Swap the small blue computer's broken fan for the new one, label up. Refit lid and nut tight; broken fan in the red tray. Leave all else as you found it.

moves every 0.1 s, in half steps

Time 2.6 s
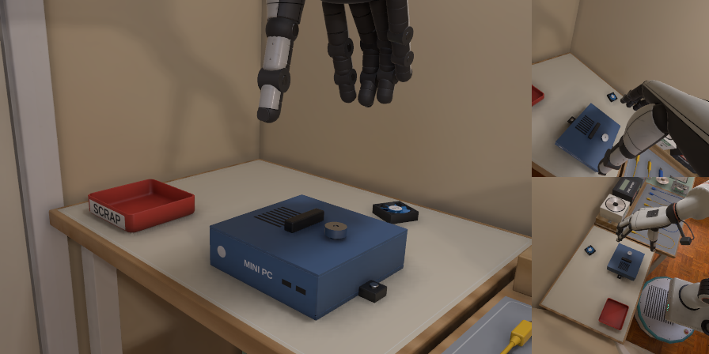C517 R516521391500600499564500577136t521485675i530648677m506649678r482650673l460647646e419468297

hold
hold
Ri501500500m501500500r500485502l500497502
Ri503500500m502500500r501441491l502469509
Rm503500500r502416458l509424494
Ri503501500r503428424l511413455
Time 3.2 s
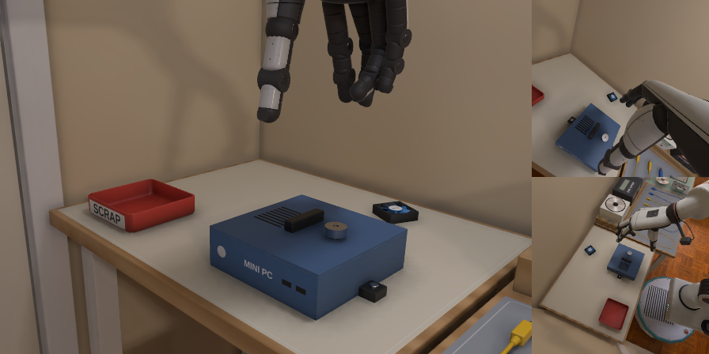C517 R516521391500600499564500577136t521485675i533648677m508649678r484574648l466590650e419468297

Rr501467433l506445432
Rr501494464l502484451
Rr501500491l501501481
Ri500499500r501500497l501501494
R504512499500502500500t500506502i500494501m500494500l501501494
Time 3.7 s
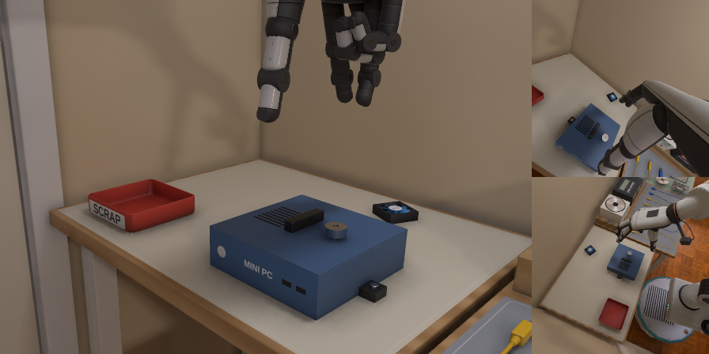C517 R516522391500600499564500577136t521484675i534645678m509649678r486557594l470555588e419468296

R514532500500506500500t500511502i500489501m500488500l500501496
R522546500500508500500t500511501i500493499m500488500
R522552500501510502500t500511500i500496498m500488500
R519546499502510499500t500509499i500494498m500489500
R514534500502506499500t500509500i500496500m500495500
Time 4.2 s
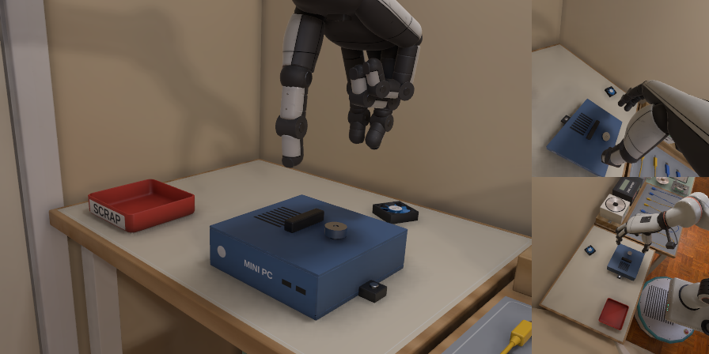C517 R521534392500600500570500572108t522502677i533632678m509630678r486557593l470555585e421468298

R507518500502504499500t500505500i500495500m500495500
Rt500504500l501500499
Rt500511501i500493501m500493500r500501497l501500497
Rt500501500i500499500m500499500r500500501l501500500
Rt500498500i500499500r500500501
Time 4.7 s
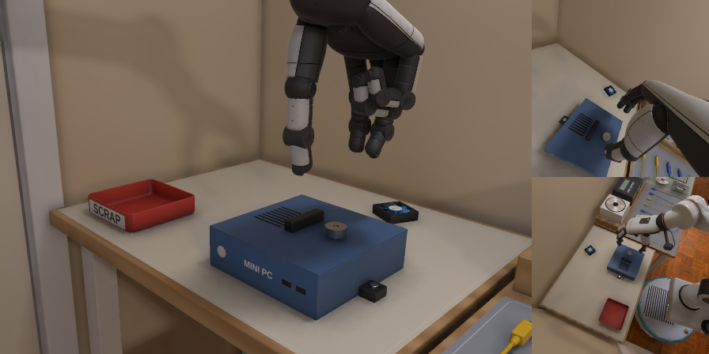C517 R522536392500600500570500571094t522510677i533626678m509625678r486557593l470555584e422468299

R500512493
R499532484
R495550479
R495556479
R497550485
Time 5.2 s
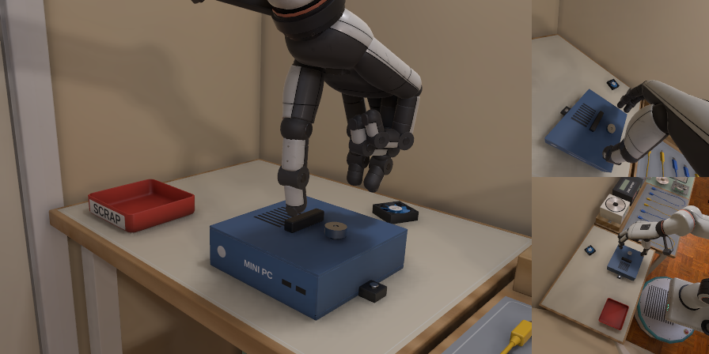C517 R521547387500600500570500571099t521506677i533627678m509627678r486557594l470555585e420468298

R499540491
R499524496
hold
hold
hold
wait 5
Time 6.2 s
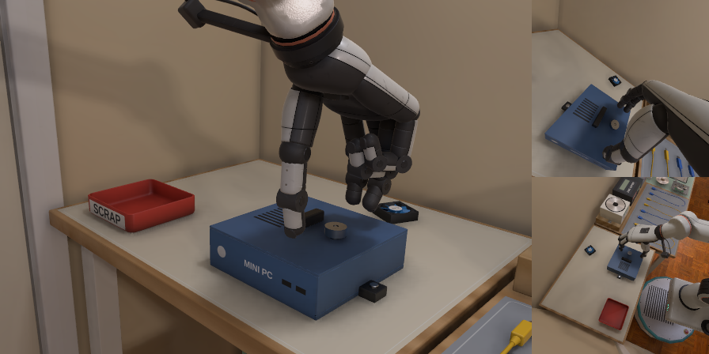C517 R521551387500600500570500571099t521506677i533627678m509627678r486557594l470555585e420468298

R499504498
R500508500497502499500
R500510500
R500508500500500500500
R499508498
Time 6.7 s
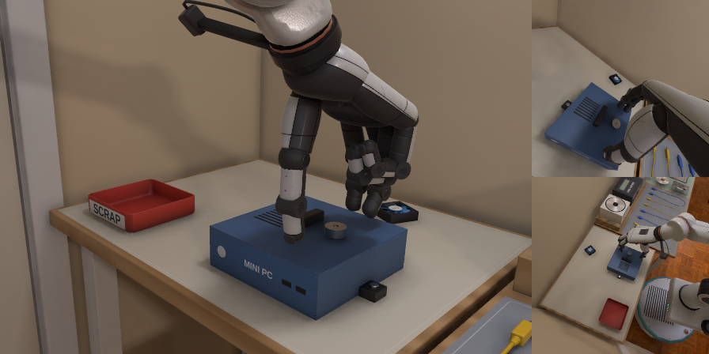C517 R521553387500600499571501570099t521506677i533627678m509627678r486557594l470555585e420468298

R499508498
R500510500
R500510500
R500510500
R499510498
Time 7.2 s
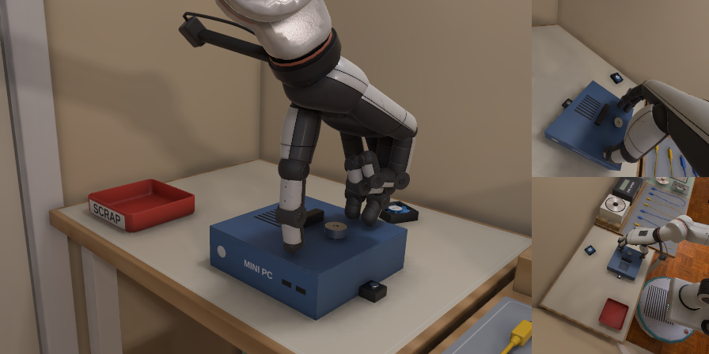C517 R521556387500600499571500571099t521506677i533627678m509627678r486557594l470555585e421468298

R499508498
R500500500
R500498500m500501500
hold
Rm501501500
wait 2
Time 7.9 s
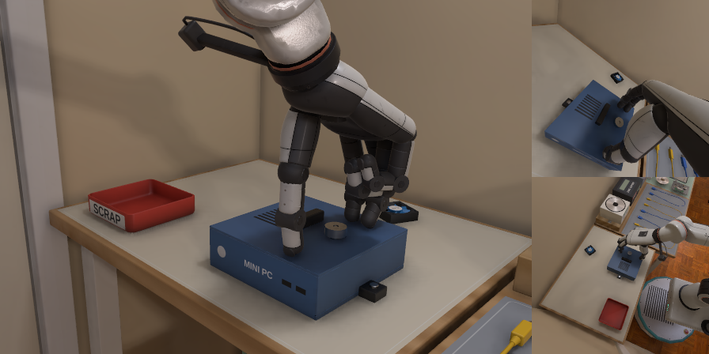C517 R521557387500600499571500571099t521506677i533627678m509627678r486557594l470555585e421468298

R501498502
R510498518
R517496535m499500500
R522500546502500499500
R526500545503500498500
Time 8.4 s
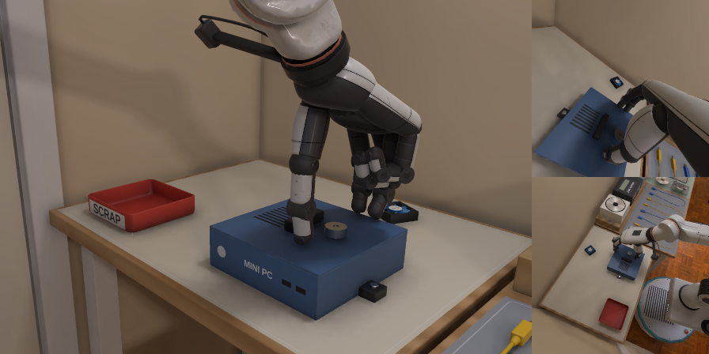C517 R524556395500600500571500571099t521506677i533627678m509627678r486557594l470555585e426467302

R532500522503498498500
R537498497
R533498485
R533498487t498501500
R530498499t496504500
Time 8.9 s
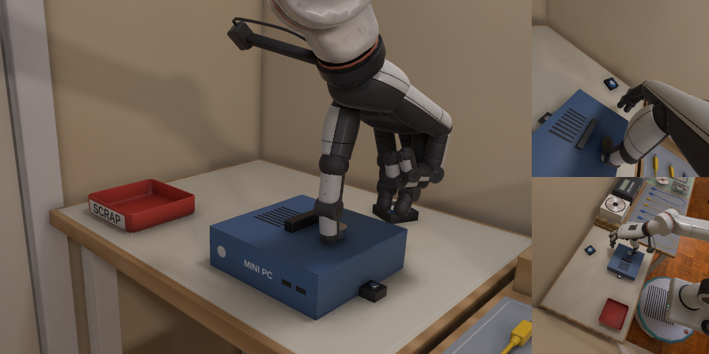C517 R533557395501600501570499571106t523500676i533627678m509627678r486557594l470555585e432467307

R528498510t496507500
R517498522t499509500
R506500530t502510501
R490498531t506510501
R476500526t510507501
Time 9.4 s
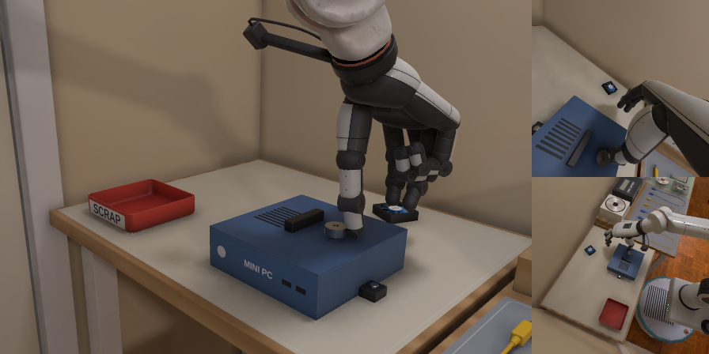C517 R536556401501600500569499572095t510511676i533627678m509627678r486557594l470555585e437467311

R467500515t513503501
R462500504t518497502
R465502488t515489501
R478502474t508485500
R493500468t501487499
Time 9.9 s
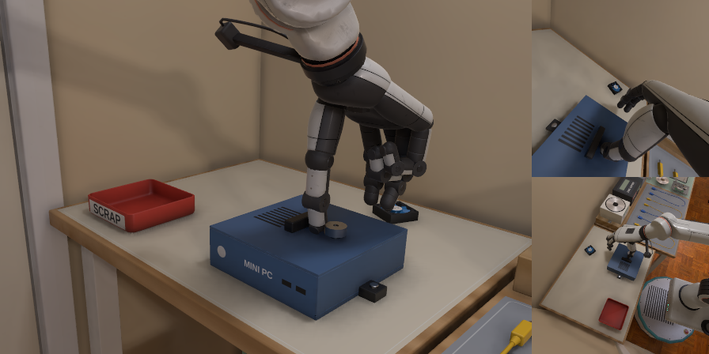C517 R529556400502600501570498571095t529510677i533627678m509627678r486557594l470555585e432467307

R507500468t497492500
R519500475t493496500
R528498484t492499500
R530498499t492503500
R528498512t494505500
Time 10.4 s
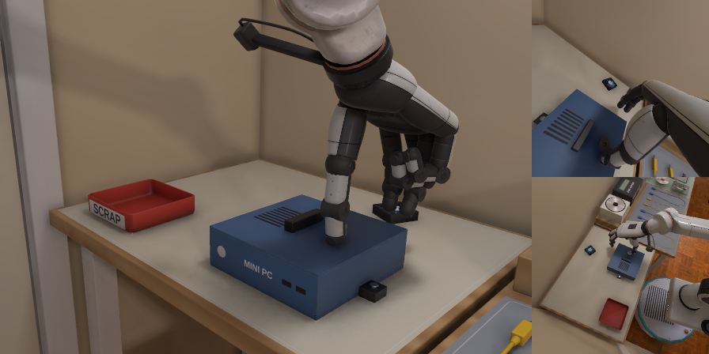C517 R535557395501600501570499571108t521498676i533627678m509627678r486557594l470555585e433467308

R517498525t496508500
R504498531t500510501
R490498531t505511501
R478500527t509510502
R468500517t513506501
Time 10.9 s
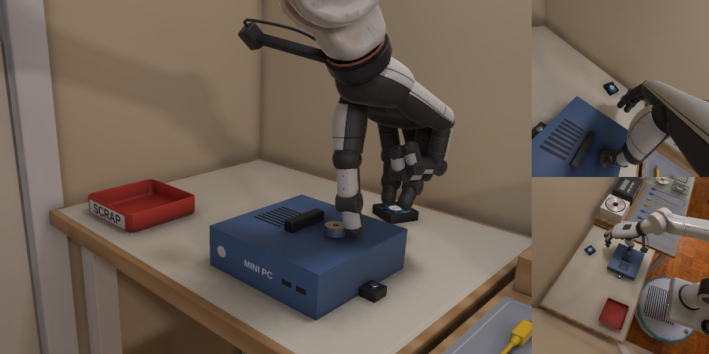C517 R535556401502600500569499572099t506507675i533627678m509627678r486557594l470555585e436467310

R463500506t519504502
R465500495t523502502
R468500485t525498503
R478500479t532492502
R491502477t530489502
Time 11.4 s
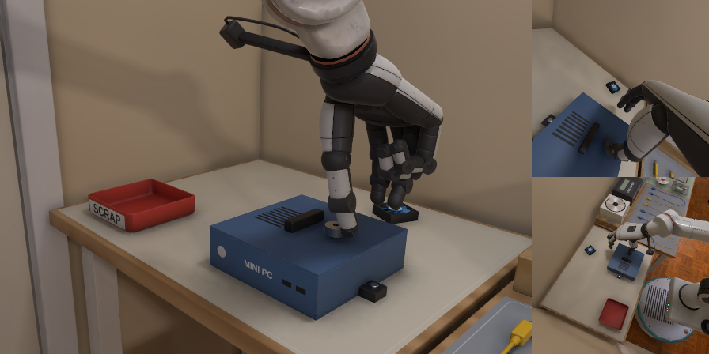C517 R531555397503600501568498573089t509516675i533627678m509627678r486557594l470555585e432467307

R505508479t533486501
R518516488501508502500t527490500
R524518500t516492499
R522516511t510493500
R512516521t502498500
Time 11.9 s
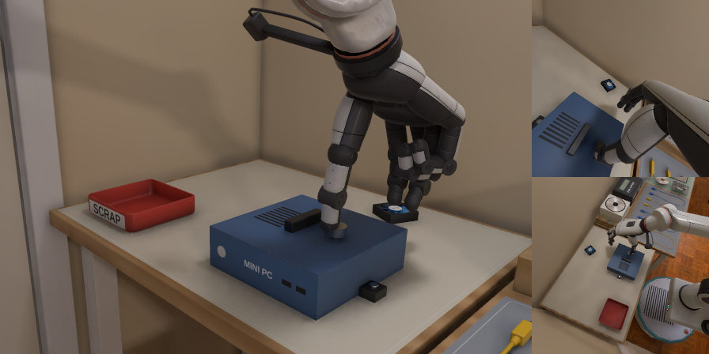C517 R536555396500600500570500571109t539497675i533627678m509627678r486557594l470555585e435467309

R500514529t498503501
R490514531t496508501
R480514528t495511502
R472512519t499514502
R470514506t499517502
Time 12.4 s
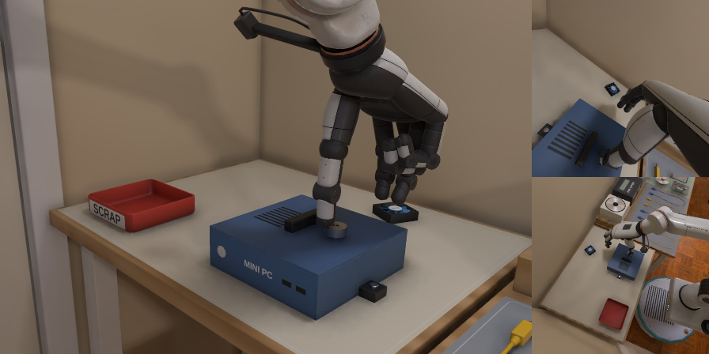C517 R532555402499600499570501571107t527498676i533627678m509627678r486557594l470555585e436467310

R473514492t501517501
R481508479t496512500
R494498470t495506500
R507498468t494501500
R522500475t490497500
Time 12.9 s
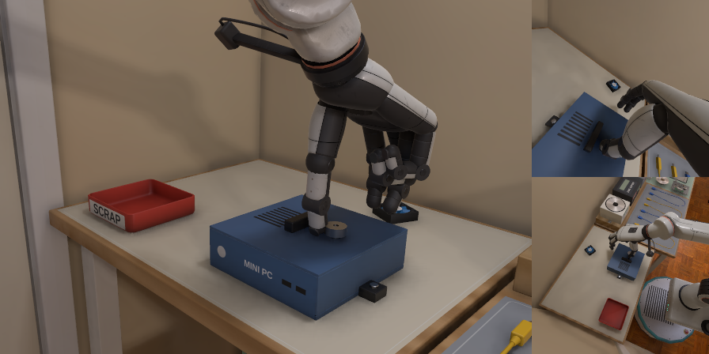C517 R529556397501600502571498570093t534512677i533627678m509627678r486557594l470555585e430467306

R532500483t486495499
R535500495t483499499
R533498509t483507499
R521496524t491511500
R507498532t498509501
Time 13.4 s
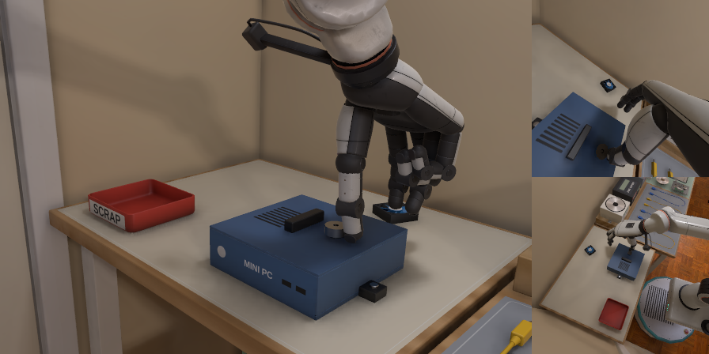C517 R536556398501600501571498571098t512508676i533627678m509627678r486557594l470555585e435467309

R492500530t502505501
R480500524t506503501
R469500514t509500501
R463500503t513496501
R466502489t515488501
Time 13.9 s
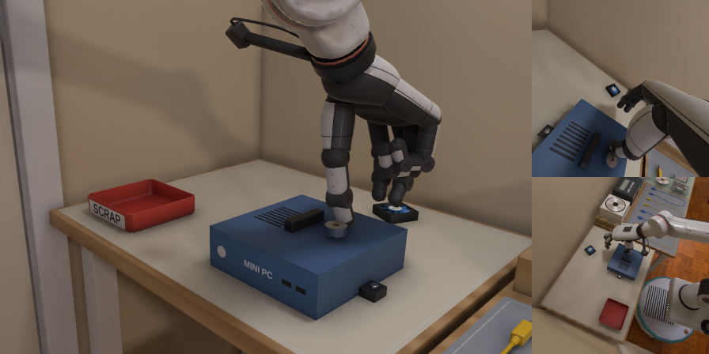C517 R532556403502600501570498572083t513523676i533627678m509627678r486557594l470555585e434467309

R475504474t513481501
R488504465t509475500
R503504462t500476499
R512500460t496486498
R511500459t495497500
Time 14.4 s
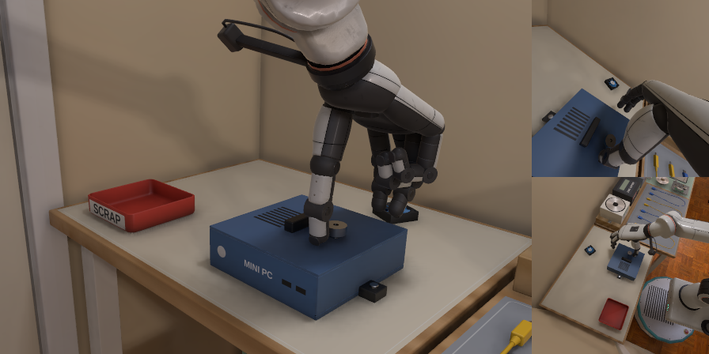C517 R531556393502600501571498571109t526497676i533627678m509627678r486557594l470555585e430467305

R487498467498500501500t495506501
R464498476497500502500t496507501i500498500m500497500
R459498482497500502500t498511500i500493500m500492500
R467498487t499512500i500489500m500488500
R478498493t499512500i500489500m500488500
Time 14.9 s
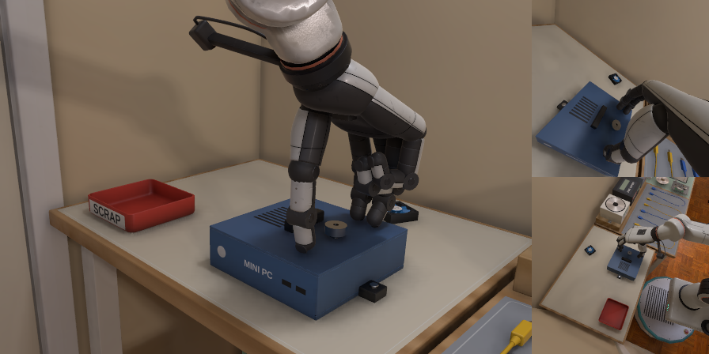C517 R523556388501600500571499571086t522511677i533618678m508618678r486557594l470555585e423468300

R488498496t499512500i500489500m500488500
Rt500510500i500488500m500488500
R499500498t500510500i500488500m500488500
Rt500510500i500487500m501488500
Rt500510500i500487500m501488500
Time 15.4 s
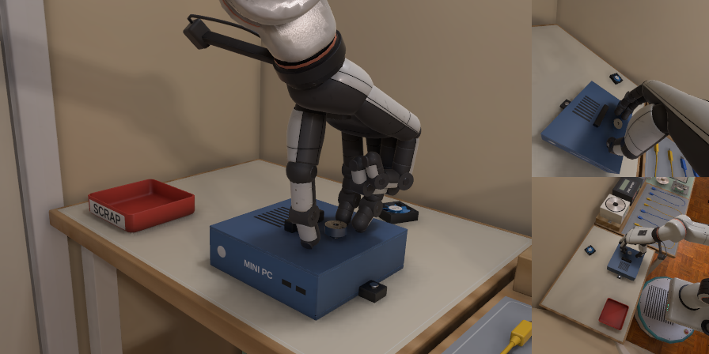C517 R522556388500600500571500571055t521525677i533602678m509601678r486557594l470555585e422468299

Rt500510500i500487500m500488500
Rt500510500i500487500m500488500
Rt500511500i500488500m500488500
Rt500511500i500497500m500495500
Rt500511500i500500499m500501499
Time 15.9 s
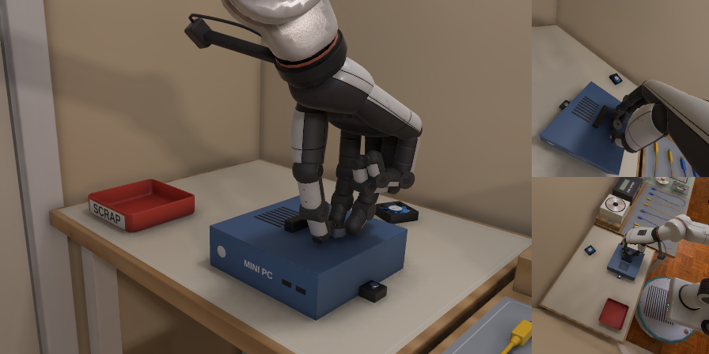C517 R522556388500600500571500571024t521541677i534587679m509586679r486557594l470555585e422468299

Rt500504500i499495499m500497499
Rt500500499i499492498m500494498r500500499l500500499
Rt501503498i499490498m499492498r500500496l500500496
Rt501508497i498489497m499491497l501500496
Rr500500496l501501496
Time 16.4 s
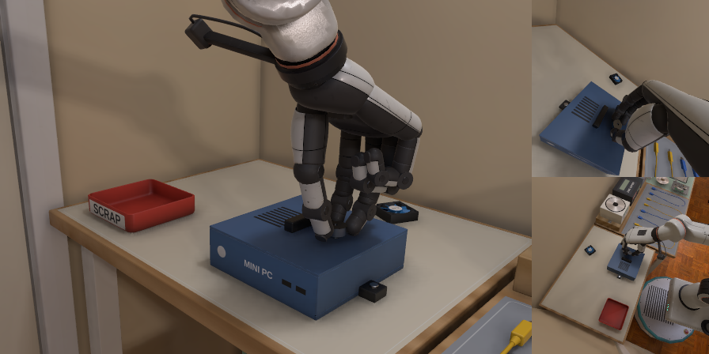C517 R522556388500600500571500571017t522547676i534585679m509585678r486557590l470556581e422468299

Rr500500496l501501496
Rt501506498r500500496
Rr500501496l501501497
R497500495500496500500r500501496l500501497
R497500495498482501500r500501496l500501497
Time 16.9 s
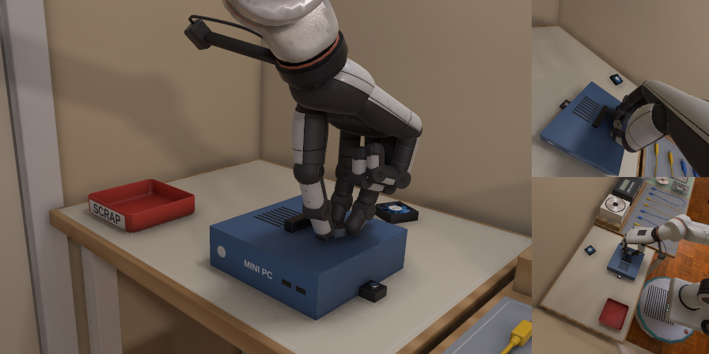C517 R522556388501600500568499573017t522547675i534585679m509585679r486558584l470557576e422468299

R497500495498466501500r500501496l500501497
R497500495500458500500l500501497
R497498495501454502500t500506499m500493497r499502498
R495498496499450503500l500501498
R496496498501444502500r499502499l500501499
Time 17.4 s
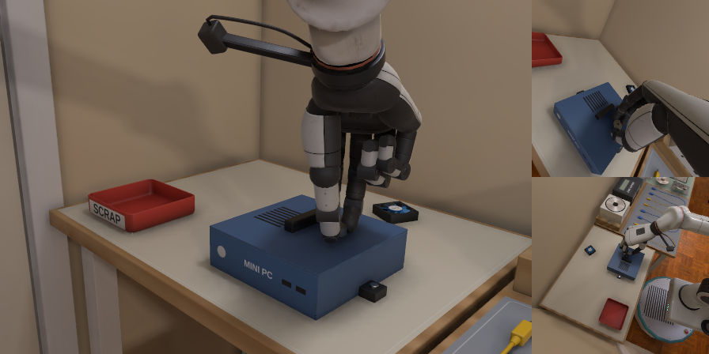C517 R522556388501600499532500595017t521547676i534585679m509585679r486559580l469559572e427467304

R498494497501450502500t500506498r500502499
R497492495501458502500
R497490495499470503500i499491497
R497486495499482503500
R498484497500490500500m500491496
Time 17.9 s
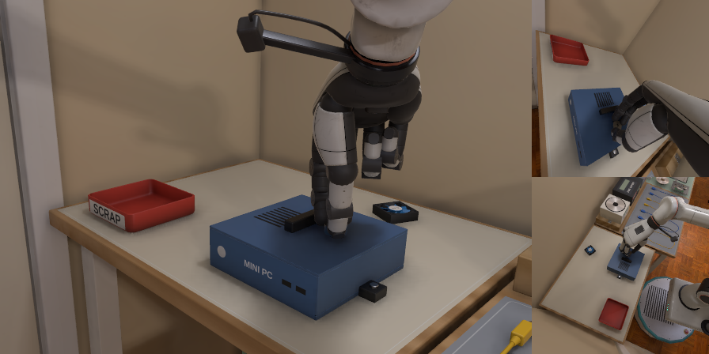C517 R522554388500600500502500600011t521550674i534580677m509584678r486561580l469560572e436467309

R498486497500494500500
R498492497t501502500i500497499m499492497
Rt501502500m499492497l501500501
R498496497500498500500
Ri499499500
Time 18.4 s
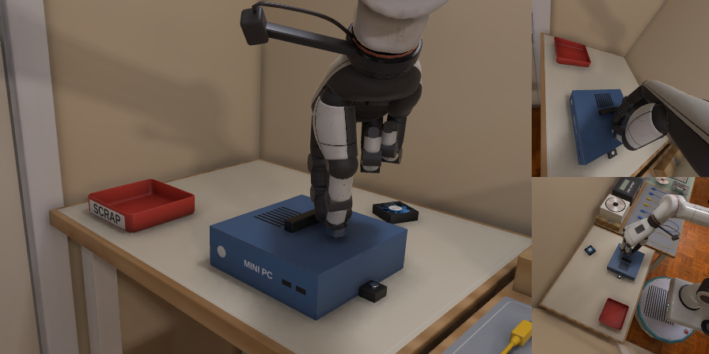C517 R522553388501600500500500600004t522554674i533575676m509583679r486561580l469560573e436467309

Rl500500499
R499498498
Ri500499500
Rl501500500
hold
hold
R499498498
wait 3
Ri500502500m500495497l500500501
R499498496t499487502i502516503m501508500r500499502l501498503
Rt499466504i502534504m501529501r500497509l500498504
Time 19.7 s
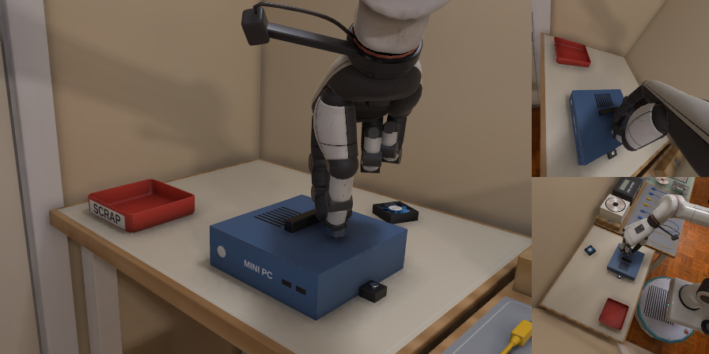C517 R522553388500600500500500600014t522548675i533582677m509585678r486560581l469558574e437467309

R498498497500506500500t499455503i502546503m500536501r500498509l501497510
R499500498500528500500t500465500i499532500m500536499r500498506l500498509
R499502498500550500500t500481499i500524499r500500503
R497502502500560500500i500522498r500500503l501500503
R497502502500556500500i501518498r500500503l501500502
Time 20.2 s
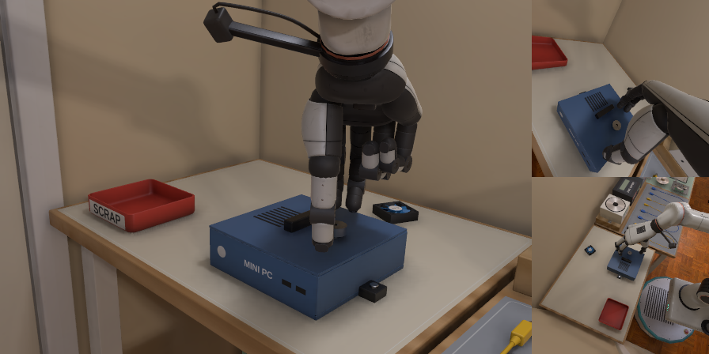C517 R522554388499600500536501593101t521506677i533629678m509627678r486558591l469556584e429467305

R497500499500548500500i500503499r500500503
R499500498501544497500i500497500r500499502
R500500500501544497500i500495501r500499502
R499500503501540497500
R505500514501522497500
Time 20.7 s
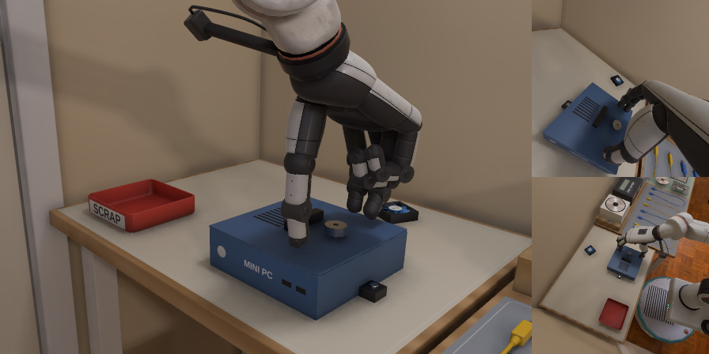C517 R522554388500600500570500572100t521505677i533627678m509627677r486557594l470556585e422468299

R510504525502506496500
R512508528
R512506528
R512506528
R514504524
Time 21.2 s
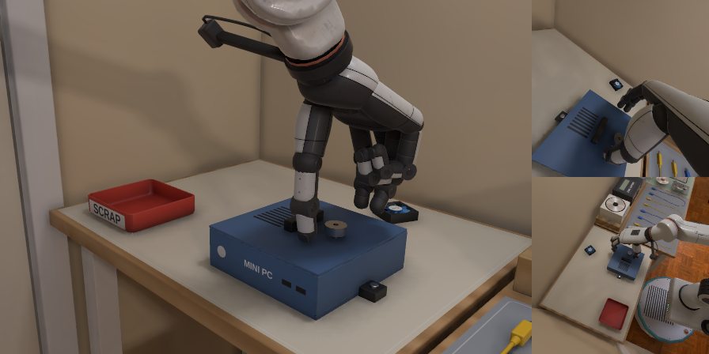C517 R525556396501600501570499571100t521505677i533627678m509627677r486557594l470556585e427467303

R523504509
R533498492
R533498485
R533498487
R532498500t497504500
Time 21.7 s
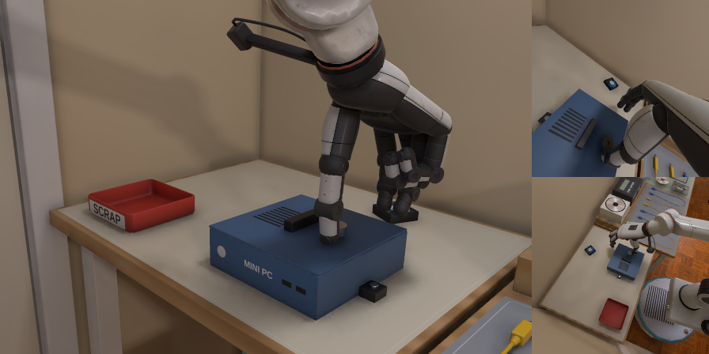C517 R533557395501600501570499571106t523500676i533627678m509627677r486557594l470556585e432467307

R528498512t497507500
R517498525t499510501
R504498531t502511501
R490498531t507511501
R475500524t510508501
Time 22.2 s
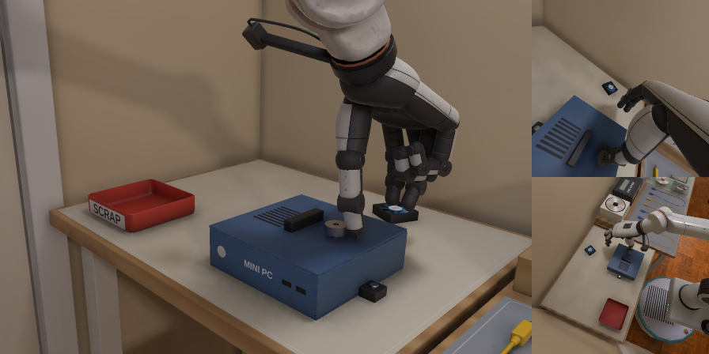C517 R536556401502600500569499572096t509510675i533627678m509627677r486557594l470556585e437467311

R464500515t514504501
R462500504t519499502
R465504488501506502500t518489502
R478504474t509485501
R493500468t503486500
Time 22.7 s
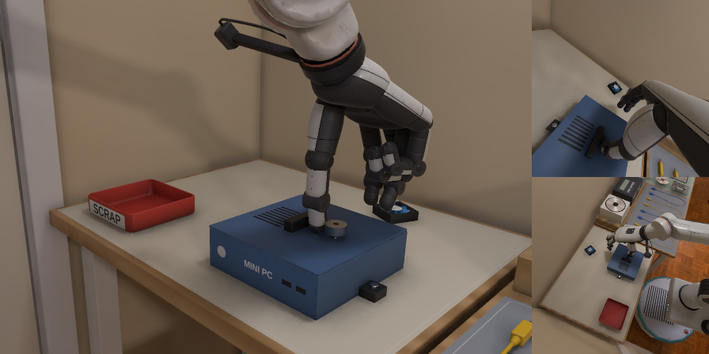C517 R529556399502600501570498571096t530510678i533627678m509627677r486557594l470556585e432467307

R507500468t499490499
R520500476t496493499
R527498486t494496499
R529498500t493500500
R528498512t492504500
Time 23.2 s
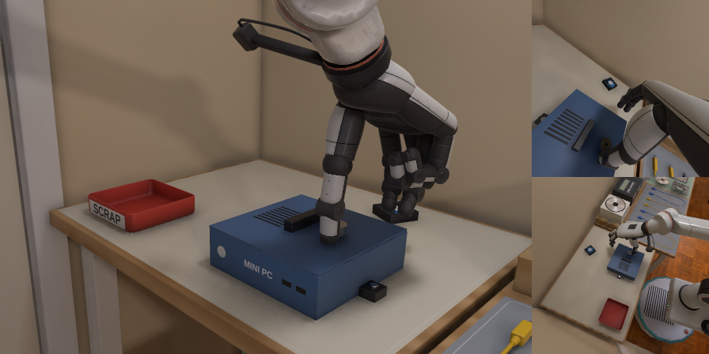C517 R534557395501600501571499571110t527496676i533627678m509627677r486557594l470556585e433467308

R519498524t493508500
R507498532t497512501
R489498534t503512501
R476500529t509509501
R467502515t512503501
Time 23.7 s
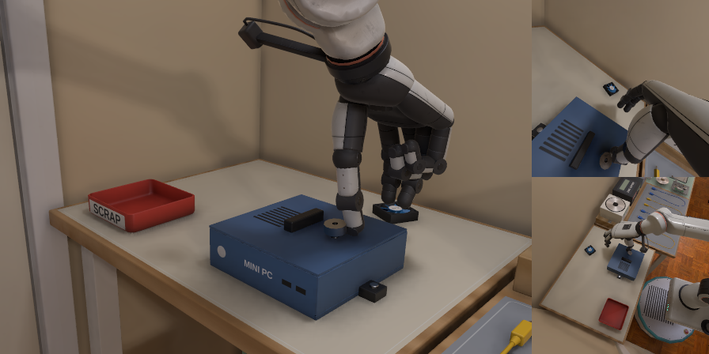C517 R535556402502600500569499572090t509516675i533627678m509627677r486557594l470556585e436467310

R461502503t518498501
R465502485t514488501
R479502473t506485500
R496498469t501490500
R506498467t498493500
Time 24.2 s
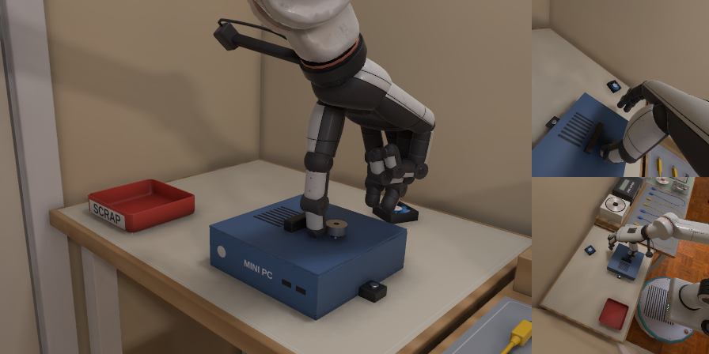C517 R529556397502600501571498571101t528504677i533627678m509627677r486557594l470556585e431467306

R511500463t494498500
R507500464t494502500
R484498470498500501500t495503500
R464498476497500502500t498504500i500497500m500497500
R460498484t499508500i500491500m500491500
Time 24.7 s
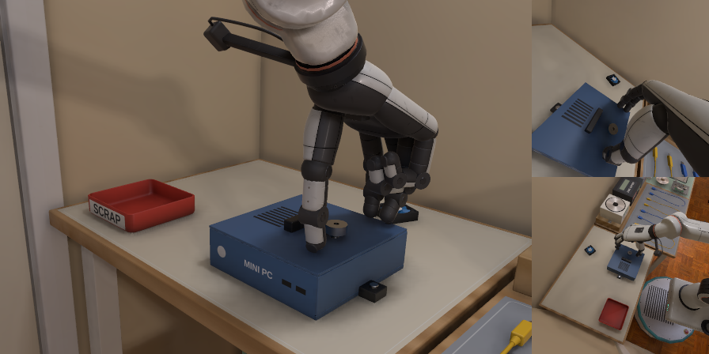C517 R526556389501600501571499571098t522506677i533625678m509626677r486557594l470556585e426467302

R468500488t500512500i500488500m500488500
R480500492t500512500i500488500m500488500
R489498495t500511500i500488500m500488500
Rt500510500i500488500m500488500
Rt500509500i500488500m500488500
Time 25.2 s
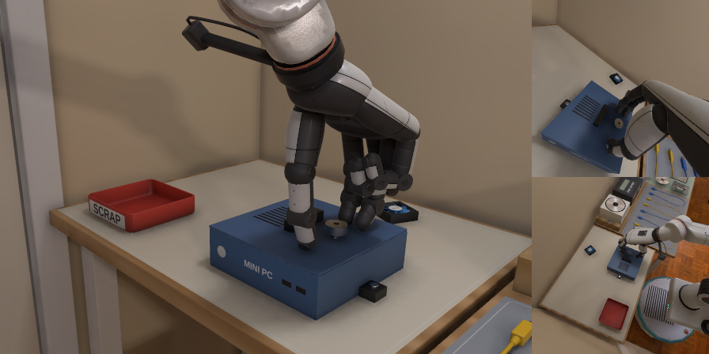C517 R522556388501600500571499571064t522522677i533608678m509608678r486557594l470556585e422468299

R500500500t500509500i500488500m500489500
Rt500509500i500488500m500489500
Rt500510500i500487500m500489500
Rt500510500i500487500m500489500
Rt500511500i500489500m500488500
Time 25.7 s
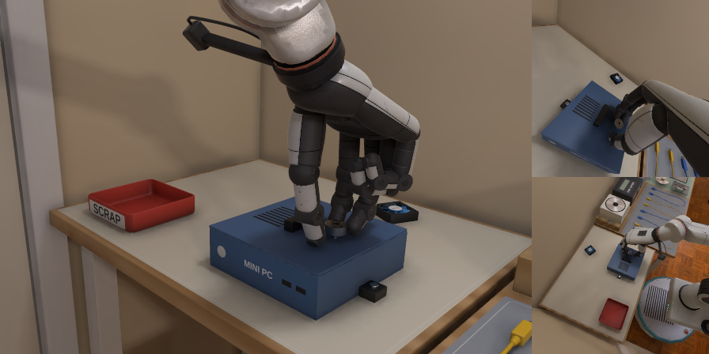C517 R522556388500600500571500571029t522538677i534587679m509589678r486557594l470556585e422468299

Rt500511500i500499500m500495500
Rt500511500m500502500
Rt500500499i499495499m499497499
Rt500501498i499492498m499495498r500500498l500500498
Rt500504497i499489497m499491497r500500496l501500496
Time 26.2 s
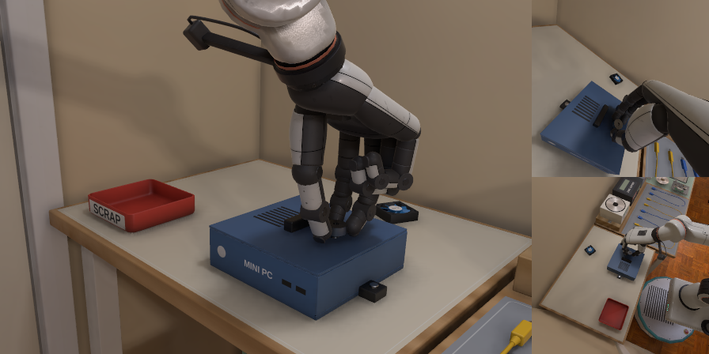C517 R522556388500600500571500571019t522546676i534586679m509587678r486557593l470556584e422468299

Rt501508498i499490497m500492497r500500496
Rr500500496l501501496
Rr500500496l501501496
Rr500500496
Rr499501496l500501497
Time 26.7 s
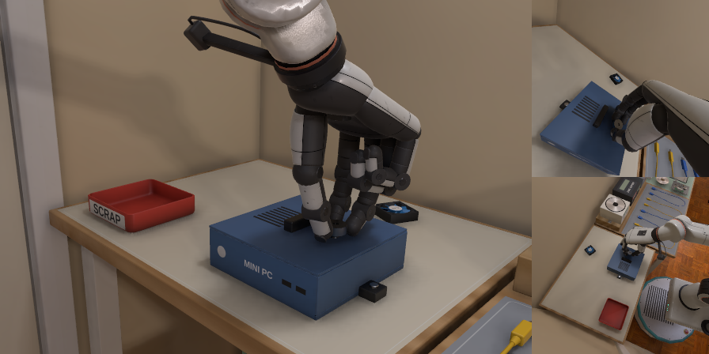C517 R522556388500600500571499571016t522547675i534584678m509586678r487557586l470557578e422468299

Rr499501496l500501497
R498500497498496501500r499501496l500501497
R497500495498480501500r500501496l500501497
R497500495500464500500l500501497
R498498497500458500500r500502498
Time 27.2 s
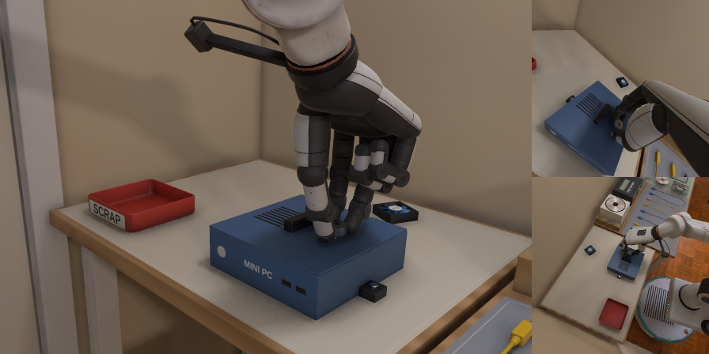C517 R522556388501600500560500580016t521548675i535584679m509587678r486558581l469559573e423468301

R498498497501454502500
R498498497501450502500r499502499
R498496497501446502500t502506498r499502499
R498494497501450502500
R498494497501458502500
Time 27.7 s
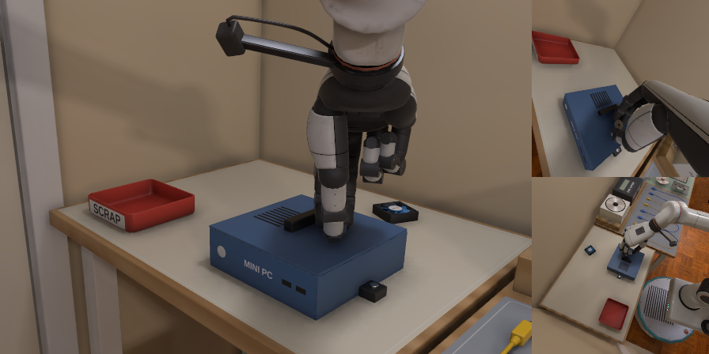C517 R522556388501600500513500599016t521547675i534582678m509586678r485561579l469559572e432467307

R498492497499470503500
R498488497499484503500i498494498
R498488497500492500500
R498488497500494500500
R499490498
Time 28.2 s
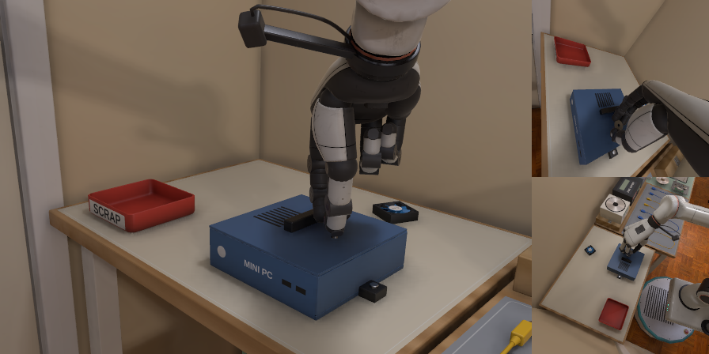C517 R522553388501600500500500600016t522546676i533582678m509585678r485561579l469559572e436467309

Ri499495499m500495498
Rt501505499i500497499m500497499
hold
hold
R503488501
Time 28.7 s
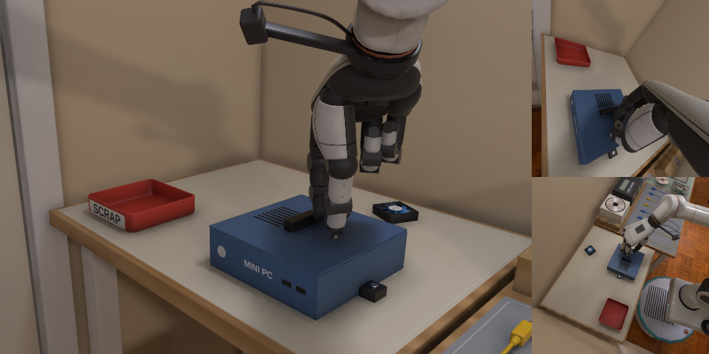C517 R522553388500600500500500600017t522545676i534582678m509585678r485561579l469559572e436467309

R507472503
R518472512
R532486522
R551498535
R566500547t500507498
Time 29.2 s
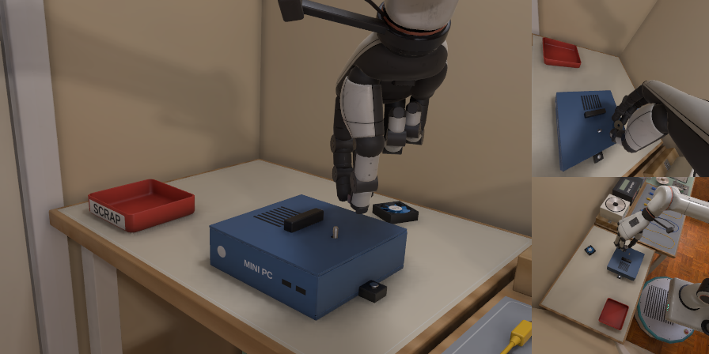C517 R529549393500600500500500600017t522545676i534582678m509585678r485561579l469559572e443468313

R578500553500500500500t501508498m500496498
R582502556t501509497i499496499
R578502553m499495498
R571502551t501510497i499494498m499494498
R555512538
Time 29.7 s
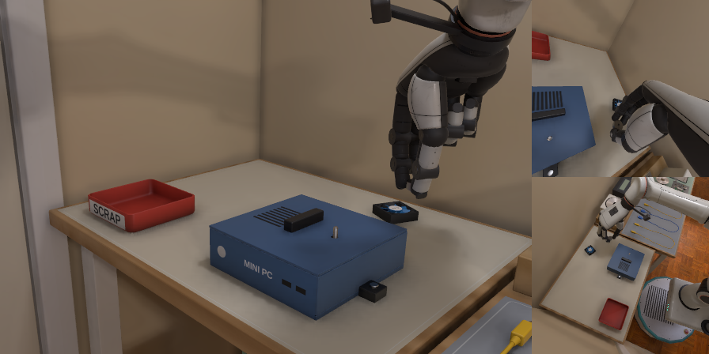C517 R550550408499600499500501600016t522546675i534582678m509585678r485561579l469559572e466476325

R537528526
R522546514
R509562506
R500560500
R499550498
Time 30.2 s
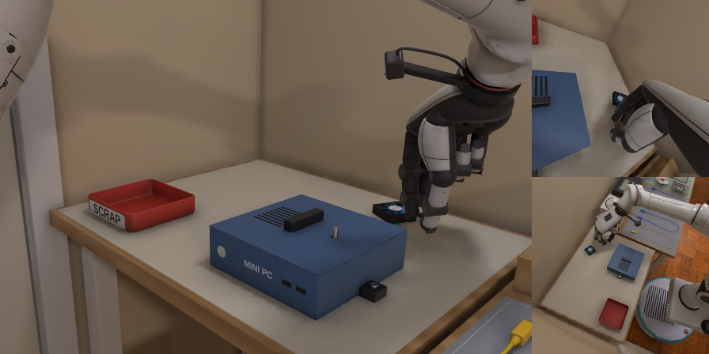C517 R556563412499600499500501600015t522546675i534581678m508584678r485561579l469559572e472481329

R498534497
R499522498t500507498i499496499m500495498
R499512498t500506499
R499510498m500496499
R499506498
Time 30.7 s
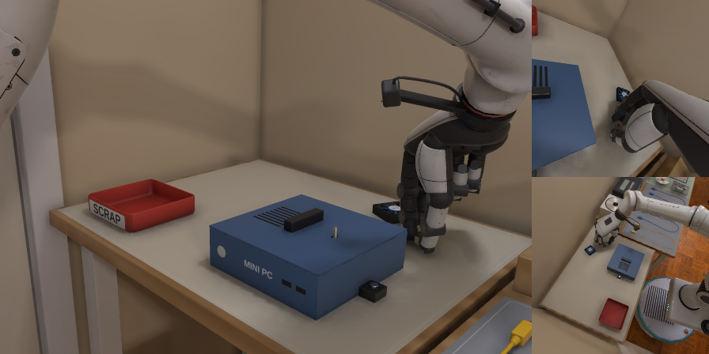C517 R556570412500600500500500600016t522545676i534581678m509584678r485561579l469559572e473481330

Rt500508498i499497499
hold
hold
Rt500505499i500498500m500497499
Rt500501500i500499500m500499500
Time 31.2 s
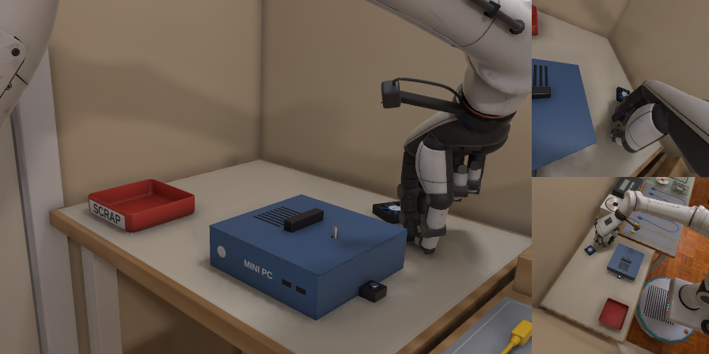C517 R556570412500600500500500600016t521545676i534581678m509585678r485561579l469559572e473481330

Rt500499500i500501500m500501500
R497494499t500499500i500502500m500502500
R497472499t500498500i500503500m500503500
R499444498500496500500t500498500i500503500m500503500
R499422498500486500500t500496500i500505500m500505500r500499502l500499502
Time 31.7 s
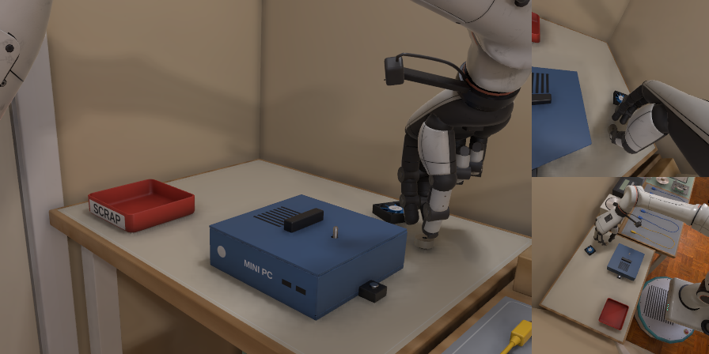C517 R556562412500600500497500600023t521542676i534584678m509588678r485561579l469559572e472481329

R496420498500476500500t500498501i500508500r501496504
R484432494500472500500t500500501r500497508l501497507
R467450487498472501500r500499506l501499505
R445470480499470503500r500500504l502497505
R425486471499466503500r500500503l501498504
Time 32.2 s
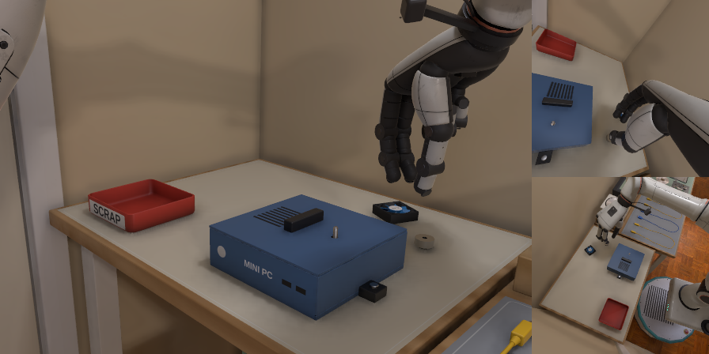C517 R549549409501600500474500597029t521541677i534592678m509591679r486558587l469556579e472480329

R409496466498462501500r500500503l501498504
R402498463498458501500r500500503
R400500460499458503500r500500503l500500502
R404500462498460504500r500500503l500501502
R420498468498468504500
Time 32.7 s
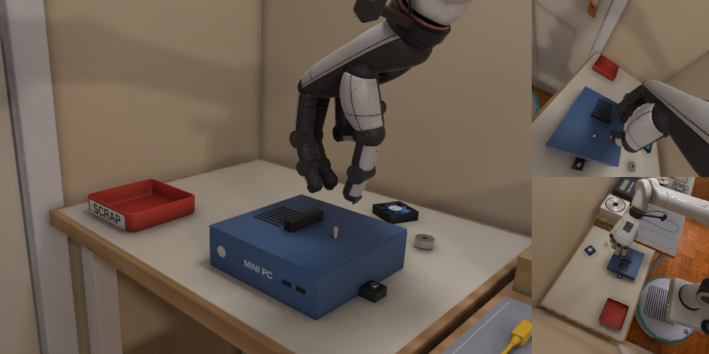C517 R521548399502600501438500578029t521541677i534592678m509591679r486557593l470555584e458473322

R437502475498474504500
R459510482498482504500r500500501
R477518491498490504500
R491516497
R496510498
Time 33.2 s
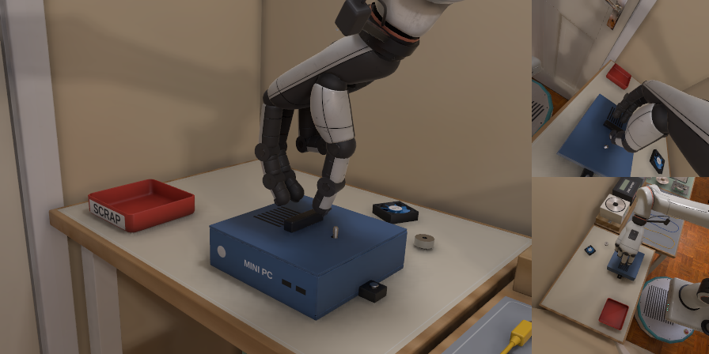C517 R514551396500600500429500571029t521541677i534592678m509591679r486557594l470555585e454471321

R499502498498500501500
hold
R497498499
hold
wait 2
R501500497
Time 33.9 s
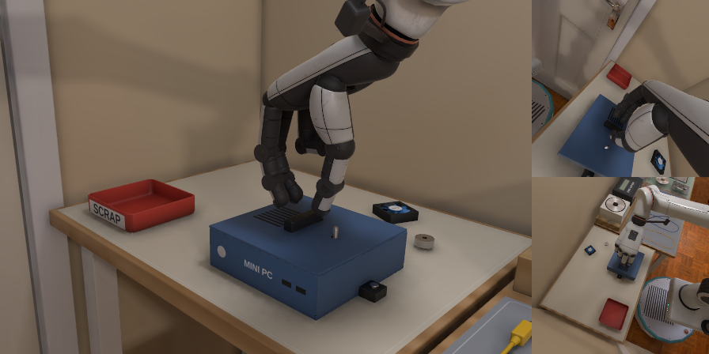C517 R514551396500600500429500571029t521541677i534592678m509591679r486557594l470555585e454471321

R505504497
R508506497
R506508498
R502508499
R499508498
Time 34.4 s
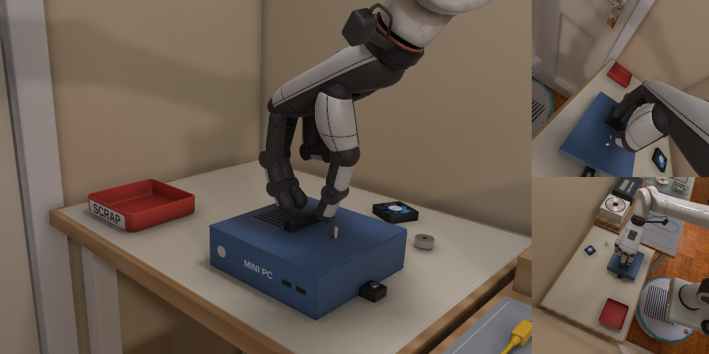C517 R515554395500600500429500571029t521541677i534592678m509591679r486557594l470555585e456472322

R499508498
R499510498
R499510498
R499510498
R499508498
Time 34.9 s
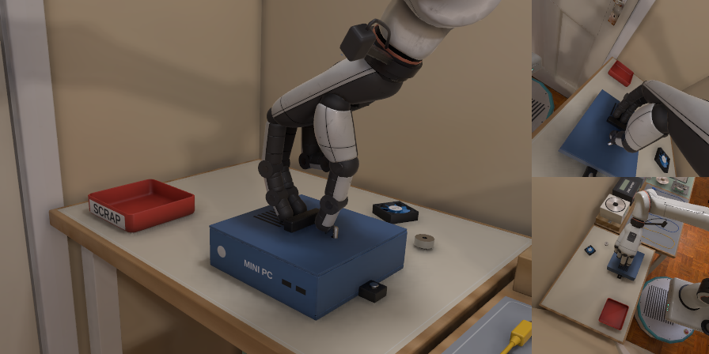C517 R515557395500600500429500571029t521541677i534592678m509591679r486557594l470555585e456472322

R499508498
R499498498
hold
hold
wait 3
Rt500506500i500495500m500494500
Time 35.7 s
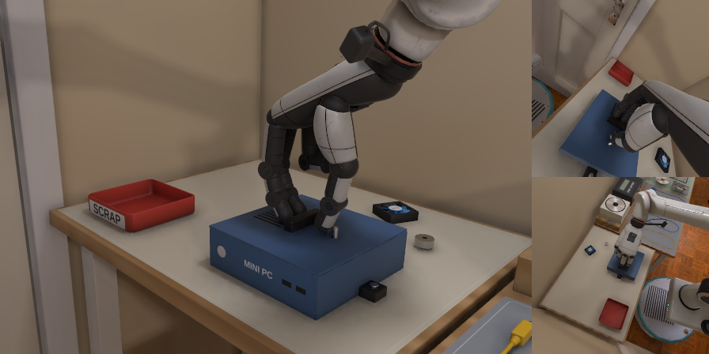C517 R515557395500600500429500571029t521541677i534592678m509591679r486557594l470555585e456472322

Ri500494500
Rt500506500i500494500m500494500
Rt500506500i500493500m500500499
Rt500505500i499499500
Rt500506499
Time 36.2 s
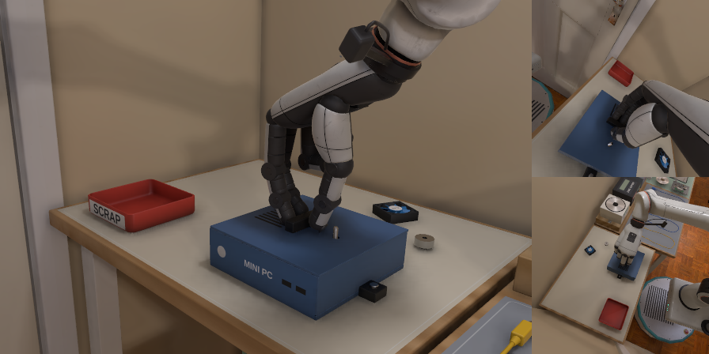C517 R515557395500600500429500571015t521550677i534586679m509587678r486557594l470555585e456472322

Rt500506500i499500499
Rt500505500
Rt500504500
Rt501509496i499492498m500495498r500500499l501500499
Rt502522491i498485495m500488495r500500496l501501496
Rt504534484i497479492m499482492
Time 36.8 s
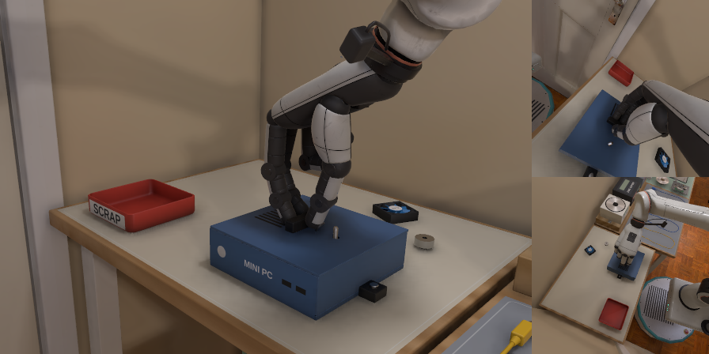C517 R515557395500600500429500571009t521556676i534586678m509587677r486557593l470555583e456472322

R502494499m499484493r500500496l501501496
R501482497r500500496l501501496
R499470498r500500496
R499462498r500501496l500501497
R499462503i496481493m499484493r500501496l500501497
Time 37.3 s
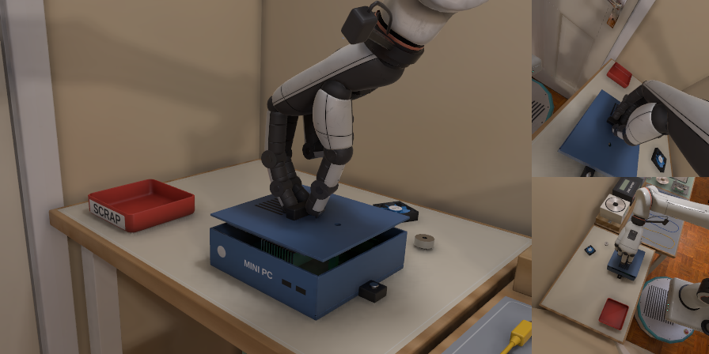C517 R515552395500600500429500571007t521556676i534585678m509586677r486557586l470557577e455472321

R496472512
R492482527r499501496l500501497
R486492551
R483498570
R479502590r500502498l500501498
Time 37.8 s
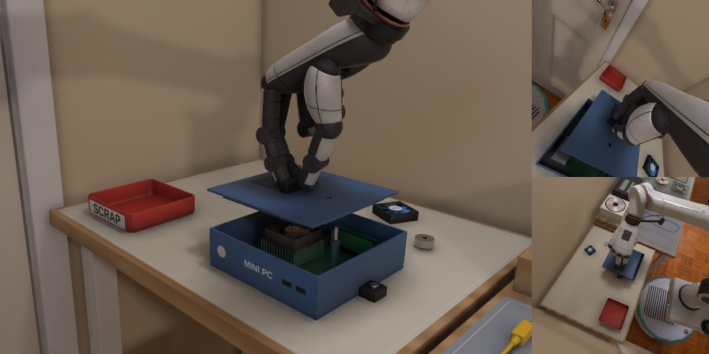C517 R513548404500600499429500570007t521557676i533585678m509586677r486559581l469559574e457473326

R477500601
R476502603
R476506603
R476508603
R477510598
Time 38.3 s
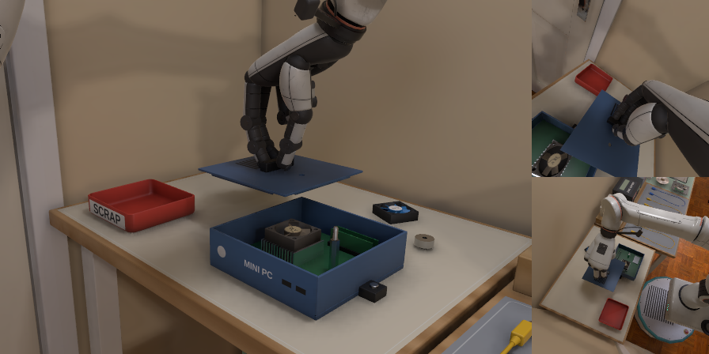C517 R506550435500600498429501570007t521557676i533585678m509586677r486560580l469560572e463480340

R480510584
R485514563
R491526540
R495540521
R500552507
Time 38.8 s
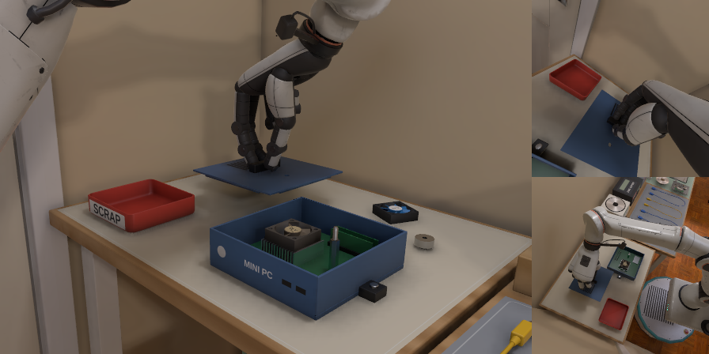C517 R502557451500600499429501570007t521557676i533585678m509586677r486560580l469560572e466487350

R500554500
R501540497
R501522497
R501514497
R501508497
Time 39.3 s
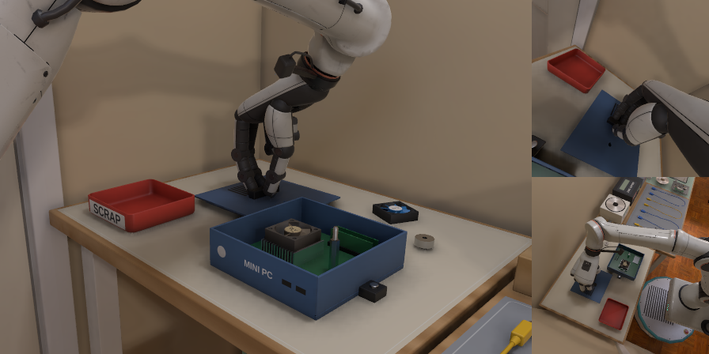C517 R502567451500600500429500570007t521557676i533585678m509586677r486560580l469560572e466487351

hold
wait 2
R499498498
Rt503521492i498488496m499490496
Rt500504499i500498500m500498500
Rt500499500i500501500m500501500
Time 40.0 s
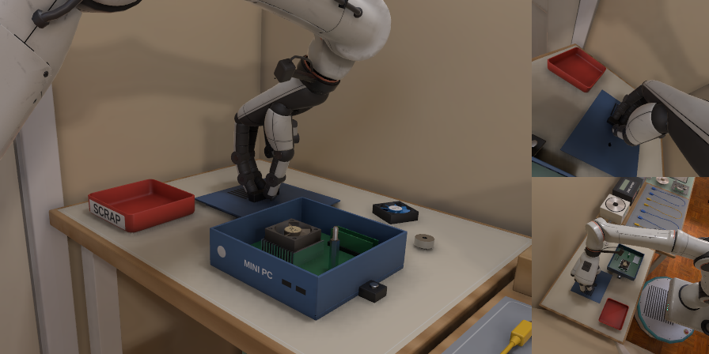C517 R502568451500600500429500571009t521556676i533586678m509586678r486560580l469560572e466487351

Rt500499500i500501500m500501500
R501488497t500501499i500499499m500499499
R501464497t500501499i500500499m500500499
R501444497t500495500i500505500m500505500r500500501l500500501
R499436496t500484500i500512500m500512500r500497504l500499502
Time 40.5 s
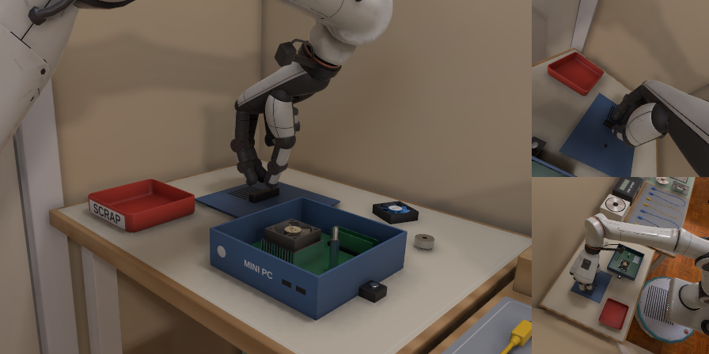C517 R503563451500600500429500571010t521555676i534586678m509587677r486560580l469560572e466487350

R501442487501506502500t500479501i500516501m500516501r500497509l501497507
R504458473500520500500t500478500i500517500m500518500r500499506l501498505
R505474461500534500500t500483500i500513500m500514500r500499504l501498507
R505484448500544500500t500490500i500506500m500507500r500500503l501499506
R507492442500550500500i500501500m500500501l501499506
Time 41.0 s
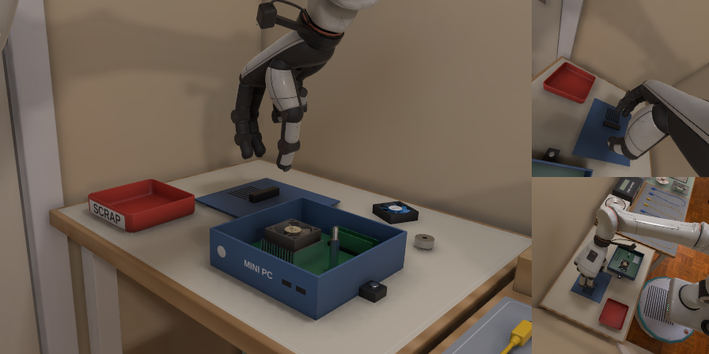C517 R504552443500600500448500585062t521526676i534609678m509611677r486557588l470556581e459478339

R508494441500550500500m500498500r500500503l500500503
R508494441500548500500m500498500r500500503
R507494439500550500500r500500503l500500501
R507496439499550498500
R507494439499548498500
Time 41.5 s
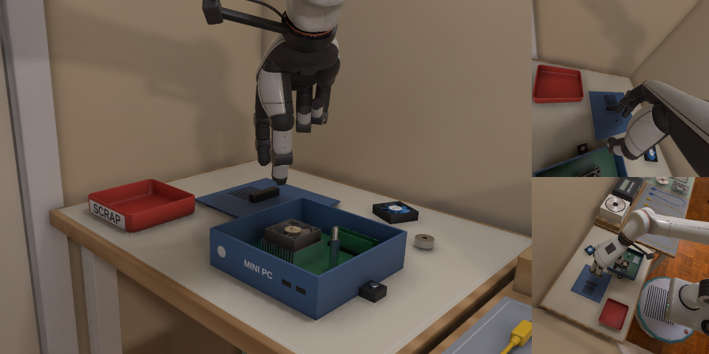C517 R506551427499600500494500600062t521525676i534608678m509608678r486557593l470556585e444469319

R507494442499548498500
R507494439499550498500
R508494441499550498500
R508494441499548498500
R507496442497548499500
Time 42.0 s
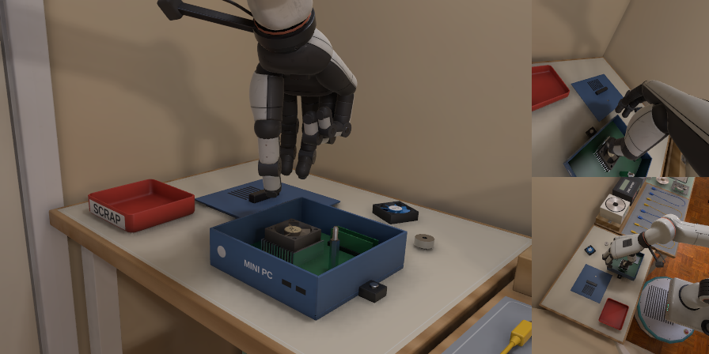C517 R508550412499600501537499593062t521525676i534608678m509608678r486557593l470556585e429467304

R508498444497548499500
R508504451497544499500
R506518462496532498500
R502530474496520498500
R502536489
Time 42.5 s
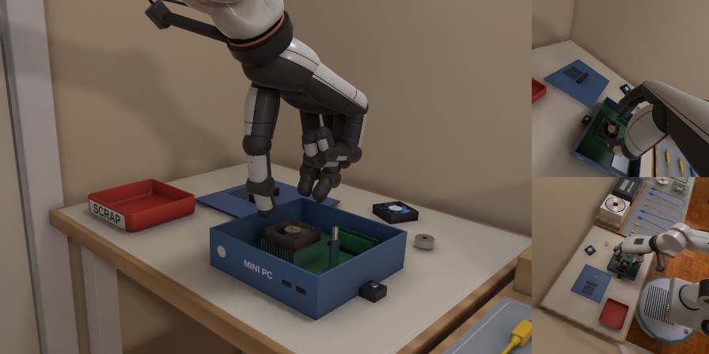C517 R510553399500600502570499571062t521525676i534608678m509608678r486557593l470556585e422468296

R501534497
R500520500
R500506500
hold
hold
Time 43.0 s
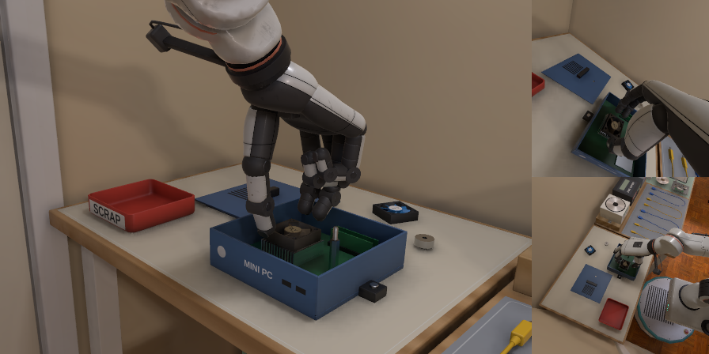C517 R510558399500600501571500571062t521525676i534608678m509608678r486557593l470556585e423468297

hold
R502508499
R503520501
R500524500
R500520500
R500512500
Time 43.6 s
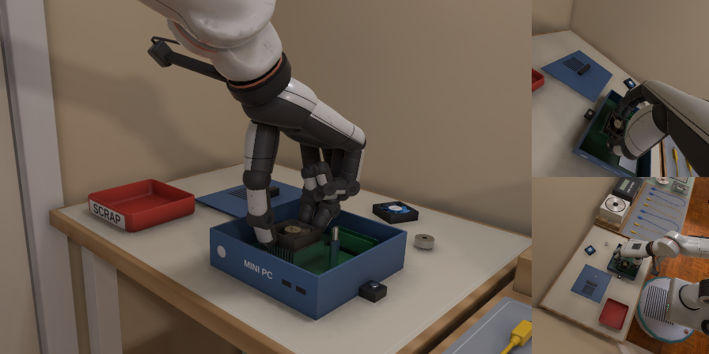C517 R510562399500600500570500571062t521525676i534608678m509608678r486557593l470556585e424468298

hold
hold
Rt500503500i500497500m500497500
Rt500508500i500491500m500492500
Rt500512500i500488500m500488500
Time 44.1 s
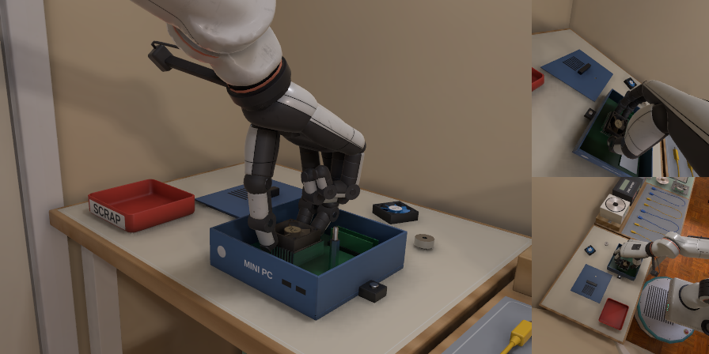C517 R510563399500600500570500571053t521529676i534604678m509604678r486557593l470556585e424468299

Rt500511500i500489500m500489500
Rt500499500i500499499m500500499l501500499
R497500495498500501500t501503499i499497499m500498498r500500498l501500497
Rt501511497i499494498m499495497r500500496l501500496
Rt501514496i499491498m499491497r500500496
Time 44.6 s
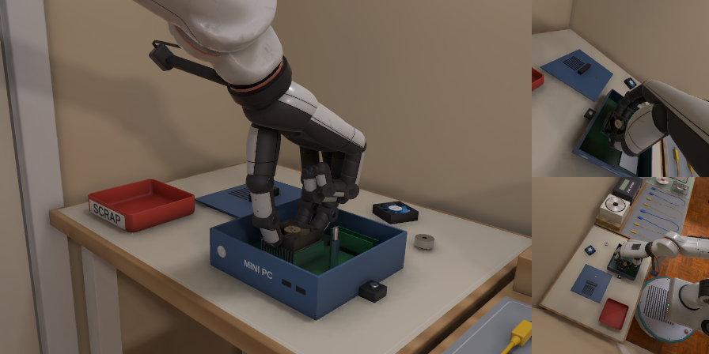C517 R510563399500600500570500571046t521536676i534603678m509603678r486557590l470556582e424468299

Rt501512497i499490498r500500496l501501496
Rt501514497i499487498m500488497r500500496
Rr500500496l501501497
Rr499501496l500501497
Rr499501496l500500497
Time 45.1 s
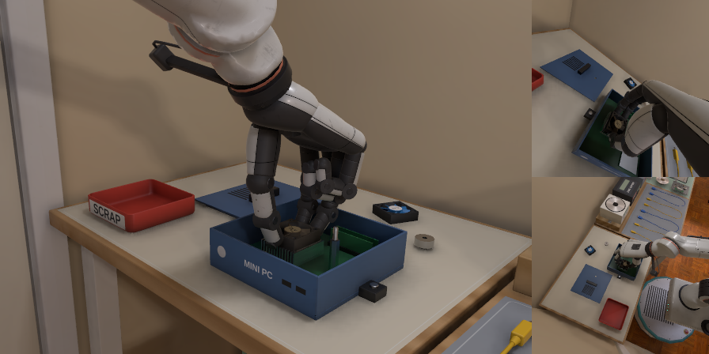C517 R511563399500600500570500571045t521536676i534602678m509602678r486557585l470558577e424468299

R498498497r499501496l500501497
R498490497r500501497l500501497
R498478497
R498464497r500502498l500501498
R498456497
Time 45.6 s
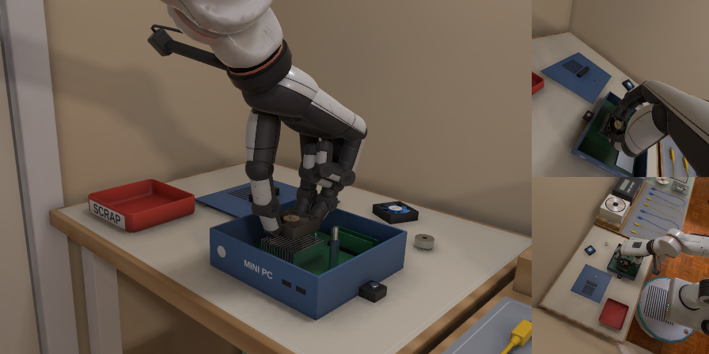C517 R510559399500600500571500571045t521534676i534600678m509600678r486559581l469559573e423468298

R494452502500498500500t501517497i499491498m500492498r499502499
R485454510500494500500
R470470520500488500500
R454486532500480500500
R434498542498472501500
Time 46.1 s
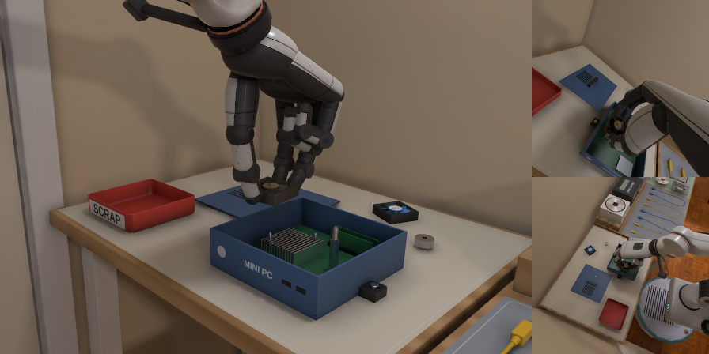C517 R504550403501600500564500577045t521534676i534600678m509600678r485560580l469559573e422468295

R423500550501466502500
R416504555501464502500
R412504555501464502500
R410502559501464502500
R411502558502464503500
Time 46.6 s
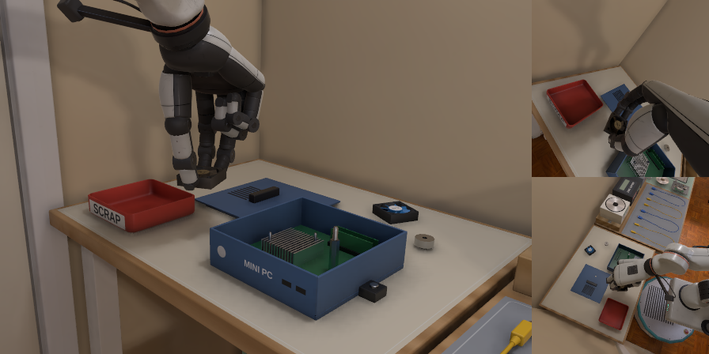C517 R478550420501600499532501595045t521534676i534600678m509600678r485560580l469559573e426468296

R411502558502464503500
R413504557502464503500
R420504553502466503500
R434510542502470503500t502517496r500501499
R451524531502478503500
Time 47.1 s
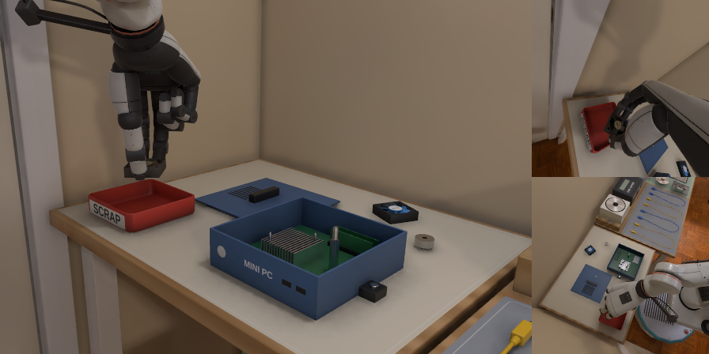C517 R457553434501600499501501600045t521534676i534600678m509600678r486560580l469559572e430467304

R469536519502488503500
R484538509
R495532503
R500518500
hold
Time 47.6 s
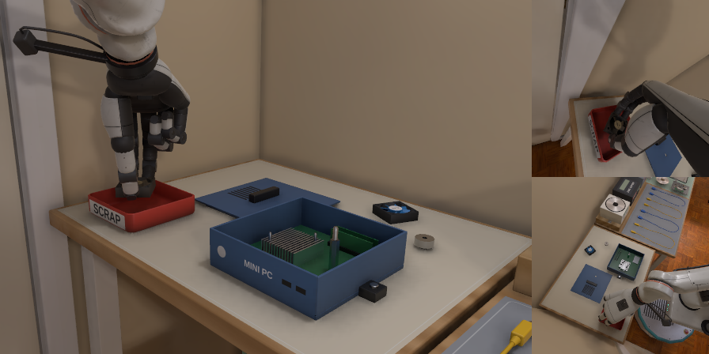C517 R454561436500600499497501600045t521534676i534600678m509600678r486561580l469559572e432467308

R501498497
hold
R501500497
R504502495
R507502493
R508504494
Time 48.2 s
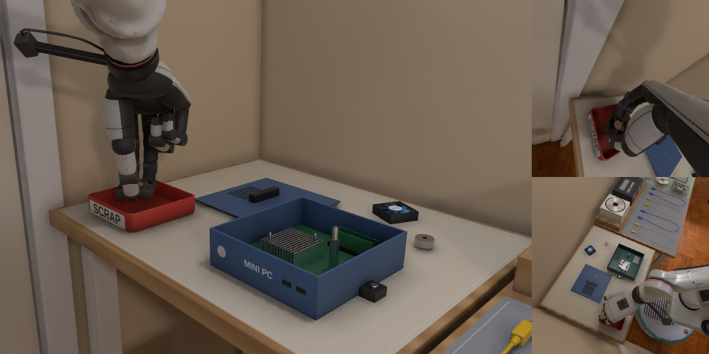C517 R454561436500600500498500600045t521534676i534600678m509600678r486561579l469559572e431467307

R507506495
R504508495
R502508496502500499500
R502508499
R502508499
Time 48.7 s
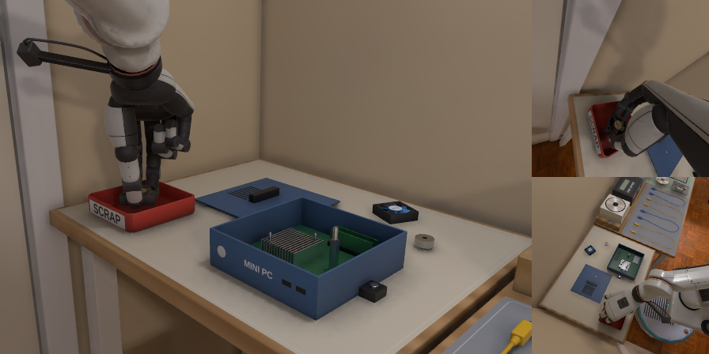C517 R455563435500600500498500600045t521534676i534600678m509600678r486561579l469559572e432467308

R501510497
R499510498
R500510500t503517496i498491498
R502508499
R501508497
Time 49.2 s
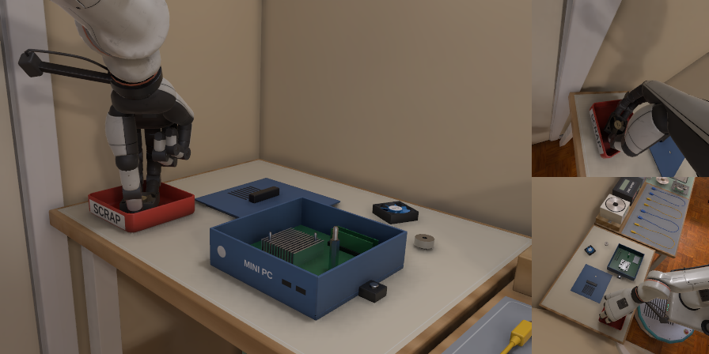C517 R455567435500600500498500600045t522534676i534600678m509600678r486561579l469559572e432467309

R501510497
R499510498
R502508499
R502508499
R501498497
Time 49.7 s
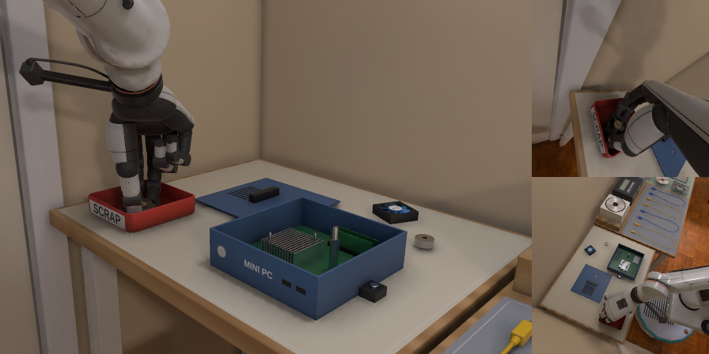C517 R455569435500600500498500600045t523534676i533600678m509600678r486561579l469559572e432467310

hold
hold
hold
Rt500517496
hold
Rt500516496i499491498m499493498
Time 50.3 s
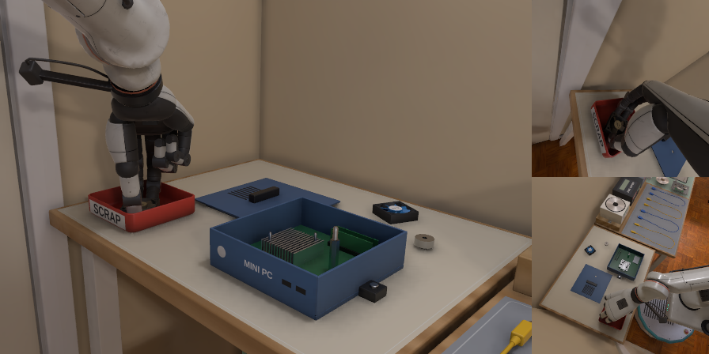C517 R455569435500600500498500600045t522534676i533600678m509600678r486561579l469559572e432467309

Rt501508499i500496499m500496499
Rt501500500i500501500m501500500
Rt501499500m500501500
Rt501499500i500502500m500502500
R502482499t500498500i500502500m500502500
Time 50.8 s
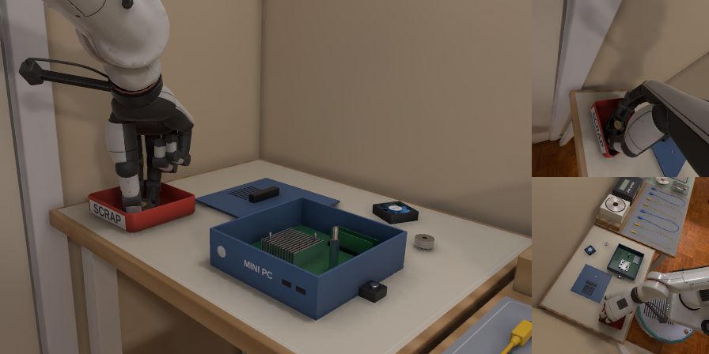C517 R455569435500600500498500600048t522532676i534602678m509602678r486561579l469559572e432467309

R502458499i500502500m500502500
R502444499
R503448498m499500500r500497504l500500503
R513460498500504500500t499494500i500504500m500505500r500497509l500499505
R529478500500512500500r500498506l502495506
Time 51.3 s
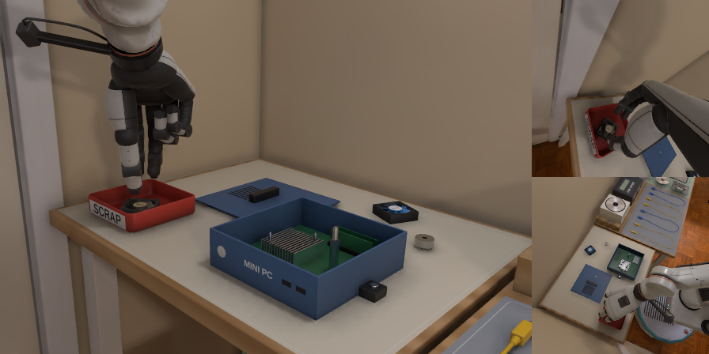C517 R457557435501600501499499600053t522530676i534605678m509604678r486558583l469559575e431467306

R550492499499520503500m500504500r500499504l501497507
R570498500498526501500r500500503l500500504
R588500501500532500500l500501504
R598500501502536499500r500500503
R602500500501538497500r500500503
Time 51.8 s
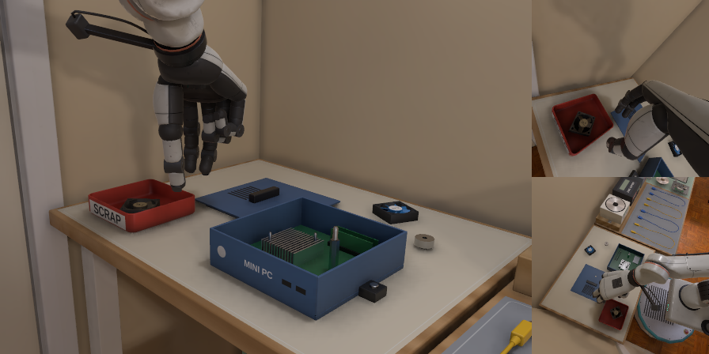C517 R477556435499600501525500597062t522525676i534608678m509608678r486558590l469556583e433467310

R604500499499540498500r500500503l501499502
R604500499499540498500r500500503
R603500502501538497500
R603500502499538496500
R605500501499540496500
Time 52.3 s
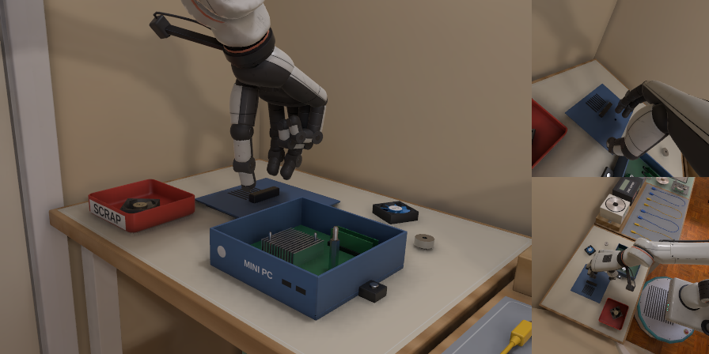C517 R505557436498600500559501581062t521525676i534608678m509608678r486557593l470555585e439468319

R602500500501538497500
R604500499501538497500
R602500500499538496500
R605500501498540497500
R598500501499536498500
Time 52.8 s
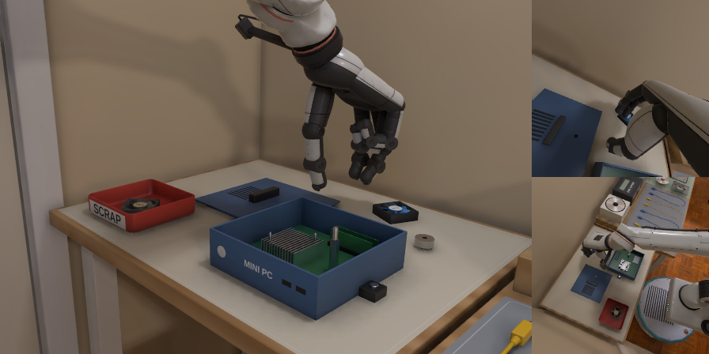C517 R534557437498600500584501554062t521525676i534608678m509608678r486557594l470555585e450473332

R588500501501532497500
R568504500499526496500
R549514501499520496500
R529526500501512497500
R512532499
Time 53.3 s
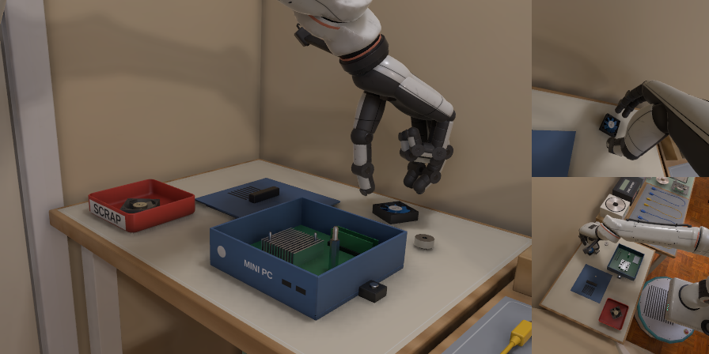C517 R551561437499600500594501534062t521525676i534608678m509608678r486557594l470555585e458479341

R502526499
R500512500
R499504498
hold
hold
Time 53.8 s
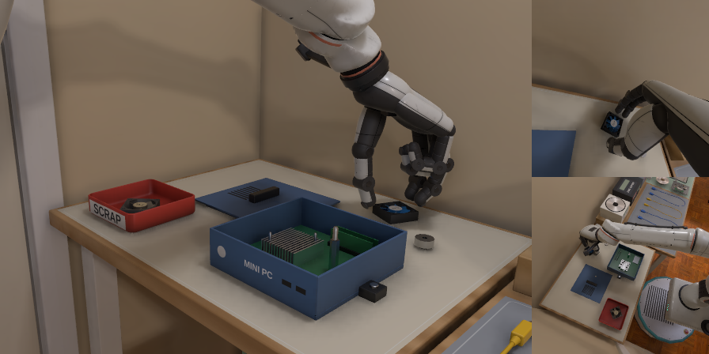C517 R551565437499600500594501534062t521525676i534608678m509608678r486557594l470555585e459479341

hold
R501500502
R502502503499496498500
R503504505
R502506506502496499500
R499508503
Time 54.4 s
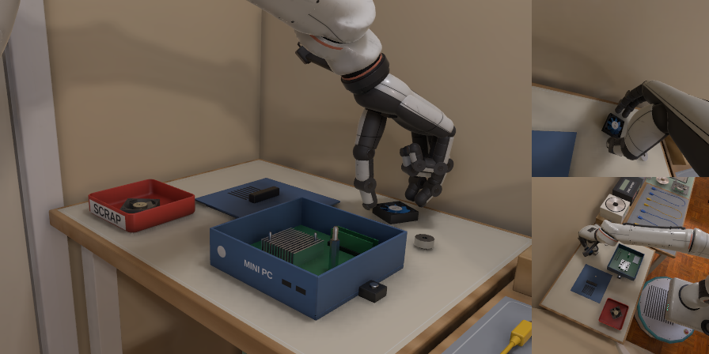C517 R552566438500600500593500536062t521525676i534608678m509608678r486557594l470555585e459480342

R499508498
R501508497
R501510497
R501510497
R500508500
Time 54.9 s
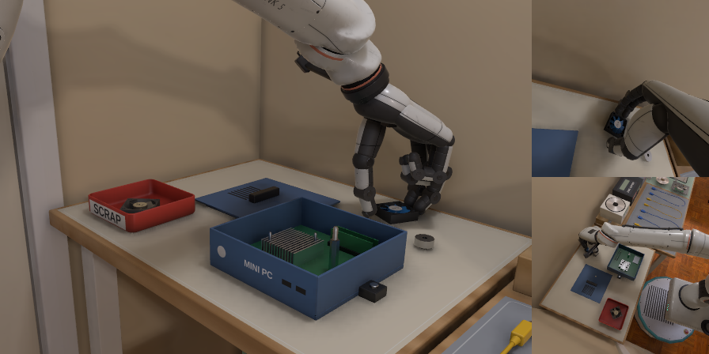C517 R552569439500600500593500536062t521525676i534608678m509608678r486557594l470555585e460480342

R500508500
R499510498
R499498498
hold
hold
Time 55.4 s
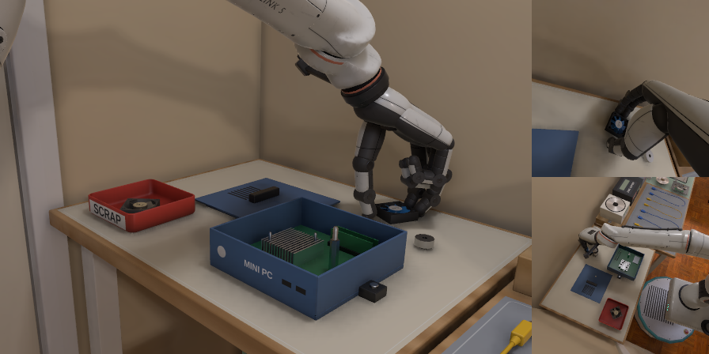C517 R552570439500600500593500536062t521525676i534608678m509608678r486557594l470555585e460480343

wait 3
Rt500501500i500498500m500499500
Rt500506500i500492500m500493500
Rt500511500i500487500m500488500
Rt500511500m500488500
Rt500509500m500495500
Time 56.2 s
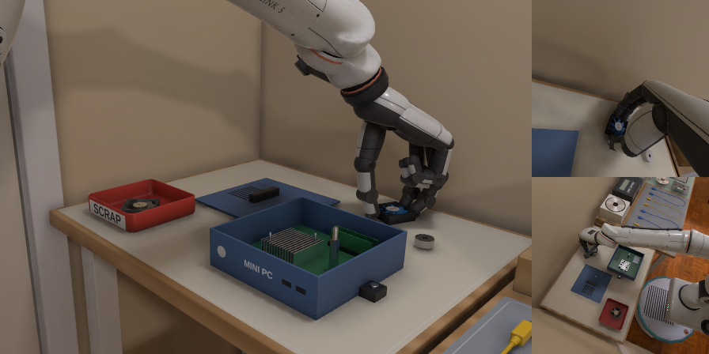C517 R552570439500600500593500536046t521531677i534598679m509599679r486557594l470555585e460480343

Rt500504499i500497499m500499499
Rt501511497i499494498m500496497r500500496l500501497
Rt501518495i499491497m500492496l501500496
Rt501518496r500500496l501501496
R501494497t501519497i499490498m500491498r500500496l501501496
R501490497r500500496
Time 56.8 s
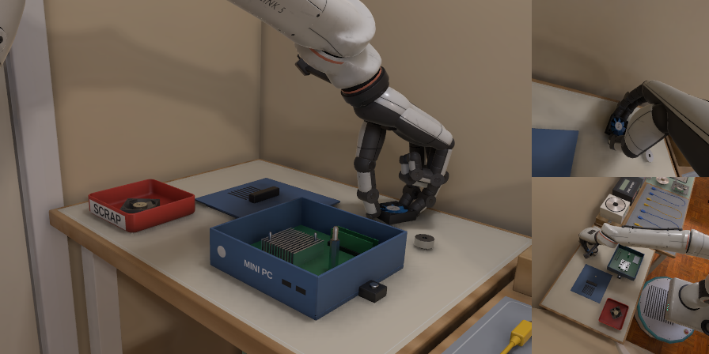C517 R552570439500600500593500536045t521532676i534597678m509599677r486557588l470557579e460480343

R499480498r500501496l501501497
R499468498r500501496l500501497
R499458498
R499458498t502519496r500501496l500501497
R499470498
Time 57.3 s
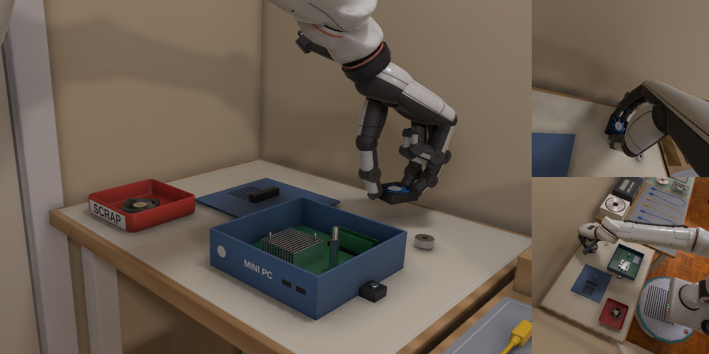C517 R552561439500600501593499536045t522532677i534597678m509599678r486558582l470558575e459479341

R499484498r499501497l500501497
hold
Rr499502498
hold
R498484497
R497462495
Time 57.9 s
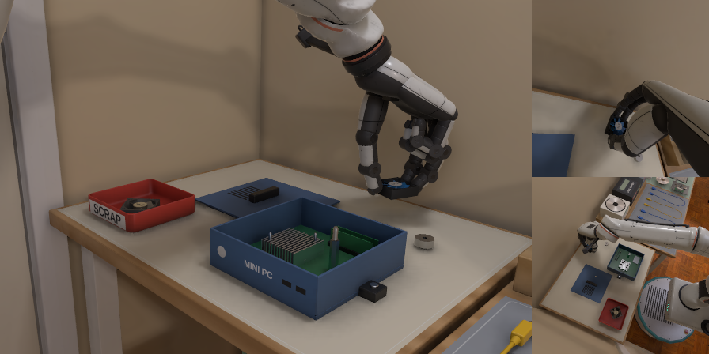C517 R552559439500600500593500536045t522532677i534597678m509599678r486560579l469559572e459479341

R487450487499496498500
R474454476500494500500
R460472462500490500500
R448486448500486500500
R435494438498484501500
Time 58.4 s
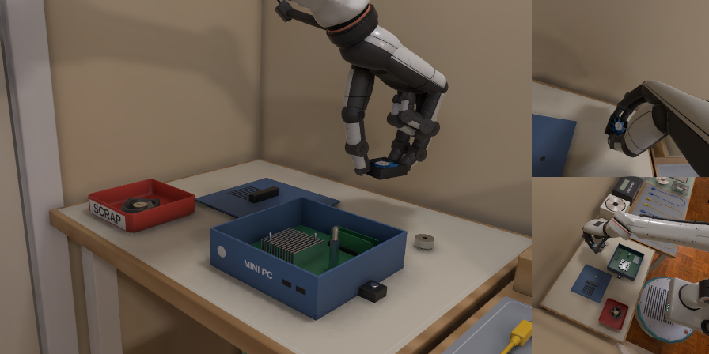C517 R543550431501600500590499544045t522532677i534597678m509599678r486560579l469559572e450473331

R429496432498482501500
R424498428499482503500
R427500429499482503500
R428500430499482503500
R427498432499482503500
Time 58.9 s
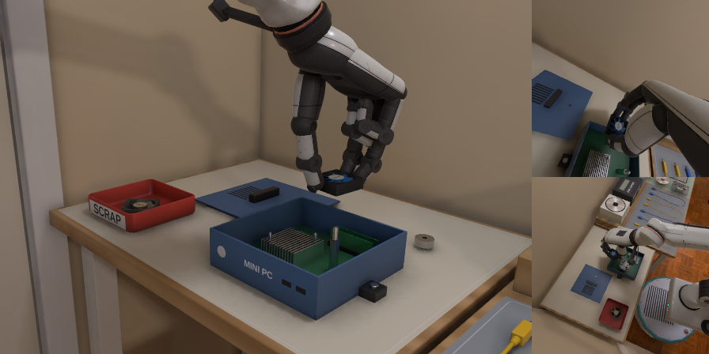C517 R524550412501600501581498558045t522532677i534597678m509599678r486560579l469559572e434467309

R435500440498484501500
R451502453497488502500
R467514469498492504500
R480526482
R490534490499498503500
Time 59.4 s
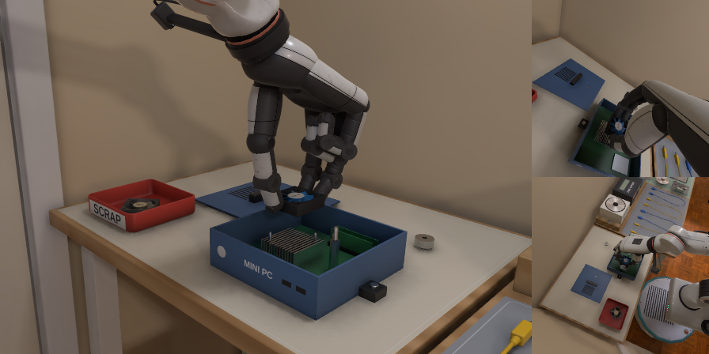C517 R511552401501600501575499566045t522532677i534597678m509599678r486560579l469559572e423468297

R498532494
R502526499498500501500
R500520500
R500510500
hold
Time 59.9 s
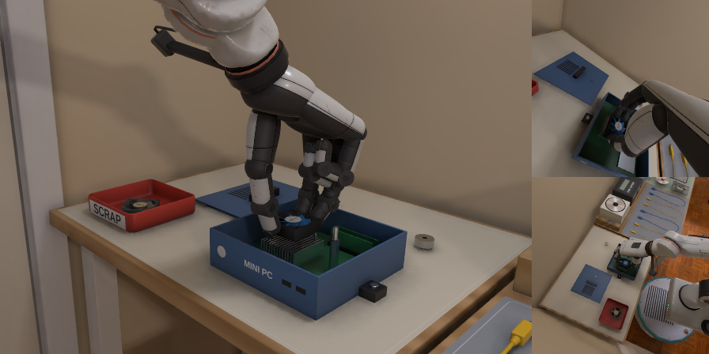C517 R511559400500600500575500567045t522532677i534597678m509599678r486560579l469559572e424468298

hold
hold
R500502500500498500500
R500506500
R500508500500498500500
R499508498
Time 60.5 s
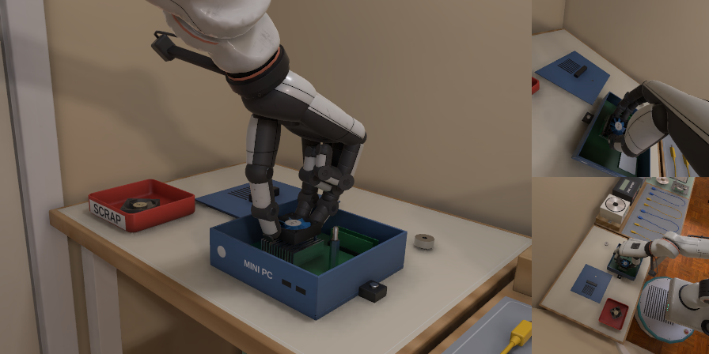C517 R511561400500600500574500568045t522532677i534597678m509599678r486560579l469559572e425468299

R499510498
R499510498
R499510498
R499508498
R499506498
hold
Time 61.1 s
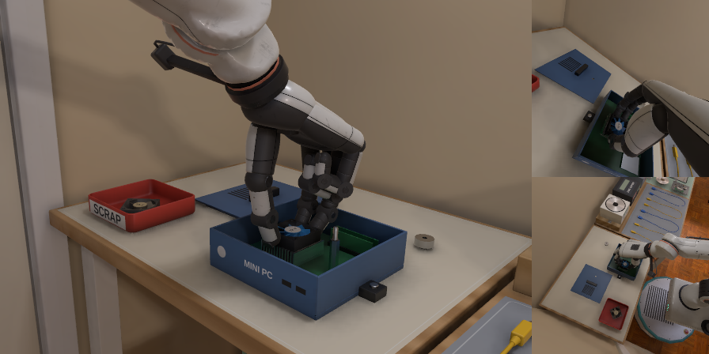C517 R511563400500600500574500568044t522532677i534597678m509599678r486560579l469559572e425468299

R500500500
hold
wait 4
Rt503518496m499492498r500501500
R499500498t501509498i499495499m499496499
Rt500499500i500501500m501500500r500500499
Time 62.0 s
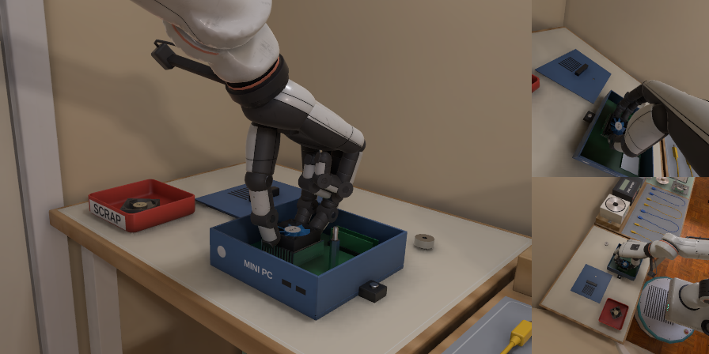C517 R511563400500600500574500568045t522532676i534598678m509599678r486561580l469559572e425468299

Rm500501500r500499500
R501494497t500498500i500501500m500502500
R501474497t500498500i500502500m500502500
R500452500t500497500i500503500m500503500
R499442503t500497500i500506500m500504500r500498503l500499502
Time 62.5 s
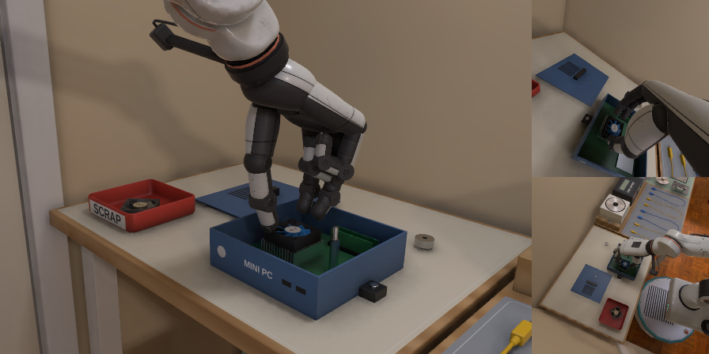C517 R511556400501600500574500568052t522528677i534602678m509603678r486560580l469559572e424468298

R498448508500496500500t500504500i500495500m500496500r500497514l501496512
R497466521500480500500t500510500i500488500m500489500
R495484535500464500500t500513500i500486500m500487500r500500510
R493496546501454502500t499511500i499493499m500494499
R493500553501448502500t500503500i499497499m500495499
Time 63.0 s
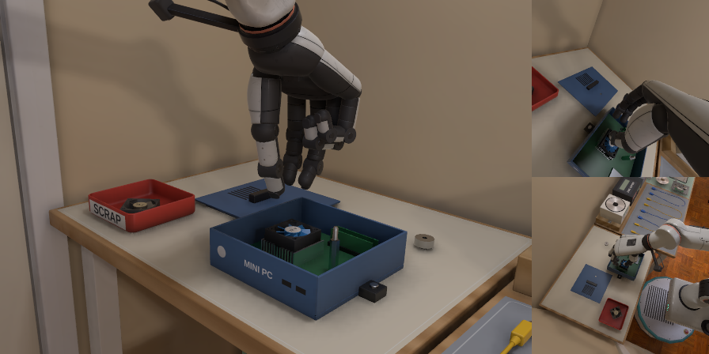C517 R509550408500600500555500583030t522540677i534590678m509592678r486557594l470555584e427467302

R494504555503450501500t500503500
R492504556503448501500t500500499i500498500m500499500
R491504554503448501500t500507498i500495499m499497499r500500497l501501498
R491504554501450502500t500501500i500501500m499500500r499500500l501500500
R491504554501450502500t500506499i500499499m500497499r500500498l500500499
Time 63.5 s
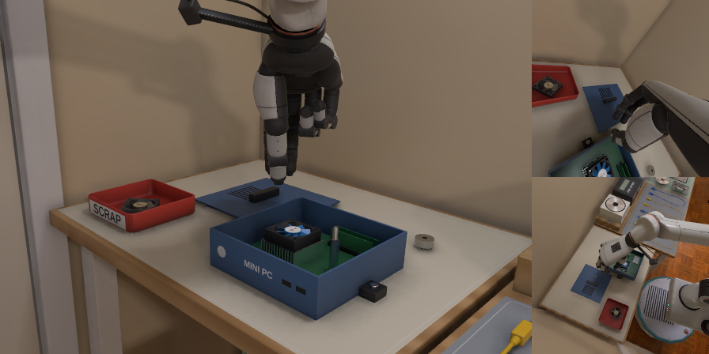C517 R507551424501600499505501600022t521545676i533588677m508589677r486557593l470555584e439468315

R491504554504448502500t501511497i499497499m500495498r500500496l500501497
R491504554504450502500t500499500i500501500m500501500r500500501l500500501
R491504554501450502500t500502500i500499500m500499500r500501500l501500500
R493504553501450502500t499492503i501504502m500504502r500500503l500499503
R493504553501450502500t500500501i500501500m500500501l500500501
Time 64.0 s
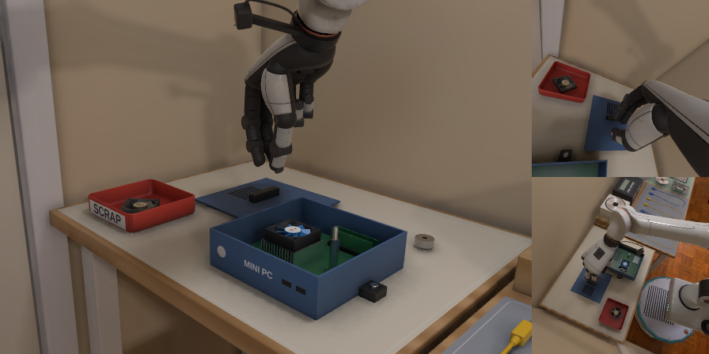C517 R504552440501600500457501590020t521547676i533588678m509588677r486557593l470555584e454474333

R491506550501450502500t500496501i500502501m500502501
R491510547501452502500r500500501
R493522536501466502500
R495532525501478502500
R498538511500490500500
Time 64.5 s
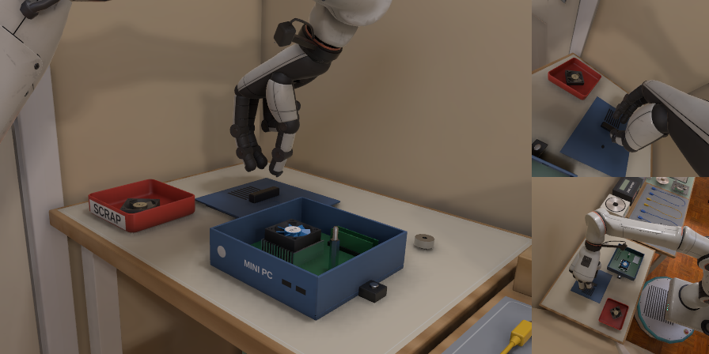C517 R502557450500600500430500571023t521544676i533589678m509589678r486557594l469555584e465486349

R499536503
R499522498
R501508497
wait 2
R499498498
hold
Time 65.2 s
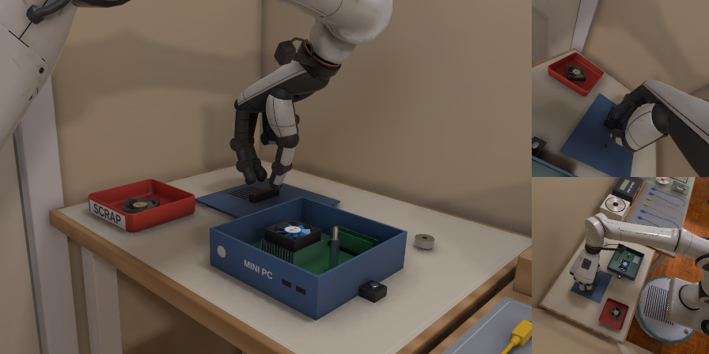C517 R502563451500600500429500571023t521544676i533589678m509589678r486557594l469555584e465487350

hold
R502502499501498502500
R504506499
R504508499
R501508497
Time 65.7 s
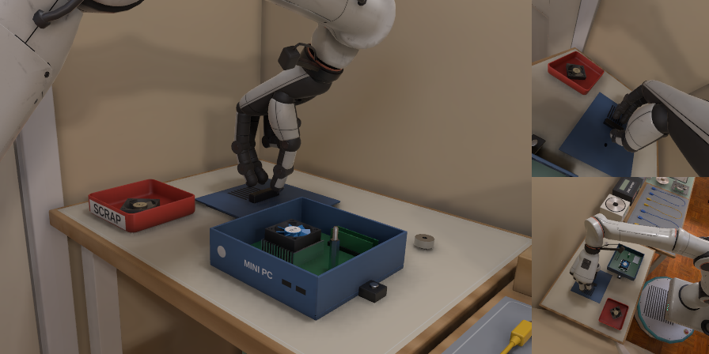C517 R503564451500600500428499570023t521544676i533589678m509589678r486557594l469555584e466488351

R501510497
R501510497
R501510497
R501508497
R499508498
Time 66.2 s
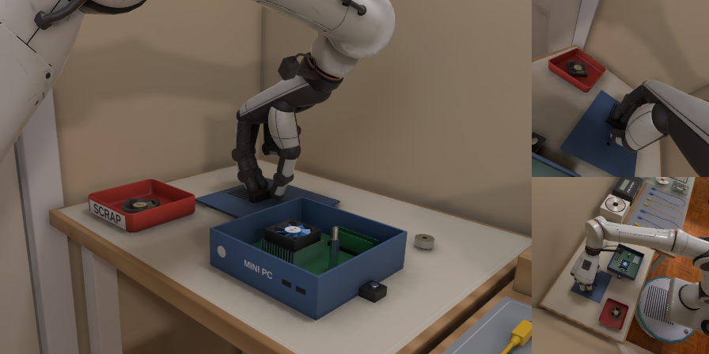C517 R503567451500600500428499570023t521544676i533589678m509589678r486557594l469555584e467488351

R499508498
R499510498
R501508497
R499498498
hold
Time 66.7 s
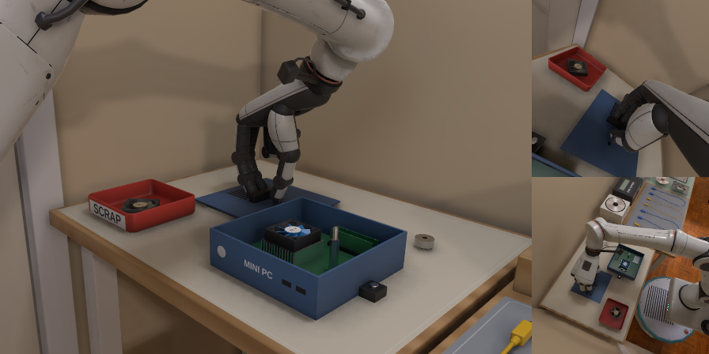C517 R503568451500600500428500570023t522544676i533589678m509589678r486557594l469555584e467488351

Rt500499501
R501498497
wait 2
Rt500503500i500496500m500497500
Rt500505500i500494500m500495500
Rt500506500i500497500m500499500
Rt500506500i500500499m500501500
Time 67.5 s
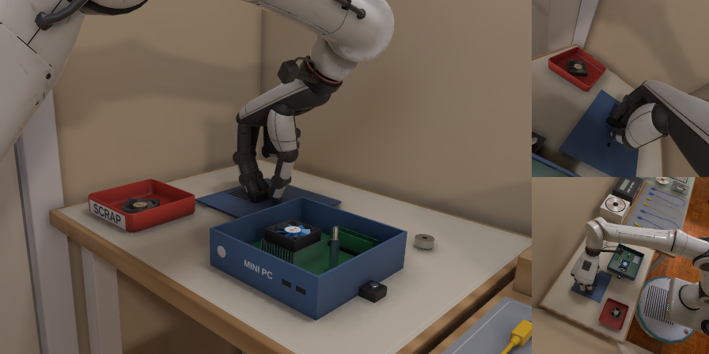C517 R503568451500600500428500570016t522549677i534586679m509586678r486557594l469555584e467488351

Rt500505500
Rt500506500
Rt500506499
Rt500506499
Rt500501499m500499500
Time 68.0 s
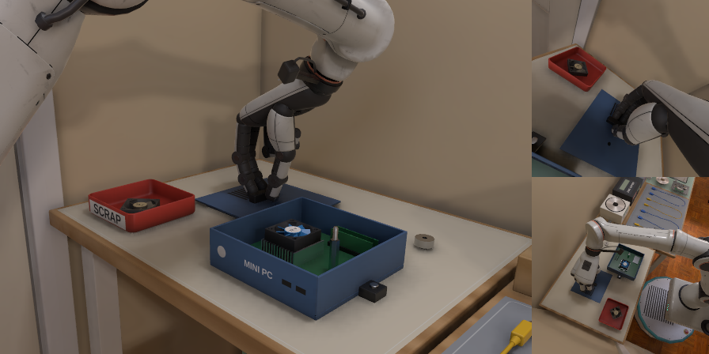C517 R503568451500600500429500570012t522555677i534588678m509589678r486557594l469555584e467488351

Rt501514495i499493498m500492497r500500498l501500498
Rt503527489i498486496m499486494r500500496l501501496
Rt504535484i497482494m499483492r500500496
Rr500500496l501501496
R499492498r500500496l501501497
R499484498t504533485r500500496l501501497
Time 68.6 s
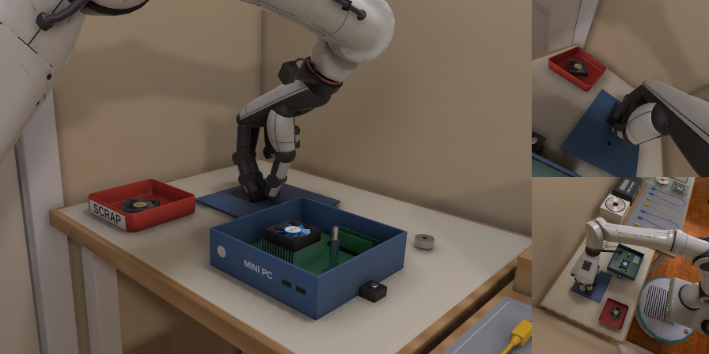C517 R503568451500600500428499570008t522558676i533586678m509587677r486557588l470557579e467488351

R499474498r500501496l500501497
R501464497r500501496l500501497
R501454497
R501450497r499501496l500501497
R500456500
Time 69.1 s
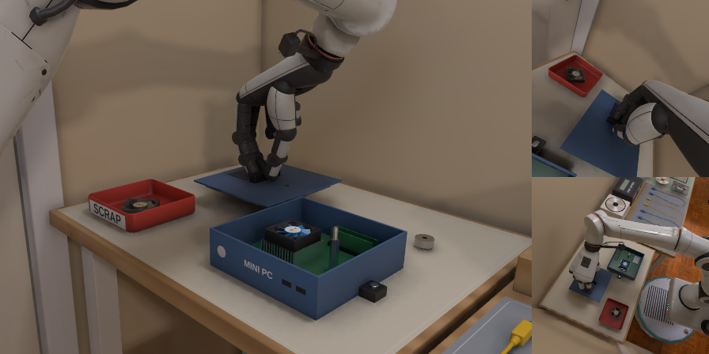C517 R503560451500600501428499570008t522558676i533586678m509587677r486558583l470558575e466487350

R502468499
R499482498r500502498l500501499
hold
hold
R501496494
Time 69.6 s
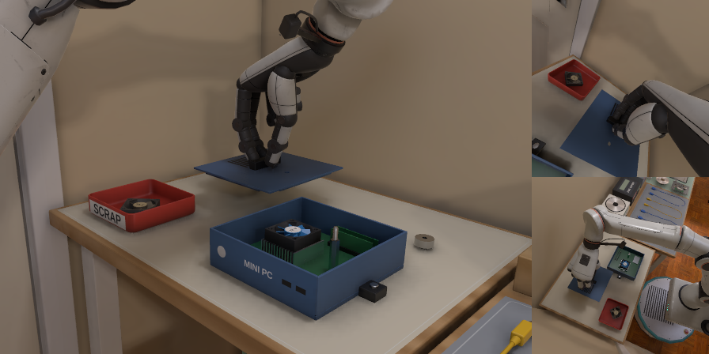C517 R503555451500600500429499570008t522558676i533586678m509587677r486560580l469560572e466487350

R504484478
R508474456
R514472432
R519478414
R522484400499500503500
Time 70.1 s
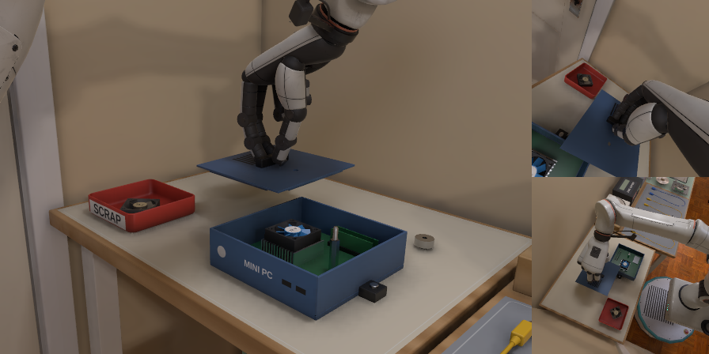C517 R506550437500600501429499570008t522558676i533586678m509587677r486560580l469560572e463481341

R520490394
R521496393
R520498392
R520498399498500501500
R519498404
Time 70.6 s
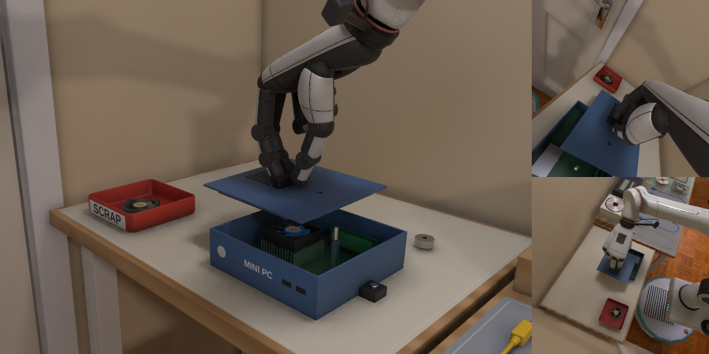C517 R512549411499600502429498570008t522558676i533586678m509587677r486560580l469560572e458473326

R515498419
R510500440
R506508462
R504512481
R502508492
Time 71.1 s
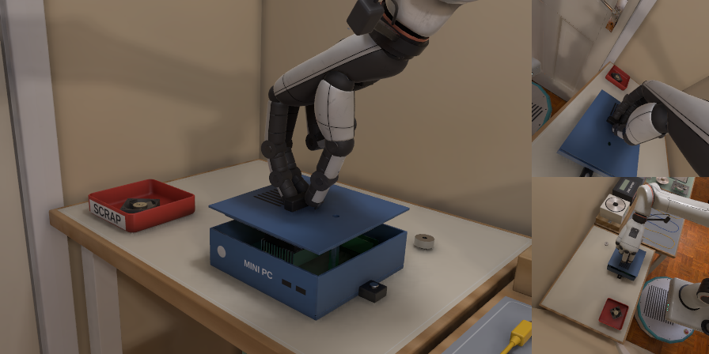C517 R515550395498600502429497570007t522558676i533586678m509587677r486560580l469560572e455472321

R499502498498500501500
R497498499
hold
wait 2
R500498500t503532486i498482493r499501499
R501502502
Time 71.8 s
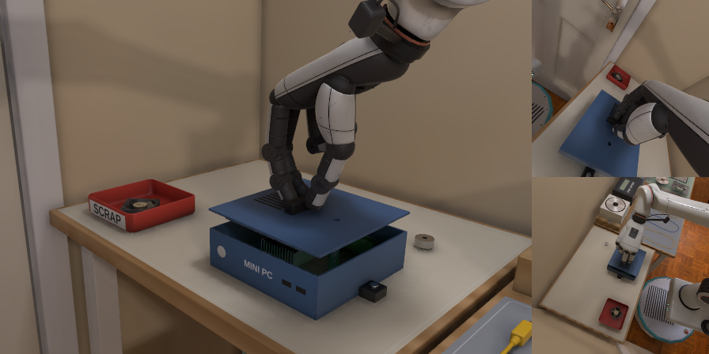C517 R515551395498600501429498570007t522558676i533586678m509587677r486560580l469560572e456472321

R502506503
R501508502
R499510498
R498510497
R499508498
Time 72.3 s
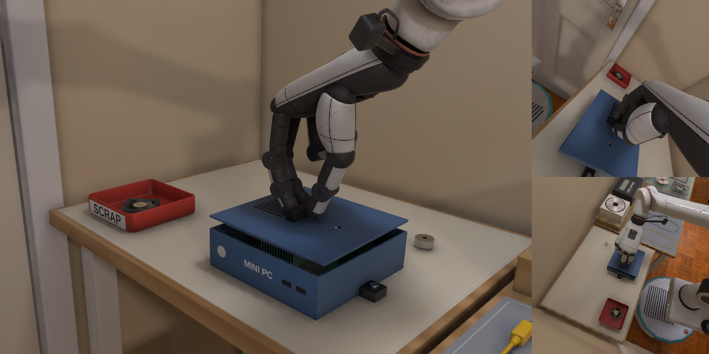C517 R515554395498600501429498570007t521557676i534586677m509587677r485561579l469560572e457472322

R499508498
R499510498
R499510498
R499508498
R499498498
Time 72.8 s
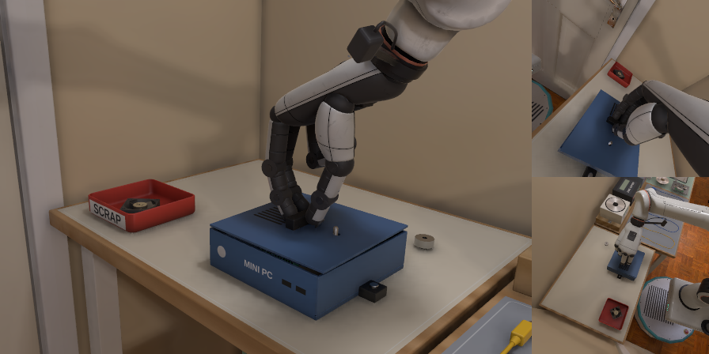C517 R515556395498600501429498570007t521557676i534586677m509587677r485561579l469560572e457472322

hold
hold
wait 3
R498502497t505532486
R497504495
R501506494501502502500
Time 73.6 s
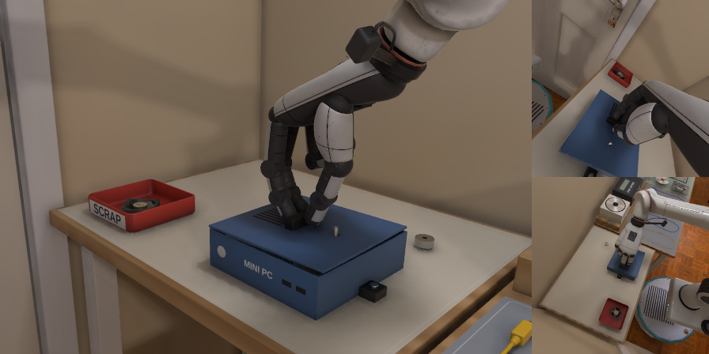C517 R515556395498600501429498570008t521557676i534586677m509587678r485561579l469560572e457472322

R505504497501504502500
R504504499502500499500
R504504502502496499500
R499504503501500502500
R496504501501506502500
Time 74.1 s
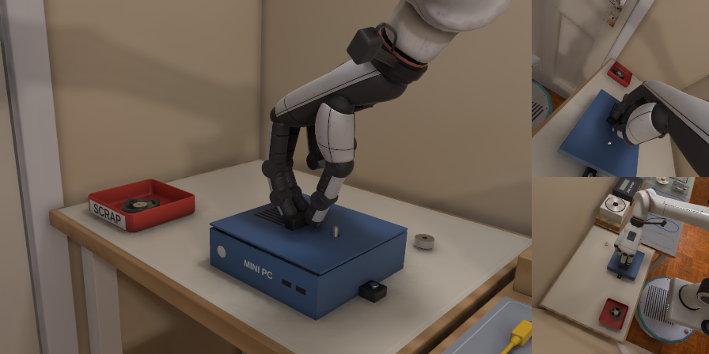C517 R515557396498600501430498571007t522558676i534586677m509587677r485561579l469560572e457473322

R496504498502502499500
R497498495502496499500
R499500496
R501500497501500502500
R502500499
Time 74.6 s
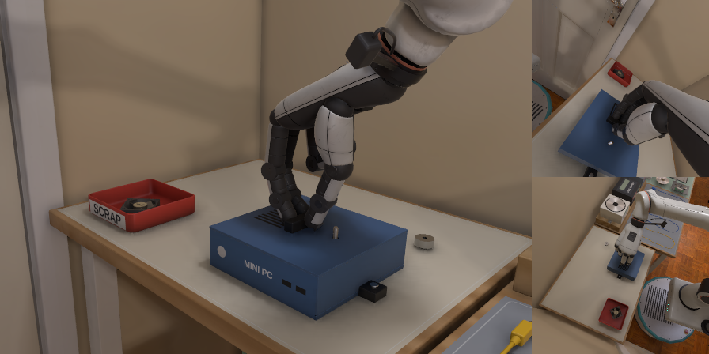C517 R515557395498600502429497571007t522558676i534586677m509587677r485561579l469560572e457472322

hold
R499500498500500500500
hold
hold
R499498498
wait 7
Rt503522492i497487496m499488495
R499500498t501507498i499496499m500496499
Rt500499500i500501500m500501500r501500500l499500500
R501496497i501500500
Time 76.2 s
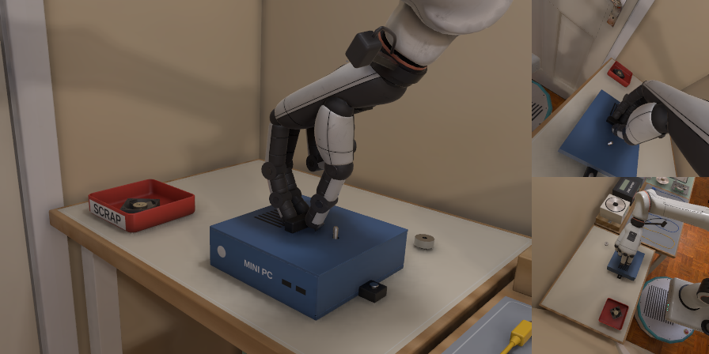C517 R515557395498600502429498571010t522556676i534587678m509588678r486561579l468560572e457472322

R501478497i500501500
R502458499500502500500t500499500m500501500
R506456501500508500500t500495500i500505500m500505500r499500501l501500501
R513472505500516500500t500485500i500509500m500509500r500496504l502498505
R528486510500532500500t500486500i500507500m500506500r500497509l502497508
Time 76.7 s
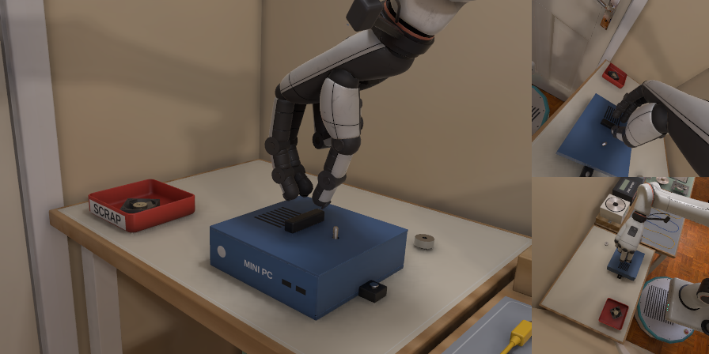C517 R517549396498600502434497575021t522551676i535593678m509593678r486560581l468559574e456472321

R539496515500544500500t499489500i499502500m500501500r500498507l501498505
R543500517500550500500i499498500m500498500r500499504l501497505
R543500517499552498500r500500503l501498504
R545498516501552497500m500499500r500500503
R546498517502552496500r500500503l501500503
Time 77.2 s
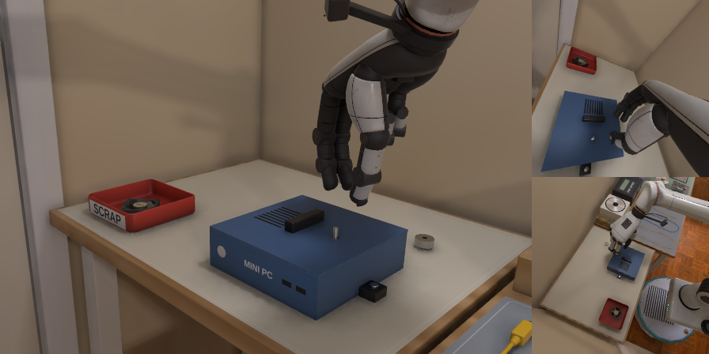C517 R528549400497600500470499595033t521540676i533594678m509594678r486557589l470555582e454471319

R545500516502550496500r500500503
R543500517501550497500r500500503
R544498518501552497500
R546498517499552496500
R546500517499552496500
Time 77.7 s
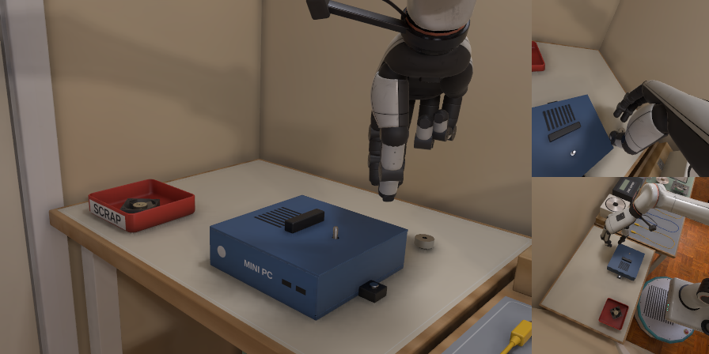C517 R540549405498600500519500598032t521540676i533594678m509594678r486557593l470555584e452471319

R544500518501550497500
R540504516501550497500
R537506516499550496500
R531512513499544496500
R527522511499534496500
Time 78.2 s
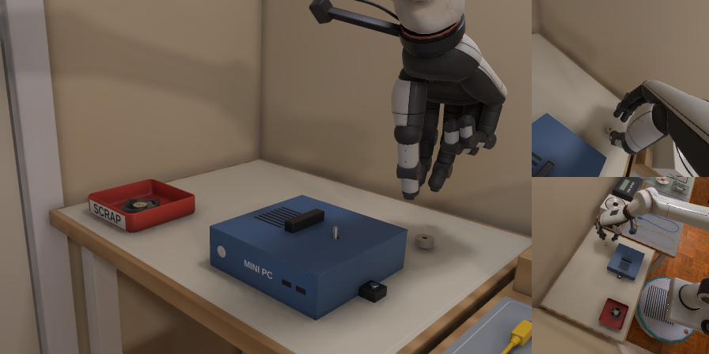C517 R553551410498600500565501576032t521540676i533594678m509594678r486557593l470555584e453471322

R520540508499520496500
R512554507
R504552502
R499542498
R498524497
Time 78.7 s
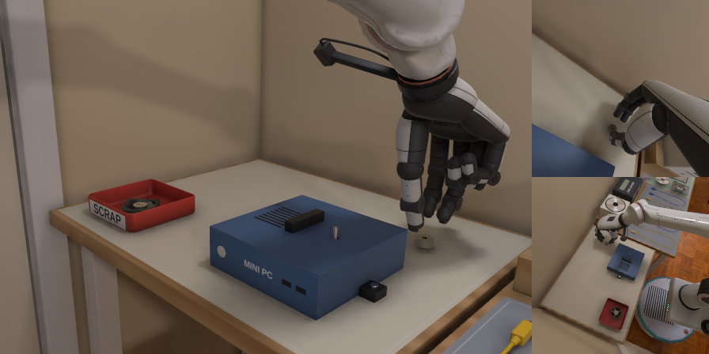C517 R556563412500600500571500570032t521540676i533594678m509594678r486557593l470555584e456473325

R498510497
hold
R499498498
hold
hold
R499476498
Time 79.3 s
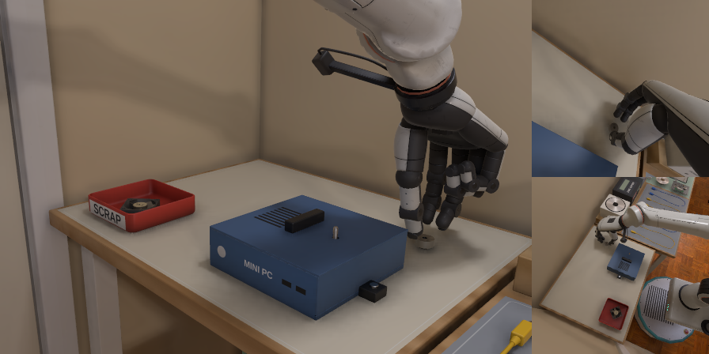C517 R556565412500600500571500570032t521540676i533594678m509594678r486557593l470555584e456473325

R501452497
R508434490
R513432484
R520436479
R522444475
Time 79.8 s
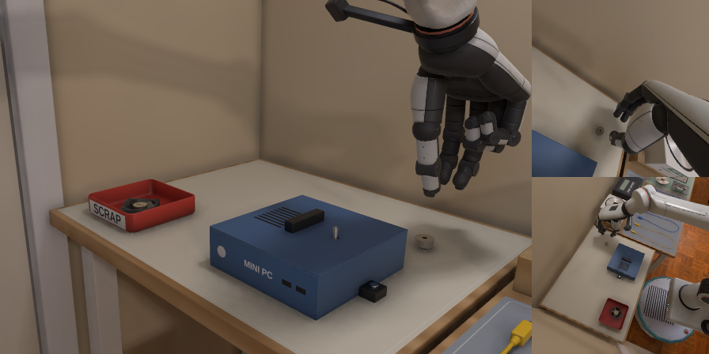C517 R559549409500600500571500570032t521540676i533594678m509594678r486557593l470555584e454472323

R519460478
R513474484
hold
R501498497
hold
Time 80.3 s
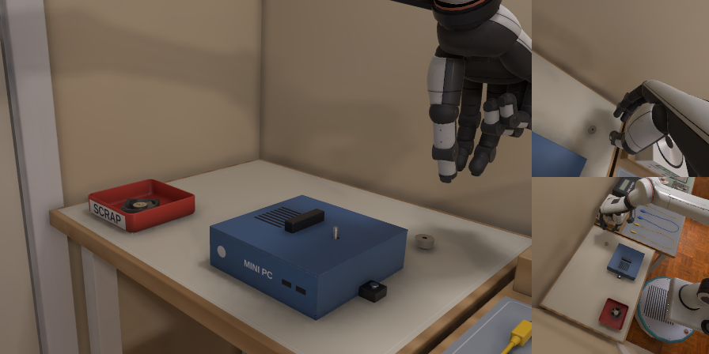C517 R562543405500600500571500570032t521540676i533594678m509594678r486557593l470555584e455472322

R499500498
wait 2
R487514506
R476532514
R472550519500498500500
R474558518
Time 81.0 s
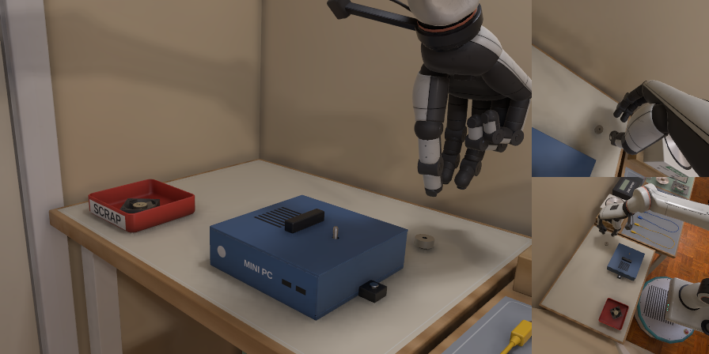C517 R558550408500600500571500571032t521540676i533594678m509594678r486557593l470555584e454472322

R481560511
R489554505
R494540502
R497530499
R499514498
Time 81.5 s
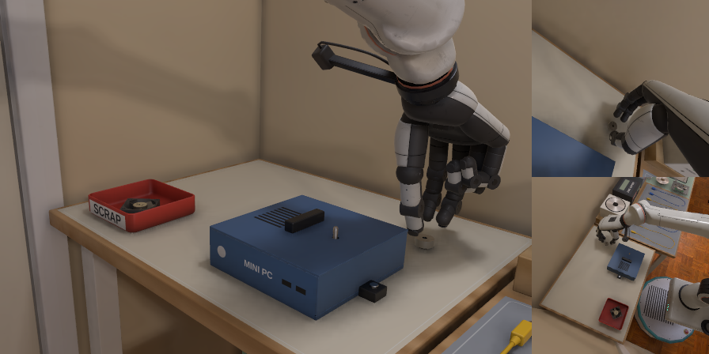C517 R555563410500600500570500571032t521540676i533594678m509594678r486557593l470555584e455472324

R499506498
R499500498
hold
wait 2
R499500498
R500504500
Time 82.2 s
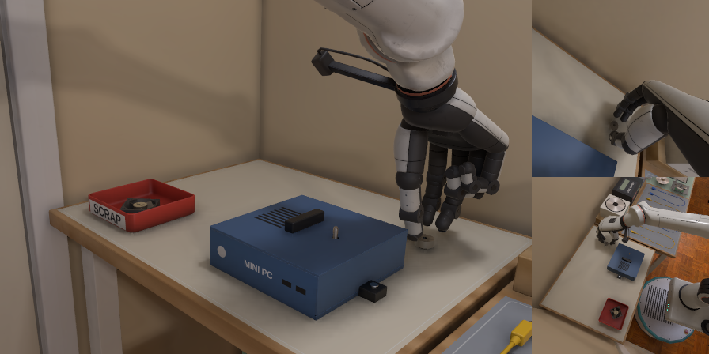C517 R555565410500600500570500571032t521540676i533594678m509594678r486557593l470555584e455472324

R498508501
R497508499
R499506498502500499500
R499506498
R499508498
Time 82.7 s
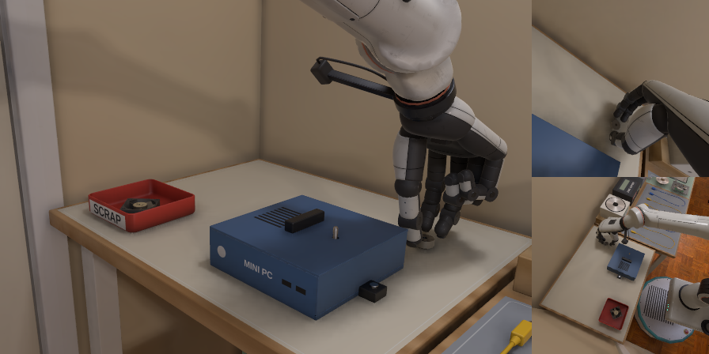C517 R555567411500600500570499571032t521540676i533594678m509594678r486557593l470555584e456472324

R499508498
R499508498
R499508498
R499508498
R499508498
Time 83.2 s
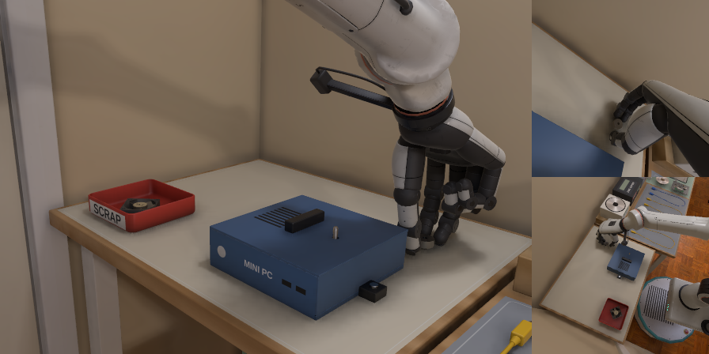C517 R555570411500600500570500571032t521540676i533594678m509594678r486557593l470555584e456473325

R499498498
Rt500499501
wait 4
Rt500503500i500498500m500498500
Rt500508500i500492500m500492500
Rt500512500i500489500m500488500
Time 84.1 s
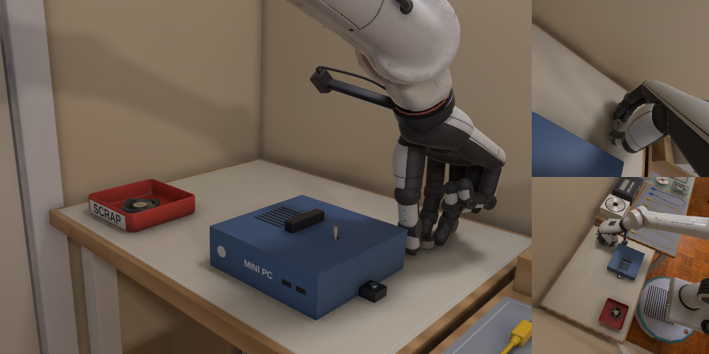C517 R555570410500600500570500571028t521542677i533591678m509591678r486557593l470555584e456473325

Rt500502500i500499500m500499500
Rt501505498i500499499m500499499r499500499l500501499
Rt501510497i499498499m500498498r500500496l500501497
Rt501514496i499494498m500493497l501500496
R500494500t501511497r500500496l501501496
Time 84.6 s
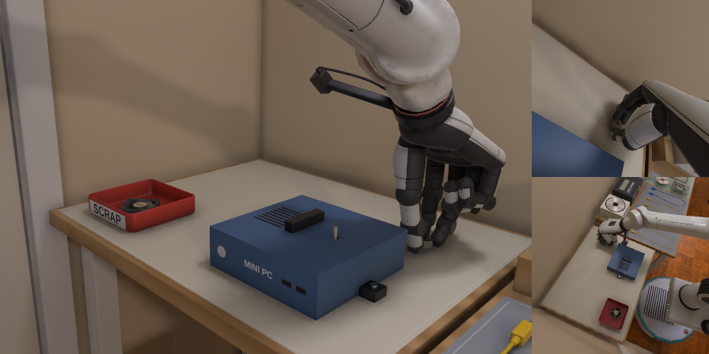C517 R555570410500600500570500571017t521549676i533587678m509587677r486557590l470556582e456473325

R500488500m499494498r500500496l501501496
R499476498r500500496
R499466498r500501496l500501497
R499458498r500501496l500501497
R499458498
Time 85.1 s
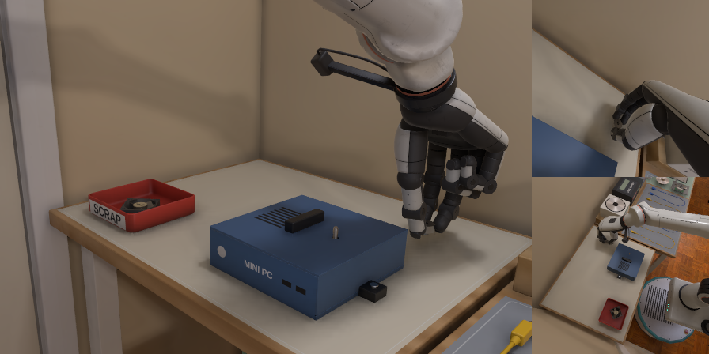C517 R555564411500600501571499571016t521549676i533587677m508587677r486557584l470558576e455472324

R499470498r499501496l500501497
hold
hold
Rr500502498l500501498
R499494498
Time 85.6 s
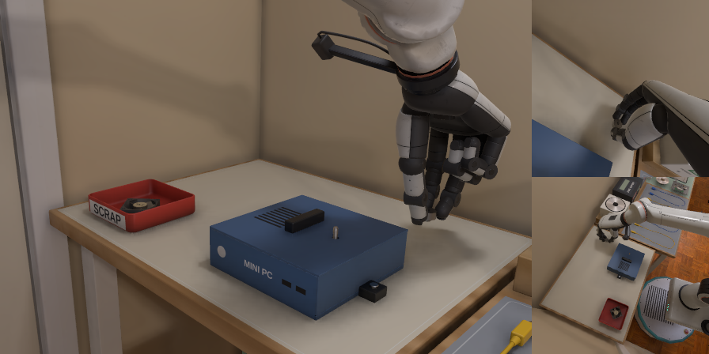C517 R555560411500600500570499571016t521549676i533587677m508587677r486559580l469559573e454472323

R498474497
R494454495t500510497r499502499
R482448488
R469458480
R454472468
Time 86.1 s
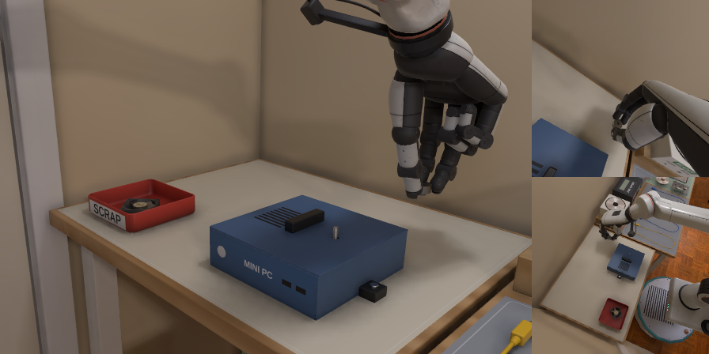C517 R551549407501600501571499571016t520549676i533587677m508587677r485561579l469560572e449470320

R439488457
R423494448
R416496444
R418498444
R426500449498500504500
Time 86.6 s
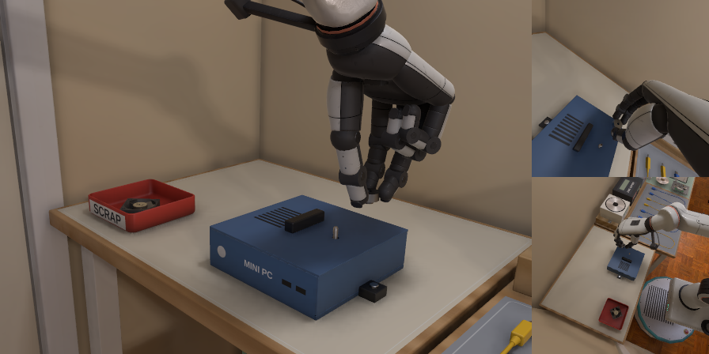C517 R530548393501600501571498571016t520549676i533587677m508587677r485561579l469560572e430467305

R441502460
R457506469
R475510481
R489512491
R496514498498500501500
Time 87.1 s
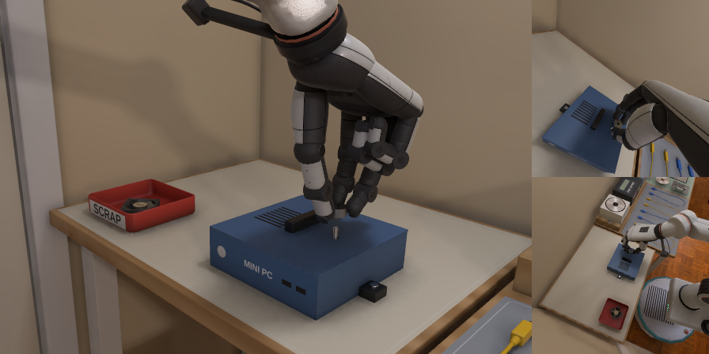C517 R522551387500600501571499571016t520549676i533587677m508587677r485561579l469560572e421468298

R499514498
R499508498498500501500
hold
R500498500
hold
Rt502509498i499494499
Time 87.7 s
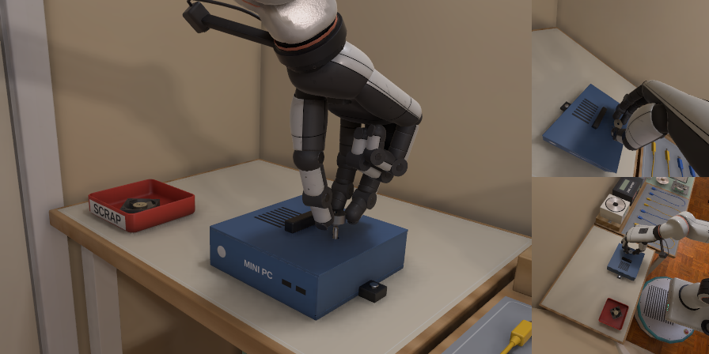C517 R522552387500600500571500571016t520549676i533587677m508587677r485561579l469560572e421468299

R500504500
R500508500
R500510500502498499500
R502508499
R502512499500500500500
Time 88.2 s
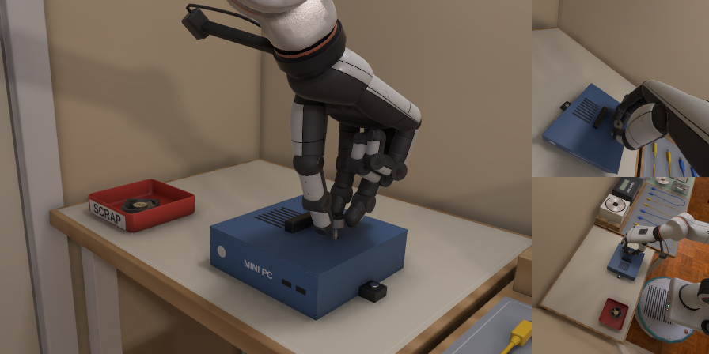C517 R522554388500600501570499571016t521548676i533585678m508586677r485561579l469560572e421468299

R500500500500500500500
hold
hold
hold
hold
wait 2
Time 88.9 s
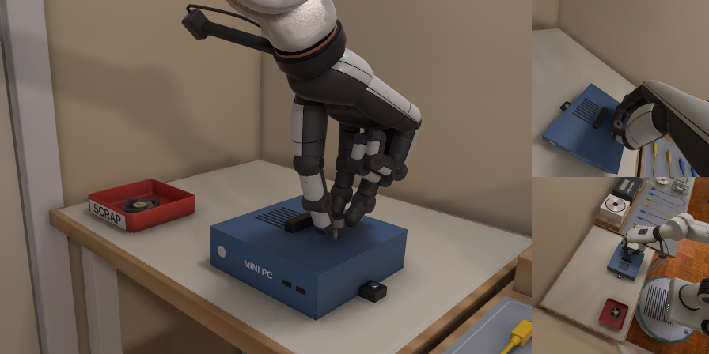C517 R522554388500600501570499571016t521548676i533586678m508585677r485561579l469560572e421468299

R502500499498502501500
hold
hold
R497502499
R496502498
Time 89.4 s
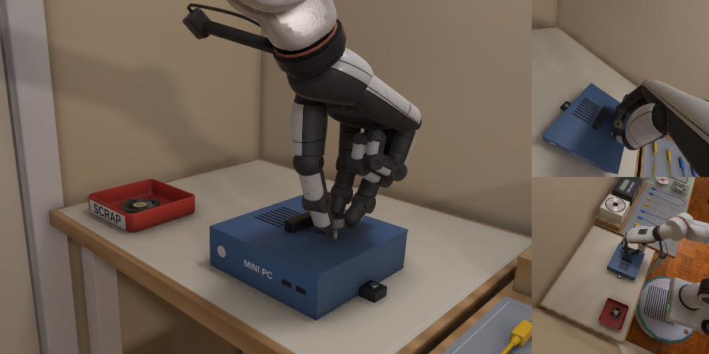C517 R522554388500600500571500571016t521548676i533586678m508585677r485561579l469560572e421468299

hold
R499502496
R501502494
R502502496
R503502501
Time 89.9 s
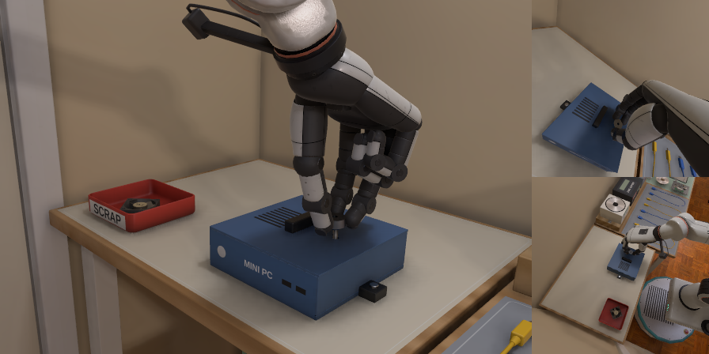C517 R522554387500600500571500571016t521548676i533586678m508585677r485561579l469560572e421468299

hold
R501502502t502511497m501497499
R500504500
R499508498
R499514498
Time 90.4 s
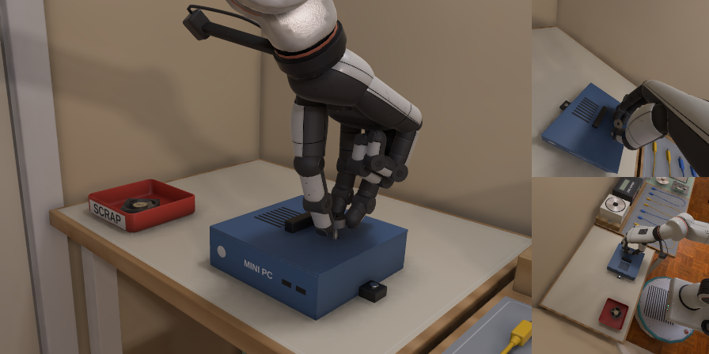C517 R522554387500600500571500571016t521548676i533585678m509586677r485561579l469560572e421468299

R499516498
R500498500
hold
hold
R499500498
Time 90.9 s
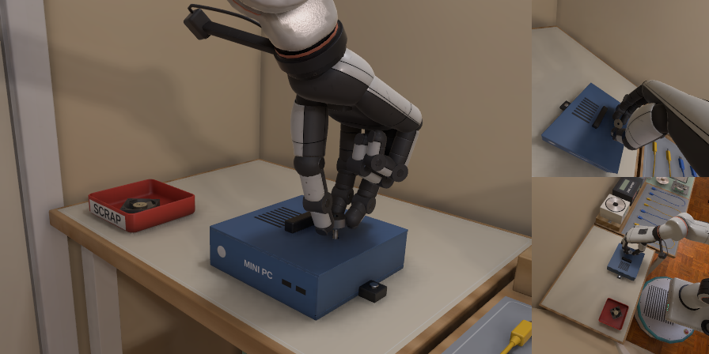C517 R522554387500600500571500571016t521549676i533586678m509586677r485561579l469560572e421468299

hold
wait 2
R501500502
hold
R502502499
R499500496
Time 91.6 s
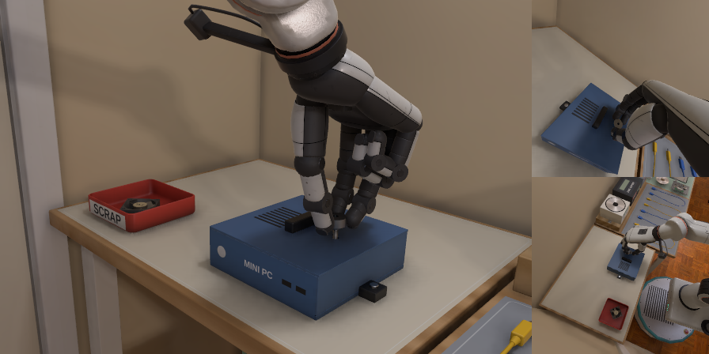C517 R522554388500600500571500571016t521549676i533586678m509586677r485561579l469560572e422468299

R497500495
R495500496
R494500499t502509497i499493497
R494500502
R497500502
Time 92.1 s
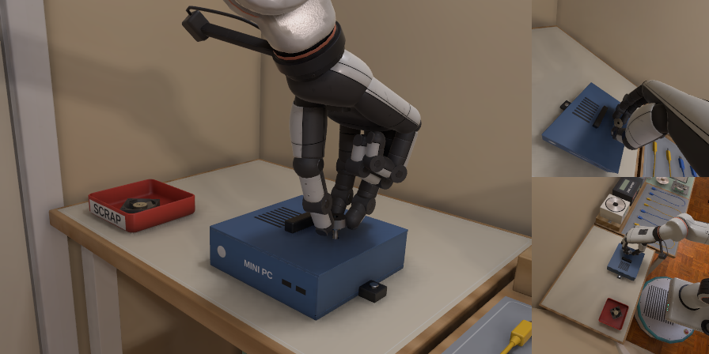C517 R522554387500600500571500571015t521550676i534587678m509587678r485561579l469560572e421468299

R498500504
R499500503
R502500499
R499502498
R496506498
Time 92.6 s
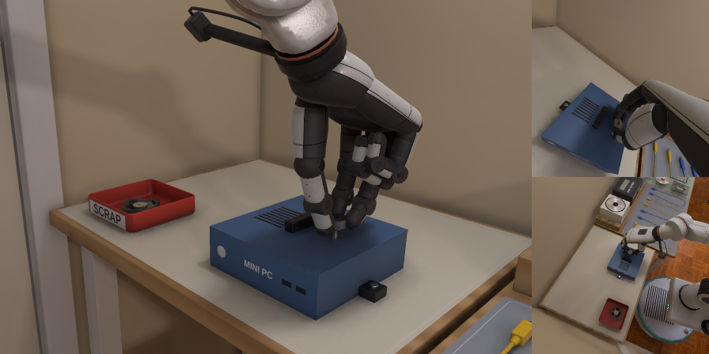C517 R522554388500600500571500571016t521549676i534586677m509586677r485561579l469560572e422468299

R496510498
R498512497
R497508499
hold
hold
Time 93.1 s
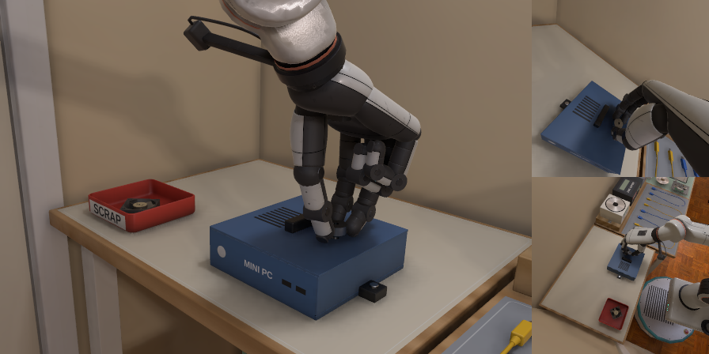C517 R522556388500600500571500571015t521550676i534587677m509587678r485561579l469560572e422468299

R496500498500518500500t503510497i498492497m499493497r500500501
R496500498500536500500t503518494i497488496m499489496l501499501
R496500498500542500500t504519494i497487496
R496500498498542501500m500489496
R499500498498542501500i498486496r500501499l500501500
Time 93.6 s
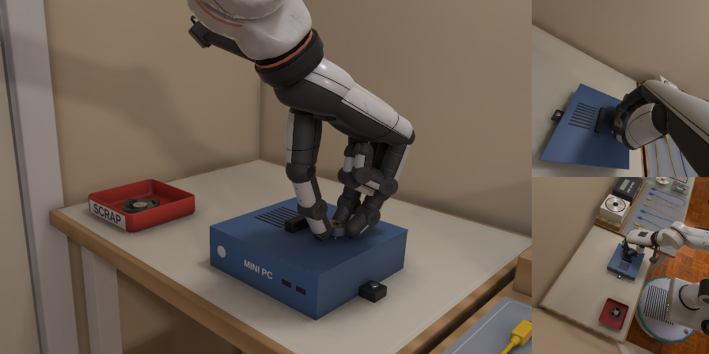C517 R522556388500600500588500547014t522551675i534587677m509587677r486561580l469559573e422468297

R499502498498548501500t502518494
R498502497498556501500
R498502497499562498500
R498502497499552498500t501510497i498492498m500494498
R499502496498526501500t500501500i500499500m500499500
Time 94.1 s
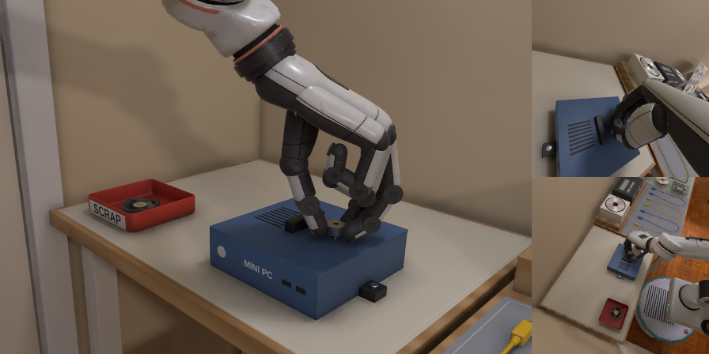C517 R521556388501600501600499500014t522551676i534587678m509586677r486561580l468560572e427467301

Rt500499500i500501500m500501500
R499502496t500499500i500502500m500502500
R499502496498490501500t500499500i499502500m500503500
R501500497498466501500t500498500i499502500m500503500
R499500498500446500500t499490500i499508500m500508500r500499502l500499502
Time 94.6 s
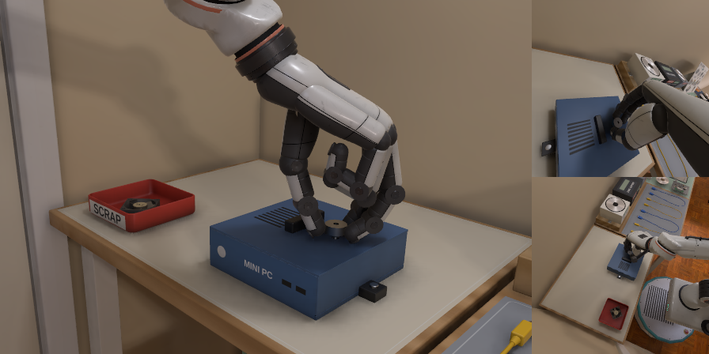C517 R521556388500600500600500504019t523548676i534590678m509589678r486561580l468560572e427467301

R499500498500440500500t499481500i499515499m500513500r500497508l501497506
R499498498502446499500t499479500i499522499m500517500r500498505l502495506
R502498499502454499500t499481500i499527498m500518500r500498509l501499505
R502498499502456499500t500483500i500519500m500518500r500498507l500500504
R502498499503456501500t500483501i501513501m500518501r500499507l500500504
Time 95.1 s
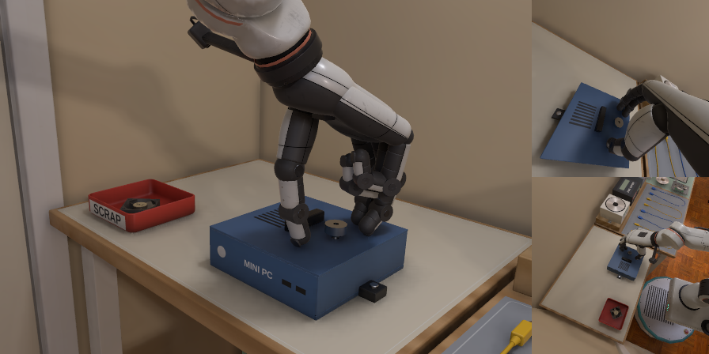C517 R521557387500600498586501551068t521524676i533617677m509610678r486558588l469556579e422468298

R502498499503458501500t500484500i501508501m500518500r500500503l500500502
R512498504503472498500t500490500i501504501m500515500r500500502l501500502
R523498509m500510499l501500502
R530500511504500499500m499500500
R531500513m500496500
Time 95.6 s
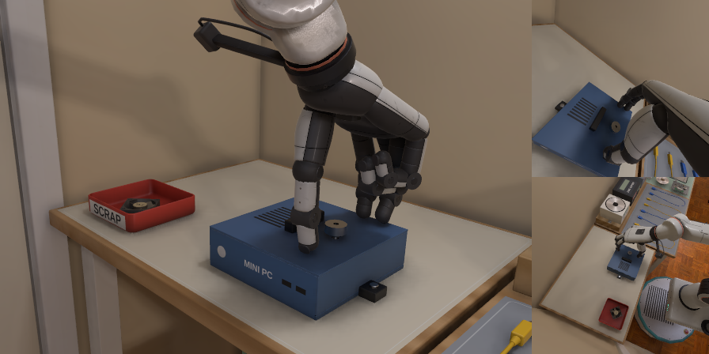C517 R525556389501600500570499571103t521506676i534628678m509633677r486557594l470556584e425467301

R531500513m500495500
R528498512m500497500l500499501
R514498520
R497498531
R487500533
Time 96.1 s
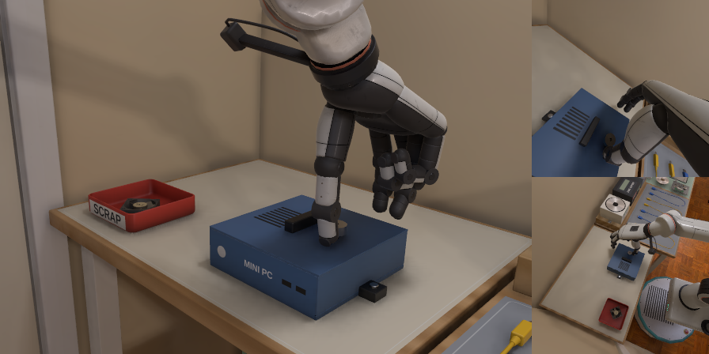C517 R530557395501600501571499571102t520504676i534628678m509627678r486557594l469555585e431467306

R487498531
R498498528t502504501
R509498528t502506501
R521498520500500500500t501507501
R529498507t499508501
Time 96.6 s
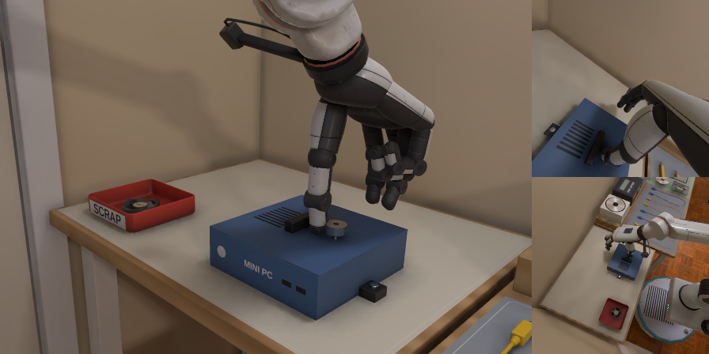C517 R531557403501600501571499571104t525502677i534628678m509627678r486557594l469555585e434467309

R532498493t497508500
R528498481t494506500
R521498471t488506500
R512500465
R498502462t482495499
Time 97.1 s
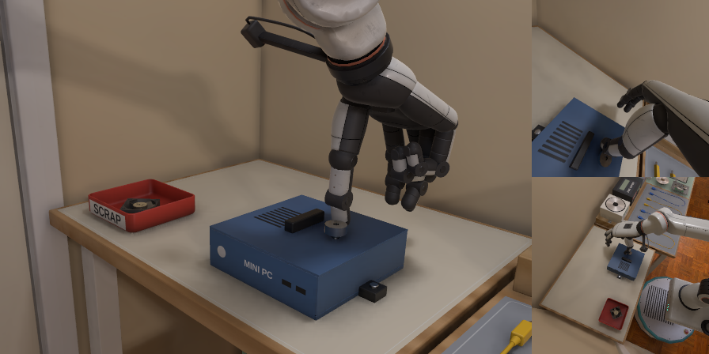C517 R536556399501600501572498569084t530521677i534627678m509627678r486557594l469555585e436467310

R480504467t482486499
R469504483t489480499
R464502498t497480499
R470500513t503486499
R479500522t507492499
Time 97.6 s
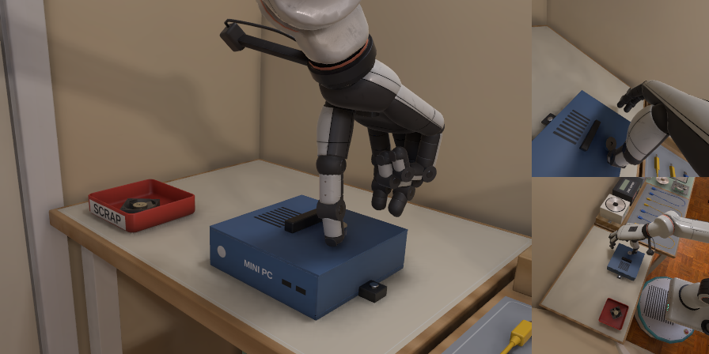C517 R530557397501600501571498571105t511501675i534627678m509627678r486557594l469555585e431467306

R494500526t507497500
R506498527t507502501
R516498520t506504501
R525498512t504508501
R530498499t501510501
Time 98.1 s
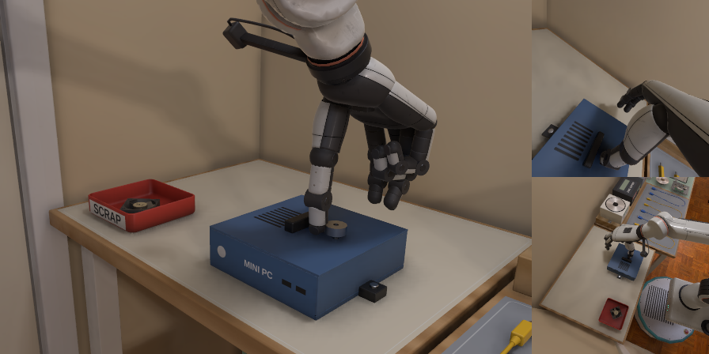C517 R531557403501600501571499570109t526497676i534627678m509627678r486557594l469555585e435467310

R533498485t497510501
R525498473t492511500
R515498465t487509500
R504500463t481506500
R494500466t474502500
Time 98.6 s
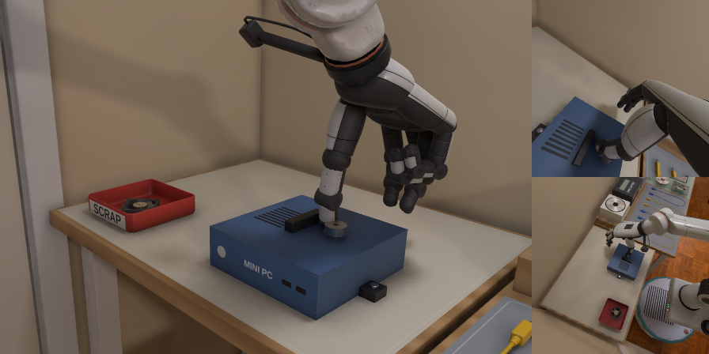C517 R535556399500600502573499568093t542513676i534627678m509627678r486557594l469555585e435467309

R484502472t472496500
R478502481t469490499
R478504496t466484499
R484502509t469488498
R495500521t477499497
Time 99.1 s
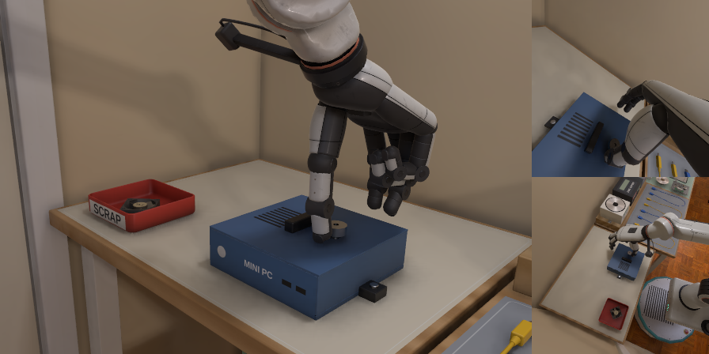C517 R529557398501600501572499569105t512501676i534627678m509627678r486557594l469555585e431467306

R504498527t489502498
R516498523t496506500
R529496517t501510501
R536496507t505516502
R539496497t508522502
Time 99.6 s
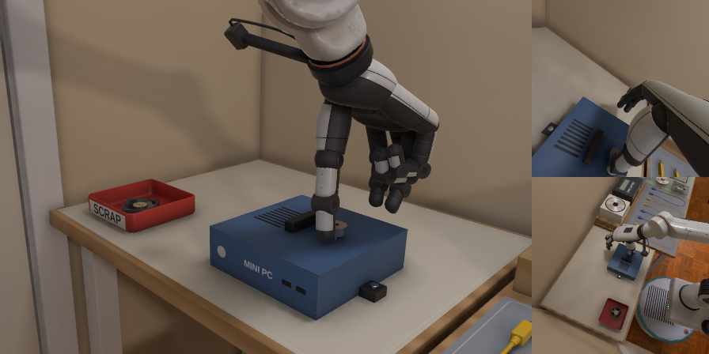C517 R531557401500600500572500570119t507487673i534627678m509627678r486557594l469555585e435467309

R535494491t509528502
R523498484t515528502
R502502474t516517501
R486500473t512507501
R486500483t510500501
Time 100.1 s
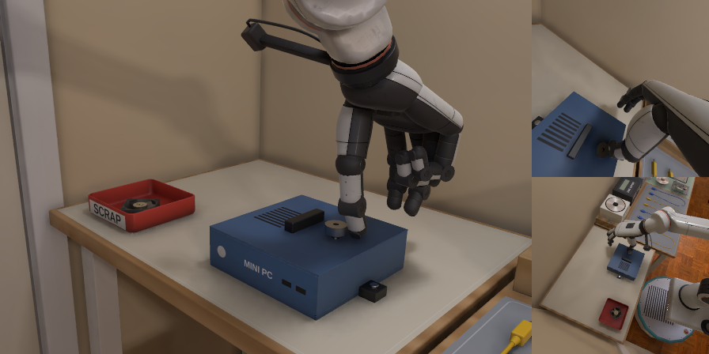C517 R536557396501600501570498571082t517523675i534627678m509627678r486557594l469555585e434467309

R492500491t509491501
Rt509485502
Rt509481501
Rt510478501
Rt511479500
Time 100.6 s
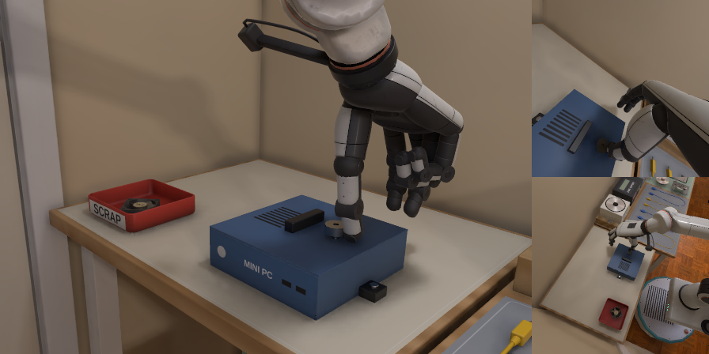C517 R535556395501600501570498571094t519512676i534627678m509627678r486557594l469555585e434467308

R490500500t511485500
R486500500
R486500500
R487498499t504503500
R488498501t501505500
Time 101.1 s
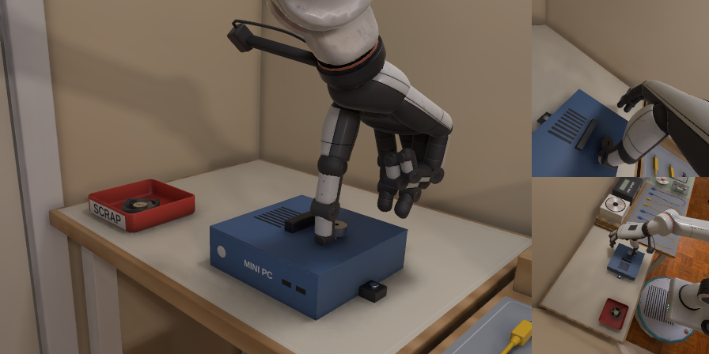C517 R533557395501600501570498571110t529496676i534627678m509627678r486557594l469555585e432467307

R489498502t495507500
R491500504t493507501
R489500505t493507501
R491498508t494506501
R494498509t496506500
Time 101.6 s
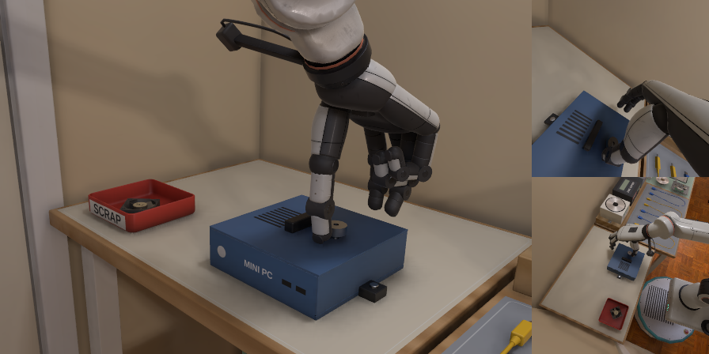C517 R530557396501600501571499571103t522503677i534627678m509627678r486557594l469555585e431467306

R497500509t499506500
R497500509t501507500
R499498513t502508500
R500498514t503509501
R502498513t503510501
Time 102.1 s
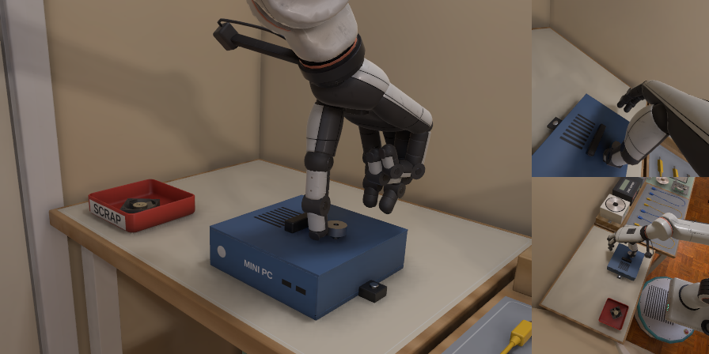C517 R528557399501600501571499571103t520502676i534627678m509627678r486557594l469555585e432467307

R505498511t502510501
R508498509t501509500
R510498508
R510498508t498506500
R511500505t496504500
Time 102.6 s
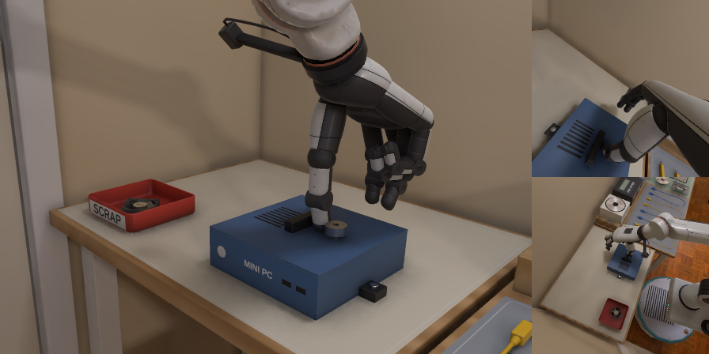C517 R530557402501600501571499570096t525510677i534627678m509627678r486557594l469555585e434467309

R513500501t496502500
R513498498t495500500
R513498498t494499500
R515498497t493498500
R514500493t491499500
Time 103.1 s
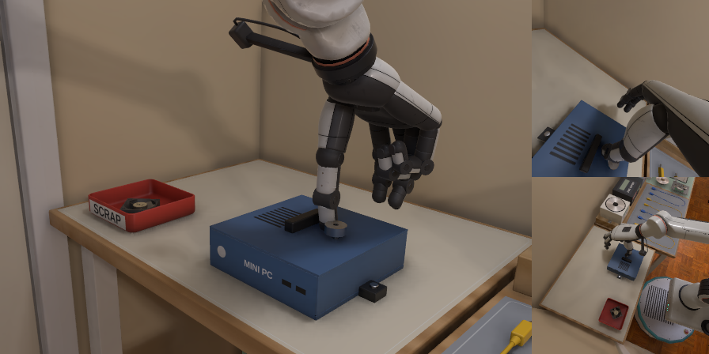C517 R533557403501600501571499570097t527509677i534627678m509627678r486557594l469555585e436467310

R515500490t490499500
R499498498500500500500t487499499
R494500499499498498500t485498499
Rt487496499
Rt488494499
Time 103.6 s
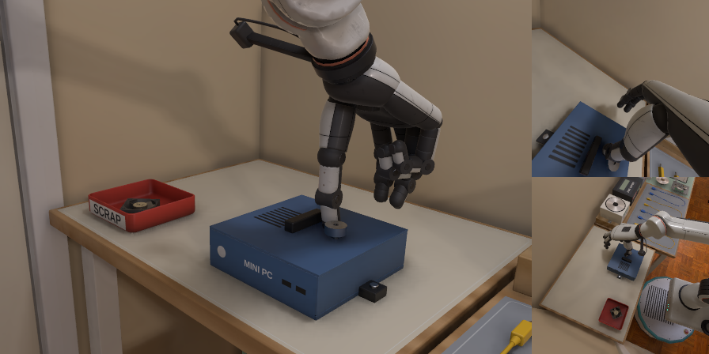C517 R533556404501600501573498569096t524510677i534627678m509627678r486557594l469555585e436467310

Rt487494498
Rt487493498
R502500492500494500500t487492498
R500492493497490499500t487491498
R494484492496488501500t486490498
R489478483
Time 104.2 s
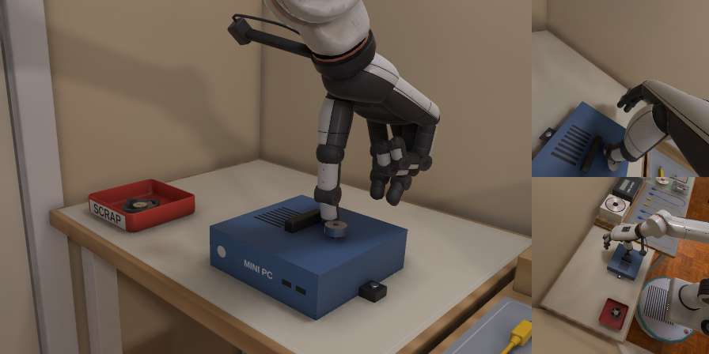C517 R531555404501600501570499571095t523510677i534627678m509627678r486557594l469555585e435467310

R481476469t485488497
R474486452t485488497
R471496440t493497499i500499500m500498500
R469510444t509511502i500493500m500493500
R473518453t511514502i500489500m500488500
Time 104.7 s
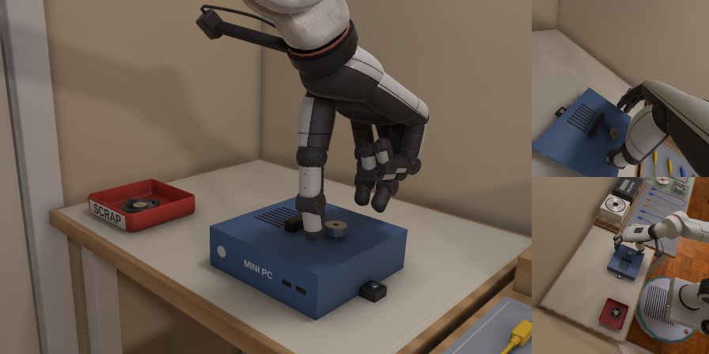C517 R524554391501600501569499572096t515506676i534623678m509623678r486557594l469555585e425467302

R482518466t508513501i500489500m500488500
R491512480t504511500i500489500m500488500
R496506491t502510500i500488500m500488500
R498504497t501511500i500488500m500488500
Rt500510500i500487500m500488500
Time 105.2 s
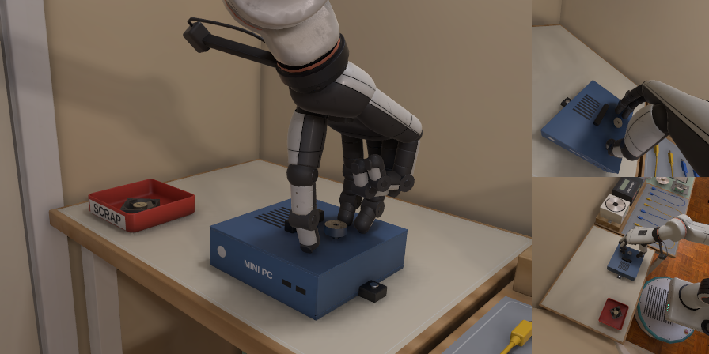C517 R522557387501600500569500573063t521521676i534606678m509605678r486557594l469555585e422468299

Rt500510500i500487500m500488500
Rt500510500i500487500m500488500
Rt500510500i500487500m500488500
Rt500511500i499487500m500488500
Rt500511500i499498499m500495500
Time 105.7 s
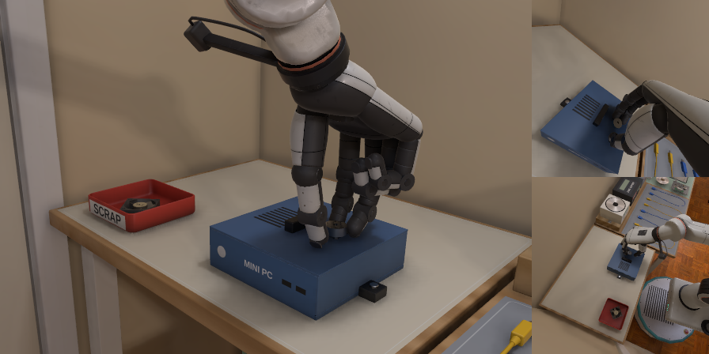C517 R522556387501600500569500573028t521538677i534588679m509586679r486557594l469555585e422468299

Rt500511500i499500499m500501500
Rt500511500
Rt501508497i499491498m500493497r500500498l501501499
Rt502518493i498484496m500486495r500500496l501501496
Rt503528488i497478493m499480492r500500496
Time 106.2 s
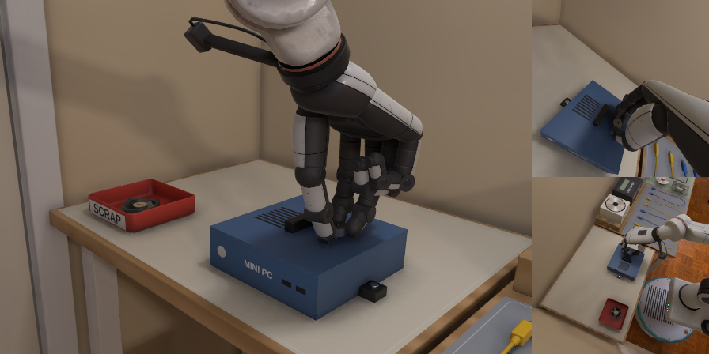C517 R522557387501600500569500573015t522549675i534587678m509584677r486557591l470556582e422468300

Rt503528488r500500496l501501496
R498500497t503530488i496479493m499483493r500500496l501501496
Rm500485493r500500496
Rr500501496l500501497
Rr500501496l500501497
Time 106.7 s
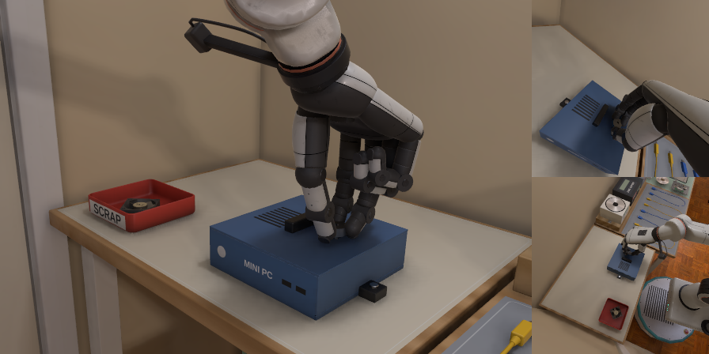C517 R523557387501600500569499573013t522549675i535586679m509581677r486558585l470557577e422468299

hold
Rm499486493r499501496l500501497
R496500498498514501500
R496502498498532501500
R498502497498540501500i496479492r500502498l500501498
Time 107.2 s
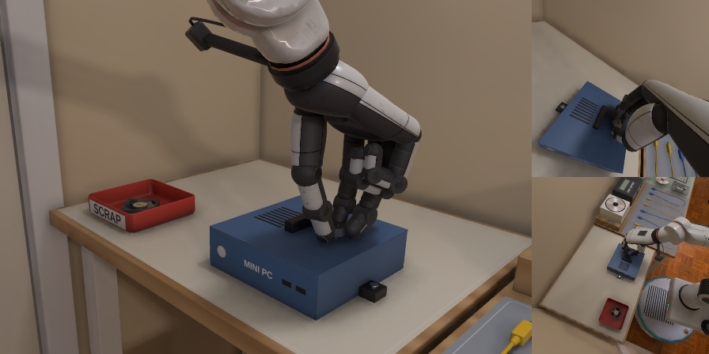C517 R522557387500600500579500561012t521550675i535585678m508582677r486558581l469559574e422468299

R498502497498544501500
R498502497498546501500
R498502497498548501500
R499502496497552499500
R499502496497556499500
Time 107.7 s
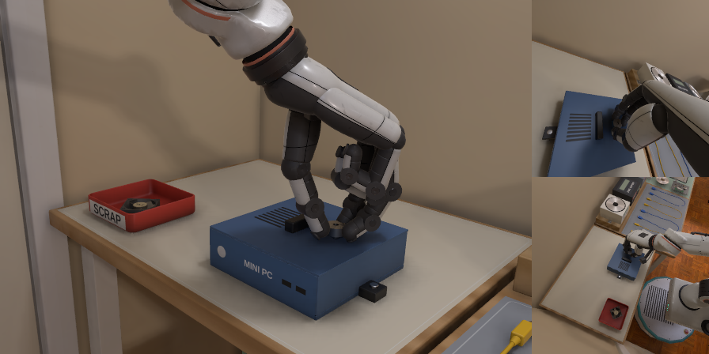C517 R522557388501600501597499525012t521550675i535585678m508581677r486560580l469560572e424468298

R499502496498556501500
R501500494497554502500t505529489r499501499
R501500494497556502500
R501502494497556502500
R501502494498554501500t504529489m500488495
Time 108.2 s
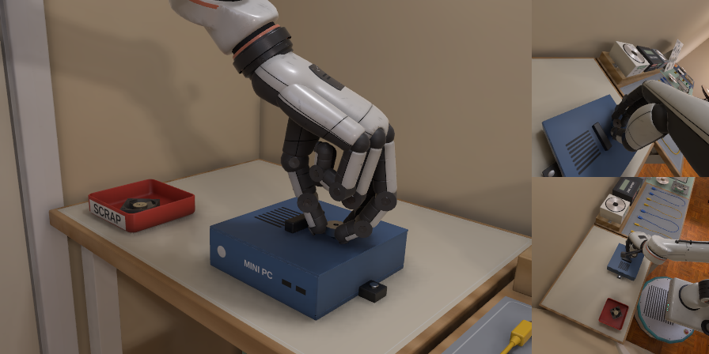C517 R522557388501600501595500468012t522549675i535584678m508580676r485561579l469560572e432467308

R501500494498556501500
R503500493497556502500t504527489i495481493m500489495
R503500493497556502500t504527490i495482493m499490495
R503500493498556501500t503526490i495483494m499491496
R500500493498556501500t503529489m499492496
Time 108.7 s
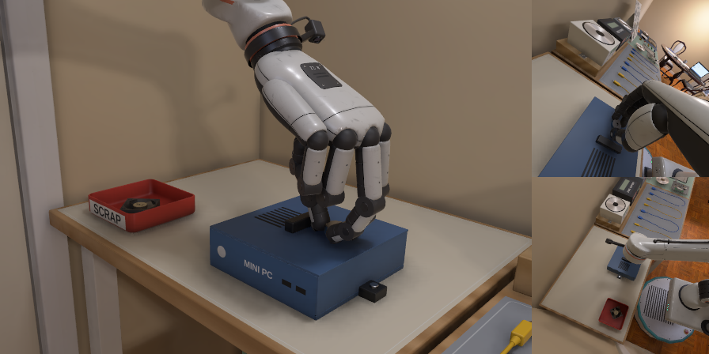C517 R522557388501600501570500428013t522547676i534583678m508578676r485561579l469560572e441469322

R502500492498554501500
R502500492498536501500t504530489
R502500492498514501500t504529490
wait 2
R501498497500500500500
hold
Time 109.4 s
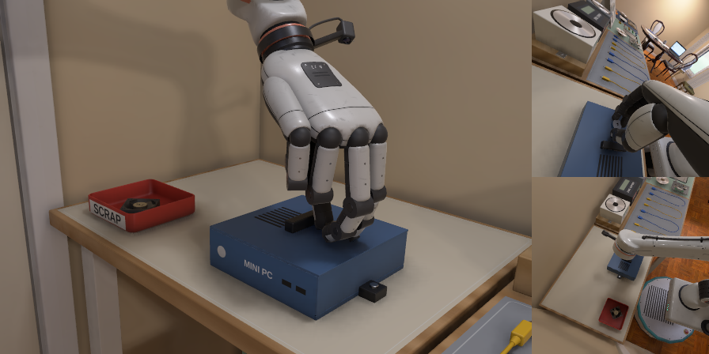C517 R522557388501600500548500413013t522546676i534583678m508578676r485561579l469560572e446471329

Rt504530489m500493497
hold
R501498497
hold
hold
hold
R499498498
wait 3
R501498497t503526491i497484494m500493497r501501500l499500500
R501500494t501512497i499493498m500497499r501500500
R500500490t500499500i500501500m500501500
R500500490498500501500
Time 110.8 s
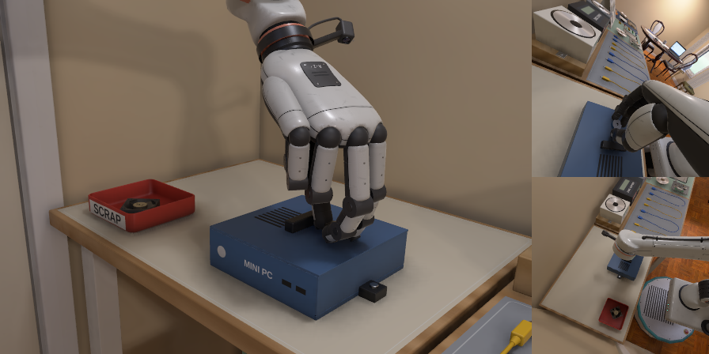C517 R522556388501600500548500413014t521546676i535583678m508579677r486561579l467560572e446471329

Rt500500499i499503500m500503500
Rt500500499i500503500m500503500
Rt500499499i500504500m500504500
Rt500493500i500510500m500513501r499500504l501500502
Rt499492501i500511500r499498505l502498504
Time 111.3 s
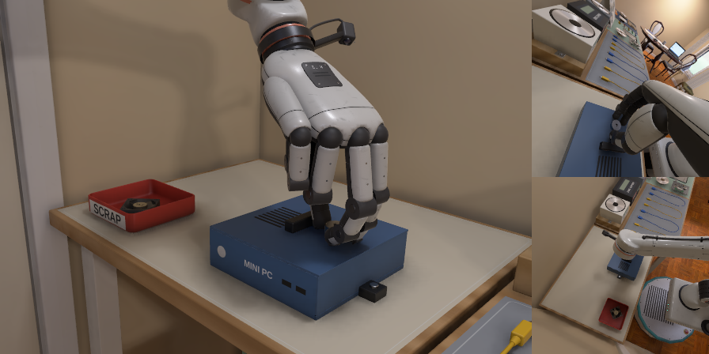C517 R522557387500600499548499413026t522540676i534589678m508586677r486561580l468560572e446471329

Ri500510500m501509501r500497510l502497508
Rt500499501i500506500r500499506l501498505
Ri500501500r500500505l501498507
Ri500497500m500501500r500500503l501498504
Rr500500503l501498504
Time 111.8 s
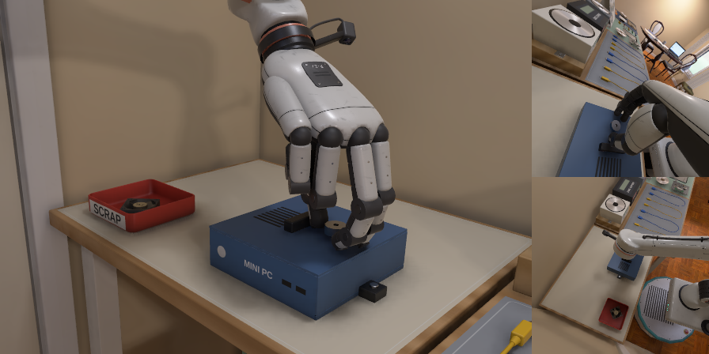C517 R522556387500600499548499413039t521536677i534598678m509595678r486558590l469556582e446471329

R501498497r500500503l501500502
Ri500499500r500499502
Rr500499502
R500498500500472500500t500502500
R500498500500432500500
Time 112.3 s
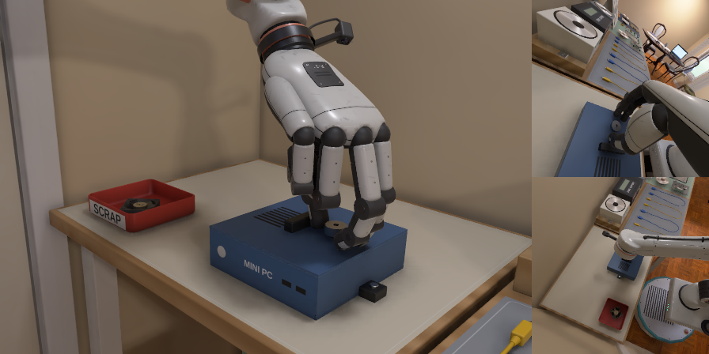C517 R522556387500600499556499417037t522537677i534595678m509595678r486557594l470555584e444471327

R498500497500410500500
R496500498502404499500
R496500498502404499500
R498498497502406499500
R498498497502416499500t498499500
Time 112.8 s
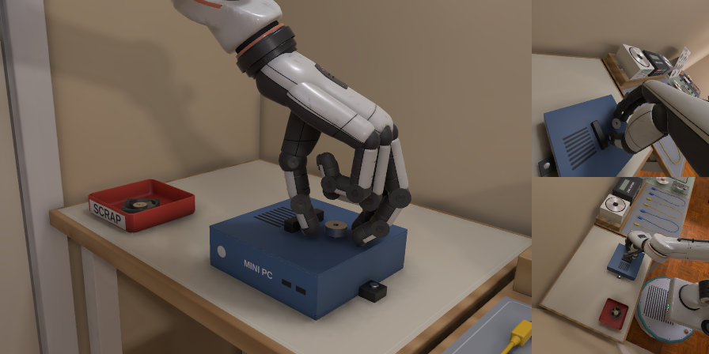C517 R522556387499600498600500491035t522539677i534595678m509595678r486557594l470555584e430467305

R499498498503432498500t499499500
R499500498504440499500
R499498498503444501500
R499498498502450499500
R502498499502456499500
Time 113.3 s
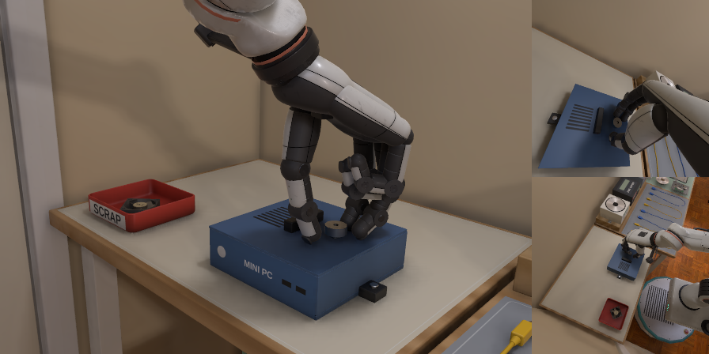C517 R522556387500600498590501543036t521538677i534595678m509595678r486557594l470555584e422468298

R502498499503458501500
R502498499503458501500
R502498499502458499500
R502498499502458499500
R500498500503458501500
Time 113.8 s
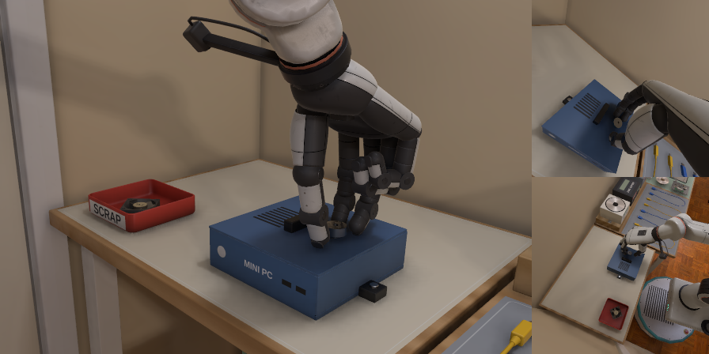C517 R522556387501600498563501578036t521538677i534595678m509595678r486557594l470555584e423468300

R500498500501458502500
R502498499501456502500
R502498499501448502500
R500498500501444502500
R500498500501442502500
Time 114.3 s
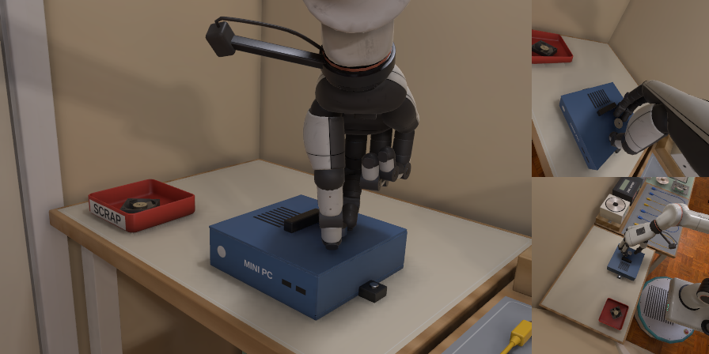C517 R522556387501600499521501598036t521538677i534595678m509595678r486557594l470555584e431467306

R500500500501432502500
R502500499499426503500
R503500501499444503500
R502500499
R499500498499496503500
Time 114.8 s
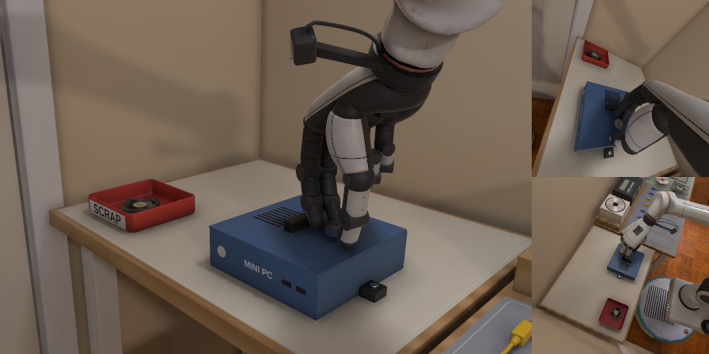C517 R522557387501600500471501596036t521538677i534595678m509595678r486557594l470555584e445468313

hold
hold
hold
Rt500504500i500496500m500496500
Rt500510500i500491500m500490500
Rt500512500i500488500m500487500
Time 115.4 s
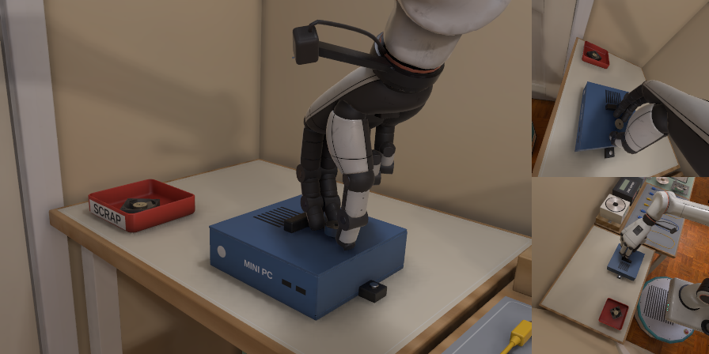C517 R522557387500600500471501596032t521539677i534593678m509593678r486557594l470555584e446469313

R499500498t500502499i500499499m500499499
Rt501507497i499499498m500497497r500500498l500500498
Rt502518492i498494496m499491494r500500496l500500496
Rt504531487i498486495m499484492r500500496l501500496
Rt503524491i498489497m499486494r500500496l501501496
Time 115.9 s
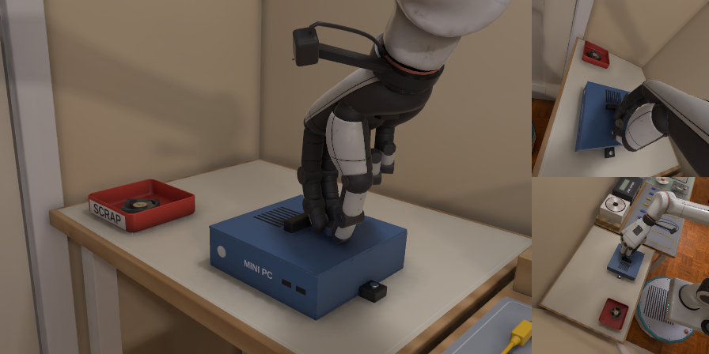C517 R522557387500600499471501596014t522551674i533585676m508589677r486557590l470555581e446469313

Rt502516495i499492498m500489496r500500496l501501496
Rr500500496
Rr500501496l500501497
Rt502519493i498491497m500487495r500501496l500501497
Rt502523492i498489497m499485495r500501496l500501497
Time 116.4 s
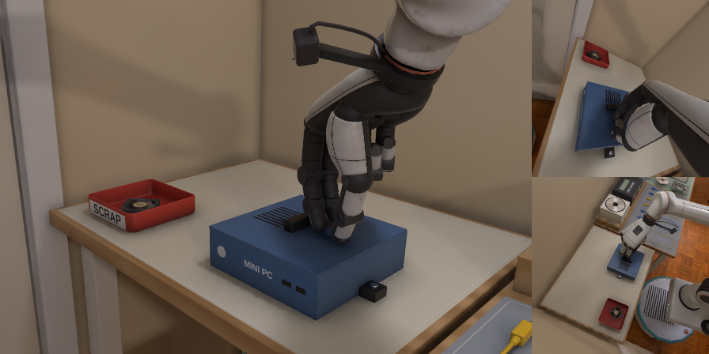C517 R522557387500600500471501596014t522551674i533585676m509588677r486558585l470557576e446469313

R499498498500506500500t503528489i498486496m499483493r499501496l500501497
R499498498500528500500l500501498
R499498498500548500500t502521493i498491497m500487495r499502498l500501498
R499498498502554499500t502523491i498490496m500487494l500501499
R499498498501554497500t502527490i497488496m500485494r500502499
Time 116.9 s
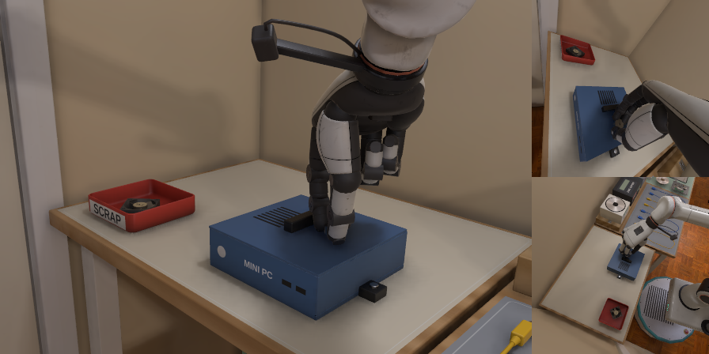C517 R522557387499600499495501600013t522551675i533584677m508587677r486559580l469559572e438467309

R499498498501556497500t502529489i497486495m500484493r500502499
R501500497501556497500
R501500497499554498500
R501500497499550498500
R502500496499548498500
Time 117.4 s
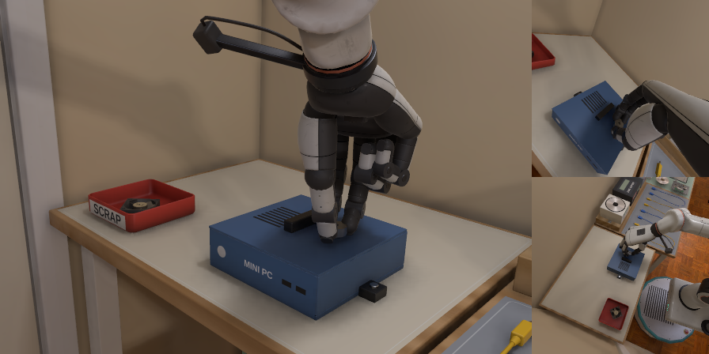C517 R522557387499600500545501589013t522551675i533585677m509588678r486561579l469559572e425467303

R502500496499546498500
R501500494498542497500
R501500494498542497500
R504500495499542498500
R503500493499544498500
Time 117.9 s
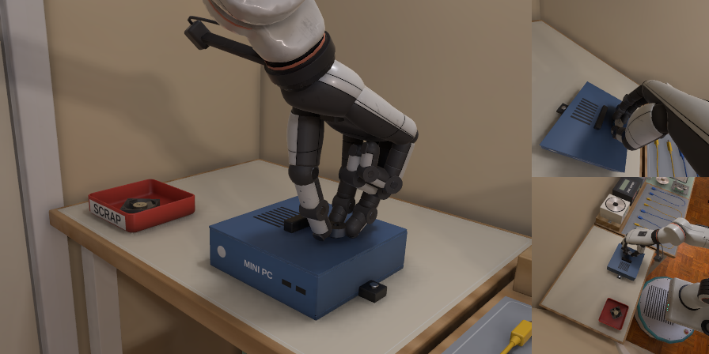C517 R521557388500600500578500563013t523552675i533585677m509588678r486561579l469559572e422468298

R503500493497544499500
R503502493497548499500t499527489i497484494
R503502493497552499500
R504502492497554499500
R503500491497554499500
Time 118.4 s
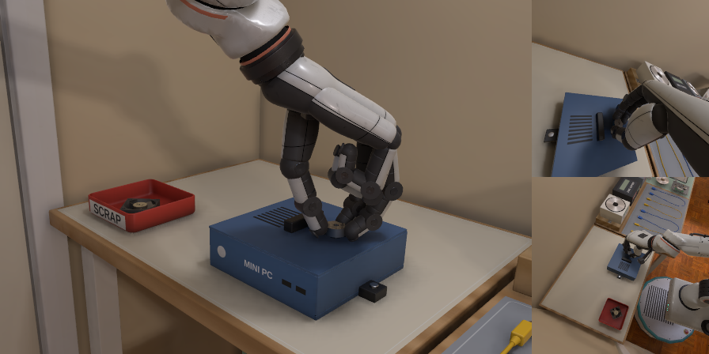C517 R522557388500600501599500517013t524551675i534585677m509587677r486561579l469559572e425468299

R503500491497556499500
R503500491496556501500
R504500488497556502500
R504502488498556501500
R502500489497554502500t497529488m499487494
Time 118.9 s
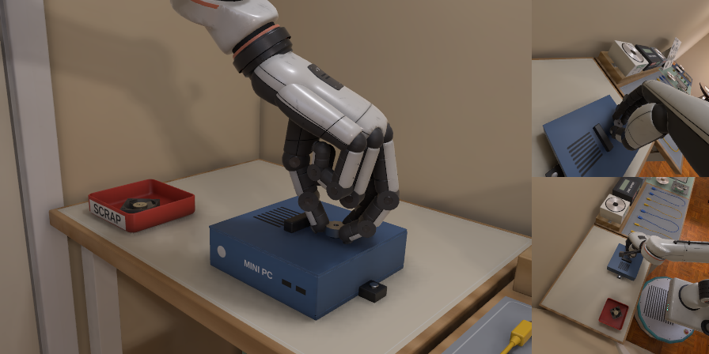C517 R522557389501600501594500465013t525550675i534585677m509585677r486561579l469559572e433467310

R501500487497556502500
R501500487497556502500
R501500487497556502500
R501500487497556502500t501531487i497487495m499487493
R498500487498558501500
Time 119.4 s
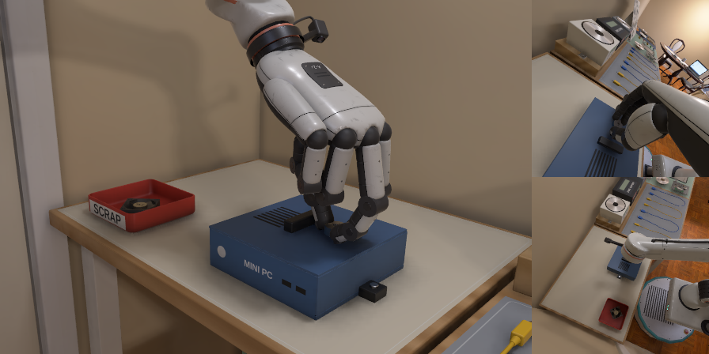C517 R522557389501600501564500423013t525549675i533584677m508584676r486561579l469559572e442470324

R498500487498542501500
R499500488497520502500t498532487i498487495m500490495
hold
hold
R501498497500500500500
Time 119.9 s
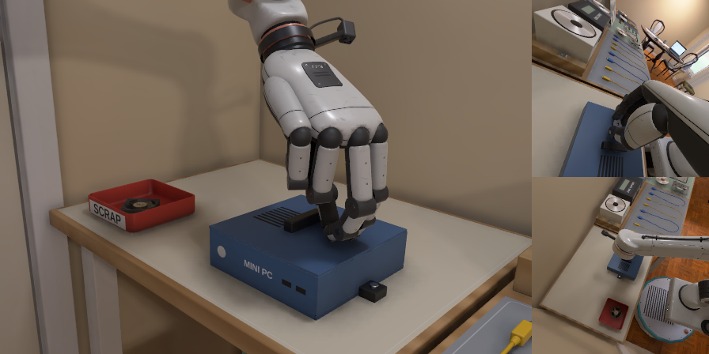C517 R522557389501600500548500412012t528549676i534584677m508581675r486561579l469559572e446471329

hold
Rt496531487m500490496
hold
R501498497500500500500
hold
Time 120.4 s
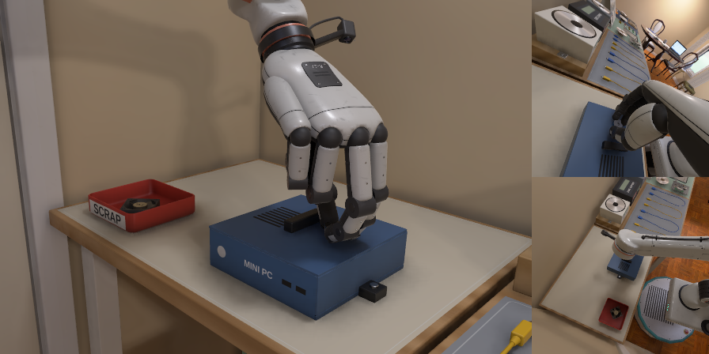C517 R522557389501600501548500412012t526550675i534584677m508583676r486561579l469559572e446471329

hold
hold
R499498498
hold
hold
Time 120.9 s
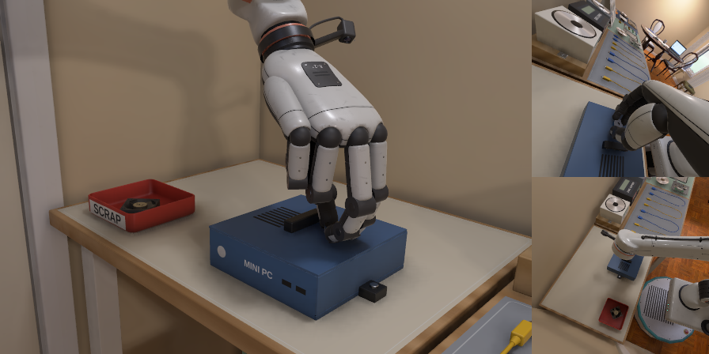C517 R522557389501600501548500412012t525550675i534584677m508584676r486561579l469559572e446472330

hold
hold
R500498493t499515495i499493498m500494497l499500500
R498500487498500501500t501500500i500499500m500499500r501500500
R499500484t500499500i500501500m500501500
Rt499500499i500502500m500503500
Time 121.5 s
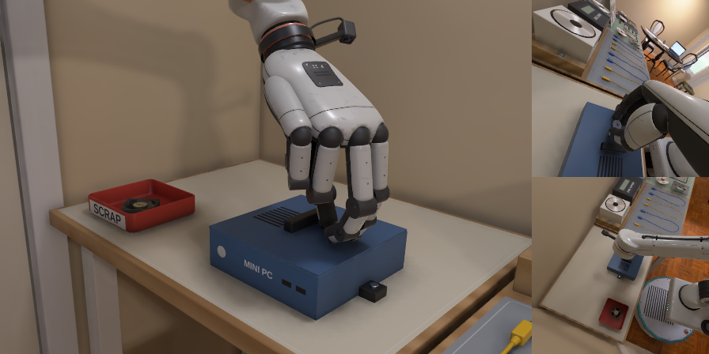C517 R522556388501600500548500412017t527546676i534584677m508583676r487561579l468559572e446471329

Rt498501499i500503500m500504500r499500500l501500500
Rt498502499i500504500m500504500
R499500496t496496500i500508501m500508501r499500504l501500503
Rt494495500m501507501r500499506l502497507
Rt493494500i500505501m501506501r500497510l502496506
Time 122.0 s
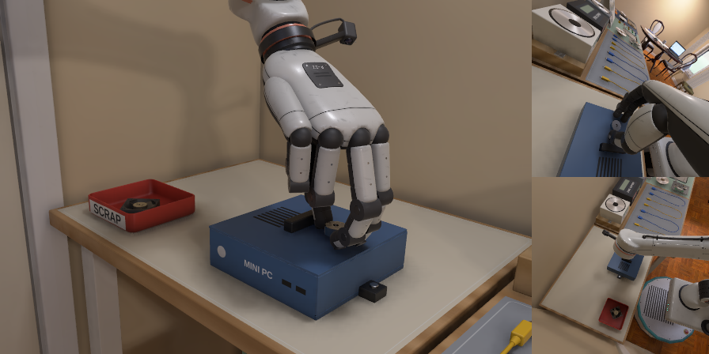C517 R522557387500600500548500412031t524540676i534593678m508592677r486561583l469558575e446471329

Rr500498506l501499505
Rt499498500i500502500r499500504l500500504
R499498498t501500500r500500503l500501504
Ri500502500r500500503
Rl501500502
Rr500499502
Ri500499500l501499501
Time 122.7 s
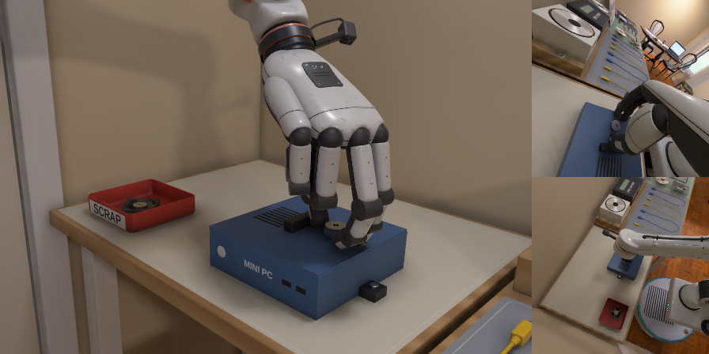C517 R522557387500600500548500412036t521537676i534596678m509595677r486559592l470557583e446471329

R499498498500478500500l500499501
R501498497500438500500r500499501
R499498498500412500500
R498498497502406499500t500505499i499498499m500498499r500500499l501500499
R497498499502406499500t501510498i499495499m500495499r500500496l501501496
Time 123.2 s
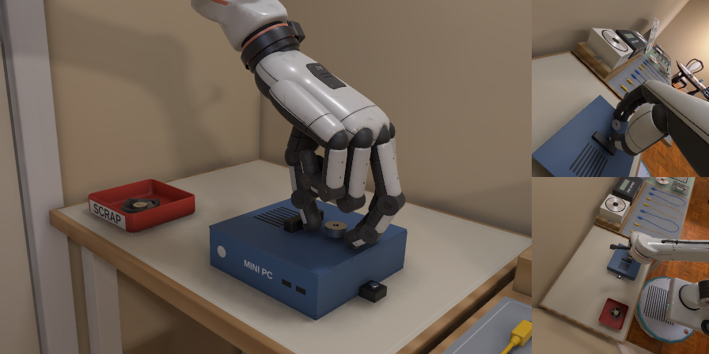C517 R522557387500600499583500445036t521537676i534595678m509595677r486557594l469555584e436468314

R497498499502402499500t501512498i499495499m500494499
R499496498502410499500i500496499m500496499r500500496l501501496
R499496496503428498500t499492502i501505501m500505501r500500503l500500503
R501498497503440498500t499488503i501506502r500500503l500498504
R499498498504446499500i501506502
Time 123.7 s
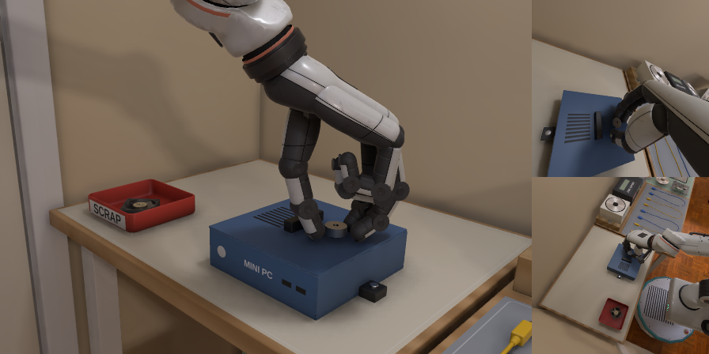C517 R522557387500600498596500528032t522541676i534593677m509594677r486557592l470556583e425468299

R499498498503452501500t500496501r500500502l500500502
R501498497502456499500
R502500499502456499500t500501500
R502500499503458501500
R502498499501458502500i500499499
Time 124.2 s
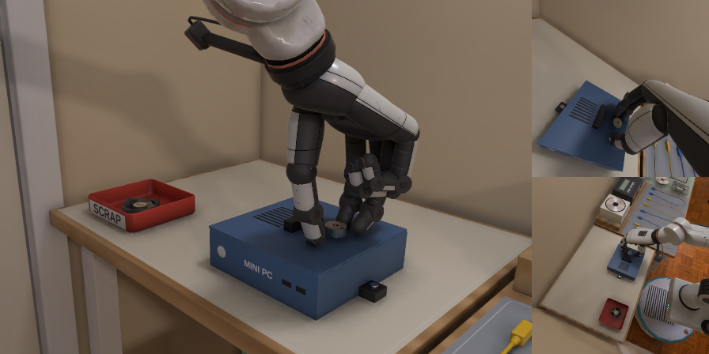C517 R522556387500600499576500565038t521537677i534597679m509595677r486557594l469556585e422468299

R500498500501458502500t500501499
R500500500503458501500
R502500499503458501500
R502498499501456502500
R500498500501450502500
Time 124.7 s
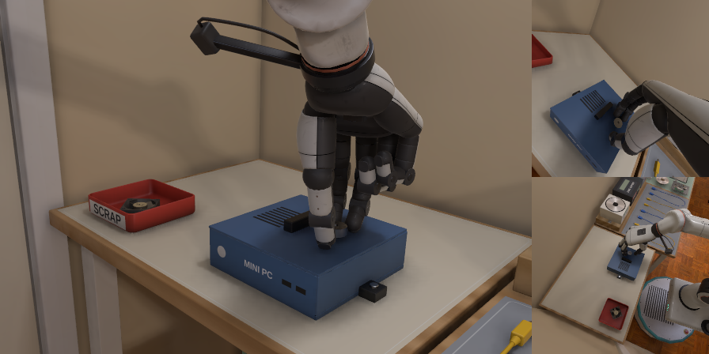C517 R522557387501600499547500588036t522538676i534595678m509595677r486557594l469556585e426467303

R500498500500446500500
R500498500501442502500
R500498500499434503500
R502500499499426503500
R500500500499438503500
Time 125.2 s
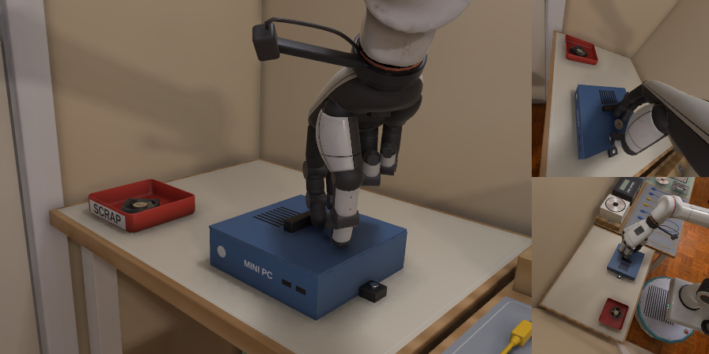C517 R522556387502600499491501600036t522538676i534595678m509595677r486557594l469556585e441468311

R502502499499472503500
hold
hold
Ri499500501
hold
Rt500501500i500499500m500498500
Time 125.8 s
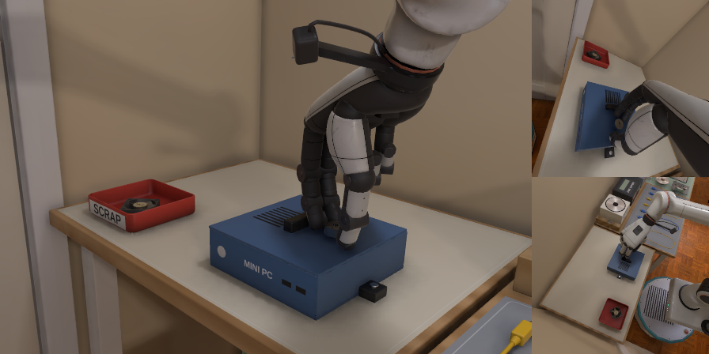C517 R522557387501600499471501596036t522538676i533595678m509595677r486557594l469556585e446469313

Rt500507501i500493500m500493501
Rt500510501i500488500m500489501
Rt500511500i500488500m500488500
Rt500504498i500498499m500498498r500500499l501500499
Rt501514494i499495497m499493495r500500496l501500497
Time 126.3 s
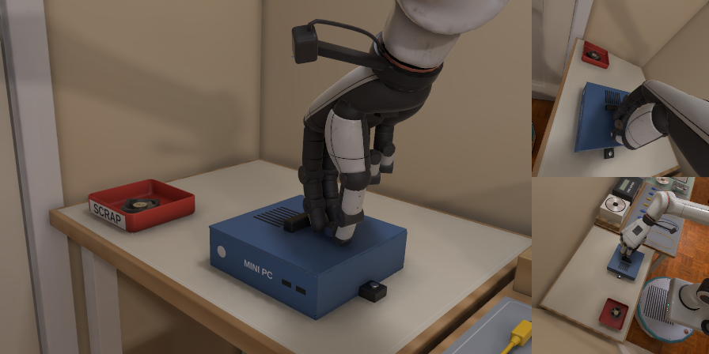C517 R522557387501600499471501596018t522547676i534585678m509588678r486557594l470556584e446469313

Rt503526489i498490494m499488492l501501496
Rt503528489i498487495m499485493r500500496
Rt503529489i497485495m500483493r500500496l501501496
Rt502525491i497487496m500484494r500500496
Rt501518494i498490497m500488496r500500496l501501497
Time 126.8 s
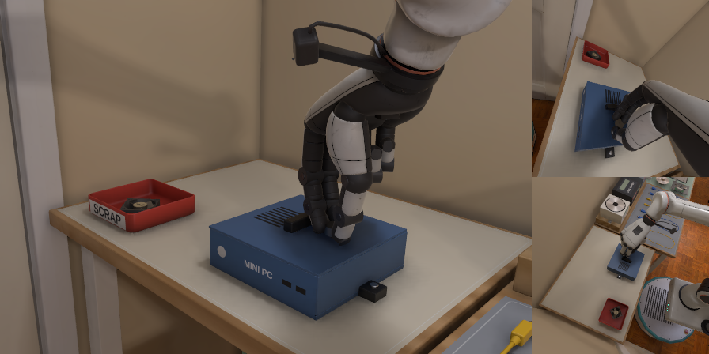C517 R522557387500600499471501596014t522551675i533584677m509587677r486557587l470557578e446469313

Ri498491497r500501496l500501497
Rr500501496l500501497
Rr499501496l500501497
R499498498r499501497l500501497
R499498498500512500500
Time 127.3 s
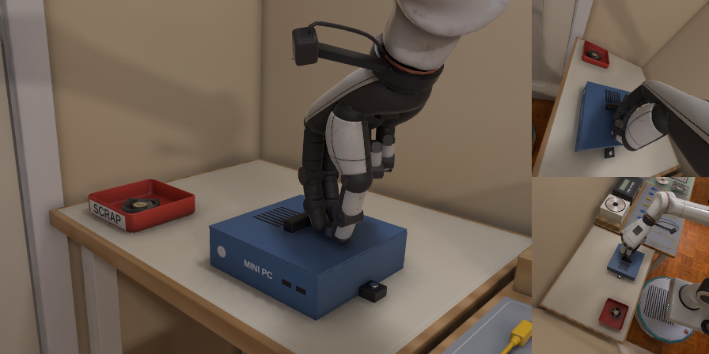C517 R522557387500600499472501596014t522550675i533584677m509587677r486558581l469559574e446469313

R499498498500534500500r500502498l500501498
R499498498502550499500t502520493i498490497
R499498498502554499500t502524491i498488496m499486494r500502499
R501498497502554499500t502527489i498486495m499484493r499502499
R501498497501556497500t502529488i498485494
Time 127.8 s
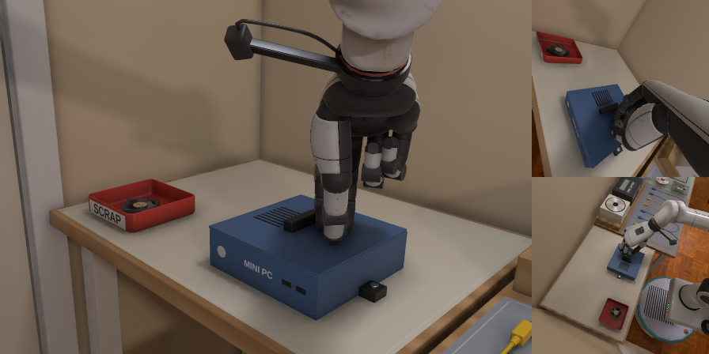C517 R522557387499600500514500599013t522551675i533584677m508587677r486560580l469560572e434467308

R501498497499556498500t502528489m500484493
R501498497499552498500
R501498497499550498500
R501498494499546498500
R501498494499544498500
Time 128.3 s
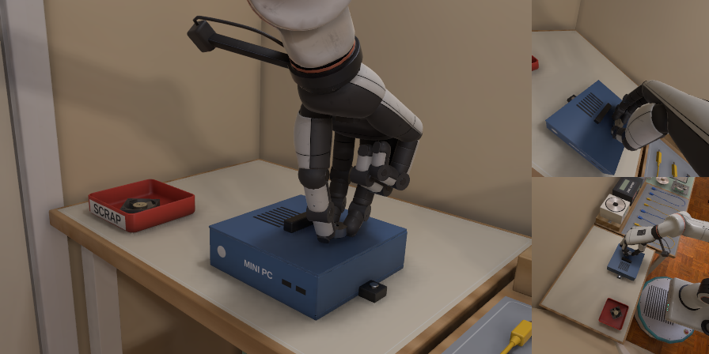C517 R522557388499600500559501581013t523551675i534584677m509587677r485561579l469560572e424468301

R501500494498544497500
R501500494498542497500
R501500494499542498500
R503500493500544500500
R503500493497546499500
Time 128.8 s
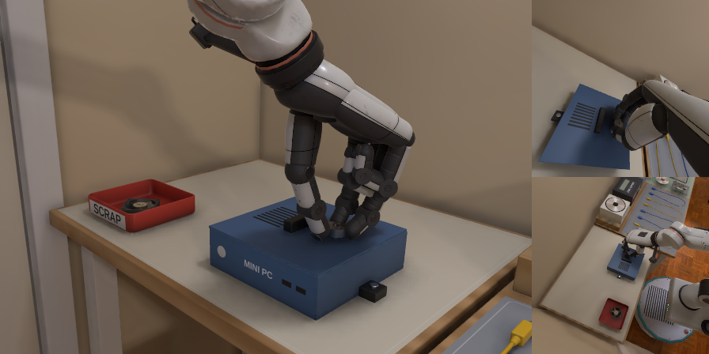C517 R522557388500600501586500550013t524551675i535585677m509587677r485561579l469560572e422468298

R503500493497550499500
R503500493497552499500t499527489i496484494
R503500493497554499500
R504500492497556499500
R503500491497554499500
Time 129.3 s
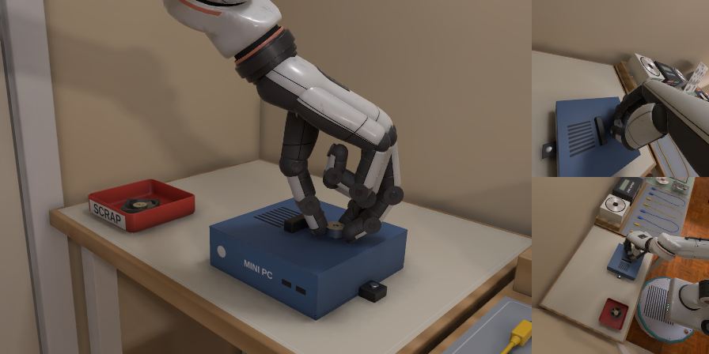C517 R522557388501600501600499503013t525551675i534585677m509585677r485561579l469560572e427467301

R503500491496556501500
R503500491497556502500t497528489m499487494
R502500489498556501500
R502500489498556501500
R502500489497556502500
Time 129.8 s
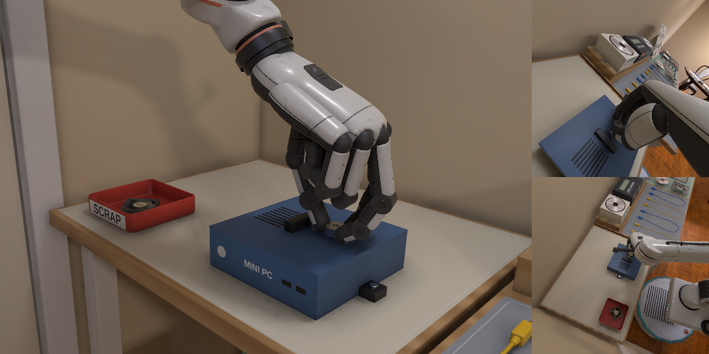C517 R522557389501600501585500448013t525550675i534584677m508584677r485561579l469560572e436468314

R501500487497556502500t496529488
R501500487497556502500
R499500488497556502500
R498500487497554502500t495531488i497486495m500490496
R498498487498534501500
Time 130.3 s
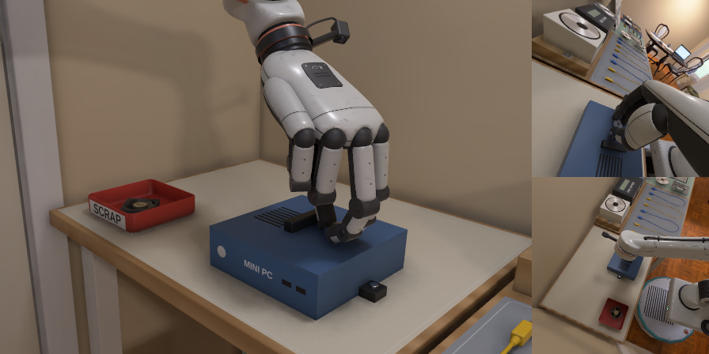C517 R522557389501600501551500414013t524548676i534583677m508583677r485561579l469560572e445471328

Rt501532487i497487495m500488494
R497500488
hold
R501498497500500500500
hold
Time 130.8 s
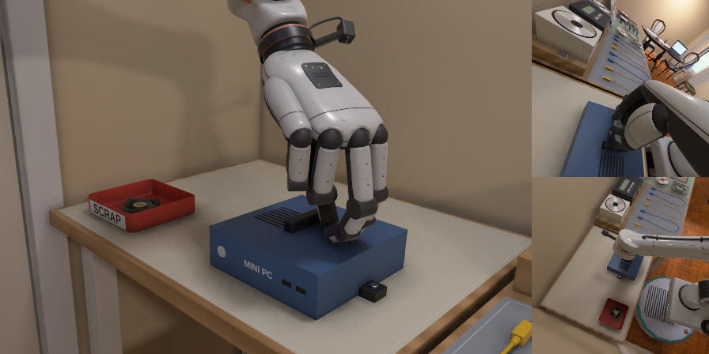C517 R522557389501600501549501413013t526549675i534583677m509583676r485561579l469560572e446471329

hold
hold
R501498497500500500500
Rt498531487
hold
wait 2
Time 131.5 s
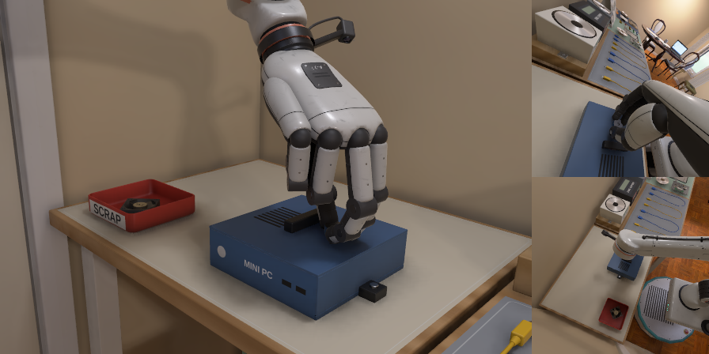C517 R522557389501600501549501413013t526549675i534584677m509583676r485561579l469560572e446471329

R501498497
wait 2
Rr501500500l499500500
R499498496t499518494i498491497m500492496
R499498491498500501500t500503499i500498499m500499499
R498498487497500502500t500499500i500501500m500501500
Ri500502500m500502500
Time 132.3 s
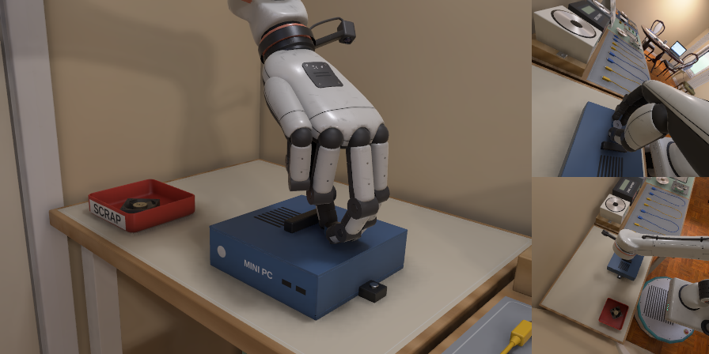C517 R522557388501600500549500413018t527545676i534584677m509584676r486561579l468560572e446471329

Rt499501499i500503500m500503500
R498500494t498501499i500503500m500504500
Rt497496500i500508501m500508501r499499502l501500502
Rt495494500m500508501r499499505l502497505
Rt494494500i500506501m500506501r500495507l502495506
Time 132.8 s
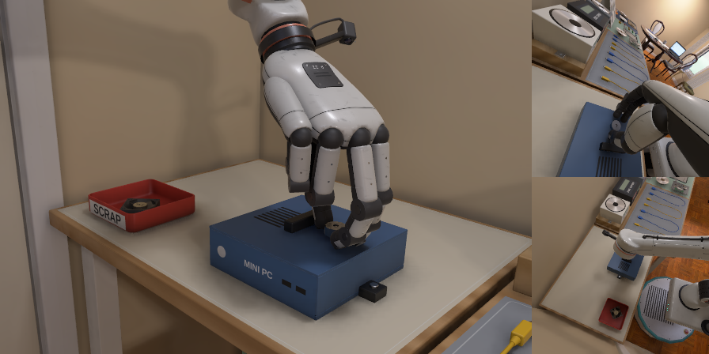C517 R522557387500600500548500413032t523539676i534593678m509593677r486560583l469558575e446471329

Rm500503501r500498509l501498506
Rt499499500i500502500r500500506l500499503
Ri500502500r500501505l501500502
Ri500502500r500500503l501500502
R499498498r500500503l501500502
Rr500499502l500500503
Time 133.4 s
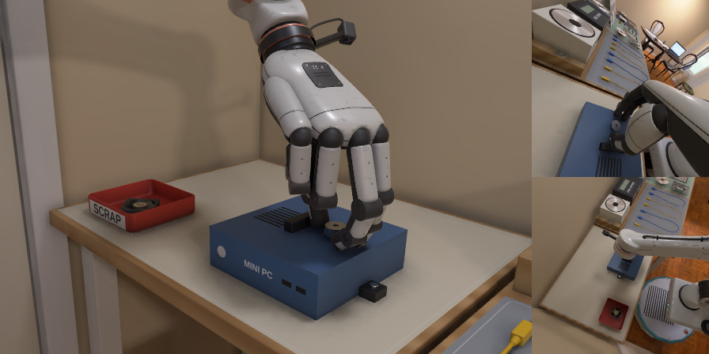C517 R522557387500600500549500413037t521537676i534596678m509595678r486558593l470556582e446471329

hold
R501498497500486500500i500499500l500500502
R501498497500448500500
R499498498500416500500t500499501i499500500l501500501
R497498499500406500500t500503500i500499500m500498500r500500499l501500500
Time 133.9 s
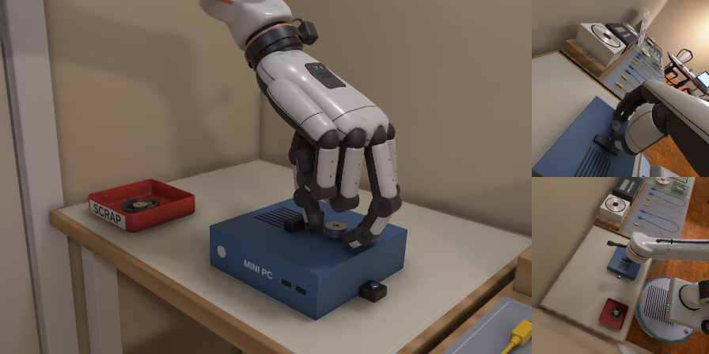C517 R522556387500600499582500442036t522537676i533595678m509595678r486557594l470556584e440469320

R497498499502404499500t500507499i500497499m500496499r500500496l501501497
R498498497502404499500t500509498i500495499
R498498497503410498500t500505499i500498500m500499499r500500496l501501496
R499498498503426498500t500495501i500503501m500504501r500500503l500499503
R499498498503438498500m500504501r500500503l500500503
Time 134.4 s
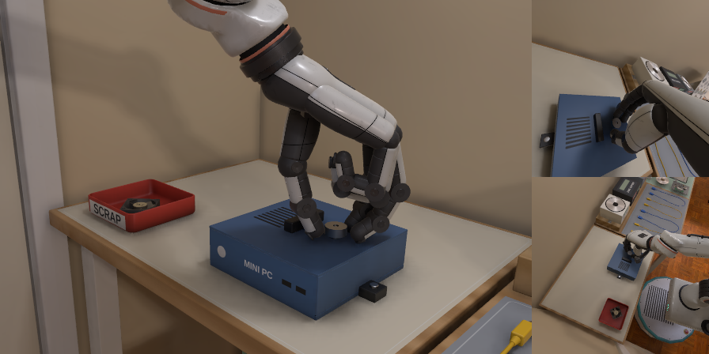C517 R522557387500600498598500520030t522542676i533593678m509594678r486557591l470556582e426467300

R499498498503442501500l500500503
R501498497503450501500i501502500r500500501l500500501
R502498499502456499500
R502498499502458499500
R502498499503458501500
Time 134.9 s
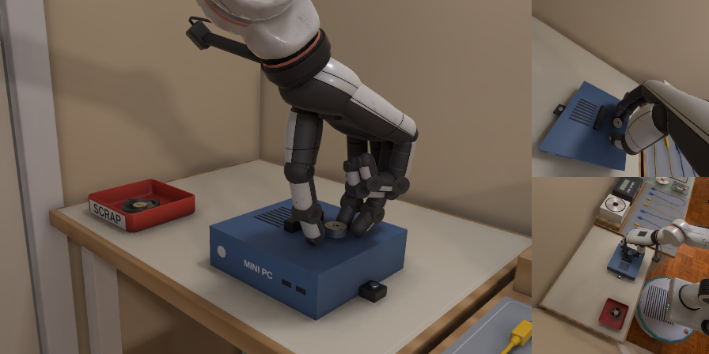C517 R522557387500600498579501562036t521538676i534596678m509595678r486557593l470556584e422468298

R501498497503460501500i499499500
R502498499503458501500
R502498499501458502500
R502500499501458502500
R500498500501458502500
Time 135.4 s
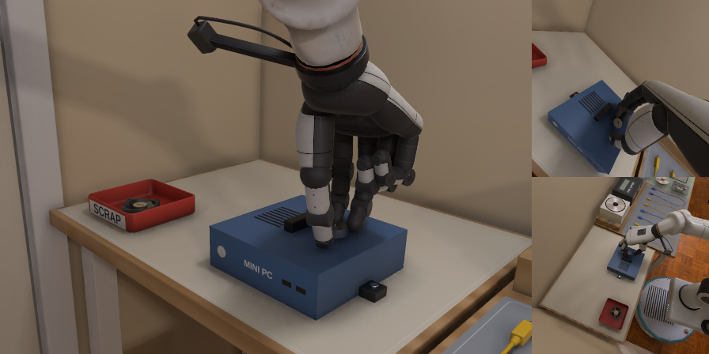C517 R522556387501600499552501586035t521538676i533595678m509595678r486557593l470556584e424467302

R500498500501452502500
R500498500501446502500
R502500499501442502500
R502500499501436502500
R500500500499426503500
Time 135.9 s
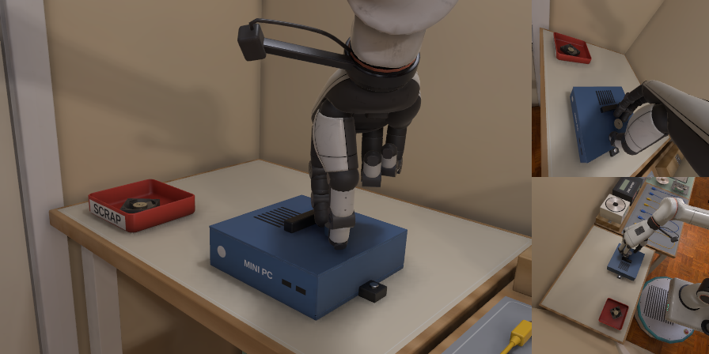C517 R522556387502600500493500600035t521538676i533595678m509595678r486557593l470556584e436467309

R500500500499436503500
R502502499499466503500
hold
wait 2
R499500498
Rt500501500i501499500m500498500
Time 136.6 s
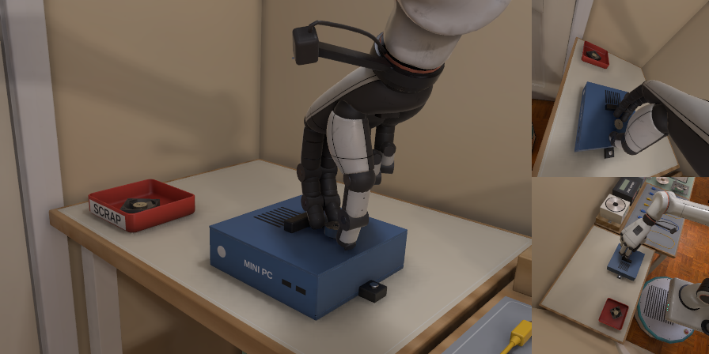C517 R522557387501600500471500596035t521538676i533594678m509595678r486557593l470556584e446469313

Rt500507500i501494500m500493500
Rt500511500i500489500m500488500
Rt500511500i500489500m500488500
Rt500500499i499501500m500500499
Rt501507496i499499498m500496496r500501498l501500498
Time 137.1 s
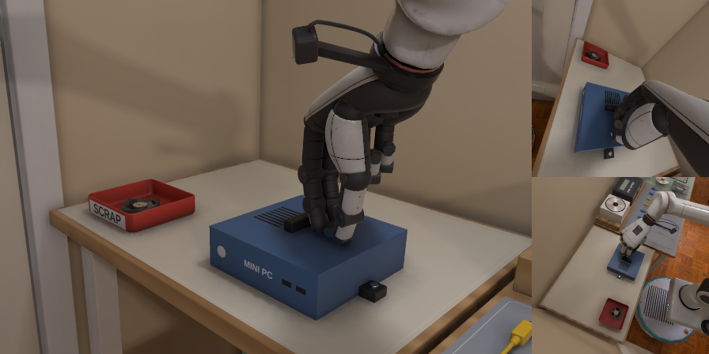C517 R522556387500600500471500596018t522547677i534585678m509587679r486557593l470556584e446469313

Rt502521492i498493496m499490494r500500496l501500496
Rt503531488i498486495m499484493r500500496
Rt503527490m499485493r500500496l501501496
Rt502520493i498490497m500487495r499500496l501501496
Rt501518494i498491497m500488495r499500496
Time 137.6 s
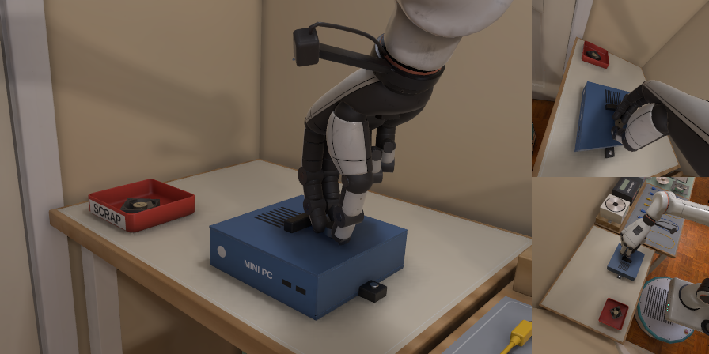C517 R522557387500600500471500596014t522551674i533585677m508587677r486557588l470557579e446469313

Rr500501496l500501497
Rr500501496l500501497
hold
Rr499501497l500501497
hold
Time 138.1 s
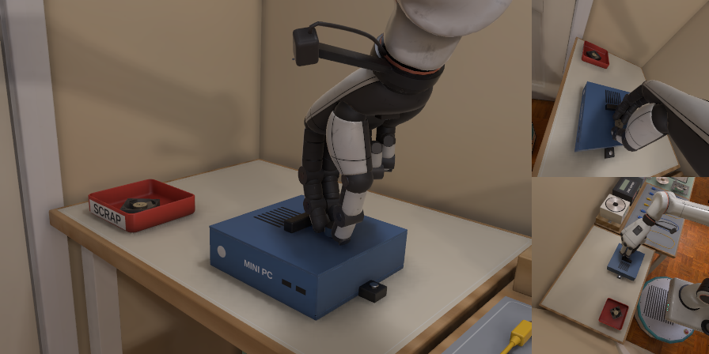C517 R522557387500600500471500596014t522550675i533585677m508587677r486558582l470558574e446469313

R496498498
Rr500502499l500501499
Rt501522492i499489496m500486494r500502499
Rt502526491i498488496m500485494r500502499
Rt502529489i498486496m499483493r499502499
R498496497500508500500
R498498497500530500500i498487495
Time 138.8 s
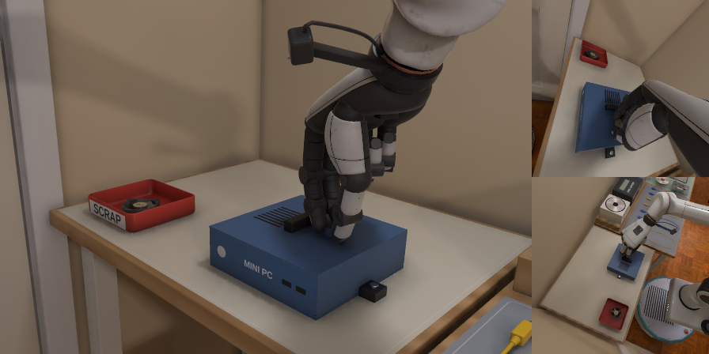C517 R522557387500600500474501596013t522551675i533584677m508587678r485561580l469560572e445468313

R497498499500548500500m500483492
R499498498500554500500
R498498497502554499500
R498498497501556497500
R498498497501556497500
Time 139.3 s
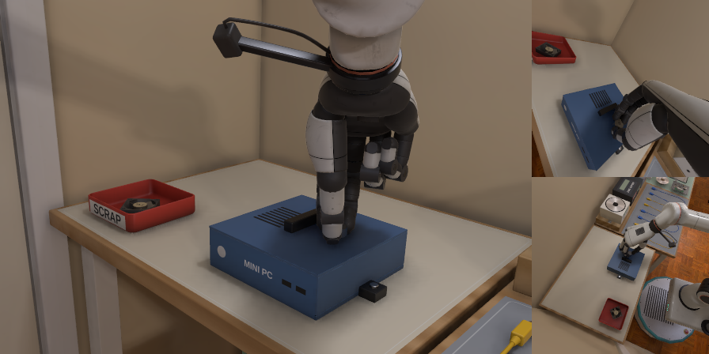C517 R522557387499600499527501596013t522552675i534584677m508587678r485561580l469560572e431467306

R499498496499554498500
R499498496499552498500
R501498497501546497500
R501498494501544497500
R501500494499544498500
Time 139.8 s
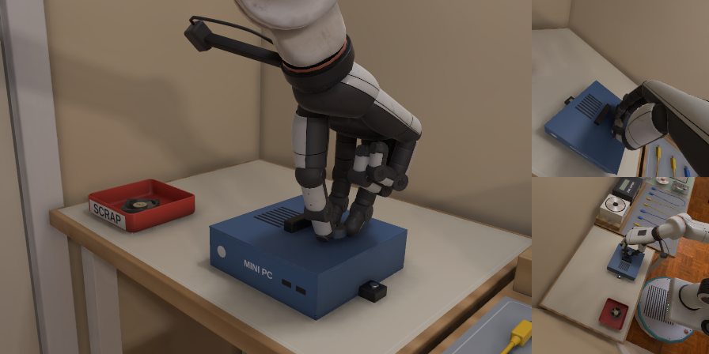C517 R522557387499600500567500574013t523552675i534586677m508587678r485561580l469560572e423468300

R502500496499542498500
R501500494499542498500t500526489i496484495
R501500494499544498500
R501500494497546499500
R503500493497550499500
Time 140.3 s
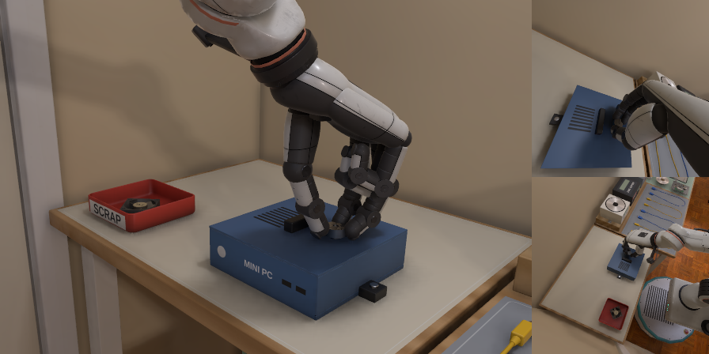C517 R521557388500600500592500540013t524552675i534586678m508587677r485561580l469560572e422468297

R503500493497552499500
R502500492497554499500
R503500491497556499500t497526489
R503500491497556499500
R503500491497556499500
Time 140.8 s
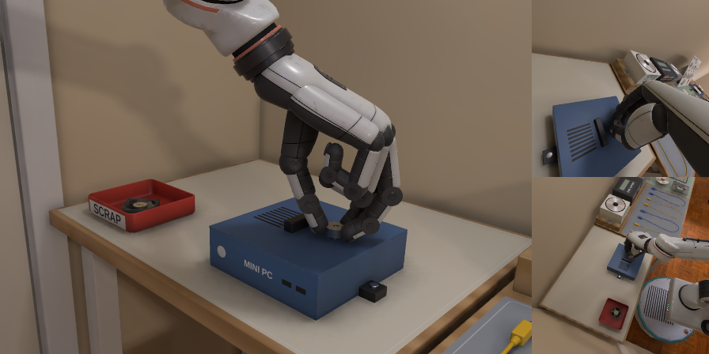C517 R522557388501600501599499490013t526551675i534586678m508585677r485561580l469560572e428467303

R502500489497556499500
R502500489497556502500t495528489i497484494m500486494
R502500489497556502500
R501500487497556502500
R501500487498556501500
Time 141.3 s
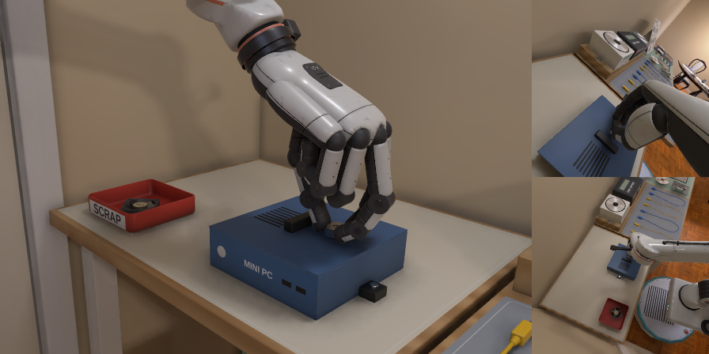C517 R522557389501600501581500442013t525550675i534585677m509584677r485561580l469560572e437468316

R501500487498556501500
R498500487497556502500t494530487i497487495m499489494
R498500487497556502500
R498500487497540502500t500531487m499488494
R498500487498518501500
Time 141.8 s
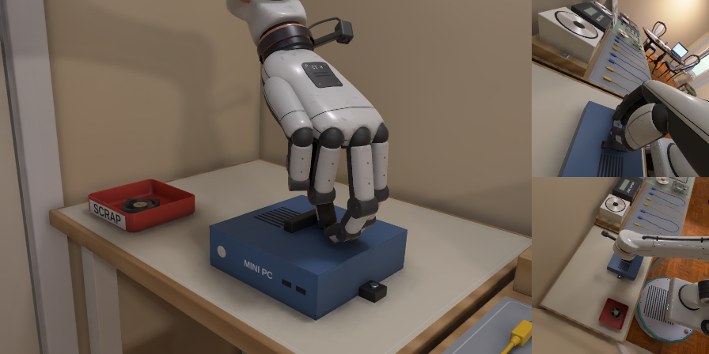C517 R522557389501600500549500413013t525548675i533583677m508582676r485561580l469560572e445471329

hold
R497498488
R501498497500500500500
hold
hold
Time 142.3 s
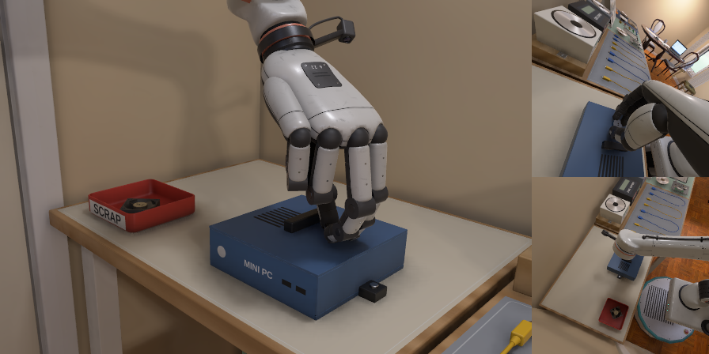C517 R522557389501600501548500412012t527549675i533584677m508582676r485561580l469560572e446471329

hold
hold
R501498497500500500500
hold
hold
Rt499529488i498486495m500488494
R499498498
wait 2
R501498497r501500500
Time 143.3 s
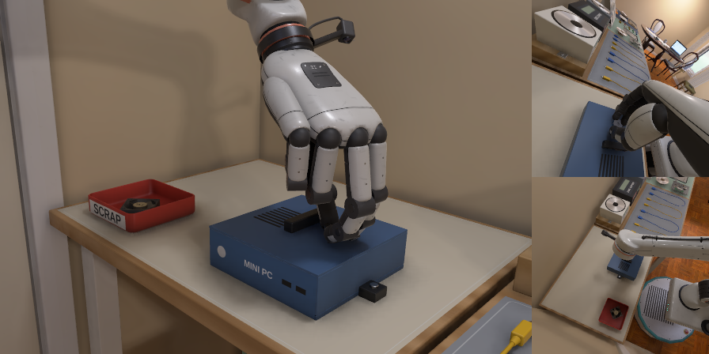C517 R522557389501600501548500412012t526550675i534584677m508583676r486561580l469560572e446471329

Rt499521493i498490497m500491496l499500500
R499498491498500501500t500506498i499497499m500497499
R498498487t500499500i500501500m500501500
R498498487498500501500i500502500m500502500
Rt499500499i500503500m500503500
Rt498501499i500503500m500503500
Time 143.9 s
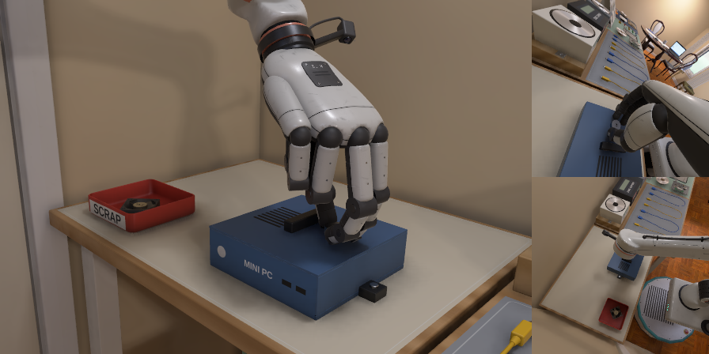C517 R522556388500600500548500413020t529544676i534587677m508584676r486561580l467560572e446471329

Rt496497499i500507500m500508500r499499502l501500502
Rt494495500m500509501l502497504
Rt493494501i500505501r500497509l501498504
Rt493495501m501504501r500498506l502497507
Rt498498501i500502501m501502501l501499505
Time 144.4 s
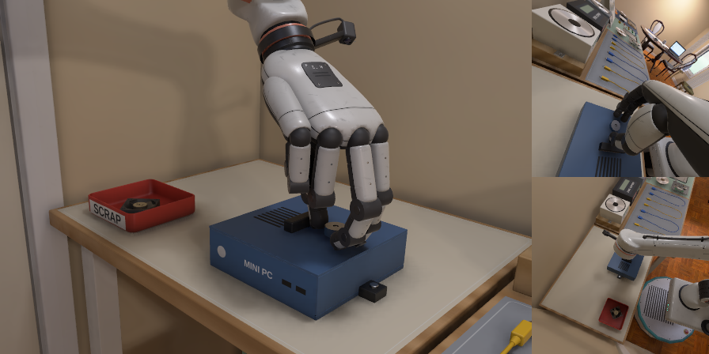C517 R522557387500600500548500412036t520537676i534594678m509594677r486558587l469556579e446471329

Ri500501500r500500503l500500504
Rt502501500r500500503l500500502
R499498498r500500503l501500502
Rt501501500r500500503l501500502
Rr500500503l501500502
R501498497500490500500
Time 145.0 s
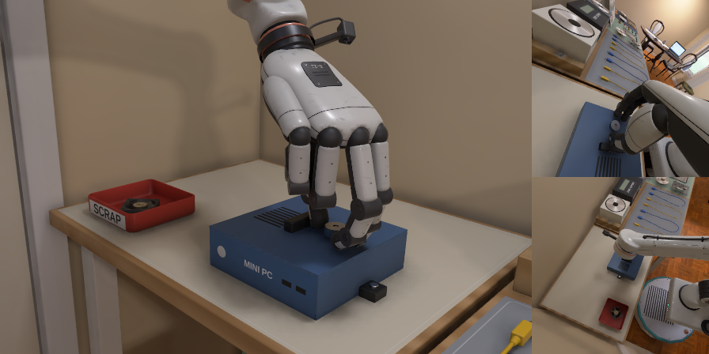C517 R522556387500600500548500412036t522538677i534595678m509595678r486558592l470556583e446471329

R501498497500450500500r500499502l500499501
R499498498500412500500l500499501
R496498498500398500500
R496498498502396499500
R499498498503406498500t499499500
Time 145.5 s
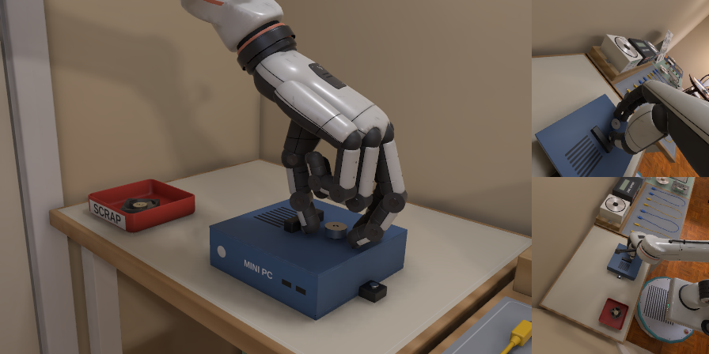C517 R522556387499600499595500469035t522538677i534595678m509595678r486557594l469555585e433467310

R499498498503416498500
R499498498502426499500
R499498498502440499500
R501498497503452498500
R501498497503454498500
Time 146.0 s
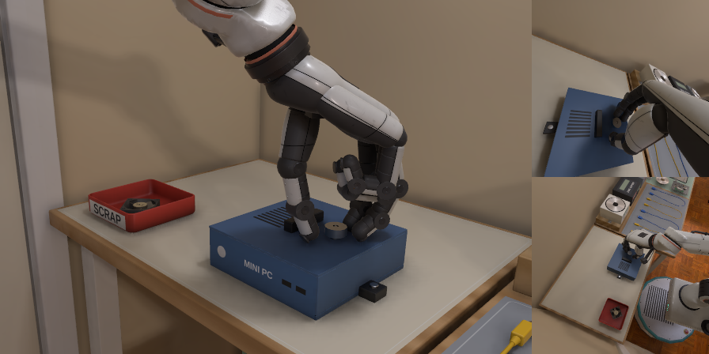C517 R522556387500600498596501530036t521538677i534595678m509595678r486557594l469555585e424468298

R501498497503456501500
R501498497503456501500
R502496499502458499500
R502498499502458499500
R502498499501458502500
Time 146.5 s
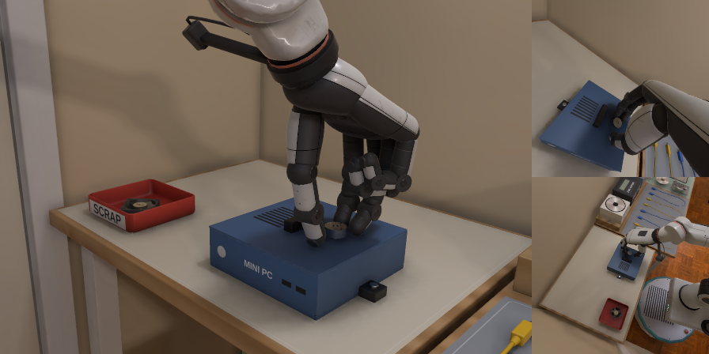C517 R522556387501600499572500569036t521537677i534595678m509595678r486557594l469555585e422468299

R502498499501458502500
R502498499503468501500
R502500499503486501500
hold
hold
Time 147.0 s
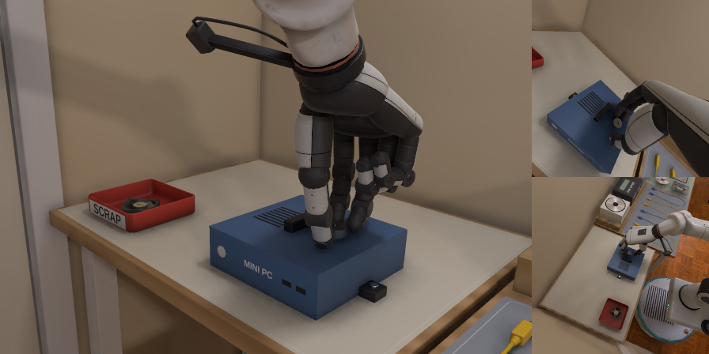C517 R522556387501600500554500584036t521537677i534595678m509595678r486557594l469555585e424468301

hold
Rt500505500i500495500m500494500
Rt500511500i500489500m500489500
Rt500512500i500488500m500488500
Rt500501500i500500499m500500499
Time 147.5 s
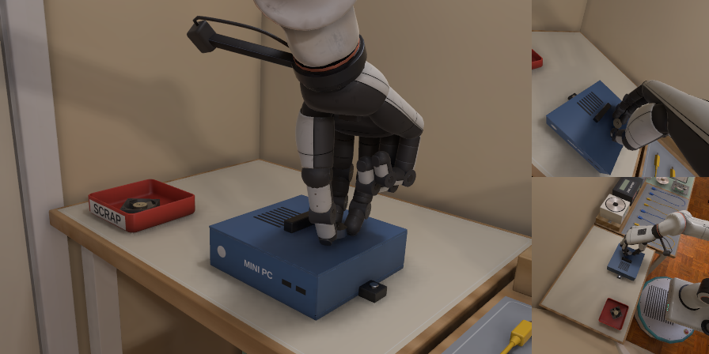C517 R522556387501600500555500584018t521548677i535589679m509587679r486557594l469555585e424468301

Rt501504498i499497498m500499498r500501498l501500498
R498502497t502515494i498492496m499493495r500500496l501501496
Rt503529488i497484494m499486493r500500496
Rt503527489i497483495m499485494r500500496l501501496
R499498498t503527489i497482494m499485494r500500496l501501496
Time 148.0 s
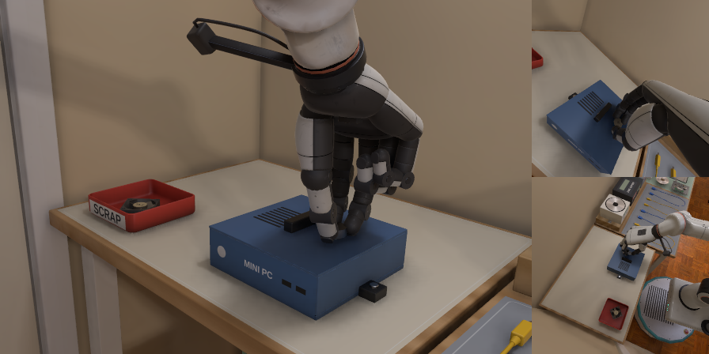C517 R522557387500600500555500584014t522552674i534589677m509586676r486557589l470556580e424468301

Rt502520493i498485496m500488496r500500496
Rt502518494i498486496m500490496r500501496l500501497
Rt502522492i497485495m500488495r500501496l500501497
Rt502525490i497483495m499486494r500501496l500501497
R499500498500510500500t502527489i497482494r499501496l500501497
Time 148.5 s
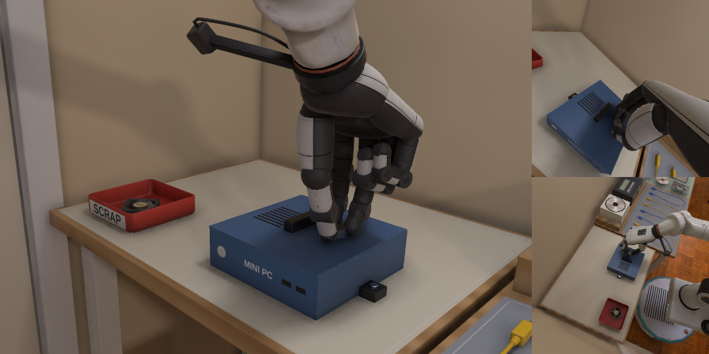C517 R522557387500600500555500584014t522552674i534588678m508586677r486558583l470558575e424468301

R498500497500528500500l500501497
R498500497500540500500r499502498
R499500498500542500500
R499500498497542499500
R499500498497542499500r500502499
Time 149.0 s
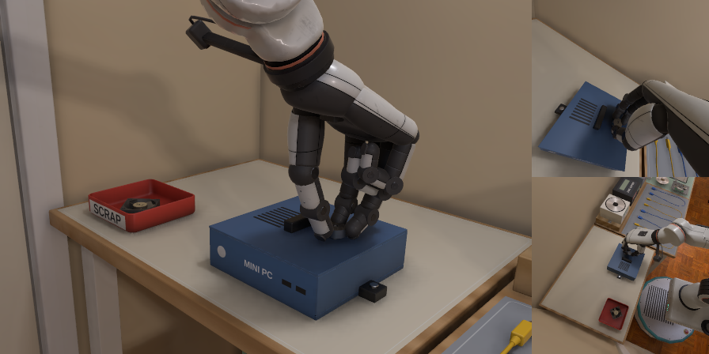C517 R522557387500600500582500557013t522552674i535588678m508585677r486560580l469559572e421468298

R501500497499544498500
R501500497499544498500
R501500497498548501500
R501500494498552501500
R503500493497556499500
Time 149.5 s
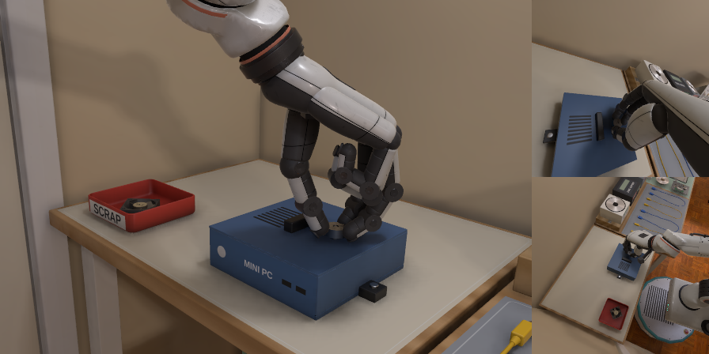C517 R521556388500600501598500520013t522552674i535588678m508585677r486561580l469559572e425468299

R503500493497556499500
R503500493497556499500
R503500493498556501500
R504502495498556501500t504528489i496482494m500494497
R502504496497554502500t507530488i495479493m500494499
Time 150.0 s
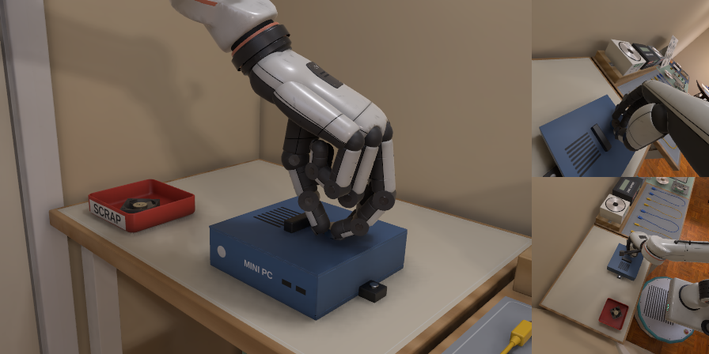C517 R522556387501600501593499462006t516555673i535586677m508577674r486561580l469559572e433467309

R502504496497554502500
R501510497497556502500t508521492i496484494m500493497
R499510496498556501500t509523491i497485494m500492496
R499512498499550503500t509521492i498488496m500493497
R500512500498530504500t509519493i499493498m500495498
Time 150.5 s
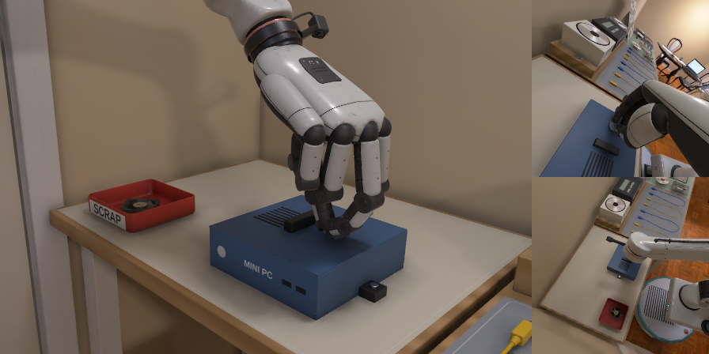C517 R522555387502600501567499425000t514560672i533576674m508575674r486561580l469559572e441469322

R500512500498512504500t510516494i499495499m500496498
Rt510513496i499497500m500497499
Rt509510497i499499500m500498499
R498512501t509509498i499500501m500499500
R499508503t509502500i500505502m500504501r500499502l501499502
R499504503t508489503i501513503m500513503r500499505l501498508
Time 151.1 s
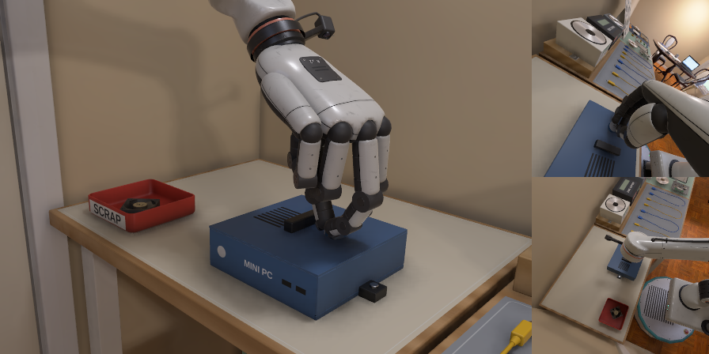C517 R522555387502600500563499422000t514559673i532575675m508577675r486561580l469559572e442470324

R501498504t508480504i502519503m500518503r500495510l501498507
R502496506t508478504i502520503r500497511
R502498506t505480503l501497504
R502498506501494502500t501493500i500503500r500501504l501498504
R499498503501462502500t499500500r500501502
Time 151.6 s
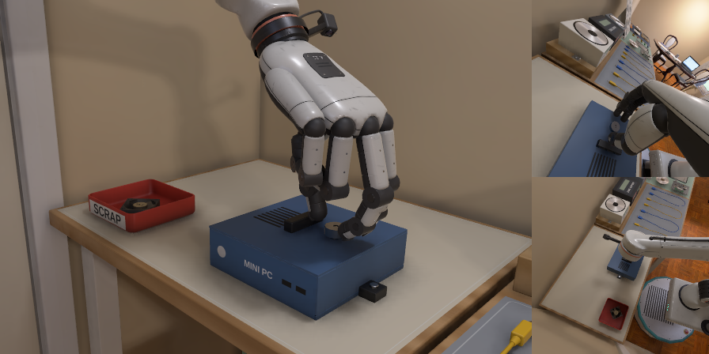C517 R523554388501600500564499423039t523535677i534596678m509594678r486557593l470555582e443470325

R497500499500428500500l500500502
R495498496500412500500l500501502
R494498495502410499500
R495496493502412499500
R498496494503412501500i500499500
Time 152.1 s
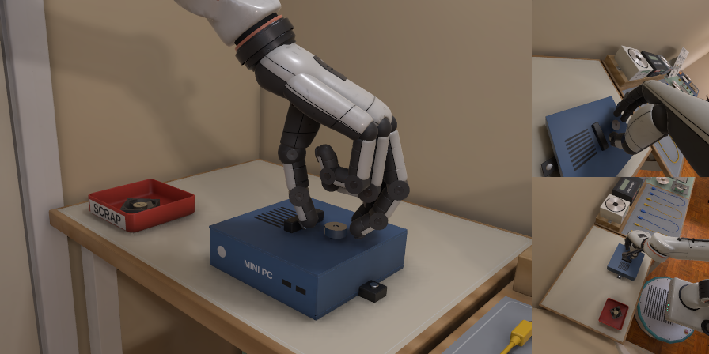C517 R522554388500600498599500490036t521537677i534596678m508595678r486557594l470555585e430467305

R499498496504424499500
R499496496503440498500
R498496497503448498500
R501496497504452499500
R502498496503454501500
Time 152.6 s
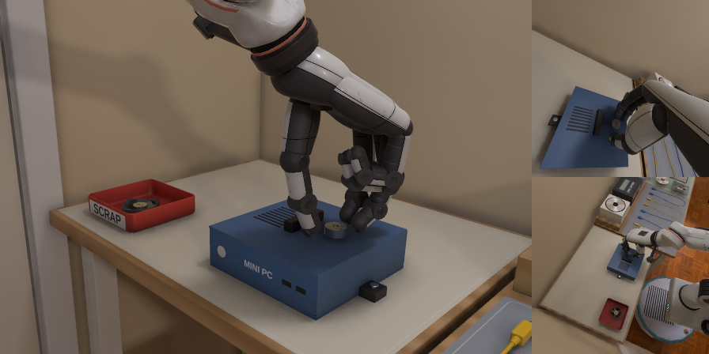C517 R522554387500600499588501547036t521537677i534595678m508595678r486557594l470556585e422468298

R502498496502456499500
R502498496502458499500
R501500497502466499500
R502506499503484501500
R500512500
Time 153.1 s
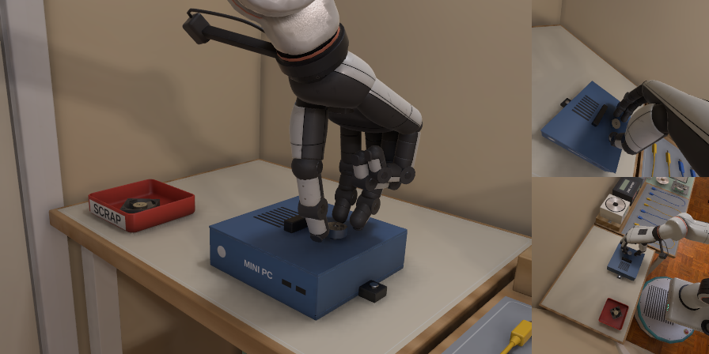C517 R522555387501600499568500573036t521537677i534595678m508595678r486557594l470556585e422468299

R502510499
R499506498
R499502498
hold
Rt500503500i500498500m500497500
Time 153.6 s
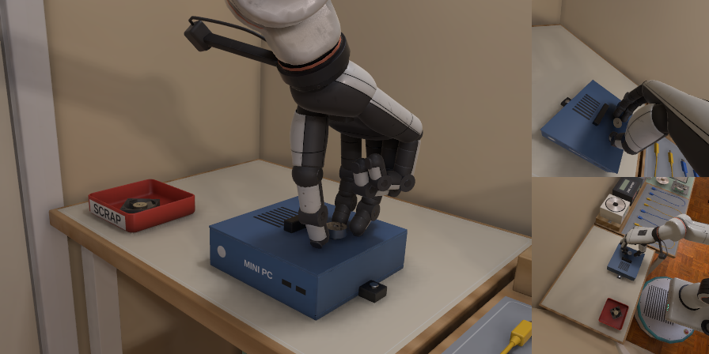C517 R522557387500600500569500573036t521538677i534595678m508595678r486557594l470556585e422468300

Rt500509500i500493500m500491500
Rt500513500i500489500m500488500
Rt500511500i500489500m500494500
Rt500505500i499502500m500500499
Rt501505498i498495498m500495498
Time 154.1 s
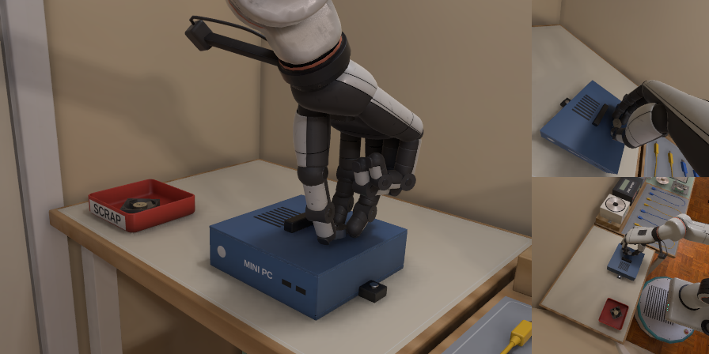C517 R522556387500600500569500573018t521549677i534590679m509587678r486557594l470556585e422468300

Rt502517493i497488496m500489495r500500496l500500497
Rt503528489i497481494m499483493l501500496
Rt504531487i497479493m499482492r500500496l501501496
Rt504533486m499482492r500500496l501501496
Rr500500496
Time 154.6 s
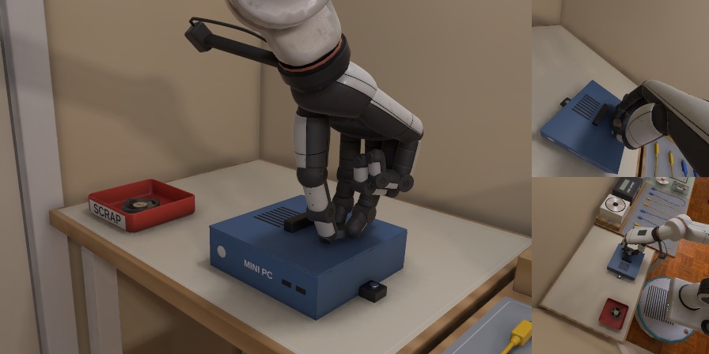C517 R522557387500600500569500573013t521551675i535588678m508584677r486557588l470557579e422468300

Ri496480493r500500496l501501497
Rr500501496l500501497
R499500498500502500500
R499500498498518501500r499501496l500501497
R497500499498534501500
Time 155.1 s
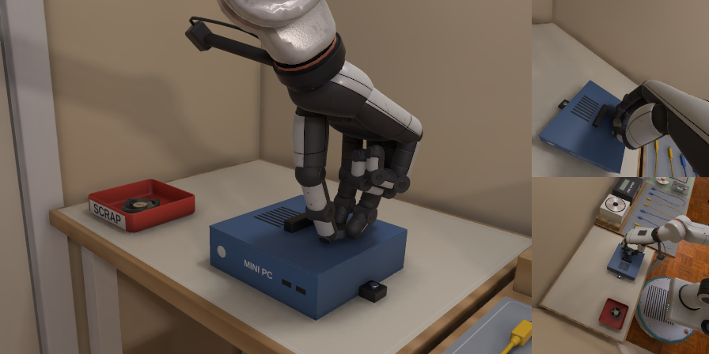C517 R522557387500600500575500566013t520552675i534588678m508584678r486558583l470558575e422468299

R497500499500540500500t505531487r499501497l500501497
R497500499500542500500
R498500501498544501500t508530488m500484493r500502498l500501498
R498500501497546499500
R499500503497546499500
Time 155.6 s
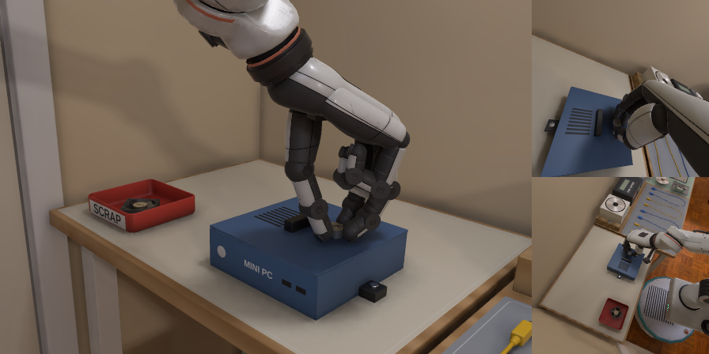C517 R522557387500600500595500530011t518552675i535587678m509582677r486560580l469559572e423468298

R499500503499546498500t509528489i496482494m499487494r500502499
R501500502500546500500
R502500503498546501500t509527490m499488495
R502500503498546501500t510527490i496484494m500489495
R502500503498548501500t511526490
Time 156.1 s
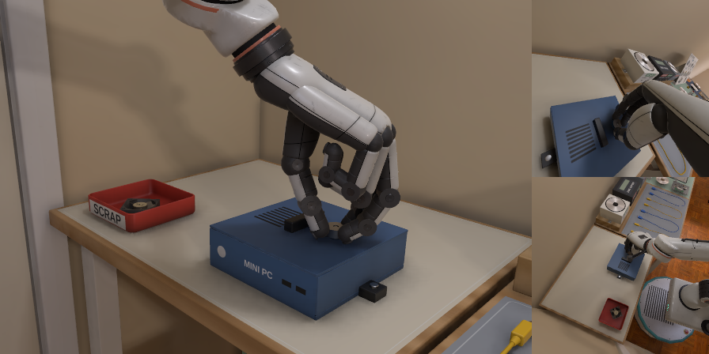C517 R522557388501600501599499487011t516552675i534586678m508581677r486561579l469559572e429467303

R503500501498546501500i497485495m500490495
R504498502498546501500t513526491i497485495
R504498502498546501500
R504500502498546501500m500491496
R504500502498546501500t514526490
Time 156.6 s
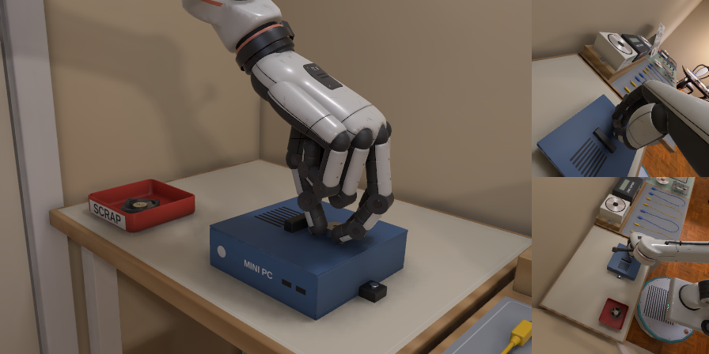C517 R522557388501600500587500451011t516551675i534585678m508581677r486561579l469559572e436468315

R504498502498548501500
R506498501500548500500
R507500503500546500500t516526491
R506498501498534501500
Rt519527490
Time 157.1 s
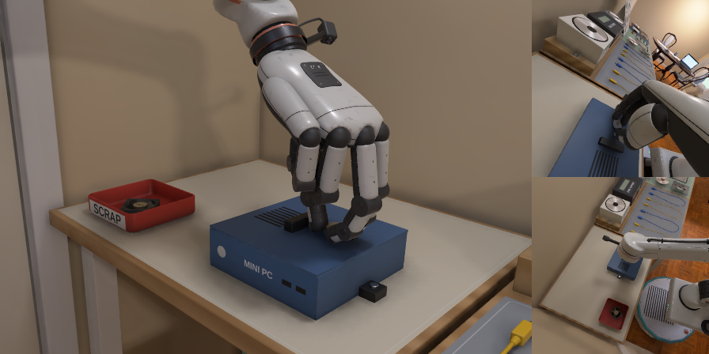C517 R522557389500600499561499421011t514550675i534584678m508582677r486561579l469559572e443470326

R504500499500504500500
hold
R501498497500500500500t520527490
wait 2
Rt520528490
hold
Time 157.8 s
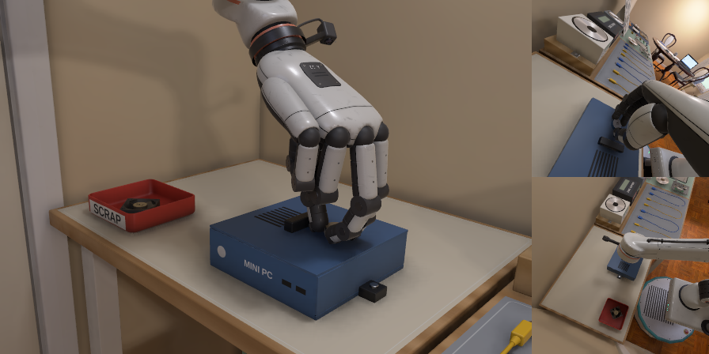C517 R522557389500600499561499421012t516550675i535585678m508582677r486561579l469559572e443470326

R501498497500500500500
hold
hold
R502500499
Rt513518494i497490496m500494497
R503498498500504500500t503504499i499497499m500498499
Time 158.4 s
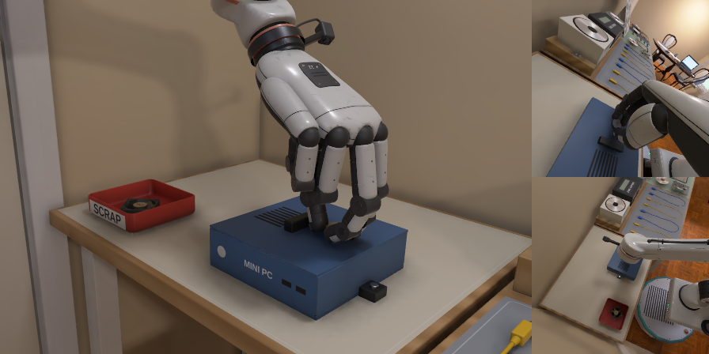C517 R522557389501600499562499422012t516550675i535586678m508582677r486561579l469559572e443470326

Rt500499500i500501500m500501500
Rt501499500i500502500m500501500
R502498499t502499500i500503500m500502500
R502498499501502502500t502498500i500503500m500503500
R502490499t502497500i500504500m500505500
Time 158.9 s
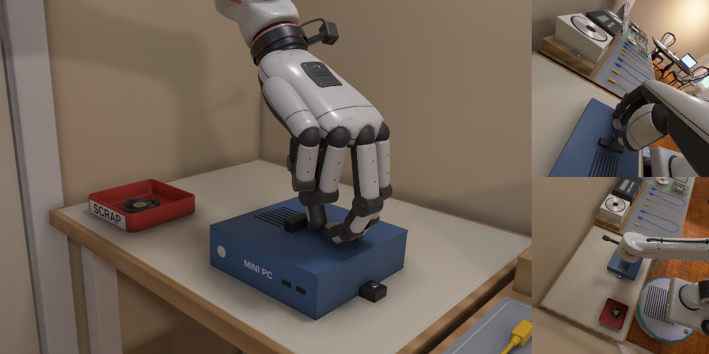C517 R522556388500600499561499420019t515546676i535589678m508585677r486561579l469559572e444470326

R500468500t504490500i500508500m500511500r500497506l501498505
R499446498500498500500t505484500i499513500m500515500r500498505l500498505
R495436493500496500500t504482501i499516500m501518501r500497509l501497508
R489438488500484500500i499511500m501513501r500499506l500499505
R476446475500458500500r500500505l500500504
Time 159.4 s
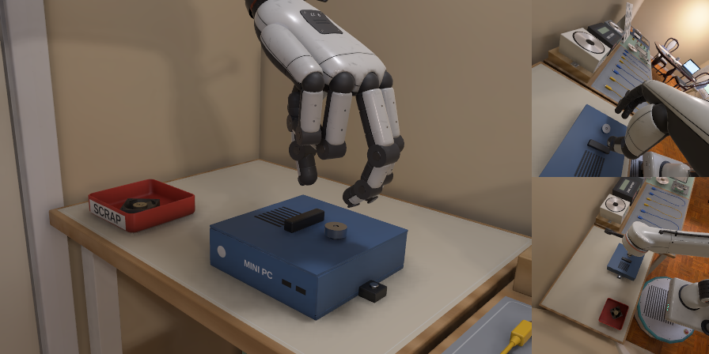C517 R521543388500600499565499424056t521528676i534606678m509605678r486558588l469556580e441469322

R464452462500438500500r500500503l501500502
R460456455502432499500r500500503l501500502
R458458456502430499500l501500502
R465466463502442499500r500499502l500500502
R472472470500454500500r500499502
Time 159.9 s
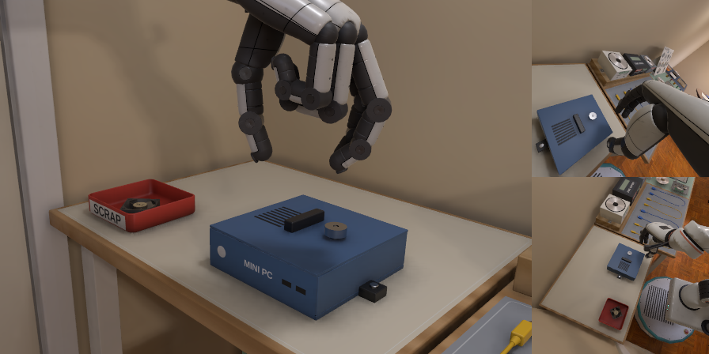C517 R511532377501600500597499476060t521526677i534607678m509607678r486558592l470556583e422469292

R486484483500474500500l500499501
R497494495l501499501
hold
hold
hold
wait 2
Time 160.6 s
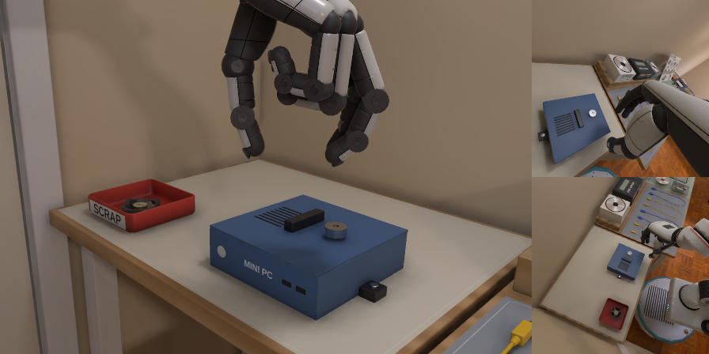C517 R509530375501600500599499487060t521526677i534608678m509607678r486557594l470555585e419470287

R501502502
hold
R502500499
hold
hold
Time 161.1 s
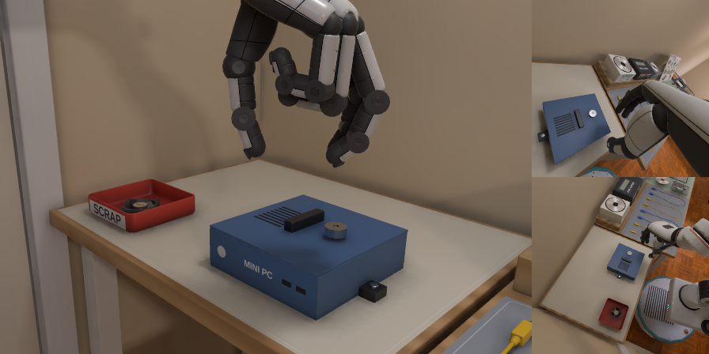C517 R509530375501600500599499487060t521526677i534608678m509607678r486557594l470555585e419470288

hold
hold
hold
hold
hold
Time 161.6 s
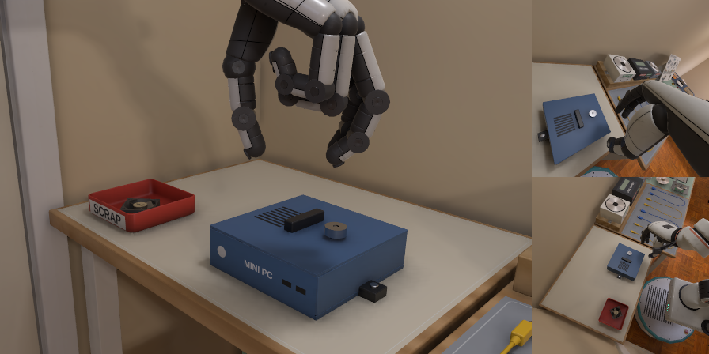C517 R509530375501600500599499487060t521526677i534608678m509607678r486557594l470555585e419470288

hold
hold
hold
hold
hold
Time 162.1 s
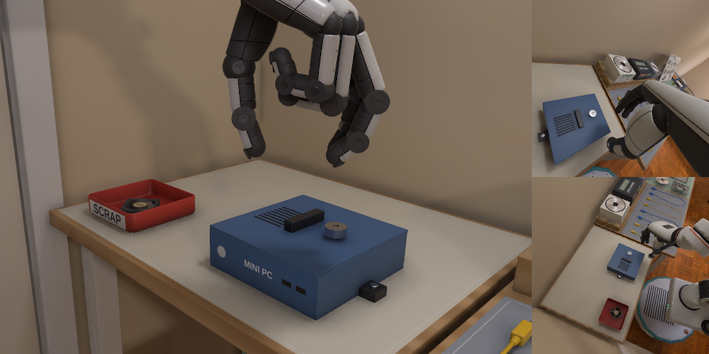C517 R509530375501600500599499487060t521526677i534608678m509607678r486557594l470555585e419470288

done
